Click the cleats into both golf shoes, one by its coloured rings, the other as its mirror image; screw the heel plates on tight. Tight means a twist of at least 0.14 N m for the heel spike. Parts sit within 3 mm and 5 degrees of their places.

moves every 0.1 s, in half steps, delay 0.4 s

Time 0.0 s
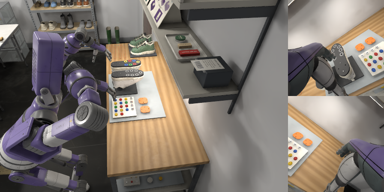C541 R443676443500600500598500519096t515488623i521606624m504606625r487607622e450633370 L424682548500600500402500481096t515512623i521394624m504394625r487393622e346684544

hold
R500494500e505502504 L500494500
R498480499e509502508 L500480500e510494500
R497462500501500498500e510492510 L498462499501500498500e516484503
R500448500e507480511 L497448500e517470504
R500442500e502470507 L497442500e513458503
R498446499e499466504 L500446500e512456502
R500452500e497464503 L500452500e506456499
R500454500e496464502 L500454500e503456500
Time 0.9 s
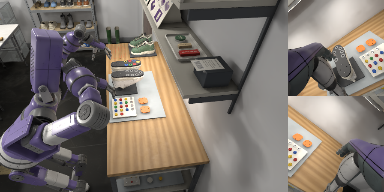C541 R443667443501600501598499519096t515488623i521606624m504606625r487607622e452631372 L424673548501600500402501481096t515512623i521394624m504394625r487393622e349680545

R502466501e497470500 L502464501e501464498
R502482501499500502500e500482500 L503480500499500502500e503478497
R503500500e504498501 L503498500e504496498
R503504500
hold
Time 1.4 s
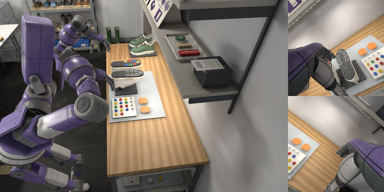C541 R442655443501600500598499519096t515488623i521606624m504606625r487607622e451622372 L424661548501600500402501481096t515512623i521394624m504394625r487393622e351669545

hold
hold
B500501500
B500504500
B500509499
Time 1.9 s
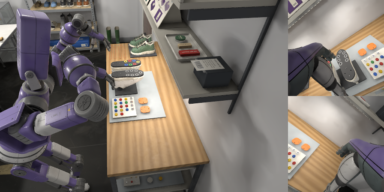C541 R443656443500600500598500519096t515488623i521606624m504606625r487607622e452622372 L424662548500600500402500481096t515512623i521394624m504394625r487393622e351668544

B500515498
B499520498
B499524498
B499528498
L500500500 B500532497
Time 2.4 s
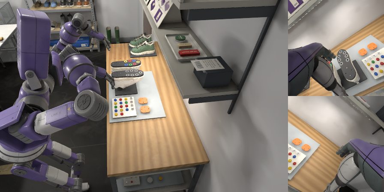C541 R442656447500600500598500518096t515488623i521606624m504606625r487607622e451622375 L424661551500600500402500481096t515512623i521394624m504394625r487393622e351668548

B499535497
B499537496
B499538496
B500538496
B499539497
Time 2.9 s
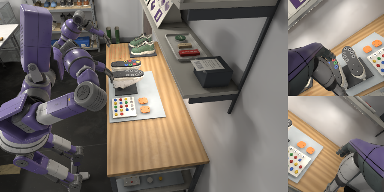C541 R439656460500600500598500518096t515488623i521606624m504606625r487607622e447622389 L422661565500600500402500482096t515512623i521394624m504394625r487393622e349668562

B499538497
B499536497
B499534496
B499531497
B500529497
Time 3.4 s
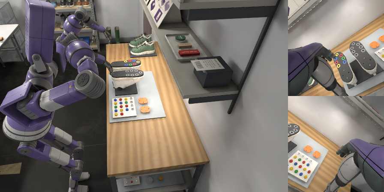C541 R436656479500600500599500516096t515488623i521606624m504606625r487607622e443622408 L420662583500600500401500484096t515512623i521394624m504394625r487393622e347668582

B500524498
B500519498
B499514499
B500509499
hold
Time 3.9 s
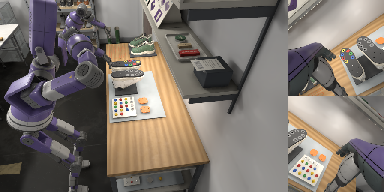C541 R433656494500600500599500515096t515488623i521606624m504606625r487607622e440622422 L418662599500600500401500485096t515512623i521394624m504394625r487393622e345668597

hold
hold
hold
hold
hold
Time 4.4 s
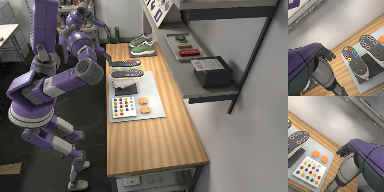C541 R433656497500600500599500515096t515488623i521606624m504606625r487607622e439622426 L418662602500600500401500485096t515512623i521394624m504394625r487393622e345668601

hold
hold
R502500481e493490474
R506500458e483480445
R509500432e470472413
R512500416e459472393
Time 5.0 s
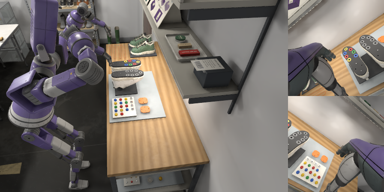C541 R433656497500600500599500515096t515488623i521606624m504606625r487607622e439622426 L418661602500600500401500485096t515512623i521394624m504394625r487393622e345668601

R513500402e456492383
R514498395
R514500395
R515500393
R516500396
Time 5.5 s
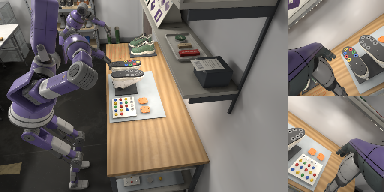C541 R435656480500600500599500515096t515488623i521606624m504606625r487607622e431617403 L418661602500600500401500485096t515512623i521394624m504394625r487393622e345668601

R515500393e434548404
R516500396e427550409
R515500393e420550421
R515500393
R514500398
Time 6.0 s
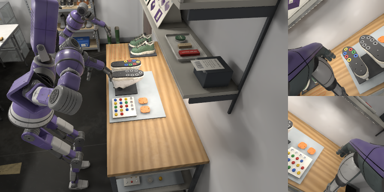C541 R440656453500600500599500515096t515488623i521606624m504606625r487607622e419629376 L418661602500600500401500485096t515512623i521394624m504394625r487393622e345668601

R513500402
R513500409
R511500426
R508500447
R504500470
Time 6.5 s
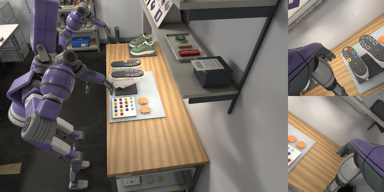C541 R444656426500600501599500515096t515488623i521606624m504606625r487607622e398643358 L418661602500600500401500485096t515512623i521394624m504394625r487393622e345668601

hold
hold
R502500501
hold
L501502498
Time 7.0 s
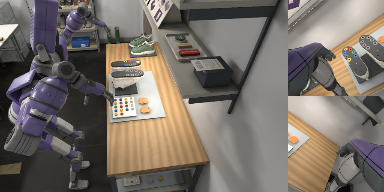C541 R445656414500600500599500515096t515488623i521606624m504606625r487607622e389648354 L418661602500600500401500485096t515512623i521394624m504394625r487393622e345668601

L503504497497498500500
L505510497494498501500
L508514494490496500500e507512498
L512518489487496500500e513518497
L516522484486494501500e513520497
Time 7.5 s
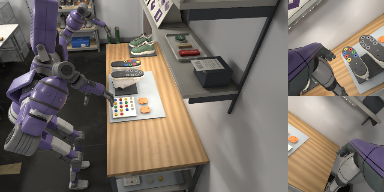C541 R446656414500600500599500515096t515488623i521606624m504606625r487607622e390647354 L418662601500600499401500484096t515512623i521394624m504394625r487393622e345668601

L521528481482494503500e515520497
L525530476480494502500e519524495
L530532470477492502500e524528493
L535534461475492502500e529530493
L539532452473494504500e535530492
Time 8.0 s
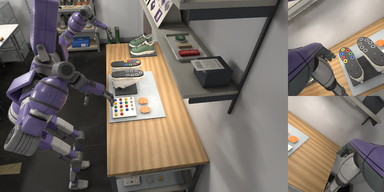C541 R446656414500600500599500515096t515488623i521606624m504606625r487607622e390647354 L422667598499599488402497480096t515512623i521394624m504394625r487393622e348672601

L544534443472494505500e542530490
L549528434472496505500e546528489
L554528425471496507500e554528485
L556522417472498508500e560524484
L556518407475500511500e565518481
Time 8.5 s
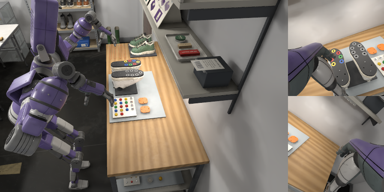C541 R446656414500600500599500515096t515488623i521606624m504606625r487607622e390648355 L432676585497593464404488476096t515512623i521394624m504394625r487393622e355679599

L555514395477502512500e572512479
L553506386479502513500e576502477
L548504382483502514500e577498476
L542498377487504515500e580488473
L536496372493504515500e580480470
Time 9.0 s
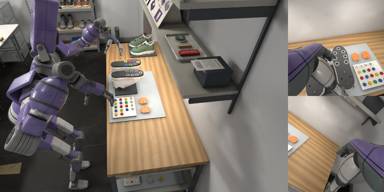C541 R446655414500600500599500515096t515488623i521606624m504606625r487607622e390647354 L445680563490583445405475479096t515512623i521394624m504394625r487393622e372684595

L529494371497504516500e578468468
L520496372503502515500e578460466
L511498380507500514500e573452465
L503500386513500513500e567446462
L500504399517498511500e560436462
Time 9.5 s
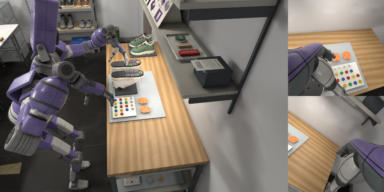C541 R446656414500600500599500515096t515488623i521606624m504606625r487607622e390647354 L456679528476575439410459485096t515512623i521394624m504394625r487393622e393680588

L497510409521494509500e556428461
L494516422525490508500e550426458
L493518440527488504500e540424461
L494520454528486500500e533420460
L499522470530484499500e525420461
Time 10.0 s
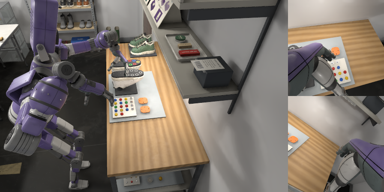C541 R446656414500600500599500515096t515488623i521606624m504606625r487607622e390647354 L456681501469580449415452477096t515512623i521394624m504394625r487393622e410665578

L500522484531482494500e518424463
L505520497530480491500e511424465
L506518508529480490500e507430464
L510512516529480490500e502430466
L512508523526480488500e497438469
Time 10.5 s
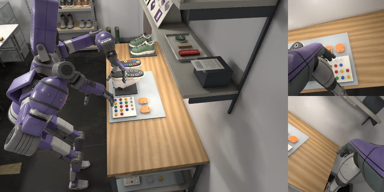C541 R446655414500600500599500515096t515488623i521606624m504606625r487607622e390647354 L456686493474591466419461456096t515512623i521394624m504394625r487393622e418645567

L515506528523480488500e493444474
L516502531521482487500e493448471
L513500531520482488500e492456475
L511494530516484487500e490460481
L510498526512488492500e493472484
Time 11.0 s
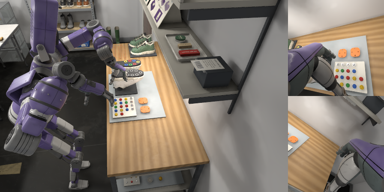C541 R446656414500600500599500515096t515488623i521606624m504606625r487607622e390647354 L459689498488598485427481435096t515512623i521394624m504394625r487393622e418628559

L509492520509490492500e492474488
L507496516508492494500e496482486
L504498511505496497500
hold
hold
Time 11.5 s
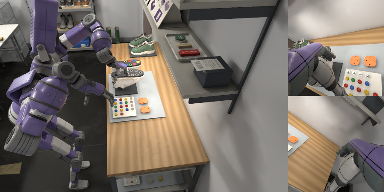C541 R446656414500600500599500515096t515488623i521606624m504606625r487607622e390647354 L462688506498600497435497424096t515512623i521394624m504394625r487393622e416619554

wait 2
Lm500503500
Li498500500m500520498r500513502
Li496500500m500547483r501546492
Li495500500m502556459r502561468
Lm502539454r502549450
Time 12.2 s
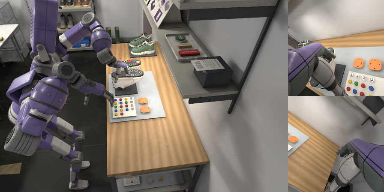C541 R446656414500600500599500515096t515488623i521606624m504606625r487607622e390647354 L463688508500600500436500423096t515512623i521394624m504394625r487393622e416618554

Li498500500m502515467r502522458
hold
Lr500501493
Lt500499500i500501500r500499494
L496512502t500494501i500507501
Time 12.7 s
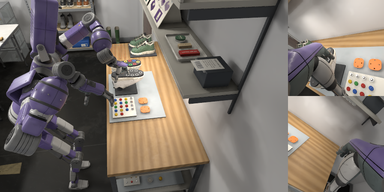C541 R446656414500600500599500515096t515488623i521606624m504606625r487607622e390647354 L463688508500600500436500423071t515512623i516395624m506456576r490461573e416618554

L490530502t500488501i500511501
L488542505t500486500i500514498
L488546505t500487495i500514491
L488544505t500488489i500514484
L486544504501504498500t500488484i500511486e507514501
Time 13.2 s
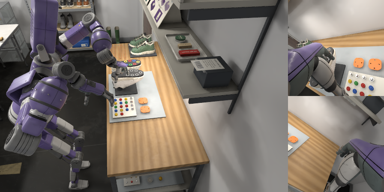C541 R446656414500600500599500515096t515488623i521606624m504606625r487607622e390647354 L462691508500600500436499423062t515506624i516402625m506456574r490460566e417619554

L485544506t501490487i501510492e505510504
L486542504500506500500t501489492i501509497
L488542505500506500500t500497499i500501499
L488544505500506500500t500500499i500501499
L486544507500504500500t500498499i500502500
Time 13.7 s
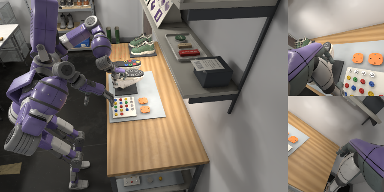C541 R446656414500600500599500515096t515488623i521606624m504606625r487607622e390647354 L458703509500600500435500424028t516484608i516426608m506456574r490460566e419623555

L485544506500504500500
L485542506500506500500t500496500
L486544504500506500500
L488542505500506500500t500498500i500502499m500500499e507518498
L486542507i500501500m500500499
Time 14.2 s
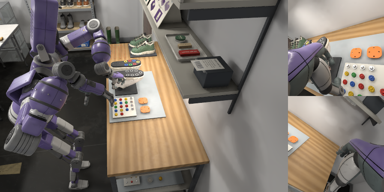C541 R446656414500600500599500515096t515488623i521606624m504606625r487607622e390647354 L455713511500600500431500427021t516479606i517430608m506456574r490460566e421629556

L485542506500504500500i500502500e506532508
L485542506500506500500i500499500m500500501e504548517
L484544507500506500500i500499500m500500501e502558523
L484542507500506500500e499558523
L484544507500506500500e499554517
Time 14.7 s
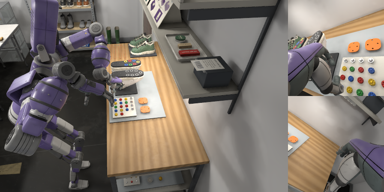C541 R446656414500600500599500515096t515488623i521606624m504606625r487607622e390648355 L452724512500600500428500430017t516476606i517431607m506456574r490460566e422636556

L485540506e499544514
L485542506500504500500e496548515
L485544506500506500500e495548512
L488546505500506500500e494548511
L489546504500506500500e491552514
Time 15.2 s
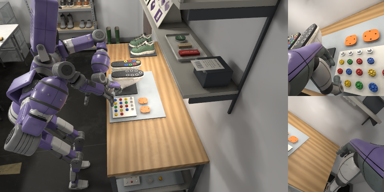C541 R446656414500600500599500515096t515488623i521606624m504606625r487607622e390647354 L448735514500600500425500434017t516476606i517430607m506456574r490460566e423649561

L495540503e491548508
L496538502e497534500
L499526502
hold
hold
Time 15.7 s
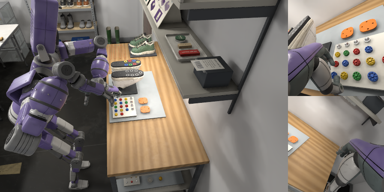C541 R446656414500600500599500515096t515488623i521606624m504606625r487607622e390648354 L445747515500600501422500438017t516476606i517430607m506456574r490460566e421662564

hold
L501500498
L505502497
L508504494
L505508494
L501510496498500499500
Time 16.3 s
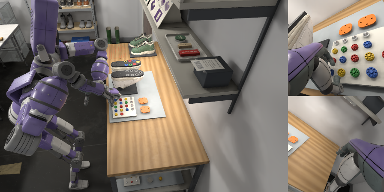C541 R446656414500600500599500515096t515488623i521606624m504606625r487607622e390648355 L444750515500600500422500438017t516476606i517430607m506456574r490460566e421664564

L500512500
L500512500e495516503
L500512500e493522505
L500512500e492522506
L500512500e495518503
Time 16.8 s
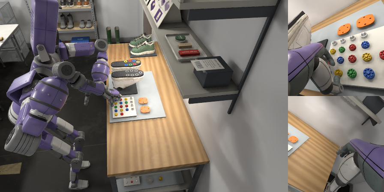C541 R446656414500600500599500515096t515488623i521606624m504606625r487607622e390648355 L446752514501600500422500438017t516476606i517430607m506456574r490460566e421666563

L500508500
L500508500
L500506500
L500506500
L500508500
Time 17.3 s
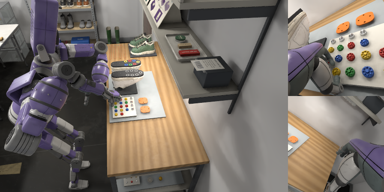C541 R446656414500600500599500515096t515488623i521606624m504606625r487607622e390648355 L445755514501600500422500438017t516476606i517430607m506456574r490460566e420671563

L500508500
L500500500
Lt501500501i500500501
hold
hold
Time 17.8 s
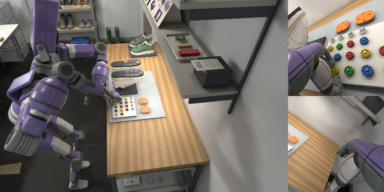C541 R445656414500600500599500515096t515488623i521606624m504606625r487607622e390648355 L446756514501600500422501438017t516476606i517431607m506456574r490460566e420671563

hold
Li500499501
Lt500498500i500502501
L500500500502500501500t500495500i500505501
L499500502500500503500
L499500502i501505500
Lt501498500i501506500
L500500500
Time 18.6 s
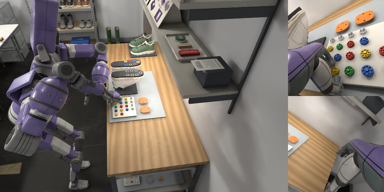C541 R446656414500600500599500515096t515488623i521606624m504606625r487607622e390648355 L446756514501600500422501438015t517474607i517432608m506456574r490460566e420671563

Lt500503500i501506500
Lt500501499i500501499
Lt500497498i500503498m500500499
Lt500494498i501505497m500500497r500500497
hold
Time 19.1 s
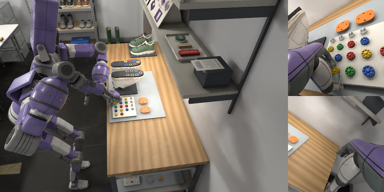C541 R446656414500600500599500515096t515488623i521606624m504606625r487607622e390648355 L446756514500600500422500438010t518472607i518437609m506456574r490460566e419671564

L500494500t500499500i501503499m500500497r500500497
L500490500m500500497r500500497
Lm500500497
Lm500500497r500499498
hold
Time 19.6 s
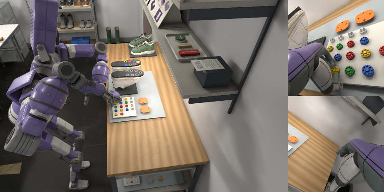C541 R446656414500600500599500515096t515488623i521606624m504606625r487607622e390648354 L445755514499600500422500438009t517471606i518438608m506456571r490460563e419671564

hold
L502504501
L502506501
L500506500
hold
hold
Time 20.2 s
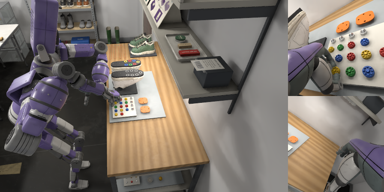C541 R446656414500600500599500515096t515488623i521606624m504606625r487607622e390648355 L445754514500600500422500438009t518471607i518438608m506456567r490459560e419670564

hold
Li500501499
Lt500501500i500501500
Li500499500
Lt500502500i500498500
Lt500502500i500497500
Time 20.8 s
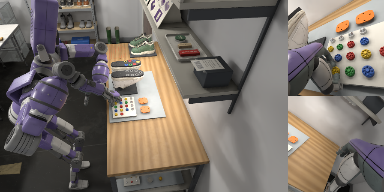C541 R446656414500600500599500515096t515488623i521606624m504606625r487607622e390648355 L446755514500600500422500438009t518471607i518438608m506456567r490459560e419671564

Lt500502500
Lt500501500i500498500m500500502r500500502
Lt500499500m500500504r500501504
Li499499500m500500505r500501504
Lm500500504r500501503
Lm500500503r500500502
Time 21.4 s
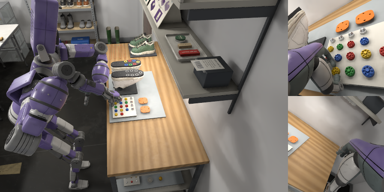C541 R446656414500600500599500515096t515488623i521606624m504606625r487607622e390648355 L446755514500600500422500438014t518474607i518434608m506456568r490459561e419671564

hold
Li500500499
L500500500501500498500t500495500i501506500
L499502502
hold
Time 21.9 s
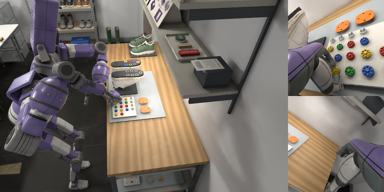C541 R446656414500600500599500515096t515488623i521606624m504606625r487607622e390648355 L446755514500600500422500438013t518473607i517433608m506457574r490460566e419671564

Lt500501499i500501499
L500502500t500498498i500503497m500500499r500500499
Lt500496497i501506496m500500497r500500497
Lt500494498
Lt500494498i501506498m500500497r500500497
L500498500t500495498m500500497r500500497
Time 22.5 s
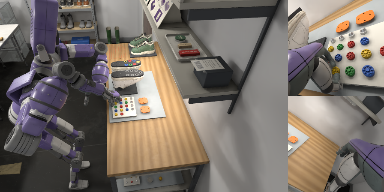C541 R446656414500600500599500515096t515488623i521606624m504606625r487607622e390648355 L445756514500600500422500438009t518471606i518437608m506457574r490460565e419671564

L500494500t500497499i500503499m500500497
L500492500t500498499i500503499m500500497r500499497
Lm500500497
Lm500499498r500499499
hold
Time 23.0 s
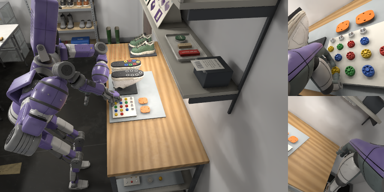C541 R446656414500600500599500515096t515488623i521606624m504606625r487607622e390648355 L445755514500600500422500438008t517470607i518438608m506456568r490460560e419671564

hold
L502504501
L502506501
hold
Lm500500501
hold
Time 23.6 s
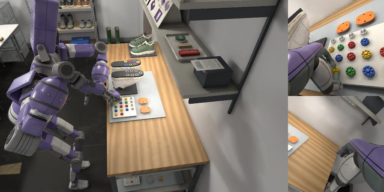C541 R446656414500600500599500515096t515488623i521606624m504606625r487607622e390648355 L445755514500600500422500438008t517470607i518437608m506456566r490459559e419671564

hold
Lt500499499i500502499
Lt499500500i500501500m500500499
L500502500499500502500t500501500i500499500
Lt500502500i500498500
Lt500503500i500497500
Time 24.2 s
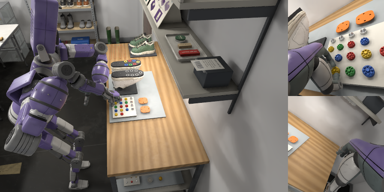C541 R446656414500600500599500515096t515488623i521606624m504606625r487607622e390648355 L446755514500600500422500438008t518470607i518437608m506456567r490459559e419671564

L500500500
Lm500500502r500500501
Lm500501505r500501504
Lm500500506r500501505
Lt500499500m500500505r500501505
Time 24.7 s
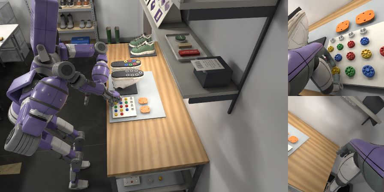C541 R446656414500600500599500515096t515488623i521606624m504606625r487607622e390648355 L446755514500600500422500438013t517473607i518434608m506456566r490459559e419671564

Lm500500503
Lm500500502r500500502
hold
Lt500495500i500505500m500500501
L500502500
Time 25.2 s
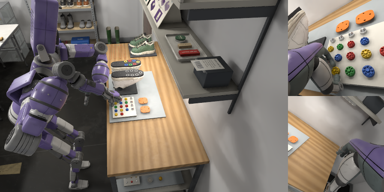C541 R446656414500600500599500515096t515488623i521606624m504606625r487607622e390648355 L446755514500600500422500438013t517473607i518434608m506456573r490460565e419671564

L500502500500500497500i500505500
Lt500501499i500501499
L500502500500500500500t501498498i501503498m500500499r500500499
Lt501495497i501506497m500500497r500500497
Li501506497
Lt500494498i501507498m500500497r500500497
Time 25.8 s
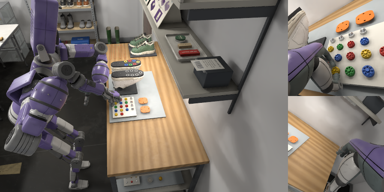C541 R446656414500600500599500515096t515488623i521606624m504606625r487607622e390648355 L446755514501600500422501438009t517471607i518437608m506456574r490460566e419672564

L500498500m500500497r500500497
L500494500m500500497
L500492500m500500497r500500497
hold
Li501506497m500500497r500499497
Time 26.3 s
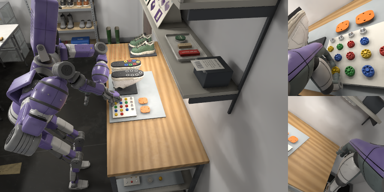C541 R446656414500600500599500515096t515488623i521606624m504606625r487607622e390648355 L445755514500600500422500438008t517470607i518438608m506456569r490460561e419671564

hold
Lm500500497r500499498
L500492500
L500480500e503484500
L502462501m500499499r500499499e503472505
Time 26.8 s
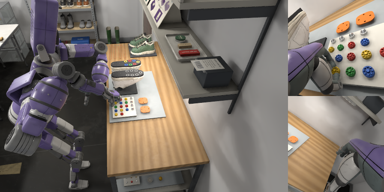C541 R446656414500600500599500515096t515488623i521606624m504606625r487607622e390648355 L446755514500600500422500438008t517470607i518438608m506456565r490459557e419671564

L503444505e500462510
L507426514e491450526
L512414523e483440533
L514406530500498500500e477436541
L516394534500496500500e471430541
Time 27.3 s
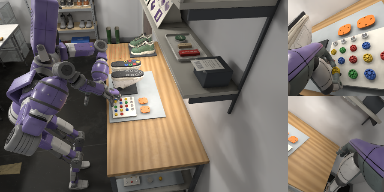C541 R446656414500600500599500515096t515488623i521606624m504606625r487607622e390648355 L446747515500600500422500438008t517470607i518438608m506455563r490458556e419666566

L518394538502494501500e467434540
L521396546502494501500e460438539
L528414560500494500500e452452543
L537436577500494500500e444468549
L544462594500494500500e442486548
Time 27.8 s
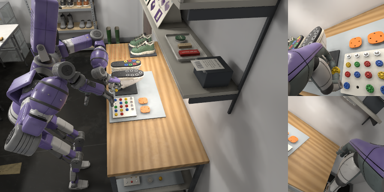C541 R446656414500600500599500515096t515488623i521606624m504606625r487607622e390648354 L449722522501600500423500436008t517470607i518438608m506455563r490457556e413650575

L548484602500494500500e446502544
L550498603500492500500e455508536
L551500607500492500500e461510528
L550502606501494498500e469512521
L548502605501494498500e477510515
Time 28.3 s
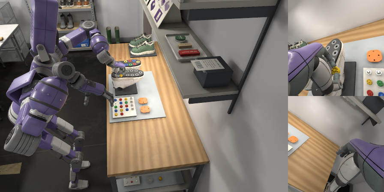C541 R446656414500600500599500515096t515488623i521606624m504606625r487607622e390648355 L459708543500600500427500432008t517470607i518438608m506455563r490457556e399643587

L550504606501494498500e484508510
L550502603501494498500e489506507
L550504603501494498500e499508502
L548506602500494500500e507512498
L548500596501492498500e515504491
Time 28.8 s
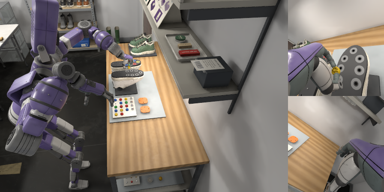C541 R446655414500600500599500515096t515488623i521606624m504606625r487607622e390648355 L471708570500600500431500428008t517470607i518438608m506455563r490457556e391645592

L542504584501492498500
L533506564
L519516539
L512514517
hold
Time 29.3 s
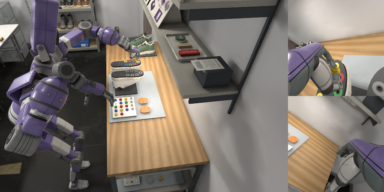C541 R446655414500600500599500515096t515488623i521606624m504606625r487607622e390647354 L483709596500600500436500423008t517470607i518438608m506455563r490457556e394646591

L501502498
hold
hold
L497510500
L497518500
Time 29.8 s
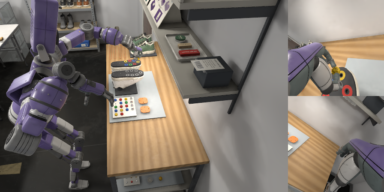C541 R446656414500600500599500515096t515488623i521606624m504606625r487607622e390647354 L486711601500600500436500423008t517470607i518438608m506455563r490457556e396648590

L497520500
L500516500
L500512500
L500508500
L500508500
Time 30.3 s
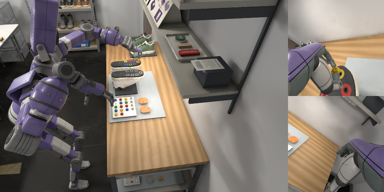C541 R446656414500600500599500515096t515488623i521606624m504606625r487607622e390647354 L486714601500600500436500423008t517470607i518438608m506455563r490457556e395650590

L500508500
L500506500
hold
hold
Lt500496498i501505497
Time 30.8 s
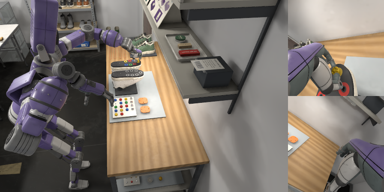C541 R446656414500600500599500515096t515488623i521606624m504606625r487607622e390647354 L486717601500600500436501423008t517470607i518438608m506455563r490457556e396651590

Lt500499499i500502499
L500502500t500501500i500499500
Lt500502500i500499500
Lt500503500i500498500
Lt500503500i500498500
Lt500503500i500496500
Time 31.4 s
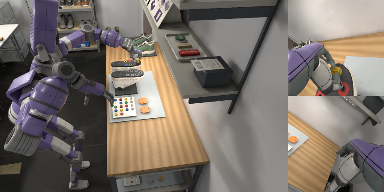C541 R446656414500600500599500515096t515488623i521606624m504606625r487607622e390647354 L486717601500600500436500423009t517470607i518437608m506455563r490457556e396651590

Lt500501500m500501505r500501504
Lm500500506r500502506
Lm500500506r500502508
Lm500500506
Lm500501505r500500504
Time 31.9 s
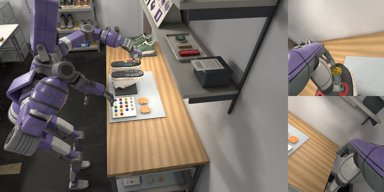C541 R446656414500600500599500515096t515488623i521606624m504606625r487607622e390647354 L486717601500600500436501423015t518474607i518433608m506456566r490458558e396651590

Lr500500502
L500494500m500500502
L500488500
L500486500
L498488499
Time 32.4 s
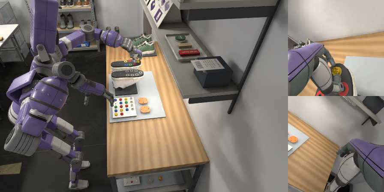C541 R446656414500600500599500515096t515488623i521606624m504606625r487607622e390647354 L486717601500600500436501423014t518474607i518432608m506457573r490460565e396651590

L492490494
L485494487
L481498485
L481502485
L488510490
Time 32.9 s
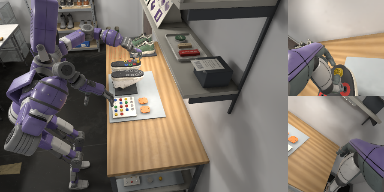C541 R446656414500600500599500515096t515488623i521606624m504606625r487607622e390647354 L485714600500600500436501423015t518474607i518432608m506456574r490460566e395650591

L495518496
L498524499e504502498
L496530499499500502500i499499501
L494538498
L493544499
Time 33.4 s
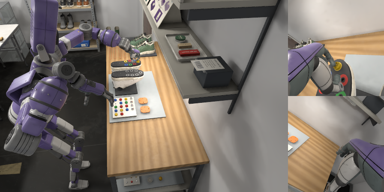C541 R446656414500600500599500515096t515488623i521606624m504606625r487607622e390647354 L482715598501600501436501423014t518474607i518433607m506456574r490460566e392650592

L491544498i499499505
hold
Li499499508
Li498498508
L491536498t500502500i498496509
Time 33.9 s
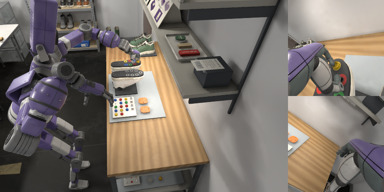C541 R445656414500600500599500515096t515488623i521606624m504606625r487607622e390647354 L482717598504600501436504423014t518474607i518433603m506456574r490460566e392650593

L491518498i498495509
L493496496i498495509
L487470487t499501500i498495508
L479452469i498495505
L467454439i500499499e486470504
L456480415i501503495
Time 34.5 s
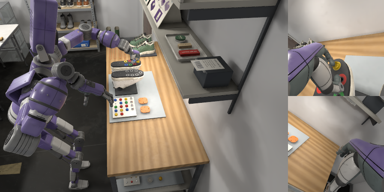C541 R446656414500600500599500515096t515488623i521606624m504606625r487607622e390648354 L482715597503600501436502423017t518475607i517431609m506456574r490460566e392650593

L451496400i501503495
L449500398
L448498400
L448498400i500501499e517488488
L451500400e527486483
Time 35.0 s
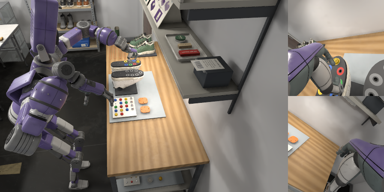C541 R446655414500600500599500515096t515488623i521606624m504606625r487607622e390647354 L474708583501600500436501423018t517476607i516429610m506456574r490460566e389645594

L450498397e540488473
Re503504500 L449502398e545492470
L451498400e550488461
L451502400499498502500
L449522401
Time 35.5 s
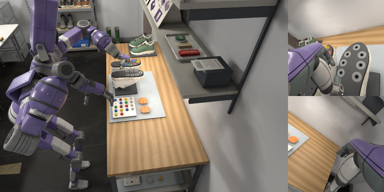C541 R446656414500600500599500515096t515488623i521606624m504606625r487607622e390648355 L460707555501600500436501423017t517476607i517431608m506456574r490460566e394643591

L458542416
L468570435
L479596459e543550460
L489608478e531558469
L495610491e521562478
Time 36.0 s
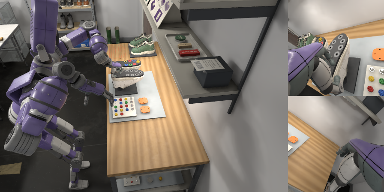C541 R446656414500600500599500515096t515488623i521606624m504606625r487607622e390647354 L449709532501600500437501422017t517476607i517431608m506456574r490460566e408643580

L495610493e516566477
L497604495e511564480
L500588497e507554482
L498566499e503540487
L498544499
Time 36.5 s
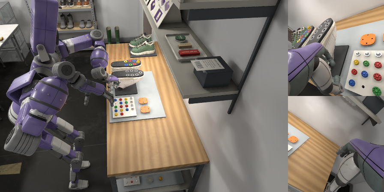C541 R446656414500600500599500515096t515488623i521606624m504606625r487607622e390648355 L445734524500600500437500422017t517476607i517431608m506456574r490460566e416658571

L500522500
hold
hold
hold
L497508500t501497500i501503500
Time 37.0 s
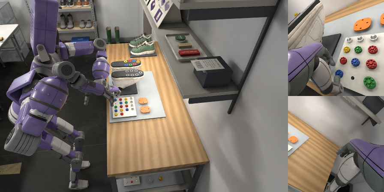C541 R446656414500600500599500515096t515488623i521606624m504606625r487607622e390647354 L444753523500600500437500423017t517476607i517431608m506456574r490460566e417668568

L497518500t501495500i501505500
L497518500
L500510500i500505500
Lt500498500i500505500
L500502500t500498500i500505500
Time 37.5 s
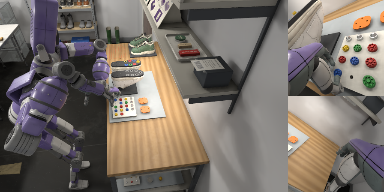C541 R446656414500600500599500515096t515488623i521606624m504606625r487607622e390647354 L444754523500600500437500422014t517474607i518433608m506456574r490460566e417669568

Lt500501499i500501499
Lt500498498i500502498m500500498r500500499
Lt501496497i501504497m500500497r500500497
Lm500500497
L500494500t500495498i501507498m500500497r500500497
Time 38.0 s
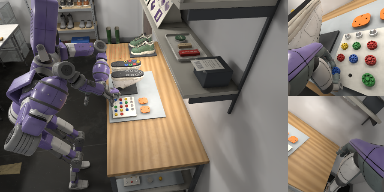C541 R446656414500600500599500515096t515488623i521606624m504606625r487607622e390647354 L444755523500600500437500423009t517471607i518438608m507456574r490460566e417670568

L500490500m500500497r500500497
Lm500500497
Lm500500497r500499497
hold
Lm500500497r500499497
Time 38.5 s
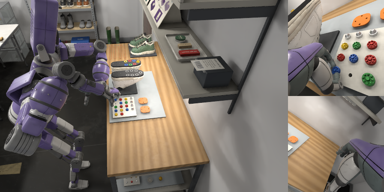C541 R446656414500600500599500515096t515488623i521606624m504606625r487607622e390647354 L444755523500600500437500423008t518470606i518438608m507456570r490460562e417669568

L500498500
L502488501m500500497r500499498
L502474501502500501500
L502454501e502468507
L502436501i501507496m500499499r500499499e500456513
L503414503e494444516
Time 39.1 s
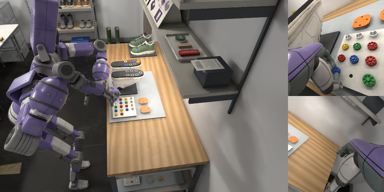C541 R446656414500600500599500515096t515488623i521606624m504606625r487607622e390647354 L444754523500600500437500423008t518470607i518438608m507456565r490458557e417669568

L502404504e489440522
L503394505e486438520
L504392508e482434522
L511390522e470432530
L517402540e457440540
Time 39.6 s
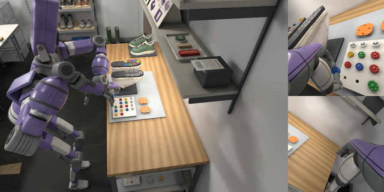C541 R446655414500600500599500515096t515488623i521606624m504606625r487607622e390647354 L445735524500600500437500423008t518470607i518438608m507455563r490457556e416657572

L528428567
L537458590500500500500
L543484605
L545496609
L546502608e440506541
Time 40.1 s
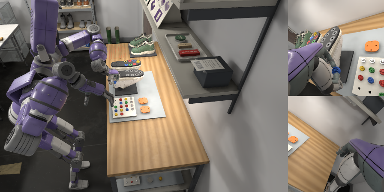C541 R446656414500600500599500515096t515488623i521606624m504606625r487607622e390647354 L447711530500600500437500423008t518470607i518438608m507455563r490457556e406642581

Re500500500 L546502608e449506530
L544502607e460508524
L545506609e465512520
L544498607e473506514
L544500607e482506509
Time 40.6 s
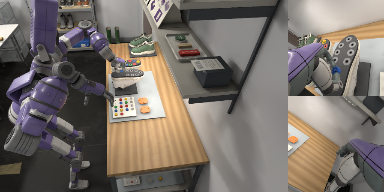C541 R446655414501600500599499515096t515488623i521606624m504606625r487607622e389647354 L459708560499600500437500423008t518470607i518438608m507455563r490457556e390644593

L544504607e495506503
L544504604
L540504596
L535506581
L523510550
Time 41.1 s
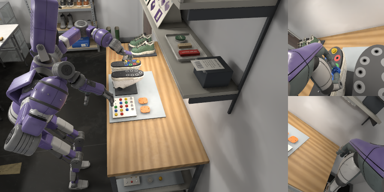C541 R446656414500600500599500515096t515488623i521606624m504606625r487607622e390648354 L470709588499600500437499423008t518470607i518438608m507455563r490457556e385646596

L514514527
hold
hold
L500500500
hold
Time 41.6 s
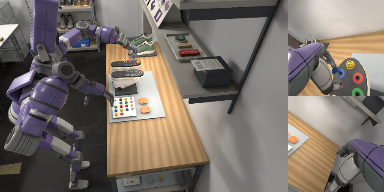C541 R446656414500600500599500515096t515488623i521606624m504606625r487607622e390648355 L477710606499600500437500423008t518470607i518438608m507455563r490457556e387648595

L500504500
L498512499
L497520500
L497520500
L499516502
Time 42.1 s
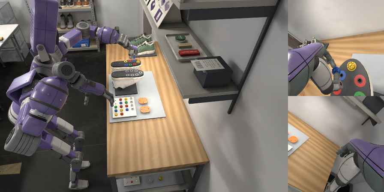C541 R446656414500600500599500515096t515488623i521606624m504606625r487607622e390648355 L477711606500600500437500423008t518470607i518438608m507455563r490457556e387648595

L500512500
L500508500
L500508500
L500508500
hold
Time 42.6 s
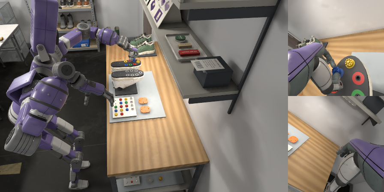C541 R446656414500600500599500515096t515488623i521606624m504606625r487607622e390648355 L477716606500600500437500423008t518470607i518438608m507455563r490457556e388650595

hold
hold
L500502500t499497498i501506497
Lt500499499i501502499
Lt500501500i500499500
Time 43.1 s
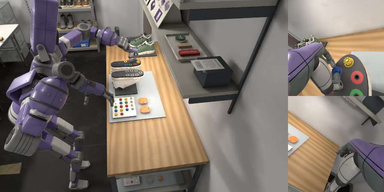C541 R446656414500600500599500515096t515488623i521606624m504606625r487607622e390648355 L477717606500600500437500423008t518470607i518438608m507455563r490457556e388650595

Lt500502500
L500496500t500503500i499498500
L500490500t500503500i500498500
L500486500t500503500i500497500
L498486499t500501500i500497500m500501505r500502504
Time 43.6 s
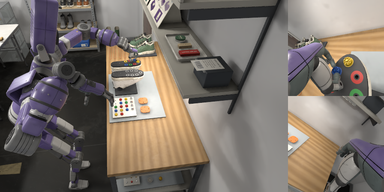C541 R446656414500600500599500515096t515488623i521606624m504606625r487607622e390648355 L477717606500600501437500423010t518471607i518437608m507455563r490457556e388651595

L492490494t499500500m500502507r500501505
L486494486m500502508r500501506
L483498483m500500506r500501506e488492505
L483502483m500499504
L488510490r500501503
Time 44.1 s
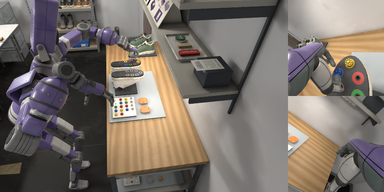C541 R446656414500600500599500515096t515488623i521606624m504606625r487607622e390648355 L476714606500600500437500423014t518474607i518433608m507456567r490458559e387650595

L495516496
L498522499r500500501
L496530499m500500501r500500501
L493538499i499498502
L493542499
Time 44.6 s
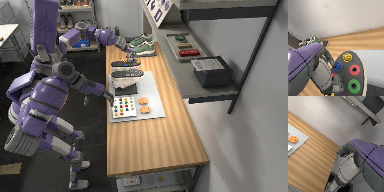C541 R446656414500600500599500515096t515488623i521606624m504606625r487607622e390648355 L473715603500600501437501423014t517474607i518433607m507456573r490460565e384649596

L493542499i498497505
Li498497507
Li498496509
hold
L493536499t500502500i497493510
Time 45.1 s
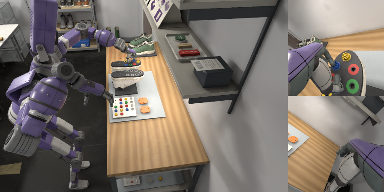C541 R445656414500600500599500515096t515488623i521606624m504606625r487607622e390648355 L474717602503600502437504423014t517474607i518434602m507456574r490460566e384650596

L493518499i497492510
L491494498i497491510
L489470485
L487452469i498492505e492476501
L483456436i500498500e496476499
L477480408i501504495e507480495
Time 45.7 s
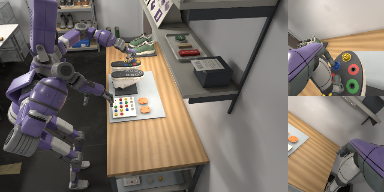C541 R445656413500600500599500515096t515488623i521606624m504606625r487607622e390648354 L473715602503600502437503423016t517475607i517433607m507456574r490460566e384650597

L474498393i502505494
L474498390i501504496
L473498395
L473500395
L474500393e544486474
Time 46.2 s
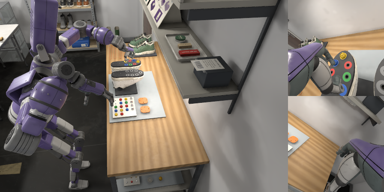C541 R446656414500600500599500515096t515488623i521606624m504606625r487607622e390648355 L469708587500600501437501423019t517476607i516428611m507456574r490460566e384646596

L475498392e548480470
L474498396e552486465
L473500395e557492459
L473510395499502502500e563494449
L475516399
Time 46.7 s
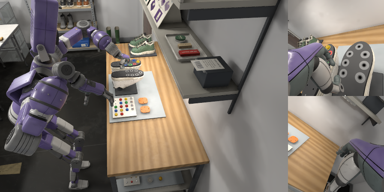C541 R446656414500600500599500515096t515488623i521606624m504606625r487607622e390648355 L462707557500600501437501423017t517476607i517431608m507456574r490460566e394643591

L479548413
L485574436
L491596461e540550461
L494606482e527556473
L498608493e518560481
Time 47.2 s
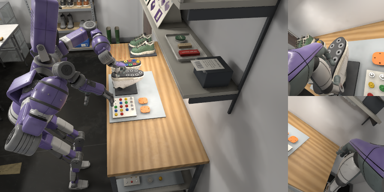C541 R446656414500600500599500515096t515488623i521606624m504606625r487607622e390648355 L455711532500600500436500423017t517476607i517431608m507456574r490460566e409643578

L498606496e514564480
L499598494e511558480
L498588496e508552481
L498568499e504542485
L500544500e502526491
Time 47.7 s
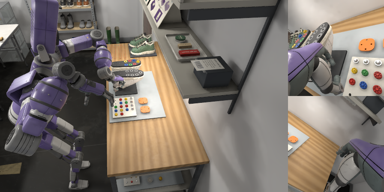C541 R446656414500600500599500515096t515488623i521606624m504606625r487607622e390648355 L454735526500600500436500423017t517476607i517431608m507456574r490460566e417658571

L500522500
hold
hold
hold
L500508500t500499500i500503500
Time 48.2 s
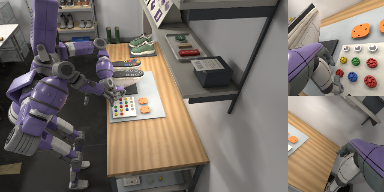C541 R446656414500600500599500515096t515488623i521606624m504606625r487607622e390648355 L454753525500600500436500423017t517476607i517431608m507456574r490460566e418667567

L500516500t501497500i501505500
L500516500i501505500
L501510498t501496500i501505500
Lt500497500i501505500
L500502500t499497500i500505500
Lt500501499i500501499
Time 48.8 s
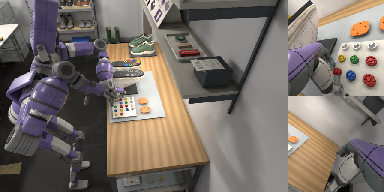C541 R446656414500600500599500515096t515488623i521606624m504606625r487607622e390648355 L454755525500600500436500423014t517474607i517434608m507456574r490460566e418668567

Lt500499498i500503498m500500499r500500499
Lt501496498i501504497m500500497r500500497
L500500500t500494498i501505497
L500494500t500494498i501506497m500500497r500500497
L500490500i501507497m500500497r500500497
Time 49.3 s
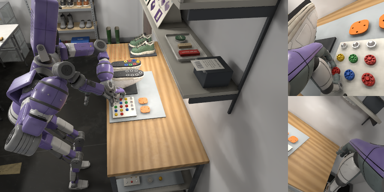C541 R446656414500600500599500515096t515488623i521606624m504606625r487607622e390648355 L454756525500600500436500423010t517472606i518438608m507456574r490460566e418669567

Lm500500497
Lm500500497r500500497
hold
Lm500500497r500499497
L500498500
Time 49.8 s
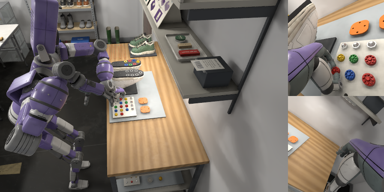C541 R446656414500600500599500515096t515488623i521606624m504606625r487607622e390648355 L454754525500600500436500423008t518470606i518438608m507456569r490460561e418668567

L500488500m500500497r500499498
L502472501500500497500
L502452501m500499498r500499499e498468512
L500434500e497456513
L500418503e493448518
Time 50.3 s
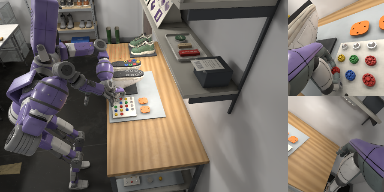C541 R446656414500600500599500515096t515488623i521606624m504606625r487607622e390648355 L454754525500600500436500423008t518470606i518438608m507456565r490459557e418668567

L502406504e489444520
L502398507500494503500e488442518
L504390508499488502500e487438513
L506396521500486500500
L512402536500486500500
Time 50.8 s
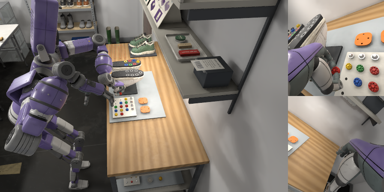C541 R446656414500600500599500515096t515488623i521606624m504606625r487607622e390648355 L454736526501600500436501423008t518470606i518438608m507455563r490458556e416657571

L522426562502486501500
L531454582502486501500
L538478599500486500500e456488541
L541492604500486500500
L538502604500488500500
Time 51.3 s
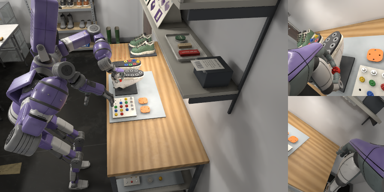C541 R446656414500600500599500515096t515488623i521606624m504606625r487607622e390648354 L457711533501600500445500416008t518470606i518438608m507455563r490458556e410644578

L540504606500488500500
L540504606500486500500
L540502603501486498500e485504511
L538502602501486498500e487502510
L538502602501486498500e493504505
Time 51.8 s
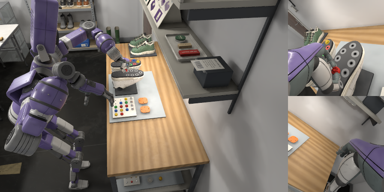C541 R446656414500600500599500515096t515488623i521606624m504606625r487607622e390648355 L467708562500600499456499410008t518470606i518438608m507455563r490458556e400644587

L534504593501486498500e499508502
L532506578501488498500e505508497
L521514553e508512496
L513514529e504510498
L504508511e500502500
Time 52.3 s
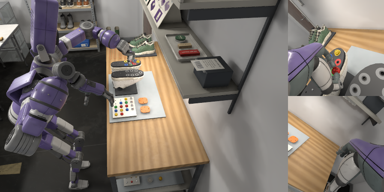C541 R446656414500600500599500515096t515488623i521606624m504606625r487607622e390648355 L476709588500600500468500405008t518470606i518438608m507455563r490458556e397645589

L500504503
hold
hold
L503512497
L501522496
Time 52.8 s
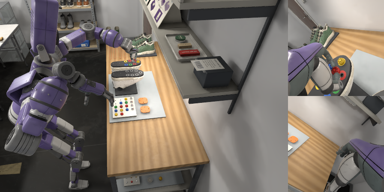C541 R446656414500600500599500515096t515488623i521606624m504606625r487607622e390648355 L479711593501600500470500405008t518470606i518438608m507455563r490458556e398647588

L501522496
L501516498
L500512500
L499510502
L500508500
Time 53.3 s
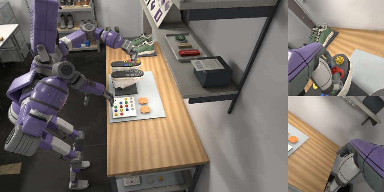C541 R446656414500600500599500515096t515488623i521606624m504606625r487607622e390648355 L479715593501600500470500405008t518470606i518438608m507455563r490458556e399648588

L500506500
L500504500
hold
hold
hold
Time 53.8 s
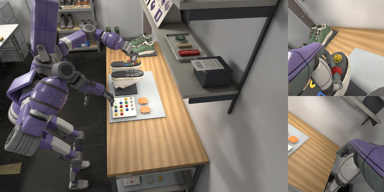C541 R446656414500600500599500515096t515488623i521606624m504606625r487607622e390648355 L479717593501600500470500405008t518470606i518438608m507455563r490458556e400650588

Lt500498499i501504499
Lt500500499i500501500
Lt500501500i500499500
L500502500t500502500i500498500
Lt500503500i500498499
Lt500503500i500497499
Li499496500m500500501r500500501
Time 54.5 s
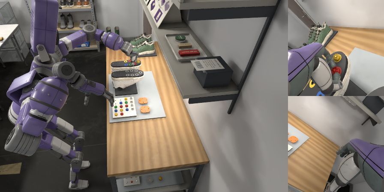C541 R446656414500600500599500515096t515488623i521606624m504606625r487607622e390648355 L479717593501600500470500405009t518470606i518437609m507455563r490458556e400650588

Li499497500m500501505r500501505
Lt499500500m500502507
Lm500501507r500501506
L500496500m500500506r500501505
L500490500
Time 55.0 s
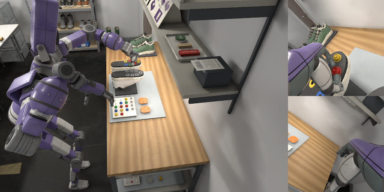C541 R446656414500600500599500515096t515488623i521606624m504606625r487607622e390648355 L479717593501600500470500405015t518474607i517432608m507455565r490458558e400650588

L500484500
L500484500r500500501
L498488496
L493492486
L490496481
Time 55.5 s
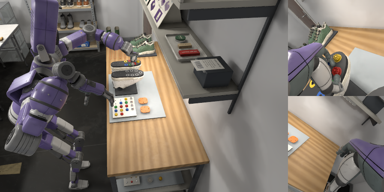C541 R446656414500600500599500515096t515488623i521606624m504606625r487607622e390648355 L479716593501600500470500405014t517474606i517432608m507456573r490460565e399649588

L488500477
L491506482
L495514491
L497520497
L497524500
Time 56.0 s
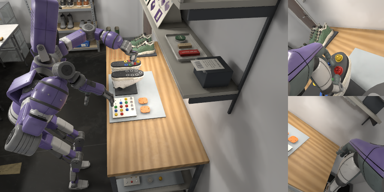C541 R446656414500600500599500515096t515488623i521606624m504606625r487607622e390648355 L477714589501600500470500405015t517474606i517432608m507456574r490459566e398648588

L496532499
L494540498e505508497
L494540498i499500504
L495538496496500505500i499500506
Li499499507
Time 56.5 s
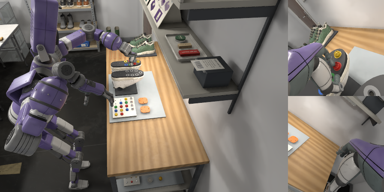C541 R445656414500600500599500515096t515488623i521606624m504606625r487607622e390648355 L476716589502600501470502405014t517474606i518433604m507456574r490459566e398650589

Li499499508
Li498499509
L494524495t500502500i498496509
L494504495i498495509
L492480488i498494508
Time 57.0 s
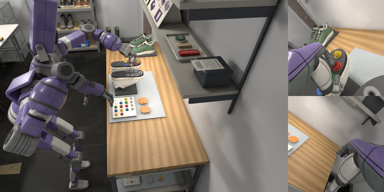C541 R445656414500600500599500515096t515488623i521606624m504606625r487607622e390647354 L477716589504600503471504404014t517474606i518433604m507456574r490459566e399649588

L490456474
L488452449497504503500
L486466416499510502500i501502496e513476487
L484490394499514502500i501503495e520482483
L484498388499516502500i501503495e526488478
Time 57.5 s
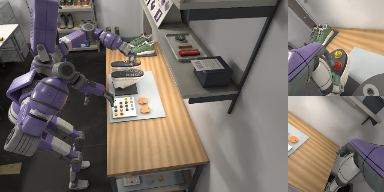C541 R446656414500600500599500515096t515488623i521606624m504606625r487607622e390648354 L476712586501600501470501405018t517475606i516428613m507456574r490459566e398647589

L482496389500516500500e529490475
L479498387499516502500i500500499e534490468
L482498387499516502500
L482500387499516502500
L483512392499516502500
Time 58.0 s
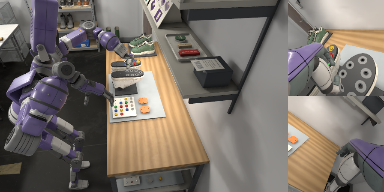C541 R446656414500600500599500515096t515488623i521606624m504606625r487607622e390648355 L471707558501600500458501409017t517476606i517431608m507456574r490459566e403643584

L482522389500518500500e547504446
L485538399500518500500e548512439
L483556401500518500500e548524436
L487566409499516502500
L486576416499516502500
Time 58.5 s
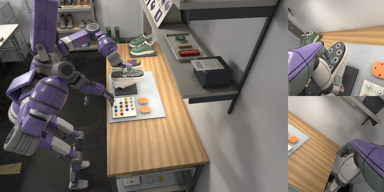C541 R446656414500600500599500515096t515488623i521606624m504606625r487607622e390647354 L467710530501600500445500417017t517475606i517430608m507456574r490459566e414643573

L487578419500516500500
L485578418500516500500e531548435
L487576419500516500500e526546431
L487578419500518500500e520550428
L489578426498518499500e514552436
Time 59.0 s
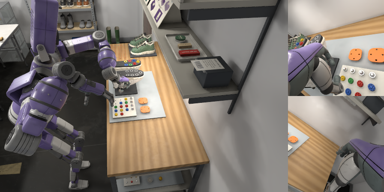C541 R446656414500600500599500515096t515488623i521606624m504606625r487607622e390648355 L463727507500600500433500425017t517475606i517430608m507456574r490459566e425652557

L490576443498516499500e506550448
L493566461500512500500e502542463
L498548480500506500500e497536482
L499530494e496530499
hold
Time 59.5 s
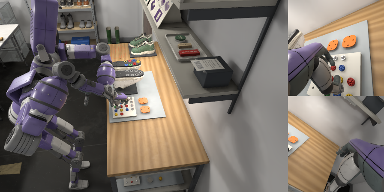C541 R446656414500600500599500515096t515488623i521606624m504606625r487607622e390648355 L461746490500600500424500435017t517475606i517430608m507456574r490459566e430665540

hold
hold
hold
L496512502t501495500i501505500
L493522502
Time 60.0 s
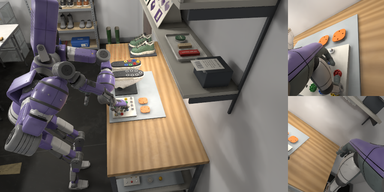C541 R446656414500600500599500515096t515488623i521606624m504606625r487607622e390648355 L460752487500600500422500437017t517475606i517430608m507456574r490459566e429671538

L496520502t500496500i500505500
L500510500t500498500i500505500
L500504500t499502500i500505500
Lt499504500i500502500
Lt500500499i500501499
L500502500t501495498i501502498m500500498r500500498
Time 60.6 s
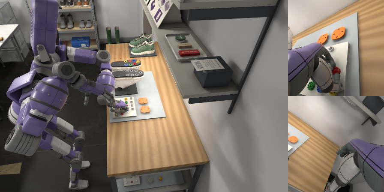C541 R446656414500600500599500515096t515488623i521606624m504606625r487607622e390648355 L460755487500600500422500437010t518471606i518436608m507456574r490459566e429673537

Lt501493498i501505498m500500497r500500497
Lt500495499m500500497
L500494500t500495499i501507498m500500497r500500497
L500492500m500500497r500500497
Lt500495498m500500497
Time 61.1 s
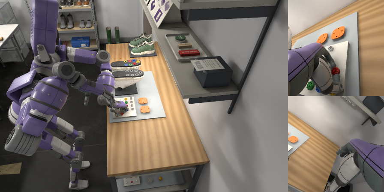C541 R446656414500600500599500515096t515488623i521606624m504606625r487607622e390648355 L460756487500600500422500437009t518471606i518438607m507456572r490459564e429673537

L500498500m500500497r500500497
hold
Lm500500497r500499497
L500498500
L500486500
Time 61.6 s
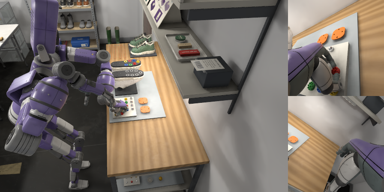C541 R446656414500600500599500515096t515488623i521606624m504606625r487607622e390648355 L460755487500600500422500437008t517470607i518438608m507456567r490459560e429673538

L500472503498500499500m500499498r500499499
L501454511
L502442525e500456534
L506432546e496444551
L506430565e488444565
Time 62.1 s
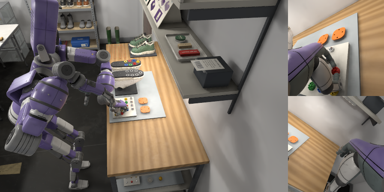C541 R446656414500600500599500515096t515488623i521606624m504606625r487607622e390648355 L460753487500600500422500437008t517470607i518438608m507456564r490458557e429671539

L507426576e479444576
L506422580500496500500e471442580
L506422583500494503500e465444577
L507420586500494503500e456446578
L508420587502494501500e450448576
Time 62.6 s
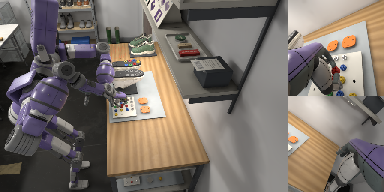C541 R446656414500600500599500515096t515488623i521606624m504606625r487607622e390648355 L461735500501600499422500437008t517470607i518438608m507455563r490458556e426658553

L508428587500494500500e447454568
L509438596500494500500
L510452604500494500500
L509472611502494501500
L509486614502494501500
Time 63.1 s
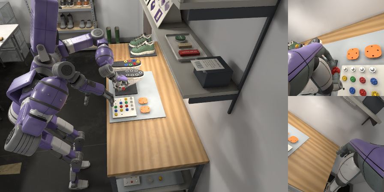C541 R446656414500600500599500515096t515488623i521606624m504606625r487607622e390648354 L462715522500600499426500433008t517470607i518438608m507455563r490458556e415645572

L509498614500494500500e434504552
L510500617501494498500e432504548
L509502614501494498500e438510540
L510504617501494498500e444514534
L511506615500494500500e453514526
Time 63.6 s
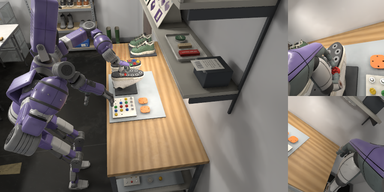C541 R446656414500600500599500515096t515488623i521606624m504606625r487607622e390648354 L464708547500600499429499430008t517470607i518438608m507455563r490458556e397644589

L511500615500494500500e457510521
L511502613500494500500e463508516
L509504614501494498500
L510504601501494498500
L506508583
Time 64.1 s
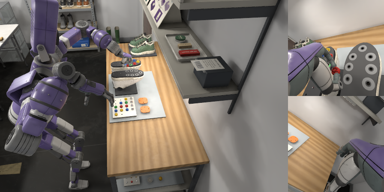C541 R446655414500600500599500515096t515488623i521606624m504606625r487607622e390648355 L467709580500600499433499426008t517470607i518438608m507455563r490458556e383646596

L504510558
L503512531501498498500
L503510513
L500506503
hold
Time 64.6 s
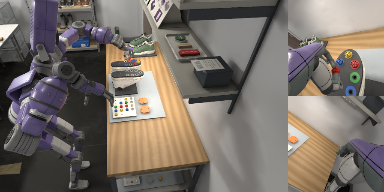C541 R446656414500600500599500515096t515488623i521606624m504606625r487607622e390647354 L469710604500600499436499424008t517470607i518438608m507455563r490458556e379649598

hold
L498508499
L495516496
L497518497
L498514499
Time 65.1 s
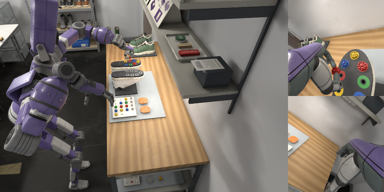C541 R446656414500600500599500515096t515488623i521606624m504606625r487607622e390647354 L469712605501600500436500423008t517470607i518438608m507455563r490458556e379649599

L500512500
L501510498
L500508500
L500506500
hold
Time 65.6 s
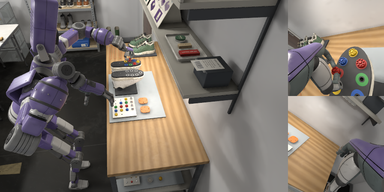C541 R446656414500600500599500515096t515488623i521606624m504606625r487607622e390647354 L468715605501600500436500423008t517470607i518438608m507455563r490458556e379651599

L500502500
hold
hold
Lt500497498i501505497r500499499
L500502500t500499499i500502499r500499500
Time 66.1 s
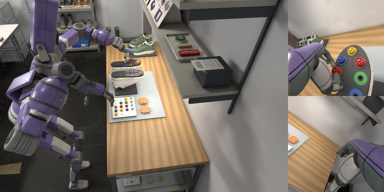C541 R446656414500600500599500515096t515488623i521606624m504606625r487607622e390647354 L468717605501600500436500423008t517470607i518438608m507455563r490458556e379651599

Lt500501500i500499500r500501500
Lt500502500i500499500r500501501
Lt500503500i500498500
Lt500503500i500498500
Lt500503500i500497500
Lt500501500i500497500m500501504r500501503
Li499498500m500502507r500501505
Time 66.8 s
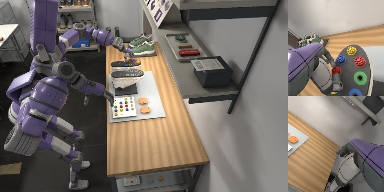C541 R446656414500600500599500515096t515488623i521606624m504606625r487607622e390647354 L468717605501600500436500423011t517472607i518436608m507455563r490458557e379651598

Lm500502507r500502506
Lm499500506r500501505
L500494500m499499504r500500504
L500490500m500499503r500500503
L500486500
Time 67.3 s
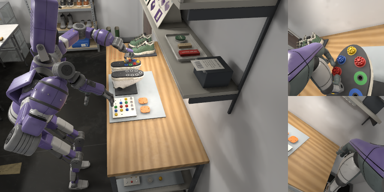C541 R446656414500600500599500515096t515488623i521606624m504606625r487607622e390647354 L468717605501600500436500423014t518474607i517433608m507457570r490460562e379651599

L498486499m500500501
L492490494m500500501e493490502
L486494486
L480500483
L481502485
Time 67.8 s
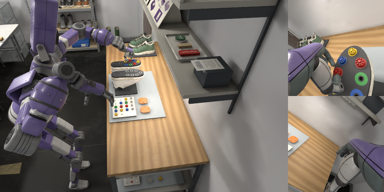C541 R446656414500600500599500515096t515488623i521606624m504606625r487607622e390647354 L468714605501600500436500423015t517474607i517432608m506457574r490460566e378651599

L488510490
L495516496
L498522499
L497528497
L494536498
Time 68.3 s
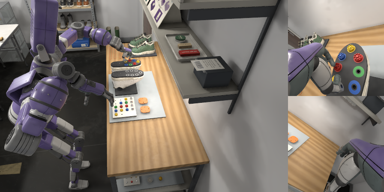C541 R446656414500600500599500515096t515488623i521606624m504606625r487607622e390648355 L464715601501600500436500423015t517474607i517433608m506457574r490460566e376650600

L494542498
L493542496
Li499499506
Li499499507
hold
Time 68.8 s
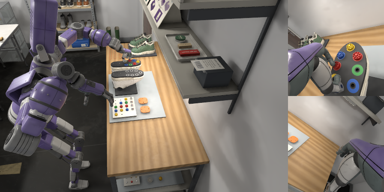C541 R445656414500600500599500515096t515488623i521606624m504606625r487607622e390648354 L465716602504600501437503423014t517474607i518433604m506457574r490460566e375651600

L494534495t499502500i498496508
L494516495i498496509
L494492495i498495509
L492468481
L489452463i499496504
L486458429497502503500i500500498e508478496
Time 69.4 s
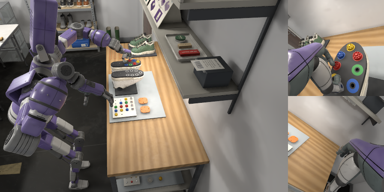C541 R445656414500600500599500515096t515488623i521606624m504606625r487607622e390648354 L464716602504600501437504423016t517475607i518432605m506457574r490460566e375651600

L482478402499504502500i501502496e516478493
L481496388500506503500i501503496
L479498387500506503500i501502497
L479500384499506502500
L479498384500506500500i500500499e553486476
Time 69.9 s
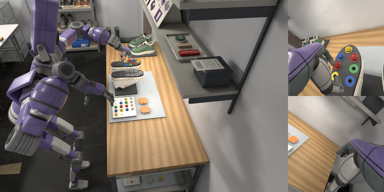C541 R445656414500600500599500515096t515488623i521606624m504606625r487607622e390648355 L461708588501600500435500424019t517476607i516429611m506456574r490460566e376647599

L479498384500506500500e557480472
L479498384499506502500e566484464
L482496384499506502500e572480453
Re502504501 L478510388500506503500e576490449
L482510389500508500500e577490439
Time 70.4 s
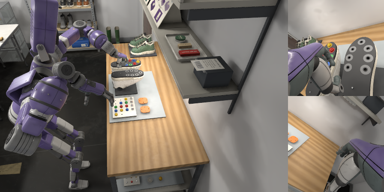C541 R446656414500600500599500515096t515488623i521606624m504606625r487607622e390648355 L456707559500600500431501427017t516476607i517431608m506456574r490460566e387645594

L477540396
L485552405498506499500
L485578420499506502500
L488592433499506502500e554554441
L489598441500506500500e547560440
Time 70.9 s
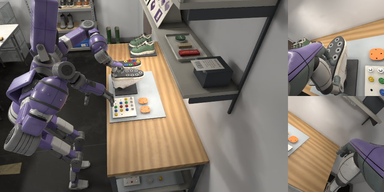C541 R446655414500600500599500515096t515488623i521606624m504606625r487607622e390647354 L451710530500600500428500431017t516476607i517431608m506456574r490460566e407642580

L489602444500506500500e540566439
L489598447500506500500e530566445
L492596457498506499500e521564450
L494582469498506499500e512554463
L496562483
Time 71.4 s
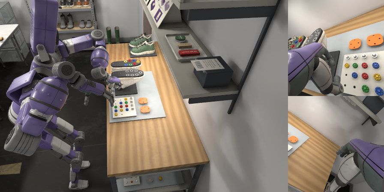C541 R446656414500600500599500515096t515488623i521606624m504606625r487607622e390648355 L448730513500600501424500434017t516476607i517431608m506456574r490460566e421657564

L498542493
L500522497
L500508500
hold
hold
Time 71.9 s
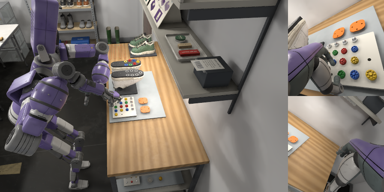C541 R446656414500600500599500515096t515488623i521606624m504606625r487607622e390648355 L447752505500600500422500438017t516476607i517431608m506456574r490460566e424669556

L502508501t501495499i501505500
L502518501
L502518501t501496500i501505500
L500510500t500498500i500505500
Li500505500
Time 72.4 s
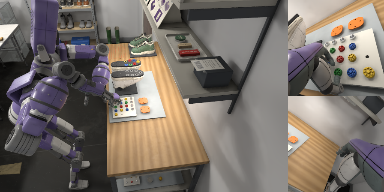C541 R446656414500600500599500515096t515488623i521606624m504606625r487607622e390648355 L447754505500600500422500438014t517474606i517433608m506456574r490460566e424670555

Lt500504500i500502500
Lt500500499i500501499m500500499
Lt501497499i501503498m500500497r500500497
Lt501494498i501505497
Lm500500497r500500497
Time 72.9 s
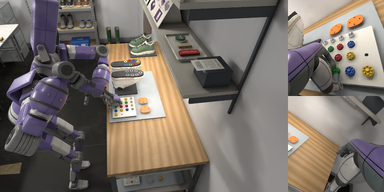C541 R446656414500600500599500515096t515488623i521606624m504606625r487607622e390648355 L447755505500600500422500438011t517473606i518438608m506457574r490460566e424672555

L502496501t500495499i501507498m500500497r500500497
L502492501m500500497
L500492500m500500497r500500497
Lt499495497m500500497r500499497
hold
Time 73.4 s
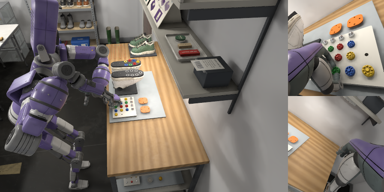C541 R446656414500600500599500515096t515488623i521606624m504606625r487607622e390648355 L447755505500600500422500438008t518470606i518438608m506456570r490460562e424672555

Lm500500497r500499497
L500498500
L501488498
L503474500m500499498r500499499e503478503
L503454505500502500500e501464511
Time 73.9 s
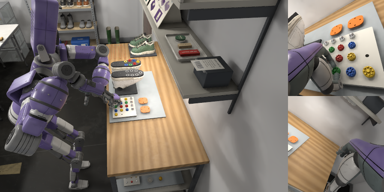C541 R446656414500600500599500515096t515488623i521606624m504606625r487607622e390648355 L447754505500600500422500438008t518470607i518438609m507456565r490459557e424671555

L506438515e497454523
L509422530e488444539
L511414543e478438552
L514406553500496500500e469432560
L517402555500494500500e463432558
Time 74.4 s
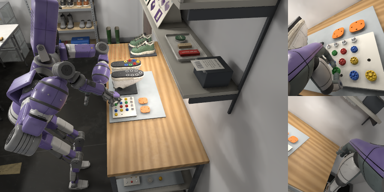C541 R446656414500600500599500515096t515488623i521606624m504606625r487607622e390648355 L448746506500600500421500438008t518470607i518438609m507455563r490458556e424665558

L518402559502492501500e460436552
L520406563502492501500e453442554
L523420576500492500500e442458561
L527436590500494500500e435466560
L528462604502494501500
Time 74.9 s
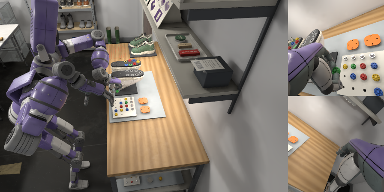C541 R446656414500600500599500515096t515488623i521606624m504606625r487607622e390648354 L452720521500600500424500435008t518470606i518438609m507455563r490458556e416648572

L532480609500492500500
L532498609500492500500
L534500613501492498500
L534504613501492498500e450506532
L533502610501492498500
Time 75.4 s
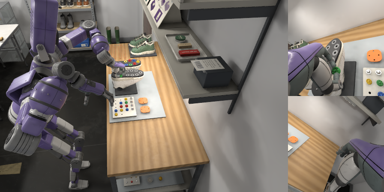C541 R446656414500600500599500515096t515488623i521606624m504606625r487607622e390647354 L458708542499600500428499431008t518470606i518438609m507455563r490458556e399642587

L533502610501492498500
L530504608500494500500
L528504598500494500500
L525504586501492498500
L517510555
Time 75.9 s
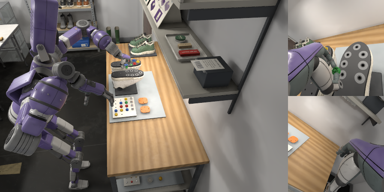C541 R446656414500600500599500515096t515488623i521606624m504606625r487607622e390647354 L466708571500600500433500426008t518470606i518438609m507455563r490458556e387645594

L509516530e500498500
L503512513e500498500
hold
hold
hold
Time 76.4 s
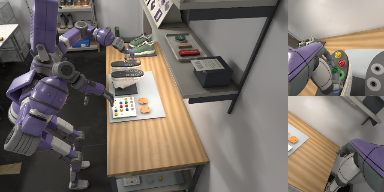C541 R446656414500600500599500515096t515488623i521606624m504606625r487607622e390647354 L471711590500600500436500423008t518470606i518438609m507455563r490458556e385647596

L498508499
L497516500
L497518500
L497516500
L500512500
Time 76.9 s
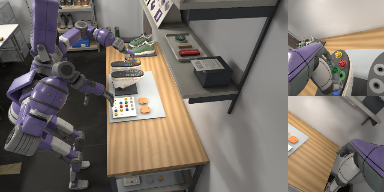C541 R446656414500600500599500515096t515488623i521606624m504606625r487607622e390648355 L471712590500600500436500423008t518470606i518438609m507455563r490458556e385647596

L500510500
L500508500
L500508500t499497498i501508495r500499500
hold
hold
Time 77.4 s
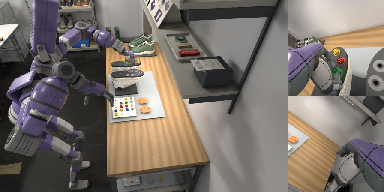C541 R446656414500600500599500515096t515488623i521606624m504606625r487607622e390648355 L471716590500600500436500423008t518470606i518438609m507455563r490458556e385648596

hold
L500502500t500498499i501504498
L500504500t501500500i500501500
L500504500t500501500i500499500
Lt500502500i500498500
L500496500t499503500i500498500
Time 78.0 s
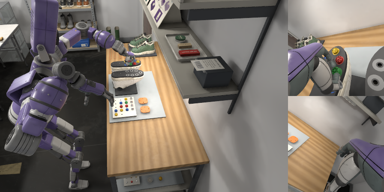C541 R446656414500600500599500515096t515488623i521606624m504606625r487607622e390648355 L471716590500600500436500423008t517470607i518438608m507455563r490457556e385649596

L500490500t499503500i499497500
L500486500i499496500m500501502r500501502
L498486499i500497499m500501506r500501505
L492490494m500502507r500501505
L486494486m500501507r500501505
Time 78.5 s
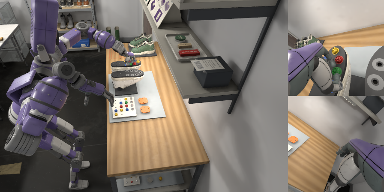C541 R446656414500600500599500515096t515488623i521606624m504606625r487607622e390648355 L471716590500600500436500423012t517473607i518435608m507455563r490457556e385649596

L481500482m500500505r500501505
L480502483m500499504r500502504
L488510490
L494516495
L498522499r500500501
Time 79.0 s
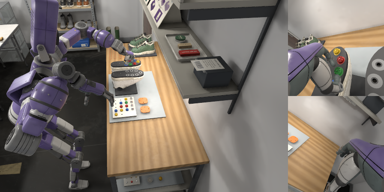C541 R446656414500600500599500515096t515488623i521606624m504606625r487607622e390648355 L469714588500600500436500423014t517474607i517432608m507457571r490458562e383648597

L496526499499500502500
L496534499e504502498
L493540499i499500504
hold
L493536496i499499506
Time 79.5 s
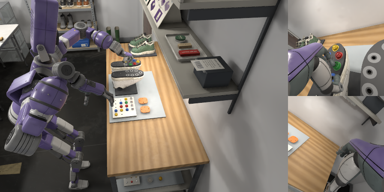C541 R445656414500600500599500515096t515488623i521606624m504606625r487607622e390648355 L467716587501600501436502423014t517474607i518433605m506456574r490460566e383649597

Li498499507
L493536496i498498508
L493532496t500502500i498496509
L493514496i498495509
L492492494i498494509
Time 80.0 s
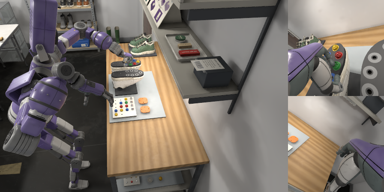C541 R445656414500600500599500515096t515488623i521606624m504606625r487607622e390647354 L467716587504600502437504423014t517474607i518433603m507456574r490460566e383649597

L491468482
L489452463i499495504
L488456430499502502500i500500498
L483480401499506502500i501503495e532476483
L481496388500506503500i501503495
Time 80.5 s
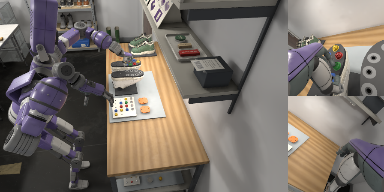C541 R446656414500600500599500515096t515488623i521606624m504606625r487607622e390647354 L466714586501600501436501423017t517476607i516430611m507456574r490460566e382648597

L482498389500506503500
L481498388500506500500
L481498388500506500500
L481500388499506502500e564488454
L482504387499506502500e568482442
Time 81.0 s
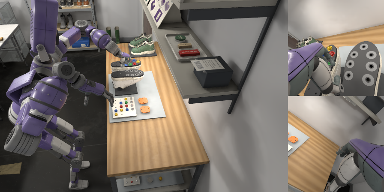C541 R446656414500600500599500515096t515488623i521606624m504606625r487607622e390648355 L462707565500600501434500425018t517476607i517430609m507456574r490460566e390643593

L483516392499506502500
L484526396498506499500
L482552402499506502500
L486560408500506500500e562532432
L485572412500506500500e558538426
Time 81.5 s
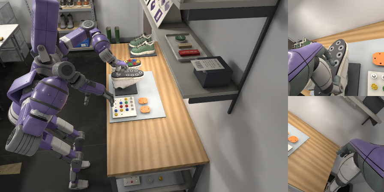C541 R446655414501600500599499515096t515488623i521606624m504606625r487607622e390647354 L458707533500600500430501429018t517476607i517430608m507456574r490460566e406640580

L485576418500506500500e551546423
L487576419500506500500e543550426
L487578419499506502500e535558423
L487580419497506500500e528562422
L487576425498506499500e520560423
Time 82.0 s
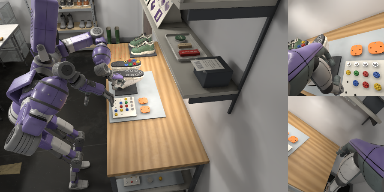C541 R446656414500600500599500515096t515488623i521606624m504606625r487607622e390648355 L453724509500600501426500433018t517476607i517430608m507456574r490460566e422650562

L487576435498506499500e513556431
L490570450500506500500
L496558471
L500538490
L500522500
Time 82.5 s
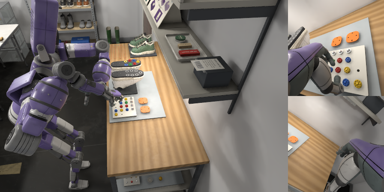C541 R446656414500600500599500515096t515488623i521606624m504606625r487607622e390647355 L451741491500600500423500436018t517476607i517430608m507456574r490460566e429665542

hold
L500500500
hold
L500502500t500498500i500503500
L500510500t501496500i501505500
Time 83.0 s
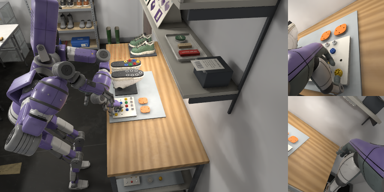C541 R446656414500600500599500515096t515488623i521606624m504606625r487607622e390648355 L450753486500600500422500438018t517476607i517430608m507456574r490460566e429671537

L500518500498500499500i501505500e495520503
L500516500t501497500i501505500e492526506
L500510500t500498500i501505500e492522506
Lt499498500i500505500e496512502
Lt499501499i500501499
Lt500499498i500502498m500500499r500500499
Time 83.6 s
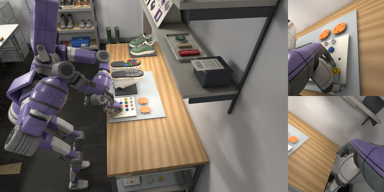C541 R446656414500600500599500515096t515488623i521606624m504606625r487607622e390648355 L450755486500600499422500438010t518472607i518436608m507456574r490460566e428674538

Lt501496498i501504497m500500497r500500497
Lt501495498i501505498
Lt501494498i501506498m500500497r500500497
L500496500t500495498m500500497r500500497
L500492500t500496499m500500497
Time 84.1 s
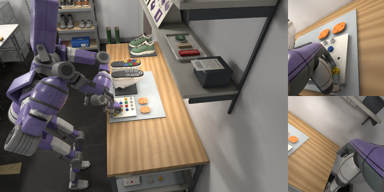C541 R446656414500600500599500515096t515488623i521606624m504606625r487607622e390648354 L450756486500600499422500438009t518471606i518438607m507456573r490460565e428676538

L502492501t499499499i500505498m500500497r500500497
Lt499500499i500504498m500500497
Li501504498r500499498
hold
Lr500499500
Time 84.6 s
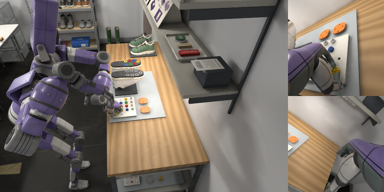C541 R446656414500600500599500515096t515488623i521606624m504606625r487607622e390648355 L450754486500600499422500438008t518470607i518438608m507456568r490460561e428675539

L498504499502500501500
L498508499t500498499
hold
Lr500499499
Li501505498m500499500
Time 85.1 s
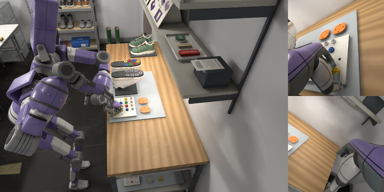C541 R446656414500600500599500515096t515488623i521606624m504606625r487607622e390648355 L450755486500600500422500438009t518471606i518438608m507456566r490459559e428675538

Lm500499499
Li501504498
Lt500499500i500501500m500501500
Lt500501500i500499500
Lt500502500
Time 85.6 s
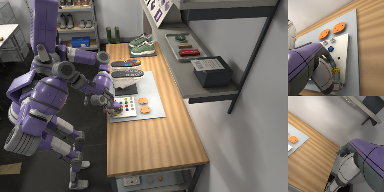C541 R446656414500600500599500515096t515488623i521606624m504606625r487607622e390648355 L450755486500600500422500438009t518470606i518438608m507456566r490458558e428676538

Lt500503500i500498500
Li500498500
Lt500502500
Lt499500500i499498500m500500504r500501504
Lm500500506r500501505
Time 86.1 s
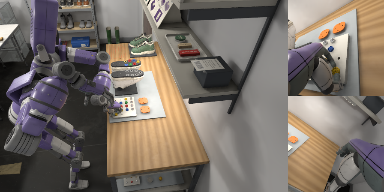C541 R446656414500600500599500515096t515488623i521606624m504606625r487607622e390648355 L450755486500600500422500438012t518473607i518435608m507457566r490458558e428676538

Lm500500506r500501505
Lm500500504r500501504
Li500500499m500500503
hold
Lt500497500i500503500r500500501
L503502500t500495500i500505500
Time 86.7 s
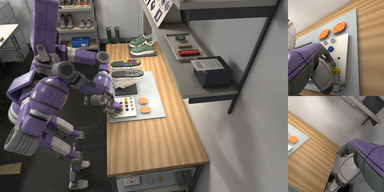C541 R446656414500600500599500515096t515488623i521606624m504606625r487607622e390648355 L450755486500600500422500438013t517473607i517434608m507457573r490459565e428676538

hold
L500502500t500499500i501505500
Lt500500499i500502499
Lt501497498i501504498m500500498r500500498
Lt501494497i501505497m500500497r500500497
Lm500500497
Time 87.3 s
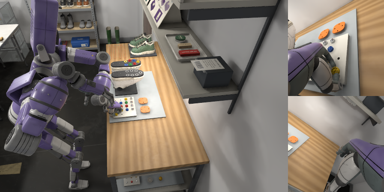C541 R446656414500600500599500515096t515488623i521606624m504606625r487607622e390648354 L450755486500600500422500438009t517471607i518438608m507457574r490460566e428676538

Lt500494498i501507497m500500497r500500497
L500496500m500500497r500500497
L500492500m500500497
Lm500500497r500500497
hold
Lm500500497r500499497
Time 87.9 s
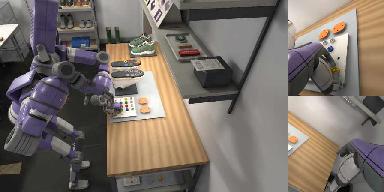C541 R446656414500600500599500515096t515488623i521606624m504606625r487607622e390648355 L450755486500600500422500438008t518470606i518437608m507457569r490459562e428676538

hold
L500496500
L502486501m500499498r500499499
L500472503501502498500
L501454511
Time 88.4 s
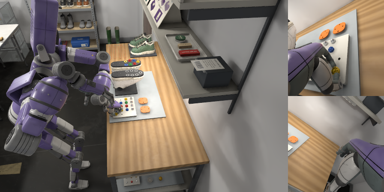C541 R446656414500600500599500515096t515488623i521606624m504606625r487607622e390648355 L450755486500600500422500438008t518470606i518437608m507457565r490459557e428676538

L501440524500500500500e503458531
L506434546e498448550
L507430563e490444569
L507426576500498500500e479442579
L508422582500496500500e471440582
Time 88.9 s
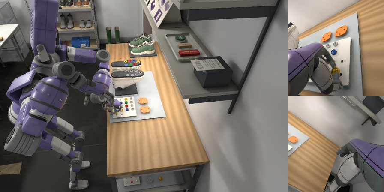C541 R446656414500600500599500515096t515488623i521606624m504606625r487607622e390648355 L450746488500600500421501438008t518470606i518437608m507456563r490458557e428670542

L509418583500494500500e464440582
L508422582502494501500e458446579
L509424583502494501500e452448574
L510428586500494500500e442454577
L509438593500494500500e434462573
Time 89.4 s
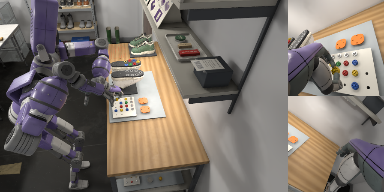C541 R446656414500600500599500515096t515488623i521606624m504606625r487607622e390647354 L452727507501600500423500436008t518470606i518437608m507456563r490458557e422655562

L510452601500494500500
L510472607502494501500
L511486613502494501500
L512496614500494500500e420506556
L513500617500492500500e424510548
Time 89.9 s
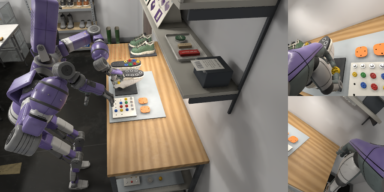C541 R446656414500600500599500515096t515488623i521606624m504606625r487607622e390648354 L454710528501600500426501433008t518470606i518437608m507456563r490458557e406645581

L511502615501492498500e428510539
L511504613501494498500e434516533
L514498612501494498500e439512527
L511504615500494500500e447512521
L511502615500494500500e453508516
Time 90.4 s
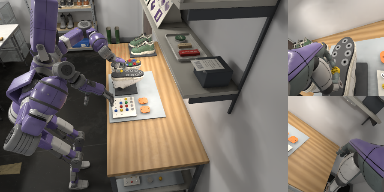C541 R446656414500600500599500515096t515488623i521606624m504606625r487607622e390648354 L456708560500600500430500428008t518470606i518437608m507456563r490458557e386647595

L511502613500494500500
L511504603501494498500
L508506584501494498500
L507510558
L503512531
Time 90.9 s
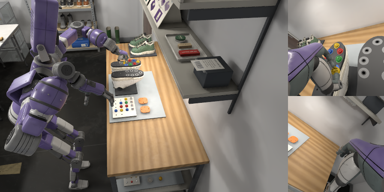C541 R446656414500600500599500515096t515488623i521606624m504606625r487607622e390647354 L459708586500600500434500425008t518470606i518437608m507456563r490458557e373649600

L501510511
L502504504
hold
L500500500
L498502499
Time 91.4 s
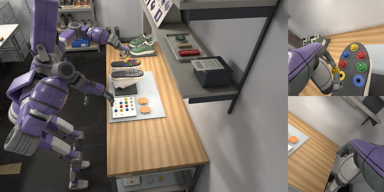C541 R446656414500600500599500515096t515488623i521606624m504606625r487607622e390647354 L460711602500600500436500423008t518470606i518437608m507456563r490458557e371651601

L497512497
L494522498
L496522499
L497518500
L502512501
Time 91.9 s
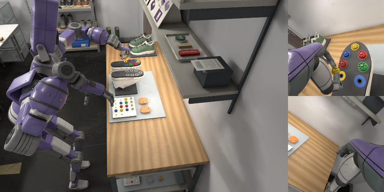C541 R446656414500600500599500515096t515488623i521606624m504606625r487607622e390647354 L460712602501600500436501423008t518470606i518437608m507456563r490458557e371651601

L502508501
L501508498
L498508499
hold
L500502500
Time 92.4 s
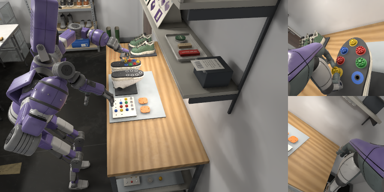C541 R446656414500600500599500515096t515488623i521606624m504606625r487607622e390647354 L460716602501600500436501423008t518470606i518437608m507456563r490458557e371652601

hold
hold
Lt499496499i501506497r500499499
Lt500499499i501502499r500500499
Lt500501500i500499500r500501500
L500502500r500501501
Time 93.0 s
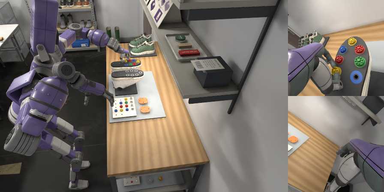C541 R446656414500600500599500515096t515488623i521606624m504606625r487607622e390647354 L460717602501600500436501423008t518470606i518437608m507456563r490458557e371653601

Lt500503500i499498500r500500501
Lt500503500i500498500
Lt500504500i500497500
Lt500502500i500497500m500501504r500501503
Lm500500506r500501505
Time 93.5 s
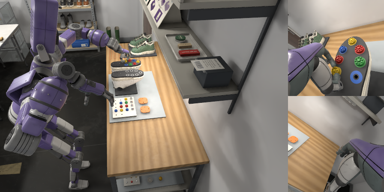C541 R446656414500600500599500515096t515488623i521606624m504606625r487607622e390647354 L460717602501600500436501423010t518471607i518436608m507456563r490458557e371653601

Lt500499500i500499499m500500506r500502506
L500498500m500500506r500501505
L500494500m500500505r500501504
L500488500
L500486500
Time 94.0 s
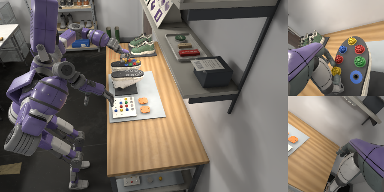C541 R446656414500600500599500515096t515488623i521606624m504606625r487607622e390647354 L460717602501600500436501423015t518474606i517432608m507456569r490459561e371653601

L498486499r500500501
L492490494
L486494489
L481498485
L481502485m499500501
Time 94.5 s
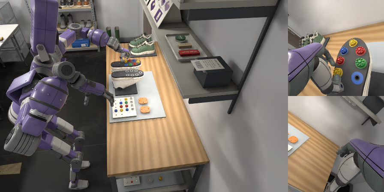C541 R446656414500600500599500515096t515488623i521606624m504606625r487607622e390647354 L460714602501600500436501423014t518473607i518432607m507456574r490460566e371652601

L488510490
L493518496
L497522500e503498500
L496526499
L494532498i499500503
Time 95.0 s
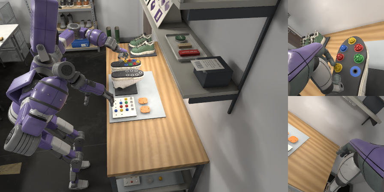C541 R446656414500600500599500515096t515488623i521606624m504606625r487607622e390647354 L456714599501600500436501423014t518473606i518432607m506456574r490460566e368653602

L494538498
L493538499i499500505
Li499499506
L491536498i499499507
hold
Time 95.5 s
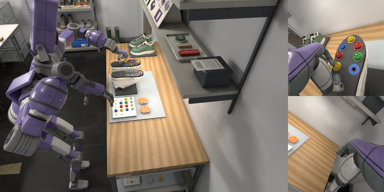C541 R445656414500600500599500515096t515488623i521606624m504606625r487607622e390647354 L456716599504600502436504423014t518473606i518433604m506456574r490460566e368653602

L491532498t499502500i498496508
L493514496i498495508
L492490494i498495508
L492466481t500501500i498495507
L492450462
L495458428499502502500i500501498
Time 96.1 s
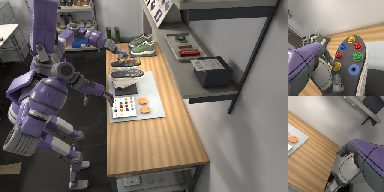C541 R445656414500600500599500515096t515488623i521606624m504606625r487607622e390648354 L456716599504600502436504423015t517475606i517432606m506456574r490460566e367653602

L493480398499504502500i501503495e536482491
L493496383500506503500e550480487
L493498383500506503500e559482482
L492500381499506502500e566484477
L490498383499506502500e571484471
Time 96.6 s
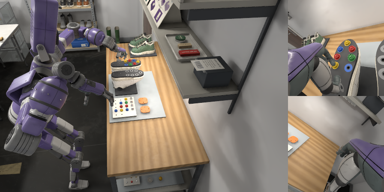C541 R445655414500600500599500515096t515488623i521606624m504606625r487607622e390647354 L454708585501600500435501424018t517476606i516429610m506456574r490460566e370650601

L490498380500506500500e580486463
L493498383500506500500e584486455
Re498498499 L492504381499506502500e587488445
L493506386499506502500e585490438
L492526387499506502500e588502425
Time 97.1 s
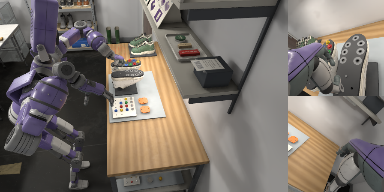C541 R446655414500600500599500515096t515488623i521606624m504606625r487607622e390648355 L452707555501600501431501427017t517476606i517430608m506456574r490460566e388646594

L491550394499506502500e582522425
L492564406500506500500e574536423
L493582414500506500500e565550424
L496588424500506500500e553554430
L495590428497506500500e542560431
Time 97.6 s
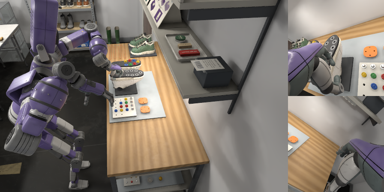C541 R446656414500600500599500515096t515488623i521606624m504606625r487607622e390648355 L450713523500600500427500431017t517476606i517430608m506456574r490460566e410645578

L495592428498506499500e536566428
L493594430500506500500e528568425
L496586442500506500500e517560439
L496580458500506500500e508554452
L498560477e502540473
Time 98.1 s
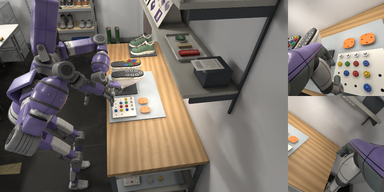C541 R446656414500600500599500515096t515488623i521606624m504606625r487607622e390648355 L449736503500600500424500435017t517476606i517430608m506456574r490460566e424660558

L499540492e499524489
L500520500
hold
L500500500
hold
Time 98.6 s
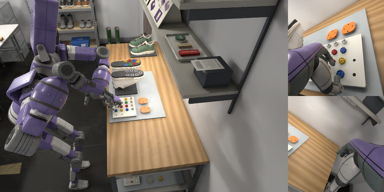C541 R446656414500600500599500515096t515488623i521606624m504606625r487607622e390648355 L448752495500600501422500438017t517476606i517430608m506456574r490460566e426672547

Lt500498500i500503500
L501508498497500500500t501496500i501505500
L501516498i501505500
L501516498t501497500i501506500
L498510499t500498500i501506500
Lt499498500i500506500
Lt499502500i500501499
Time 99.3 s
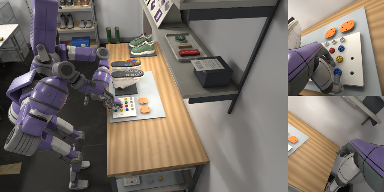C541 R446656414500600500599500515096t515488623i521606624m504606625r487607622e390648355 L448754495500600500422499438012t518473607i518434608m506456574r490460566e426674547

Lt500499499i500502498m500500499r500500499
Lt501496498i501504497m501500497r500500497
Lt501494498i501505498
L500500500m500500497r500500497
L500496500t500497499m500500497r500500497
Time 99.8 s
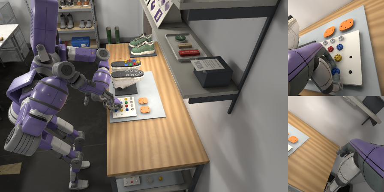C541 R446656414500600500599500515096t515488623i521606624m504606625r487607622e390648355 L448755495500600499422499438010t517472606i518438608m506456574r490460566e426675547

L500492500t499499499i500504498m500500497
Lm500500497r500499497
L500496500t500499499m500500497
Lr500499499
hold
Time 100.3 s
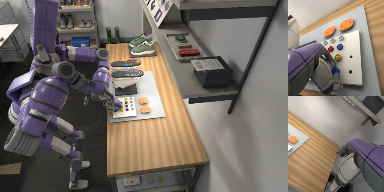C541 R446656414500600500599500515096t515488623i521606624m504606625r487607622e390648355 L448755495500600499422499438008t518470607i518438608m506456569r490460561e426674547

hold
L500504500
L502508501501500498500
L500508500
L500504500
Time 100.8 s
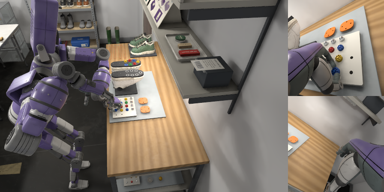C541 R446656414500600500599500515096t515488623i521606624m504606625r487607622e390648355 L448754495500600499422499438008t518471607i518438608m506456566r490459559e426674547

hold
hold
Li500503499
Lt500499500i500501500
Lt500501500i500499500
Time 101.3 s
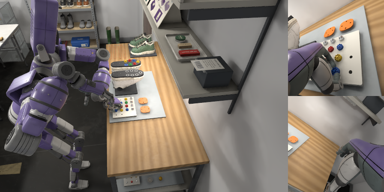C541 R446656414500600500599500515096t515488623i521606624m504606625r487607622e390648355 L448755495500600500422500438008t518470607i518438608m506456566r490459559e426675547

Lt500502500i500498500
Lt500503500i500498500
Lt500503500i500498500
Li500498500
Lt499500500i499498500m500500504r500501503
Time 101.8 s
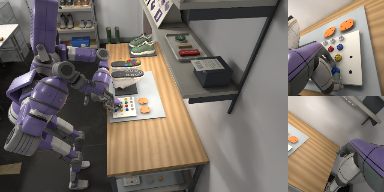C541 R446656414500600500599500515096t515488623i521606624m504606625r487607622e390648355 L448755495500600500422500438010t518472606i518436608m506456566r490459559e426675547

Lt499499500m500500506r500501505
Li500499499m500500506r500501505
Lm500500504
Lr500500502
hold
Lt500496500i500503500m500500501
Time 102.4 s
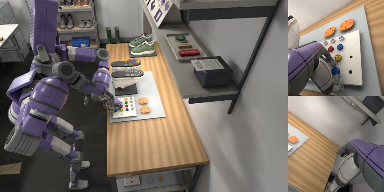C541 R446656414500600500599500515096t515488623i521606624m504606625r487607622e390648355 L448755495500600500422500438013t518473607i517434608m506456571r490460563e426675547

L500502500t500495500i500505500
hold
Lt500502500i501505500
Lt500500499i500501499
Lt500497498i500503498m500500498r500499498
Lt501493497i501504497m500500497r500500497
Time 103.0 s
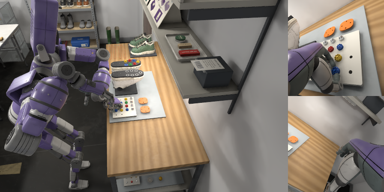C541 R446656414500600500599500515096t515488623i521606624m504606625r487607622e390648355 L448756495500600500422500438009t518470607i518436608m506456574r490460566e426675547

Li501504498m500500497
Lt500494498i501506498m500500497r500500497
L500496500m500500497r500500497
L500492500t500495498i501505498m500500497
L500492500t500497499i500503499m500500497r500500497
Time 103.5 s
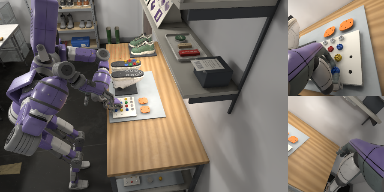C541 R446656414500600500599500515096t515488623i521606624m504606625r487607622e390648355 L448756495500600500422500438008t518470606i518437607m507456572r490460563e426675547

Lt500498499m500500497r500499498
hold
Lr500499500
L500502500
L500506500
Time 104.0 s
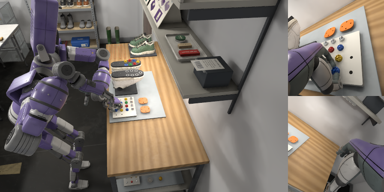C541 R446656414500600500599500515096t515488623i521606624m504606625r487607622e390648355 L448754495500600500422500438008t518470606i518437608m507456567r490459559e426674547

L500508500
hold
Lt500497499m500499500
Lr500499499
Li501504498m500499499
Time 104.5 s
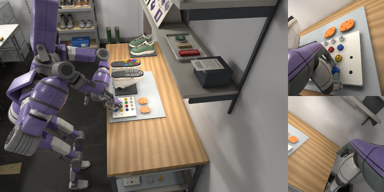C541 R446656414500600500599500515096t515488623i521606624m504606625r487607622e390648355 L448755495500600500422500438008t518470606i518437608m507456566r490459559e426675547

Lt500498499i500503499
Lt500499500i500501500m500501500r500501500
Lt500501500i500499500m500501501r500501501
Lt500502500i500498500
Lt500502500i500498500
Lt500502500i500498500
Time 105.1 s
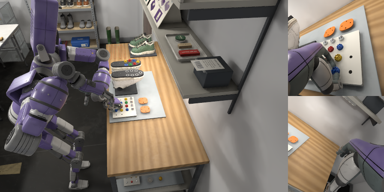C541 R446656414500600500599500515096t515488623i521606624m504606625r487607622e390648355 L448755495500600500422500438008t518470607i518437608m507455565r490458558e426675547

hold
Lm500500503r500501503
Lm500500505r500501505
Lm500500506r500501505
Lm500500505r500500504
hold
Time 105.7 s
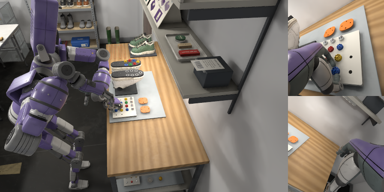C541 R446656414500600500599500515096t515488623i521606624m504606625r487607622e390648355 L448755495500600500422500438013t518473607i518434608m507456567r490459559e426675547

hold
L500502500502500501500t500496500i500504500m500500501r500500501
Lt500495500i501505500
Lt500495500i501505500
Lt500500499i500501499
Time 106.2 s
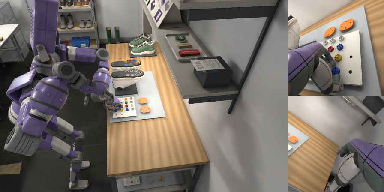C541 R446656414500600500599500515096t515488623i521606624m504606625r487607622e390648355 L448755495500600500422500438013t518473607i518434608m507456573r490460565e426675547

Lt500498498i500503498m500500499r500500499
Lt500496497i500505497m500500497r500500497
Lt501494497i501506497
Lt500494498i501507497m500500497r500500497
L500496500m500500497r500500497
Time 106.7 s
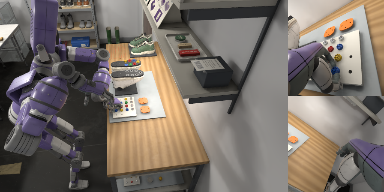C541 R446656414500600500599500515096t515488623i521606624m504606625r487607622e390648355 L448756495500600501422500438009t518470606i518437608m507456574r490460565e426675547

L500492500t500494498m500500497e504488501
L502492501t501496498i501505498m500500497r500500497
Lt500498499i500503499m500500497
Lr500499498
hold
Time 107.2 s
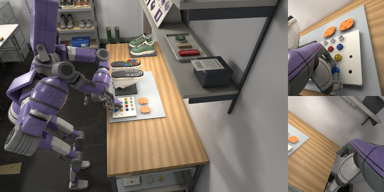C541 R446656414500600500599500515096t515488623i521606624m504606625r487607622e390648355 L448755495500600501422500438008t518470606i518437608m507456568r490460561e426674547

L500500500
L500504500
L500506500t500497499
L500506500i501504498
hold
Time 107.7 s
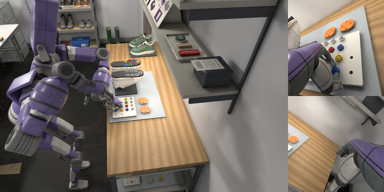C541 R446656414500600500599500515096t515488623i521606624m504606625r487607622e390648355 L448754495500600501422500438008t518470606i518437608m507456566r490459558e426674547

Lm500499499r500499500
hold
Li500503499
Lt500499500i500501500m500501500r500501500
Lt500501500i500499500m500501501r500501500
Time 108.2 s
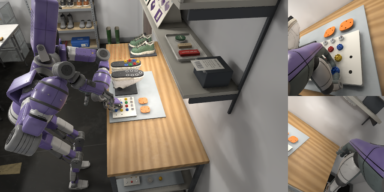C541 R446656414500600500599500515096t515488623i521606624m504606625r487607622e390648355 L448755495500600501422500438008t518470607i518437608m507456566r490458558e426674546

Lt500502500i500499500
Lt500502500i500498500
Lt500503500i500498500
Lt500502500
Lt500501500m500500503r500501503
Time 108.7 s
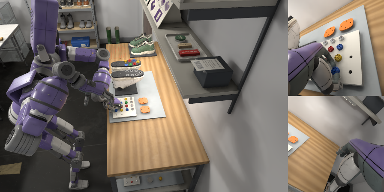C541 R446656414500600500599500515096t515488623i521606624m504606625r487607622e390648355 L448755495500600501422500438010t518471607i518436608m507456566r490459558e426674546

Lm500500505r500501505
Lm500500506r500501506
Lm500500505
hold
Lr500500501
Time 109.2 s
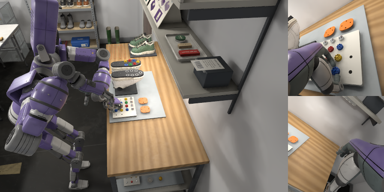C541 R446656414500600500599500515096t515488623i521606624m504606625r487607622e390648355 L448755495500600501422500438013t518473607i518434608m507457569r490460561e426674546

Lt500497500i500503500r500500501
Lt500495500i501506500
L500502500497500500500t500495500
Lt500498499i500501499
Li500502498
Lt500496498i500505497m500500497r500500497
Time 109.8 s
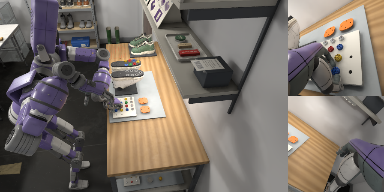C541 R446656414500600500599500515096t515488623i521606624m504606625r487607622e390648355 L448755495500600501422500438009t518471607i518437609m507457574r490460566e426674546

Lt500495497i501507497
Lt500495498m500500497r500500497
Lt500494497i501507497m500500497r500500497
L500496500t500496498i501505498m500500497
L500492500t500498499i501504499m500500497r500500497
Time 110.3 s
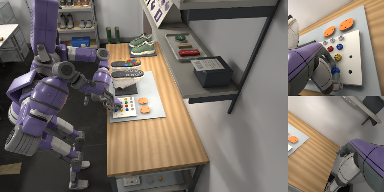C541 R446656414500600500599500515096t515488623i521606624m504606625r487607622e390648355 L448756495500600499422499438008t518470606i518438608m507456571r490460564e426675547

L500492500m500500497r500499498
Lm500499498
hold
hold
L500486500501500498500r500499500
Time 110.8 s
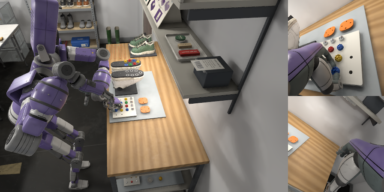C541 R446656414500600500599500515096t515488623i521606624m504606625r487607622e390648355 L448754495500600499422499438008t518470607i518437608m507456566r490459559e426674547

L500472503
L502454510i500505498
L503440521t500497498r500500499e500456528
L507428539e494442545
L509424555i501505498m500500499e483440561
L509420564500498500500e474442566
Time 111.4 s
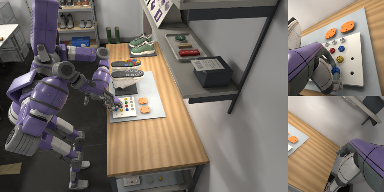C541 R446656414500600500599500515096t515488623i521606624m504606625r487607622e390648355 L448751495500600500422500438008t518470607i518438608m507456566r490458559e426671549

L509416567500494500500e468440567
L511418566502494501500m500500499r500499499e464442566
L511420566502494501500t500496498i501506497e460446558
L510424570502494501500m500500499r499499499
L512430577500492500500m500500499r499500499
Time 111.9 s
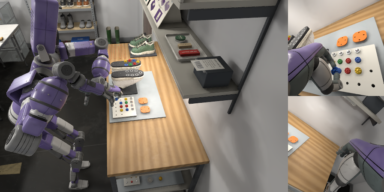C541 R446656414500600500599500515096t515488623i521606624m504606625r487607622e390648355 L450731508501600500422500437008t518470607i518438608m507456565r490458558e421656564

L514444587500492500500
L514460592500494500500m500499499r500500499e432482563
L515478598500494500500t500498498i501504498e429492561
L517490602500494500500t500497498i501505498m500500501r500500501e431500552
L516498604502494501500t500496498i501506498r500500501e435504545
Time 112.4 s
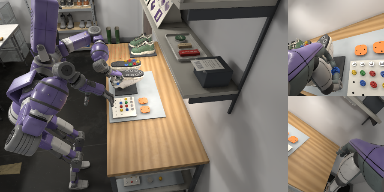C541 R446656414500600500599500515096t515488623i521606624m504606625r487607622e390648355 L453711529501600500427500432008t518470607i518438608m507456564r489457557e408645580

L517502605503494500500m500501500
L516504606501492498500m500500499r500500499
L516504606500492500500i501506497
L517502605500494500500
L517502602501494498500t500495498i501507497e460506517
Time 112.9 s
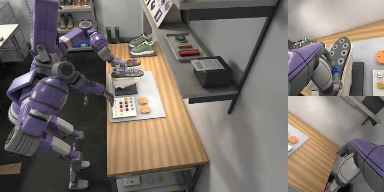C541 R446656414500600500599500515096t515488623i521606624m504606625r487607622e390648355 L456708552500600500430500429008t518470607i518438608m507455564r489457557e390645593

L513504597501492498500e466504513
L512504583t500494497e478504508
L509510555500496500500t500495497
L506514531t500497498i501505498
L501510511t500498498i501504498m500500501r500500501
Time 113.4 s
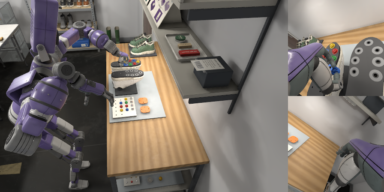C541 R446656414500600500599500515096t515488623i521606624m504606625r487607622e390648355 L461709582500600500435500424008t518470607i518438608m507455563r489457556e378648599

L499504504501500498500m500501502r500501502
Lt500498499m500501503r500501503
hold
L501502498
L501512498
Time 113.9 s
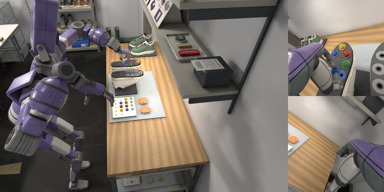C541 R446656414500600500599500515096t515488623i521606624m504606625r487607622e390648355 L462711590500600500437500423008t518470607i518438608m507455564r489457556e376649599

L501522498
L498522499
L500516500t500497498
L500512500r500500499
L501508498i501505498m500500499
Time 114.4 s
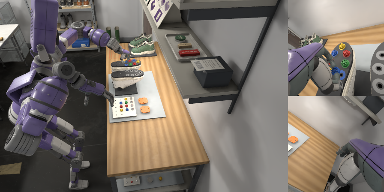C541 R446656414500600500599500515096t515488623i521606624m504606625r487607622e390648355 L462713590500600500437500423008t518470607i518438608m507456566r489458559e377650599

L501508498
L500508500m500499499
Lr500499499
hold
hold
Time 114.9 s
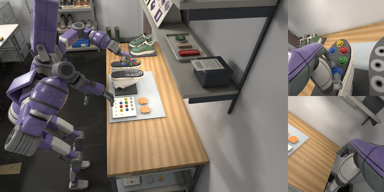C541 R446656414500600500599500515096t515488623i521606624m504606625r487607622e390648355 L462716589500600500437501423008t518470607i518438608m507456566r489458558e378651599

Lt500498499i500504499
Lt500499500i500501500
L500502500t500501500i500499500
Lt500502500
Lt500502500i500498500
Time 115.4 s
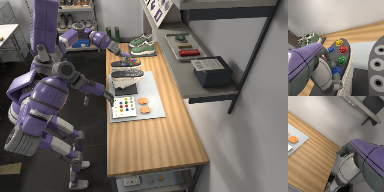C541 R446656414500600500599500515096t515488623i521606624m504606625r487607622e390648355 L462717589500600500436501423008t518470607i518438608m507455565r489457557e378651599

Lt500503500i500497500
Lt500503500i500496500
Lm500501503r500501503
Lt499500499i499499499m500501505r500501505
Lm500500506r501502506
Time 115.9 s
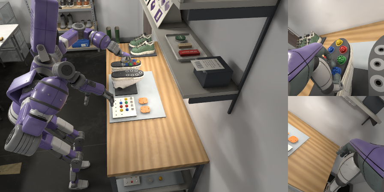C541 R446656414500600500599500515096t515488623i521606624m504606625r487607622e390648355 L462717589500600500437501423012t518472607i518435609m507455565r489457557e378651599

Lt499499500m500500506r500501505
Lr500501504
L500498500
L500494500
L500488500
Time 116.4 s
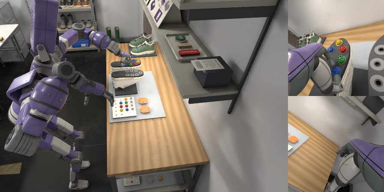C541 R446656414500600500599500515096t515488623i521606624m504606625r487607622e390648355 L462717589500600500436501423014t517474606i517433608m507456571r490459563e378651599

L500486500
L498486499
L492490494m500500501
L485494487
L481498485
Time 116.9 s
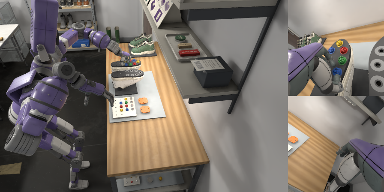C541 R446656414500600500599500515096t515488623i521606624m504606625r487607622e390648355 L462715589500600501436501423014t517474607i517433608m507456574r490460566e377651599

L481502485
L488510490
L494516495
L498520499
L497526497
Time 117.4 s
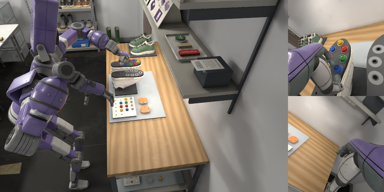C541 R446656414500600500599500515096t515488623i521606624m504606625r487607622e390648355 L458714587500600501436501423014t517473607i517433608m507456574r490460566e375651600

L494534498
L494538498i499498504
L494538498
Li499498506
Li499498507
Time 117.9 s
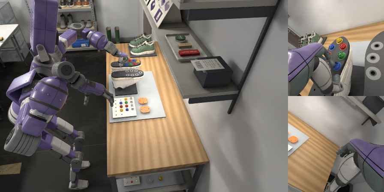C541 R445656414500600500599500515096t515488623i521606624m504606625r487607622e390648355 L458716586503600502437503423014t517473607i518433604m507456574r490460566e375652600

L493534496i499498508
L493530496t500502500i498495509
L493512496i498494509e504492498
L494490495
L495466481t500501500i498494507
L498450462
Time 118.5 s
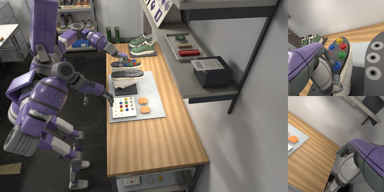C541 R445656414500600500599500515096t515488623i521606624m504606625r487607622e390648355 L458716586504600502437505423014t517473607i518433604m507456574r490460566e374652600

L500458428499504502500i500500498
L500480399499506502500i501503495e549478481
L501496386499506502500i501504495e564478473
L502496385499506502500
L500500383499506502500
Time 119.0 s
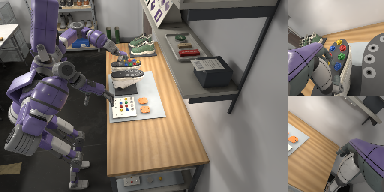C541 R446656414500600500599500515096t515488623i521606624m504606625r487607622e390647355 L457709581501600501436501423019t517475607i516426613m507456574r490460566e377648599

L499498385500506500500
L500502383500508500500e581486443
L501510386500508500500e580488434
L501528392499506502500
L502544398499506502500
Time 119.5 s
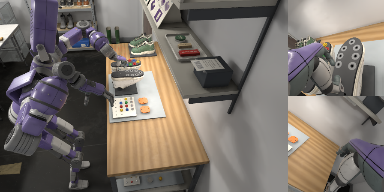C541 R446656414500600500599500515096t515488623i521606624m504606625r487607622e390647354 L457707551500600500432500426017t517476607i517431608m507456574r490460566e396645590

L500568409499506502500
L501578420500506500500e555542434
L500588428500506500500e548548433
L499590429498508499500e539554437
L500590430498508499500e534560434
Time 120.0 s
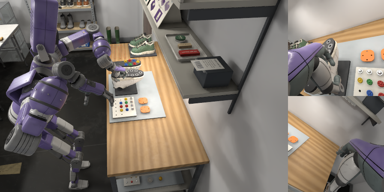C541 R446656414500600500599500515096t515488623i521606624m504606625r487607622e390647355 L458714523500600500428500431017t517476607i517431608m507456574r490460566e415648572

L499590432500508500500e528562432
L500586443500506500500e518558440
L500578459498506499500e509550455
L501560477498504499500
L499540492
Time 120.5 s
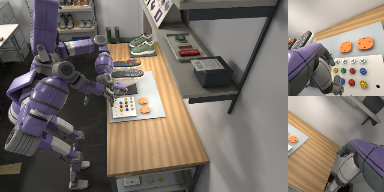C541 R446656414500600500599500515096t515488623i521606624m504606625r487607622e390648355 L458739502500600500423500436017t517476607i517431608m507456574r490460566e426662554

L498520499
L500508500
hold
hold
L499510502t500499500i500503500
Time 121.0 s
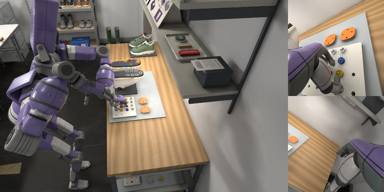C541 R446656414500600500599500515096t515488623i521606624m504606625r487607622e390648355 L458752497500600500422500438017t517476607i517431608m507456574r490460566e427671547

L500520503t500496500i500505500
L502520501i500505500
L501512498t501496500i501505500
Li501505500
Lt500503500i501505500
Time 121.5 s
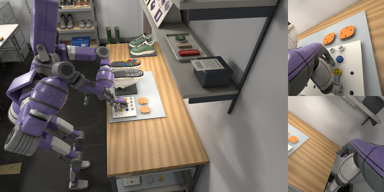C541 R446656414500600500599500515096t515488623i521606624m504606625r487607622e390648355 L458754497500600500422500438015t517474607i517433608m507456574r490460566e426672547

Lt500501499i500501499
Lt500498498i500503498m500500498r500500499
L498502499t500493498i501506497m500500497r500500497
Lt500495499i501504498m500500497
L500494500t500498500i500503499m500500497r500500497
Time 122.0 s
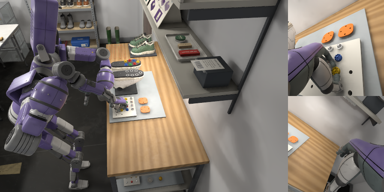C541 R446656414500600500599500515096t515488623i521606624m504606625r487607622e390648355 L458756497500600500422500438011t517473606i518438608m507456574r490460566e426673547

L500490500m500500497r500500497
Lm500500497
Lm500500497r500499498
hold
hold
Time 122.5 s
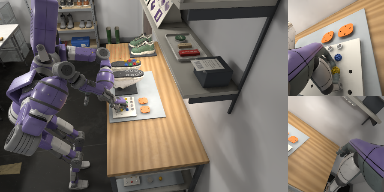C541 R446656414500600500599500515096t515488623i521606624m504606625r487607622e390648355 L458755497500600500422500438009t518471607i518438608m507456570r490460562e426673547

L502504501
L502508501
hold
hold
hold
Lt500500499i500502499
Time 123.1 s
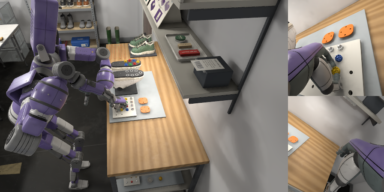C541 R446656414500600500599500515096t515488623i521606624m504606625r487607622e390648355 L458755497500600500422500438009t518471607i518438608m507456567r490459560e426673547

Lt501500500i500501500
Lt500501500i500499500
Lt500502500i500498500
Lt499503500i500497500
hold
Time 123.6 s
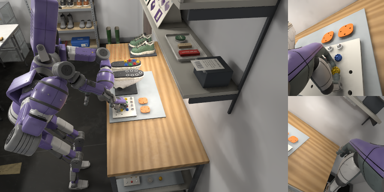C541 R446656414500600500599500515096t515488623i521606624m504606625r487607622e390648355 L458756497500600500422500438009t518471607i518438608m507456567r490459560e426673547

Lt500501500i500498500m500500502r500500501
Lt500499500m500500504r500501504
Lm500500505r500501505
Lm499500504
Lm499500503r500500502
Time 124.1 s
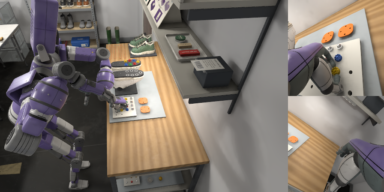C541 R446656414500600500599500515096t515488623i521606624m504606625r487607622e390648355 L458756497500600500422500438014t517474607i518434608m507456568r490459560e426673547

Lr500500501
Lr500500501
Lt500495500i500505500m500500501
L498502499
L498502499502500501500t500496500i500505500
Lt500501499i500501499
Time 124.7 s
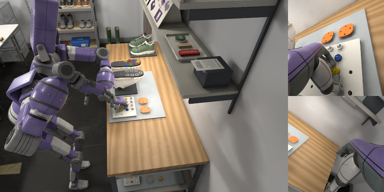C541 R446656414500600500599500515096t515488623i521606624m504606625r487607622e390648355 L458756497500600500422500438013t518473607i518434608m506456573r490460566e426673547

Lt500499498i501504498m500500499r500500499
Lt500496497i501506497m500500497r500500497
Lt500494498i501507497
Lt500497499i500504498m500500497r500500497
L500498500t500499500i500502499m500500497r500500497
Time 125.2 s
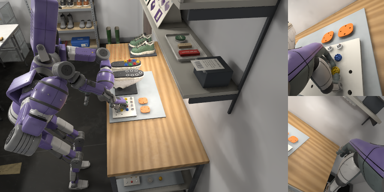C541 R446656414500600500599500515096t515488623i521606624m504606625r487607622e390648355 L458756497500600501422500438009t517471606i518437608m506457573r490460565e426673547

L500492500m500500497
Lm500500497r500499498
L500494500m500499498
L500498500
hold
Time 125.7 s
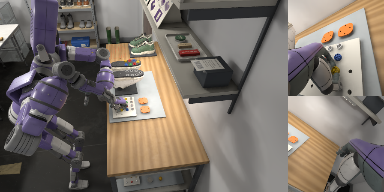C541 R446656414500600500599500515096t515488623i521606624m504606625r487607622e390648355 L458755497500600501422500438008t518470606i518437608m506457569r490460561e426673547

hold
L500504500498500499500
L502508501
hold
hold
L500502500
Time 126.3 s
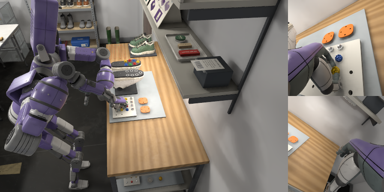C541 R446656414500600500599500515096t515488623i521606624m504606625r487607622e390648355 L458755497500600500422500438009t518470606i518437608m506456567r490459560e426673547

hold
hold
Li500501500
Lt500501500i500499500
Lt500502500
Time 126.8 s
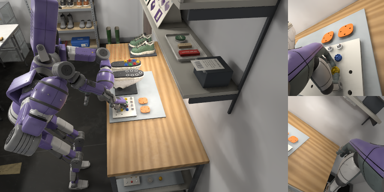C541 R446656414500600500599500515096t515488623i521606624m504606625r487607622e390648355 L458756497500600500422500438009t518470606i518437608m506456567r490459560e426674547

Lt500503500i500498500
Li500498500
hold
hold
hold
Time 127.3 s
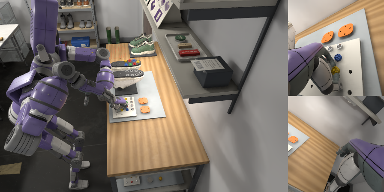C541 R446656414500600500599500515096t515488623i521606624m504606625r487607622e390648355 L458756497500600500422500438011t517472606i518436608m506456567r490459560e426674547

Lt500495500i500505500m500501508r500501506
hold
Li501505500
Lt500501499i500501499
Lt500498499i501503498m500500499
Lt500497498i500504497m500500497r500500497
Lt500498499i500502499
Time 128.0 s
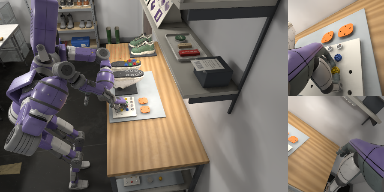C541 R446656414500600500599500515096t515488623i521606624m504606625r487607622e390648355 L458756497500600500422500438009t517471607i518437608m506457574r490460565e426674547

Lt500498499i500503499m500500497r500500497
L500496500m500500497r500500497e504490498
L500492500m500500497
L501492498m500500497r500499498
hold
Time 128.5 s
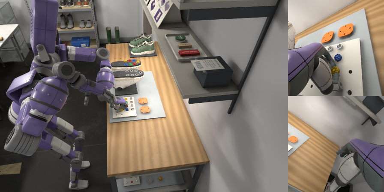C541 R446656414500600500599500515096t515488623i521606624m504606625r487607622e390648355 L458756497500600500422500438008t518470606i518437608m506457571r490460563e426674547

hold
L500500500
hold
L500504500
L500508500
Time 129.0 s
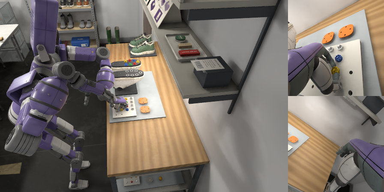C541 R446656414500600500599500515096t515488623i521606624m504606625r487607622e390648355 L458755497500600500422500438008t518470606i518437608m506457567r490459560e427672547

hold
hold
hold
Lm500499500
Lt500499500i500501500m500499500
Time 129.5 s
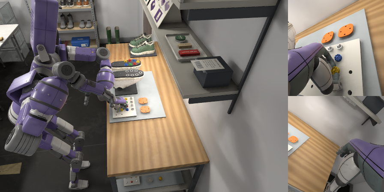C541 R446656414500600500599500515096t515488623i521606624m504606625r487607622e390648355 L458756497500600500422500438008t518470606i518437608m506457567r490459560e427673547

Lt500501500i500499500m500501500
Lt500502500m500501500
Lt500503500i500498500
Li500498500
hold
Lm500500503r500501503
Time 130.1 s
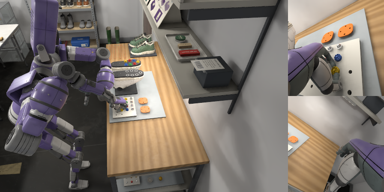C541 R446656414500600500599500515096t515488623i521606624m504606625r487607622e390648355 L458756497500600500422500438009t518471606i518436608m506457567r490459560e427673547

Lm500500505r500501504
Lm500499505r500501505
Lm500499504
hold
hold
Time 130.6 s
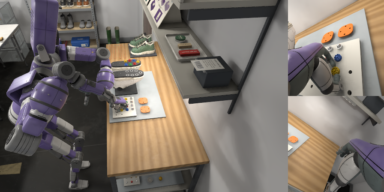C541 R446656414500600500599500515096t515488623i521606624m504606625r487607622e390648355 L458756497500600500422500438012t518473606i518434608m506457570r490460562e427673547

L499502502t500495500i501506500m500500501r500500501
hold
Li500506500
Lt500501499i500501499
Lt500499499i500503498m500500499r500500499
Lt500496498i501505497m500500497r500500497
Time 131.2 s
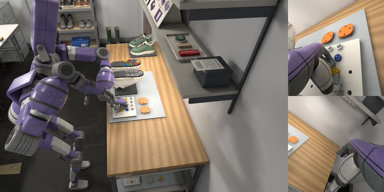C541 R446656414500600500599500515096t515488623i521606624m504606625r487607622e390648355 L458756497500600500422500438010t518471607i518436608m506456574r490460566e427673547

Lt500494498i501507497
Lt500496498i501505498m500500497r500500497
L500496500t500498499i501503499m500500497r500500497
L500492500t500499499m500500497
L500492500m500500497r500499497
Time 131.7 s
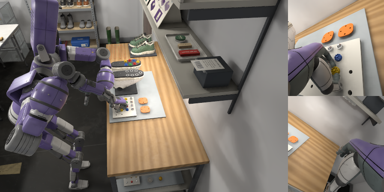C541 R446656414500600500599500515096t515488623i521606624m504606625r487607622e390648355 L458756497500600500422500438008t518470606i518438608m506456572r490460564e427673547

L500496500
hold
hold
L503488500
L502474501502500501500
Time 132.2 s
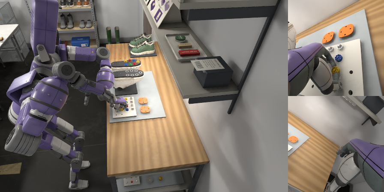C541 R446656414500600500599500515096t515488623i521606624m504606625r487607622e390648355 L458755497500600500422500438008t518470606i518438608m506456567r490459560e427672547

L505454509
L511440522e498456527
L522430539e493444543
L529428553e485444553
L533426561499496502500e480446556
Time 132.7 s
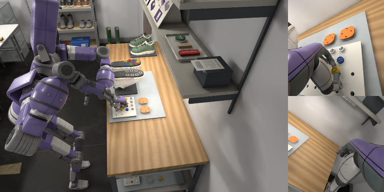C541 R446656414500600500599500515096t515488623i521606624m504606625r487607622e390648355 L459748498500600500422500438008t518470606i518438608m506456567r490459559e427670549

L533424564500494500500e477448553
L533426564500492500500e475452549
L533424564500492500500e473454545
L535426565500492500500e473458540
L536428569500490500500e472462537
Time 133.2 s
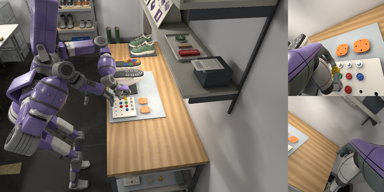C541 R446656414500600500599500515096t515488623i521606624m504606625r487607622e390648354 L466729512500600500423500436008t518470606i518438608m506456567r490459559e423656561

L538438573500490500500e472468534
L539454579502492501500
L545468587500492500500
L547484591500492500500
L549494592501492498500
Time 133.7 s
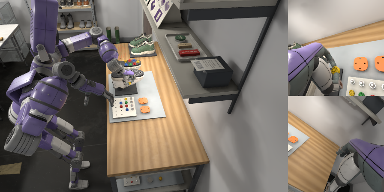C541 R446656414500600500599500515096t515488623i521606624m504606625r487607622e390648355 L474713528500600500428499430008t518470606i518438608m506456567r490459559e415645572

L547502591501492498500e489504514
L542506584501492498500
L537508575501492498500i500504498m500499499r500499499
L526512553t500498499i500505497m500499498
L515514528500498500500r500499499
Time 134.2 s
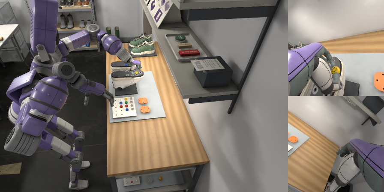C541 R446656414500600500599500515096t515488623i521606624m504606625r487607622e390648354 L487709553499600500434499425008t518470606i518438608m506456567r490459559e410645578

L507510511t500499500i501503499
Lm500500501
Lr500501501
Lt499500499
L498502499
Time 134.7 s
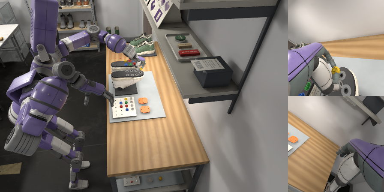C541 R446656414500600500599500515096t515488623i521606624m504606625r487607622e390648355 L492711563499600500436499423008t518470606i518438608m506455565r490458558e410648578

L497512497
L494520498
L496522499
L497518500
L500512500
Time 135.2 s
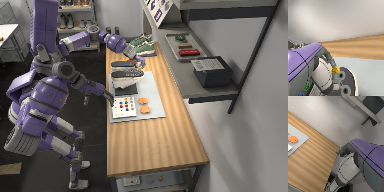C541 R446656414500600500599500515096t515488623i521606624m504606625r487607622e390648355 L492713563499600500436500423009t517471606i518438608m506455566r490459559e410648578

L500508500
L500508500
L500508500
hold
hold
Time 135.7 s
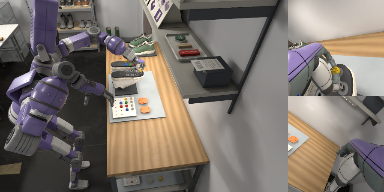C541 R446656414500600500599500515096t515488623i521606624m504606625r487607622e390648355 L491716563499600500436500423009t517471606i518438608m506455566r490459559e410650578

hold
Li500502499
Li500501500
L500502500t500501500i500499500
Lt500502500i500499500
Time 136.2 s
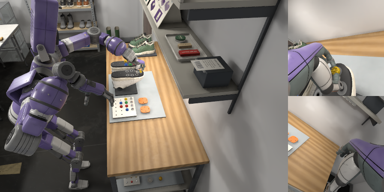C541 R446656414500600500599500515096t515488623i521606624m504606625r487607622e390648355 L491717563499600500436500423009t517471606i518438608m506455566r490459559e410651578

Lt500503500i500498500
Lt500503500i500497500
Li500497500
Lt499500500i500497499m500501504r500501503
Li499498499m500501505r500501505
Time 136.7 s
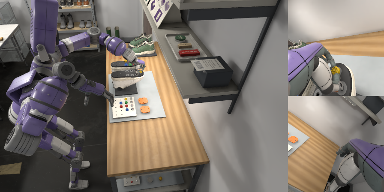C541 R446656414500600500599500515096t515488623i521606624m504606625r487607622e390648355 L491717563499600500436500423012t517473606i518436608m506455566r490459559e410651578

Lt500499500m500500505r500501505
Lm500500504r500500504
L500494500
L500488500
L500484500m500500501
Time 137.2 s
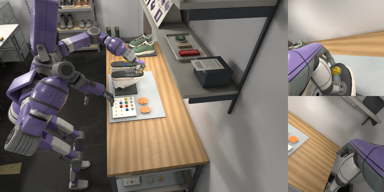C541 R446656414500600500599500515096t515488623i521606624m504606625r487607622e390648355 L491717563499600500436500423014t517474606i517432607m506456571r490460564e410651578

L498484499e501486498
L494488492
L486494486
L481500482
L481502485
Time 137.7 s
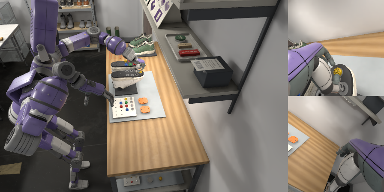C541 R446656414500600500599500515096t515488623i521606624m504606625r487607622e390648355 L491715563499600500436500423014t517473606i517432607m506456574r490460566e410649579

L488508490
L495516496
L498524499
L497528500i500500501
L496536499
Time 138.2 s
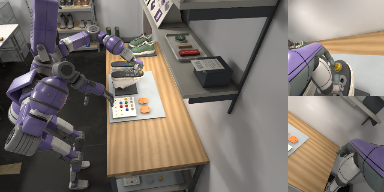C541 R446656414500600500599500515096t515488623i521606624m504606625r487607622e390648355 L487714559500600500436500423014t517473606i517432607m506456574r490460566e409648579

L494544498i499499504
L493542496i499499505
L493540496i499498507
L493540496i499498508
Li498498509
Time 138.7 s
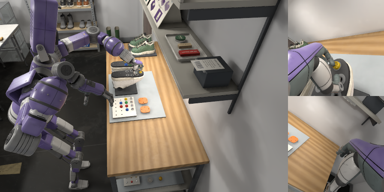C541 R445656414500600500599500515096t515488623i521606624m504606625r487607622e390648355 L488717560502600501437503423013t517473606i518434603m506456574r490460566e409650580

L493536496t500502500i498495509
L493518496i498494509
L492496494497504510500i498493509e496486502
L489468485496504507500e498474499
L483450470i499495505
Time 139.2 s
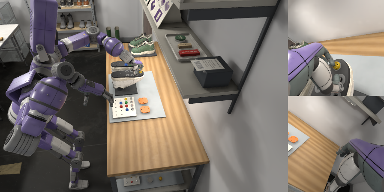C541 R445656414500600500599500515096t515488623i521606624m504606625r487607622e390648355 L488716559504600502437504423014t517474606i518434604m506456574r490460566e409650580

L474452440499502502500i500499499
L466478415499504502500i501503495
L464500403
L464512405500502500500e531492463
L465528411502504501500i500501499e533502460
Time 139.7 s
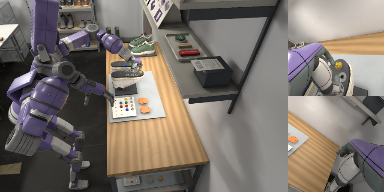C541 R446655414500600500599500515096t515488623i521606624m504606625r487607622e390648355 L484708553500600500435500424019t517475606i516427613m506456574r490460566e408645579

L467546418e534516458
L472566427499502502500
L477578437500502500500
L478588445500504500500
L480590449e525550461
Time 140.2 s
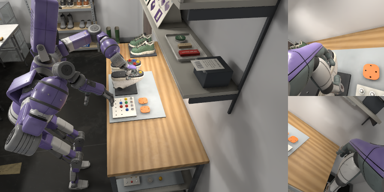C541 R446656414500600500599500515096t515488623i521606624m504606625r487607622e390648355 L474714527500600501433500426017t517475606i517430608m506456574r490460566e416645571

L481588451497502500500e522550458
L481588451498504499500e519552456
L485586459500504500500e513554459
L487584469e509552464
L492564481500502500500
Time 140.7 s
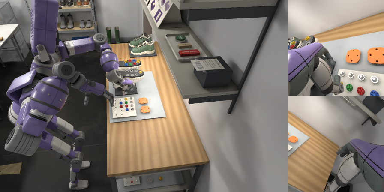C541 R446656414500600500599500515096t515488623i521606624m504606625r487607622e390648355 L469736513500600500431500428017t517475606i517430608m506456574r490460566e423658560

L495544493500504500500
L500518500
hold
L500500500
hold
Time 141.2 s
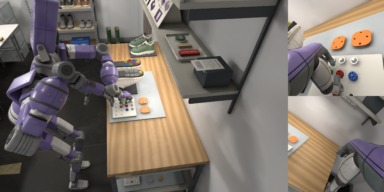C541 R446656414500600500599500515096t515488623i521606624m504606625r487607622e390648355 L467752507500600500429500430017t517475606i517430608m506456574r490460566e426669552

L500502500t500498501i500503500
L500512500t500496500i500505500
L499520502498500499500t500496500i500505500
L499518502t500497500i501505500
L500510500t500498500i501505500
Lt500498500i501505500
Lt500501499i500501499
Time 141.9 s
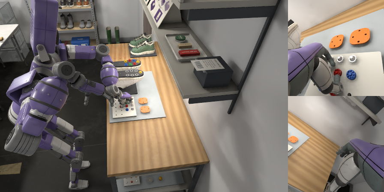C541 R446656414500600500599500515096t515488623i521606624m504606625r487607622e390648355 L467754507500600500429500430013t517473606i517434608m506456574r490460566e425671552

Lt500499499i500503498m500500499r500500499
Lt501496498i501505497m500500497r500500497
Lt501495498
Lt501494498i501506498m500500497r500500497
L500496500m500500497r500500497
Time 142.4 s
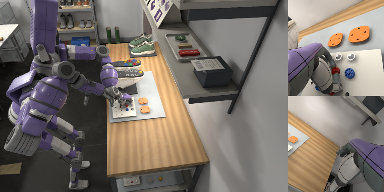C541 R446656414500600500599500515096t515488623i521606624m504606625r487607622e390648355 L467756507500600499429500430010t517472606i518438608m506456574r490460566e425672552

L500492500i501507497m500500497
Lm500500497r500499497
hold
Lm500500497r500499497
hold
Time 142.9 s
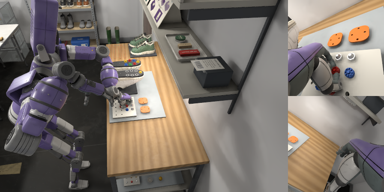C541 R446656414500600500599500515096t515488623i521606624m504606625r487607622e390648355 L467755507500600500429500430008t518470606i518438608m506456569r490460561e425671552

L500498500m500500497r500499498
L500486503500498500500
L502470504502498501500
L504452508502496501500m500499499r500499499e502466510
L504438514e500456518
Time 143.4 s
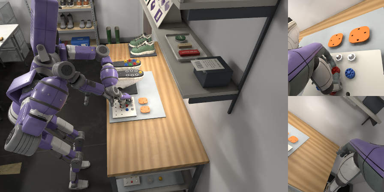C541 R446656414500600500599500515096t515488623i521606624m504606625r487607622e390648355 L467754507500600500429500430008t518470606i518438608m506456565r490458557e425671552

L507424529500498500500e493448533
L511414543500498500500e485444547
L515408551500496500500e479442547
L515404554e475442546
L515406557e469446550
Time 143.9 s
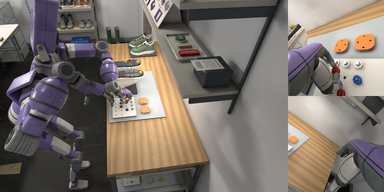C541 R446656414500600500599500515096t515488623i521606624m504606625r487607622e390648355 L467742511500600500430500428008t518470606i518438608m506455563r490457556e425662557

L516408560500498500500e466448547
L518420572500496500500e462454546
L524434587500496500500
L528460601
L528482604502496501500
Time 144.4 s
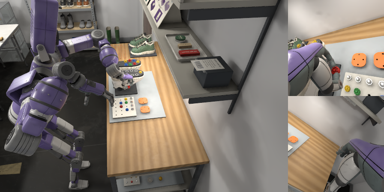C541 R446656414500600500599500515096t515488623i521606624m504606625r487607622e390648355 L472715527501600500432500427008t518470606i518438608m506455563r490457556e417648569

L530496608
L529502607500496500500e462504536
L527506600e469502529
L524506584501496498500
L515512557
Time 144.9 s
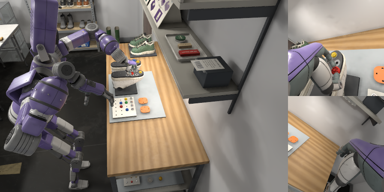C541 R446656414500600500599500515096t515488623i521606624m504606625r487607622e390647354 L478708550500600500434500425008t518470606i518438608m506455563r490457556e406645581

L509514530
L503512513500498500500
hold
hold
hold
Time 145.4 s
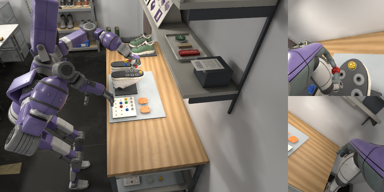C541 R446656414500600500599500515096t515488623i521606624m504606625r487607622e390648355 L483710568500600500436500423008t518470606i518438608m506455563r490457556e402646586

L500510497
L499520494
L499524494
L500516497
L500512500
L500508500
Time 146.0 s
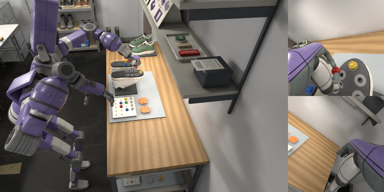C541 R446656414500600500599500515096t515488623i521606624m504606625r487607622e390648355 L483713568500600500437500423008t518470606i518438608m506455563r490457556e402648586

L500508500
L500508500
hold
hold
hold
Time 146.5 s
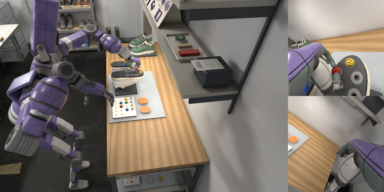C541 R446656414500600500599500515096t515488623i521606624m504606625r487607622e390648355 L482716568500600500437500423008t518470606i518438608m506455563r490457556e403649585

Lt500498499i501504499
L500502500t501500500i500501500
Lt500501500i500499500
Lt500502500i500498500
Lt500503500i500498499
Lt499504500i499497499
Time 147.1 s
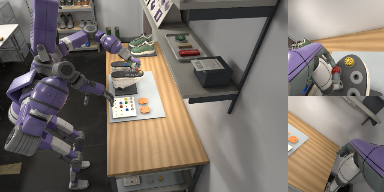C541 R446656414500600500599500515096t515488623i521606624m504606625r487607622e390648355 L483717568500600500437500423008t518470607i518437608m506455563r490457556e403649585

Lt499502500i499497500m500500501r500501501
Lm500501505r500502505
Li500499500m500500506r500503506
Lm500500506r500502507
L500498500m500500506r500501505
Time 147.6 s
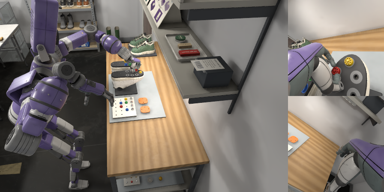C541 R446656414500600500599500515096t515488623i521606624m504606625r487607622e390648355 L483717568500600500437500423014t517474607i517434608m506455563r490457556e403649585

L500492500r500500504
L500486500m500501503
L500484500
L495488496m500500501
L489492491
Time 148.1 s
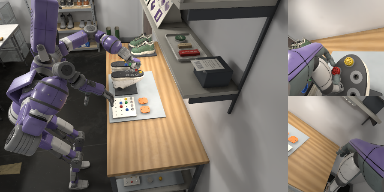C541 R446656414500600500599500515096t515488623i521606624m504606625r487607622e390648355 L482716568500600500437500423014t517474607i517433608m506456573r490460565e403649585

L483498486
L481500485e495492503
L485506487
L492512494
L497520497
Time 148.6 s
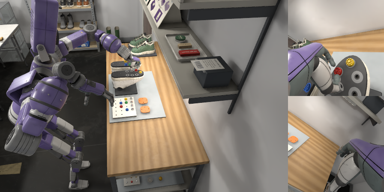C541 R446656414500600500599500515096t515488623i521606624m504606625r487607622e390648355 L481714567500600500437500423014t517474607i517433608m506456574r490460566e402648586

L498524499
L496532499
L494540498i499499503
L494540498
L493540496i499498506
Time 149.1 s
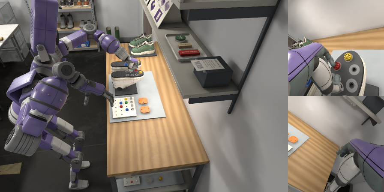C541 R446656414500600500599500515096t515488623i521606624m504606625r487607622e390648355 L479715565501600501437501423014t517474607i518433606m506456574r490460566e401648586

Li499498507
L493538496i498497508
Li498497509
L493526496t500502500i498494509
L493504496i498493509
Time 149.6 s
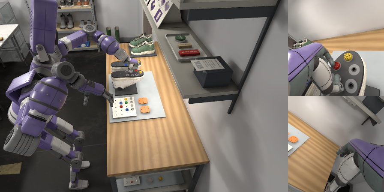C541 R445656414500600500599500515096t515488623i521606624m504606625r487607622e390648355 L479717565504600502437504422014t517474607i518434603m506456574r490460566e401649586

L490480490i498493508
L485456477i498493507e496470499
L476450454497502503500
L464464424499506502500i501502497
L456490406499508502500i502505494
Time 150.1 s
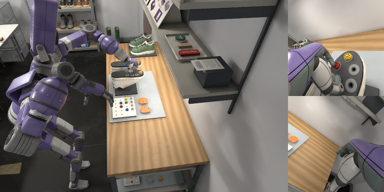C541 R446656414500600500599500515096t515488623i521606624m504606625r487607622e390648355 L478714564501600501437502423018t517476607i517430611m506456574r490460566e401648587

L455496401500508500500i501504495e528492476
L455506401500508500500e535490467
L455518403500508503500
L460536413499508502500
L465566427499508502500
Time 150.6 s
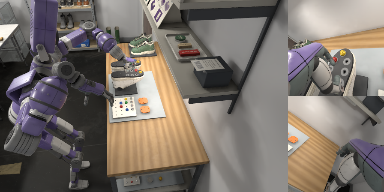C541 R446656414500600500599500515096t515488623i521606624m504606625r487607622e390648355 L470707548501600500434500425018t517476607i517430609m506456574r490460566e404644583

L473586444499508502500e536542462
L479600457500510500500e531550466
L485602464500510500500e525556469
L486604467500508500500e523564469
L486600470500508500500e518564468
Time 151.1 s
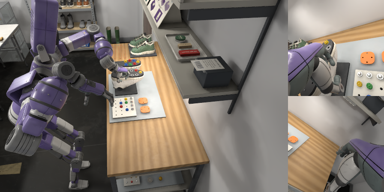C541 R446656414500600500599500515096t515488623i521606624m504606625r487607622e390648355 L459719524500600500428500431017t517476607i517430608m506456574r490460566e414649574

L488592477498508499500e510556475
L493576486498506499500e505544481
L497556495
L500532497500502500500
hold
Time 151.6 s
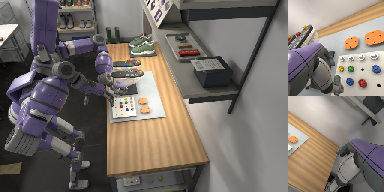C541 R446656414500600500599500515096t515488623i521606624m504606625r487607622e390648355 L456742517500600501423500436017t517476607i517430608m506456574r490460566e420663566

hold
hold
L499510502t500497500i501506500
L499518502499500502500
L499518502t500497500i501506500
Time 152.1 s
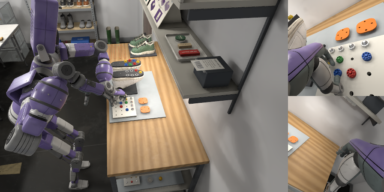C541 R446656414500600500599500515096t515488623i521606624m504606625r487607622e390648355 L456753515500600500422500438017t517476607i517430608m506456574r490460566e420668564

L500510500t500497500i500506500
L500504500i500506500
Lt500501499i500501499
Lt500499499i500502498m500500499
Lt501496498i501504497m500500497r500500497
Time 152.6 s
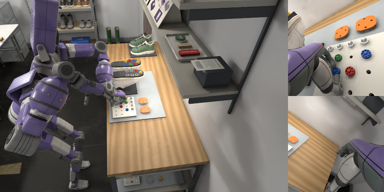C541 R446656414500600500599500515096t515488623i521606624m504606625r487607622e390648355 L455756516500600500422499438011t517472607i518437608m506456574r490460566e420670564

Lt501494498i501505497
Lt500496498m500500497r500500497
L500496500t500495498i501508497m500500497r500500497
L500490500m500500497
Lm500500497r500500497
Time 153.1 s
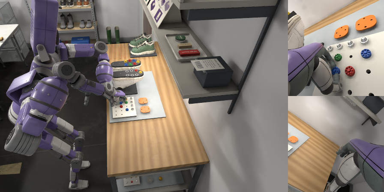C541 R446656414500600500599500515096t515488623i521606624m504606625r487607622e390648355 L455756515500600500422499438008t518471606i518438608m506456572r490460564e420670564

Lm500500497r500499497
hold
Lt499496498m500500497r500499497
L500498500
L500488500
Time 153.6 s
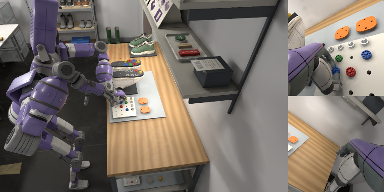C541 R446656414500600500599500515096t515488623i521606624m504606625r487607622e390648355 L455754515500600500422499438008t518470606i518438608m507456567r490459559e420670564

L502474501501500498500m500499498r500498499
L505454504e501468508
L506438508e499454514
L514420517e491444526
L520410527500498500500e485442531
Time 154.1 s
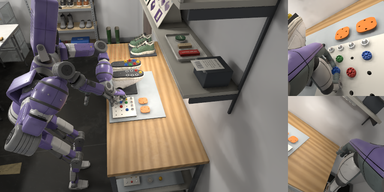C541 R446656414500600500599500515096t515488623i521606624m504606625r487607622e390648355 L456752516500600500422500438008t518470607i518438608m507456564r490458556e419668565

L524400533500488500500e483440527
L526394537500476500500e484440523
L531398541500470500500e486446514
L536404548502468501500e486454514
L547418562500468500500e484460513
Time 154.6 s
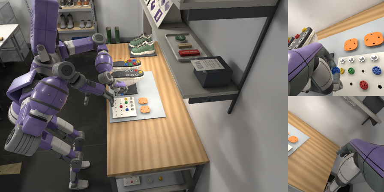C541 R446655414500600500599500515096t515488623i521606624m504606625r487607622e390648355 L460728522501600500425501434008t518470607i518438608m507455563r490457556e417655571

L556446577499468502500
L565472588500468500500
L565494590502468501500
L559506582502470501500
L550508568501472498500
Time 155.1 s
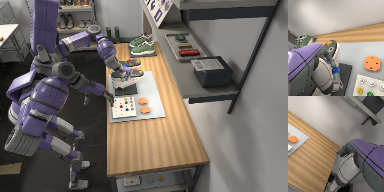C541 R446656414500600500599500515096t515488623i521606624m504606625r487607622e390648355 L470709535500600499444500417008t518470607i518438608m507455563r490457556e413644575

L536514548501482498500e509506489
L518516525501494498500
L508512512
hold
hold
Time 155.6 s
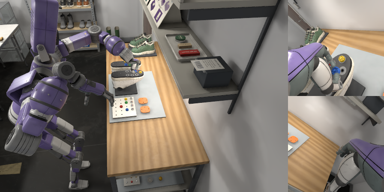C541 R446656414500600500599500515096t515488623i521606624m504606625r487607622e390648355 L484710555499600500466499406008t518470607i518438608m507455563r490457556e414646573

hold
L500510497
L499520494
L499522494
L500516497
L500512500
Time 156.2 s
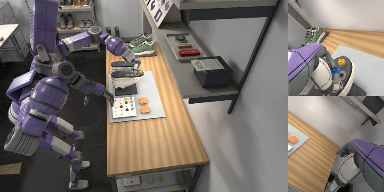C541 R446656414500600500599500515096t515488623i521606624m504606625r487607622e390647354 L484711556500600500466500406008t518470607i518438608m507455563r490457556e414647573

L500510500
L500508500
L500508500
hold
hold
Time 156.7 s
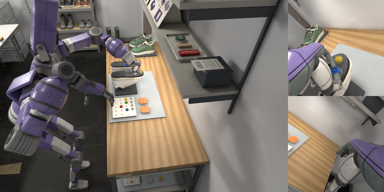C541 R446656414500600500599500515096t515488623i521606624m504606625r487607622e390647354 L484716555500600500466500406008t518470607i518438608m507455563r490457556e415649573

hold
Lt499497498i501507497
L500502500t500499499i501502499
Lt500501500i500499500
Lt500502500i500499500
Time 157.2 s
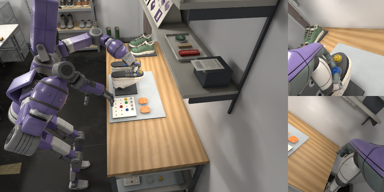C541 R446656414500600500599500515096t515488623i521606624m504606625r487607622e390647354 L484717555500600500466500406008t518470607i518438608m507455563r490457556e415650573

Lt500503500i500498500
Lt500503500i500498500
Lt499503500i499496500
Lt500501500i499497499m500501503r500501503
Lm500501507r500503506
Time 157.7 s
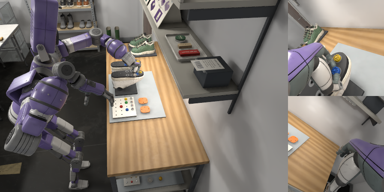C541 R446656414500600500599500515096t515488623i521606624m504606625r487607622e390647354 L484717555500600500466500406011t517471607i518436609m507455563r490457556e415650573

Lm500502507r500503507
Lm500500506r500502506
Lm500500505r500500504
Lr500500503
L500494500
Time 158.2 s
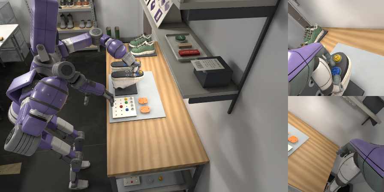C541 R446656414500600500599500515096t515488623i521606624m504606625r487607622e390647354 L484717555500600500466500406014t517474607i517432608m507457569r490459561e415650573

L500488500
L500486500
L500486497
L495490491
L491494482
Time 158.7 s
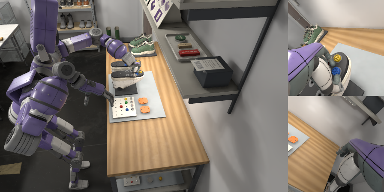C541 R446656414500600500599500515096t515488623i521606624m504606625r487607622e390647354 L484716555500600500466500406014t517474607i517432608m507457574r490460566e415649573

L487500479
L488502480
L492510488
L497516495
L498522499
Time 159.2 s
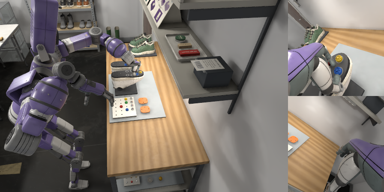C541 R446656414500600500599500515096t515488623i521606624m504606625r487607622e390647354 L483714553500600500466500406014t517474607i517432608m507457574r490460566e415648573

L497528500e501504498
L496536499e501508498
L496540499
L494540498i499499505
Li499499507
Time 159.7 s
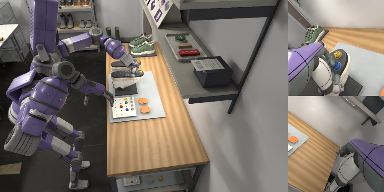C541 R445656414500600500599500515096t515488623i521606624m504606625r487607622e390647354 L482716551501600500467501406014t517474607i518433605m507457574r490460566e415649572

Li499498508
Li499498509
L495534496t500502500i498495510
L495514496i498494510
L492492494i498493510
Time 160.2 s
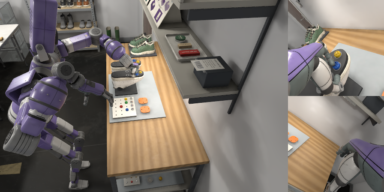C541 R445656414500600500599500515096t515488623i521606624m504606625r487607622e390647354 L482717551503600502467503406014t517474607i518434603m507457574r490460566e415649572

L487468484i498493508
L480450468
L472454443499510502500i500500498e502470491
L464482421499522502500i501503495e507478485
L461516416499530502500i501504495
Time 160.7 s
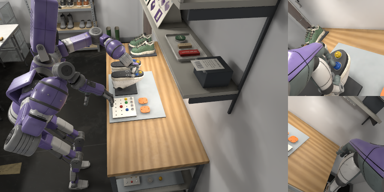C541 R446656414500600500599500515096t515488623i521606624m504606625r487607622e390648354 L480712549501600501466501406019t517476607i516427614m507457574r490460566e415648572

L463538420500530500500i501502497
L470562436500528500500i500501498
L477578450499530502500
L482590462499530502500e510542490
L484596469500530500500e510544488
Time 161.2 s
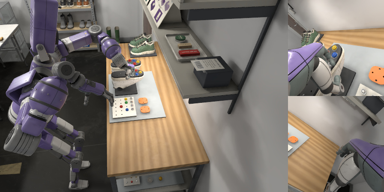C541 R446656414500600500599500515096t515488623i521606624m504606625r487607622e390647354 L471712530501600500448501415017t517476607i517430609m507457574r490460566e417645569

L486596470500528500500e510546488
L487590471500528500500e507548488
L488592477500528500500e503548490
L490586481498528499500e499544492
L493566489498518499500
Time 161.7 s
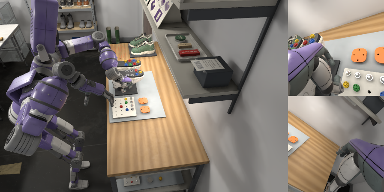C541 R446655414500600500599500515096t515488623i521606624m504606625r487607622e390648355 L468733521500600500429500429017t517476607i517431608m507457574r490460566e420656566

L498546496
L501520498
L500508500500500500500
hold
hold
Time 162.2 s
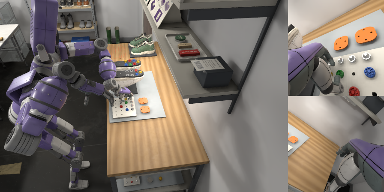C541 R446656414500600500599500515096t515488623i521606624m504606625r487607622e390647355 L466752517500600500418500443017t517476607i517431608m507457574r490460566e421666563

L499508502t500498500i500503500
L499516502499500502500t500495500i501505500
L499516502
L500510500i501505500
Lt500498500i500505500
Lt499503500i500505500
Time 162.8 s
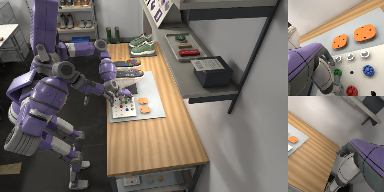C541 R446656414500600500599500515096t515488623i521606624m504606625r487607622e390648354 L465754517500600500418500443015t517475607i517432608m507457574r490460566e420668563

Lt500501499i500501499
Lt500498498i500502498m500500498r500500498
Lt501494498i501503498m500500497r500500497
L500500500i501504498m500500497
L500496500t501494499i501506498m500500497r500500497
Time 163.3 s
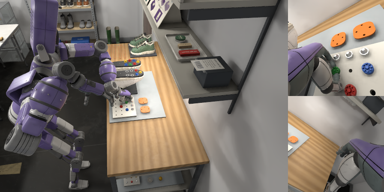C541 R446656414500600500599500515096t515488623i521606624m504606625r487607622e390647354 L465756517500600500418500443010t517473606i518439608m507457574r490460566e420668563

L500492500m500500497r500500497
L500492500i501507497m500500497
Lm500500497r500499497
Lm500500497
hold
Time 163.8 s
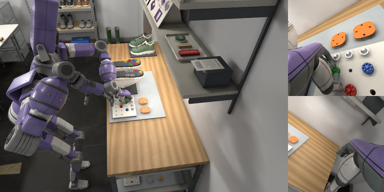C541 R446656414500600500599500515096t515488623i521606624m504606625r487607622e390648354 L465755517500600500418500443008t518470606i518438608m507457570r490460562e420668563

L500498500t499495497m500500497r500499497
L503488500
L503474500501500498500e503480503
L502454504m500499499r500499499e501466508
L501436508e496458517
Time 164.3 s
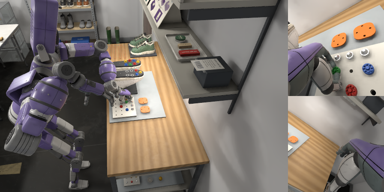C541 R446656414500600500599500515096t515488623i521606624m504606625r487607622e390648354 L465754517500600500418500443008t518470607i518438608m507457565r490459559e420668563

L503418518e487448528
L504410524e482444532
L504404529500494500500e479440532
L504402529499490502500e477444528
L506402536500488503500e474446528
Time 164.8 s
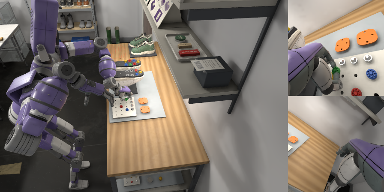C541 R446656414500600500599500515096t515488623i521606624m504606625r487607622e390648355 L466741519501600500418501443008t518470606i518438608m507456563r490457556e419659567

L508406543502486501500e471450528
L510426560502486501500e466462532
L514440577500488500500e458470538
L516466591500488500500
L515490598500486500500
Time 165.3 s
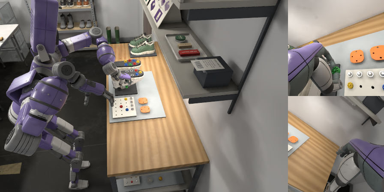C541 R446656414500600500599500515096t515488623i521606624m504606625r487607622e390648355 L467717528500600500423500437008t518470606i518438608m507456563r490457556e413645575

L518496603500486500500
L518502601500488500500
L516506594501488498500e470508524
L515508582501488498500e479504516
L509512555
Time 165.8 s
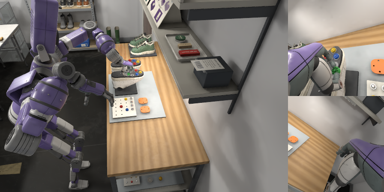C541 R446656414500600500599500515096t515488623i521606624m504606625r487607622e390648355 L471708551500600500430500428008t518470606i518438608m507456563r490457556e401642585

L504514532500496500500
L503510513
L502504504
hold
L500500500
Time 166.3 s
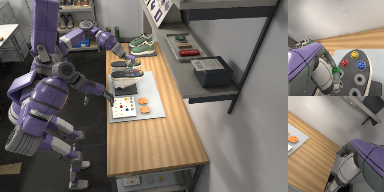C541 R446656414500600500599500515096t515488623i521606624m504606625r487607622e390648355 L474710568500600500436500423008t518470606i518438608m507456563r490457556e396644590

L500502500
L498510499
L496518499
L497520497
L498516499
L500512500
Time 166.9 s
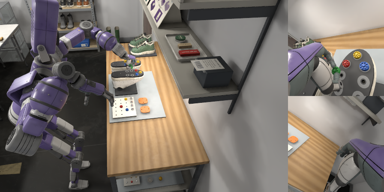C541 R446656414500600500599500515096t515488623i521606624m504606625r487607622e390648355 L474712569500600500436500423008t518470606i518438608m507456563r490457556e396645590

L500510500t498496498i501508496m500499500
L500508500
L500508500
hold
hold
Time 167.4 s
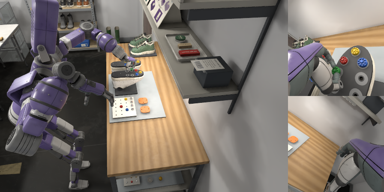C541 R446656414500600500599500515096t515488623i521606624m504606625r487607622e390648355 L473716569500600500436500423008t518470606i518438608m507455563r490457556e396647590

hold
Lt500497499i502506497
L500500500t500499499i501502499
Lt500501500i500499500
L500502500t500502500
Lt500502500i499498500
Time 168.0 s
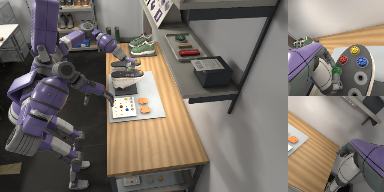C541 R446656414500600500599500515096t515488623i521606624m504606625r487607622e390648355 L473717569500600500436500423008t517470607i518438608m507455563r490457556e396647590

Lt500503500i500497500
Lt499503500i499496500
Lt500502500m500501505r500502504
Lm500502507r500501505
Lm500502508r500500506
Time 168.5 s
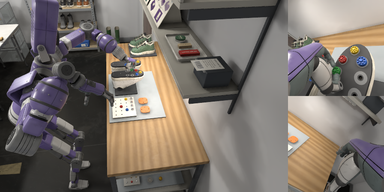C541 R446656414500600500599500515096t515488623i521606624m504606625r487607622e390648355 L473717569500600500436500423013t517473607i518434608m507455563r490457556e396647590

L500498500m500500506r500501506
L500494500
L500488500m500500502r500501503
L500486500r500500502
L498488499m500500501
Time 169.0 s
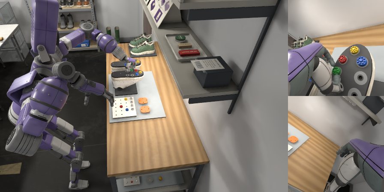C541 R446656414500600500599500515096t515488623i521606624m504606625r487607622e390648355 L473717569500600500436500423015t517474607i517432608m507457572r490459563e396647590

L492492494
L486494489
L483498483
L483502483
L489510488e503496497
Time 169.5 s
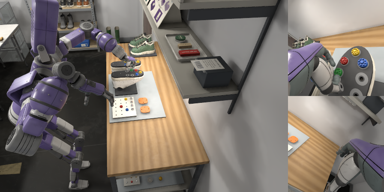C541 R446656414500600500599500515096t515488623i521606624m504606625r487607622e390648355 L473714568500600500436500423015t517474607i517432608m507456574r490459566e396646590

L495516496
L497520500
L496528499
L496534499
L493540499
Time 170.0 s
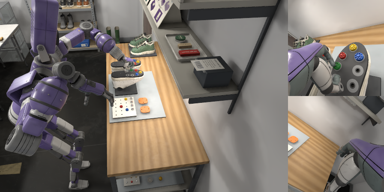C541 R446656414500600500599500515096t515488623i521606624m504606625r487607622e390647355 L470715565501600500437501423015t517474607i517433607m507456574r490459566e395646590

hold
Li499499506
L493534496i499498507
Li499498508
L493530496t500502500i498495508
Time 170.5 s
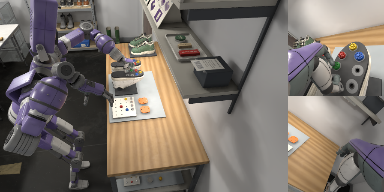C541 R445656414500600500599500515096t515488623i521606624m504606625r487607622e390648354 L470717566504600501437503423014t517474607i518433603m507456574r490459566e395647590

L493512496i498495509
L492490494t500501500i498494509
L491466482
L488450464i499496504e509470489
L485456430i500501498e528470476
Re498498499 L478478404i501503495e544480466
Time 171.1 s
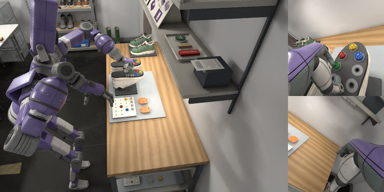C541 R446656414500600500599500515096t515488623i521606624m504606625r487607622e390648354 L470715565502600501436502423017t517476607i517431609m507456574r490459566e395647590

L477496390i501503495e554486454
L478500391
L477522393
L478538401
L480560411e558528439
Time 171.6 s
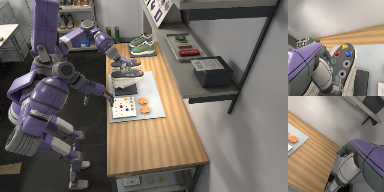C541 R446655414501600500599499515096t515488623i521606624m504606625r487607622e390647354 L465707546501600500436501423017t517476607i517430609m507456574r490459566e402641584

L483578426e551538441
L487590437e544550443
L489592444e537556445
L488602446e534566440
L488596449
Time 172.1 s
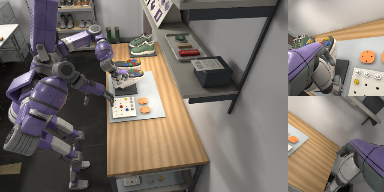C541 R446656414500600500599500515096t515488623i521606624m504606625r487607622e390648355 L460721520500600500436500423017t517476607i517431608m507456574r490459566e418646569

L490590455
L491582470
L496564483e504540473
L499544494
L501520498
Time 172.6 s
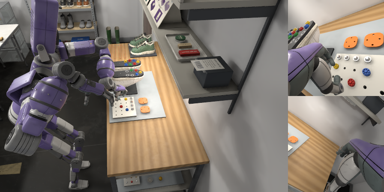C541 R446656414500600500599500515096t515488623i521606624m504606625r487607622e390648355 L457743508500600500436500423017t517476607i517431608m507456574r490459566e426662554

L499508502
hold
hold
L500508500502500501500t500498500i500503500
L500518500t501496500i501505500
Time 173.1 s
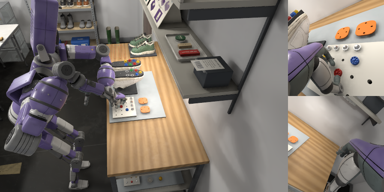C541 R446656414500600500599500515096t515488623i521606624m504606625r487607622e390647354 L457753506500600500436500423017t517476607i517431608m507456574r490459566e426669551

L500518500i501505500
L500510500t501497500i501505500
Lt500498500i500505500
Lt500498500i500505500
Lt500501499i500501499
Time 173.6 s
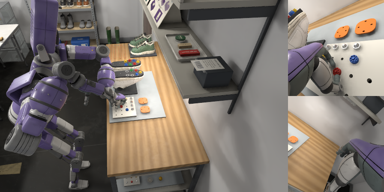C541 R446656414500600500599500515096t515488623i521606624m504606625r487607622e390648354 L457755506500600501436500423012t518472607i518435608m507456574r490459566e426670550

Lt500498498i501502498m500500499r500500498
Lt500495497i501504497m500500497r500500497
Li501505498
L500496500t501495499i501507498m500500497r500500497
L500492500t500495498m500500497r500500497
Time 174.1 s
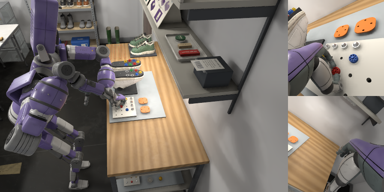C541 R446656414500600500599500515096t515488623i521606624m504606625r487607622e390648354 L457756506500600501436500423010t518472606i518438607m507456574r490459566e426671550

L500492500m500500497
Lm500500497r500499497
hold
Lm500500497r500499497
L500498500
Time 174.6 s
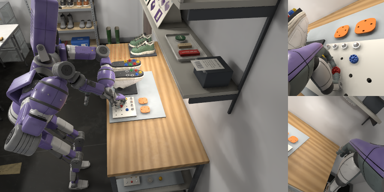C541 R446656414500600500599500515096t515488623i521606624m504606625r487607622e390647354 L457755506500600500436500423008t518470606i518438608m507456569r490459561e426670550

L500488500i501507496m500500497r500499498
L502474501
L504456508498500499500e500466516
L507438516m500499499r500499499
L513424529
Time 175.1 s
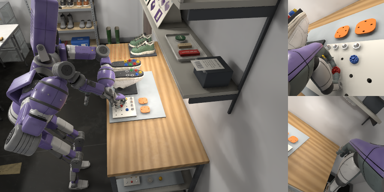C541 R446656414500600500599500515096t515488623i521606624m504606625r487607622e390648354 L457754506500600501436500423008t518470607i518438608m507456565r490458557e426670550

L518418541
L520410551e478436552
L522406555e472432552
L524406556e467438553
L525410557e464448550
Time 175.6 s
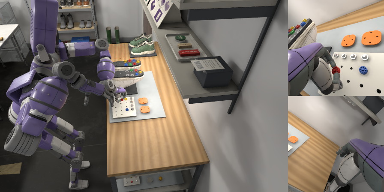C541 R446656414500600500599500515096t515488623i521606624m504606625r487607622e390647354 L459738512500600500436500423008t518470607i518438608m507455563r490457556e424659558

L529420568e459454549
L535432581e455466551
L539460592e456480547
L540482596
L539498592
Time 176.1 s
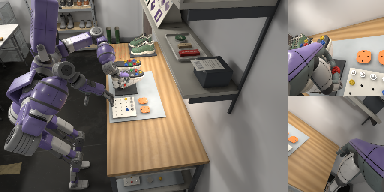C541 R446656414500600500599500515096t515488623i521606624m504606625r487607622e390648355 L465714527500600500436500423008t518470607i518438608m507455563r490456556e415644572

L532508581
L522514555
L513516531
L505512512
hold
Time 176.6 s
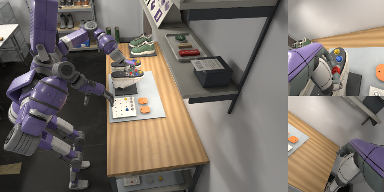C541 R446656414500600500599500515096t515488623i521606624m504606625r487607622e390647354 L475710551500600500436500423008t518470607i518438608m507455563r490456556e405643582

hold
hold
L498508496
L497516495
L497520497
L498516499
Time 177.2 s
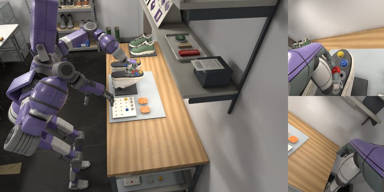C541 R446656414500600500599500515096t515488623i521606624m504606625r487607622e390647354 L476711554500600500436500423008t518470607i518438608m507455563r490456556e404644583

L500512500
L500510500
L499508502
L500508500
hold
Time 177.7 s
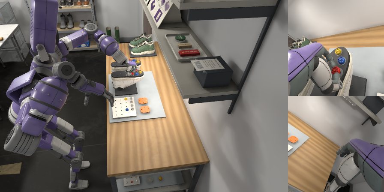C541 R446656414500600500599500515096t515488623i521606624m504606625r487607622e390647354 L476715553500600500436500423008t518470607i518438608m507455563r490456556e405646583

hold
L500500500
hold
Lt500497498i501506497
L500502500t500499499i500502499
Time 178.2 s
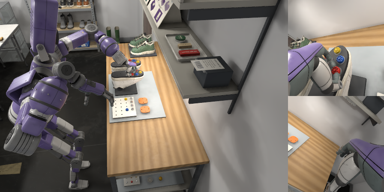C541 R446656414500600500599500515096t515488623i521606624m504606625r487607622e390647354 L476717553500600500436500423008t518470606i518438608m507455563r490456556e405647583

Lt500501500i500499500
Lt500502500i500499500
Lt500503500i500498500
Lt500503500i500498500
Lt500503500i500497500
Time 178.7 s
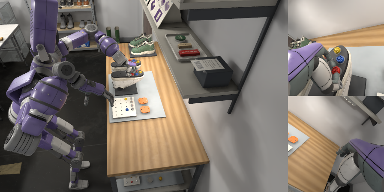C541 R446656414500600500599500515096t515488623i521606624m504606625r487607622e390647354 L476717553500600500436500423009t518470607i518437608m507455563r490456556e405647583

Lt500501500i500497500m500501504r500502504
Lm500502507r500503506
Lm500502507r500503507
Lm500500506r500501505
L500494500m500499504r500500504e503492497
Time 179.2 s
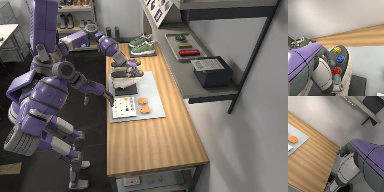C541 R446656414500600500599500515096t515488623i521606624m504606625r487607622e390647354 L476717553500600500436500423015t518474606i518433608m507456564r490457557e405647583

L500488500e501490498
L500484500m500500502e496486502
L498484499r500500501e496490502
L494488492
L486498486
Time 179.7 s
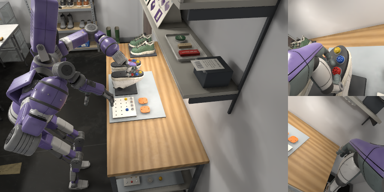C541 R446656414500600500599500515096t515488623i521606624m504606625r487607622e390648355 L476716553500600500436500423014t518474606i518432608m507456573r490460565e405646583

L483498483
L483502486
L488510490
L494516495
L498522499
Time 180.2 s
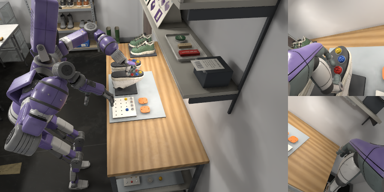C541 R446656414500600500599500515096t515488623i521606624m504606625r487607622e390648355 L473714551500600500436500423014t518474606i518432608m507457574r490460566e405644583

L497526500i499500500
L494532501
L492538501i499498503
L492538501i499497505
Li498497507
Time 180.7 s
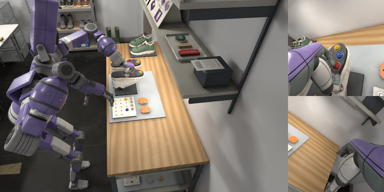C541 R445656414500600500599500515096t515488623i521606624m504606625r487607622e390648355 L472716550502600500436502423013t518474606i518434605m507457574r490460566e405646583

Li498496508
Li498496509
L492530501t499502500i497493509
L492512501497502510500i497492509
L491488498497504510500i497491509e497488500
L493464486i498491508e497472497
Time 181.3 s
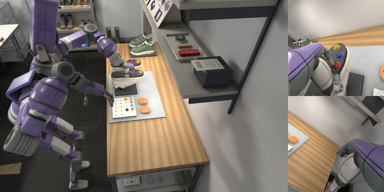C541 R445656414500600500599500515096t515488623i521606624m504606625r487607622e390648354 L472716550504600501437504423013t518474606i518434603m507457574r490460566e405647583

L494448466497502503500i498493505
L496458429499504502500i500501498
L492492403i501505495
L493522396500504500500i501505495e558506436
L493548401500504500500i501503497e556518435
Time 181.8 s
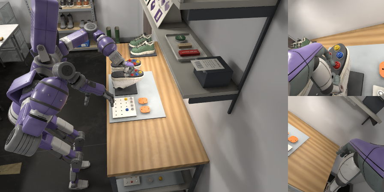C541 R446655414500600500599500515096t515488623i521606624m504606625r487607622e390647354 L471709546501600500435500424020t517476606i515425614m507457574r490460566e405642582

L493568414e553530432
L494578422500502500500
L495588428500504500500
L495592428
L495588431498504499500e530558432
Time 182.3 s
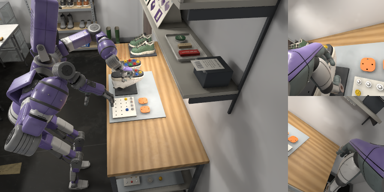C541 R446656414500600500599500515096t515488623i521606624m504606625r487607622e390648355 L470714524500600500432500426017t517476606i517430608m507457574r490460566e419645567

L495590434e524556434
L496584445500504500500
L496578458500504500500
L498562477500504500500
L499542492
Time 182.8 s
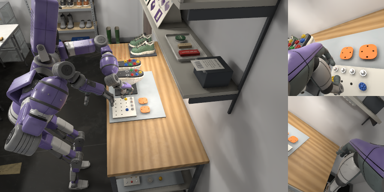C541 R446656414500600500599500515096t515488623i521606624m504606625r487607622e390648355 L468739504500600500430500428017t517476606i517430608m507457574r490460566e427659550

L500522500498502499500
hold
hold
hold
L500510500t501496500i501505500
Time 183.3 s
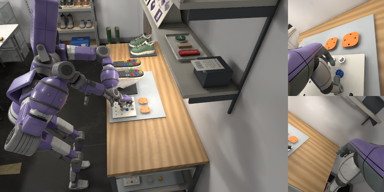C541 R446656414500600500599500515096t515488623i521606624m504606625r487607622e390648355 L468752498500600500429500430017t517476606i517430608m507457574r490460566e428669543

L501518498
L500518500i500505500e496522499
L502510501t500498500i500505500e495522503
Lt500498500i500505500e496514505
L500502500t499502500i500503500
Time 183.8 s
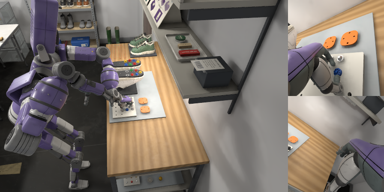C541 R446656414500600500599500515096t515488623i521606624m504606625r487607622e390648354 L468754498500600500428500430012t517473606i518434608m507457574r490460566e428670543

Lt500500499i500502499
Lt501497498i501503497m500500497r500500497
Lt501494498i501505497
Lm500500497r500500497
L500494500t500495498i501507498m500500497r500500497
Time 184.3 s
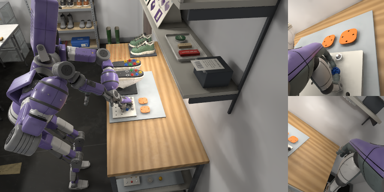C541 R446656414500600500599500515096t515488623i521606624m504606625r487607622e390648355 L468756498500600500428500430010t517473606i518438608m507457574r490460566e427673544

L500492500t500495498m500500497
L500492500m500500497r500500497
Lm500500497r500499497
hold
Lm500500497r500499497
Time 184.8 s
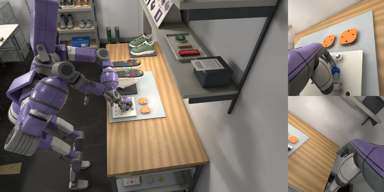C541 R446656414500600500599500515096t515488623i521606624m504606625r487607622e390648355 L468755498500600500428500430008t518470607i518438608m507457569r490460561e427673544

L500498500
L501488498
L502474501502498501500m500499498r500499499
L502456510
L499440520500498500500
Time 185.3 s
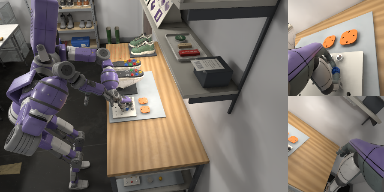C541 R446656414500600500599500515096t515488623i521606624m504606625r487607622e390648355 L468754498500600500428500430007t518470607i518438608m507457565r490458557e427672544

L499428538500496500500e494450545
L498424553e488444555
L498422558e482444560
L499422561500498500500e476448561
L499420561500496500500e472448560
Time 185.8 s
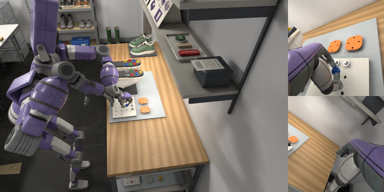C541 R446656414500600500599500515096t515488623i521606624m504606625r487607622e390648355 L468740504500600500430500428008t518470607i518438608m507456563r490457556e427665550

L499424561e468454557
L499424564502496501500e464454556
L500430570e458458557
L499442577e453468557
L497456588500498500500e444480565
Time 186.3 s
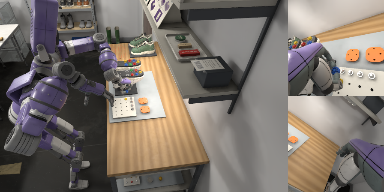C541 R446656414500600500599500515096t515488623i521606624m504606625r487607622e390648354 L467722518500600500431500427008t518470607i518438608m507456563r490457556e420652565

L496476593499496502500e443490559
L498488597e441496555
L499496598500496500500e441504552
L497504598e438506550
L496504593
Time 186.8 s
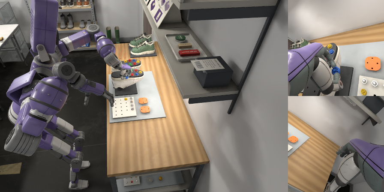C541 R446656414500600500599500515096t515488623i521606624m504606625r487607622e390648355 L467709538500600500433500426008t518470607i518438608m507456563r490457556e407645580

L498504581501498498500
L497516557502496501500
L500516531
L500512513
hold
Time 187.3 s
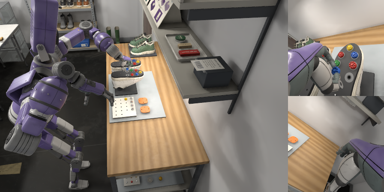C541 R446656414500600500599500515096t515488623i521606624m504606625r487607622e390647354 L466709562500600500435500424008t518470607i518438608m507456563r490457556e393646592

hold
hold
L498508499
L497518497
L497522497
L498516499
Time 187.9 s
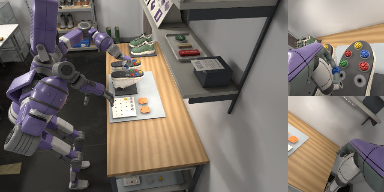C541 R446656414500600500599500515096t515488623i521606624m504606625r487607622e390647354 L465711567499600500436500423008t518470607i518438608m507456563r490457556e391648593

L500512500
L502508501
L500508500
L500508500
hold
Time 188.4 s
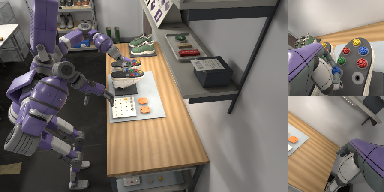C541 R446656414500600500599500515096t515488623i521606624m504606625r487607622e390647354 L465715566499600500436500423008t518470607i518438608m507456563r490457556e391649593

hold
hold
L500500500t500498499i501504499
Lt499500500i500501500
L500502500t500501500i500499500
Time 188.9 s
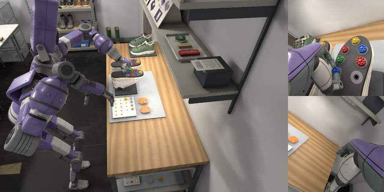C541 R446656414500600500599500515096t515488623i521606624m504606625r487607622e390647354 L465717566499600500436500423008t518470607i518438608m507456563r490457556e391650593

Lt500502500i500498500
Lt500503500i500498500
Lt500503500i500497499
Lt500503499i499496499m500500501r500500501
Lt500501499m500501505r500501505
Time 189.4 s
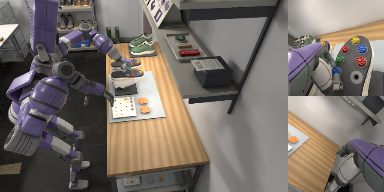C541 R446656414500600500599500515096t515488623i521606624m504606625r487607622e390647354 L465717566499600500436500423011t518471607i518436609m507456563r490457556e391650593

Lm500502507
Lm500501507r500501505
Lm499500506r500501505
Lr500501505
L500496500
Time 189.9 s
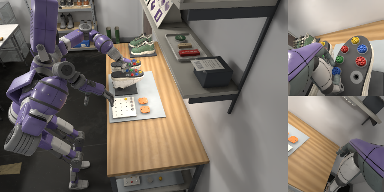C541 R446656414500600500599500515096t515488623i521606624m504606625r487607622e390647354 L465717566499600500436500423015t518474606i517432608m507457569r490458560e391650593

L500490500i500501500m500499501
L500486500
L500486500
L495488496
L488492490
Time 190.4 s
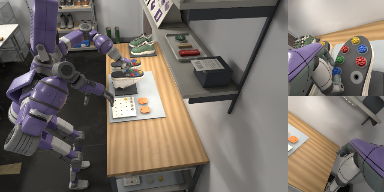C541 R446656414500600500599500515096t515488623i521606624m504606625r487607622e390647354 L465716566499600500436500423015t518474606i517432608m506457574r490459566e391650593

L483498486e496490502
L481502485
L484506484
L491514492
L497518497
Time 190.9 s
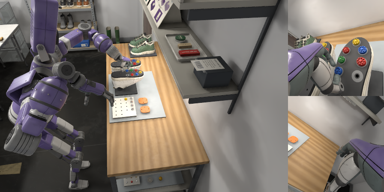C541 R446656414500600500599500515096t515488623i521606624m504606625r487607622e390647354 L463714565499600500436500423015t518474606i517433608m506456574r490459566e390649593

L499522502
L496528499i500499501
L496536499
L494536498i499498503
L494534498i499498505
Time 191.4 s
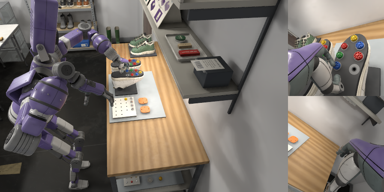C541 R445656414500600500599500515096t515488623i521606624m504606625r487607622e390647354 L461716563500600501436501423014t518474606i518434606m506456574r490459566e391649593

Li499498507
Li499497508
Li498497509
L494520498t499501500i498494509
L494500498i498493509
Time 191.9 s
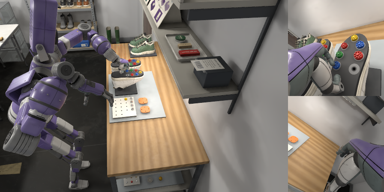C541 R445656414500600500599500515096t515488623i521606624m504606625r487607622e390647354 L461717563503600502436503423014t518474606i518434603m506456574r490459566e390650593

L496476489496500507500i498493508
L499454473i498493506
L503450446i499497501e531468479
L507466413i501502497e559474460
L511490392i501503496e577480442
L511506387i501503496
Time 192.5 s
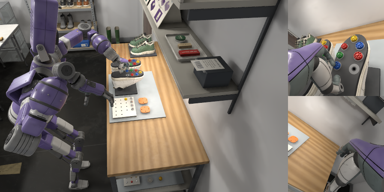C541 R446656414500600500599500515096t515488623i521606624m504606625r487607622e390647354 L461711561500600501436501423019t517475606i516427613m506456574r490459566e391648593

L512520398
L505562416
L504582441498500499500e548540451
L504602467e532550467
L500610487e521558478
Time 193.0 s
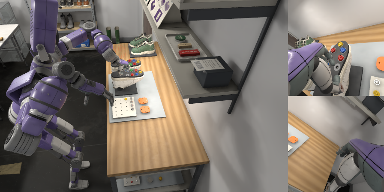C541 R446656414500600500599500515096t515488623i521606624m504606625r487607622e389647354 L463709536500600501436500423017t517475606i517430608m506456574r490459566e409645579

L501612493e514562480
L501610496e512562479
L501596496e508554481
L498578499e506546484
L500552500e502530488
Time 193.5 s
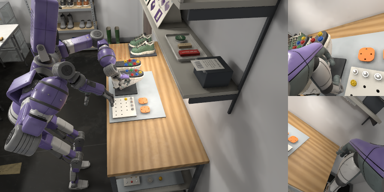C541 R446656414500600500599500515096t515488623i521606624m504606625r487607622e390648355 L464734527500600500436500423017t517475606i517430608m506456574r490459566e417658570

L500532500
L500514500
hold
hold
L497510500t500499501i500503500
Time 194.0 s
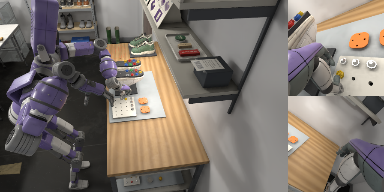C541 R446655414500600500599500515096t515488623i521606624m504606625r487607622e390648355 L464751526500600500436500423017t517475606i517430608m506456574r490459566e419668566

L497518500t501497501i501505500
L497518500i501505500
L500510500t501496500i501505500
Li500505500
Li500505500
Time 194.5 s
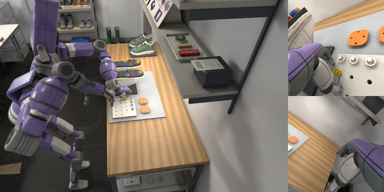C541 R446656414500600500599500515096t515488623i521606624m504606625r487607622e390648355 L464754526500600500436500423015t517474607i517432608m506456574r490459566e418670566

Lt500502499i500501499
Lt500499498i501502498m500500499r500500499
Lt500496497i501504497m500500497r500500497
Lt500494498i501505498
L500496500t500496499m500500497r500500497
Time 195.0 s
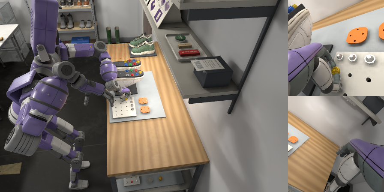C541 R446656414500600500599500515096t515488623i521606624m504606625r487607622e390648355 L464756526500600500436500423010t518472607i518438608m506456574r490459566e418671566

L500492500t500495499i501507498m500500497r500500497
L500492500t500495498m500500497
L500496500m500500497r500500497
hold
Lm500500497r500499497
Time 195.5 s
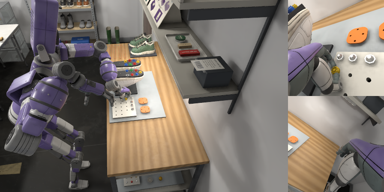C541 R446656414500600500599500515096t515488623i521606624m504606625r487607622e390648355 L464755526500600500436500423008t518470606i518438608m506456570r490459562e418670566

L500498500
L500488500m500500497r500499498
L500474500
L502452501m500499498r500499499e501468508
L502436501e498458512
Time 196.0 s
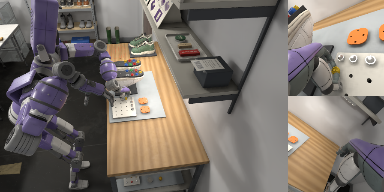C541 R446656414500600500599500515096t515488623i521606624m504606625r487607622e390648355 L464754526500600500436500423008t518470607i518438608m506456565r490459558e418670566

L502416501e494450516
L502402504e491446521
L499396507e488442521
L500390510e485438521
L503388521e478440523
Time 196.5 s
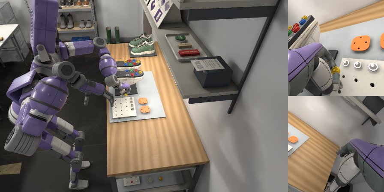C541 R446656414500600500599500515096t515488623i521606624m504606625r487607622e390647354 L464738527501600500436500423008t518470607i518438608m506455563r490457556e418661569

L505402538e468450533
L511426569e452466549
L512464593e444484555
L512490598e444498552
L511504584e454504540
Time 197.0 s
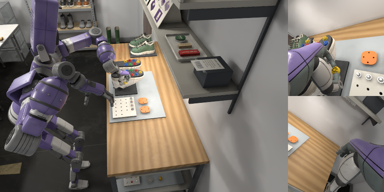C541 R446656414500600500599500515096t515488623i521606624m504606625r487607622e390647354 L465711533501600500436500423008t518470607i518438608m506455563r490457556e412647576

L507512558
L503516531
L503512513
hold
hold
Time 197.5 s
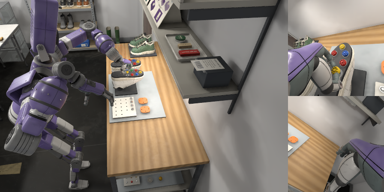C541 R446656414500600500599500515096t515488623i521606624m504606625r487607622e390648355 L467710552500600500436500423008t518470607i518438608m506455563r490457556e400646587

hold
L498510499
L497518497
L497522497
L498516499
L500512500
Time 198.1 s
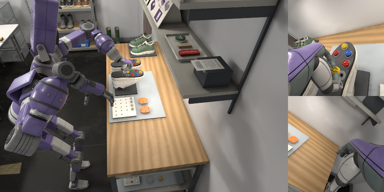C541 R446656414500600500599500515096t515488623i521606624m504606625r487607622e390648355 L467712554500600500436500423008t518470607i518438608m506455563r490457556e399647588

L500508500i501508496r500499499
L500508500
L500508500
hold
L500502500
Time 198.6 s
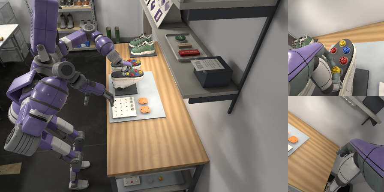C541 R446656414500600500599500515096t515488623i521606624m504606625r487607622e390648355 L467716554500600500436500423008t518470607i518438608m506455563r490457556e400649587

hold
hold
Lt500498499i501504498
Lt499500500i500501500
L500502500t500501500i500499500
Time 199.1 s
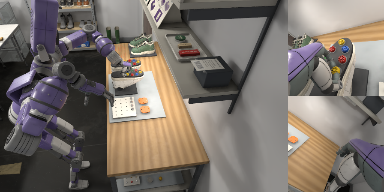C541 R446656414500600500599500515096t515488623i521606624m504606625r487607622e390648355 L467717554500600500436500423008t518470607i518438608m506455563r490456555e400649587

Lt500502500i500498500
Lt500503500i500498500
Lt500503500i500497499
Lt500503500i499496500m500500501r500501501
Lt500501500m500501505r500502505
Li500499500m500500506r500503506
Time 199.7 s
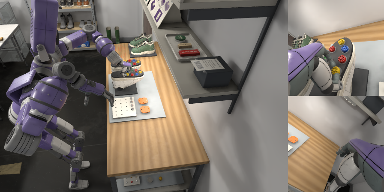C541 R446656414500600500599500515096t515488623i521606624m504606625r487607622e390648355 L467717554500600500436500423011t518471607i518436608m506455563r490456555e400649587

Lm500500506r500502507
Lm500500506r500501505
Lm500501505r500500504
L500496500
L500490500m500500502
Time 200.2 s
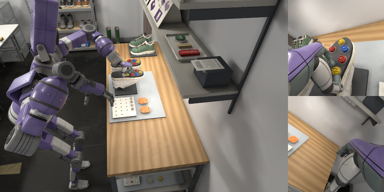C541 R446656414500600500599500515096t515488623i521606624m504606625r487607622e390648355 L467717554500600500436500423015t518474607i517432608m506456568r490459561e400649587

L500486500m500500501
L500484500
L495488496
L490492490
L484498484
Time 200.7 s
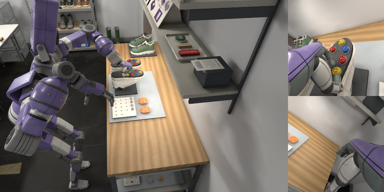C541 R446656414500600500599500515096t515488623i521606624m504606625r487607622e390648355 L467716554500600500436500423015t518474607i517432608m506456574r490460566e400649588

L481500482
L485506487e503494497
L492514494
L497520497
L497522500
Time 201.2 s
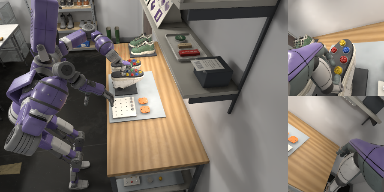C541 R446656414500600500599500515096t515488623i521606624m504606625r487607622e390648355 L464714551500600500436500423015t518474607i517432608m506456574r490460566e400648588

L496528499
L493536499i499499502
L493538499i499499504
Li499499505
Li499499507
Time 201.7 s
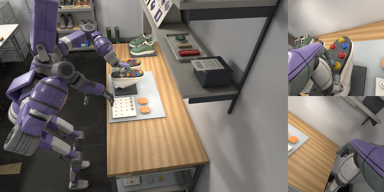C541 R445656414500600500599500515096t515488623i521606624m504606625r487607622e390647354 L463716550502600500436501423014t518474607i518433605m506456574r490460566e400648587

hold
Li498498508
L493522496i498497509
L494500498i498497509
L497478500i498497509
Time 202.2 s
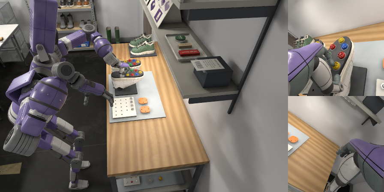C541 R445656414500600500599500515096t515488623i521606624m504606625r487607622e390647354 L463716551504600502437504423014t518474607i518433604m506456574r490460566e400649587

L500462503
L502452504i499498502e496476499
L503454500i501502496e494472501
L503470500i501502494
L503484500
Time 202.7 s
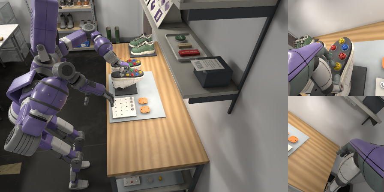C541 R446656414500600500599500515096t515488623i521606624m504606625r487607622e390648354 L463711550501600500436501423016t518474607i516430614m506457574r490460566e399647588

hold
L500500500
hold
Lt500500501i500499502
Lt500506508i498492510
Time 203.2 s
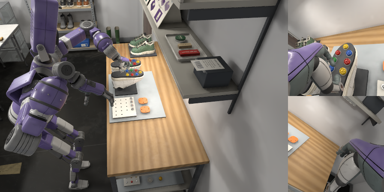C541 R446656414500600500599500515096t515488623i521606624m504606625r487607622e390647354 L464705550500600500436500423015t518474607i517432608m506456574r490460566e398644588

Lt500519516i498478516
Lt499531515i498470513
Lt500531508i500476506
Lt498519501i501485499
Lt498508499
Lt498502499
hold
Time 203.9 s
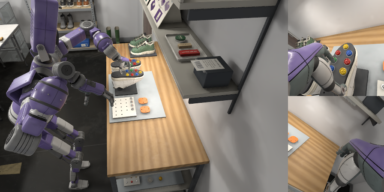C541 R446656414500600500599500515096t515488623i521606624m504606625r487607622e390647354 L464705550500600500436500423065t517508624i515399625m506456574r490460566e398644588

L503500497t500497501i500503502
L518496484t500497501
L538492469
L558492455
L571498445500504500500
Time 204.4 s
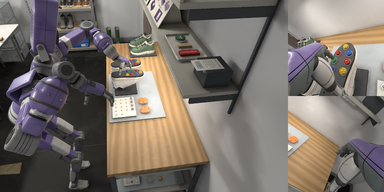C541 R446656414500600500599500515096t515488623i521606624m504606625r487607622e390647354 L464705550500600500436500423069t515510624i515396624m506456574r490460566e399644588

L579510436500518500500
L578526437500532500500e547508446
L570554444498540499500
L558578455500542497500
L541600469498542499500
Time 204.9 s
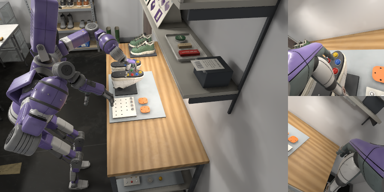C541 R446656414500600500599500515096t515488623i521606624m504606625r487607622e390647354 L479705539499600500433500426066t515508624i515398625m506456574r490460566e412644576

L532606477498542499500e513554487
L525610479498542499500e510554488
L522610479500542497500e510558485
L520598485500542497500e506554487
L513590490501538498500
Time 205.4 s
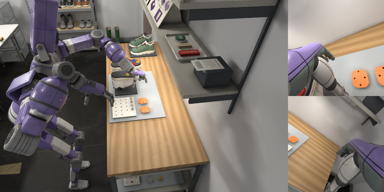C541 R446656414500600500599500515096t515488623i521606624m504606625r487607622e390647354 L493724528499600500411499454066t515508624i515398625m506456574r490460566e419654568

L507564495498524499500
L501544498498510499500
hold
L499508502
hold
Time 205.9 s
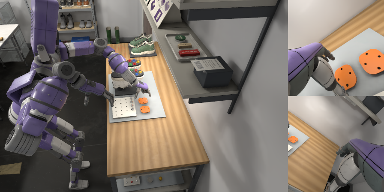C541 R446656414500600500599500515096t515488623i521606624m504606625r487607622e390648355 L497747524499600500401499484066t515508624i515398625m506456574r490460566e420666564

hold
L501512498t500496500i500505500
L503522497t500494500i500507500
L501524498i500506500
L500516500t500495500i500505500
Lt500498500
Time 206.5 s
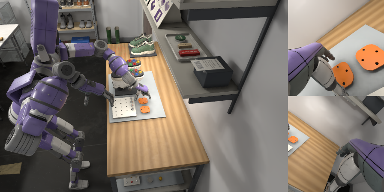C541 R446656414500600500599500515096t515488623i521606624m504606625r487607622e390648355 L497751524500600500401500485064t515507624i515400625m506456574r490460566e420668564

Lt500494501i500507501m500500499
Lt499497500i499501500m500500501
L500502500m500500501
Li500502500
Lt500496500i500505500
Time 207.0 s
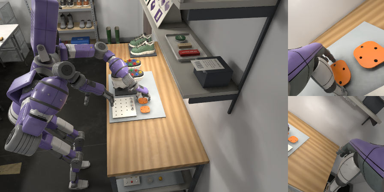C541 R446656414500600500599500515096t515488623i521606624m504606625r487607622e390648355 L497754524500600500401500485053t516501624i516408625m506456574r490460566e420671562

L501500498t500495500i500505500m500500499
Li500504500
Lt500498500
L500500500503500500500t501494500i501507500m500500498r500500499
Lt501489500i501512500m500500497r500500497
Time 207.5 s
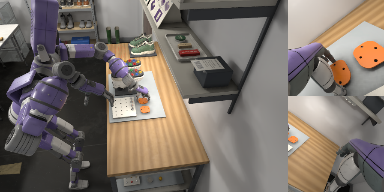C541 R446656414500600500599500515096t515488623i521606624m504606625r487607622e390648355 L497755524500600500401500485046t515496624i515413625m506456575r490460566e420671562

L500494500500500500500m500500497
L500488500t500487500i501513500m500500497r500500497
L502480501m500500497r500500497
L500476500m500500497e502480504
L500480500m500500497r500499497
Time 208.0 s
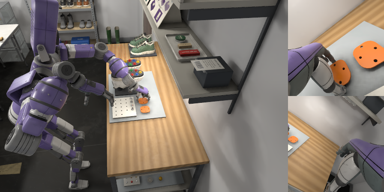C541 R446656414500600500599500515096t515488623i521606624m504606625r487607622e390648355 L497755524500600501401500485044t515495624i515414625m506456572r490459564e421671562

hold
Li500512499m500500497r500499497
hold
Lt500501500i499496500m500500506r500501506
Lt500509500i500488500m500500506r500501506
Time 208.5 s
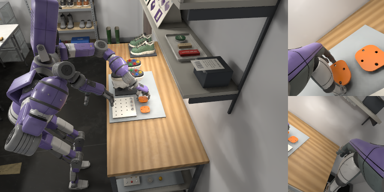C541 R446656414500600500599500515096t515488623i521606624m504606625r487607622e390648355 L497750524500600500401500485044t515495624i516415626m506456567r490459559e421668563

L502498501t500514500i500484500m500500506r500501506
Lt500517500i500483500m500500504r500500504
Lt500517500i500483500
hold
hold
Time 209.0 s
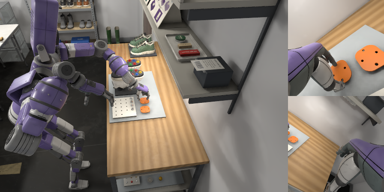C541 R446656414500600500599500515096t515488623i521606624m504606625r487607622e390648355 L497750524500600500401500485037t515489625i515418625m506457571r490459563e421668563

hold
hold
hold
hold
hold
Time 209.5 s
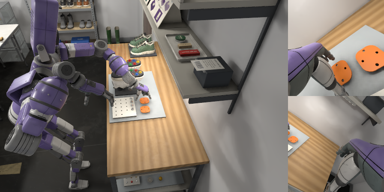C541 R446656414500600500599500515096t515488623i521606624m504606625r487607622e390648355 L497750524500600500401500485066t515508624i515398625m506457574r490459566e421667563

L500482500
L503468500500498500500
L510476500498496499500
L514502501
L513522500500498500500
L506528499500498500500
L500520500500498500500
hold
L500502500
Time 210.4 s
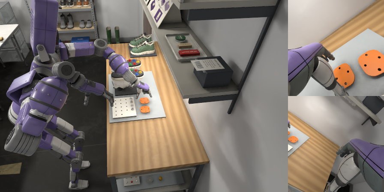C541 R446656414500600500599500515096t515488623i521606624m504606625r487607622e390648355 L500747524500600500401500483066t515508624i515398625m506457574r490459566e421667562

hold
Lt500497500i500503500
L500512500t500492500i500508500
L500524500t500497501i500505501
L500526500t500494501i500506501m500500499r500500499
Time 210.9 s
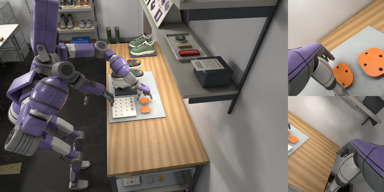C541 R446656414500600500599500515096t515488623i521606624m504606625r487607622e390648355 L500750524500600500402500482066t515508624i515398625m506457574r490459566e421669561

L501516498t500497500i500504500m500499500r500501500
Lt500499499i500502499m500500501
L500502500t500501499i500501499m500500501
Lt500498499
Lt500498500i500504500m500500499r500499500
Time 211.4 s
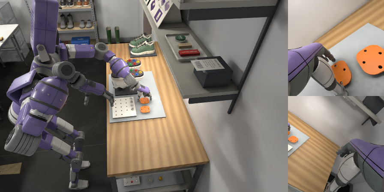C541 R446656414500600500599500515096t515488623i521606624m504606625r487607622e390648355 L500754524500600500402500482055t515501626i515406626m506457574r490459566e421672560

Lt500499500
Lt500495500i500506500
Lt500496500
Lt500496500m500500501
Lt500499500i500503500
Lt500494500i500507500m500500499r500500499
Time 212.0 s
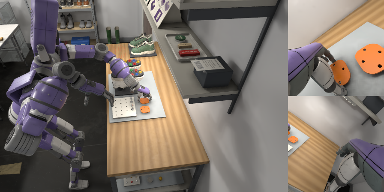C541 R446656414500600500599500515096t515488623i521606624m504606625r487607622e390648355 L500755524500600500402500482047t515497625i515413625m506456574r490459566e421672560

Lt500490500i500512500m500500497r500500497
L500494500t500488500i500512500
L500488500t500487500i501513500m500500497r500500497e504486498
L502480501m500500497r500500497
L501476498m500500497
L500484500m500500497r500500497
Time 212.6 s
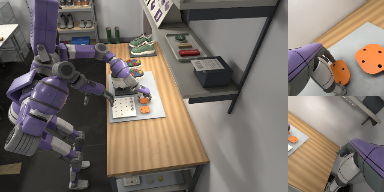C541 R446656414500600500599500515096t515488623i521606624m504606625r487607622e390648355 L500754524500600500402500482044t515495624i515416625m506456572r490459564e421672560

L500490500t501492500i500506500m500500497
Lt501494500i500504500m500500497r500499497
Lt501495500i500503500m500499498
L500502500t500496500i500502500m500499500r500499500
L500512500t500497500i500502500m500500502r500500502
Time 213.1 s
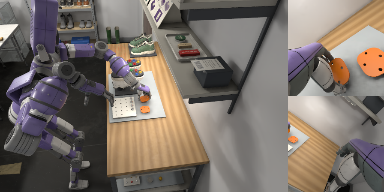C541 R446656414500600500599500515096t515488623i521606624m504606625r487607622e390647354 L500750524500600500402500482040t515493625i516419626m506456567r490459560e422668561

L497520500502498501500t500496500i500503500m500501503r500500503
L499520502t500493500i500505500
L500514500500500500500t500491500i500507500m500500499r500500499
L500510500
L500506500t500493500i500505500m500499498
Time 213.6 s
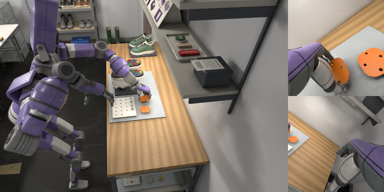C541 R446656414500600500599500515096t515488623i521606624m504606625r487607622e390647354 L500752524500600500402500482042t516494625i515418626m506456567r490458559e422670560

Lt500495500i500503500
Lt500496500m500500501r500500501
Lt500497500i501502500
Lm500501502r500500502
Li500502500m500500501
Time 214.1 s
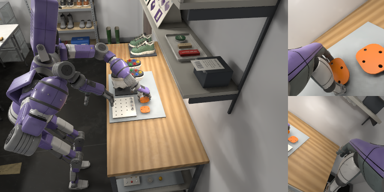C541 R446656414500600500599500515096t515488623i521606624m504606625r487607622e390647354 L500755524500600500402500482041t515493625i515418626m506456566r490458559e422671560

L500502500t500499500i499501500r500500499
Lt500501500i499500500m500499499
Lt500501500i500499500m500500499r500500499
Lt500502500i500498500
Lt500502500i500497500
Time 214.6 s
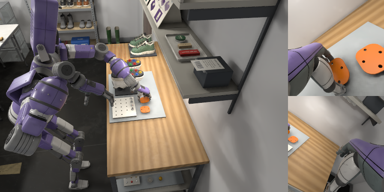C541 R446656414500600500599500515096t515488623i521606624m504606625r487607622e390647354 L500755524500600500402500482042t515494624i515418626m506456568r490458561e422671560

Lt500506500i500491500m500500501r500500501
L501500498t500511500i500482499m500500504r500501504
Lt500513499i501477497m500500505r500501505
L501492498t500507499i501487498m500500505r500501504
L500482500i500498500r500500503
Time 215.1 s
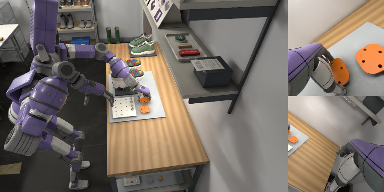C541 R446656414500600500599500515096t515488623i521606624m504606625r487607622e390647354 L500755524500600500402500482047t515498624i515415626m506456567r490458560e422671560

L500476500t500499500m500500502
L499480502i500503501r500500501
L500488500
hold
hold
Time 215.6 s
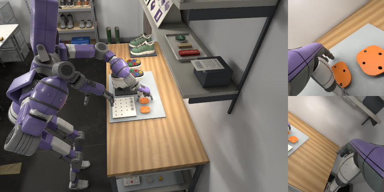C541 R446656414500600500599500515096t515488623i521606624m504606625r487607622e390647354 L500751524500600500402500482067t515508624i515397624m506456574r490459566e422670560

hold
L499510502t500493501i500508501
L496520502
L496522502t500494500
L499516502t500496500i500504500
L500508500t500497500
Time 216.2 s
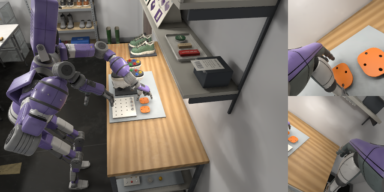C541 R446656414500600500599500515096t515488623i521606624m504606625r487607622e390647354 L500752524500600500402500482060t515505624i515403625m506456574r490460566e421669561

Lt500497500i500503500
Lt500492501i500507501m500500498r500500498
L500500500t500499500i499500500m500500501r500500501
Lt500496500i500504500m500500499r500500499
Lt500501500i500499500m500500501r500500501
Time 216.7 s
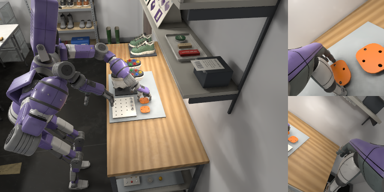C541 R446656414500600500599500515096t515488623i521606624m504606625r487607622e390647354 L500754524500600500402500482050t515498625i515409626m506456574r490460566e421671560

Lt500495500i500504500m500500499r500500499
Lt500491500i500509500m500500497r500500497
Lt500490500
Lt501490500i501510500m500500497r500500497
Lt501490500i501510500m500500497r500500497
L500496500m500500497
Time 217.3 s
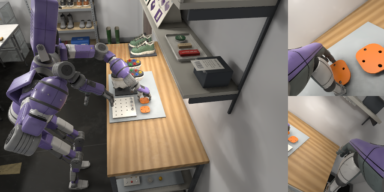C541 R446656414500600500599500515096t515488623i521606624m504606625r487607622e390647354 L499754524500600500402500482044t515494625i515413626m506456572r490460564e421671560

L500490500t500489500m500500497r500499497e502488504
L500480500m500500497r500499497e499482507
L500474500e498482509
L502478501m500500497r500499498e499486504
Le500494503
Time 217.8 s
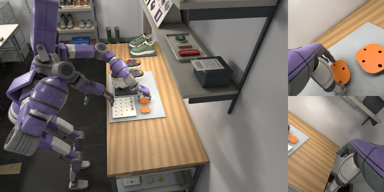C541 R446656414500600500599500515096t515488623i521606624m504606625r487607622e390648355 L500753524500600500402500482044t515494625i515413626m506456567r490459559e421671560

hold
Lm500499499r500499499
L500494500
L497470503498500499500
L494442508
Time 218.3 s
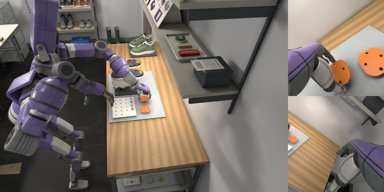C541 R446656414500600500599500515096t515488623i521606624m504606625r487607622e390648355 L499750524500600500402500482044t515493625i515413626m506456564r490458557e421668561

L489418514e485448534
L484406516e484440536
L483396520e477434538
L481394523
L480386527
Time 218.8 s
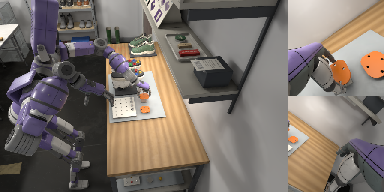C541 R446656414500600500599500515096t515488623i521606624m504606625r487607622e390648355 L498737526501600500402501482044t515493625i515413626m506455563r490457556e420662566

L470400533500502503500
L459412549e447454552
L445436566e435468560
L434464580e417482569
L427488588
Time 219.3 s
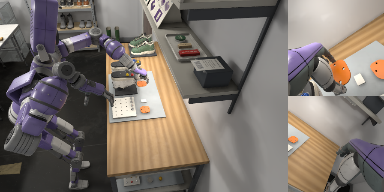C541 R446656414500600500599500515096t515488623i521606624m504606625r487607622e390647354 L493713532501600500402501482044t515493625i515413626m506455563r490457556e412647576

L429498589500502500500
L426508587
L427502588
L426502589
L425504591
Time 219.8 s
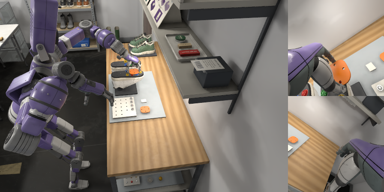C541 R446656414500600500599500515096t515488623i521606624m504606625r487607622e389647354 L476704552500600500401500483044t515493625i515413626m506455563r490457556e391644593

L426504587
L426504589500502500500
L427504588
L436510577
L449516562e434524495
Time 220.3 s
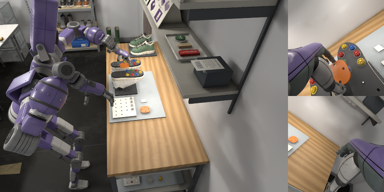C541 R446656414500600500599500515096t515488623i521606624m504606625r487607622e389647354 L455705577501600500401501484044t515493625i515413626m506455563r490457556e364651602

L469522537e461518497
L486524517e484510497
L498516506e496502499
Le500502500
hold
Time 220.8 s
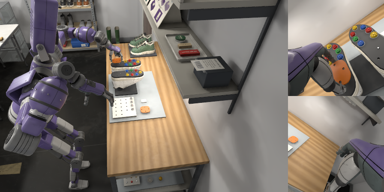C541 R446656414500600500599500515096t515488623i521606624m504606625r487607622e390648355 L442709592501600500401501485044t515493625i515413626m506455563r490457556e344657602

hold
L500504497500502500500
L501510496500504500500
L501514498
L502512501
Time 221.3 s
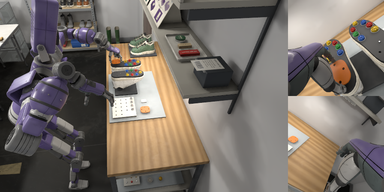C541 R446656414500600500599500515096t515488623i521606624m504606625r487607622e390648355 L442710593501600500401501484044t515493625i515413626m506455563r490457556e343658602

L500510500
hold
L501504498
L500502500
hold
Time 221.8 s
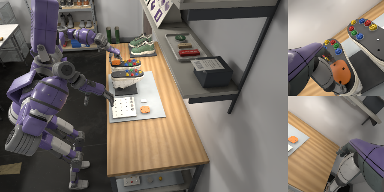C541 R446656414500600500599500515096t515488623i521606624m504606625r487607622e390648355 L442713592501600500401501486044t515493625i515413626m506455563r490457556e343658602

hold
Lt501492500i500508500
Lt500497500i500503500
Lt500501500i500499500
Lt500501500i500499500
Lt500502500i500498500
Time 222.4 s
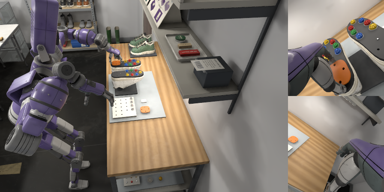C541 R446656414500600500599500515096t515488623i521606624m504606625r487607622e390648355 L442713592501600500401501486044t515494625i515413626m506455563r490457556e344658602

hold
hold
L500494500t500501500i500499500m500501503r500501503
L500488500t500502500i500498500m500501507r500501505
L500478500m500502507r500501505
L500474500m500500506r500501505
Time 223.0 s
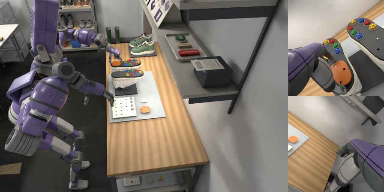C541 R446656414500600500599500515096t515488623i521606624m504606625r487607622e390648355 L442713592501600500401501486048t515496625i515410626m506455563r490457556e344658602

L500480500t500501500i500499500m500500504r500501505
Lm500500503r500501504
Lm500500502
hold
L501498498t500505500i500495500
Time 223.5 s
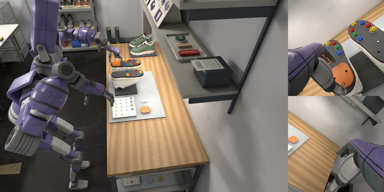C541 R446656414500600500599500515096t515488623i521606624m504606625r487607622e390648355 L442709592501600500401501486050t515498625i515408626m506457572r490459563e343657602

L507484488t500510499i500490499
L516472474
L532476451
L546488429t500502500
L557496412e588470500
L561498405e595464495
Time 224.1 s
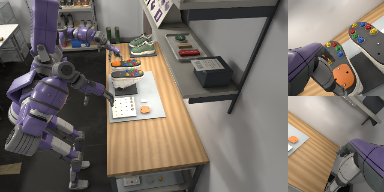C541 R446656414500600500599500515096t515488623i521606624m504606625r487607622e390648355 L443706590501600500401501486063t515506624i515399625m506457574r490459565e345657602

L562496403500500500500e604462484
L558500405e602470478
L561498405e604470469
L562498403
L562498403
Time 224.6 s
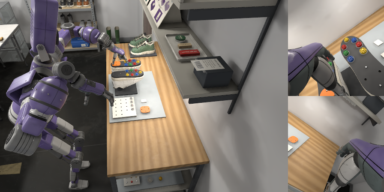C541 R446656414500600500599500515096t515488623i521606624m504606625r487607622e390648355 L457704568500600500401500486066t515508624i515398625m506457574r490459566e366649602

L561500405
L561508405
L559520406e593498431
L555540411500498500500e583504431
L551556420
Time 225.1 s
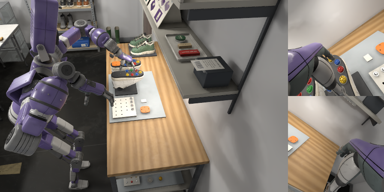C541 R446656414500600500599500515096t515488623i521606624m504606625r487607622e390647354 L471703547500600500401500486066t515508624i515398625m506457574r490459566e393644591

L546570426
L542584433
L541586438
L541586438e546550429
L539584437e540550424
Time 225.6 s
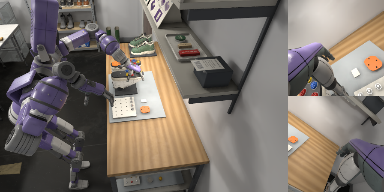C541 R446656414500600500599500515096t515488623i521606624m504606625r487607622e390648355 L487715522499600500401499485066t515508624i515398625m506457574r490459566e414647574

L538586438e535556420
L532584449e525558429
L525580464e514554442
L515560481
L505542494
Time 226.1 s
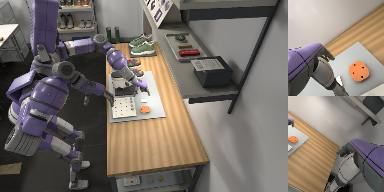C541 R446656414500600500599500515096t515488623i521606624m504606625r487607622e390647355 L496734507499600500401499485066t515508624i515398625m506457574r490459566e425660555

L500522500
hold
hold
hold
L502510501t500494500i500507500
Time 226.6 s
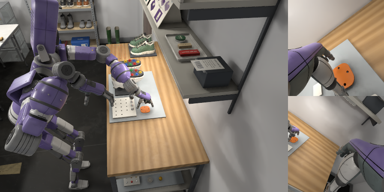C541 R446656414500600500599500515096t515488623i521606624m504606625r487607622e390648355 L501750500500600500401500485066t515508624i515398625m506457574r490459566e428670546

L503520500t500490500
L501524498t500496500i500506500
L500516500t500496499i500504500
L500508500t500498500i500505501
Lt500493501i500508501m500500499r500500499
Lt500499500i500501500m500500501r500500501
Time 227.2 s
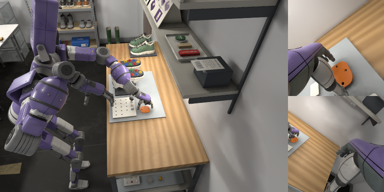C541 R446656414500600500599500515096t515488623i521606624m504606625r487607622e390648355 L501753500500600500401500485055t515501625i515405625m506457574r490459566e427672545

hold
Lt500500499i500500499m500500501
Lt500496500i500504500
L500500500503500500500t500494500i500505500
Lt500498500i500502500
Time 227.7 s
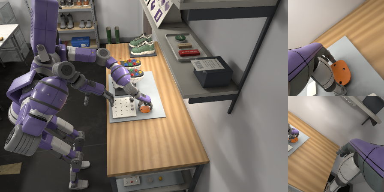C541 R446656414500600500599500515096t515488623i521606624m504606625r487607622e390648355 L501754500500600500401500485048t515497625i515411626m506457574r490459566e427673544

Lt500494500i501506500m500500499r500500499
Lt500490500i501511500m500500497r500500497
Lt500487500i501513500
L500496500m500500497r500500497
L500490500t501486500i500513500m500500497r500500497
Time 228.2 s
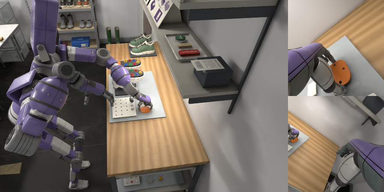C541 R446656414500600500599500515096t515488623i521606624m504606625r487607622e390648355 L501754500500600501401500485045t515495624i515413625m506457574r490459566e427673544

L500480500t501487500m500500497
L500474497m500500497r500500497
L500482500
L500492500m500500497r500499497
hold
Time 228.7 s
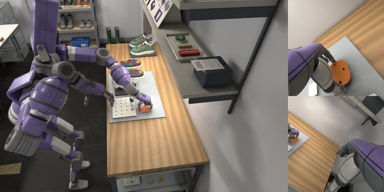C541 R446656414500600500599500515096t515488623i521606624m504606625r487607622e390648355 L501752500500600501401500485044t515494624i515414626m506456569r490459561e427672545

Lm500500497r500499497
L499496502
L491476511497500500500e498476522
L482450522m500499498r500499499
L468434536
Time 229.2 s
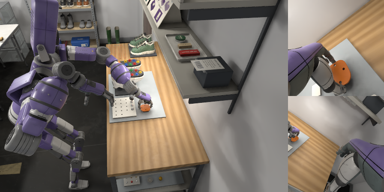C541 R446656414500600500599500515096t515488623i521606624m504606625r487607622e390648355 L501750500500600501401500485044t515494624i514414626m506456565r490458558e428670545

L456426547
L451424553
L447416558e461440579
L446418556e454440574
L446416559e448442569
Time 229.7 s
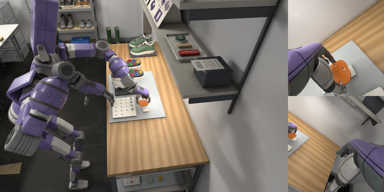C541 R446656414500600500599500515096t515488623i521606624m504606625r487607622e390648355 L494735508501600500401500485044t515494624i514414626m506455563r490457556e424661557

L446418559
L443420562
L437436567
L432446573
L427466579
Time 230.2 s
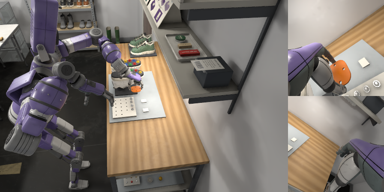C541 R446656414500600500599500515096t515488623i521606624m504606625r487607622e390647354 L481716521501600500401501485044t515494624i514414626m506455563r490457556e412647576

L424484583e397502565
L421496586e389512559
L422504581e385522551
L432512573
L444520558
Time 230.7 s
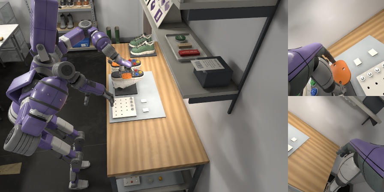C541 R446656414500600500599500515096t515488623i521606624m504606625r487607622e390647354 L463704540501600500401501485044t515494624i514414626m506455563r490457556e389644593

L465526539
L485524519
L496518505
hold
hold
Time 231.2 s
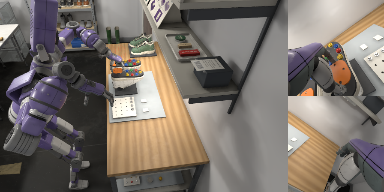C541 R446656414500600500599500515096t515488623i521606624m504606625r487607622e390647354 L447708557500600500401500485044t515494624i514414626m506455563r490457556e365650602

hold
L501504498500502500500
L501510496
L501514496
L501512498
L500510500
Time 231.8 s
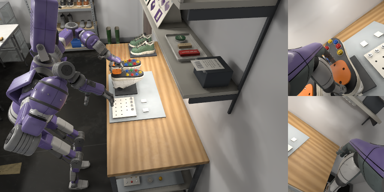C541 R446656414500600500599500515096t515488623i521606624m504606625r487607622e390647354 L447710557500600500401500486044t515494624i514414626m506455563r490457556e365651602

L500506500
hold
hold
L500500500t499490500i501510500
Lt500497500i501503500
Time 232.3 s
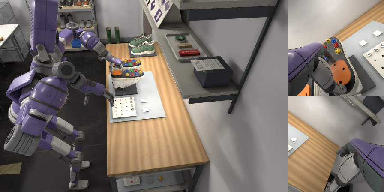C541 R446656414500600500599500515096t515488623i521606624m504606625r487607622e390647354 L447713557500600500401500486044t515494624i514414626m506455563r490457556e366652602

Lt500501500i500499500
Lt501501500i500499500
Lt500502500i499498500
Lt500502500i500498500
Lt500503500i500497500
Li500497500m500501503r500501503
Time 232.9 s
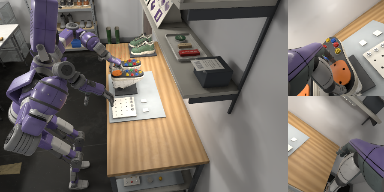C541 R446656414500600500599500515096t515488623i521606624m504606625r487607622e390647354 L447713557500600500401500486046t515495624i515412625m506455563r490457556e366652602

Li500498500m500501507r500502506
L500494500m500502507r500502508
L500488500m500500506r500501506
L500478500m500500505r500501504
L500474500m500499504
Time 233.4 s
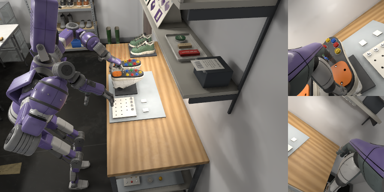C541 R446656414500600500599500515096t515488623i521606624m504606625r487607622e390647354 L447713557500600500401500486051t515499624i514409626m506457566r490458559e366652602

L500482500
Lr500500501
hold
hold
Li501498500
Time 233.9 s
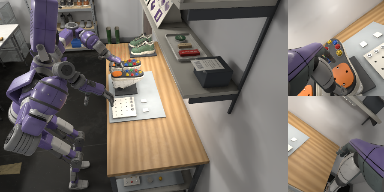C541 R446656414500600500599500515096t515488623i521606624m504606625r487607622e390647354 L447708557500600500401500486051t515499624i514408626m506457574r490460565e365651602

Lt500503500i501495500
Lt500508500i500491499
Lt500511499i500489498
Lt500510498i500491498
Lt500506499
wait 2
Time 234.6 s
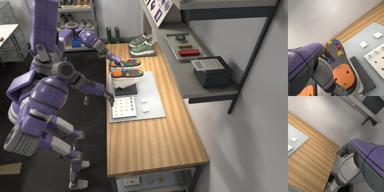C541 R446656414500600500599500515096t515488623i521606624m504606625r487607622e390647354 L447708557500600500401500486063t515506624i515399625m506456574r490460566e365651602

hold
L514496483t500492501i500510502
L531494466t500487501i500515502
L541494453500492500500t500485500i500517496e572474482
L544496450500484500500t500488495i500513491
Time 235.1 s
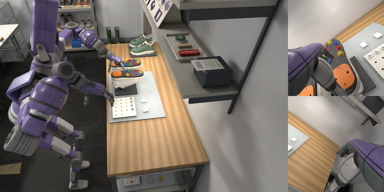C541 R446656414500600500599500515096t515488623i521606624m504606625r487607622e390647354 L447708557500600500401500486072t515512623i515394623m506456574r490460566e365651602

L544496450501480498500t500488488i501512483
L542498452500480500500t501489484i501510487
L544498453500480500500t501491487i501510492
L545502452500478500500t501489493i501508498e578482453
L541510453501478498500t499497498i500500499
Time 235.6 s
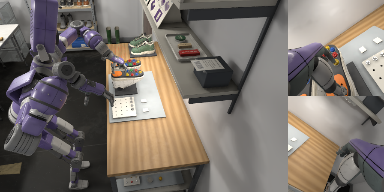C541 R446656414500600500599500515096t515488623i521606624m504606625r487607622e390647354 L456707547500600500402500479043t515494622i515416618m506456574r490460566e383646597

L540518455501480498500t500495499i500503499m500500498r500499498
L533534460500480500500i500502500m500500501r500499500
L528544469500480500500m500500501r500500501
L521556478500478500500t501498500m500500501
L513560487500480500500t500499500i500501500e535528467
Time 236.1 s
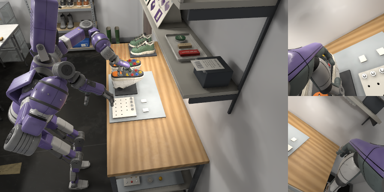C541 R446656414500600500599500515096t515488623i521606624m504606625r487607622e390647354 L467708535500600500408500461023t516480607i517427607m506456574r490460566e402643585

L506564492500480500500t500497499i500504499m500500498r500500498e529530472
L504564495500480500500t500501500i500501500m500500499r500500499e523534475
L503564497500478497500t500500501i500499500m500500501e522538474
L503566497501478498500t500500501m500500501r500500501
L503566497500480500500
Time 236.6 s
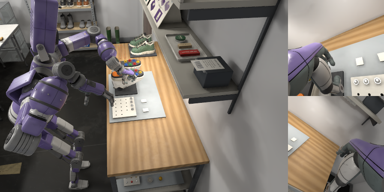C541 R446656414500600500599500515096t515488623i521606624m504606625r487607622e390648355 L473723529499600500417499444017t517476606i517431607m506456574r490460566e413650575

L503564497500480500500
L501566498500480500500
L501562498500482500500e514538470
L501552498500488500500e511528478
L500540500e506520487
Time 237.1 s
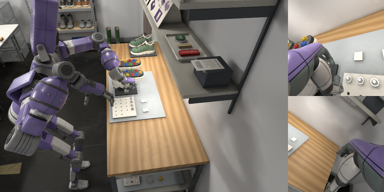C541 R446656414500600500599500515096t515488623i521606624m504606625r487607622e390647354 L473739528500600500429500429017t517475607i517430607m506456574r490460566e418661569

L500520500
L500506500
hold
hold
L500512500t501497500i500502501
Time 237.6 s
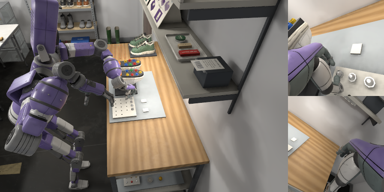C541 R446656414500600500599500515096t515488623i521606624m504606625r487607622e390648355 L474751528500600500436500423017t517475607i517430607m506456574r490460566e420668564

L500524503t501495500i501505501
L499524502
L499514502i500506500
Li500506500
L500502500t500499500i501506500
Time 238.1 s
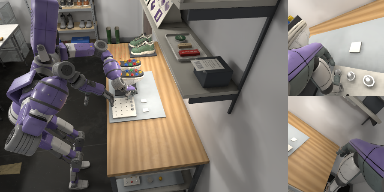C541 R446656414500600500599500515096t515488623i521606624m504606625r487607622e390648355 L474754528500600500436500423012t517472607i518433608m506456574r490460566e420669563

Li501503500
Lt500499498i500502498
Lt500497498i500503497m500500497r500500497
Lt501495497i501505496
L500494500t500496498m500500497r500500497
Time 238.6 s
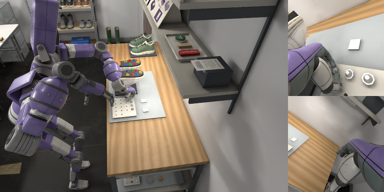C541 R446656414500600500599500515096t515488623i521606624m504606625r487607622e390648355 L474755528500600500436500423008t518471607i518439609m506456574r490460566e420671563

L500490500t500495498i501507497m500500497r500500497
Lm500500497
Lm500500497r500500497
Lm500500497r500499497
hold
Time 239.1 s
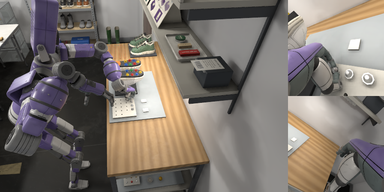C541 R446656414500600500599500515096t515488623i521606624m504606625r487607622e390648355 L474754528500600500436500423006t518469606i518439608m506456570r490460562e420670563

L500498500m500500497r500499497
L500492500
L500486500
L500478500m500499498r500499499
L500468500
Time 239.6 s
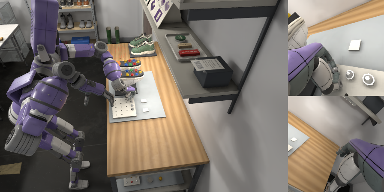C541 R446656414500600500599500515096t515488623i521606624m504606625r487607622e390648355 L474754528500600500436500423006t518469606i518439608m506456566r490459558e420670563

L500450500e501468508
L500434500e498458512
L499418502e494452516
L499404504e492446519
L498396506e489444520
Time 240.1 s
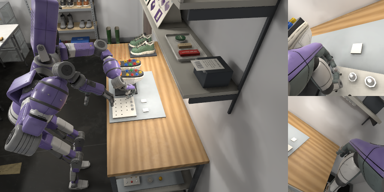C541 R446656414500600500599500515096t515488623i521606624m504606625r487607622e390648355 L474747528500600500436500423007t518469606i518439608m506455563r490457556e420666565

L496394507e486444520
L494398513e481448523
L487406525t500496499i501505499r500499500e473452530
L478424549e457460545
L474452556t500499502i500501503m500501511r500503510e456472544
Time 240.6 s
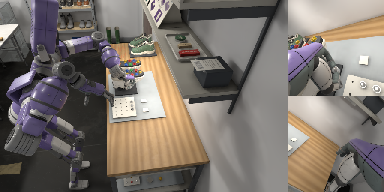C541 R446656414500600500599500515096t515488623i521606624m504606625r487607622e390648355 L473722529500600500436500423002t518466605i519444606m506455563r490457556e417652570

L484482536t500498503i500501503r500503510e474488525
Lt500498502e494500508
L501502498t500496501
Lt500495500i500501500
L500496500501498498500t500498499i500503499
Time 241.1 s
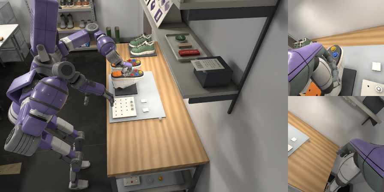C541 R445655414500600500599500515096t515488623i521606624m504606625r487607622e390647354 L468706539500600500436500423000t518463606i519447607m506457571r490460564e408643579

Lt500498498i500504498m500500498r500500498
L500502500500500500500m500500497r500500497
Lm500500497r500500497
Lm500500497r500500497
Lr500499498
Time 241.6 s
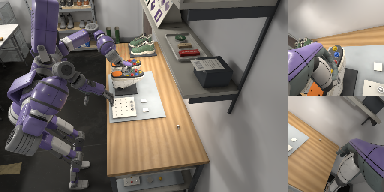C541 R446656414500600500599500515096t515488623i521606624m504606625r487607622e390648355 L468706538500600500437501423000t518460607i519449608m506456573r490460565e409644579

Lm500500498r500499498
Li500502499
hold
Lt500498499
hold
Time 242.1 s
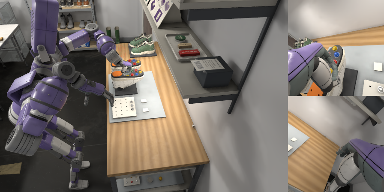C541 R446656414500600500599500515096t515488623i521606624m504606625r487607622e390648355 L468706538500600500436500423000t518460606i519449608m507456569r490459561e409644579

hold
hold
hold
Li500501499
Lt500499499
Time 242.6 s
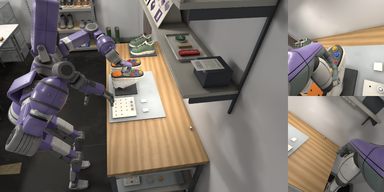C541 R446656414500600500599500515096t515488623i521606624m504606625r487607622e390648355 L468706538500600500436500423000t518460606i519449608m507456568r490459561e409644579

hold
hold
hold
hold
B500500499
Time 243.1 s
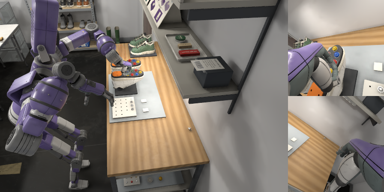C541 R446656414500600500599500515096t515488623i521606624m504606625r487607622e390648355 L468706538500600500436500423000t517461606i519449608m507456568r490459561e409644579

Lt500498499 B502497494
B505492485
B509485475
Li501502499 B512479465
B515474455
B518470447
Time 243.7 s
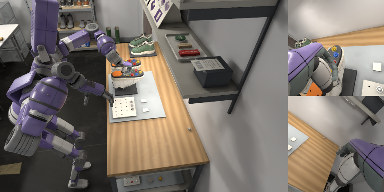C541 R445655410500600500599500512096t515488623i521606624m504606625r487607622e389648353 L471706534500600500434500425000t517461606i519449608m507456568r490459561e411644577

B520466441
B521463436
B522460432
B523460430
B522460431
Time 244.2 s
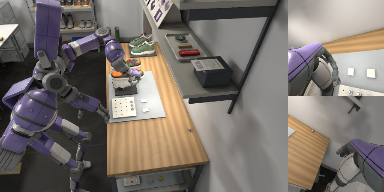C541 R443655380500600500600500495096t515488623i521606624m504606625r487607622e378648335 L490707497500600500422500437000t517461606i520449608m507456568r490459561e436644553

B521461433
B520463437
B519466440
B517471448
B515475456
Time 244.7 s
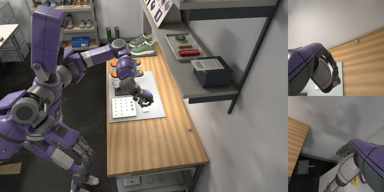C541 R430656340500600500596500471096t515488623i521606624m504606625r487607622e357648312 L504707443500600500409500458000t517461606i520449608m507456568r490459561e465644510

B512480465
B509486475
B505492484
hold
hold
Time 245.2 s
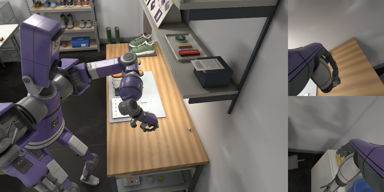C541 R416656316500600500590500456096t515488623i521606624m504606625r487607622e338648300 L506707405500600500404500473000t517461606i520449608m507456568r490459561e480644475

hold
hold
hold
hold
hold
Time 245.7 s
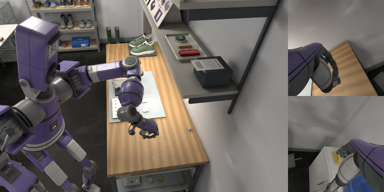C541 R414656314500600500589500454096t515488623i521606624m504606625r487607622e335648298 L506706401500600500403500475000t517461606i520449608m507456568r490459561e481644469

Lt501497499i500503499
R501510498e504512498 L500512500e505536504
R501526498502500501500e512532495 L498530499502500501500e511588506
R503544500e518552491 L499548502t500498499i500502499e513630506
R503554500e515560491 L502554501e510640503
R500558500e507562495 L502558501500500500500e504638501
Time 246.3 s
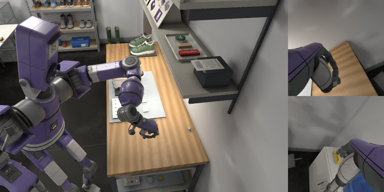C541 R414656314500600500589500454096t515488623i521606624m504606625r487607622e335649298 L506707401500600500403500475000t518460606i520449608m507456568r490459561e482646470

R497550500e507556495 L500550500e501620496
R497540500e508548496 L500538500i500501499e498604493
R500534500e509544495 L500534500e498588493
R500532500e515546494 L500532500498500499500e501570496
R499518502498500499500e530548489 L501516498e505538497
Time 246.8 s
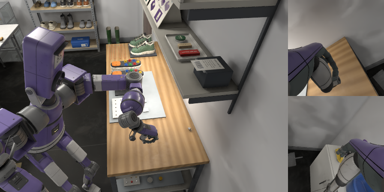C541 R415669314499600501589501454096t515488623i521606624m504606625r487607622e337663297 L506720401499600501403499475000t517461606i519449608m507456568r490459561e484679470

R497506500e526534490 L500506500500500497500
hold
hold
hold
L500502500
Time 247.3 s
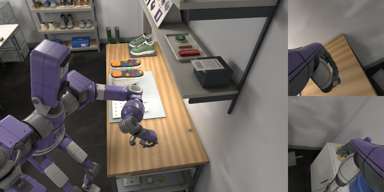C541 R414676314500600500589500454096t515488623i521606624m504606625r487607622e342674295 L506727401500600500403500475000t517460606i519449608m507456568r490459561e484694469

L506502505500498500500t500500499i500500499
L517502520500494500500t500506502i499493500m500500502r500501502e499484520
L533502538500490500500t499513500i498484500m500500505r500501505e499464536
L549504556500488500500t500515500i498482500m500500505r500501505e495456553
L560506568502488501500m500501503e489472561
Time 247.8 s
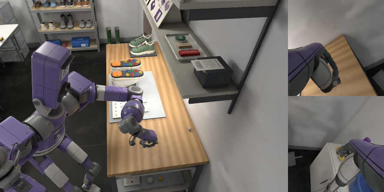C541 R414676314500600500589500454096t515488623i521606624m504606625r487607622e342674295 L506726401501600500403501475000t517461606i519449608m507456568r490459561e484694469

L570506579500488503500t500505500m500500502e483486561
L576506584500488500500i500499500e480494559
L576506584500488500500e479494553
L576506586500488500500e480494546
L575506585500488500500t500499500i500501500e484494536
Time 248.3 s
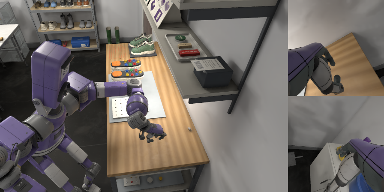C541 R414676314500600500589500454096t515488623i521606624m504606625r487607622e342674295 L519727416500600500406500465018t517476606i517430608m507457574r490460566e482686481

L575504585500488497500
L575504582500488497500
L576508584501488498500
L576512581500490500500
L575526572500490500500
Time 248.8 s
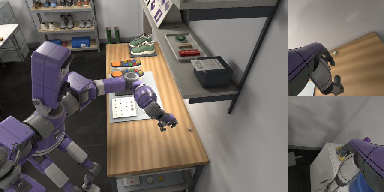C541 R414676314500600500589500454096t515488623i521606624m504606625r487607622e341674295 L540729440500600500411500455017t517476606i517430608m507456575r490460566e477685492

L573548556501488498500
L564564535501488498500
L550564518501488498500
L533550507500490497500
L520538501
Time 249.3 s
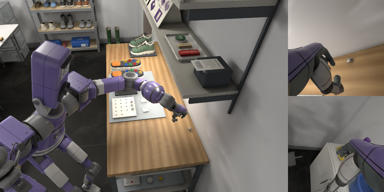C541 R414676314500600500589500454096t515488623i521606624m504606625r487607622e341674295 L557734457499600500415499447017t517476606i517431608m507456575r490460566e477687492

L513524500
hold
L501502498500500500500
hold
hold
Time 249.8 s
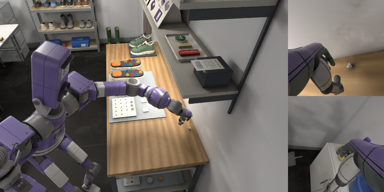C541 R414676314500600500589500454096t515488623i521606624m504606625r487607622e341674295 L566746460500600500419500441017t517476606i517431608m507456575r490460566e480691484

L508500499
L518500500498500499500
L521500499491498492500
L519502502480496483500
L515508504475496480500
L512512505473496480500
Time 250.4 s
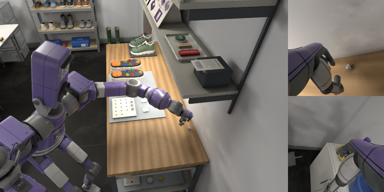C541 R414676314500600500589500454096t515488623i521606624m504606625r487607622e341674295 L568746460500600499419500441017t517476606i517431608m507456575r490460566e481692482

L509518502473496480500
L506520505474496478500e478508539
L503522503474496478500
L502520504473496480500
L499522504473496480500
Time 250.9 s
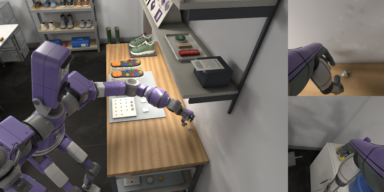C541 R414676314500600500589500454096t515488623i521606624m504606625r487607622e341674295 L572748460516597480421500438017t517476606i517431608m507456575r490460566e477694489

L499524504475496480500
L499524502483496486500
L502520501
L500514500
L500506500
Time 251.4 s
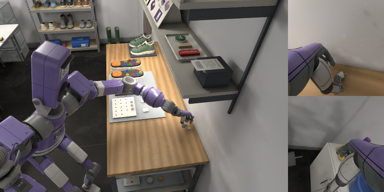C541 R414676314500600500589500454096t515488623i521606624m504606625r487607622e341674295 L573754460535584459424500435017t517476606i517431608m507456575r490460566e472698497

hold
hold
hold
L503504497
L505506494500502500500
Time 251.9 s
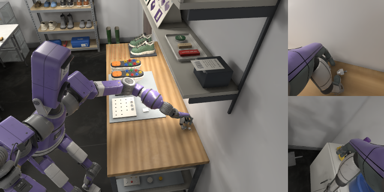C541 R414676314500600500589500454096t515488623i521606624m504606625r487607622e341674295 L573756460537583458424500435017t517476606i517431608m507456575r490460566e471699497

L506508492
L506508492
L506508492
L506506492
L507508495
L505508494
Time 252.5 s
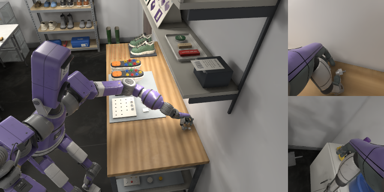C541 R414676314500600500589500454096t515488623i521606624m504606625r487607622e341674295 L574758459536583457424500435017t517476606i517431608m507456575r490460566e472700495

L505508494
hold
hold
hold
Lt500498500i500503500
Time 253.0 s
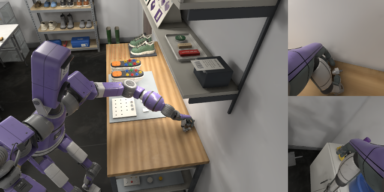C541 R414676314500600500589500454096t515488623i521606624m504606625r487607622e341674295 L576760457536583457424500435017t517476606i517431608m507456575r490460566e473702493

L501500498500498500500t500496500i500505500
hold
Lt501497500i501505500
Li501505500
Lt500498500i500505500
L499496502t500497500i501505500
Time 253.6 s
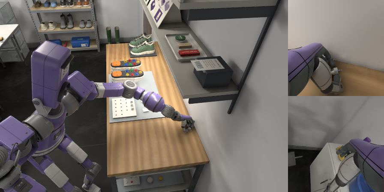C541 R414676314500600500589500454096t515488623i521606624m504606625r487607622e341674295 L576760457537583458424500435011t517472607i517435608m507456575r490460566e473702492

L497492500t499500500i500501500
L497486500t500498498i501503498m500500499r500500499
L498480499t501494497i501506496m500500497r500500497
Lt501491496i501508495
L500494500t500495498i501506497m500500497r500500497
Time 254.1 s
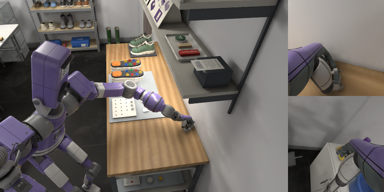C541 R414676314500600500589500454096t515488623i521606624m504606625r487607622e341674295 L576759457537583458424500435007t517470607i518440608m507456575r490460566e473701493

Lt500498498i501504498m500500497r500500497
Lm500500497
L500502500t499498498m500500497r500500497
L502512501m500500497r500499497
L502522501499502502500
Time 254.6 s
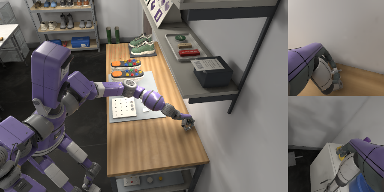C541 R414676314500600500589500454096t515488623i521606624m504606625r487607622e341674295 L576757457537583458424500435007t518469607i518439608m507456570r490460561e473700494

L502518501m500500497r500499498
L500508500500500500500
hold
Lm500499499r500499499
Lt500499499i500503498
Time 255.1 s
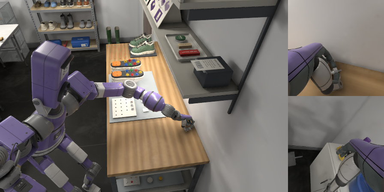C541 R414676314500600500589500454096t515488623i521606624m504606625r487607622e341674295 L576760457536583457424499435006t518469606i518439608m507456566r490459557e473702492

Li500501500m499500500
Lt500501500i500499500m500501501r500501501
Lt500502500
Lt500503500i500498500
Lt500503500i500497500
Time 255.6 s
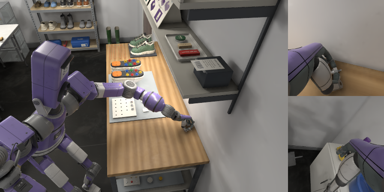C541 R414676314500600500589500454096t515488623i521606624m504606625r487607622e341674295 L576760457536583457424500435007t518469606i518439608m506456564r490458556e473702492

Li500495500m500500502r500500502
Li499496500m500500505r500501505
Li499498500m500500506r500501506
Lm500500506r500501505
Lt499500500r500500504
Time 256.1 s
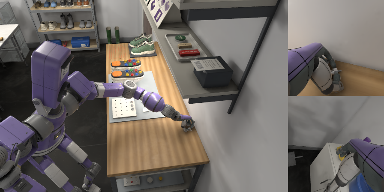C541 R414676314500600500589500454096t515488623i521606624m504606625r487607622e341674295 L576760457536583457424500435012t518473606i518435608m507457565r490459558e473702492

Lm499500503
hold
Li500501500
L502500501t501495500i501505500
L502502501
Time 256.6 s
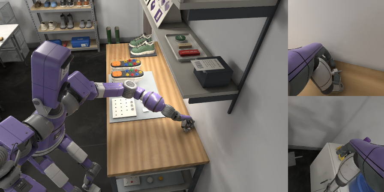C541 R414676314500600500589500454096t515488623i521606624m504606625r487607622e341674295 L576760457536583457424500435013t517473606i517433608m506457574r490460566e473702492

Lt500496500i500505500
Lt500498500i501505500
L500498500t500502500i500502499
L500494500t500499498i501504497m500500498r500500498
L500488500t501494497i501506496m501500497r500500497
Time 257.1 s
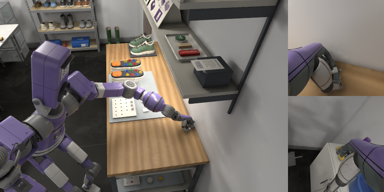C541 R414676314500600500589500454096t515488623i521606624m504606625r487607622e341674295 L576760457536583457424500435006t518469606i518438608m506457574r490460566e473702492

L497482500t501493497i501506497m501500497
L497482500t500492497i501508497m500500497r500500497
Lt500495498i501506498m500500497r500500497
Lt500497498i501505498m500500497
Lm500500497r500499497
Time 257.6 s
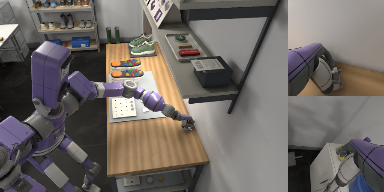C541 R414676314500600500589500454096t515488623i521606624m504606625r487607622e341674295 L576757457536583457424500435006t518469606i518439608m507457571r490460563e473701493

Lm500500497
L500508500m500500497r500499498e504496498
L501522498
L503522500m500499498r500499498
hold
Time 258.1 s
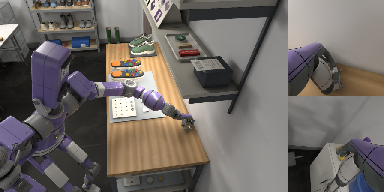C541 R414676314500600500589500454096t515488623i521606624m504606625r487607622e341674295 L576756457536583457424500435006t518468606i518439608m506457567r490459559e473701494

hold
hold
Lt500499499i500502499
Lt500501500i500499500
hold
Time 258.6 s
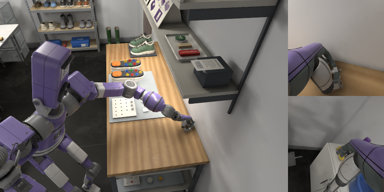C541 R414676314500600500589500454096t515488623i521606624m504606625r487607622e342674295 L576760457536583457424500435006t518468606i518439608m506456564r490458556e473701492

Lt500502500i500498500
Lt500503500i500498500
Lt500504500i500497500
Lt499502500i499496500m500501504r500501503
Lm500500506r500501505
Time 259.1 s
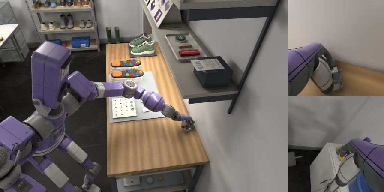C541 R414676314500600500589500454096t515488623i521606624m504606625r487607622e342674295 L576760457536583457424500435009t518470606i518437608m506456564r490458556e473701492

Lm500501507r500501505
Li500500499m500500506r500501506
Lm500500504
Lr500501503
Lm500500502r500500502
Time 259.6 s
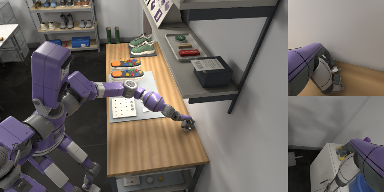C541 R414676314500600500589500454096t515488623i521606624m504606625r487607622e342674295 L576760457536583457424500435013t518473606i517433608m506456569r490459561e473701492

Lt500495500i500504500
hold
Li500504500
Li500505500
Lt500503500i500501500
L500496500t500500499i500503499m500500498r500500499
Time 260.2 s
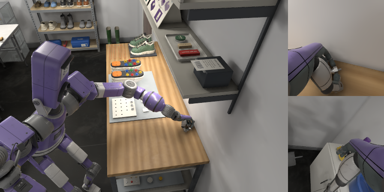C541 R414676314500600500589500454096t515488623i521606624m504606625r487607622e342674295 L576760457536583457424500435008t517469606i518436607m507457574r490460566e473701492

L498488499t501495497i501505497m500500497r500500497
L498480499t501491496i502508496m500500497
L497482500t500494497i501506497m500500497r500500497
Lt500496499i501505499m500500497r500500497
Lm500500497
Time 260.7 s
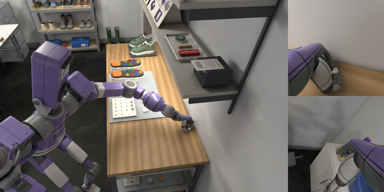C541 R414676314500600500589500454096t515488623i521606624m504606625r487607622e342674295 L576758457536583457424500435006t518469606i518438607m507457572r490460564e473701493

Li501505498m500500497r500500497
Lm500500497
L503508500m500500497r500499497
L503520500
L503522500m500499498r500499498
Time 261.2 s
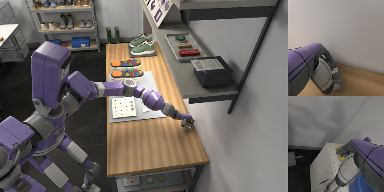C541 R414676314500600500589500454096t515488623i521606624m504606625r487607622e342674295 L576757457536583457424500435006t518469607i518439608m507457568r490460560e473700494

hold
hold
Li500504498r500499499
Lt500498499i500502499
Lt500501500i501500500r500500501
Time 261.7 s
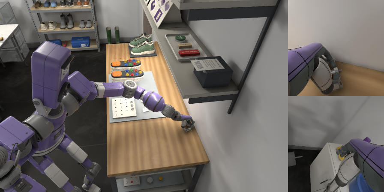C541 R414676314500600500589500454096t515488623i521606624m504606625r487607622e342674295 L576760457536583457424500435006t518469607i518439608m507456564r490458557e473701492

Li500499500r500501501
Lt500502500i500498500
Lt500503500i500497500
Lt500504500i500496500
Lt499502500i499496500m500501504r500501503
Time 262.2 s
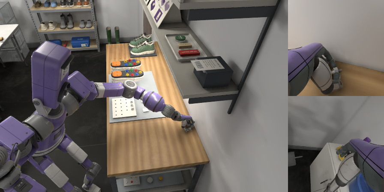C541 R414676314500600500589500454096t515488623i521606624m504606625r487607622e342674295 L576760457536583457424500435008t518470607i518438608m507456564r490458557e473701492

Li499498500m500500506r500501505
Lm500501507r500501506
Lm500500506r500500505
hold
Lr500500502
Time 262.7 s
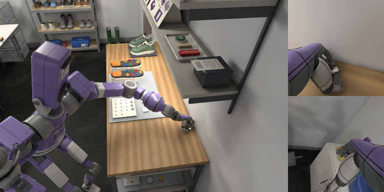C541 R414676314500600500589500454096t515488623i521606624m504606625r487607622e342674295 L576760457536583457424500435013t517473607i518433608m507456569r490460561e473701492

Lt500499500i500501500m500500501
Lt500495500i500505500r500500501
L500502500
Li500505500
L500502500t500499500i501505500
L500500500503500500500t500500499i500503499
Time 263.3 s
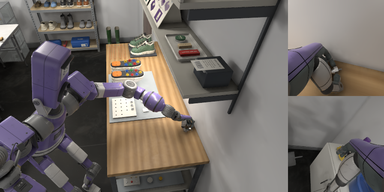C541 R414676314500600500589500454096t515488623i521606624m504606625r487607622e342674295 L576760457536583457424500435011t517472607i517435608m507457574r490460566e473701492

L500496500t501496497i501505497m500500497r500500497
L498488499500500500500t501492495i502507495
L497480500t501492496m500500497r500500497
L497482500t500492497i501509496m500500497r500500497
Lt500496499i500507498m500500497
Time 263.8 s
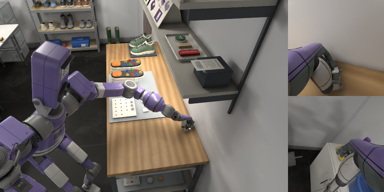C541 R414676314500600500589500454096t515488623i521606624m504606625r487607622e342674295 L576760457536583458424501435006t517469606i518440608m507457573r490459565e473701492

Lt500497499i500505498m500500497r500500497
Lm500500497r500499497
Lm500500497
L497488500m500500497r500499498
L493468502
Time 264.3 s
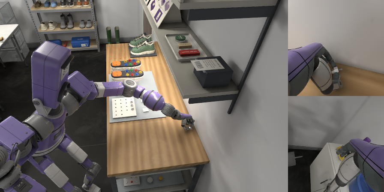C541 R414676314500600500589500454096t515488623i521606624m504606625r487607622e342674295 L576757457536583458424500435006t518468607i518439608m507457568r490459560e473700494

L479454503503502503500m500499498r500499498
L459452505509504508500
L436464509514504511500
L417480512517504514500t500496498i501506497
L405492518517504514500t500495497i501507496e468464551
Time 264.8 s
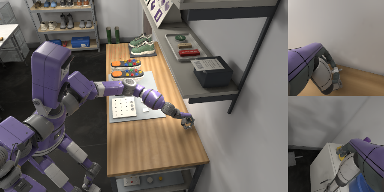C541 R414676314500600500589500454096t515488623i521606624m504606625r487607622e342674295 L573750457535584459423500436006t518468607i518439608m507456564r490458557e472698497

L402498518517506514500t501494497i502508496
L402500518517506514500t501493496i502509495m500499499
L399500518517506514500t501492496i502510495
L402498518517504514500t501491496
L404498516517504514500
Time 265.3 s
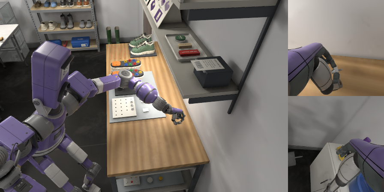C541 R414676314500600500589500454096t515488623i521606624m504606625r487607622e342674295 L553746461526592469421501438006t518468607i518439608m507456563r490457556e464689509

L402500515517504514500
L401500517517506514500
L401500517517506514500
L399500515519504515500
L410502511517504514500
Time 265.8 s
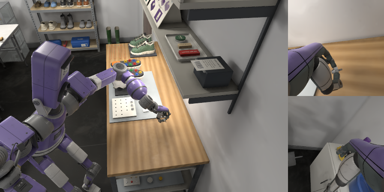C541 R414676314500600500589500454096t515488623i521606624m504606625r487607622e342674295 L527746465514597483419501442006t518468607i518439608m507455562r490457556e455683518

L430502507517504514500
L447502505514504511500
L466502500t500492496r500499499
L482502500t500493497i501508496
L492500501t500496498i501506497
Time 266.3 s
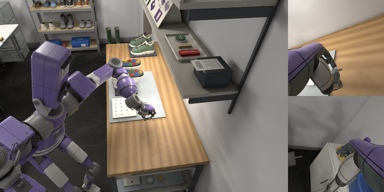C541 R414676314500600500589500454096t515488623i521606624m504606625r487607622e342674295 L502746469502600499416501445006t518468607i518439608m507455562r490457556e449678522

L497500500t500497498i501505497
Lm500500501r500501501
hold
R500498500 L500502500
R500492500e510500498 Le501498498
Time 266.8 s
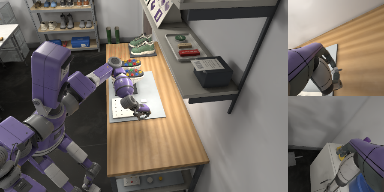C541 R414676314500600500589500454096t515488623i521606624m504606625r487607622e342674295 L499746469500600500416500446006t518468607i518439608m507455563r490457555e449677523

R500482500e513494497 Le504492498
R500474500e513484497 Le505486497
R499468502e510476498 L500502500e507482495
R499464502500500500500e507472501 Le508480494
R500460500e504466501 Le508478494
R500458500e504464501 Le508476494
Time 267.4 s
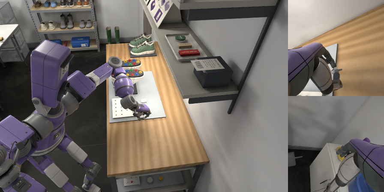C541 R414672314501600500589500454096t515488623i521606624m504606625r487607622e344673294 L499746469500600500416500446007t518468607i518439608m507455563r490457556e449675522

R500460500e502462501 Le506476492
R500462500e500462503 Le506478492
R502466501e500466503 Le506480492
R500470500e500472503 L500498500e504482493
R501478498e497478503 Le502486494
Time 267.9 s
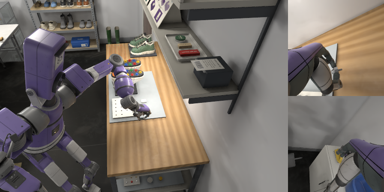C541 R414662314501600500589499454096t515488623i521606624m504606625r487607622e345664294 L499746469500600500416500446007t518468607i518439608m507455563r490457556e451670521

R501488498e499488502 L500498500
Re503498500
R500500500
hold
hold
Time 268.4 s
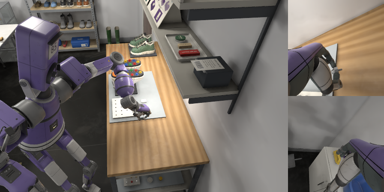C541 R414655314500600500589500454096t515488623i521606624m504606625r487607622e345657295 L499746469500600500416500446007t518468607i518439608m507455563r490457556e452666519

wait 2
L501500498 B500501501
L502500494 B499501502
L505500488500502500500 B499502503
L504498483 B498503505
L504498480500502500500 B498504507
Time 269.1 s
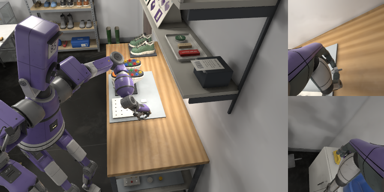C541 R414655314500600500589500454096t515488623i521606624m504606625r487607622e346658295 L499746469500600500416500446007t518468607i518439608m507455563r490457556e452666519

L506500477500504500500 B497504508
L507500469 B497505509
L508500465500504500500 B496506511
L509500461500506500500 B496507513
L510500456500506500500 B495507514
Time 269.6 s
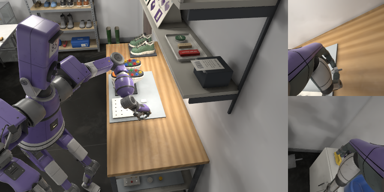C541 R416655316500600500590500456096t515488623i521606624m504606625r487607622e348658296 L499746469500600500416500446007t518468607i518439608m507455563r490457556e452668520

L511500455500506500500 B495508515
L511500449500508500500 B494509516
L512498445500508500500 B494510518
L513500443498506499500 B494510519
L513500441500508500500 B494510520
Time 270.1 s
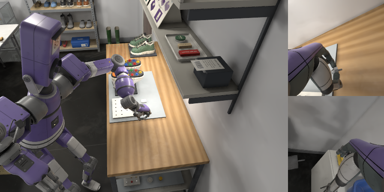C541 R421655324500600500592500461096t515488623i521606624m504606625r487607622e353658300 L499746469500600500416500446007t518468607i518439608m507455563r490457556e453673522

L514500433500510500500e533518454 B493511521
L515498432500508500500e535516451 B492512521
L515500429498508499500 B492513522
L515502429500510500500 B492512523
L518498424500510500500 B492513525
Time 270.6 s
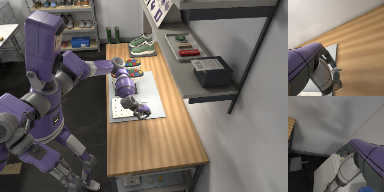C541 R427655332500600500594500466096t515488623i521606624m504606625r487607622e361658305 L499746469500600500416500446007t518468607i518439608m507455563r490457556e453679524

L517498423500510500500 B492513525
L514500423498510499500 B492514525
L517500423498510499500e531512437 B491514525
L518500422500510500500e532508436 B491514525
L516500417500512500500e530508432 B491514526
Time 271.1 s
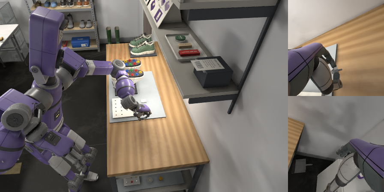C541 R433655345500600500597500474096t515488623i521606624m504606625r487607622e370658312 L499746469500600500416500446007t518468607i518439608m507455563r490457556e452684525

L515500419500512500500e526510434 B491514526
L518500419498510499500e524508434 B491514526
L518500419498510499500e523508431 B491514527
L517498420501510498500e522504433 B491514526
L516500417500512500500 B491514526
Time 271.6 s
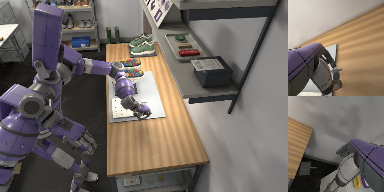C541 R439655360500600500599500483096t515488623i521606624m504606625r487607622e379658321 L499746469500600500416500446007t518468607i518439608m507455563r490457556e450687525

L515500422500510500500 B491513525
L517498423498510499500 B492513525
L517498426498510499500 B492513524
L517500426500510500500e515496435 B492513524
L515500429500508500500e514492436 B492512523
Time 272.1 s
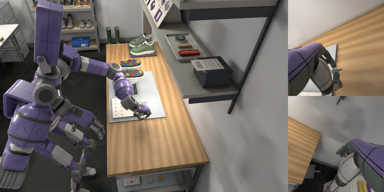C541 R443655375500600500600500493096t515488623i521606624m504606625r487607622e387658331 L499746469500600500416500446007t518468607i518439608m507455563r490457556e446689523

L515500429500510500500 B492512523
L514500433498510499500 B493512522
L514500436498508499500 B493512521
L513500441500508500500 B493511519
L512500442501508498500 B493510518
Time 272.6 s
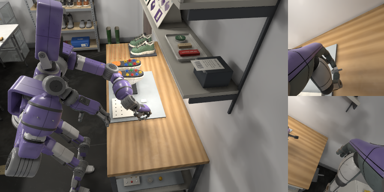C541 R446655389500600500600500501096t515488623i521606624m504606625r487607622e394658340 L499746469500600500416500446007t518468607i518439608m507455563r490457556e441688521

L512498445501506498500 B494509517
L511500449498506499500 B495509517
L510500456498506499500 B495508515
R502500501 L509502461500506500500 B496507514
L509498461e502486457 B496506512
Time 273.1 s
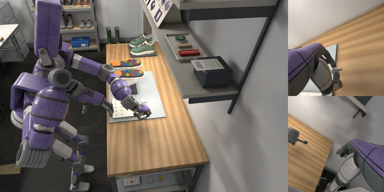C541 R447655402500600500600500509096t515488623i521606624m504606625r487607622e399658349 L499746469500600500416500446007t518468607i518439608m507455563r490457556e435687517

L508498465500504500500 B496506511
L507500472500504500500 B497505509
L505500478500504500500 B498504508
L505500481 B498504506
L503500484 B498503505
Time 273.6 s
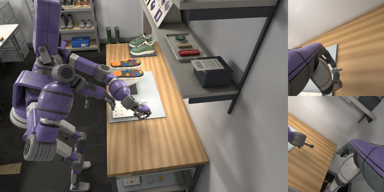C541 R448655409500600500599500513096t515488623i521606624m504606625r487607622e402658354 L499746469500600500416500446007t518468607i518439608m507455563r490457556e430685513

L500498490
hold
L503500497500502500500
hold
hold
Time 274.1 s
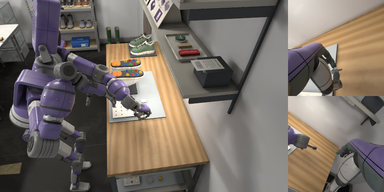C541 R448655413501600500599499515096t515488623i521606624m504606625r487607622e403658357 L499746469500600500416500446007t518468607i518439608m507455563r490457556e428685511

hold
hold
L499500502
L492494509
L483486520502500501500
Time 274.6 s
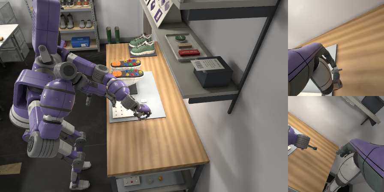C541 R448655412500600500599500515096t515488623i521606624m504606625r487607622e403658357 L499746469500600500416500446007t518468607i518439608m507455563r490457556e428684511

L473478530513506506500
L461472541525510510500
L448474553533512514500t500496498
L440478567535514514500t500495498i501507497
L434488573537514515500t500494497e503490559
L433496575536512516500t501493497i502508496m500500499r500499500e501490555
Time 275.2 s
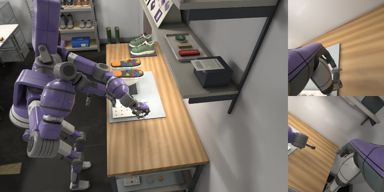C541 R448655413500600500599500515096t515488623i521606624m504606625r487607622e403658357 L494742475497600508414501449007t518468607i518439608m507455563r490457556e429684519

L430502575536512516500t501492496i502509495e496494551
L429502576536512516500t501491496i502510495e494498552
L432504573534512515500e492498548
L432506573534512515500e496488543
L433510572535514514500e503466534
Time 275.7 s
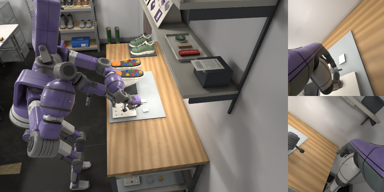C541 R448655412500600500599500515096t515488623i521606624m504606625r487607622e403658357 L479739492488593536409504460006t518468607i518439608m507455563r490457556e429682533

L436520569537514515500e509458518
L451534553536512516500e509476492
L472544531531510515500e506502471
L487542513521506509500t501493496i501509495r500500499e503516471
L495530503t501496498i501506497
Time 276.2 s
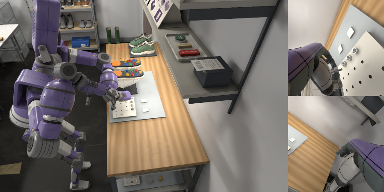C541 R448655413500600500599500515096t515488623i521606624m504606625r487607622e403658357 L461740511485576563404504472006t518468607i518439608m507455562r490457556e429677543

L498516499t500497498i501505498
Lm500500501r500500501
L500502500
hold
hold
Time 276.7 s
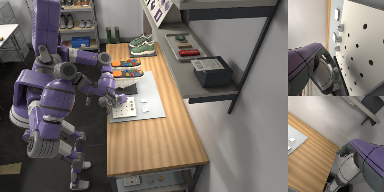C541 R448655412500600500599500515096t515488623i521606624m504606625r487607622e403658357 L455748518483561577402500479006t518468607i518439608m507455562r490457555e429679539

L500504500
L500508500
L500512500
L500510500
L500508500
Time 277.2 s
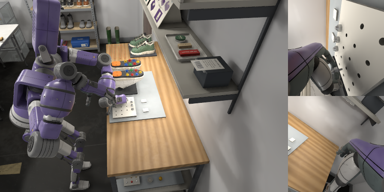C541 R448655412500600500599500515096t515488623i521606624m504606625r487607622e403658357 L455749518483562577402500478006t518468607i518439608m507455563r490457556e429679539

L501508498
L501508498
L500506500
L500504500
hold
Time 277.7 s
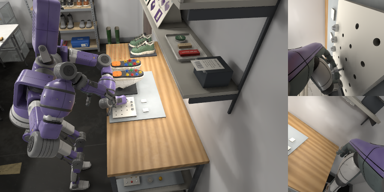C541 R448655412500600500599500515096t515488623i521606624m504606625r487607622e403658357 L455751518483561577402500478006t518468607i518439608m507455563r490457556e429681538

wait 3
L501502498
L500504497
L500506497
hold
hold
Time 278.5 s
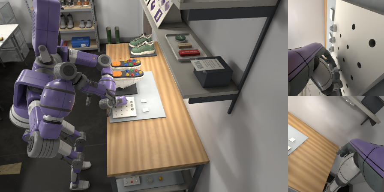C541 R448655412500600500599500515096t515488623i521606624m504606625r487607622e403658357 L455752517483562577402500478006t518468607i518439608m507455563r490457556e429681538

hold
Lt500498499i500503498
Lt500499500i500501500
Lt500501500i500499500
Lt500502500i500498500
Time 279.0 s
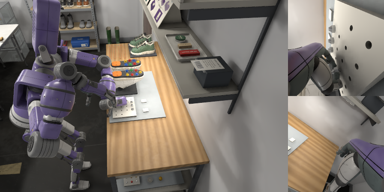C541 R448655412500600500599500515096t515488623i521606624m504606625r487607622e403658357 L455753517483562577402500478006t518468607i518439608m507455563r490457556e428682537

Lt500503500i500498500
Lt500503500i500497499
Lt499506500i499493500m500501504r500501503
Li499494499m500502507r500502506
Lt499503500m500502508r500503507
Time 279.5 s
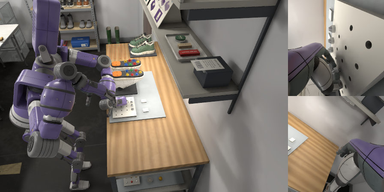C541 R448655412500600500599500515096t515488623i521606624m504606625r487607622e403658357 L455753517483562577402500478009t518470607i518437609m507455563r490457556e428682537

Lm500500506r500502506
hold
Lm500500502r500500502
hold
hold
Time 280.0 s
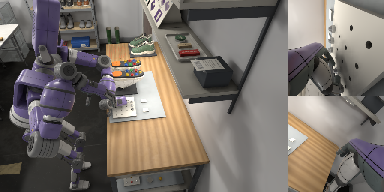C541 R448655412500600500599500515096t515488623i521606624m504606625r487607622e403658357 L455753517483562577402500478017t517476607i517431608m507457572r490460564e428682537

hold
L501496498
L501494498
L500492500
L499492502495496496500
L500490503485488490500
L500488503476482485500
L502490504472480484500e493492536
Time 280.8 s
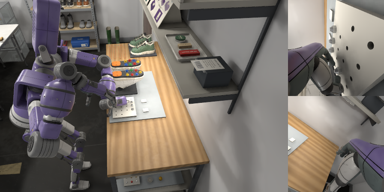C541 R448655412500600500599500515096t515488623i521606624m504606625r487607622e403658357 L455752517483561577402500479017t517476607i517431608m507457574r490460566e429681537

L500490503472478484500e495488535
L500490503474478484500e497482529
L499490504473478483500e499476530
L499490504472480484500e499472530
L499492504472478484500e496478530
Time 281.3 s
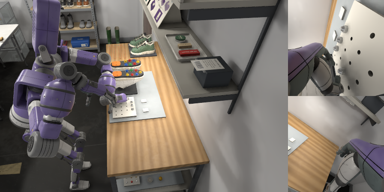C541 R448655412500600500599500515096t515488623i521606624m504606625r487607622e403658357 L455750517481579558408506462017t517476607i517431607m507457574r490460566e427680545

L499494502473478486500
L500498500474478484500
L498502499473478483500
L498502499473478483500
L497504500472480484500
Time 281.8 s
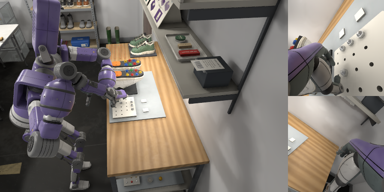C541 R448655412500600500599499515096t515488623i521606624m504606625r487607622e403658357 L455748517484592536417508445017t517476607i517431607m507457574r490460566e426675553

L499504502472480484500
L499506502472478484500e479508532
L498504499477482487500
L498502499488490493500
hold
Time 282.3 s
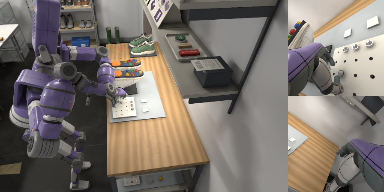C541 R448655412500600500599500515096t515488623i521606624m504606625r487607622e403658357 L455749516495600508431503428017t517476607i517431607m507457574r490460566e421678561

hold
hold
L500486500
L500476500500496500500
L500486500501468498500
L497508500500444500500
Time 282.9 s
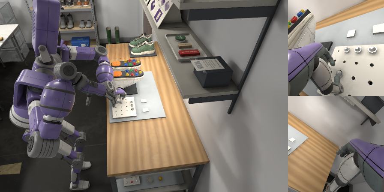C541 R448655412500600500599500515096t515488623i521606624m504606625r487607622e403658357 L455750515500600500436500423017t517476607i517431607m507457574r490460566e418679564

L498524499500454500500e507528469
L500528500
L500520500
L499510502
hold
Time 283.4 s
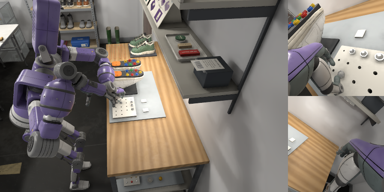C541 R448655412500600500599500515096t515488623i521606624m504606625r487607622e403658357 L455750515500600500460500408017t517476607i517431607m507457574r490460566e420682560

hold
L500512503t500497499i500503500
L500524503t501495499i501505500
L499524502
L500512500i500505500
Lt500498500i500505500
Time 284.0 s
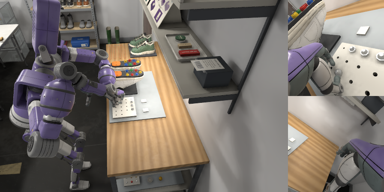C541 R448655412500600500599500515096t515488623i521606624m504606625r487607622e403658357 L455752515500600500460500408017t517476607i517431607m507457574r490460566e420684559

Li500505500
Lt500497500i501505500
Lt500500499i500501499
Lt500497499i500502498m500500498r500500498
Lt501495498i501505497m500500497r500500497
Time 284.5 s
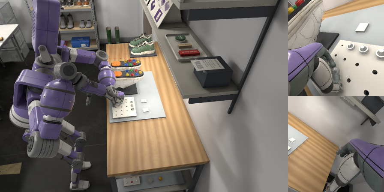C541 R448655412500600500599500515096t515488623i521606624m504606625r487607622e403658357 L455756516500600500460500408008t518471606i518438608m507457574r490460566e419685559

L500496500m500500497
L500492500t500495498i501507497m500500497r500500497
Lm500500497r500500497
Lm500500497
Lm500500497r500500497
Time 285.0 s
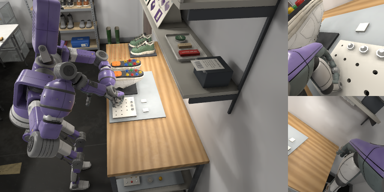C541 R448655412500600500599500515096t515488623i521606624m504606625r487607622e403658357 L455756516500600500460500408006t518469606i518439608m507457571r490460563e419685559

hold
L500498500m500500497r500499497
L500492500
L500484500
L500476500m500499498r500499499
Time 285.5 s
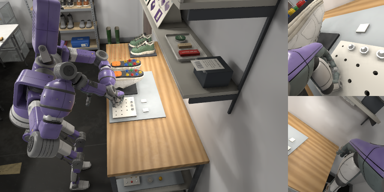C541 R448655412500600500599500515096t515488623i521606624m504606625r487607622e403658357 L455755516500600500460500408006t518469606i518439608m507457567r490460559e419685559

L500466500
L500452503e507472511
L499436507e510450516
L499418517500502500500e512418523
L497408523499506502500e510396526
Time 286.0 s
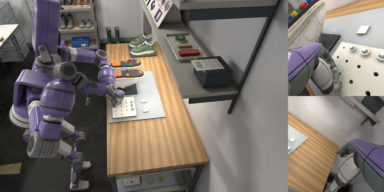C541 R448655412500600500599500515096t515488623i521606624m504606625r487607622e403658357 L455751516500600500460500408006t518469606i518439608m507456564r490458557e419683560

L494402526499508502500e503382528
L494400529502508501500e494376526
L495400535502506501500e480386527
L492408540500506503500e464426540
L490422559499508502500e445460561
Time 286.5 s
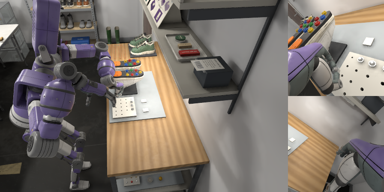C541 R448655412500600500599500515096t515488623i521606624m504606625r487607622e403658357 L454729520500600499457500410006t518469606i518439608m507456563r490458556e421662566

L488440578500508500500
L485464594500508500500
L484484601500508500500
L484498604500508500500
L483502603500508500500e399508559
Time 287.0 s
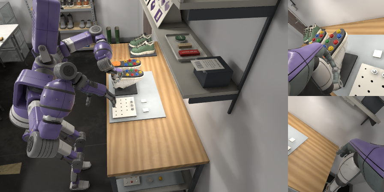C541 R448655412500600500599500515096t515488623i521606624m504606625r487607622e403658357 L452709531500600500452500412006t518469606i518439608m507456563r490458556e410644579

L483502605502508501500
L483502603503508500500
L483504603501506498500
L483502603500508500500
L483502603500508500500
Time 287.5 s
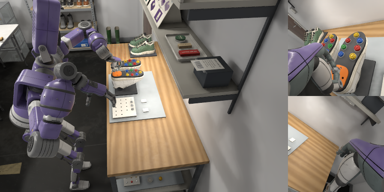C541 R448655413500600500599499515096t515488623i521606624m504606625r487607622e403657357 L448706557500600499445499416006t518469606i518439608m507456563r490458556e385646596

L483504603500508500500
L485506594501508498500
L486510579501506498500
L491518552501504498500
L496522527
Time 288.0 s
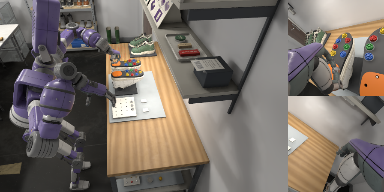C541 R448655412500600500599500515096t515488623i521606624m504606625r487607622e403657357 L443706583499600499440499420006t518469606i518439608m507456563r490458556e360653601

L499514507
hold
hold
L500500500
L500502500t500494497i502509496r500499500
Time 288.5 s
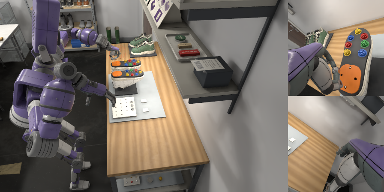C541 R448655412500600500599499515096t515488623i521606624m504606625r487607622e403657357 L441710598500600500436500423006t518469606i518439608m507456563r490458556e352656601

L500506500t500491496i502512494
L500510500
L500512500t500490495i502513493m500499500
L500512500
L500510500
L500510500
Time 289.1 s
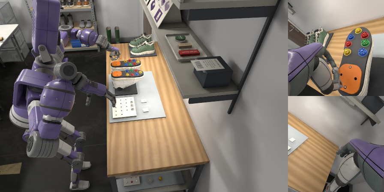C541 R448655412500600500599500515096t515488623i521606624m504606625r487607622e403657357 L441711598500600500437500423006t518469606i518439608m507456563r490457556e352656601

L500510500
L500510500
L500508500
L500508500
L500506500
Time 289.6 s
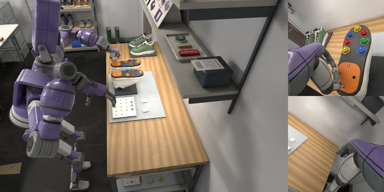C541 R448655412500600500599500515096t515488623i521606624m504606625r487607622e403657357 L441714598500600500437500423007t518468606i518439608m507455563r490457556e352656602

hold
hold
hold
L502502501
L502502501499504502500
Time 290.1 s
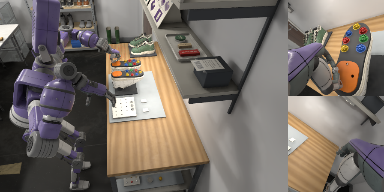C541 R448655412500600500599500515096t515488623i521606624m504606625r487607622e403657357 L441716598500600500437500423007t518468606i518439608m507455563r490457556e353656601

L502504501499516502500
L502504501500530500500
L502504501500546500500
L502504501500558500500e465512495
L502504501500564500500
L502504501500562500500
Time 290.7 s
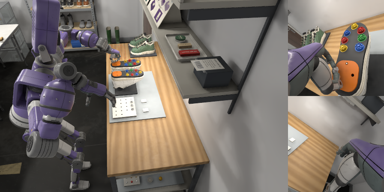C541 R448655412500600500599499515096t515488623i521606624m504606625r487607622e403657357 L441716598500600500429500430007t518469606i518439608m507455563r490457556e350656601

L502504501500560500500
L500504500499558502500
L500504500499556502500
L500504500500556500500
L500504500500556500500
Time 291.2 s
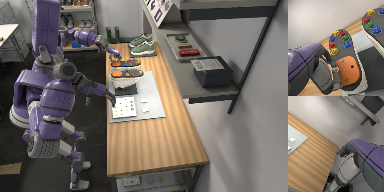C541 R448655412500600500599499515096t515488623i521606624m504606625r487607622e404658357 L441716598500600500403500474007t518469606i518439608m507455563r490457556e343658601

L500504500500556500500
L500504500500556500500
L500504500500558500500
L500504500499558502500
L500504500499558502500
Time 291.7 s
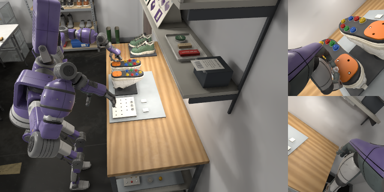C541 R448655412500600500599500515096t515488623i521606624m504606625r487607622e404658357 L441716598500600500403500522007t518468606i518439608m507455563r490457556e345658601

L500504500500562500500e550488502
L500504500500564500500
L500504500500568500500e564484498
L500504500500566500500
L499504502500554500500
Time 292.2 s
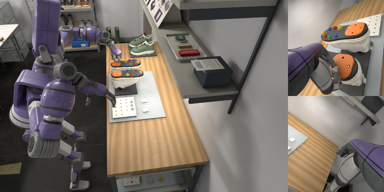C541 R448655412500600500599500515096t515488623i521606624m504606625r487607622e403658357 L442716598500600500426500567007t518468606i518439608m507455563r490457556e355656602

L499504502500540500500
L499504502502530501500
L499504502502528501500
L499504502500528503500
L499504502499532502500
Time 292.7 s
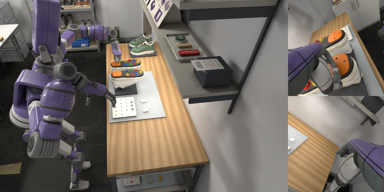C541 R448655412500600500599499515096t515488623i521606624m504606625r487607622e404658357 L442716598501600500470501595007t518468606i518439608m507455563r490457556e369654600

L499504502500556500500e558494483
L499504502500582500500
L499504502502598501500
L499504502502596501500
L499504502502570501500e549496475
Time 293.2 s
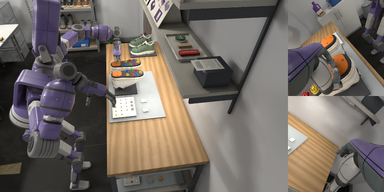C541 R448655412501600500599499515096t515488623i521606624m504606625r487607622e404658357 L442716597500600499506501600007t518468606i518439608m507455563r490457556e379653598

L497504503500544500500
L499504504500526500500
L499504504502522501500
L499504504502522501500
L499504504502520501500
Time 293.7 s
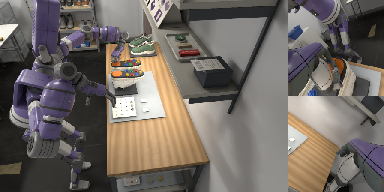C541 R448655412500600500599499515096t515488623i521606624m504606625r487607622e403658357 L441716597500600499560500580007t518468606i518439608m507455563r490457556e394652592

L500504503500514500500
hold
hold
L502500501
hold
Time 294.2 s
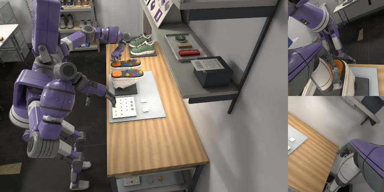C541 R448655412500600500599499515096t515488623i521606624m504606625r487607622e403658357 L441716597500600499573501568007t518468606i518439608m507455563r490457556e396652591

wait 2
L500502503500498500500t500492496i502512494
L499504504500494500500t500497499i501505498
L499504504500482500500t500501500i500499500
L499504504502464501500
L500502503502432501500t501502500i500498500
L500500503501406498500t500503500i499498500e439502533
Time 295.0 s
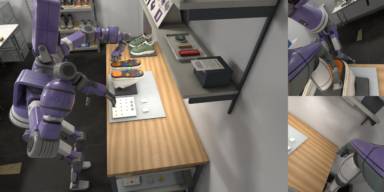C541 R448655412500600500599499515096t515488623i521606624m504606625r487607622e403658357 L441716597500600499572501570007t517468606i518438608m507455563r490457556e396653591

L499496502501392498500t500503500i500498500
L500496500500390500500t500501500
L500496500498386499500
L502498501498388499500m500501503r500501503
L499498502498388499500i500500499m500502507r500502506
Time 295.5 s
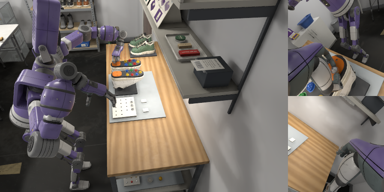C541 R448655412500600500599500515096t515488623i521606624m504606625r487607622e403658357 L441716598500600501519499598012t517472606i517435609m507455563r490457556e384653596

L500498500500390500500m500502507r500503507
L500498500500396497500m500501507r500501505
L500500500500404497500r500501504
L498500499501410498500m499499503e444514493
L498500499500410500500
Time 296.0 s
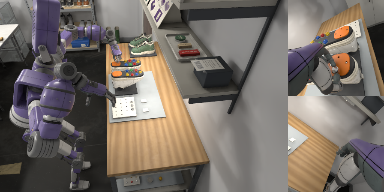C541 R448655412500600500599500515096t515488623i521606624m504606625r487607622e403658357 L441716598498600500427498569011t518472606i518435608m507457569r490459562e356656602

L498500499500412500500m500500501
L500498500500410500500m500500501
L502498501501408498500
L502500501501402498500
L500500500501394498500
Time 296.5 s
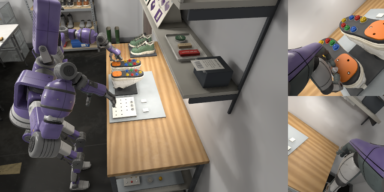C541 R448655412500600500599499515096t515488623i521606624m504606625r487607622e404658357 L441716598499600500401499488011t518471606i518434608m506456574r490460566e343658601

L500500500500388500500e587484504
L500500500502384501500e604474500
Re500500500 L500500503502388501500
L499502502502386504500e614476485
L498502499500388503500
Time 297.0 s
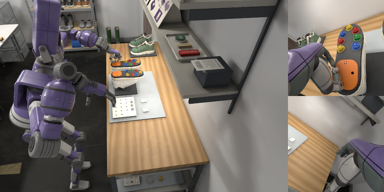C541 R448655412500600500599500515096t515488623i521606624m504606625r487607622e404658357 L441716598500600499440499420011t518471606i518434608m506456574r490460566e354656602

L500494500502386501500
L498502499500388503500
L501502498500388503500e574502470
L500504497500398503500e563492471
L500504497500408503500e547482474
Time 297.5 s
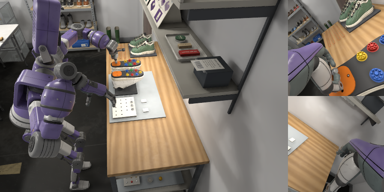C541 R448655412501600500599499515096t515488623i521606624m504606625r487607622e404658357 L441716598501600500534499406011t518472606i518434608m506456574r490460566e380652598

L500502500500440500500
L502498501500472500500
L500500500500494500500
hold
Lt500499500i500501500
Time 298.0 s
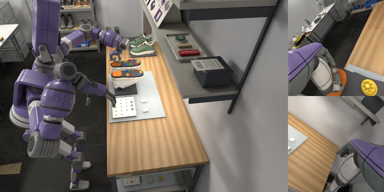C541 R448655412500600500599500515096t515488623i521606624m504606625r487607622e404658357 L441717598500600500592500461011t518472606i518434608m506456574r490460566e394650592

Lt500495500i500505500
L500500500501502498500
Lt500499500i501505500
L499500502500502500500t500501499i500501499
L499500502500514500500t500497498i501505498m500500498r500499499
L500500500500532500500t501491496i502508496m500500497r500500497
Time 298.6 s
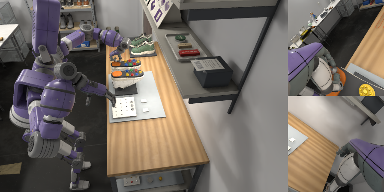C541 R448655412500600500599500515096t515488623i521606624m504606625r487607622e404658357 L441717597500600500593500464008t518470606i518437608m506456574r490460566e394650592

L500500500500558500500t501489495i502509495m500500497e478488511
L499500502500582500500m500500497r500500497
L499500502500596500500t501489495i501511495m500500497r500500497
L499500502500600500500m500500497
L499500502500598500500m500500497r500500497e429500527
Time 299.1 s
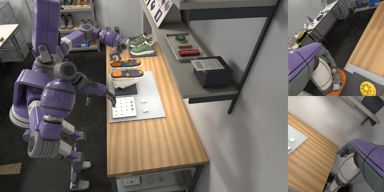C541 R448655412500600500599500515096t515488623i521606624m504606625r487607622e404658357 L441717598500600500583500444006t518469606i519439608m506456571r490460563e391649593

L499502502500602500500m500500497
L497502503500600500500m500500497r500499497
L497502503500602500500
L500502503500600500500m500499497r500499498
L500502503498598499500
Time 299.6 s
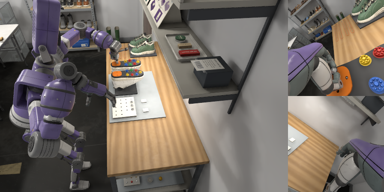C541 R448655412500600500599500515096t515488623i521606624m504606625r487607622e404658357 L441716598500600500510500401006t519469607i518439608m506456567r490460559e375649599

L500502503498590499500
L500502503500580500500i502511494r500498499
L500500503500572500500
L500500503498566499500
L500500503498552499500
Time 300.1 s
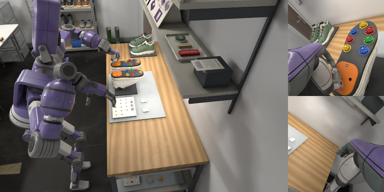C541 R448655412500600500599500515096t515488623i521606624m504606625r487607622e404658357 L441716598500600500436500423007t519469607i518439608m506455563r490459557e351657601

L500500503500534500500
L500500503500522500500
L500500503498520499500e495506496
L500500503498518499500
L500500503500518500500
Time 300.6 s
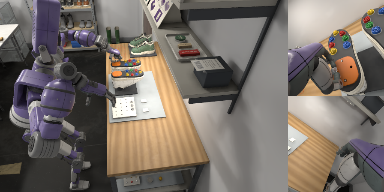C541 R448655412500600500599499515096t515488623i521606624m504606625r487607622e404658357 L441717598500600500405500470007t519469607i518439608m506455563r490457556e343659600

L500502503500530500500
L500502503499546502500
L500502503499554502500
L500502503500558500500
L500502503500558500500t498489495
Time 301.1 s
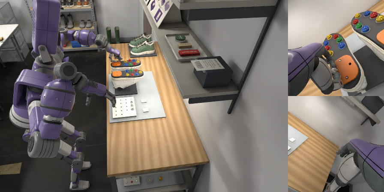C541 R448655412500600500599500515096t515488623i521606624m504606625r487607622e404658357 L441717598500600501400500492007t519469607i518439608m506455563r490457556e343660600

L500500503500558500500
L500500503500558500500
L502500504500560500500
L503500503500560500500
L503500503499562502500
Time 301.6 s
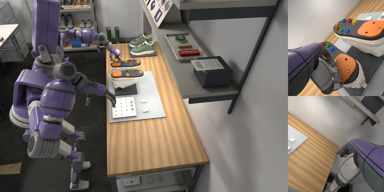C541 R448655412500600500599500515096t515488623i521606624m504606625r487607622e404658357 L441717598500600501407500536007t519469607i518439608m506455563r490457556e348658601

L503500503499564502500
L503500503500568500500
L503500503500570500500e576486490
L503500503500576500500
L502500501502582501500
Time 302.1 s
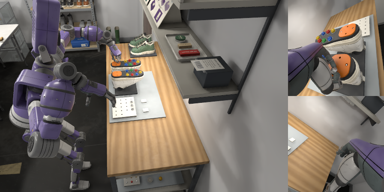C541 R448655412501600500599499515096t515488623i521606624m504606625r487607622e404658357 L441717598500600500443500582007t518469607i518439608m506455563r490457556e361654601

L503500500502590501500e595492472
L503500500500596503500
L503500500502600501500
L503500500502592501500e568498468
L501500498502580501500
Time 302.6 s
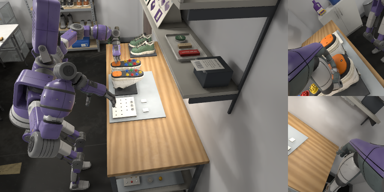C541 R448655412501600500599499515096t515488623i521606624m504606625r487607622e404658357 L441717597501600500509500600006t518468607i518438608m506455563r490457556e381652598

L501500498500552503500
L501500498500522503500
hold
hold
Lt500493497i502508496
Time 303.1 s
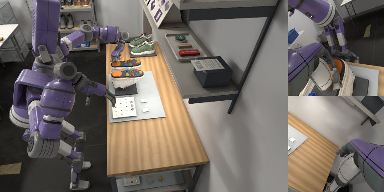C541 R448655412500600500599500515096t515488623i521606624m504606625r487607622e404658357 L441717598501600500570499571006t518468607i518438608m506455563r490457556e395651591

L501500498500496500500t500498499i500502499
L503500500500482500500t500501500i500499500
L503500500500464500500t500502500
L502500501500432500500t500503500i500498500e465498518
L499500502500404500500t500503500i500497500
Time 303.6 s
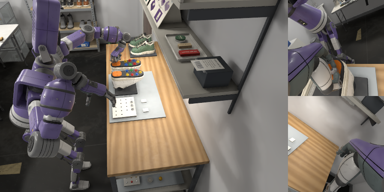C541 R448655412500600500599500515096t515488623i521606624m504606625r487607622e404658357 L441717597500600500573500568007t518469607i518438608m506455563r490457556e395651591

L499496502500390500500
L499496502498388499500m500500501
L502496501498388499500m500501505r500502505e392502533
L500498503498388499500t500499500m500500506r500501505
L500500500498388499500i500500499m500500506r500501505
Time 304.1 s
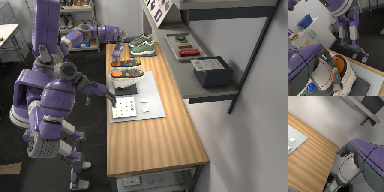C541 R448655413500600500599500515096t515488623i521606624m504606625r487607622e404658357 L441716598500600501509499600012t518472607i518434608m506455563r490457556e384652596

L497500500498388499500m500500506r500501505
L497500500498394499500m500501505r500501505
L500498500500404497500r500501504
L500500500501408498500
L500500500500410500500
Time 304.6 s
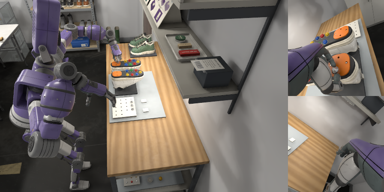C541 R448655412500600500599500515096t515488623i521606624m504606625r487607622e404658357 L441716598499600500428499569011t518472607i518434608m506456571r490458562e356655602

L498500499498412499500e477512494
Re497500497 L500500500498410499500
L500498503501410498500
L502498501500402500500
L500500500500394500500
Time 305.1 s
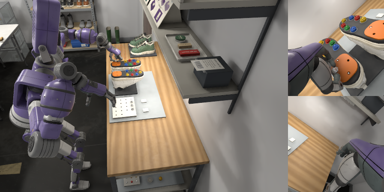C541 R448655412501600500599499515096t515488623i521606624m504606625r487607622e404658357 L441716598499600500400499495011t518471607i518434608m506457574r490459566e343659600

L500500500500390500500
L499502502502388501500e602468502
L499502502502386501500
L499498502502386501500
L498500499500386503500e607476477
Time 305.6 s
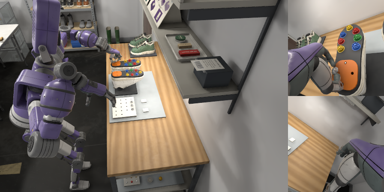C541 R448655412500600500599500515096t515488623i521606624m504606625r487607622e404658357 L441716598501600499440500420011t518471607i518434608m506457574r490459566e354656602

L498500499500386503500
L501500498500386503500
L500504497499388502500e577500470
L501504498499396502500
L501502498499410502500e545498477
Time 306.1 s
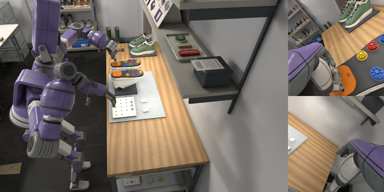C541 R448655412501600500599499515096t515488623i521606624m504606625r487607622e403657357 L441716598501600500534500406011t518472607i518434608m506457574r490459566e380650598

L501502498500442500500
L500500500500472500500
hold
hold
Lt500499499i500501500
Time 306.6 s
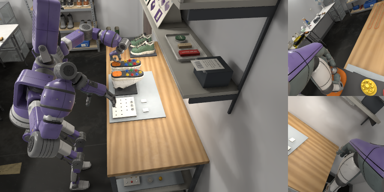C541 R448655412500600500599499515096t515488623i521606624m504606625r487607622e403658357 L441717598500600501593500463011t518472607i518434608m506457574r490459566e393650592

L500500500500502500500t500495499i500505500
Lt500495500
L498500499500506500500t500499500i501505500
L498500499500520500500t500502500i500501500e496488502
L499500502500538500500t500497498i501504498m500500499r500500499
L499500502500566500500t500492496i501507496m500500497r500500497
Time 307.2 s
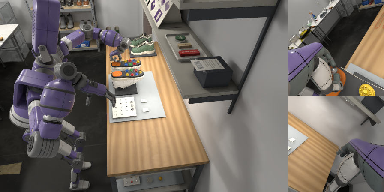C541 R448655412500600500599500515096t515488623i521606624m504606625r487607622e403658357 L441717598500600500593500463008t518470606i518437608m506457574r490459566e394650592

L499500502500588500500t501489495i502509495
L499500502500600500500m500500497r500500497
L499500502500600500500t500489495i502510495m500500497r500500497e434496526
L499500502500600500500m500500497
L499500502500600500500m500500497r500500497
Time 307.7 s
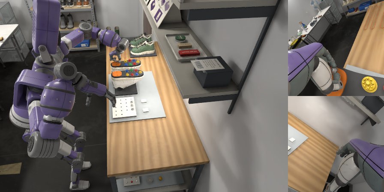C541 R448655412500600500599500515096t515488623i521606624m504606625r487607622e404658357 L441717598500600500575500434007t518469606i518439607m506457572r490459564e388648594

L499502502498602499500i501511495m500500497
L500500503498602499500m500500497r500499497
L500500503498600499500
L499500502500598500500m500499498r500499498
L499500502501590498500
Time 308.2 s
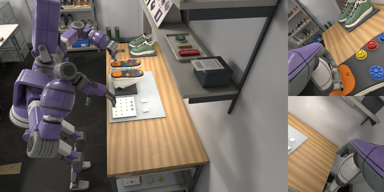C541 R448655412500600500599500515096t515488623i521606624m504606625r487607622e403658357 L441717598500600500486500401006t519469606i518438608m506457567r490459559e369651600

L500500503500580497500m500499498r500499499
L500500503498570499500
L500500503497566500500
L499502502499560502500
L499502502500560500500
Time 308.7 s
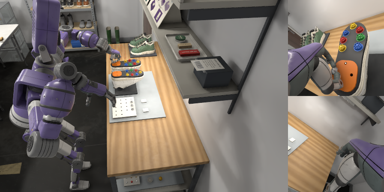C541 R448655413500600500599500515096t515488623i521606624m504606625r487607622e403658357 L441717598500600501423500437006t519469606i518439608m506456564r490458557e348658601

L500500503498558499500e497506497
L500500503497556500500
L500500503500558500500
L500500503500558500500
L500500503500558500500
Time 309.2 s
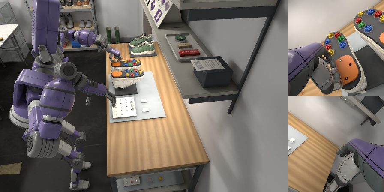C541 R448655412500600500599499515096t515488623i521606624m504606625r487607622e403658357 L441717598500600501400500493007t519469606i518439608m506455563r490457556e343659600

L502500501499558502500
L502500501499558502500
L502500501499560502500
L502500501500560500500
L502500501500562500500
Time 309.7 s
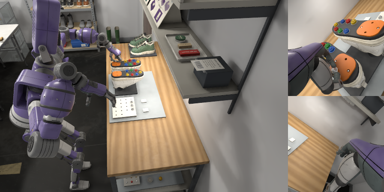C541 R448655412500600500599499515096t515488623i521606624m504606625r487607622e403658357 L441717598500600501408500538007t519469606i518439608m506455563r490457556e348657601

L502500501500564500500e567480498
L502500501499568502500
L502500501500574503500
L502500501502574501500
L500500500500560500500
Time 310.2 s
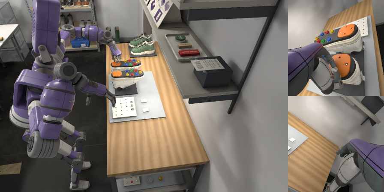C541 R448655412500600500599499515096t515488623i521606624m504606625r487607622e403658357 L441717598501600500441500581007t519469606i518439608m506455563r490457556e362654601

L500500500500544500500t498490495i502512494
L502500501500534503500
L502500501502530501500t498493497i502509496m500499500r500499499
L502500501502530501500t498492496i502510495
L502500501500536500500t498491495i502511494
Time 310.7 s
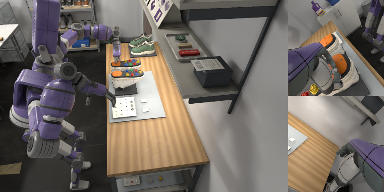C541 R448655412500600500599500515096t515488623i521606624m504606625r487607622e403658357 L441717597501600500495500600006t519469606i518439608m506455563r490457556e378652598

L500500500502560501500t499490495
L501500498502584501500i502512493
L501500498502586501500
L501500498502570501500e543494479
L500500500500542500500
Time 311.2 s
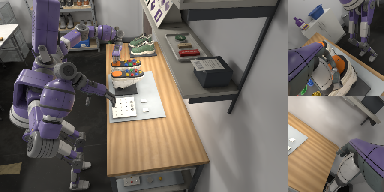C541 R448655412501600500599499515096t515488623i521606624m504606625r487607622e403658357 L441717597501600499525500597007t518468607i518438608m506455563r490456555e387653595

hold
hold
Lt499493496i502509495
Lt499496498i501505497
L501500498502498501500t500499499i501502499
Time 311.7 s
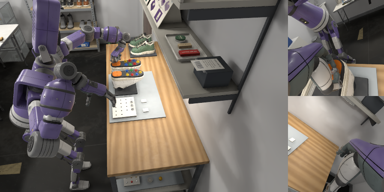C541 R448655412500600500599500515096t515488623i521606624m504606625r487607622e403658357 L441717597501600499574500567007t518469607i518439608m506455563r490456555e395652591

L503500500503494503500t500501500i500499500
L503500500502482501500t500502500
L501500498500464500500t499502500i499498500
L500498500501432498500t499503500i499498500
L502498501501406498500i500498500e440498531
L500496503500392500500i500498500m500500501r500501501
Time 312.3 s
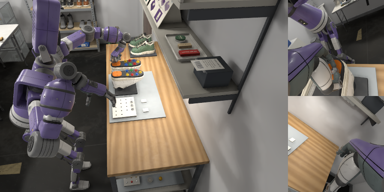C541 R448655413500600500599499515096t515488623i521606624m504606625r487607622e403658357 L441717597499600501572500569008t518469607i518437608m506455563r490456555e395652591

L500496503500386500500t500499500m500501505r500502505
L500496503500388497500t500499500m500502507r500503506
L499498502500386497500m500502508r500503507
L499498502500386497500m500500506r500501505
L499498502500388497500m500500504r500500504
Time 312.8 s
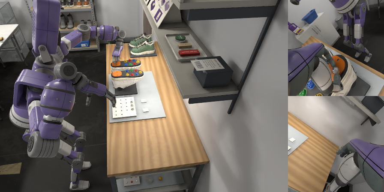C541 R448655412500600500599500515096t515488623i521606624m504606625r487607622e403658357 L442716598499600501499499600013t517472607i518434608m506455564r490458557e379653598

L500498500500396497500
L500500500501404498500
L500500500501408498500m500500501r500500501
L500500500500412497500e461512494
Re498500499 L498498499500414497500
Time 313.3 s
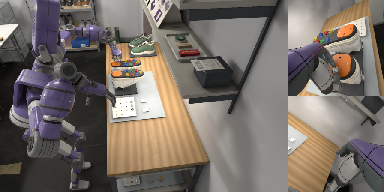C541 R448655412500600500599500515096t515488623i521606624m504606625r487607622e403658357 L441716598499600501421498562011t517472607i517434608m506456573r490460565e352656601

L500500500501412498500
L500498500501408498500
L499502502500402500500
L500500503501394498500
L502500501501388498500e589484506
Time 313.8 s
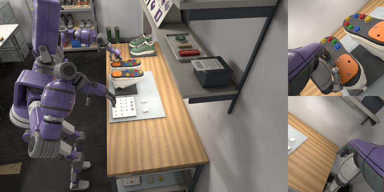C541 R448655412500600500599500515096t515488623i521606624m504606625r487607622e403658357 L441716598499600501401499487011t517472607i518434608m506457574r490460566e344658601

L500500500501388498500e604474500
L499498502502388501500
L499498502502386501500
L500500500502388501500
L500502497500388503500e595486472
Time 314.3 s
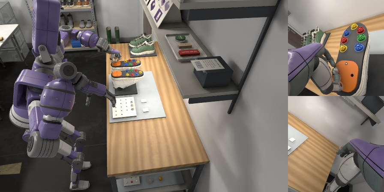C541 R448655412501600500599499515096t515488623i521606624m504606625r487607622e403657357 L441716598500600500448500414011t517472607i518434608m506457574r490460566e360655602

L500502497500386503500
L501500498500386500500
L500504497500396500500e559498473
L500504497500408500500e549490475
L501500498500440500500
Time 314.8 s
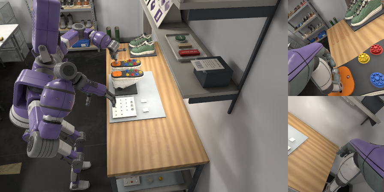C541 R448655412501600500599499515096t515488623i521606624m504606625r487607622e403658357 L441716598500600501543500410011t517472607i518434608m506457574r490460566e385651596

L500500500500472500500
hold
hold
L499502502t500496500i500505500
Lt500495500i500506500
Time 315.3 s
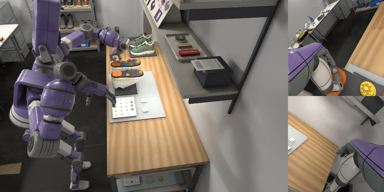C541 R448655412500600500599500515096t515488623i521606624m504606625r487607622e404658357 L441716597500600501593501464011t517472607i518434608m506457574r490460566e394650592

L499500502497502500500
L499500502497506500500t500502499i500503499
L499500502500520500500t501498498i501504497m500500499r500500499
L499500502501538498500t501493496i502508495m500500497r500500497
L500500500500564500500t501489495i502510494e474488512
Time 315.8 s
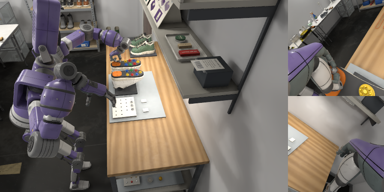C541 R448655412500600500599500515096t515488623i521606624m504606625r487607622e403658357 L441717597500600500593500464007t517469607i518438609m506457574r490460566e394650592

L499500502500588500500i502510495m500500497r500500497
L499500502500600500500t500489495i502511495m500500497r500500497
L499500502500600500500m500500497e434496526
L499500502500600500500m500500497r500500497
L499500502500594500500m500500497
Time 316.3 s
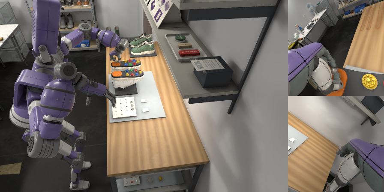C541 R448655412500600500599500515096t515488623i521606624m504606625r487607622e404658357 L441717598500600500569500428006t518469606i518439608m506457571r490460563e389649594

L499500502500572500500m500500497r500499497
L499500502500550500500
L499500502500536500500m500500497r500499498
L499500502498534499500
L497500503498534499500m500499498r500499499
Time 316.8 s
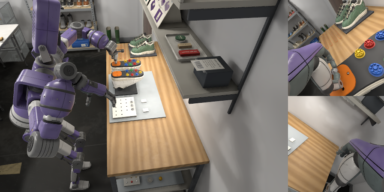C541 R448655412500600500599500515096t515488623i521606624m504606625r487607622e403658357 L441717598500600501491501400006t518469607i519439608m506457566r490459558e371650600

L497500503500538500500
L499502502499558502500
L500502503499578502500m500499500r500499499
L499500504498584499500
L499500504498576499500
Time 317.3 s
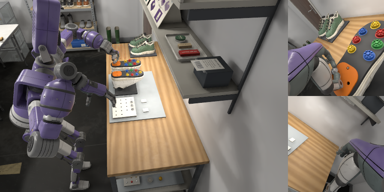C541 R448655412500600500599500515096t515488623i521606624m504606625r487607622e403658357 L441716598500600501462500407006t519469607i519439608m506456563r490458557e362653601

L499500504498554499500
L499500504498534499500
L499500504500522500500
L499500504500520500500e488510495
L499500504498520499500
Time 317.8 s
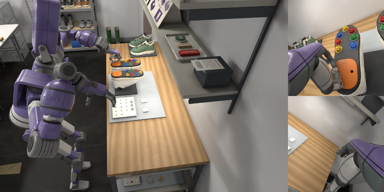C541 R448655412500600500599500515096t515488623i521606624m504606625r487607622e403658357 L441717598500600500413500450007t519469607i519439608m506455563r490457556e346658601

L499500504498522499500
L499502504499534502500
L500502503499548502500
L500502503499556502500
L499502504499558502500
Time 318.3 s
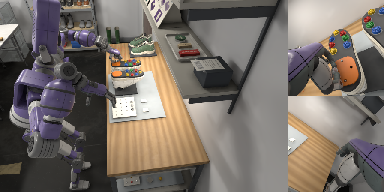C541 R448655412500600500599500515096t515488623i521606624m504606625r487607622e404658357 L441717598500600500406500467007t519469607i519439608m506455563r490457556e343660600

L499500504499558502500
L500500503498558499500
L500502503498558499500
L500500503500558500500
L500500503499558502500
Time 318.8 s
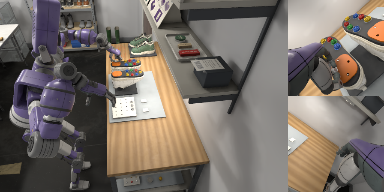C541 R448655412500600500599500515096t515488623i521606624m504606625r487607622e404658357 L441717598499600501402499519007t519469607i519439608m506455563r490457556e344659601

L500500503499558502500
L500500503499560502500
L500500503499562502500
L500500503499566502500e568480496
L500500503500568500500
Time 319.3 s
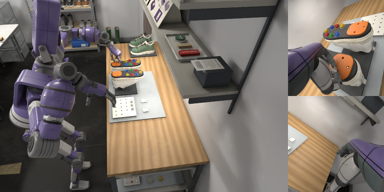C541 R448655412500600500599500515096t515488623i521606624m504606625r487607622e404658357 L441717598500600501424500565007t519469607i519439608m506455563r490457556e353656602

L500500503500572500500
L502500501499578502500
L502500501499586502500e593492476
L502500501500592500500
L502500501502598501500
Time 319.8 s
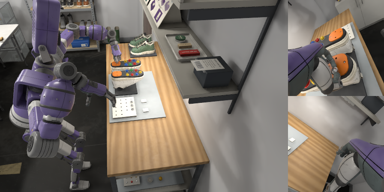C541 R448655412501600500599499515096t515488623i521606624m504606625r487607622e403658357 L441717598500600501468500595007t518469607i519439608m506455563r490457556e369653600

L502500501500598503500e579496461
L502500501500586503500
L500500500500570500500
L500500500500540500500
hold
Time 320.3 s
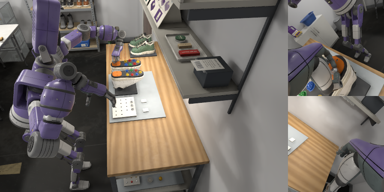C541 R448655412500600500599500515096t515488623i521606624m504606625r487607622e403658357 L441717597500600500547500588007t518469607i519439608m506455563r490457556e391652594

hold
Lt500492496i501509496
L502500501502494501500t500497499i500503499
L502500501500482500500t500501500i500499500
L503500500500464500500t500502500
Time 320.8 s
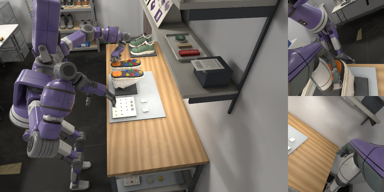C541 R448655412500600500599500515096t515488623i521606624m504606625r487607622e403658357 L441717597500600500573500568007t518469607i519439609m506455563r490457556e395651591

L502500501500436500500t500502500i500498500e468500517
L502498501500410500500t500503500i500498500
L499496502500398500500i500497500
L499496502500396500500t500501500e404496535
L499498502498394499500m500501503r500501502
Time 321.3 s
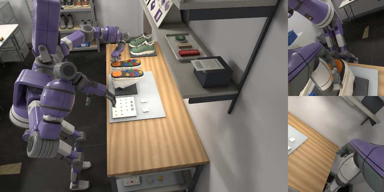C541 R448655412500600500599500515096t515488623i521606624m504606625r487607622e403658357 L441717598500600500553500585009t518470607i518437609m506455563r490457556e392652593

L500498500498396499500i499500499m500501507r500502506
L500500500498394499500m500502507r500503507
L500500500501396498500m500501507r500502506
L499500502501398498500m500500505r500500505
L500498500500398497500r500500503
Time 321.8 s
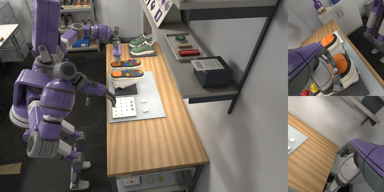C541 R448655412500600500599500515096t515488623i521606624m504606625r487607622e403658357 L441716598499600500456499590012t518472607i518434608m506456568r490459559e369652600

L500498500498406499500
L500500500498412499500e454516493
L500500500500414500500
L499500502500412500500
L499498502500410500500
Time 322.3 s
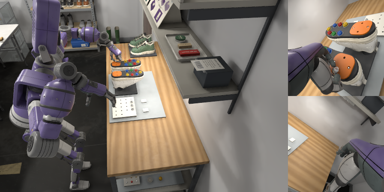C541 R448655412500600500599500515096t515488623i521606624m504606625r487607622e403658357 L441716598499600500403499524012t518472607i517434608m506456574r490460566e347658601

L499500502500404500500
L500500500501398498500
L502500501503396500500
L500500500502394501500e596474504
L500502500502394501500
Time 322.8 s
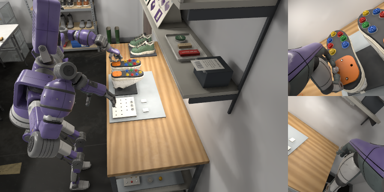C541 R448655412500600500599499515096t515488623i521606624m504606625r487607622e404658357 L441716598499600499411499455012t518472607i517434608m506456574r490460566e345658601

L499502502502394501500e607468490
L497506500500402503500
L500502500500420503500
L500502500500454503500
hold
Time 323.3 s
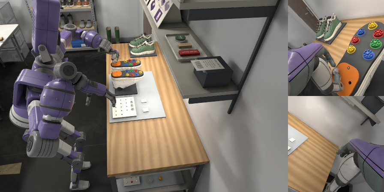C541 R448655412500600500599500515096t515488623i521606624m504606625r487607622e403657357 L441717598501600500490500401012t518472607i517434608m506456574r490460566e366653601

hold
L498500499
Lt500496500i501504500
Lt500495500i501505500
L498500499500502500500i501505500
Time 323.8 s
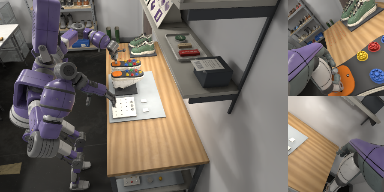C541 R448655412500600500599499515096t515488623i521606624m504606625r487607622e403658357 L441717598500600500518500402012t518472607i517434608m506456574r490460566e377651599

L498500499t500501499i500505500
L498500499500506500500t500494496i501507496
L497500497500522500500t501482490i503517489m500500497r500500498
L498500496500540500500t503472483i506524481r500500497
L497500497500558500500t504472482i506526480m500500497
L497500497500572500500t504471481i506528479m500500497r500500497
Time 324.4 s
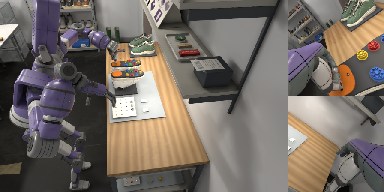C541 R448655412500600500599500515096t515488623i521606624m504606625r487607622e403658357 L440717598500600500517500401008t518470607i518439609m506456574r490460566e376651599

L496500499500578500500i507528478m500500497r500500497
L497500500500582500500m500500497
L497500500500578500500m500500497r500500497
L496500502498576499500
L496500502498570499500i507529477m500500497r500499497
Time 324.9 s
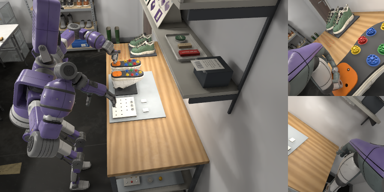C541 R448655413500600500599500515096t515488623i521606624m504606625r487607622e403658357 L440717598500600500472500404005t518468607i518438609m506456569r490460562e362654601

L496500502500566500500e451516493
L499500502500558500500
L499500502500554500500m500499498r500499499
L499500502498546499500
L499500502500538497500
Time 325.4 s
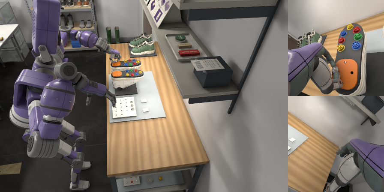C541 R448655412500600500599500515096t515488623i521606624m504606625r487607622e403658357 L440717598500600500420500440005t518467607i518437609m506456565r490459557e346658601

L497500500501520498500r499498499
hold
L498500499500502500500
hold
hold
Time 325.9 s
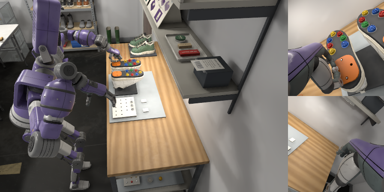C541 R448655413500600500599500515096t515488623i521606624m504606625r487607622e404658357 L440717598500600500403500476005t520467607i518437609m506455563r490458556e342659600

L500500500499514502500
L500500500499528502500t500474481i507530476e498508496
L500500500500536500500
L500500500500532500500
L500500500500522500500
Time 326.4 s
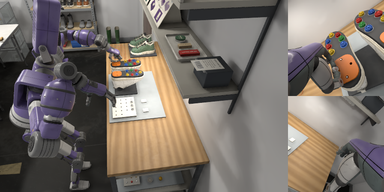C541 R448655412500600500599500515096t515488623i521606624m504606625r487607622e404658357 L440717598500600500402500480005t520466607i518437609m506455563r489456555e342659600

hold
hold
hold
L498500499500508500500
L498500499500514500500
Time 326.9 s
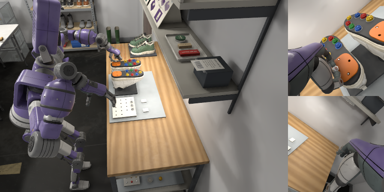C541 R448655412500600500599500515096t515488623i521606624m504606625r487607622e404658357 L441717598500600500400500502005t521466607i518437609m506455563r489456555e343660600

L500500500500518500500
L500500500498516499500
L500500500498510499500t499474481i508530475
hold
L498500499
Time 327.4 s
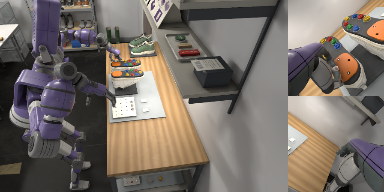C541 R448655413500600500599500515096t515488623i521606624m504606625r487607622e404658357 L441717599500600500400500509005t521466607i518437609m506455563r489456555e343659600

hold
Lt499480487i506525482
Lt499492496i502510495
L498500499502502501500t500501500i500499500
Lt500501500
Lt500502500i500498500
Lt500503500i500498499
Lt499506500i499495499m500500502r500501502
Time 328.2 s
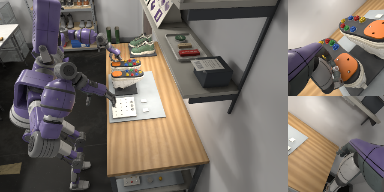C541 R448655412500600500599500515096t515488623i521606624m504606625r487607622e404658357 L441717598500600500401500513005t521467607i518437609m506455563r489456555e343659600

Lt498507501i499494499m500501506r501502505
Lt497505500i499496500m500502507r501503506
Li500499500m500501507r501502507
Lt498501499i500501500m500500506r500501505
Lr500500504
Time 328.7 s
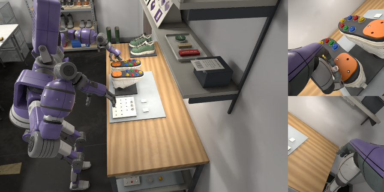C541 R448655412500600500599500515096t515488623i521606624m504606625r487607622e404658357 L440717598500600500401500514015t520473607i517431608m506456565r490458557e344659600

hold
hold
L500496500
L500488500
L501478498
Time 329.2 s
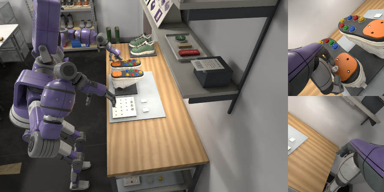C541 R448655412500600500599500515096t515488623i521606624m504606625r487607622e404658357 L440717598500600500401500514017t517476606i517430608m506457574r490459566e344659600

L502466494
L508458484500498500500
L519466456500492500500
L530482426500486500500
L539494405499482502500
L543496398500482500500
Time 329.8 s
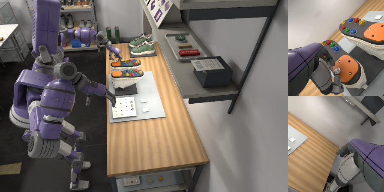C541 R448655412500600500599500515096t515488623i521606624m504606625r487607622e404658357 L441711598500600500401500514017t517476606i517430608m506457574r490459566e344659601

L545498392500480500500e578472502
L545498392498480499500e589464499
L543498395498482499500
L543498395500482500500
L544498394500480500500
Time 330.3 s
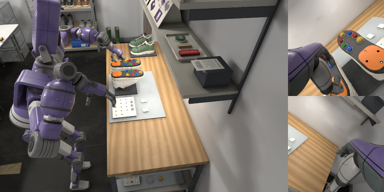C541 R448655412500600500599500515096t515488623i521606624m504606625r487607622e404658357 L450707577499600501400499501017t517476606i517430608m506457574r490459566e357654602

L544500394498480499500e619470456
L542506392498480499500e618472445
L543516398500480500500e616482435
L538540410500482500500e604504433
L530570423499482502500e593528431
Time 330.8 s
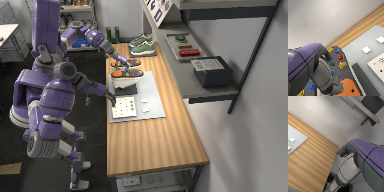C541 R448655412501600500599499515096t515488623i521606624m504606625r487607622e404658357 L461707550500600501401500484017t517476606i517430608m506457574r490459566e385646596

L523590444498482499500e573544443
L519598458500482497500e558552449
L512614466500480500500e552568447
L513604469500480500500e543566445
L508602475500482500500e532564451
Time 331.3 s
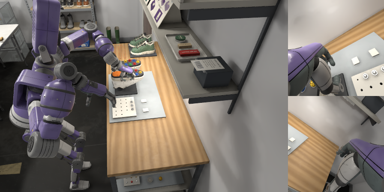C541 R448655412501600500599499515096t515488623i521606624m504606625r487607622e403658357 L472719526500600500406500466017t517476606i517430608m506457574r490459566e410648579

L506588484500484497500e523556459
L504564493500490497500
L500542497500496500500
L500520500
L500508500
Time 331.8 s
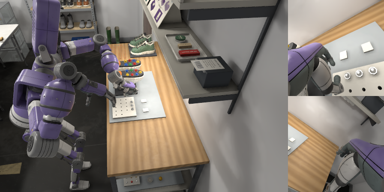C541 R448655412500600500599500515096t515488623i521606624m504606625r487607622e403658357 L474744519499600500412499452017t517476606i517430608m506457574r490459566e421664567

hold
hold
L503512500t500497500i500503500
L506522499t501495500i501505500
L504522501i501505500
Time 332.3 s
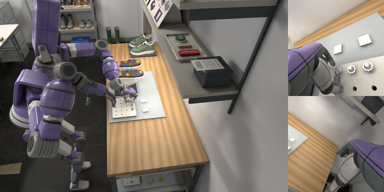C541 R448655412500600500599499515096t515488623i521606624m504606625r487607622e403658357 L474752518499600500414500449017t517476606i517430608m506457574r490459566e421668565

L502512501t500497500i500505500
Li501505500
L500502500t500499500i501505500
Lt500498500
Lt500500499i500502499
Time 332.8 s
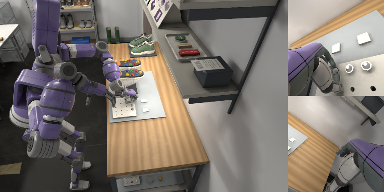C541 R448655412500600500599500515096t515488623i521606624m504606625r487607622e403658357 L475755518499600500414499449010t518471606i518435608m506457574r490459566e422670564

Lt500497498i500503497m500500498r500500498
L500500500t501495497i501505496m500500497r500500497
L500494500i501505497m500500497
L500490500t500495498i501507497m500500497r500500497
Lt500496499m500500497r500500497
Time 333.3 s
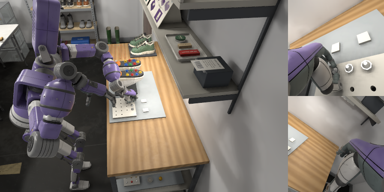C541 R448655412500600500599500515096t515488623i521606624m504606625r487607622e403658357 L475756518499600500414500449007t517470606i518439608m506457573r490459565e421670564

Lm500500497
Lm500500497r500500497
hold
L500498500m500500497r500499497
L500492500500500497500
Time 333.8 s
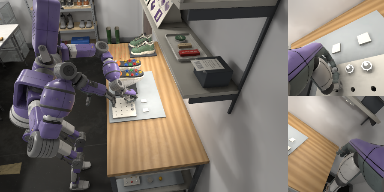C541 R448655412500600500599500515096t515488623i521606624m504606625r487607622e403658357 L475754518500600500414500449006t518469606i518438608m507456568r490459560e421670564

L500486500
L500478500t499496498m500499498r499499499
L502468501e501476506
L499452504e498464512
L495434509e495456519
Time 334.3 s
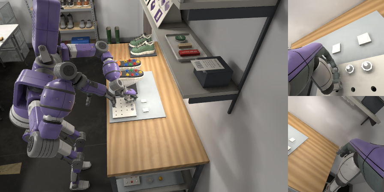C541 R448655412500600500599500515096t515488623i521606624m504606625r487607622e403658357 L475753518501600500414500449006t518469606i518439608m507456565r490458557e421669565

L490420515499496502500e487452528
L489408522499490502500e483448530
L488400527500488500500e479446529
L486396530502490501500e475444531
L484400536502490501500e469448534
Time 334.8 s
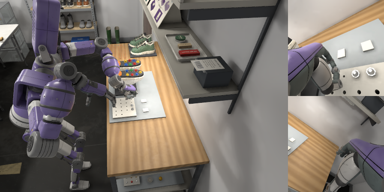C541 R448655412500600500599500515096t515488623i521606624m504606625r487607622e404658357 L474739520501600500414500449007t518469606i518438608m507455563r489458556e420660569

L479406545500488500500e462452536
L472422560500488500500e449462546
L465444577500490503500e435472553
Re500500500 L458470592500490503500
L455488598500490500500
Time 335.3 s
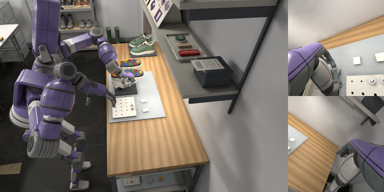C541 R448655412500600500599500515096t515488623i521606624m504606625r487607622e404658357 L471716527501600500419501441007t518469606i518438608m507455563r489458556e412647577

L453502598500488500500
L454500600500488500500e405512552
L453504601502488501500e405514543
L454504600502490501500
L454504600500490500500
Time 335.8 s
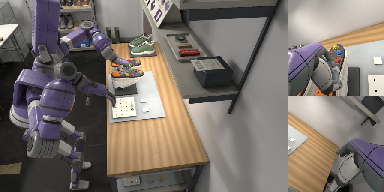C541 R448655412500600500599500515096t515488623i521606624m504606625r487607622e404658357 L461706549501600499425500434007t518469606i518438608m507455563r489458556e392645592

L455506598500490500500
L459506591500488500500
L466512573502488501500
L477518546
L489522522
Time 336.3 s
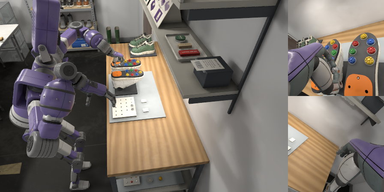C541 R448655412500600500599500515096t515488623i521606624m504606625r487607622e403658357 L448706574501600499432500427007t518468606i518438608m507455563r489458556e367651601

L496514507
L500506503
hold
hold
Lt500495498i502509496r500499500
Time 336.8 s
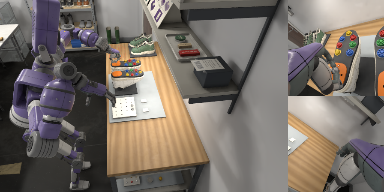C541 R448655412500600500599500515096t515488623i521606624m504606625r487607622e403658357 L442710588500600500436500423007t518468606i518438608m507455563r489458556e357654602

L501504498t500492496i502512494
L503510497t500491496
L501512498t500490495i502513493
L500512500
L500510500
L500510500
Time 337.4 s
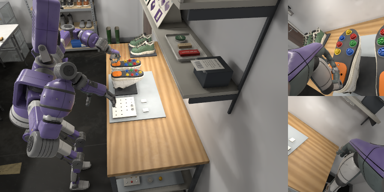C541 R448655412500600500599500515096t515488623i521606624m504606625r487607622e403658357 L442711588500600500436500423006t518469606i518439608m507455563r489457556e358654602

L500510500
L500510500
L500508500
L500508500
hold
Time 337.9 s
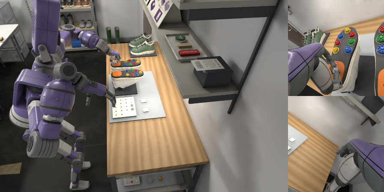C541 R448655412500600500599500515096t515488623i521606624m504606625r487607622e403658357 L442714588500600500436500423006t518468606i518439608m507455563r489457556e358655602

hold
hold
L500502500
L502504501500504500500
L502504501500516500500
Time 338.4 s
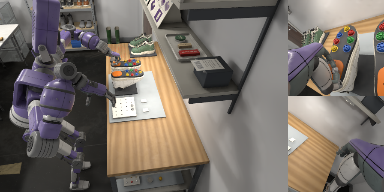C541 R448655412500600500599500515096t515488623i521606624m504606625r487607622e403658357 L442716588500600500436500423006t518468606i518439608m507455563r489457556e359655602

L502504501500532500500
L502504501500550500500
L502504501500564500500
L502504501500566500500
L502504501500564500500e465512495
L500504500500560500500
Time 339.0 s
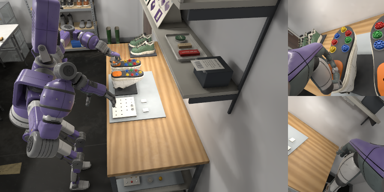C541 R448655412500600500599499515096t515488623i521606624m504606625r487607622e403658357 L442716588500600500422500437006t518469606i518439608m507455563r489457556e354656602

L500504500500558500500
L500504500500556500500
L500504500500556500500
L500504500500554500500
L500504500500556500500
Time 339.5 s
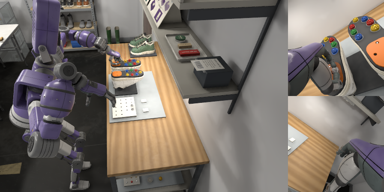C541 R448655412500600500599500515096t515488623i521606624m504606625r487607622e404658357 L443716588500600500402500482006t518469606i518439608m507455563r489457556e345658601

L500504500499556502500
L500504500500558500500
L500504500500556500500
L500502500500556500500
L500502500500550500500
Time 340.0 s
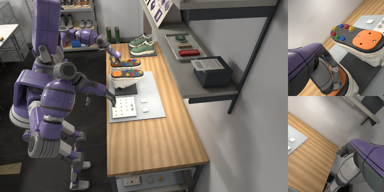C541 R448655412500600500599499515096t515488623i521606624m504606625r487607622e404658357 L443716588500600500405500530006t518469606i518439608m507455563r489457556e348657601

L500502500500542500500e533490501
L500502500500524500500
L500502500500510500500
hold
hold
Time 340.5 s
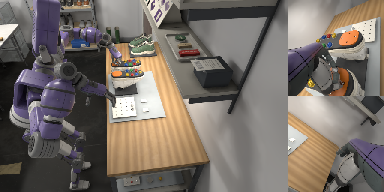C541 R448655412500600500599500515096t515488623i521606624m504606625r487607622e404658357 L443716587501600500428501570006t518469606i518439608m507455563r489457556e356656602

L500504500500498500500t500492497i502510495
L500504500500494500500t500497499i501504499
L500504500500482500500t500501500i500499500
L500504500502464501500t500502500
L499502502500442503500t500502500i499498500
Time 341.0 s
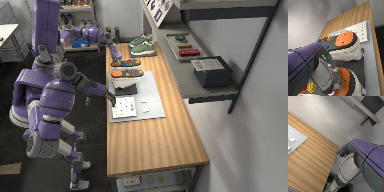C541 R448655412500600500599500515096t515488623i521606624m504606625r487607622e403658357 L443716587501600500434501575006t518469606i518439608m507455563r489457556e357655602

L499500502499424502500t500503500i499497500
L499498502500414500500t500503500
L500496500500414500500t500501500i500498500
L500496500500416500500i500498500m500501503r500501503
L500498500500412500500i500499499m500500506r500501505
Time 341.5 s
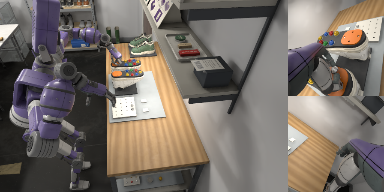C541 R448655412500600500599500515096t515488623i521606624m504606625r487607622e403658357 L443717588499600500410499544010t518471606i518436608m507455563r489457556e350656601

L500498500501408498500m500500506r500501505
L502498501501402498500m500500506r501501505
L502500501501394498500m500501505r501501504
L500504500500392500500i500501500m500501504r500502504e588490503
L500504500500402500500
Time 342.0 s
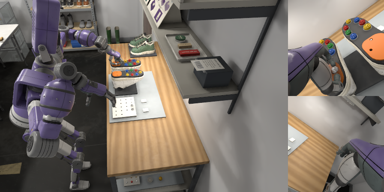C541 R448655412500600500599500515096t515488623i521606624m504606625r487607622e403658357 L442716587500600500407500462012t518472606i517434608m507456569r489458561e347656601

L502500501502428501500
L498502499502462501500
L499502502502486501500
hold
hold
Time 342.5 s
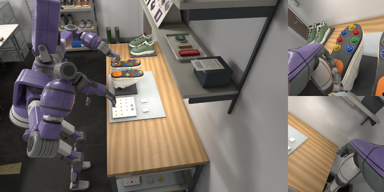C541 R448655412500600500599500515096t515488623i521606624m504606625r487607622e403658357 L443716588501600500461500408011t518472606i517435608m507457574r490460566e366655601

L500500500499502502500t500495500i501505500
L497500500
L497500500499502502500i501505500
L499500502500504503500t500501500i500501500
L500500503500518500500t500497498i501504498r500500499
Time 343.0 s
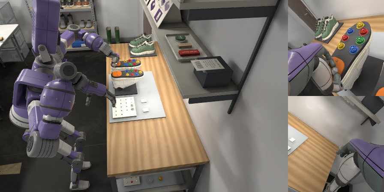C541 R448655412500600500599500515096t515488623i521606624m504606625r487607622e403658357 L442717588500600500463500407010t518471606i518436608m507457574r490460566e368655601

L502500501500536500500t500493496i501508496m500500497r501500497
L500500500500560500500t500489495i501510495
L500500500498578499500m500500497r500500497
L499498502498582499500t500489495i502511495m500500497r500500497
L499498502498576499500m500500497r500500497
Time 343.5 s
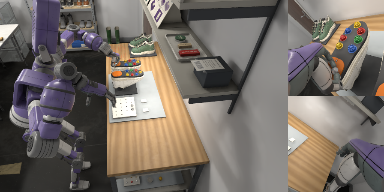C541 R448655412500600500599500515096t515488623i521606624m504606625r487607622e403658357 L442717588499600500447499415006t518469606i518439607m507457572r490460564e364655601

L500500500498566499500m500500497r500500497
L500500500498560499500m500500497r500499497
L500500500500558500500
L498500499500556500500m500500497r500499498
L497500500497554500500
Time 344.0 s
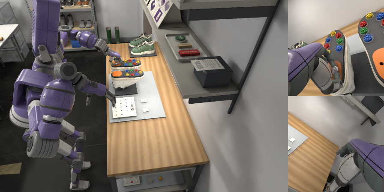C541 R448655412500600500599500515096t515488623i521606624m504606625r487607622e403658357 L442717588499600500406499465006t519469607i518439608m507457567r490460559e349656601

L497500500497552500500
L500500500500554500500m500499499r500499499
L500500500500554500500
L497500500499554502500
L498500499499556502500m500499499r500499499
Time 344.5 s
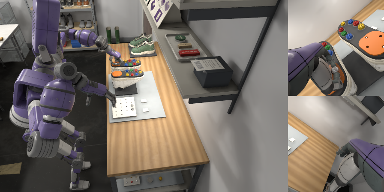C541 R448655412500600500599500515096t515488623i521606624m504606625r487607622e403658357 L443717588499600500400500508005t518468607i518439608m507457564r490459557e346656601

L498500499499556502500
L498498499498554499500
L498498499498540499500
L497498500499524502500
L499498502500514503500
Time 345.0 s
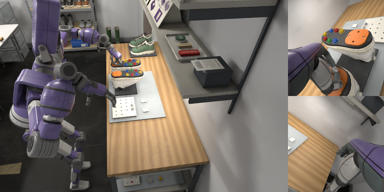C541 R448655412500600500599500515096t515488623i521606624m504606625r487607622e403658357 L443717588500600500415500553006t518468607i518439608m507455563r490457556e351656601

L499498502500512500500
L497498500500512500500
L497498500500512500500
hold
hold
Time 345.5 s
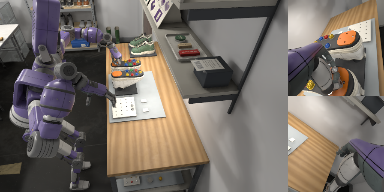C541 R448655412500600500599500515096t515488623i521606624m504606625r487607622e403658357 L443717587500600499431501572006t518468607i518439608m507455563r490457556e356656602

L499498502500500503500
hold
hold
L499500502t500492496i502509495
L499500502500494500500t500497499i501503499
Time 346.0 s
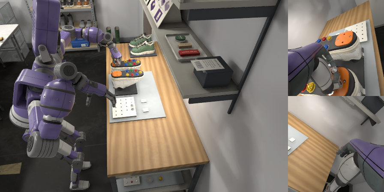C541 R448655412500600500599500515096t515488623i521606624m504606625r487607622e403658357 L443717587500600499434500575006t518468607i518439608m507455563r490457556e357656602

L499500502500480500500t500501500i500499500
L499500502500464503500t500502500
L497500500500442503500t500502500i499498500
L497498500502422501500t500503500i499498500
L497496500501412498500i500498500
L500496500500414500500i500498500
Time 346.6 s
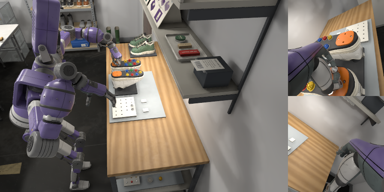C541 R448655412500600500599500515096t515488623i521606624m504606625r487607622e403658357 L443717588499600500425500566008t518469607i518437609m507455563r490457556e355656602

L500498500500414500500i500499499
L500498500500414500500m500500501r500500501
L500498500501410498500m500501505r500502505
L502500501501408498500m500502507r500503506
L502502501501408498500t499499500m500502508r500502507
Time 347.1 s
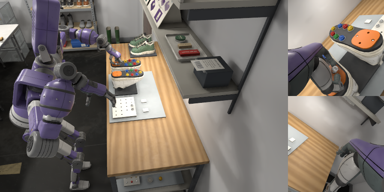C541 R448655412500600500599500515096t515488623i521606624m504606625r487607622e403658357 L442716588498600500400498500013t518472607i517434608m507455563r490457556e346656601

L500502500500408500500m500500506r500501505
L500502500502410501500m500499504r500500504e581500499
L500504500502418501500
L500502500502448501500
L498504499500476503500m500500501
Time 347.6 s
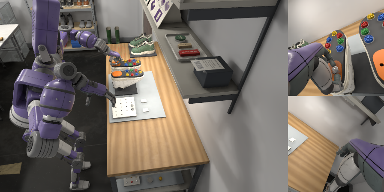C541 R448655412500600500599500515096t515488623i521606624m504606625r487607622e403658357 L442716588500600499424499435011t518472607i517434608m507457571r490460563e356657602

L500500500
hold
Lt500498499i500502500
Lt500495499i500505500
L499498502
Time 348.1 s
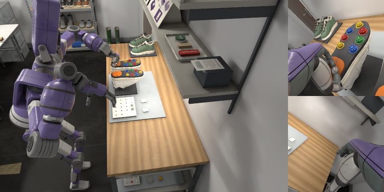C541 R448655412500600500599500515096t515488623i521606624m504606625r487607622e403657357 L442717588500600500463500407011t517471607i517434608m507456574r490460566e367657601

L500498503501502498500t500501500i501505500
L500498503501504498500t500500499i500502499
L500500500500518500500t501495497i501505497m500500498r500500498
L500500500500534500500t501489495i502508495m500500497r500500497
L500500500500558500500t501489495i502509495m500500497
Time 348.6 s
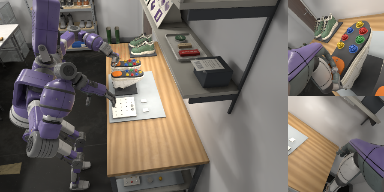C541 R448655412500600500599500515096t515488623i521606624m504606625r487607622e403657357 L442716588500600500463500407008t517470607i518438608m507456574r490460566e367657601

L502498501498576499500t501488495i502510495m500500497r500500497
L502498501498580499500m500500497r500500497
L500498500500574500500m500500497
L500500500500566500500m500500497r500500497
L500500500498562499500
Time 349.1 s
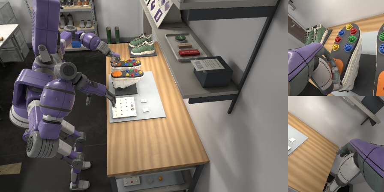C541 R448655412500600500599499515096t515488623i521606624m504606625r487607622e403657357 L442717588500600500426500433006t518469606i518439608m507456570r490460562e357656602

L500500500498558499500m500500497r500499497
L500500500500554500500
L501500498500554500500m500500497
L500500500499554502500m500499498r500499499
L500500500500554500500t500491495i501510495
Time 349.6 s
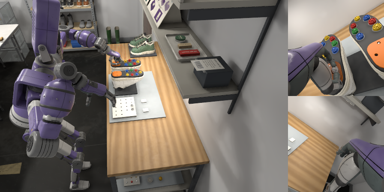C541 R448655412500600500599500515096t515488623i521606624m504606625r487607622e403657357 L442717588500600500401500483006t518468606i518438608m507456566r490459557e346656601

L500500500500554500500t501490495i502511494m500499499r500499499
L500500500500554500500r500499499
L500500500500556500500
L498500499500556500500
L500498497500556500500
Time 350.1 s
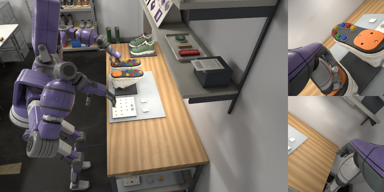C541 R448655412500600500599500515096t515488623i521606624m504606625r487607622e403657357 L443717588500600500403500525007t518468606i518438608m507455563r490458556e347656601

L500498497500552500500
L498498499500542500500
L498498499500526500500t501491496i501510495
Lt501492497i500509496
hold
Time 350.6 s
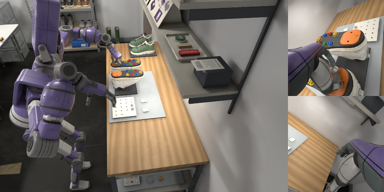C541 R448655413500600500599500515096t515488623i521606624m504606625r487607622e403657357 L443717588500600500426500567007t518468606i519438608m507455563r490457555e355656602

Lt501492496
Lt501493497i501507497
Lt501497499i501503499
L500500500500496500500t500501500i500499500
L500500500500482500500
L499500502500466500500t500502500i500498500
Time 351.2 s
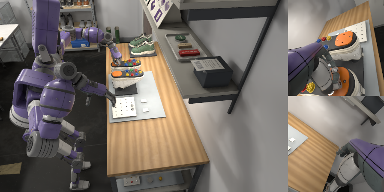C541 R448655413500600500599500515096t515488623i521606624m504606625r487607622e403657357 L443716587500600499434500575007t517468607i518438608m507455563r490457555e357657602

L497500500502444501500t500503500i500498500
L499500502502426501500i500497500
L500498500501418498500t500501500
L498496499501418498500m500500501r500500501
L498496499500416500500m500501505r500502505
L500498500500414500500i499500499m500502507r500501505
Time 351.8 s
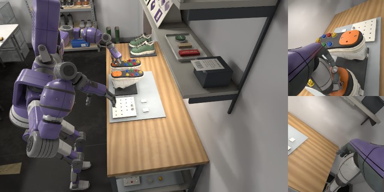C541 R448655412500600500599500515096t515488623i521606624m504606625r487607622e403657357 L443717588499600500415499552011t517471607i518436609m507455563r490457555e350656601

L502500501500414500500m500502508r500501505
L502498501501410498500m499500506r500501506
L502500501501408498500
L500502500501406498500m500499502
L500504500500408500500i500501500
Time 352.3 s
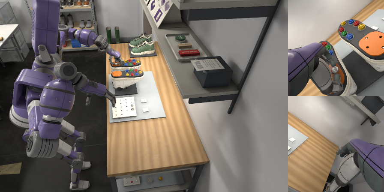C541 R448655412500600500599500515096t515488623i521606624m504606625r487607622e403657357 L442716588499600500403499475011t517472607i517434608m507457570r490459561e347655601

L500504500500412500500m500500501r500500501e582510495
L499502502502438501500
L500500500502468501500
hold
hold
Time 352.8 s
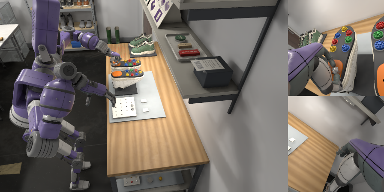C541 R448655412500600500599500515096t515488623i521606624m504606625r487607622e403657357 L442717588500600499450499413012t517472607i517434608m506456574r490460565e362658601

L499500502
Lt501495499i501505500
hold
L499500502502502501500t500497500i500505500
L499500502502506501500t500501499i500501499
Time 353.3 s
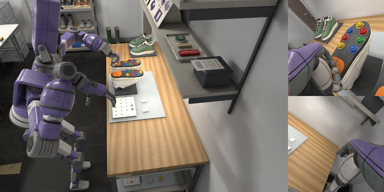C541 R448655412500600500599499515096t515488623i521606624m504606625r487607622e403658357 L442717588500600500463500407011t517472607i517434608m506457574r490460566e367658601

L500500500500518500500t500497498i500504498m500500499r500500499
L500500500497536500500t501492496i502508496m500500497r500500497
L500500500497560500500t501489495i502510495
L502500501500578500500m500500497r500500497
L500500500500578500500t500489496i501511495m500500497r500500497
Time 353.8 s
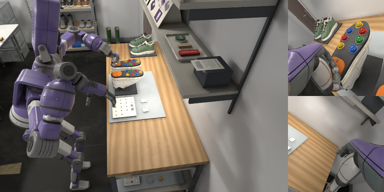C541 R448655412500600500599500515096t515488623i521606624m504606625r487607622e403658357 L442717588499600501458500409008t518470606i518438608m506457574r490460566e365658601

L500498500498572499500i502511495m500500497
L500500500498566499500m500500497r500500497
L500500500498562499500t500490495m500500497
L500500500500556500500m500500497r500499497
L500500500499554502500
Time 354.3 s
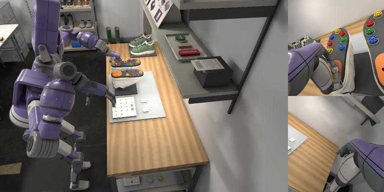C541 R448655412500600500599500515096t515488623i521606624m504606625r487607622e403658357 L442717588499600500411499455006t518469606i518439608m506456568r490460561e351656601

L498500499499552502500i502512494m500499498r500499498
L498500499497554500500
L498500499498554499500m500499498r500499499
L498500499500554500500
L498500499499554502500
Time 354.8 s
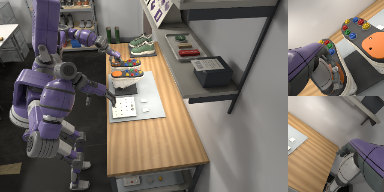C541 R448655412500600500599500515096t515488623i521606624m504606625r487607622e403658357 L442717588499600500400499498006t518468606i518438608m506456565r490459557e346655601

L498500499499554502500
L498500499499556502500
L498500499500556500500
L498500499499552502500
L498500499499542502500
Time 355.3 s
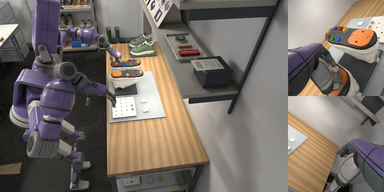C541 R448655412500600500599500515096t515488623i521606624m504606625r487607622e403658357 L443717588500600500412500548006t518468606i519438608m506455563r490458556e349656601

L497500497499524502500
L498500499500510500500
hold
hold
L497500500502498501500t501493497i501509495r500499499
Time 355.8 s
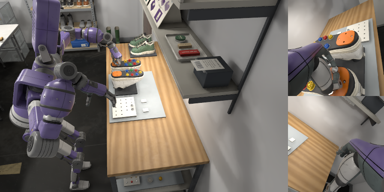C541 R448655413500600500599500515096t515488623i521606624m504606625r487607622e403658357 L443717588500600500434500575006t517468606i519438608m506455563r490458556e357657602

L497500500502494501500t500497499i500503499r500499500
L497500500500480500500t500501500i500499500r500501500
L497500500500464500500t500502500r500501501
L497500500500442500500t500502500i500498500
L499500502502424501500t500503500i500498500
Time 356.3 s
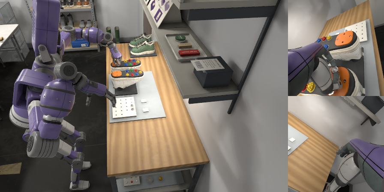C541 R448655412500600500599500515096t515488623i521606624m504606625r487607622e403658357 L443717588500600500432500573007t517469607i518438608m506455563r490457556e357657602

L499496502500418500500t500502500i500498500
L500496500500418500500
L498498499500416500500
L500498500500414500500m500500501
L502498501501414498500m500501505r500501504
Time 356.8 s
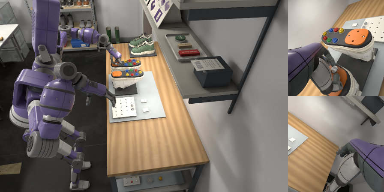C541 R448655412500600500599500515096t515488623i521606624m504606625r487607622e403658357 L442716588499600500403499524012t517472607i518434609m506455563r490458557e348655601

L502500501501412498500i499500499m500501507r500501505
L502500501501408498500m500501507r500501506
L500500500501408498500m500500506r500501505
L500502500500408500500m500500504
L500504500502414501500m500500503r500500502e579518495
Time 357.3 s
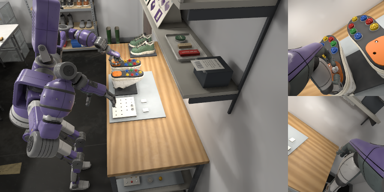C541 R448655412500600500599500515096t515488623i521606624m504606625r487607622e403658357 L442716588499600500409499458012t517472607i518434608m506456567r490459560e349655601

L500504500502438501500r500500501
Lr500500501
hold
hold
Lt500499500i500501500
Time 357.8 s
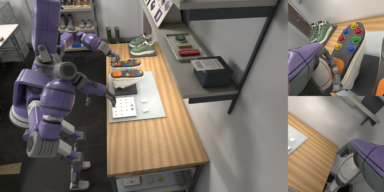C541 R448655412500600500599500515096t515488623i521606624m504606625r487607622e403657357 L442716588500600500463500407012t517472607i517434608m506457574r490460565e366660601

Lt501495500i501505500
hold
L500500500500504500500t500498500i500505500
L500500500500518500500t500501499i500501499
L500500500500538500500t501497498i501504498m500500499r500500499
L500500500499562502500t501492496i502508495m500500497r500500497
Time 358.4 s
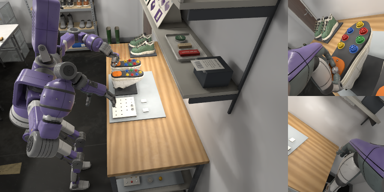C541 R448655412500600500599500515096t515488623i521606624m504606625r487607622e403657357 L442717588500600500463500407008t517470607i518437608m506457574r490460566e366660601

L500500500498576499500t501490496i502510495
L500500500498578499500m500500497r500500497
L500498500498572499500t500490496i501511495m500500497r500500497
L500500500498566499500m500500497
L500500500498562499500m500500497r500500497
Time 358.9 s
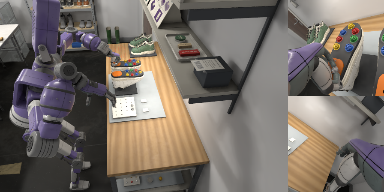C541 R448655412500600500599500515096t515488623i521606624m504606625r487607622e403657357 L442717588499600500430499429006t518469606i518438607m506457571r490460563e356658602

L500500500500558500500i502512494m500500497
L500500500500552500500m500500497r500499497
L500500500500552500500
L500500500500552500500m500499497r500499498
L500500500500554500500
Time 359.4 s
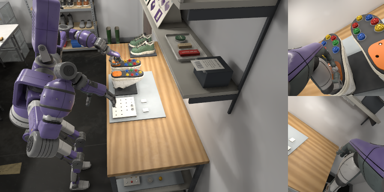C541 R448655412500600500599500515096t515488623i521606624m504606625r487607622e403657357 L442717588500600500403500474006t518468606i518438608m506457567r490460560e347654601

L498500499500554500500r500499499
L498500499500554500500
L498500499500556500500
L500500497500556500500
L500500497500556500500
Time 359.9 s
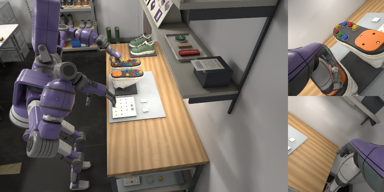C541 R448655412500600500599500515096t515488623i521606624m504606625r487607622e403657357 L443717588500600500402500521006t518468606i518438608m506456563r490458557e347654601

L500500497500552500500
L498500499500544500500
L498498499500524500500
hold
hold
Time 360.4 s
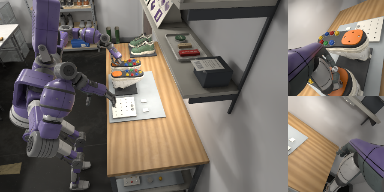C541 R448655413500600500599500515096t515488623i521606624m504606625r487607622e403657357 L443717588500600500423500564006t518468606i518438608m506456563r490458556e355657602

L498500499t500493496i502509495
L498500499502494501500t500498499i501503499
L497500500502480501500t500501500i500499500
L497500500500464500500t500502500
L497500500500440500500t500502500i499498500
L499500502502422501500t500503500i499498500
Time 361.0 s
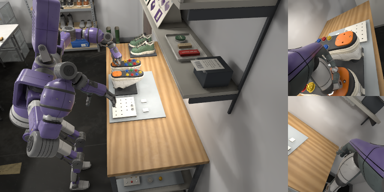C541 R448655413500600500599500515096t515488623i521606624m504606625r487607622e403657357 L443717587500600499434500575006t517468606i518439608m506456563r490458556e357658602

L499496502503416500500i499497500
L500496500501418498500t500501500i500498500
L498498499498418499500m500500501
L500498500500416500500i500500499m500501505r500501505
L502498501500412500500m500502507r500502506
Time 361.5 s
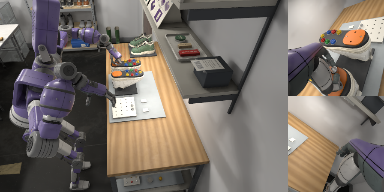C541 R448655412500600500599500515096t515488623i521606624m504606625r487607622e403657357 L442717588499600500407499537011t517472606i517435609m506456563r490458556e348654601

L502498501501412498500m500501507r500502506
L500500500501408498500m500500506r500501505
L500502500503406500500m500499504
L500504500502410501500
L500504500502414501500r500500501e580528494
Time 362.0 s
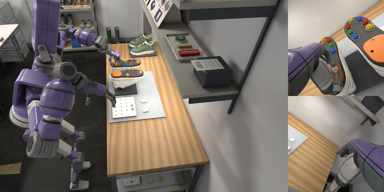C541 R448655412500600500599500515096t515488623i521606624m504606625r487607622e403657357 L442716587499600499406499465011t517472606i517434608m506457569r490459561e349655601

L500502500502438501500m500500501
L500500500
hold
hold
Lt500499500i500501500
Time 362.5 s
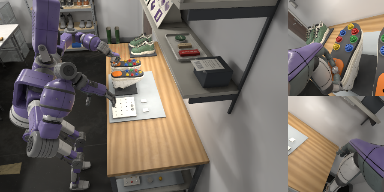C541 R448655412500600500599500515096t515488623i521606624m504606625r487607622e403658357 L442717587500600500457500410012t517472606i517434608m506457574r490460565e365661601

L502502501498500499500t500495500i500505500
L502500501498502499500
L500500503500504500500i500505500
L499500502500518500500t500502500i500501500
L500502503500536500500t501498498i501504498m500500499
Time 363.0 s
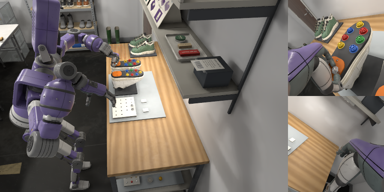C541 R448655412500600500599500515096t515488623i521606624m504606625r487607622e403658357 L442717587500600500463500407010t517471607i517435608m506457574r490460566e366662601

L502500501500560500500t501493496i502507496m500500497r500500497
L500500500500574500500t501489495i502510495
L500498500498560499500m500500497r500500497
L500498500498540499500t500489495i501511495m500500497r500500497
L500498500498528499500m500500497
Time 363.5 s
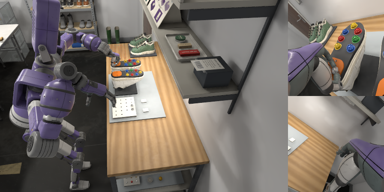C541 R448655412500600500599500515096t515488623i521606624m504606625r487607622e403658357 L442717588500600500436500423007t518469606i519439607m506457572r490460564e360660601

L500500500500524500500m500500497r500500497
L499500502500524500500m500500497r500499497
L499500502500526500500
L500500500499536502500i502511494m500500497r500499498
L500500500499548502500
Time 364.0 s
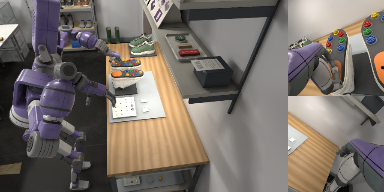C541 R448655412500600500599500515096t515488623i521606624m504606625r487607622e403658357 L442717588500600500416500446006t518469607i518439608m506457568r490460560e351656601

L500500500498554499500m500499498r500499498
L500500500498554499500
L500500500500554500500
L500500500500552500500m500499499r499499500
L500500500500552500500
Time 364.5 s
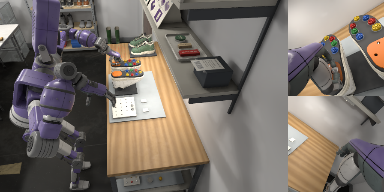C541 R448655413500600500599500515096t515488623i521606624m504606625r487607622e403658357 L442717588500600500402499479006t518469607i518439608m506456564r490458557e347654601

L500500500500554500500
L500500500500556500500
L500500500500556500500
L500500500500556500500
L498500499500556500500
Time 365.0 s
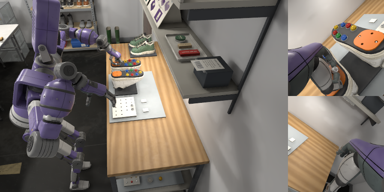C541 R448655412500600500599500515096t515488623i521606624m504606625r487607622e403658357 L443717588500600499403500525007t518469607i518439608m506455563r489457556e347654601

L498500499500552500500
L500500500500542500500
L500498500500526500500
hold
hold
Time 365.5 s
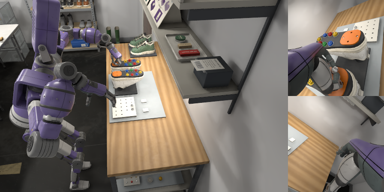C541 R448655412500600500599500515096t515488623i521606624m504606625r487607622e403658357 L443717587499600499426500567007t518469606i518439608m506455563r489457556e355658602

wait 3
L499498502
hold
hold
L499498502500498500500t500495497i501506497
L499498502500494500500t500501500i500501500
L499498502500480500500i500499500
L499498502500464500500t500502500i500498500
L499500502500442500500t500502500
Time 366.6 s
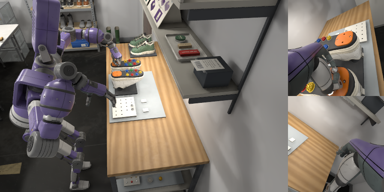C541 R448655412500600500599500515096t515488623i521606624m504606625r487607622e403658357 L443717587499600499434500575007t518469607i518439608m506455563r489457556e357659601

L497500500502424501500t500503500i500498500
L498498499500418500500t500501500
L498496499500416500500i500499499
L498498499500418500500i500499499m500500501
L500498500500416500500m500501505r500502504
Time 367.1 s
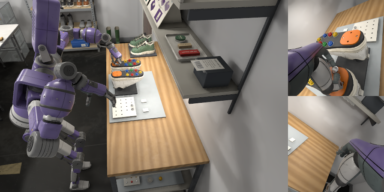C541 R448655413500600500599500515096t515488623i521606624m504606625r487607622e403658357 L442717588499600500410499544011t518471607i518436609m506455563r489457556e350655601

L502498501500412500500m500502507r500501505
L502498501501412498500m500502508r501501505
L500500500501408498500m500500506r501501505
L500502500501406498500r500501505e563532503
L500504500502408501500m500499502r500501504
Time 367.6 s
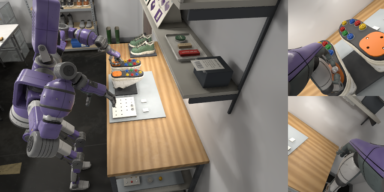C541 R448655412500600500599500515096t515488623i521606624m504606625r487607622e403658357 L442716588499600499404499472012t518472607i518434608m506456567r489459559e347654601

L502502501502414501500e580526494
L500504500500440503500
L500500500500470503500
L497502500500492503500
hold
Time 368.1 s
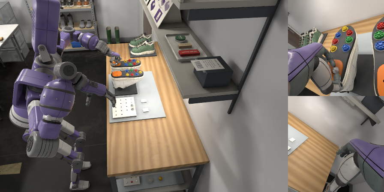C541 R448655412500600500599500515096t515488623i521606624m504606625r487607622e403657357 L442716588500600499452500412012t518472607i518434608m506456574r490460566e362661601

hold
hold
hold
L501502498
hold
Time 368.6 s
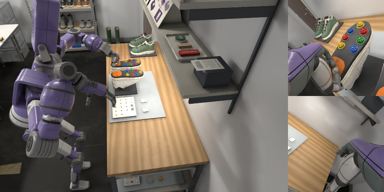C541 R448655412500600500599500515096t515488623i521606624m504606625r487607622e403657357 L442717588500600500463499407012t518472607i518434608m506456574r490460566e366662601

L500502500
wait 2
Lt500496500i500504500
L502500501501500498500t500495500i500505500
L500500503501502498500
L499500502500506500500t500502499i501505500
L499500502500518500500t500499498i500502499
L502500501500536500500t500494497i501505497m500500498r500500498
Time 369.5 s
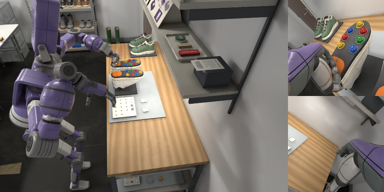C541 R448655412500600500599500515096t515488623i521606624m504606625r487607622e403657357 L442717588500600500463500407009t518470607i518436608m506456574r490460566e366662601

L500500500498560499500t501489496i502508495m500500497r500500497
L500498500498574499500t501490496i502509496m500500497
L500498500500564500500t501489495i502510495m500500497r500500497
L500498500500540500500i501511495m500500497r500500497
L500500500498526499500m500500497
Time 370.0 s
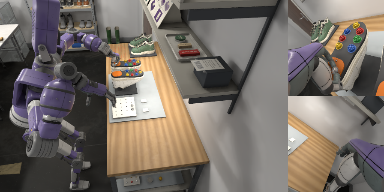C541 R448655412500600500599500515096t515488623i521606624m504606625r487607622e403657357 L442717588500600500447500415007t518470606i518439607m506456573r490460565e360659601

L500500500498522499500t499493497i501508496m500500497r500500497
L500500500500524500500t499494498i501507497m500500497
L500500500500526500500t499496498i501505497m500500497r500499497
L500500500500536500500m500500497
L500500500500548500500r500499498
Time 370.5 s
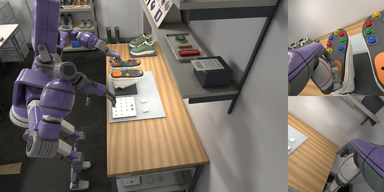C541 R448655412500600500599500515096t515488623i521606624m504606625r487607622e403657357 L442717588500600500417500445006t519469606i518439608m507456568r490460561e351656601

L500500500500554500500t499495498i501507497m500499498r500499499
L500500500500554500500t500494497i502508496r500499499
L500500500500554500500t500493497i502509496r500499499
L500500500500554500500t500492496i502510495r500499499
L500500500500552500500t500491496i502511495
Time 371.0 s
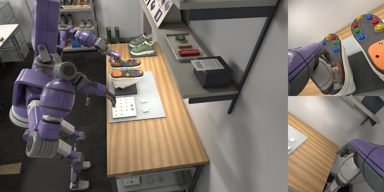C541 R448655412500600500599500515096t515488623i521606624m504606625r487607622e403657357 L442717588500600500402500479006t518468606i518438608m507456563r490459557e347654601

L500500500500554500500t500490495i502512494
L500500500500554500500
L498500499500556500500
L498500499500556500500
L498500499500558500500t500491496i501511494
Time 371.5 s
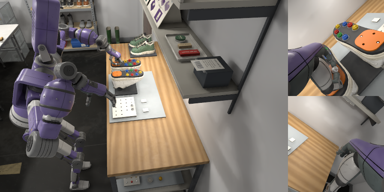C541 R448655412500600500599500515096t515488623i521606624m504606625r487607622e403657357 L443717588500600500402500521007t518468606i519438608m507455563r490457556e347654601

L498500499500552500500t500490496
L498500499500542500500i502512494
L500500500500524500500t500492496i502510494
Lt500493497i502509495
Lt500497499i501506497
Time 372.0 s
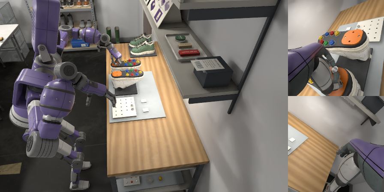C541 R448655412500600500599500515096t515488623i521606624m504606625r487607622e403657357 L443717588500600499426501567007t518468606i518438608m507455563r490457556e355657602

hold
Li501505498
Lt500499499i500502499
L499500502501494498500t500500499i500499500
L499500502500480500500t500501500
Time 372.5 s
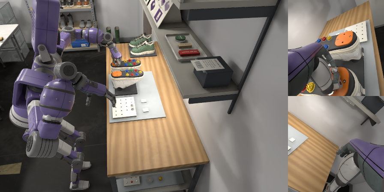C541 R448655412500600500599500515096t515488623i521606624m504606625r487607622e403657357 L443717587500600499434501575007t518469607i518439608m507455563r490457556e357658601

L500500500500464500500t500502500i500498500
L500500500502442501500t500503501i500498500
L499498502502424501500t500503500i500498500
L497496500500418500500t500501500
L498496499498418499500i500499500m500501502r500501502e470490499
Re500500500 L498498499498418499500m500501506r500501505
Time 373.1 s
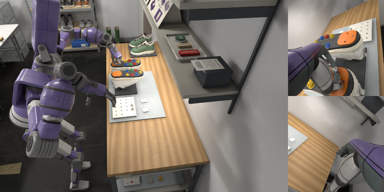C541 R448655412500600500599500515096t515488623i521606624m504606625r487607622e403657357 L443717588500600500421500561010t518470607i518436608m507455563r490457556e352656601

L500500500500416500500m500502507r500501505
L502496501501414498500m500501507r500501505
L500502500500412500500m500500505r500501505
L502500501500408500500m500499504r500501505
L502502501500408500500
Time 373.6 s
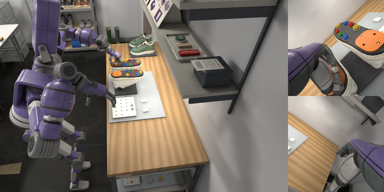C541 R448655412500600500599500515096t515488623i521606624m504606625r487607622e403657357 L442716588500600500400500495012t518472607i518434608m507456567r490458559e346653601

L500504500500408500500e577528498
L498504499500414500500
L500500500502440501500
L498504499500472503500
hold
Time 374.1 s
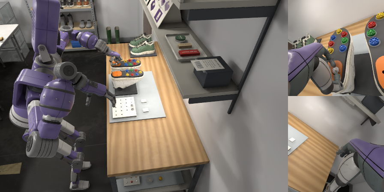C541 R448655412500600500599500515096t515488623i521606624m504606625r487607622e403657357 L442716588500600499434500425012t518472607i518434608m507456574r490460566e359659601

hold
L499500502502502501500t500499500i500502500
Lt499495500i500506500
L499500502502502501500
L500500500502504501500t500499500i501506500
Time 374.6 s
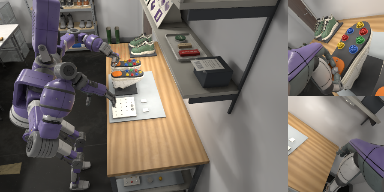C541 R448655412500600500599499515096t515488623i521606624m504606625r487607622e403657357 L442717588501600500464500407012t518472607i518434608m507456574r490460566e366661601

L502500501500518500500t500499498i500502498
L502500501499536502500t500495497i501506496m500500498r500500498
L500500500499560502500t501490495i502509494m500500497r500500497
L500500500500578500500t501490496i502510495m500500497
L500500500498580499500t501489495i502511494m500500497r500500497
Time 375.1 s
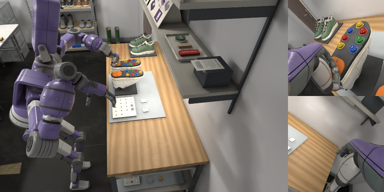C541 R448655412500600500599500515096t515488623i521606624m504606625r487607622e403657357 L442717588500600501458501409008t518470607i518439609m507456574r490460566e365661601

L500498500498576499500m500500497r500500497
L500500500498568499500m500500497
L500500500500560500500m500500497r500500497
L500500500499556502500
L500500500499554502500m500500497r500499497
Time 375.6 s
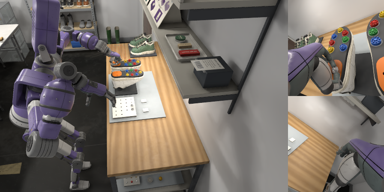C541 R448655412500600500599500515096t515488623i521606624m504606625r487607622e403657357 L442717588499600501417500445006t518469606i518439608m507456570r490460562e351656601

L500500500498554499500
L498500499498554499500m500500497r500499498
L498500499500552500500
L500500500500554500500
L500500500499554502500t500490495m500499499r500499499
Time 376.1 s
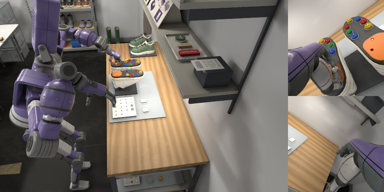C541 R448655412500600500599500515096t515488623i521606624m504606625r487607622e403657357 L442717588499600501400499494006t518469606i518439608m507456565r490459558e346654601

L498500499499554502500
L498498499499556502500
L498498499500556500500
L498498499500550500500
L498498499500542500500
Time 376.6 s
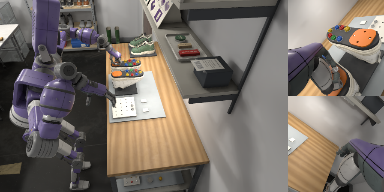C541 R448655412500600500599500515096t515488623i521606624m504606625r487607622e403657357 L443717588499600501410499544006t518468606i518439608m507455563r490458556e350655601

L498498499500526500500
hold
hold
L497498500499500502500
hold
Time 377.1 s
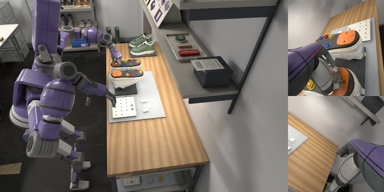C541 R448655413500600500599500515096t515488623i521606624m504606625r487607622e403657357 L443717588500600500434500575007t518468606i518439608m507455562r490457556e357658601

hold
L497500500500498500500t500492496i502509495
L497500500500494500500t500497499i501503499
L497500500500482500500t500501500i500499500
L497500500502466501500t500502500
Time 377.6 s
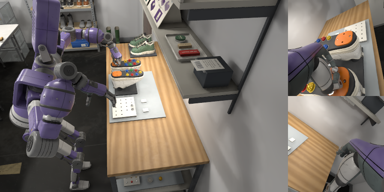C541 R448655412500600500599500515096t515488623i521606624m504606625r487607622e403657357 L443717588500600500434500575007t518468606i518439608m507455562r490457556e357659601

L499500502502442501500t500503500i499498500
L499498502500422500500t500503500i499498500
L499496502501414498500i500498500
L498496499501416498500
L500498497498418499500
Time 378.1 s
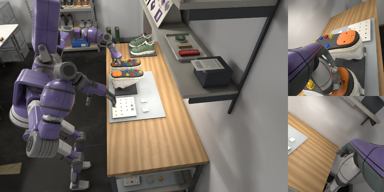C541 R448655412500600500599500515096t515488623i521606624m504606625r487607622e403657357 L443717588499600501418499558009t518470606i518437609m507455562r490457556e352656601

L500500500498416499500i500499499m500501505r500502504
L502498501501412498500m500502507r500503506
L500498500501410498500m500502508r500502508
L502500501501410498500m500500506
L499502502500406500500i500501500m500499505r500500504
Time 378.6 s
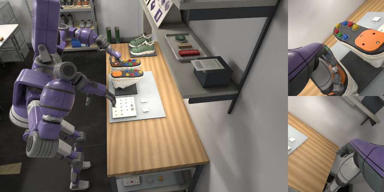C541 R448655412500600500599500515096t515488623i521606624m504606625r487607622e403657357 L442716588499600500401499488012t518472607i518434608m507455563r490458556e346653601

L500504500500408500500e578534497
L500504500502412501500
L500502500502438501500
L498502499
Lt500499500
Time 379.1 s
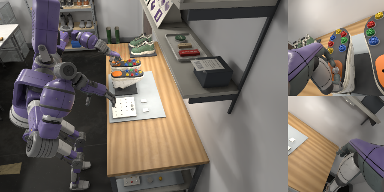C541 R448655412500600500599500515096t515488623i521606624m504606625r487607622e403657357 L442716588500600500433500426012t518472607i518434608m507456573r490460565e358660601

L500500500502500501500
hold
hold
Lt500499500i500501500
L499500502497500500500t500495500i501505500
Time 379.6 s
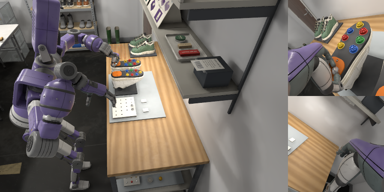C541 R448655412501600500599499515096t515488623i521606624m504606625r487607622e403657357 L442717588500600500463500407012t518472607i518435608m507456574r490460565e366663601

L500500503497502500500
L500500503498506499500t500498500i501505500
L502500501500518500500t500499499i500501499
L500500500500534500500t500495497i500505497m500500498r500499499
L500502500500558500500t500490495i501508495m500500497r500500497
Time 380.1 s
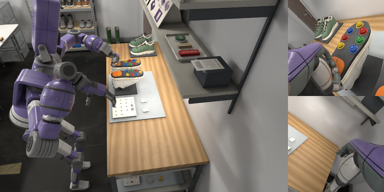C541 R448655412500600500599500515096t515488623i521606624m504606625r487607622e403657357 L442717588499600499462499407008t518470607i518438608m507456574r490460565e366662601

L499500502500574500500t501489495i502509495m500500497
L499500502500564500500t501489495i502510495m500500497r500500497
L499500502498542499500m500500497r500500497
L499500502498528499500t500489495m500500497
L500500500498522499500i502511495m500500497r500500497
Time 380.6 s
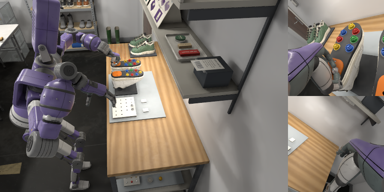C541 R448655412500600500599500515096t515488623i521606624m504606625r487607622e403657357 L442717588499600500436499423007t518469606i518439607m507456572r490460564e357659601

L500500500500522500500
L500500500500526500500m500500497r500499497
L500500500500536500500
L500500500500548500500m500500497
L500500500499554502500m500499498r500499499
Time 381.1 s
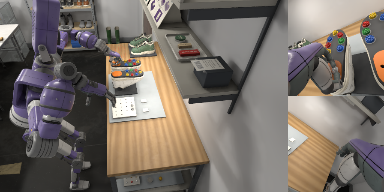C541 R448655412500600500599500515096t515488623i521606624m504606625r487607622e403657357 L442717588500600500414500448006t519469606i518439608m507456567r490460559e350656601

L500500500499554502500
L500502500498552499500
L500502500498552499500r500499499
L500500500500552500500
L500500500500554500500
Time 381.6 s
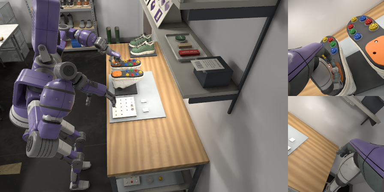C541 R448655412500600500599500515096t515488623i521606624m504606625r487607622e403657357 L442717588499600500401499484007t518469607i519439608m507455563r490458557e347653601

L500500500500556500500
L500500500500556500500
L500500500500556500500
L500500500501556498500
L500500500501550498500
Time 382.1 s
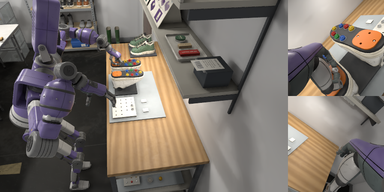C541 R448655412500600500599500515096t515488623i521606624m504606625r487607622e403657357 L443717588500600499405500530007t518469607i519438608m507455563r490457556e348654601

L500500500500542500500
L500500500500524500500
L500500500500510500500
hold
hold
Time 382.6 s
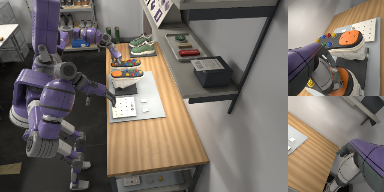C541 R448655412500600500599500515096t515488623i521606624m504606625r487607622e403657357 L443717587500600499428501570007t518469607i519438608m507455563r490457556e356658601

L499500502502498501500t500492496i501509495
L499500502503494503500t500497499i500503499
L499500502502480501500t500501500i500499500
L499500502501464498500t500502500
L499500502501442498500t500502500i500498500
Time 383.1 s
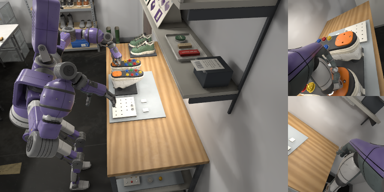C541 R448655412500600500599500515096t515488623i521606624m504606625r487607622e403657357 L443717587500600499434501575007t518469607i519438608m507455563r490457556e357659601

L499500502502422501500t500503500i500498500
L497498500500416500500t500502500i500498500
L498496499498416499500t500501500
L498496499498418499500
L500498500500418500500m500500501r500500501
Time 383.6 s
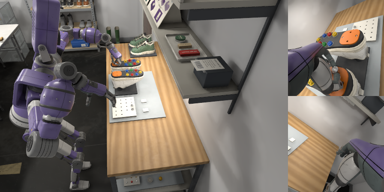C541 R448655412500600500599500515096t515488623i521606624m504606625r487607622e403657357 L442717588499600501414499551010t518471607i518436608m507455563r490457556e350655601

L502498501501416498500m500501505r500502505
L502500501501412498500m500501507r500501505
L502500501501408498500r500501505
L500502500501406498500t499500500i499500500m500500505r500501505
L500502500503410500500m500500504r500501504
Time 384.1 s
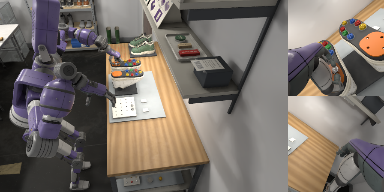C541 R448655412500600500599500515096t515488623i521606624m504606625r487607622e403657357 L442716588499600500404499473012t518472607i518435608m507455565r490458557e347653601

L500504500502414501500r500501503e579540492
L500504500502438501500r500500502
Lm499500501
hold
L497500500499500502500
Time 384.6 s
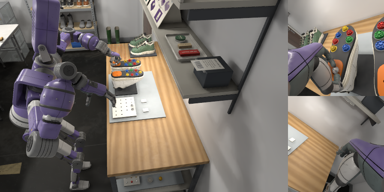C541 R448655412500600500599499515096t515488623i521606624m504606625r487607622e403657357 L442716588500600500446500416012t517472607i517435608m507456573r490460564e363663601

L500500500
hold
Lt500499500i500502500
Lt500495500i501506500
L501500498498500499500
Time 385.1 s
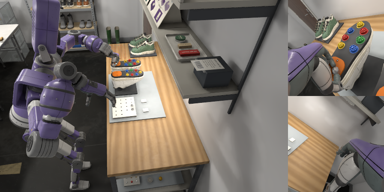C541 R448655412500600500599499515096t515488623i521606624m504606625r487607622e403657357 L442717588499600501463500407012t517472607i517435608m506456574r490460566e366664600

Lt500500499i501506499
L502500501498502499500t500500499i500502499
L502500501500514500500t501495497i501506496m500500498r500500499
L500500500500530500500t502490496i502509495m500500497r500500497
L500500500500554500500t502489495i502510494
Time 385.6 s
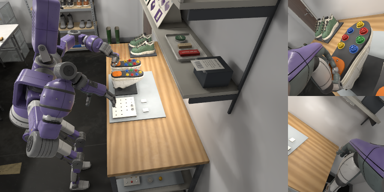C541 R448655412500600500599499515096t515488623i521606624m504606625r487607622e403657357 L442717588500600500463500407008t517470607i518438609m506456574r490460566e366664600

L501500498500576500500t501489495i502511494m500500497r500500497
L503500500500584500500m501500497r500500497
L503500500500580500500i502512494m501500497
L501500498498570499500m500500497r500500497
L501500498498562499500
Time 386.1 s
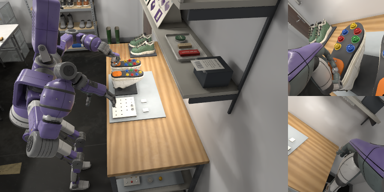C541 R448655412500600500599499515096t515488623i521606624m504606625r487607622e403657357 L442717588500600500434500425006t518469606i518439608m506456571r490460563e357660601

L501500498500548500500m500500497r500499497
L501500498500532500500
L501500498500522500500m500500497r500499498
L501500498500518500500
L500500500500518500500
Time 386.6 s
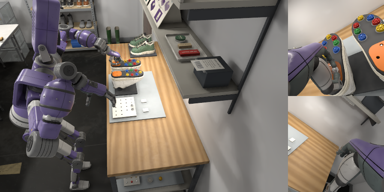C541 R448655413500600500599500515096t515488623i521606624m504606625r487607622e403657357 L442717588500600500404500472006t518469606i518439608m506456567r490460559e347653601

L500500500500518500500m500499499r500499499
L501500498500528500500
L501500498500542500500
L501500498500552500500
L501500498500554500500
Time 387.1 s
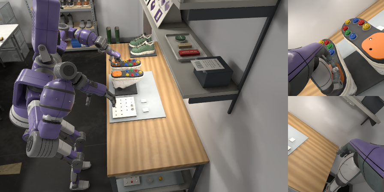C541 R448655412500600500599500515096t515488623i521606624m504606625r487607622e403657357 L443717588500600500400500493006t518469606i518439608m506456563r490458556e346653601

L501500498502556501500
L501500498502556501500
L501500498500552500500
L501498498498544499500
L500498500500528500500
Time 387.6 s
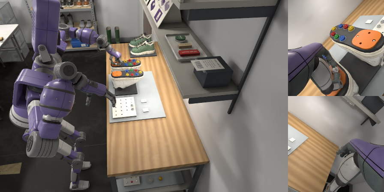C541 R448655412500600500599499515096t515488623i521606624m504606625r487607622e403657357 L443717588500600500407500536007t518469607i518439609m506455563r490457556e349654601

L500498500500514500500
hold
hold
hold
hold
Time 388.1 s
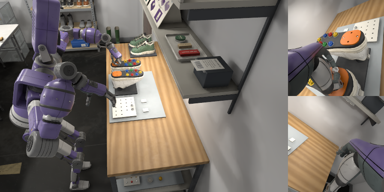C541 R448655413500600500599500515096t515488623i521606624m504606625r487607622e403657357 L443717588500600499422500562007t518469607i518439609m506455563r490457556e353657601

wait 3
L499498502503498500500t499493497i501508496
L497498500503492500500t500498499i500502499
L499498502503480500500t500501500i500499500
L499498502500466500500t500502500i500499500
L499498502500446500500t500503500i500498500
L497500500500430500500t500503500i500498499
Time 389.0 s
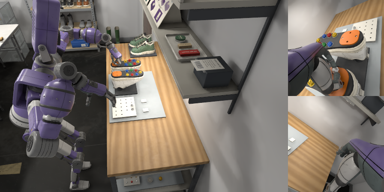C541 R448655412500600500599500515096t515488623i521606624m504606625r487607622e403657357 L443716588500600501421500561007t518469607i518439609m506455563r490457556e353657601

L497500500500422500500i500497499
L497498500498420499500
L498496499498420499500i500498500m500500501r500500501
L500496500500414500500t500499500m500501505r500501505
L502498501500406500500i499500500m500501506
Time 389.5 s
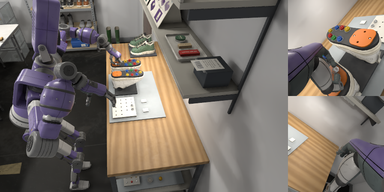C541 R448655412500600500599500515096t515488623i521606624m504606625r487607622e403657357 L442716588499600501400499510013t518473607i518435608m506455563r490457556e347652601

L502500501501398498500t499499500m500500506r500501505
L500502500501394498500m500500506r500501505e571546502
L500504500501402498500m500500505r500501505
L502502501503416500500
L498504499502448501500m500500502
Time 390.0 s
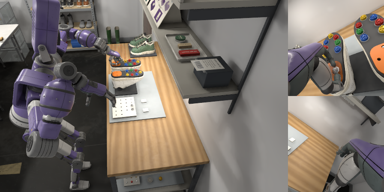C541 R448655412500600500599500515096t515488623i521606624m504606625r487607622e403657357 L442716588499600500418500443012t518472607i517434608m506456569r490459561e352656601

Li500501499
hold
L500502500499500502500
hold
L500500500
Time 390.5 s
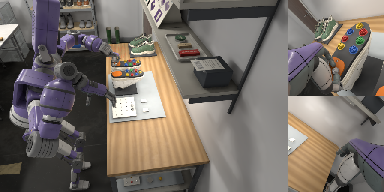C541 R448655412500600500599500515096t515488623i521606624m504606625r487607622e403657357 L442716588501600501463501407011t517472607i517434608m506456574r490460566e366664600

L500500500t500497499i500502500
Lt500495499i500505500
L501502498
Lt500501500i500505500
L498502499499504502500t501497498i501504498
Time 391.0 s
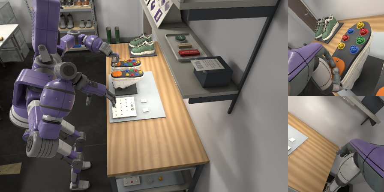C541 R448655412500600500599500515096t515488623i521606624m504606625r487607622e403657357 L442716588500600500463500407011t517471607i517435607m506456574r490460566e366664600

L498502499499518502500t502485492i503515491m500500498r500500498
L497502497500536500500t503474485i505523484m500500497r500500497
L497500500500554500500t503472483i506525481m500500497
L497502500500568500500t504471482i507527480m500500497r500500497
L497502500500570500500t504471481m500500497r500500497
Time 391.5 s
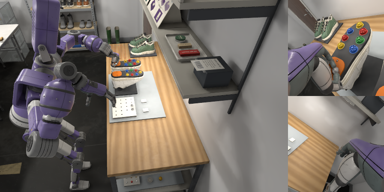C541 R448655413500600500599500515096t515488623i521606624m504606625r487607622e403657357 L442716588500600500459500409006t518469606i518439607m506456574r490460565e365664601

L497502503500566500500i507528479m500500497
L497502503500560500500m500500497r500500497
L497502503500554500500
L497502503500550500500i507528478m500500497r500499497
L499502502500546500500
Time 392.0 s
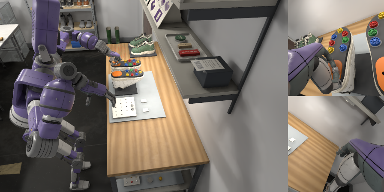C541 R448655412500600500599500515096t515488623i521606624m504606625r487607622e403657357 L442716588500600500415500447005t517467607i518438608m506456568r490459560e352656601

L500502503500540500500m500500497
L499502502500534500500m500499498r500499499
L499502502500520500500
hold
L500502500500502500500
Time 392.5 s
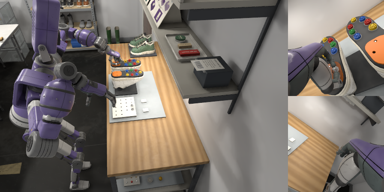C541 R448655412500600500599500515096t515488623i521606624m504606625r487607622e403657357 L442716588500600500401500485005t519467607i518437608m506456564r490458557e346652601

hold
hold
L500502500500514500500
L500504500500526500500
L500502500500534500500t501474481i507529477r500499499
L500502500500534500500
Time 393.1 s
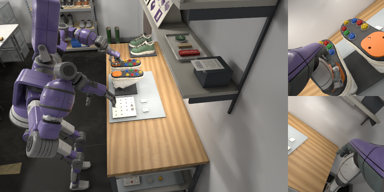C541 R448655412500600500599500515096t515488623i521606624m504606625r487607622e403657357 L442716588500600500400500492005t520466607i518437608m506455563r490458556e346652601

L501502498500522500500
hold
hold
hold
L498502499500506500500
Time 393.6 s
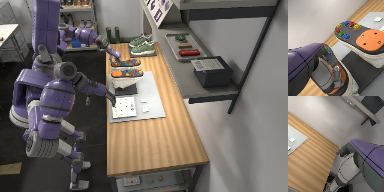C541 R448655413500600500599500515096t515488623i521606624m504606625r487607622e403657357 L442716588500600500401500515005t521466607i518437608m506455563r490457555e346652601

L498502499500512500500
L500502497500516500500
L500502497500516500500t498474481i507530476
hold
hold
hold
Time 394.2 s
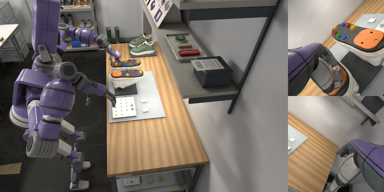C541 R448655412500600500599500515096t515488623i521606624m504606625r487607622e403657357 L442716588500600501402500521005t521466607i518437608m506455563r490457555e347652601

Lt499486492i504518490
L500502500499502502500t501500500i500501500
Lt501501500i500499500
Lt501502500i500498500
Lt500502500i500498500
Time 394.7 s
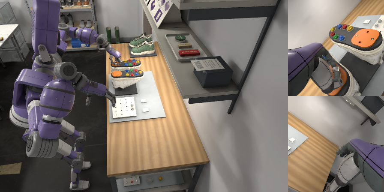C541 R448655412500600500599500515096t515488623i521606624m504606625r487607622e403657357 L442716588500600501403500525005t520466607i518437609m506455563r490457555e347653601

Lt500503501i500497500
L500500500t498507500i499494499m500501504r500502504
Lt497507500i499495499m500501507r500503506
Lt497505499i500498499m500502507r500503507
Lm500500506r500501506
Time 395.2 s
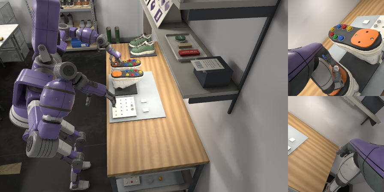C541 R448655412500600500599500515096t515488623i521606624m504606625r487607622e403657357 L442717588500600500403500526010t521470607i517433609m506455563r490457556e347653601

Li500501500m500500504r500500504
L502498501t499500500m500499503r500500503
hold
L500496500r500500501
L500492500
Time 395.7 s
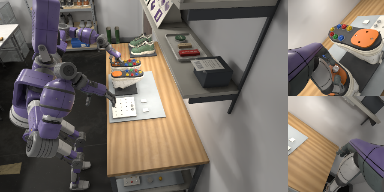C541 R448655412500600500599499515096t515488623i521606624m504606625r487607622e403657357 L442716588500600500403500526017t518476606i517430608m506457572r490460564e347653601

L500484500
L501474496
L505460488500498500500
L513460469500494500500
L526476441500486500500
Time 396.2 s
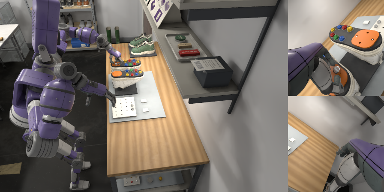C541 R448655412500600500599500515096t515488623i521606624m504606625r487607622e403657357 L442714588500600500403500526017t517475606i517431608m506456574r490460566e347653601

L536490416500480500500
L542496405500478500500
L542498399500478500500e574540499
L542498399500476500500e587538492
L542496402501478498500
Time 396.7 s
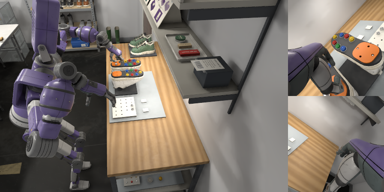C541 R448655412500600500599500515096t515488623i521606624m504606625r487607622e403657357 L447708578499600500402499517017t517475606i517431608m506456574r490460566e351655601

L542498399500478500500
L542500402500478500500
L543502401498478499500
L542512402500478500500
L537528408500478500500
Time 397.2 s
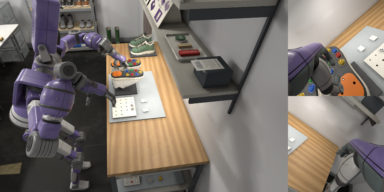C541 R448655412500600500599500515096t515488623i521606624m504606625r487607622e403657357 L459707550499600500400499496017t517475606i517431608m506456574r490460566e374666599

L533550416500478500500e583538434
L529568428500478500500
L525582438500478500500
L523590447501478498500
L520592451501478498500
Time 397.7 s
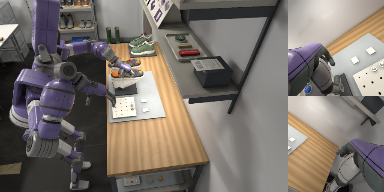C541 R448655412500600500599500515096t515488623i521606624m504606625r487607622e403657357 L469714527499600500403499476017t517475606i517431608m506456574r490460566e400676584

L518592453500478500500e524548439
L517590457498478499500e518544440
L515588466500478497500e513542443
L509574476501484498500
L505554488500492500500
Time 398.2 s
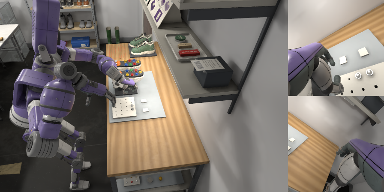C541 R448655412500600500599500515096t515488623i521606624m504606625r487607622e403657357 L474735514499600500409499459017t517475606i517431608m506456574r490460566e410689568

L503530497
hold
L500502500
hold
hold
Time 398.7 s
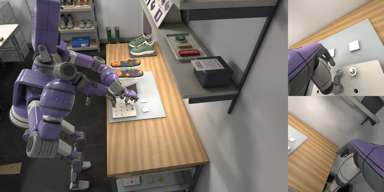C541 R448655412500600500599499515096t515488623i521606624m504606625r487607622e403657357 L477751509500600500414500449017t517475606i517431608m506456574r490460566e412697558

L500514500t500495500i500505500
L498526499
L498524499i500505500
L500512500i500505500
Lt500499500i501505500
Lt500498500i500505500
Lt500501499i500501499
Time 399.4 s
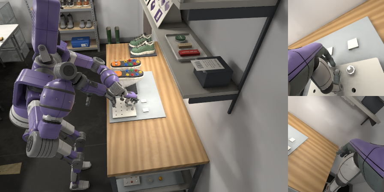C541 R448655412500600500599500515096t515488623i521606624m504606625r487607622e403657357 L476755509500600500414500449010t517471606i517435608m506456574r490460566e411699558

Lt500499499i500502498m500500499r500500499
Lt501496498i501504497m500500497r500500497
Lt501494498i501505497
L500496500t501494498i501506498m500500497r500500497
L500492500i501507497m500500497r500500497
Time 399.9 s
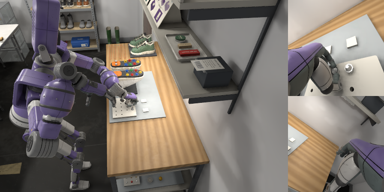C541 R448655412500600500599500515096t515488623i521606624m504606625r487607622e403657357 L476756509500600500414500449009t517471606i518439608m506456574r490460566e411699558

L500492500t500495498m500500497
Lm500500497r500500497
hold
Lm500500497r500499497
L500498500
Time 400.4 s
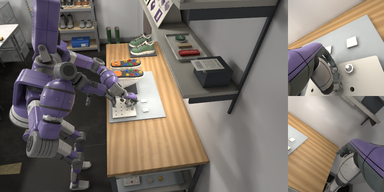C541 R448655412500600500599500515096t515488623i521606624m504606625r487607622e403657357 L476755509500600500414500449006t518469606i518439608m507456569r490460561e411699558

L500492500m500500497r500499498
L500484500
L500476500m500499498r500499499
L500468503
L498454506e506478515
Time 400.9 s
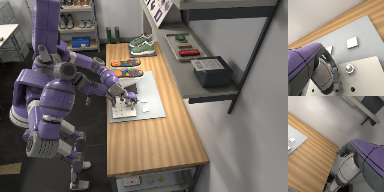C541 R448655412500600500599500515096t515488623i521606624m504606625r487607622e403657357 L476754509500600500414500449006t518469606i518439608m507456565r490459558e411699558

L491436514t499496498r499499499e507470524
L486422527500494500500e503468531
L478414539500488500500e496468536
L474406544500486500500e495464537
L473402548500486500500e495460537
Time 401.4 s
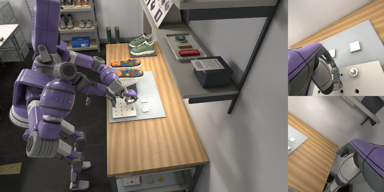C541 R448655412500600500599500515096t515488623i521606624m504606625r487607622e403657357 L476745510500600500414500449007t518469606i518439608m507455563r490458556e412694561

L471404551502486501500e492460538
L470408555502486501500e491448542
L464420566502486501500e481430557
L456436578499486502500e464418572
L449458590499486502500e441420578
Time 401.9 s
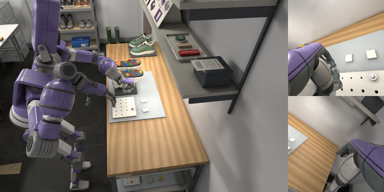C541 R448655412500600500599500515096t515488623i521606624m504606625r487607622e403657357 L470722520501600500420501440007t518469606i518438608m507455563r489457556e410685571

L447482596499486502500e423438574
L445496598502486501500e412460565
L444504599502486501500
L453506585500486500500
L460514573499488502500
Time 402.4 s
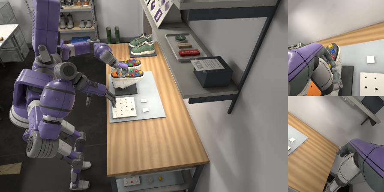C541 R448655412501600500599499515096t515488623i521606624m504606625r487607622e403657357 L458706541501600500428501430007t518469606i518438608m507455563r489457556e399667588

L475518546500492503500
L487522523
L496514507
hold
hold
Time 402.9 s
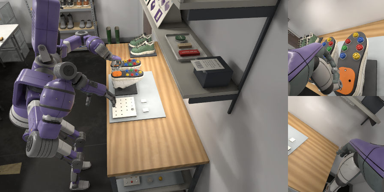C541 R448655413500600500599499515096t515488623i521606624m504606625r487607622e403657357 L446708562500600500436500423007t518469606i518439608m507455563r489457556e378664598

hold
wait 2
L501502498
hold
L501502498498500499500
hold
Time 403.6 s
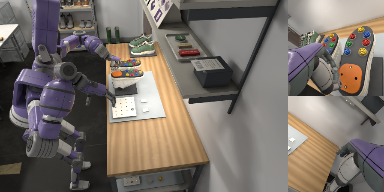C541 R448655412500600500599500515096t515488623i521606624m504606625r487607622e403657357 L446710563500600500436500423007t518469606i518439608m507455563r489457556e377664598

hold
Lt500495498i502509496
L500504500t500492496i502512494
L500510500t500491496
L500512500t500490495i502513493
L502512501
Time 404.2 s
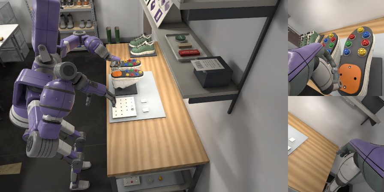C541 R448655412500600500599500515096t515488623i521606624m504606625r487607622e403657357 L446711562500600499436500423007t518469606i518439608m507455563r489457556e377664598

L502510501
L500510500
L498510499
L500510500
L500508500
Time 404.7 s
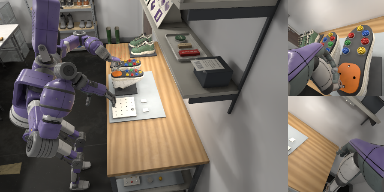C541 R448655412500600500599500515096t515488623i521606624m504606625r487607622e403657357 L446713563500600500436500423007t517468606i518439608m507455563r489457556e377665598

L500508500
hold
hold
hold
L500502500
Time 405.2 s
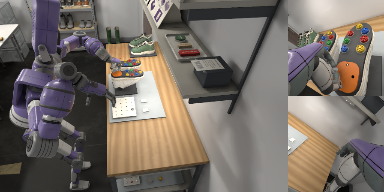C541 R448655412500600500599500515096t515488623i521606624m504606625r487607622e403657357 L446715562500600500436500423007t517468606i518439608m507455563r489457556e377666598

L500504500502504501500
L502504501502518501500
L502502501500536500500
L502502501500558500500
L502502501500574500500
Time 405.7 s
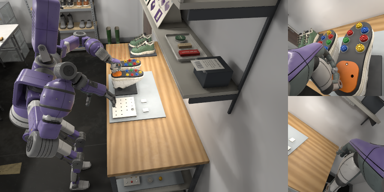C541 R448655412500600500599499515096t515488623i521606624m504606625r487607622e403657357 L446716562500600500435500424007t517469607i518439608m507455563r489457556e377666598

L502502501500574500500
L502502501500572500500
L500502500500566500500
L500502500499560502500
L500502500499558502500
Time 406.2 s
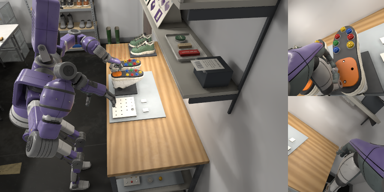C541 R448655412500600500599499515096t515488623i521606624m504606625r487607622e403657357 L446716562500600501407500463007t518469606i518439608m507455563r489457556e364662601

L500502500499556502500
L500502500500554500500
L500502500500554500500
L500502500500554500500
L500502500500554500500
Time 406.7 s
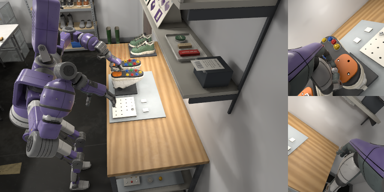C541 R448655412500600500599500515096t515488623i521606624m504606625r487607622e403657357 L446716562500600500402500521007t518469606i518439608m507455563r489457556e357658601

L499502502500556500500
L500502500500558500500
L500502500500560500500e534508497
L499502502502562501500
L499502502502564501500
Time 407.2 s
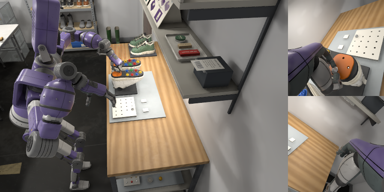C541 R448655412500600500599500515096t515488623i521606624m504606625r487607622e403657357 L446716562500600500420500560007t518469606i518439608m507455563r489457556e359659601

L499502502502570501500
L499502502500578500500e563512487
L499502502500584500500
L499502502502592501500
L499502502503594500500
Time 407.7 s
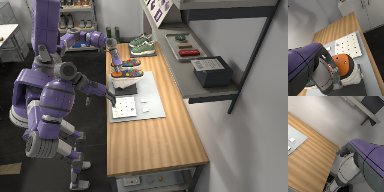C541 R448655412500600500599499515096t515488623i521606624m504606625r487607622e402657357 L447716562500600500470500596007t518469606i518439608m507455563r489457556e369663600

L499502502503576500500
L499502502502550501500
L499502502502536501500
L500502503500532500500
L500502503500532500500e523496488
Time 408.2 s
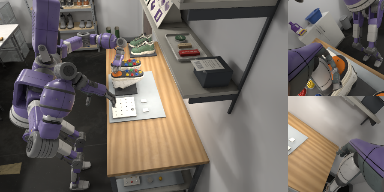C541 R448655412500600500599500515096t515488623i521606624m504606625r487607622e403657357 L446716562500600500538500593007t517468606i518439608m507455563r489457556e388666594

L499502502501538498500
L499502502501560498500
L499502502501584498500e547474474
L499502502502598501500e549448473
L499502502502600501500e543434473
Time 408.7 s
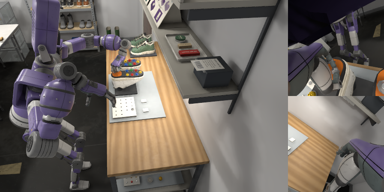C541 R448655412500600500599499515096t515488623i521606624m504606625r487607622e403657357 L446716562500600500569500573007t517468606i518439608m507455563r489457556e395666590

L500502503500584500500e532438477
L499502504500568500500e518454484
L500502503500540500500
L500502503
hold
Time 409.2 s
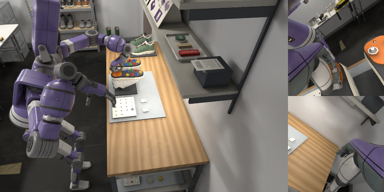C541 R448655412500600500599500515096t515488623i521606624m504606625r487607622e403657357 L446716562500600500600500502007t517468606i518439608m507455563r489457556e405654584

hold
L500500500500500500500
hold
hold
hold
L500500500500500500500
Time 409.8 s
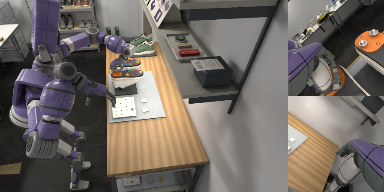C541 R448655412500600500599499515096t515488623i521606624m504606625r487607622e403657357 L446716562499600501599501489007t517468606i518439608m507455563r489457556e407652583

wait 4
L499502502500498497500t500495498i501506497
L500502503500492497500t500501500i500500501
L500502503500480497500i500499500
L500502503500462500500t500502500i500498500
L500500500500432500500t500502500i499498500
L501498498498406499500t500503500i499497500e471502523
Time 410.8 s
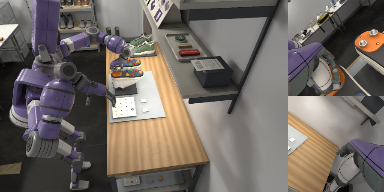C541 R448655412500600500599499515096t515488623i521606624m504606625r487607622e403657357 L446716562500600501600500491007t517469607i518439609m507455563r489457556e406652583

L501498498498392499500
L502496501498388499500t501500500i500498499m500501503r500501503
L502498501500386500500m500501506r500501505
L502498501500386500500r501501505e419500545
L500500500498388499500m500500506r501501506
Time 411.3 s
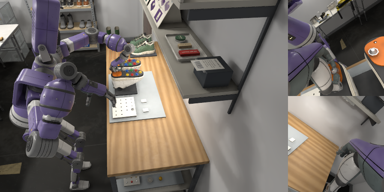C541 R448655412500600500599499515096t515488623i521606624m504606625r487607622e402657357 L446716562500600501586499551013t517473607i517435609m507455563r489457556e401653587

L500498500500388497500m500500506r500501505
L499498502500390497500r500501504
L499500502498388499500
L500500500498396499500
L500500500500402497500i500501500r500500501
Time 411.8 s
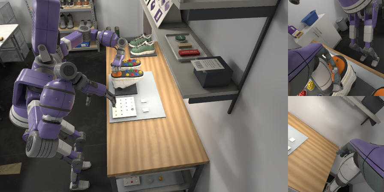C541 R448655412500600500599500515096t515488623i521606624m504606625r487607622e403657357 L446716562500600501513499599012t518472607i517434608m507456570r490459563e381655598

L500500500500408497500
L498500499498414499500
L498500499498416499500
L498500499500414500500
L500500500500412500500
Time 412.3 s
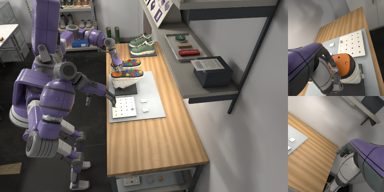C541 R448655412500600500599500515096t515488623i521606624m504606625r487607622e403657357 L446716563500600501428499570011t518472607i517434608m507456574r490460566e360655601

L502498501501406498500e530492501
L502498501501402498500
L502498501501394498500
L500502500500390500500
L500500500501388498500e613490474
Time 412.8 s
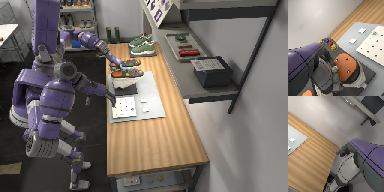C541 R448655412500600500599500515096t515488623i521606624m504606625r487607622e403657357 L446716562499600500400499502011t518472607i517435608m507456574r490460566e359655602

L500500500500386500500
L499500502502386501500
L498504499500386503500e599498452
L500504497500392503500e586476452
L501502498500404503500e569456454
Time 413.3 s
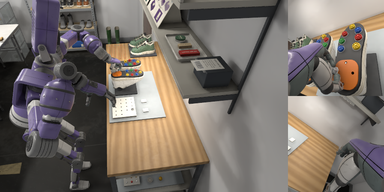C541 R448655412500600500599499515096t515488623i521606624m504606625r487607622e403657357 L446716563501600499448500415011t518472607i517435608m507456574r490460566e383653597

L500500500502430501500e548462464
L500498500502466501500
hold
hold
hold
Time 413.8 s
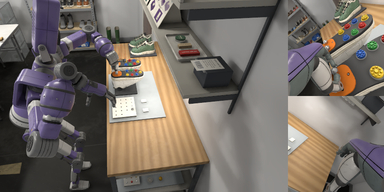C541 R448655412500600500599500515096t515488623i521606624m504606625r487607622e403657357 L446716562501600500526500403011t518472607i517435608m507456574r490460566e402648586

hold
hold
L499502502
hold
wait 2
L498500499i501505500
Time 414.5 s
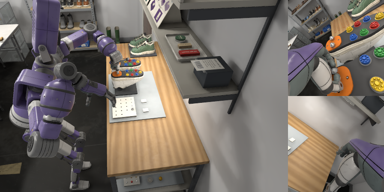C541 R448655412500600500599500515096t515488623i521606624m504606625r487607622e403658357 L446717562500600500534500406011t518472607i517435608m507456574r490460566e402647586

L498498499
L498498499500502500500i501505500
L500500500500506500500i501505500
L500500500500518500500t500498499i500502499
L501500498500536500500t500493497i500505496m500500498r500500498
L503500500498564499500t500489495i501509494m500500497r500500497e468490520
L502500501498588499500i502510494m500500497
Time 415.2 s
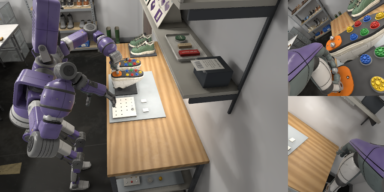C541 R448655412500600500599500515096t515488623i521606624m504606625r487607622e403658357 L445716562500600500533500406009t518472607i518439608m507456574r490460566e402647586

L502498501500600500500t501490496i502512494m500500497r500500497
L502500501500602500500m500500497r500500497e417504543
L502500501500602500500m500500497
L500500500500602500500m500500497r500500497
L500500500500598500500
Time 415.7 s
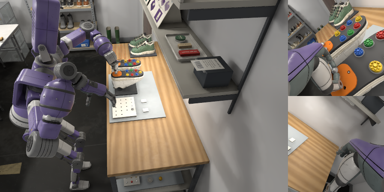C541 R448655412501600500599499515096t515488623i521606624m504606625r487607622e402657357 L446717562500600500474500403006t518469606i518439608m507456570r490459563e392646592

L501500498500592500500t500490495m500500497r500499497
L500500500500582500500
L500500500500572500500m500500497r500499498
L500500500500564500500
L498500499499560502500
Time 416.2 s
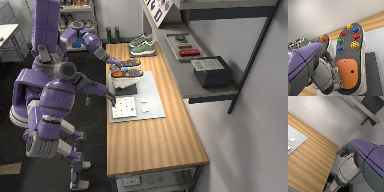C541 R448655413500600500599500515096t515488623i521606624m504606625r487607622e403657357 L446716563500600500413500451006t518469607i518439608m507456566r490459559e367651601

L498500499499556502500m500499499r500499499
L498500499500556500500
L498500499500554500500
L498500499500554500500
L498500499499554502500
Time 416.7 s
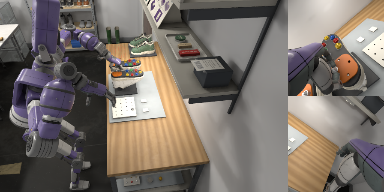C541 R448655413500600500599500515096t515488623i521606624m504606625r487607622e403657357 L446716562500600500401500514006t518469607i518439608m507456563r490458557e357654602

L498500499499556502500
L498500499500556500500
L498500499500558500500
L498500499502558501500e539486496
L498500499500558500500
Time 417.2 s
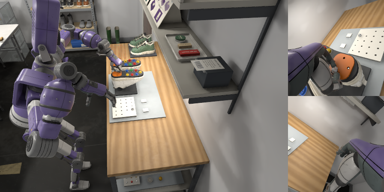C541 R448655412500600500599500515096t515488623i521606624m504606625r487607622e403657357 L446717562500600500415500553007t518469607i518439608m507455562r490457556e359654601

L498500499501560498500
L498500499500564500500
L498500499500568500500
L498500499500572500500e568490481
L498500499501582498500
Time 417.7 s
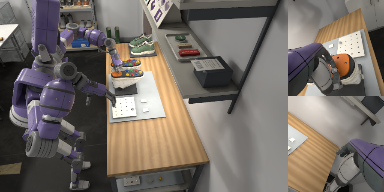C541 R448655412500600500599500515096t515488623i521606624m504606625r487607622e402657357 L447717562500600500457500590007t518469607i518439609m507455562r490457556e369652600

L498500499501590498500
L498500499501598498500e579496464
L497500500502602501500
L497500500502604501500
L497500500500604500500e561484457
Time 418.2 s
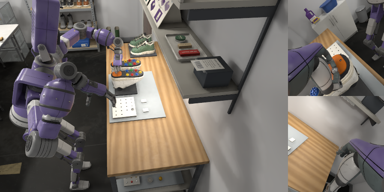C541 R448655412500600500599500515096t515488623i521606624m504606625r487607622e402657357 L446717562500600500524500597007t518469607i518439609m507455562r490457556e386650595

L497500500501606498500
L497500500501602498500
L499500502500586500500e528488476
L499500502500568500500
L499498502500542500500
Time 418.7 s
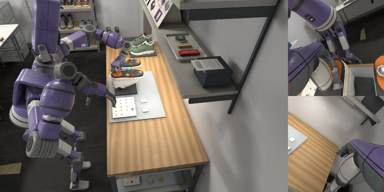C541 R448655412500600500599500515096t515488623i521606624m504606625r487607622e403657357 L446717561500600499588500548007t518469607i518439609m507455562r490457556e404648585

hold
hold
hold
L499500502t499495498i501507497
L499500502500494500500t501500500i500501500
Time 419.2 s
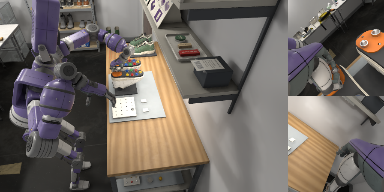C541 R448655412500600500599500515096t515488623i521606624m504606625r487607622e403657357 L446717562500600500599500490007t518469607i518439609m507455562r490457556e407646582

L500500500500480500500t500501500i500499500
L500500500500462500500t501502500i500498500
L500500500500432500500t500503500i500498500e486508514
L500498500500406500500t500503500i500497500
L502498501500390500500t500503499e452506536
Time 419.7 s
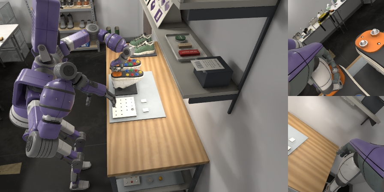C541 R448655412500600500599500515096t515488623i521606624m504606625r487607622e403657357 L446716562500600500600500495008t518470607i518438609m507455562r490457556e407646582

L502496501500388500500t500500499i500497499m500501504r500501503
L502496501500386500500i500499499m500502507r500502506e429500545
L500498500498386499500m500501508r500503507
L502500501498386499500m500500506r500501506
L502500501498388499500m500500505r500500504e402504541
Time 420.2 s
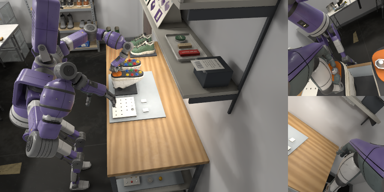C541 R448655412500600500599499515096t515488623i521606624m504606625r487607622e403657357 L446716562500600501573500568013t518473606i518435609m507455563r490458557e399648588

L502500501501388498500
L500500500501388498500
L498500499498398499500r500500501
L500498500498402499500
L500498500498410499500
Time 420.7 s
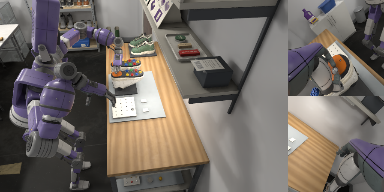C541 R448655413500600500599500515096t515488623i521606624m504606625r487607622e403657357 L446716562499600501481499598012t518472606i518434608m507457573r490460565e376649599

L498500499498416499500
L498500499500420500500
L500500500500416500500
L502500501501414498500
L500500503501408498500
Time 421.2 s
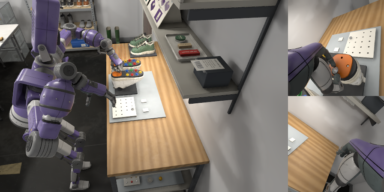C541 R448655412500600500599500515096t515488623i521606624m504606625r487607622e403657357 L446716562500600500411500546012t518472606i518434608m507457574r490460566e359653602

L500498503500402500500
L500500500500394500500
L500500500501388498500
L500500500503388500500
L500500500502386501500e622478459
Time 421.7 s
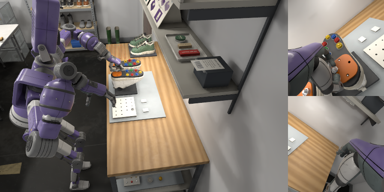C541 R448655412500600500599499515096t515488623i521606624m504606625r487607622e403657357 L446716563499600499406499467012t518472606i518434608m507457574r490460566e362653601

Re500500500 L500500500500386503500
L500500500502384501500
L500502497502392501500
L497508497500404503500e563492459
L500502500500432503500e541474469
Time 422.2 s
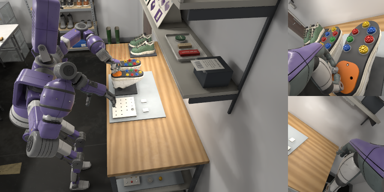C541 R448656412500600500599500515096t515488623i521606624m504606625r487607622e403658357 L446716562500600499466500406012t518472606i518434608m507457574r490460566e389649594

L501498498500466500500
hold
hold
hold
L500500503t499495500i500505500
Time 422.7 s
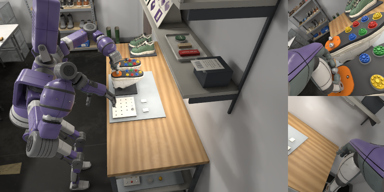C541 R448655412500600500599500515096t515488623i521606624m504606625r487607622e403657357 L446716562500600500535500406012t518472606i518434608m507457574r490460566e403646586

L502500504
L500500503502502501500t500496500i501505500
L502500501502506501500t501502500i501505500
L499502502500520500500t501499499i501503499
L499502502497538500500t501494497i501506496m500500498r500500497
L500500500499564502500t500490496i501507495m500500497e467488522
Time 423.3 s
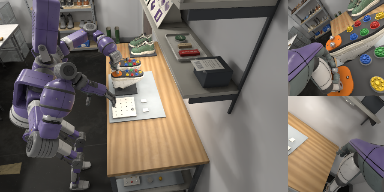C541 R448655412500600500599500515096t515488623i521606624m504606625r487607622e403657357 L446716562500600500534500406008t517470607i518438608m507457574r490460566e402646586

Re500500500 L502500501500586500500t500492496i501506496m500500497r500500497
L500500503500598500500t499492496i501508496m500500497r500500497
L499500502500602500500t500491495i502509495m500500497e415504546
Re500498500 L500500503498602499500t499491495i502510495m500500497r500500497
L500500503498604499500m500500497r500499497
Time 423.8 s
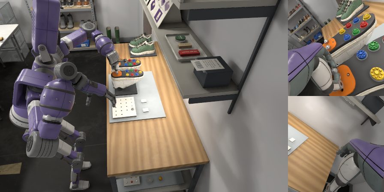C541 R448655412501600500599499515096t515488623i521606624m504606625r487607622e402657357 L446716562499600500492500400007t518470607i518439608m507457571r490460563e396645590

L500500503498600499500m500500497
L500500503500594500500t499491495m500500497r500499497
L500500503500582500500
L500500503498572499500m500499498r500499498
L500500503498564499500
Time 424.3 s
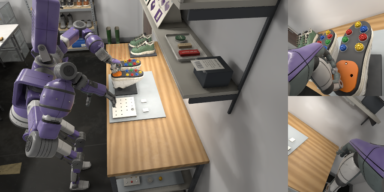C541 R448655412500600500599500515096t515488623i521606624m504606625r487607622e403657357 L446717562499600500422499437006t519469607i518439608m507457567r490459559e372649600

L500500503498560499500
L500500503499558502500
L500500503499556502500
L500500503498554499500
L500500503498554499500
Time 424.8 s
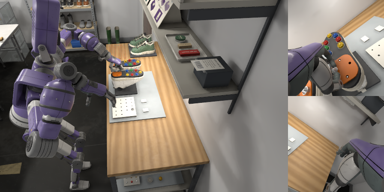C541 R448655412500600500599500515096t515488623i521606624m504606625r487607622e403657357 L446717562499600501400499499007t519469607i518439608m507456564r490458556e358654602

L500500503500556500500
L500500503499554502500
L500500503499554502500e530488499
L502500501499552502500
L502500501500542500500
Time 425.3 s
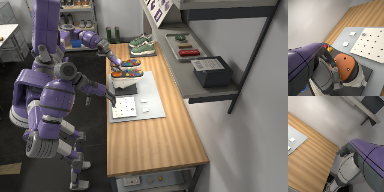C541 R448655412500600500599500515096t515488623i521606624m504606625r487607622e403657357 L446717562500600501414499551007t519469607i518439608m507456564r490458556e359654602

L502500501500530500500
L500500503500522500500
L500500503499518502500
L502500501499518502500
L502500501499522502500
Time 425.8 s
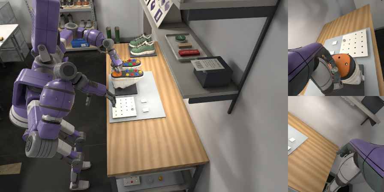C541 R448655412501600500599499515096t515488623i521606624m504606625r487607622e402657357 L446717562500600501438500579007t519469606i518438608m507456564r490458556e365652601

L502500501500536500500
L502500501500548500500e540490492
L502500501500544500500
L502500501499534502500
L502500501499528502500
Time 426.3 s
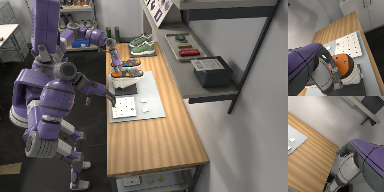C541 R448655412500600500599499515096t515488623i521606624m504606625r487607622e402657357 L446717562500600500458500591007t519469606i518438608m507456564r490458556e370651600

L502500501500526500500
L502500501500524500500
L502500501500528500500
L502500501502552501500
L500500500502574501500e567492472
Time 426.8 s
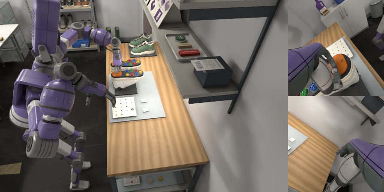C541 R448655412500600500599499515096t515488623i521606624m504606625r487607622e403657357 L446717562500600500486500599007t519469606i518438608m507456564r490458556e377650598

L500500500499568502500
L502500501499550502500
L500500500500538500500
L500500500500536500500
L500500500500534500500t498493496i501510495m500499499r500499500
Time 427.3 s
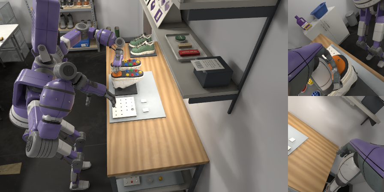C541 R448655412501600500599499515096t515488623i521606624m504606625r487607622e402657357 L446717562500600500533500594006t518469606i518438608m507456564r490458556e389650594

L500500500502540501500t498497498i501507497r500499499e531494481
L500500500503562500500t498498498i501506497
L500500500500588500500t499496497i502507496e551486464
L500500500500600500500t499498498i501506497
L500500500500600500500t499497498e542482465
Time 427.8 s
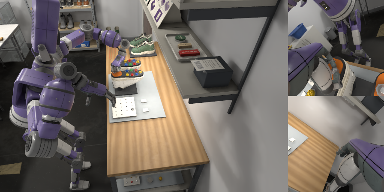C541 R448655412501600500599499515096t515488623i521606624m504606625r487607622e402657357 L446717562500600500562501578007t517469606i518438608m507455563r490457556e396650590

L500498500500574500500t499496497i501508496
L500498500500542500500t500494497i502509496
L500500500500524500500t500493496i502510495
L498500499500522500500
L500500500500522500500t500495497i501508496
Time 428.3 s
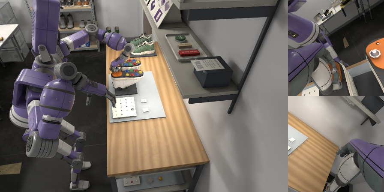C541 R448655412500600500599500515096t515488623i521606624m504606625r487607622e402657357 L446717562500600500599500516007t517469606i518438608m507455563r490457555e406646582

L500500500500520500500t499498498i500505497
Li501505497
L500498500500504500500
Lt499497498i501506497
hold
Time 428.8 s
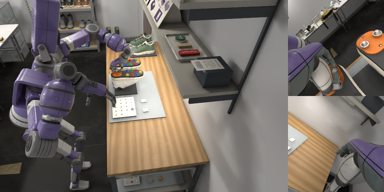C541 R448655412500600500599500515096t515488623i521606624m504606625r487607622e402657357 L446717562499600500600501493007t517469606i518438608m507455563r490457555e408646581

hold
hold
L498498499
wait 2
Lt500498499i501503499
L498498499500494500500t500499500i500501500
L500498497500480500500t500501500i500499500
L500498500501464498500t500502500i500498500e492498506
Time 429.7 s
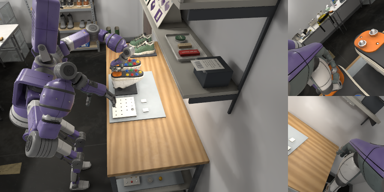C541 R448655413500600500599500515096t515488623i521606624m504606625r487607622e402657357 L446717562499600500599501490007t517469607i518438608m507455563r490457555e408646581

L500498500501432498500t500503500i500497500
L500498500500406500500t500502500
L500498500500390500500m500501502r500501502e459506534
L502498501500388500500t500500499m500501506r500502506
L502496501500386500500m500502507r500503507
L500498500500390500500m500501507r500502507e421504546
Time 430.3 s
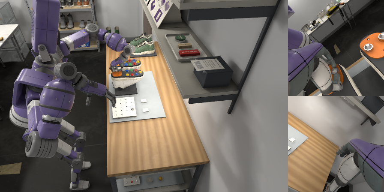C541 R448655412500600500599500515096t515488623i521606624m504606625r487607622e402657357 L446716562500600500594500535012t517472607i518435608m507455563r490457555e404648584

L502500501500388500500m499500506r500501505
L502500501498388499500
L499500502500388497500r500500502e397506537
L499500502501388498500m500500501
L500500500500398500500
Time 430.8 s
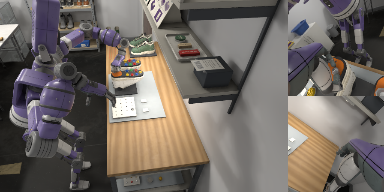C541 R448655412500600500599500515096t515488623i521606624m504606625r487607622e402657357 L446716562499600501522499598011t517472606i518435608m507457572r490460564e387648595

L500500500498402499500
L498500499498408499500
L498498499500414500500
L497500500500414500500
L499500502501416498500
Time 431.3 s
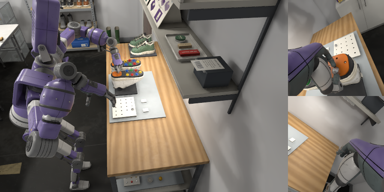C541 R448655412500600500599500515096t515488623i521606624m504606625r487607622e403657357 L446716562499600501433499575011t517472606i518435608m506457574r490460566e364651601

L502500501501414498500
L502500501500408500500
L502500501500402500500e553496495
Re502500501 L502500501501394498500
L502500501501386498500
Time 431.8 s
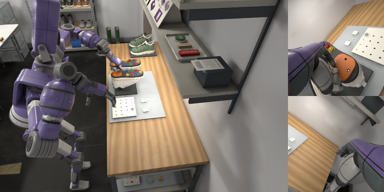C541 R448655412500600500599500515096t515488623i521606624m504606625r487607622e403657357 L446716562499600500401499516011t517472606i518435608m506457574r490460566e358654602

L502496501503386500500
L498502499502384501500
L498502499502384501500e611492454
L498502499500386503500
L498502499500394503500e575496456
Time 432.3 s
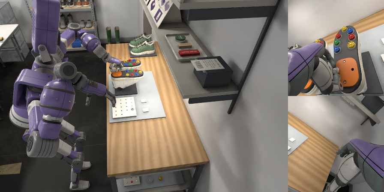C541 R448655412500600500599500515096t515488623i521606624m504606625r487607622e403657357 L446716563500600499433500426011t517472606i518435608m506457574r490460566e378650598

L498504499502406504500e564480457
L500504500502434501500e544470466
L501502498502468501500
hold
hold
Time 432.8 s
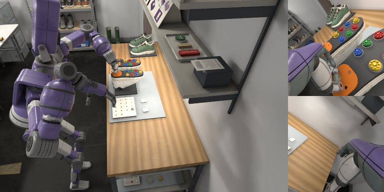C541 R448655412501600500599499515096t515488623i521606624m504606625r487607622e402657357 L446716562500600500521500402011t517472606i518435608m506457574r490460566e400648588

hold
L500500500
hold
L499502502
hold
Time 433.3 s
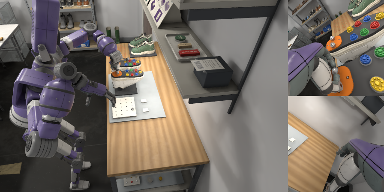C541 R448655412500600500599500515096t515488623i521606624m504606625r487607622e402657357 L446716562499600500534501406011t517472606i518435608m506457574r490460566e403646585

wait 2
L501500498498500499500t501497500i500504499
Lt500495500i500506499
L501500498498502499500
L500500500500506500500t500501500i500501500
L500500500500520500500t501497498i501504498m500500499r500500499
L499500502500538500500t501493497i501508496m500500497r500500497
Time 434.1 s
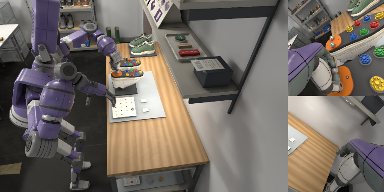C541 R448655412500600500599500515096t515488623i521606624m504606625r487607622e402657357 L446717562500600500534500406008t517470606i518438608m506457574r490460566e403646586

L500500503500564500500t501490495i502510494
L502500501500588500500m500500497r500500497e450492532
L502500501500600500500t500489496i502511495m500500497r500500497
L502500501498604499500m500500497e415502544
L502500501498606499500m500500497r500500497
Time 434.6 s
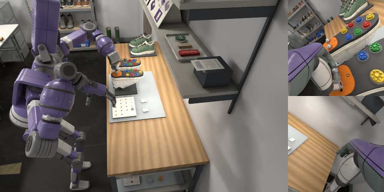C541 R448655412500600500599500515096t515488623i521606624m504606625r487607622e402657357 L446717562500600500500500400006t518469606i518439608m506457571r490460563e399646588

L502502501500604500500i502511494m500500497r500499497
L502502501500600500500
L502500501500588500500m500500497r500499498
L502500501500562497500
L502500501500538497500m500499498r500499498
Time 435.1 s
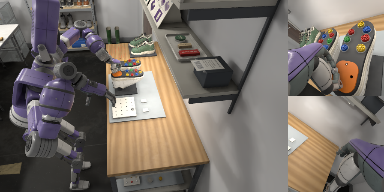C541 R448655413500600500599499515096t515488623i521606624m504606625r487607622e402657357 L446716562500600500426500432006t518469606i518439608m506457567r490460559e377648598

L502500501500526500500
L502500501499522502500t500491496i502510495m500499499r500499499
L502500501500522500500t500492496i502509495m500499499r500499499
L502500501500524500500t500493497i502508496
L500500500499536502500t500492496i502509495
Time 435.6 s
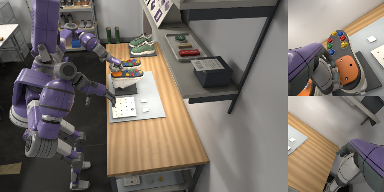C541 R448655412500600500599499515096t515488623i521606624m504606625r487607622e402657357 L446716562500600500402501478006t518469607i518439608m506456564r490458556e362652601

L501502498499548502500t500491496i502510495
L501502498500556500500t499492496i501509495
L501500498500556500500t500491496i501510495
L501500498500556500500t500490496i502511494
L500500500500556500500t500490495i502512493
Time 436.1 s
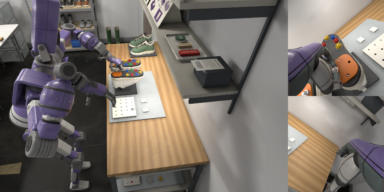C541 R448655413500600500599499515096t515488623i521606624m504606625r487607622e402657357 L446716562500600500400500507007t518469606i519439608m506455563r490457555e358654602

L500502500500558500500
L501502498500558500500
L501500498501558498500
L501500498501558498500
L501500498500558500500e542484496
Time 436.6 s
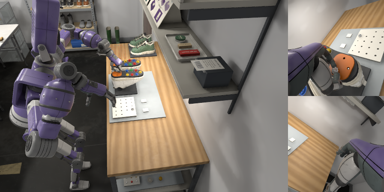C541 R448655412500600500599499515096t515488623i521606624m504606625r487607622e402657357 L446716562500600500415500553007t518469606i518439608m506455563r490457555e359653601

L501500498500562500500
L501500498500564500500
L501500498500566500500
L501500498500572500500
L501500498503580500500
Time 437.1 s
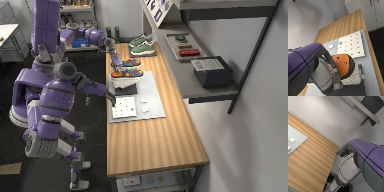C541 R448655412500600500599499515096t515488623i521606624m504606625r487607622e402657357 L446716562500600500457501590007t518469606i518439608m506455563r490457555e368651600

L500500500503592500500e582492469
L500500500502600501500
L500500500502606501500
L500500500502604501500e575496456
L500500500502590501500
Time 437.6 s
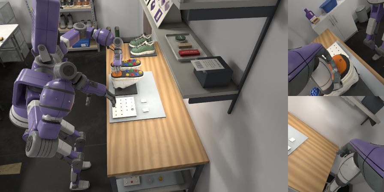C541 R448655412501600500599499515096t515488623i521606624m504606625r487607622e403657357 L446716562501600499526500597007t519469606i518439608m506455563r490457555e385650596

L500500500503570500500
L500500500503544500500
hold
hold
hold
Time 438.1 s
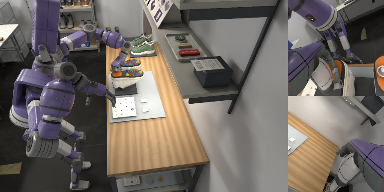C541 R448655412500600500599500515096t515488623i521606624m504606625r487607622e403657357 L446717562500600499583500556007t519469606i518439608m506455563r490457555e401649587

L500500500502498501500t499495498i501506497e498492499
L500500500500494500500t500499500i500501500
L502500501500482500500t500501500i500499500
L502500501503464500500t500502500i500498500
L500500500502432501500t500503500i500498499
L500500500502404501500t500504500i500497499e440502538
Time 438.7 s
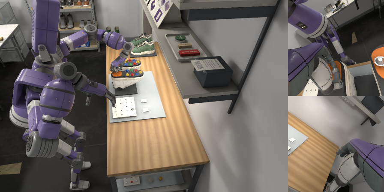C541 R448655413500600500599500515096t515488623i521606624m504606625r487607622e403657357 L446716561500600499586500550007t519469607i518439609m506455563r490457555e402649586

L500498503500390500500
L500496503500386500500t499500500m500501504r500502504e409498544
L499496502498386499500m500502507r500501505
L499498502500388500500m500502507r500501505
L499500502500390500500m500500506r500501506
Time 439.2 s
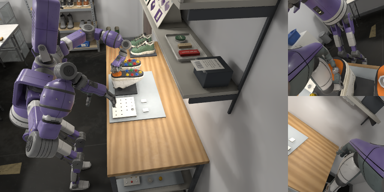C541 R448655412500600500599500515096t515488623i521606624m504606625r487607622e403657357 L447716562500600500540500592013t519473607i518435608m506455563r490457555e391650593

L500500503498394499500m500500505r500501505
L499500502498404499500r500501504
L497500500498412499500m500500502
L498498499500416500500r500500501
L500500500500418500500
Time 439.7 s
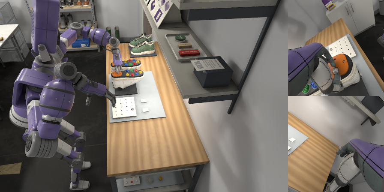C541 R448655412500600500599500515096t515488623i521606624m504606625r487607622e402657357 L447716562500600501446499584012t518472607i518434608m506457572r490459564e367652601

L500500500500418500500
L500500500500412500500
L500500503500406500500
L502500501500400500500
L502500501501392498500
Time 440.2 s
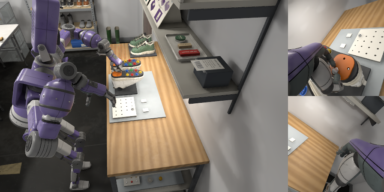C541 R448655412500600500599500515096t515488623i521606624m504606625r487607622e402657357 L446716562499600500403499525012t518472607i518434608m506457574r490460566e357654602

L502500501501386498500
L500500500500384500500e619480469
L500500500500384503500
L499500502503386503500e613484451
L498502499503394503500
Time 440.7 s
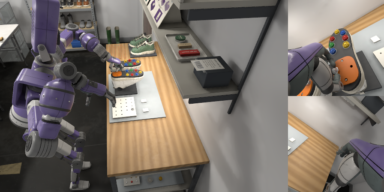C541 R448655412500600500599499515096t515488623i521606624m504606625r487607622e402657357 L446716562500600499420500440012t518472607i518434608m506457574r490460566e372652600

L498504499502404501500e570498459
L498504499500432503500
L500502500500466503500e524492484
hold
L500498500500500500500
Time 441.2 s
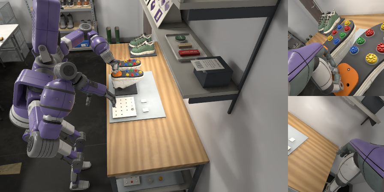C541 R448655412500600500599500515096t515488623i521606624m504606625r487607622e403657357 L446716562501600500503500400012t518472607i518434608m506457574r490460566e397650590

hold
Lt499495500i500505500
L500498500
L498498499500502500500i501505500
L498498499t500502499i501505500
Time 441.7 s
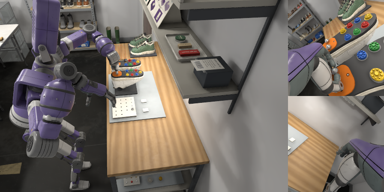C541 R448655412500600500599500515096t515488623i521606624m504606625r487607622e403657357 L446716562500600500518500402012t518472607i518434608m506457574r490460566e400649588

L498500499500510500500t501491494i502511494m500500499r500500499
L498500496500526500500t503479488i504520487m500500497r500500497
L498500496500546500500t504471482i506526478
L497500497500560500500t503473483m500500497r500500497
L498500499498568499500t503471481i507528477m500500497r500500497
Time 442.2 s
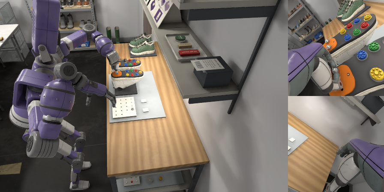C541 R448655413500600500599500515096t515488623i521606624m504606625r487607622e403657357 L446716562500600500515500401007t517469606i518439609m506457574r490460566e399649588

L498500499498572499500m500500497e442496530
L497500500500572500500m500500497r500500497
L499500502500572500500t502473481i507530476m500500497
L499502502500568500500m500500497r500499497
L499500502501562498500
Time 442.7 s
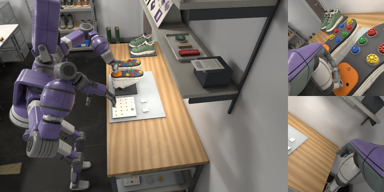C541 R448655413500600500599500515096t515488623i521606624m504606625r487607622e403657357 L445716562501600499465500406005t519467606i518437609m506457569r490459561e389648594

L500500500501548498500m500500497r500499498
hold
hold
L500500500500502500500t501474482i507530475m500498499r500499499
hold
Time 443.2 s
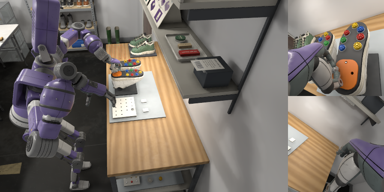C541 R448655412500600500599500515096t515488623i521606624m504606625r487607622e403657357 L445716562500600500423500436004t520466606i518437609m506457565r490459557e373651600

hold
hold
L500502500500514500500
L500504500500526500500
L500504500500534500500
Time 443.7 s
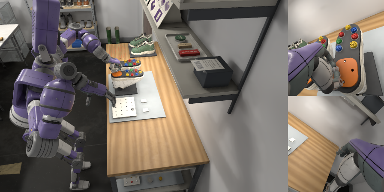C541 R448655412500600500599500515096t515488623i521606624m504606625r487607622e403657357 L445716562500600500419500441005t520466606i518437609m506455563r490457556e372651600

L500504500500532500500
L500504500500522500500
hold
hold
hold
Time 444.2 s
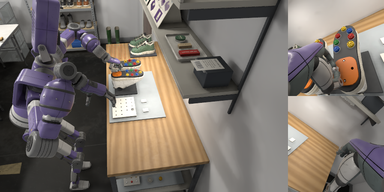C541 R448655413500600500599499515096t515488623i521606624m504606625r487607622e403657357 L445716562500600500409500458005t520466606i518437609m506455563r490457556e366653601

L500504500500508500500
L500504500500514500500
L500504500500518500500t499474483i507530474
L500504500500518500500
L500504500500512500500
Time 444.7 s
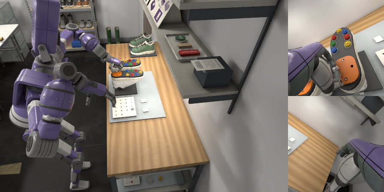C541 R448655412500600500599500515096t515488623i521606624m504606625r487607622e403657357 L445716563500600500407500463005t520466606i518437609m506455563r490457556e365653601

L500504500500506500500
hold
hold
L500500500500500500500
hold
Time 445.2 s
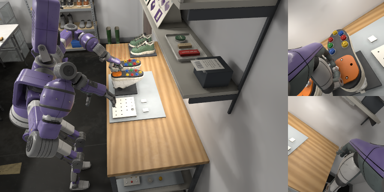C541 R448655412500600500599499515096t515488623i521606624m504606625r487607622e403657357 L445716563500600500404500473005t521466606i518437609m506455563r490457556e362654601

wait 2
Lt499478486i506528478
Lt499490495i503514493
L500502500t500501500i500500501
L498502499500502500500t500501500i500498500
Lt500502500i499497500
Lt500503500i499497499
L500502500t499505500i499496499m500500501r500500501
Lt498507502i499495499m500501505r500502505
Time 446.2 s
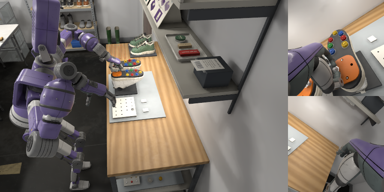C541 R448655412500600500599499515096t515488623i521606624m504606625r487607622e403657357 L445716563500600500404500474007t521467606i518435610m506455563r490457556e362654601

Lt497506501m500501506r500501505
Lt498503500i500499500m500500506r500501505
Lt498501499m500500506r500501505
L500498500i500501499m500501505r500501505
hold
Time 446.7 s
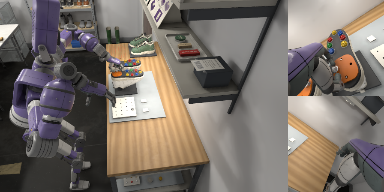C541 R448655412500600500599500515096t515488623i521606624m504606625r487607622e403657357 L445716562500600500403500474017t519474608i517430608m506456567r490459560e362654601

L500498500m500501502
L500496500m500500501
L500490500
L500482500
L502470494
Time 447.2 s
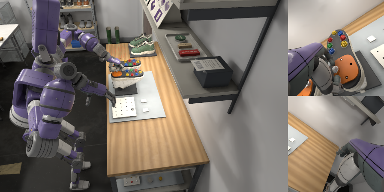C541 R448655412500600500599499515096t515488623i521606624m504606625r487607622e403657357 L445716562500600500403500474017t517476607i517431607m506457574r490460566e362654601

L507458485500498500500
L520464460500496500500
L535478433500492500500
L545492410502492501500e622464468
L552496403502490501500e628462458
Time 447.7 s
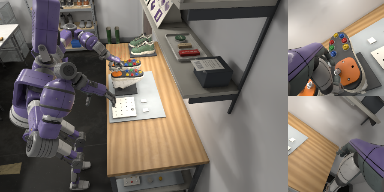C541 R448655412500600500599500515096t515488623i521606624m504606625r487607622e403657357 L446710561500600500404500473017t517475607i517431607m506456574r490460566e362653601

Re500500500 L552502403500490500500e626472445
L549510400498490499500e620484433
Re504508501 L545528408500492500500e609500431
L545538410501492498500e600510427
L539568421500490500500e590532426
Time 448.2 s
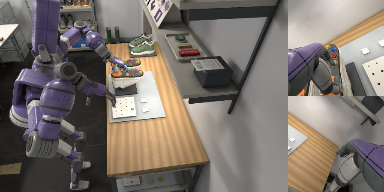C541 R448655412501600500599499515096t515488623i521606624m504606625r487607622e402657357 L457707540500600500406500466017t517475607i517431607m506456574r490460566e390645593

L537570430498490499500e573538428
L534580434500492500500e563546427
L531584435500492500500e557554425
L531588435500490500500e548558426
L531588437500490497500e541560422
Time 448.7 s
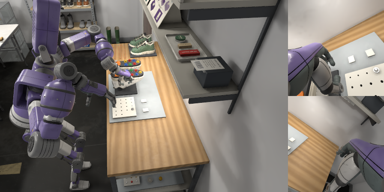C541 R448655412500600500599500515096t515488623i521606624m504606625r487607622e403658357 L469721517499600500409499458017t517475607i517431607m506456574r490460566e415649574

L528580448500492497500e529556430
L519580458500492500500e520556438
L512562476500494500500e509544458
L506544489e502528478
L501524498
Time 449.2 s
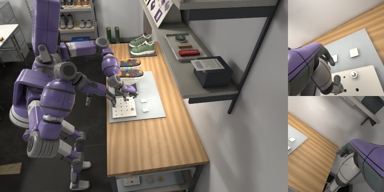C541 R448655412500600500599499515096t515488623i521606624m504606625r487607622e403658357 L476741503500600500413500451017t517475607i517431607m506456574r490460566e427663555

hold
L502500501
hold
Lt500498500i500501501
L500510500t501495500i501505501
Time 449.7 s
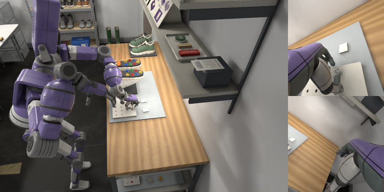C541 R448655412500600500599500515096t515488623i521606624m504606625r487607622e403658357 L478751499500600500414500449017t517475607i517431607m506456574r490460566e428670549

L502524501
L500524500i500506500
L500516500t500498500i500506500
Li501506500
Lt500502500i501506500
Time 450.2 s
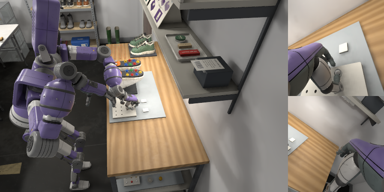C541 R448655412500600500599500515096t515488623i521606624m504606625r487607622e403658357 L478754499500600500414500449011t518472607i518434608m506456574r490460566e428672548

Lt500500499i501502499
Lt500496498i500503497m500500497r500500498
Lt500493497i500504496r500500497
Lm500500497
L500496500t500495498i501508497m500500497r500500497
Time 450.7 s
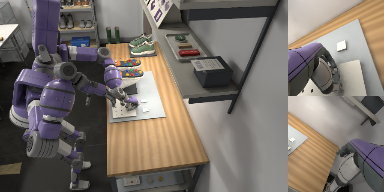C541 R448655412500600500599500515096t515488623i521606624m504606625r487607622e403658357 L478756499500600500414500449008t518472607i519440608m506456574r490460566e428673548

L500492500m500500497r500500497
L500492500m500500497
Lm500500497r500500497
hold
Lm500500497r500499497
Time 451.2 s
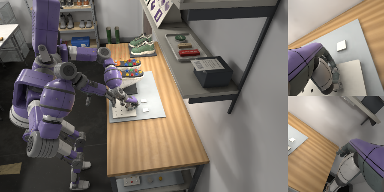C541 R448655412500600500599500515096t515488623i521606624m504606625r487607622e403658357 L478755499500600500414500449006t518469606i518439609m506456569r490460561e428673548

hold
L502494501
L502486501m500499498r500499499
L500476500498498499500
L500470500
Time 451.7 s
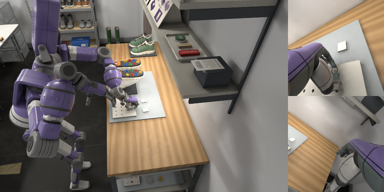C541 R448655412500600500599500515096t515488623i521606624m504606625r487607622e403658357 L478754499500600500414500449006t518469606i518439609m506456565r490459557e428672548

L495456506500500500500e501468514
L490442515e498458524
L482430532500496500500e490452541
L473426548500490500500e482452553
L468420557500486500500
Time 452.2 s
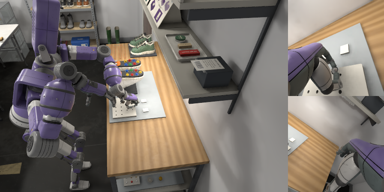C541 R448655412500600500599500515096t515488623i521606624m504606625r487607622e403658357 L478746500500600500414500448007t518469606i518439609m506455563r490458556e428668550

L467422556502486501500
L466418557502486501500
L466420557500486503500e464450553
L465420562499486502500e457450555
L464426566500486500500e451456556
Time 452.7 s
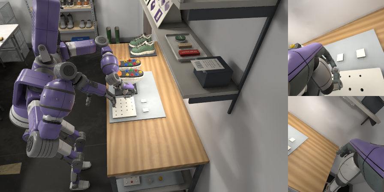C541 R448655412500600500599500515096t515488623i521606624m504606625r487607622e403658357 L470727513501600500419501441007t518469606i518439609m506455563r490458556e423656563

L459440572502486501500e443470562
L454452581502486501500e434478565
L451474584502486501500e428492565
Re498498499 L450490589500486500500e419502563
L451506584499486502500e421510554
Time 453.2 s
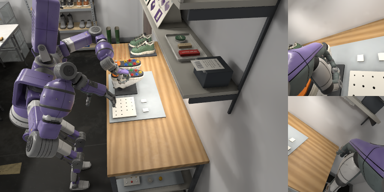C541 R448655412500600500599500515096t515488623i521606624m504606625r487607622e403657357 L460708530501600500427500431007t518469606i518439609m506455563r490458556e411646578

L457512574500486500500
L472520550502492501500
L484522528502496501500
L495516509
L499508502
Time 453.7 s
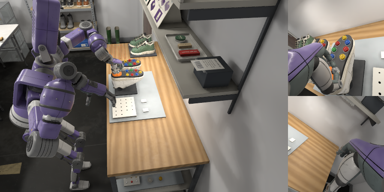C541 R448655413500600500599499515096t515488623i521606624m504606625r487607622e403657357 L448708550501600499436500423007t518469606i518439609m506455563r490458556e392646592

hold
hold
Lt500495498i502509495r500499499
L503504500t501492496i503512493r500499500
L504508498t501491496i503513492
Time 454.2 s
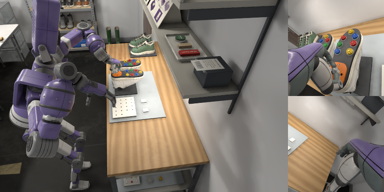C541 R448655412500600500599500515096t515488623i521606624m504606625r487607622e403657357 L447710552501600500437500423007t518469606i518439609m506455563r490458556e388648594

L504510498t500490495i502514492
L501510498
L500510500
L500510500
L500510500
L500510500
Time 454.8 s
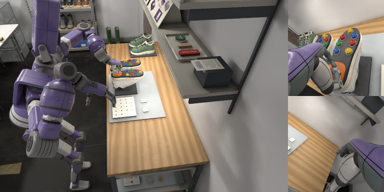C541 R448655412500600500599500515096t515488623i521606624m504606625r487607622e403657357 L448713552500600500437500423007t518469607i518439609m506455563r490457556e389649594

L500510500
L500508500
L500506500
hold
hold
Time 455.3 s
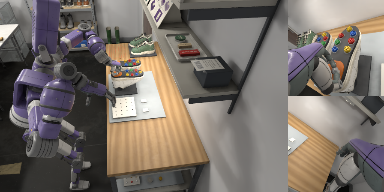C541 R448655412500600500599500515096t515488623i521606624m504606625r487607622e403657357 L448715552500600500437500423007t518469607i518439609m506455563r490457556e390650594

hold
L500500500
L500502500502504501500
L500504500502520501500
L502504501500538500500
L503502500499560502500e440500526
L503502500499576502500
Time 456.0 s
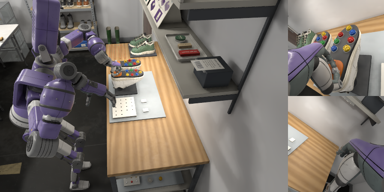C541 R448655412500600500599500515096t515488623i521606624m504606625r487607622e403657357 L448716552500600500436500423007t518469607i518439609m506455563r490457556e390651594

L501502498500580500500
L500502500498574499500
L500502500498566499500
L501502498500558500500
L501502498500554500500
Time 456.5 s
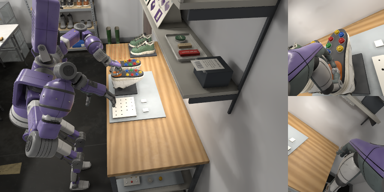C541 R448655413500600500599499515096t515488623i521606624m504606625r487607622e402657357 L448716552499600500409500459007t518469607i518439609m506455563r490457556e375652599

L500502500500552500500
L500502500500550500500
L500502500500548500500
L500502500500548500500e503494500
L500502500500548500500
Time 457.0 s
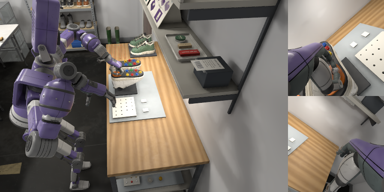C541 R448655413500600500599500515096t515488623i521606624m504606625r487607622e402657357 L448716552500600500401500517007t518469607i518439609m506455563r490457556e365654601

L500502500500548500500
L500502500500546500500
L500502500502544501500
L500500500502536501500
L500500500500522500500
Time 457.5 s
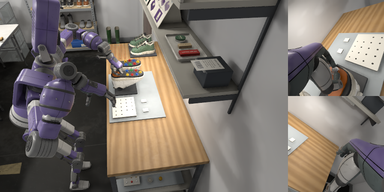C541 R448655412500600500599499515096t515488623i521606624m504606625r487607622e403657357 L448716552500600499417501556007t518469607i518439609m506455563r490457556e365653601

hold
hold
hold
L500502500t500492497i502511494
L500504500503496500500t500497499i501504498
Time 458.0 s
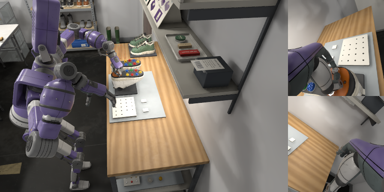C541 R448655412500600500599500515096t515488623i521606624m504606625r487607622e403657357 L448716552500600499434501575007t518469607i518439609m506455563r490457556e368653601

L499504502503482500500t500501500i500499500
L499504502502466501500t500502500
L499502502502446501500i500498500
L499500502500430500500t500503500i500498500
L497498500500422500500t500503500i499497500
L498498499498416499500t500501500i499497500
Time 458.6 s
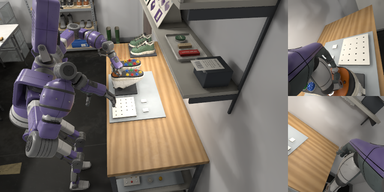C541 R448655412500600500599500515096t515488623i521606624m504606625r487607622e403657357 L448717552500600501425499567008t518470607i518438609m506455563r490457556e366653601

L502496501500414497500
L502498501501408498500m500501503r500501503
L503498500501406498500i500500499m500501507r500502506
L501500498501406498500t499499500m500502507r500503507e589488477
L500500500500406500500m500500506r500501505
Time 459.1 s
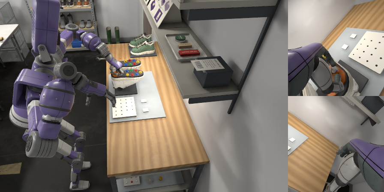C541 R448655412500600500599500515096t515488623i521606624m504606625r487607622e403657357 L447716552499600501400499505013t518473607i517434609m506455563r490457556e366654601

L498502499500406500500m500500504r500501504e600484461
L498504499502410501500m500499503
L500504500502416501500m500500502
L500502500502442501500i500501500e552498468
L498502499502474501500
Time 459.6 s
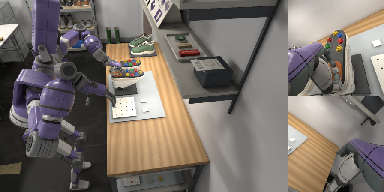C541 R448655412501600500599499515096t515488623i521606624m504606625r487607622e403657357 L448716552500600500423500436011t518472607i517434608m506457571r490459564e387651595

hold
hold
L499500502499500502500t500499500i500502500
Lt500495500i501505500
L499500502497502500500
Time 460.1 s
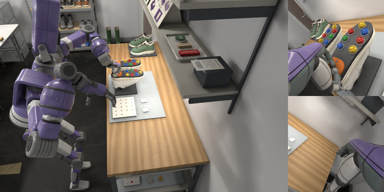C541 R448655412500600500599500515096t515488623i521606624m504606625r487607622e402657357 L447717552500600501463501407011t518472607i517435608m506457574r490460566e398651589

L500500500498506499500t500501499i501505500
L502500501500518500500t500500499i500502499
L502500501500536500500t501495497i501505497m500500498r500499498
L500500500500566500500t501490496i502509495m500500497r500500497
L500500500500592500500t501489495i502509495m500500497r500500497
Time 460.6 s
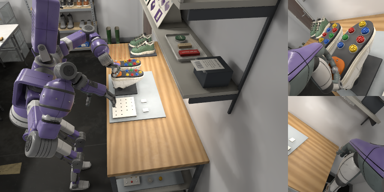C541 R448655412500600500599499515096t515488623i521606624m504606625r487607622e402657357 L447717552500600500461500408007t518470607i518438608m506457574r490460566e397651590

L500498500498600499500t501489495i502511495m500500497r500500497
L500498500498594499500i501511495m500500497r500500497e401506535
L500498500498568499500t500489495m500500497r500500497
L500498500498544499500m500500497r500499497
L500498500500528500500
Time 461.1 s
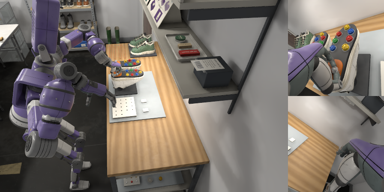C541 R448655413500600500599500515096t515488623i521606624m504606625r487607622e402657357 L447717552499600500416499445006t518469606i519439608m506457570r490460562e381652597

L500498500500524500500m500500497r500499497
L500498500499522502500
L500500500497524500500
L500500500499536502500m500499498r500499499
L500500500500550500500
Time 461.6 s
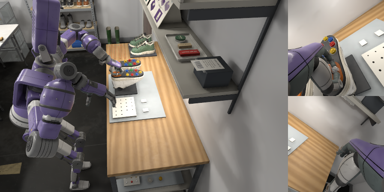C541 R448655412500600500599500515096t515488623i521606624m504606625r487607622e403657357 L448717552500600501401500484005t518468607i518439608m507457566r490459558e370653600

L500500500500556500500
L498500499500556500500
L498500499500554500500
L500500500500554500500e502492501
L500500500499554502500
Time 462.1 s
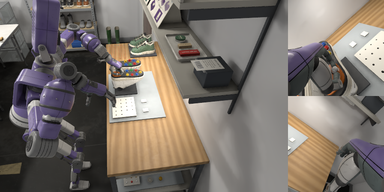C541 R448655412500600500599500515096t515488623i521606624m504606625r487607622e403657357 L448717552500600500401500514006t518468607i518439608m507456563r490458556e365654601

L500500500500552500500
L498498499500548500500
L498498499500538500500
L498498499500522500500
hold
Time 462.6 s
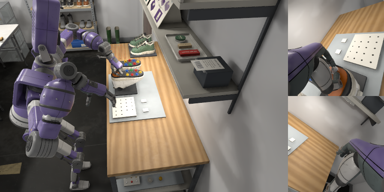C541 R448655412500600500599500515096t515488623i521606624m504606625r487607622e402657357 L448717552499600500419500559006t518468607i518439608m507456563r490457556e366653601

hold
Lt500492496i502509495m500499500
L499500502502494501500t500497499i501503499m500499500
L499500502502482501500t500501500i500499500m500501500
L499500502500466500500t500501500m500501500
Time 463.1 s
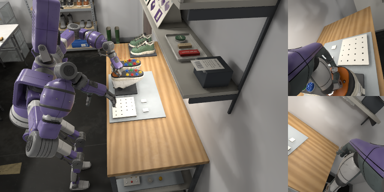C541 R448655412500600500599500515096t515488623i521606624m504606625r487607622e402657357 L448717552500600499434500575006t518468607i518439608m507456563r490457556e368653601

L499500502500446500500t500502500i499498500
L499500502500432500500t500503500i499498500
L498498499500422500500t500503500i499497500
L500496500500416500500t500501500i500498500e508496499
L502496501500414500500
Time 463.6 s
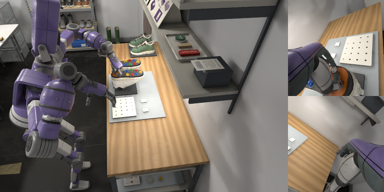C541 R448655412500600500599500515096t515488623i521606624m504606625r487607622e402657357 L448717552499600500415499553009t517470607i518436608m507456563r490457556e365653601

L502496501501408498500m500500504r500501504
L500500500500406500500m500500506r500501505e568488486
L500500500500406500500i500500499m500499507r500501505
L500500500502406501500m500500506r500501505e599482468
L498504499502406501500m500501505r500501505
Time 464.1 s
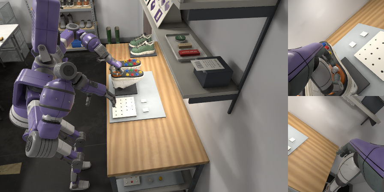C541 R448655412500600500599500515096t515488623i521606624m504606625r487607622e402657357 L447716552500600500402500480012t518472607i517434608m507456565r490458558e369653600

L500502500502408501500
L498502499502416501500
L498504499502444501500m500500501r500500501
L501502498502476501500
L500502500
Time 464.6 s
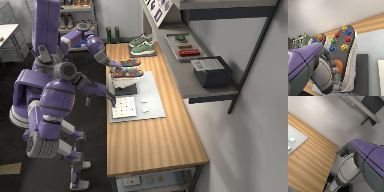C541 R448655412500600500599499515096t515488623i521606624m504606625r487607622e403657357 L447716552501600499447500415011t517472607i517434608m507457573r490460565e391650593

hold
hold
hold
L500498500t500495499i500504500
Li500505500
Lt500496500
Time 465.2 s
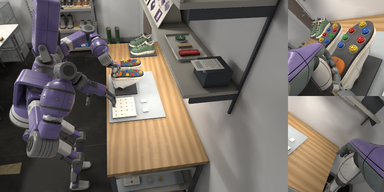C541 R448655412500600500599499515096t515488623i521606624m504606625r487607622e403657357 L447717552500600500463500407011t518472607i517434608m507457574r490460566e398651589

L502500501500504500500t500502500
L502500501500518500500t500498498i501503498m500500499r500500499e486492507
L502500501499538502500t501493496i502507496m500500497r500500497
L500500500499566502500t501489495i502509495
L500500500498590499500m500500497r500500497
L499500502498598499500t500489495i501510496m500500497r500500497e400504542
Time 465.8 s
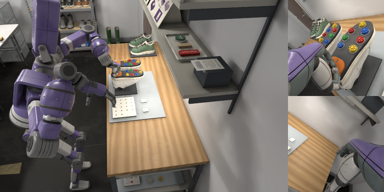C541 R448655412500600500599500515096t515488623i521606624m504606625r487607622e403657357 L447716552500600500461500408008t517471607i518438608m507457574r490460566e397650590

L500500500498596499500m500500497
L500500500498588499500m500500497r500500497
L500500500498576499500m500500497
L500500500500568500500m500500497r500499497
L500500500499562502500
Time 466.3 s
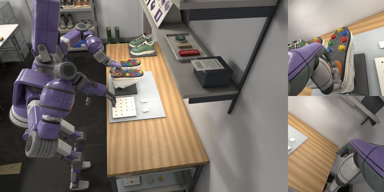C541 R448655412500600500599500515096t515488623i521606624m504606625r487607622e403658357 L448716552499600500408499461006t518469606i518438607m507457569r490460561e377651599

L500500500499556502500m500499497r500499498
L500500500497556500500e486496501
L500500500498556499500
L500500500500554500500i502511495m500499499r500499499
L502500501500554500500
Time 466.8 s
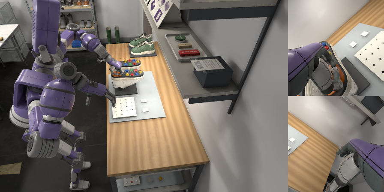C541 R448655412500600500599500515096t515488623i521606624m504606625r487607622e403658357 L448716552499600500402499519006t518469606i518438608m507456565r490459557e365653601

L502500501500554500500
L500500500500548500500
L501500498500538500500
L501500498500522500500
Lt500491496i502510495r500499500
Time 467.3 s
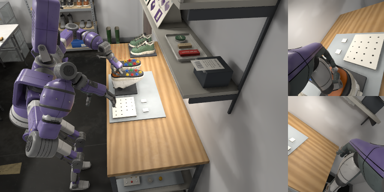C541 R448655412500600500599500515096t515488623i521606624m504606625r487607622e402657357 L448716552500600499422500562007t519469606i518438608m507455563r490457556e366652601

Lt500490495i502511494
Lt499493497i501508496
L500500500t499496498i501505498
Lt500499499i501502499
L500502500502494501500t500501500i500499500
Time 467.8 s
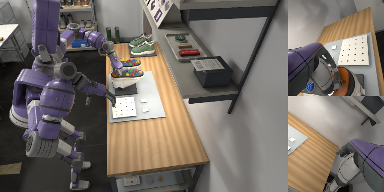C541 R448655412500600500599499515096t515488623i521606624m504606625r487607622e402657357 L448716552500600499434501575007t519469606i518439608m507455563r490457556e368652601

L502502501502482501500
L500500500500466500500t500502500i500498500
L499500502500448500500t500503500i500497500
L499500502502432501500
L498498499502420501500i499499500
L500496500500416500500t499500500i499499500m500501505r500502504
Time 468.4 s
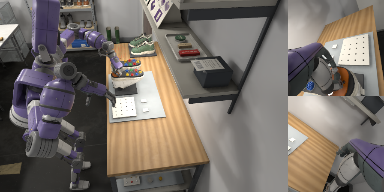C541 R448655412500600500599500515096t515488623i521606624m504606625r487607622e402657357 L448716552499600500427500569009t519470607i518437608m507455563r490456556e366653601

L502496501500414500500m500502507r500501505
L502496501501410498500t499499500m500502507r500501505
L500498500501406498500m500500506r500501505e568490486
L500500500501406498500m500499505r500501504
L500502500500404500500r500501504
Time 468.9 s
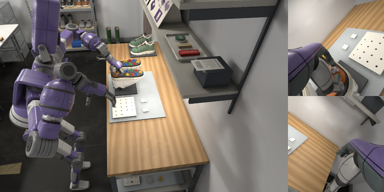C541 R448655412500600500599500515096t515488623i521606624m504606625r487607622e403657357 L447716552499600500401499512012t518473607i517435608m507456565r490458558e366653601

L500502500502404501500e603486460
L500504500502408501500
L498504499502416501500e581490455
Re500500500 L498504499500444503500
L500500500502476501500
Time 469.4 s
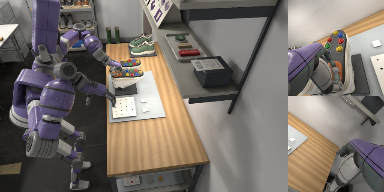C541 R448655412500600500599499515096t515488623i521606624m504606625r487607622e403657357 L447716552500600499423500436012t518472607i517434608m507456574r490459565e387651595

hold
hold
Lt500498500i500502500
Lt500495500i501505500
Li501505500
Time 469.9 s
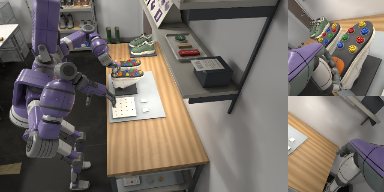C541 R448655412500600500599500515096t515488623i521606624m504606625r487607622e403657357 L447717552500600500463500407012t518472607i517434608m507456574r490459566e398650589

L500500500500504500500t500501500i501505500
L500500500500518500500t500501499i500501499
L500500500499538502500t500497497i500504497m500500499r500500499
L500500500499568502500t501491496i501508496m500500497r500500497e439496533
Re500500500 L500500500498590499500t501490496i502510495
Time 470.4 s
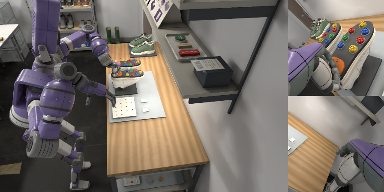C541 R448655412500600500599499515096t515488623i521606624m504606625r487607622e403657357 L447716552500600500462500407008t517470607i518438609m507456574r490459566e398650589

L500498500498598499500m500500497r500500497
L500500500498596499500t501489495i502511494m500500497r500500497e401510535
L500500500498588499500m500500497
L500500500498576499500i502512494m500500497r500500497
L500500500500568500500m500500497
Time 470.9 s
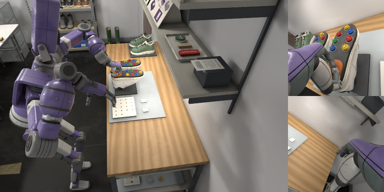C541 R448655412500600500599499515096t515488623i521606624m504606625r487607622e403657357 L448716552500600500422499438007t518469606i518439608m507456571r490459563e382651597

L500500500500562500500m500500497r500499497
L500500500500556500500
L500500500498556499500t500490495m500500497r500499498
L500500500498554499500
L500500500500554500500m500499498r500499499
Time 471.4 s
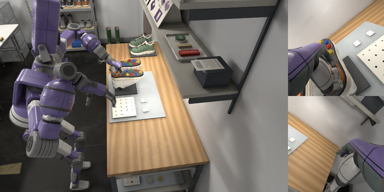C541 R448655412500600500599500515096t515488623i521606624m504606625r487607622e403657357 L448716552499600500400499504006t518469606i518439608m507456566r490459559e366653601

L500500500500554500500
L501500498500554500500e520490498
L501500498500548500500
L501500498501538498500
L501500498498522499500
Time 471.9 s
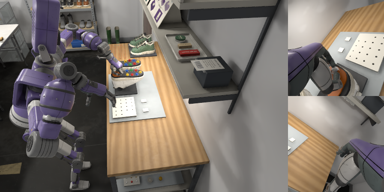C541 R448655412500600500599500515096t515488623i521606624m504606625r487607622e403657357 L448716552499600500413500550007t518469606i518439608m507455563r490458556e365653601

L500498500500510500500
L500500500500502500500
hold
hold
L500500500500498500500t500492496i502509495
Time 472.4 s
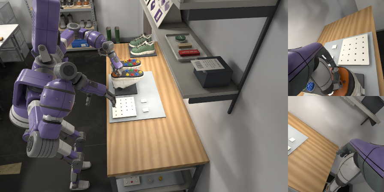C541 R448655413500600500599500515096t515488623i521606624m504606625r487607622e403658357 L448716552500600499434500575007t518469606i518439608m507455563r490457556e368652601

L500500500500494500500t500497499i501503499
L500500500502482501500t500501500i500499500
L500500500502468501500t500502500
L498500499500448500500t500502500i499498500
L497500500500432500500t500503500i499497500
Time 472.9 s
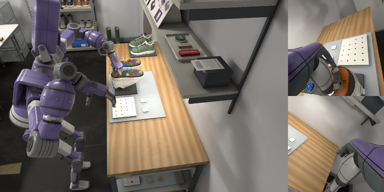C541 R448655412500600500599500515096t515488623i521606624m504606625r487607622e403658357 L448716552500600499433500574007t518469606i518439608m507455563r490457556e368652601

L497498500500420500500
L500496500500416500500t500501500
L502496501500412500500i500499500m500501502r500501502
L502498501501410498500m500501506r500501505
L502500501501406498500i500500499r500501505
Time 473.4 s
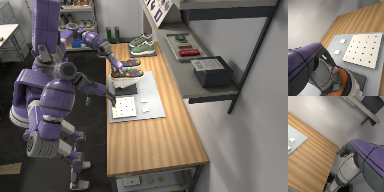C541 R448655412500600500599500515096t515488623i521606624m504606625r487607622e403658357 L447716552499600500406499534012t518472607i517435609m507455563r490457556e364653601

L501500498501404498500m500500506r500501506
L500500500502404501500m499500506r500501505e598488469
L498502499500406503500r500501504e600482461
L500504500502408501500m500500503
L498506499502416501500e583492457
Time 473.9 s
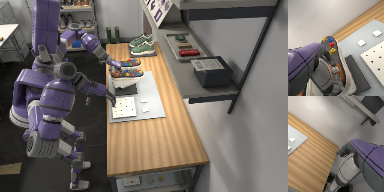C541 R448655412500600500599500515096t515488623i521606624m504606625r487607622e403658357 L447716552500600499407500464012t518472607i517434608m507456568r490458561e377652599

Re500500500 L498502499502444501500m500500501
L500500500502474501500
hold
hold
L499500502t500498500i500502500
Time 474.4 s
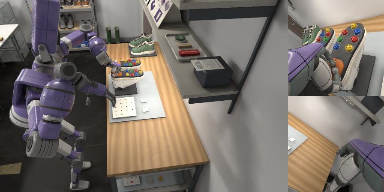C541 R448655412500600500599500515096t515488623i521606624m504606625r487607622e403658357 L447717552500600499458500409012t518472607i517434608m506456574r490460566e397650590

L499500502t500495500i501505500
L499502502499502502500
L500502500500506500500t499500500i501505500
L500500500500518500500t500500499i500502499
L500500500500536500500t500495497i500505497m500500498r500500498
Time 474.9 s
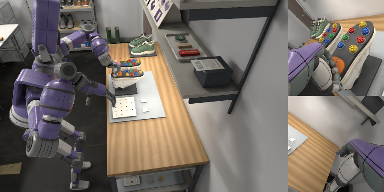C541 R448655412500600500599500515096t515488623i521606624m504606625r487607622e403657357 L447716552500600500463500407008t518470607i518437608m506456574r490460566e398649589

L500502500499566502500t501490495i501509495m500500497r500500497
L500500500500590500500t501490495i502510495m500500497
L499500502498600499500t501489496i502511495m500500497r500500497
L500500500498596499500m500500497r500500497
L500500500498588499500t500490496m500500497
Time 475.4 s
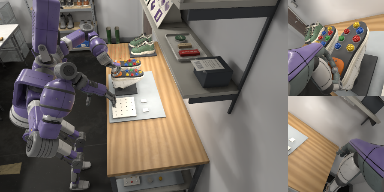C541 R448655412500600500599500515096t515488623i521606624m504606625r487607622e403657357 L447717552499600500440499420007t518469606i518438607m506456572r490460564e392650593

L500500500498578499500m500500497r500500497
L500500500499568502500
L498500499499560502500m500500497r500499497e469496506
L498500499497556500500
L498500499497554500500m500500497
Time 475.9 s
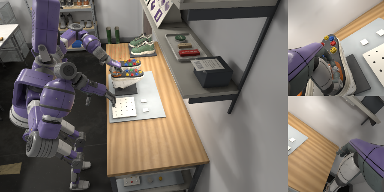C541 R448655412500600500599500515096t515488623i521606624m504606625r487607622e403657357 L448717552500600500401500488006t519468606i518438608m506456568r490460560e369653600

L498500499500554500500m500499498r500499499
L498500499500554500500
L498500499499554502500
L498500499499552502500r499499499
L500500497500546500500
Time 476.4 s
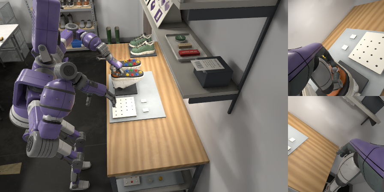C541 R448655412500600500599500515096t515488623i521606624m504606625r487607622e403657357 L448717552500600500407500538006t518468606i518438608m506456564r490458557e364653601

L500500497500536500500
L498500499499522502500t500492496i502510494
Lt500494497i502509495m500499499
Lt499497499i501506497
L498500499500500500500t499496498i501507496
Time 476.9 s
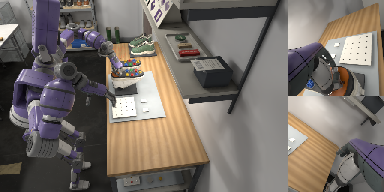C541 R448655413500600500599500515096t515488623i521606624m504606625r487607622e403657357 L448717552500600500432500574006t518468606i518438608m506455563r489457556e367652601

Li501506497
L498500499500498500500t500499499i500502499
L498500499500494500500t501500500i500499500
L499500502502482501500t501502500i500499500
L500500500502468501500i500498500
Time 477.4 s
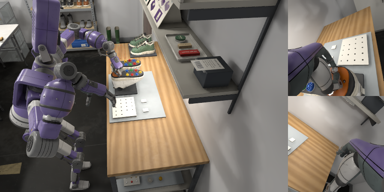C541 R448655413500600500599500515096t515488623i521606624m504606625r487607622e403657357 L448717552500600499434500575007t518469606i518438608m506454562r489457556e368652601

L500500500502446501500t500503500i500498500
L499500502500432500500
L499498502501422498500
L499496502501416498500i500499500m500501502r500500501
L500496500501412498500m500501503r500501502
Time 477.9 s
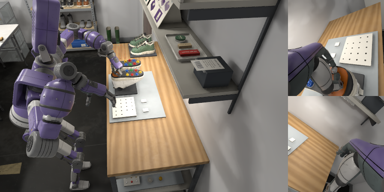C541 R448655412500600500599500515096t515488623i521606624m504606625r487607622e403657357 L448717552499600500415499553011t518471606i518435608m506454562r489457556e365653601

L502496501500408500500
L503498500500408500500m500500501e571488486
L501500498501406498500m500501504r500501504
L500500500501406498500m500500506r501501505
L500502500502406501500t499500500m500501507r501501506e600486461
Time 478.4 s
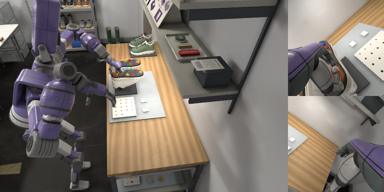C541 R448655412500600500599500515096t515488623i521606624m504606625r487607622e403657357 L447716552499600500401499488012t518472607i518434608m506455565r489458557e369653601

L500504500502410501500m500500505r500501505
L500504500502416501500r500501503e581490455
L498504499500442503500m500500502
L498500499502474501500r500500501
hold
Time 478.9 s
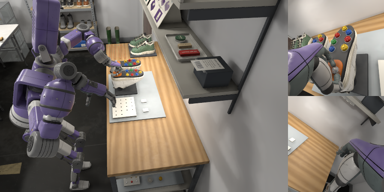C541 R448655412500600500599500515096t515488623i521606624m504606625r487607622e403657357 L447716552500600500447500415012t517472607i518434608m506456573r490460565e391650593

hold
L503500500t500498500i500502500
L504498501499502502500t500495500i500505500
Li500505500
L500498500498504499500t500499500i500506500
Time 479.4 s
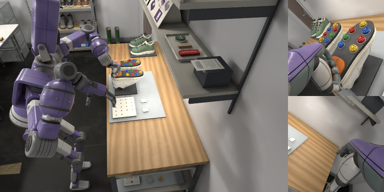C541 R448655412500600500599500515096t515488623i521606624m504606625r487607622e402657357 L447717552500600500464500407012t517472607i518434608m506457574r490460566e398650589

L500500500498518499500t500501499i500501499
L500500503500538500500t501497497i501504497m500500499r500500499
L502500501500566500500t501492496i502508495m500500497r500500497
L500500500498590499500t501489495i502510495
L500500500498600499500m500500497r500500497
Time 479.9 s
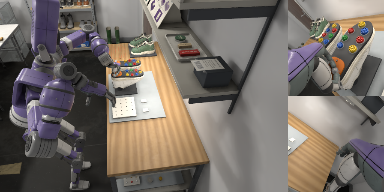C541 R448655412500600500599500515096t515488623i521606624m504606625r487607622e402657357 L448716552500600499455499411008t517471607i518438608m506457574r490460566e396650590

L502500501498594499500t501489495i502511495m500500497r500500497e405504533
L502500501498570499500m500500497
L500500500498540499500m500500497r500500497
L500500500500526500500
L500500500500524500500t500490495m500500497r500499497
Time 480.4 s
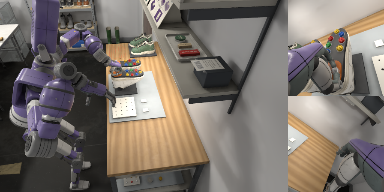C541 R448655413501600500599499515096t515488623i521606624m504606625r487607622e402657357 L448716552499600500408499460006t518469606i518439608m506456570r490460562e377651599

L500500500500524500500
L500500500500526500500m500500497r500499498
L500500500500536500500
L500500500498550499500
L500500500498556499500m500499499r500499499
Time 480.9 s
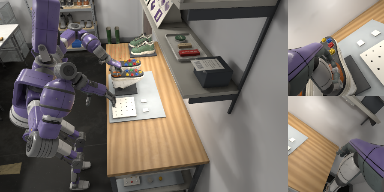C541 R448655412500600500599499515096t515488623i521606624m504606625r487607622e403657357 L448716552500600500400500490006t518469607i519439608m506456565r490459558e369652600

L500500500500556500500
L500500500500554500500
L500500500500554500500
L500500500500556500500
L500500500500554500500
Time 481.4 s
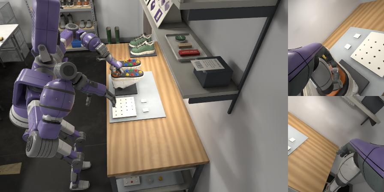C541 R448655412500600500599500515096t515488623i521606624m504606625r487607622e403657357 L448716552500600500406500533006t518469607i519439608m506456563r490458556e364653601

L501500498500546500500e520490498
L501500498500538500500
L501500498500524500500
hold
hold
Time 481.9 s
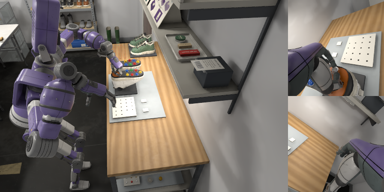C541 R448655412500600500599500515096t515488623i521606624m504606625r487607622e403657357 L448716552499600499427500568006t518469607i519439608m506455563r490458556e367652601

L500500500
Lt501492496i501509495r500499500
L500500500500498500500t500497499i500503499r500499500
L500502500500496500500t500501500i500499500r500501500
L500502500500484500500t500502500r500501500
L500500500500468500500t500502500i500498500
L499500502502446501500t500503500i500497500
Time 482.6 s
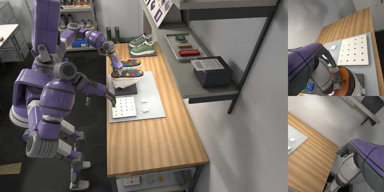C541 R448655412500600500599500515096t515488623i521606624m504606625r487607622e403657357 L448716552499600499434500575006t518469607i519439608m506455563r490457556e368652601

L497500500502430501500t500503500
L498498499500420500500t500502500
L500496500500416500500t499500500i499499500m500501504r500501504
L502496501500412500500m500501507r500501505
L502496501501410498500t500499500m500502507r500500506
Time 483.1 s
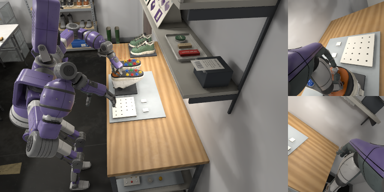C541 R448655412500600500599500515096t515488623i521606624m504606625r487607622e403657357 L448717552499600500416499554011t518472607i519436608m506455563r490458556e365653601

L500500500501406498500m500500506r500501506
L500500500501404498500i500500499m500500504
L500500500502404501500m500499503r500501503e598488469
L500502500500404503500e603484460
L501504498502408501500
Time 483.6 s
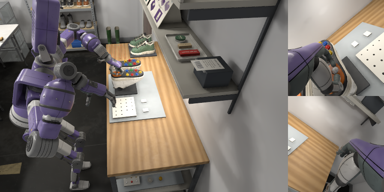C541 R448655412500600500599500515096t515488623i521606624m504606625r487607622e403657357 L447716552500600499404499473011t518472607i518434608m506457571r490459563e372652600

L500504500502416501500e580494457
Re497500497 L498502499502442501500
L498502499502474501500
hold
hold
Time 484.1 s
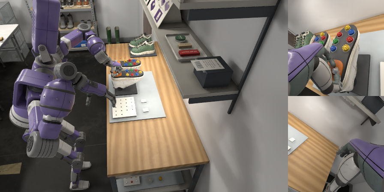C541 R448655412500600500599500515096t515488623i521606624m504606625r487607622e403657357 L448716552500600499446500416012t518472607i518434607m506456574r490460566e395651591

L502498501t500498499i500501500
L502498501499502502500t500495499i500505500
Lt500495500
L499500502500506500500t499501500i500505500
L499500502500518500500t500502500i500501500e485492509
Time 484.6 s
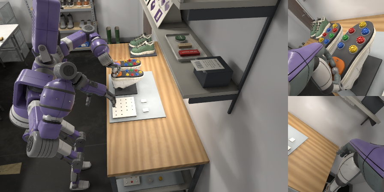C541 R448655412500600500599499515096t515488623i521606624m504606625r487607622e403657357 L447716552500600500463500407012t518472607i518434607m506456574r490460566e398651589

L500500503500538500500t500497498i501503498m500500499r500500499
L500500500500566500500t501491496i501507496m500500497r500500497
L500500500500588500500t501488495i502509495
L500500503498598499500m500500497r500500497e397506542
L502500501498596499500t500489495i502510495m500500497r500500497
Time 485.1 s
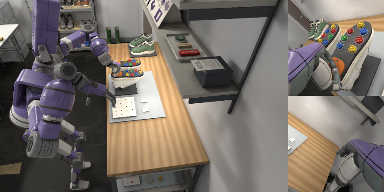C541 R448655412500600500599500515096t515488623i521606624m504606625r487607622e403657357 L448716552499600500454499411009t517471607i518439608m506456574r490460566e394650591

L502500501498586499500m500500497
L502500501498576499500m500500497r500500497
L500502500500566500500
L500502500500562500500i502511495m500500497r500499497
L500502500497558500500
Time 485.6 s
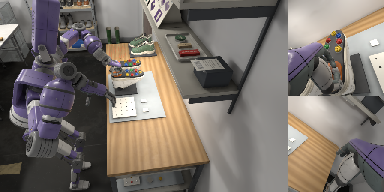C541 R448655412500600500599499515096t515488623i521606624m504606625r487607622e403657357 L448716552499600500405499468006t519469606i518439607m506456569r490460561e372652600

L502502501497556500500m500500497r500499498
L500502500500554500500
L500502500500554500500
L500502500500554500500m500499499r500498499e511492499
L500500500500554500500
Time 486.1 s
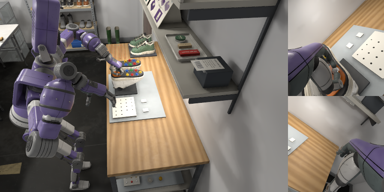C541 R448655412500600500599500515096t515488623i521606624m504606625r487607622e403657357 L448716552499600500403499524006t519469607i518439608m506456565r490459557e364653601

L502500501500548500500
L500500500498538499500
L500500500498522499500
hold
Lt499491496i501510495
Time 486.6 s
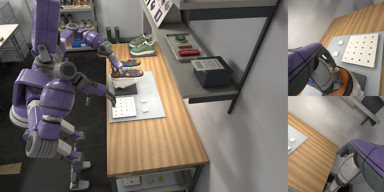C541 R448655412500600500599499515096t515488623i521606624m504606625r487607622e403657357 L448716552500600500425500566007t519469607i518439608m506455563r490457556e367652601

Lt499495498i501507497
Lt499497498i501504498
L502502501502498501500t500499499i501502499
L502504501503494503500t500501500i500499500
L500504500502482501500t500502500
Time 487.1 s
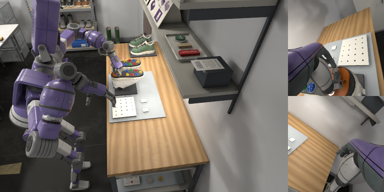C541 R448655412500600500599499515096t515488623i521606624m504606625r487607622e402657357 L448716552500600499434501575007t518469607i518439608m506455563r490457556e368652601

L499502502500468500500t500503500i500498500
L499502502500446500500t500503500i500497500
L499500502502430501500
L500498500502422501500
L500496500501418498500t499500500i499499500m500501505r500502504
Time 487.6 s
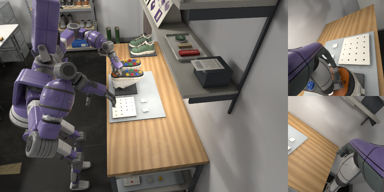C541 R448655412500600500599500515096t515488623i521606624m504606625r487607622e403657357 L448716552499600500422499563010t519471606i518437608m506455563r490457556e367652601

L500496500501414498500t499499500m500500506r500501505
L500496500501410498500m500500506r500501505
L502498501501406498500m500500506r500501505
L502500501501406498500m500501505r500501505e582490479
Re502500501 L500502500501404498500r500501504
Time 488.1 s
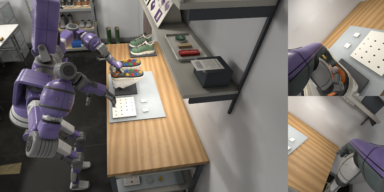C541 R448655412500600500599500515096t515488623i521606624m504606625r487607622e403657357 L447716552498600501400498497012t518472606i517434608m506456568r490458560e366653601

L500502500503406500500m500500502e600486461
Re504504501 L498506499502408501500e597486455
L500502500502416501500
L498504499502444501500
L500500500502474501500
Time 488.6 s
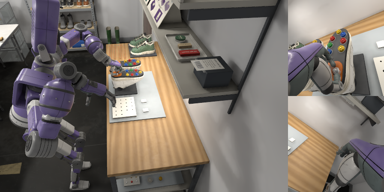C541 R448655412500600500599500515096t515488623i521606624m504606625r487607622e402657357 L447716552500600500435500424011t518472606i517434608m506457574r490459566e387651595

hold
hold
L498500499t499500500i500502500
L500498497498502499500i501506500
hold
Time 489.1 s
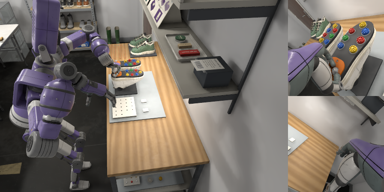C541 R448655412500600500599499515096t515488623i521606624m504606625r487607622e403657357 L447717552499600501464500407012t518472606i517434608m506456574r490459566e398651589

L500500500498506499500i501506499
L500500500500520500500t500499500i500502499
L500500500500538500500t501495498i501504497m500500499r500500499
L500500500499566502500t501491496i501508495m500500497r500500497e443492531
L500500500500586500500t501489495i502510494
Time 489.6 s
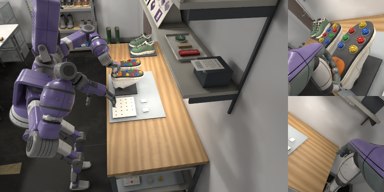C541 R448655413500600500599500515096t515488623i521606624m504606625r487607622e403657357 L447716552500600500462500408009t517472606i518439609m506456574r490459566e397651590

L500498500500574500500t501491496m500500497r500500497
L500498500500550500500t500490496i502512495m500500497r500500497
L500500500498534499500i502512494m500500497
L500500500498530499500m500500497r500500497
L500500500500532500500
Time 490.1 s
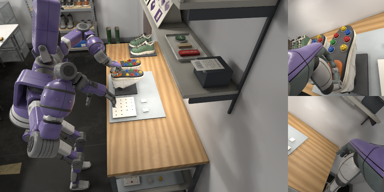C541 R448655413500600500599499515096t515488623i521606624m504606625r487607622e403658357 L447716552500600500420500440006t518469606i518439608m507456571r490459563e383651597

L500500500500534500500m500500497r500499497
L500500500500546500500e458500510
L500500500498558499500m500500497r500499498
L500500500498548499500
L500500500500534500500
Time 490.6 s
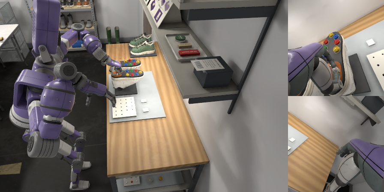C541 R448655413500600500599500515096t515488623i521606624m504606625r487607622e403658357 L448716552500600500404500471006t518469607i518439608m507456566r490459558e374652599

L500500500500522500500m500499499r500499499
L500500500500520500500
L500500500500518500500
L500500500500522500500
L498502499500534500500
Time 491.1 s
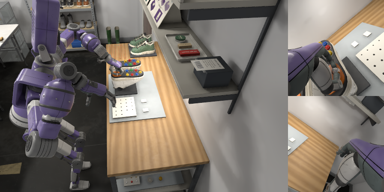C541 R448655412500600500599500515096t515488623i521606624m504606625r487607622e402657357 L448716552500600500400500503006t518469607i518439608m507456564r490458556e366653601

L498502499500546500500
L498502499500552500500
L500502500500554500500
L500502500500556500500
L500500500500554500500
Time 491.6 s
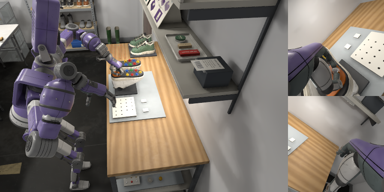C541 R448655413500600500599500515096t515488623i521606624m504606625r487607622e402657357 L448716552499600500406500533006t518469607i518439608m507455563r490457556e364653601

L498500499501548498500
L498500499500538497500e514492499
L498500499498522499500
hold
hold
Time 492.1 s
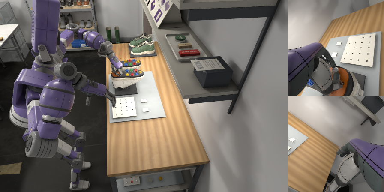C541 R448655412500600500599500515096t515488623i521606624m504606625r487607622e402657357 L448716552500600500430500571006t518469607i518439608m507455563r490457556e367653601

hold
Lt500495498i501506497
L500502500502496501500t501500500i500501500
L500502500502482501500t500501500i500499500
L500502500500468500500t500502500i500498500
L499500502500448500500t500503500i500498500
L499498502500430500500t500503500i500497500
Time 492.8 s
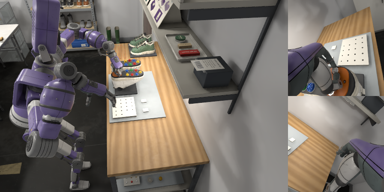C541 R448655412500600500599500515096t515488623i521606624m504606625r487607622e403657357 L448716552500600500433500575007t518469607i518439609m507455563r490457556e368652601

L500496500501420498500
L500496500501416498500
L500496500500410500500t500499500i500499500m500501504r500501504
L502498501500408500500i500499499m500500506r500501505
L502498501501408498500i500500499m500500506r500501505
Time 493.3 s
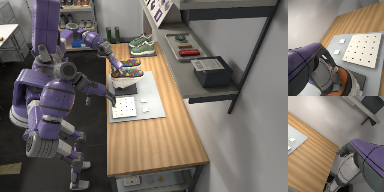C541 R448655412500600500599500515096t515488623i521606624m504606625r487607622e403657357 L448716552499600500409499542012t518472607i518435609m507455563r490457556e364653601

L500500500501406498500m500500506r500501506
L500502500500406500500m500501505r500501505
L500502500502404501500r500501504e602488462
L500504500502408501500m500500502e598484454
Re502500501 L498504499502414501500
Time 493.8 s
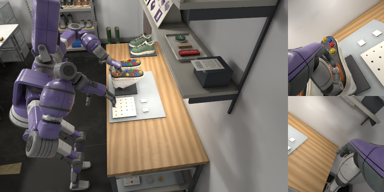C541 R448655412500600500599500515096t515488623i521606624m504606625r487607622e403657357 L447716552500600500406500466012t518472607i518434608m507456569r490459561e376652599

L498504499500442503500
L498502499500476503500
hold
L500500500
Lt500499500i500502500
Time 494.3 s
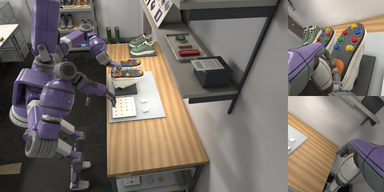C541 R448655412500600500599500515096t515488623i521606624m504606625r487607622e403657357 L447717552500600500458500409011t518471607i518434608m507456574r490460566e397651590

Lt500495500i500505500
hold
Lt500497500i501505500
L500500503501504498500t500500499i500502499
L500500503501516498500t500496497i501505497m500500498r500500498
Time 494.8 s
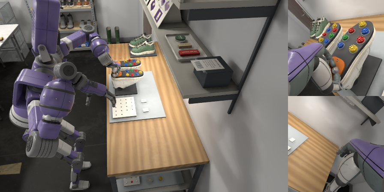C541 R448655412500600500599499515096t515488623i521606624m504606625r487607622e403657357 L447716552500600500463500407010t518471607i518435608m507456574r490460566e398651590

L500500500500532500500t501491495i502509495m500500497r500500497e474494515
L500500500499560502500t501489495i502509495m500500497
L502500501500586500500t501488495i502511495m500500497r500500497
L502500501500598500500m500500497r500500497
L502500501500596500500m500500497e404504535
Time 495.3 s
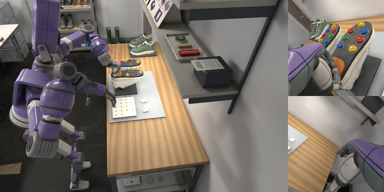C541 R448655412500600500599500515096t515488623i521606624m504606625r487607622e403657357 L447716552500600500452500412007t518469606i518439608m507456572r490460564e395651591

L500500500498588499500m500500497r500499497
L500500500498576499500
L500500500500568500500m500500497r500499497
L500502500499562502500
L500502500499558502500m500500497r500499498
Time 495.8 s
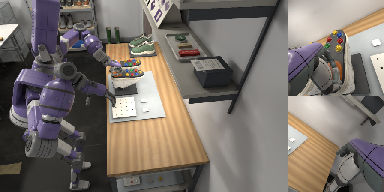C541 R448655412500600500599500515096t515488623i521606624m504606625r487607622e403657357 L448716552499600501406500465006t518469607i518439608m507456568r490460560e373652600

L500502500500556500500
L500500500500554500500
L500500500500554500500m500499499r500499499
L500500500500554500500
L500500500500554500500e517488498
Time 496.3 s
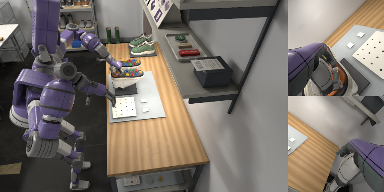C541 R448655412500600500599499515096t515488623i521606624m504606625r487607622e403657357 L448716552499600500402499522006t518469607i518439608m507456564r490458557e364653601

L500500500500550500500
L501500498498540499500
L500500500498524499500
L500500500500510500500
hold
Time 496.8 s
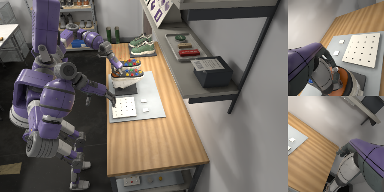C541 R448655412500600500599500515096t515488623i521606624m504606625r487607622e403657357 L448716552500600500426499567007t518469607i518439608m507455563r490457555e367652601

hold
Lt501491496i501510495
L500502500503496500500t500496498i500504498
L499502502503482500500t500501500i501500500
L497500500500466500500i500499500
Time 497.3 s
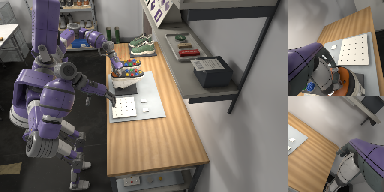C541 R448655412500600500599500515096t515488623i521606624m504606625r487607622e403657357 L448716552500600500434500575007t518469607i518439608m507455563r490457555e368652601

L497500500500448500500t500502500i500498500
L497500500500432500500t500503500i500498500
L499498502500422500500t500503500i500498500
L500496500500416500500t500501500i500498500
L502496501500412497500
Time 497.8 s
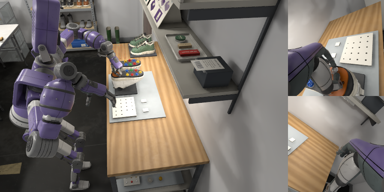C541 R448655412500600500599500515096t515488623i521606624m504606625r487607622e403657357 L448717552500600501419499558009t518470607i518437608m507455563r490457555e365652601

L500498500500410497500
L500498500501406498500m500501505r500502504
L500498500500406500500m500501506r500501505
L503500500500406500500m500500506r500500506
L500504500500406500500m500500506r500501506e600488461
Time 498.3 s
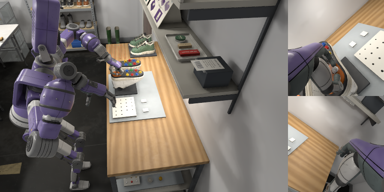C541 R448655412500600500599500515096t515488623i521606624m504606625r487607622e403657357 L447716552500600500401500489012t518472607i518434608m507455563r490457555e368653601

L498504499502408501500m500500505
L498504499502414501500m500500504r500502504e585492454
L498504499502442501500
L500502500r500500501
hold
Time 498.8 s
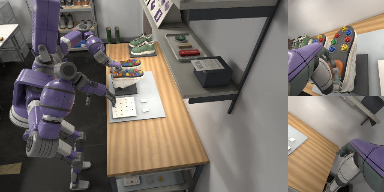C541 R448655412500600500599500515096t515488623i521606624m504606625r487607622e403657357 L447716552501600500440500420012t518472607i518434608m507456572r490459564e391651593

hold
L500500500499500502500t500498500i500502500
Lt500495500i500506500
L500498500
L500498500500504500500t500501500i500506500
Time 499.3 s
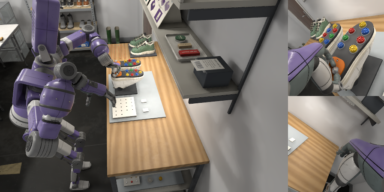C541 R448655413501600500599499515096t515488623i521606624m504606625r487607622e402657357 L447716552500600501462501407012t518472607i518434608m507456574r490460566e398650589

L500500500500520500500t500499498i500503498
L500500500500538500500t500494496i501507495m500500498r500500498
L500500500500562500500t501489495i502510494m500500497r500500497
L500500500500580500500i502510494m500500497
L500500500497588500500t501489496i502511494m500500497r500500497e413500537
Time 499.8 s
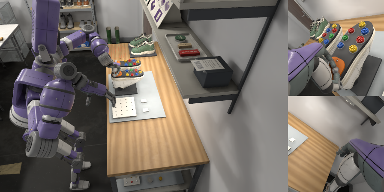C541 R448655412500600500599500515096t515488623i521606624m504606625r487607622e402657357 L447716552500600500454500411008t518470606i518439609m507456574r490460566e396650590

L501500498497586500500i502512494m500500497r500500497
L501500498498564499500m500500497
L500500500501540498500m500500497r500500497
L500500500500524500500
L501500498500522500500m500500497r500499497
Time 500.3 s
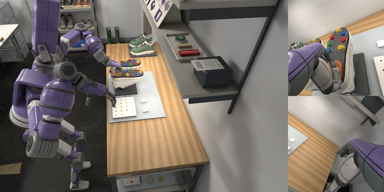C541 R448655413500600500599500515096t515488623i521606624m504606625r487607622e403658357 L447716552499600500408499460006t518468606i518439608m507456569r490460561e378651598

L500500497500522500500
L498500499500524500500m500500497r500499498
L500500497500534500500
L500500497500546500500
L500500497498552499500m500499499r500498499
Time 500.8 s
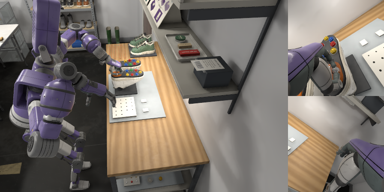C541 R448655413500600500599500515096t515488623i521606624m504606625r487607622e403658357 L448716552500600500402500483006t518468606i518439609m507456565r490459557e371652600

L500500497497552500500
L500500497500550500500e487494503
L500500497500548500500
L500500497500542500500
L498500499500536500500
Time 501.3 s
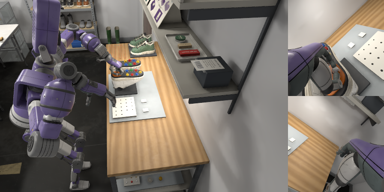C541 R448655413500600500599500515096t515488623i521606624m504606625r487607622e403658357 L448716552500600499403500523006t518468606i518439609m507455562r490457555e364654601

L498500499500522500500
hold
hold
hold
L498500499502498501500t500495498i501507497
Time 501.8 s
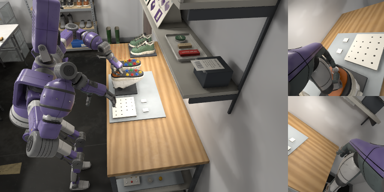C541 R448655413500600500599500515096t515488623i521606624m504606625r487607622e403657357 L448716552500600500414500550006t518468606i518439609m507455562r490456555e364653601

L498502499502494501500t499500500i500501500
L498502499500482500500t500501500i500499500
L497502500500468500500t500502500i500498500
L497502500502446501500t501503500i500498500
L499500502502426501500t500503500i499497499
L500496500500414500500
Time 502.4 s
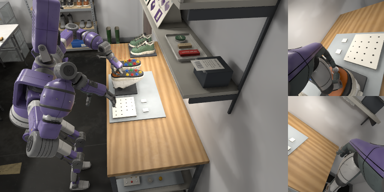C541 R448655412500600500599500515096t515488623i521606624m504606625r487607622e403657357 L448716552500600500412500548007t517469607i518438609m507455562r490456555e364653601

L500496500500408500500i500498500e555486491
L503496500501408498500i500499500m500501505r500502504
L503496500501406498500t500499500m500501506r500501505
L500502500500406500500i500500499m500500506r500501505e598486467
Re500500500 L498502499502406501500m499500506r500501506
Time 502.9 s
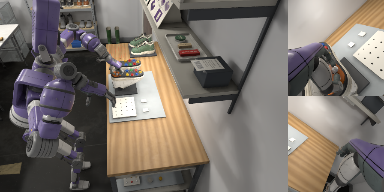C541 R448655412500600500599500515096t515488623i521606624m504606625r487607622e403657357 L447716552499600500400499493013t517472607i517434608m507455562r490456555e370652600

L499502502503412503500i500501500m499500505
L498500499502420501500m500501504r500501504
L497506497500450503500m500500502r500501502
hold
L500500500m500500501
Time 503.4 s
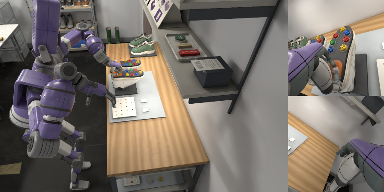C541 R448655412500600500599499515096t515488623i521606624m504606625r487607622e403657357 L447716552500600500438500422012t517472607i517434608m506456571r490459563e392648592

L499500502500500500500
hold
Lt500498500i500503500
L503500500t500495500i501506500
L502500501501502498500
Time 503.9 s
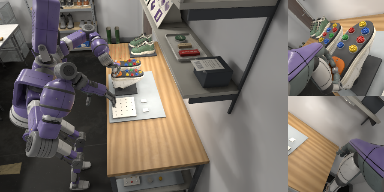C541 R448655412500600500599500515096t515488623i521606624m504606625r487607622e402657357 L447716552499600500463500407011t517471607i517434608m506456574r490460566e398649589

Lt500501500i501506500
L498500499500504500500t502490495i502510494m500500499r500500499
L498500499500518500500t503479488i504520486m500500497r500500497
L497500497500536500500t504471480i506526478
L498500499500554500500t504472481m500500497r500500497
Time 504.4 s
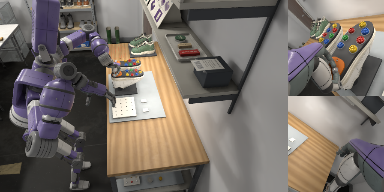C541 R448655412500600500599499515096t515488623i521606624m504606625r487607622e402657357 L447716552500600500463500407007t517470607i518439609m506457574r490460566e398649589

L497500500500570500500t503471480i506528477m500500497r500500497
L499500502500578500500m500500497
L499500502500578500500i507529477m500500497r500500497
L500500500500574500500
L502500501500570500500m500500497r500499497
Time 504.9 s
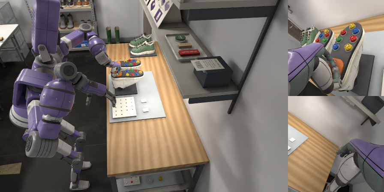C541 R448655412500600500599500515096t515488623i521606624m504606625r487607622e402657357 L447716552500600500427500432005t520467606i518438609m506457569r490460561e389650594

L502500501500558500500
L500500500500546500500i507530476m500500497r500499498
L500500500500528500500
Le494494501
Lm500499499r500499499
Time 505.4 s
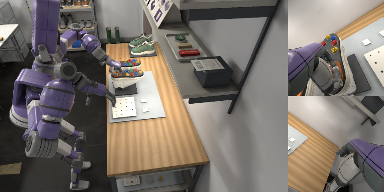C541 R448655412500600500599500515096t515488623i521606624m504606625r487607622e402657357 L447716552500600501402500480005t520466606i518437609m506456566r490459558e370653600

L500500500
hold
L500500500499502502500
L499500502499518502500
L499500502497538500500
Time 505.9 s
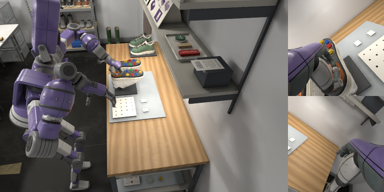C541 R448655412500600500599500515096t515488623i521606624m504606625r487607622e402657357 L447716552500600501400500492005t520466607i518437609m506456563r490458556e368652601

L500500503498548499500
L502500501498546499500
L502500501500530500500
Lt500473481r500499500
hold
hold
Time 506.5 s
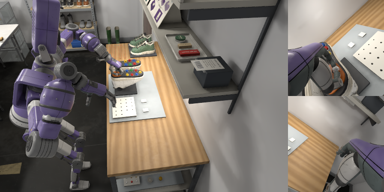C541 R448655412500600500599499515096t515488623i521606624m504606625r487607622e402657357 L447716553500600499402500521005t520466607i518437609m506456563r490458556e363653601

L499500502500514500500
L499500502500526500500
L500500500500534500500
L502500501500532500500
L502500501500522500500
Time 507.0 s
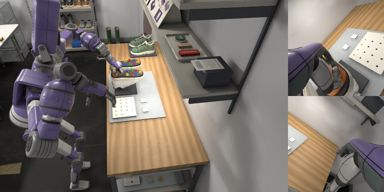C541 R448655412500600500599500515096t515488623i521606624m504606625r487607622e402657357 L447716553500600500405500530005t518466606i518437609m506456563r490457556e363653601

hold
hold
hold
L502500501500512500500
L502500501500522500500
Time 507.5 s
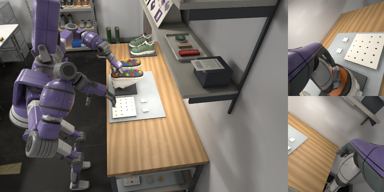C541 R448655412500600500599499515096t515488623i521606624m504606625r487607622e402657357 L447716553500600500413500549005t519466607i518437609m506456563r490457556e363653601

L502500501498528499500t501474481i507530474
L502500501498528499500
hold
L502500501500508500500
hold
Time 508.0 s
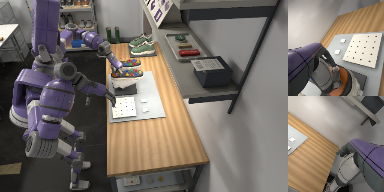C541 R448655412500600500599499515096t515488623i521606624m504606625r487607622e402657357 L447716553500600500418500557005t519466607i518437609m506456563r490457556e364653601

hold
L500500500500508500500
L500500500500514500500
L500500500500518500500e511492499
L500500500500518500500
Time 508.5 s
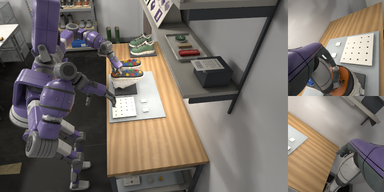C541 R448655412500600500599499515096t515488623i521606624m504606625r487607622e402657357 L448716553500600500424500565005t518466606i518437609m506456563r490457556e365653601

L500500500500514500500
hold
hold
hold
Lt501475483
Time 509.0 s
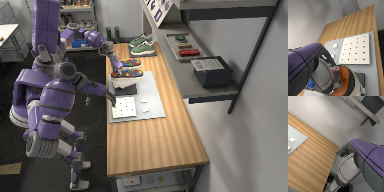C541 R448655412500600500599500515096t515488623i521606624m504606625r487607622e403657357 L448716553500600500433500574005t519466606i518437609m506456563r490457556e367652601

Lt501480488i505525482
L500500497500498500500t501493496i502510495
L500502497500494500500t501501500i500499500
L498502496500482500500t501501500
L498500496500466500500t501502500i499497500
L500500497500446500500t501502501i500497500
L500498497500432500500t500503500i499497500
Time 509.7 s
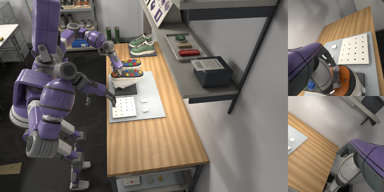C541 R448655413500600500599500515096t515488623i521606624m504606625r487607622e403657357 L448716553500600500432500573005t517467606i518437609m506456563r490457556e367652601

L498498499500422500500i500498500
L500496500500414500500e504512498
L502496501500410500500m500501503r500501503
L502498501500402500500i500501499m500500506r500501505
L502498501501398498500m500500506r500501505
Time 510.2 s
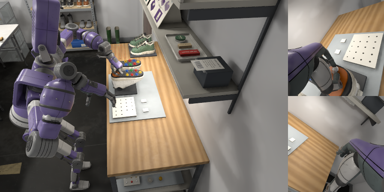C541 R448655412500600500599500515096t515488623i521606624m504606625r487607622e403657357 L447716552499600500409499541011t517470607i517433609m506456563r490457556e364653601

L500500500501392498500i500501499m500500506r500501505e600490473
L500504500502396501500t500501500m500501505r500501505
L500504500502406501500r500502504e601486459
L498504499502430501500m500500502
L500500500502462501500
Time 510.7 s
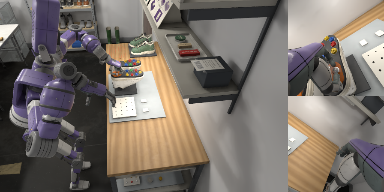C541 R448655412500600500599500515096t515488623i521606624m504606625r487607622e402657357 L447716552500600499413499451011t517471606i517434608m506456570r490458562e378654598

hold
hold
hold
L498502499t500495500i500505500m500500501r500500501
L497502500
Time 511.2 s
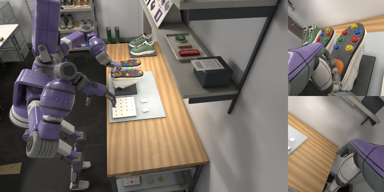C541 R448655412500600500599500515096t515488623i521606624m504606625r487607622e403657357 L447716552500600499448500415012t517472606i517434608m506457574r490460566e393652592

L496500499502502501500t500498500i500505500
L497500500502504501500t500502500i500501500
L497500500500514500500t501491495i502511494m500500498r500500498
L496500499500524500500t503479488i505520486m500500497r500500497
L496500499500530500500t504472483i506526480m500500497r500500497
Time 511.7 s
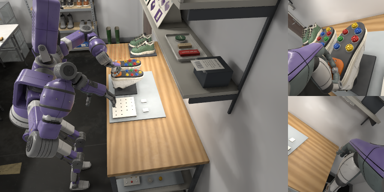C541 R448655412500600500599500515096t515488623i521606624m504606625r487607622e403657357 L447716552500600500447500415007t517469607i518437608m506457574r490460566e393652592

L498500499500532500500m500500497r500500497
L498500499500522500500t503472482i507528479m500500497r500500497
Lt502473482m500500497r500500497
Lm500500497r500500497
Li507529478m500500497r500499497
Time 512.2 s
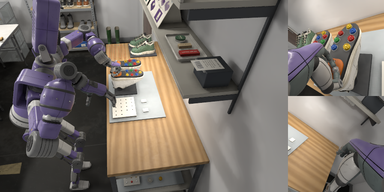C541 R448655413500600500599500515096t515488623i521606624m504606625r487607622e403657357 L446716552499600500431500427005t520467606i518438608m506457571r490460563e387653595

L501502498500504500500
L500502500500514500500t501474481i507529477m500500497r500499498
L500502500498524499500e474496510
L500502500498530499500
L501502498500532500500m500499498r500499499
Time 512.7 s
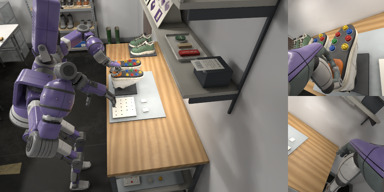C541 R448655412500600500599500515096t515488623i521606624m504606625r487607622e403657357 L446716552499600501428500430004t520466606i518437609m507457566r490459558e386653595

L500502497500522500500
L500502497
Lt500475482m500499500r500499499
hold
L500502497500502500500
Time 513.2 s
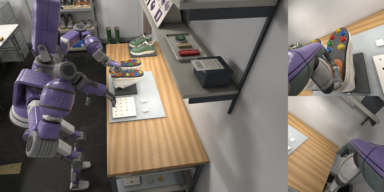C541 R448655413500600500599500515096t515488623i521606624m504606625r487607622e403657357 L446716553500600500415500447004t520466606i518437609m507456563r490458557e379652598

L500502497500506500500
L500502497500512500500
L500502497499514502500
L500502497499514502500
L500502497500510500500
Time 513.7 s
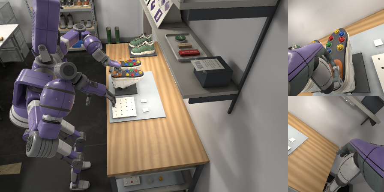C541 R448655413500600500599500515096t515488623i521606624m504606625r487607622e403657357 L446716553500600500414500449005t520465606i518437609m507455563r490457556e379653598

hold
hold
L500500500500500500500
Lt500476483i507530476
hold
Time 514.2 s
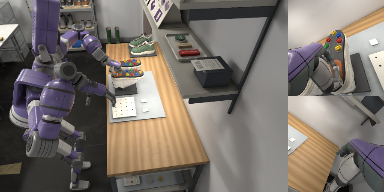C541 R448655413500600500599500515096t515488623i521606624m504606625r487607622e403657357 L447716553500600500410500456005t520465606i518437609m507455563r490457556e376653599

hold
Lt500478486i506527480
Lt499490495i502513494
L498502499500502500500t500501500i500500501
Lt500501500i500499500
Lt500502500i500498500
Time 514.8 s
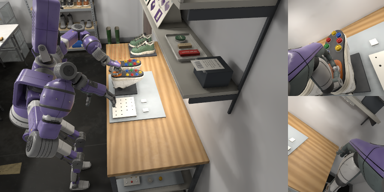C541 R448655412500600500599500515096t515488623i521606624m504606625r487607622e403657357 L447716553500600500410500456005t519466606i518437609m507455563r490457556e376653599

Lt500503500i500498499
Lt500506500i500496499m500500501r500500501
Lt499511501i499491498m500501505r500502505
Lt498511501i499490499m500502507r500503506
Lt497508500i499494499m500502508r500502507
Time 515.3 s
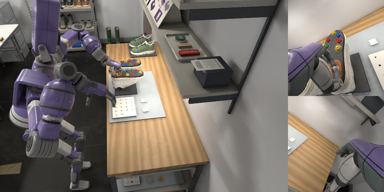C541 R448655412500600500599500515096t515488623i521606624m504606625r487607622e403657357 L446717553500600500410500456009t519468606i517434609m507455563r490457556e376653599

Li500499500m500500506r500501505
Lr500500504
Lm500499502
hold
L500498503
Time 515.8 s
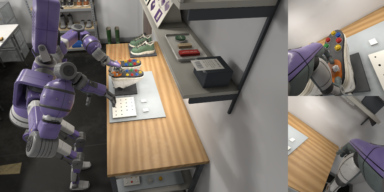C541 R448655412500600500599500515096t515488623i521606624m504606625r487607622e403657357 L446717552500600500410500456025t517480606i516424607m507457572r490460564e376653599

hold
L502496501
L501490498
L500482500
L498468499
L498454499
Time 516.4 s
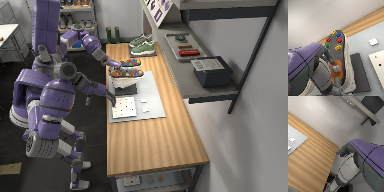C541 R448655412500600500599500515096t515488623i521606624m504606625r487607622e403657357 L446716553500600500410500456025t516481606i517425607m506456574r490460566e375653599

L493434499
L484416497
L470406496
L455410494
L454426496500498503500
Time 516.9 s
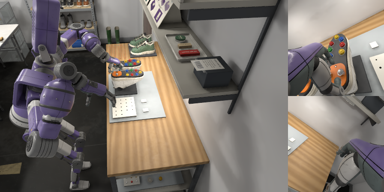C541 R448655412500600500599500515096t515488623i521606624m504606625r487607622e403657357 L446707553500600500410500456025t516481606i517425607m506456574r490460566e374650599

L463444495
L474462497
L484474497
L491486498e494492501
L497494500e497494500
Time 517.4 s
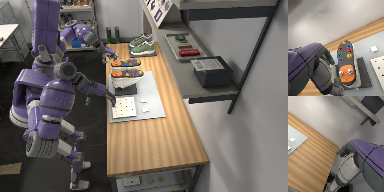C541 R448655412500600500599500515096t515488623i521606624m504606625r487607622e403657357 L436685551500600500410500456025t516481606i517425607m506456574r490460566e368646600

Le497496500
hold
hold
hold
hold
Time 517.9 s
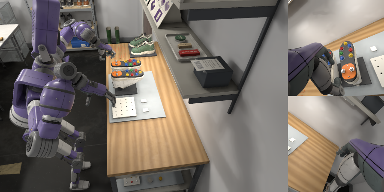C541 R448655412500600500599500515096t515488623i521606624m504606625r487607622e403657357 L434682551499600500410499456025t516481606i517425607m506456574r490460566e366645600

hold
hold
hold
hold
hold
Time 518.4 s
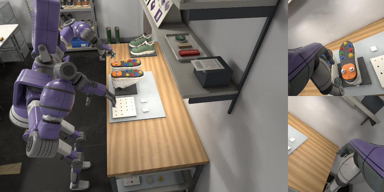C541 R448655412500600500599499515096t515488623i521606624m504606625r487607622e403657357 L434682551499600500410499456025t516481606i517425607m506456574r490460566e366644600

hold
hold
hold
hold
hold
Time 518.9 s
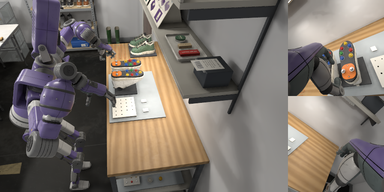C541 R448655412500600500599500515096t515488623i521606624m504606625r487607622e403657357 L434682551499600500410499456025t516481606i517425607m506456574r490460566e366645600

done
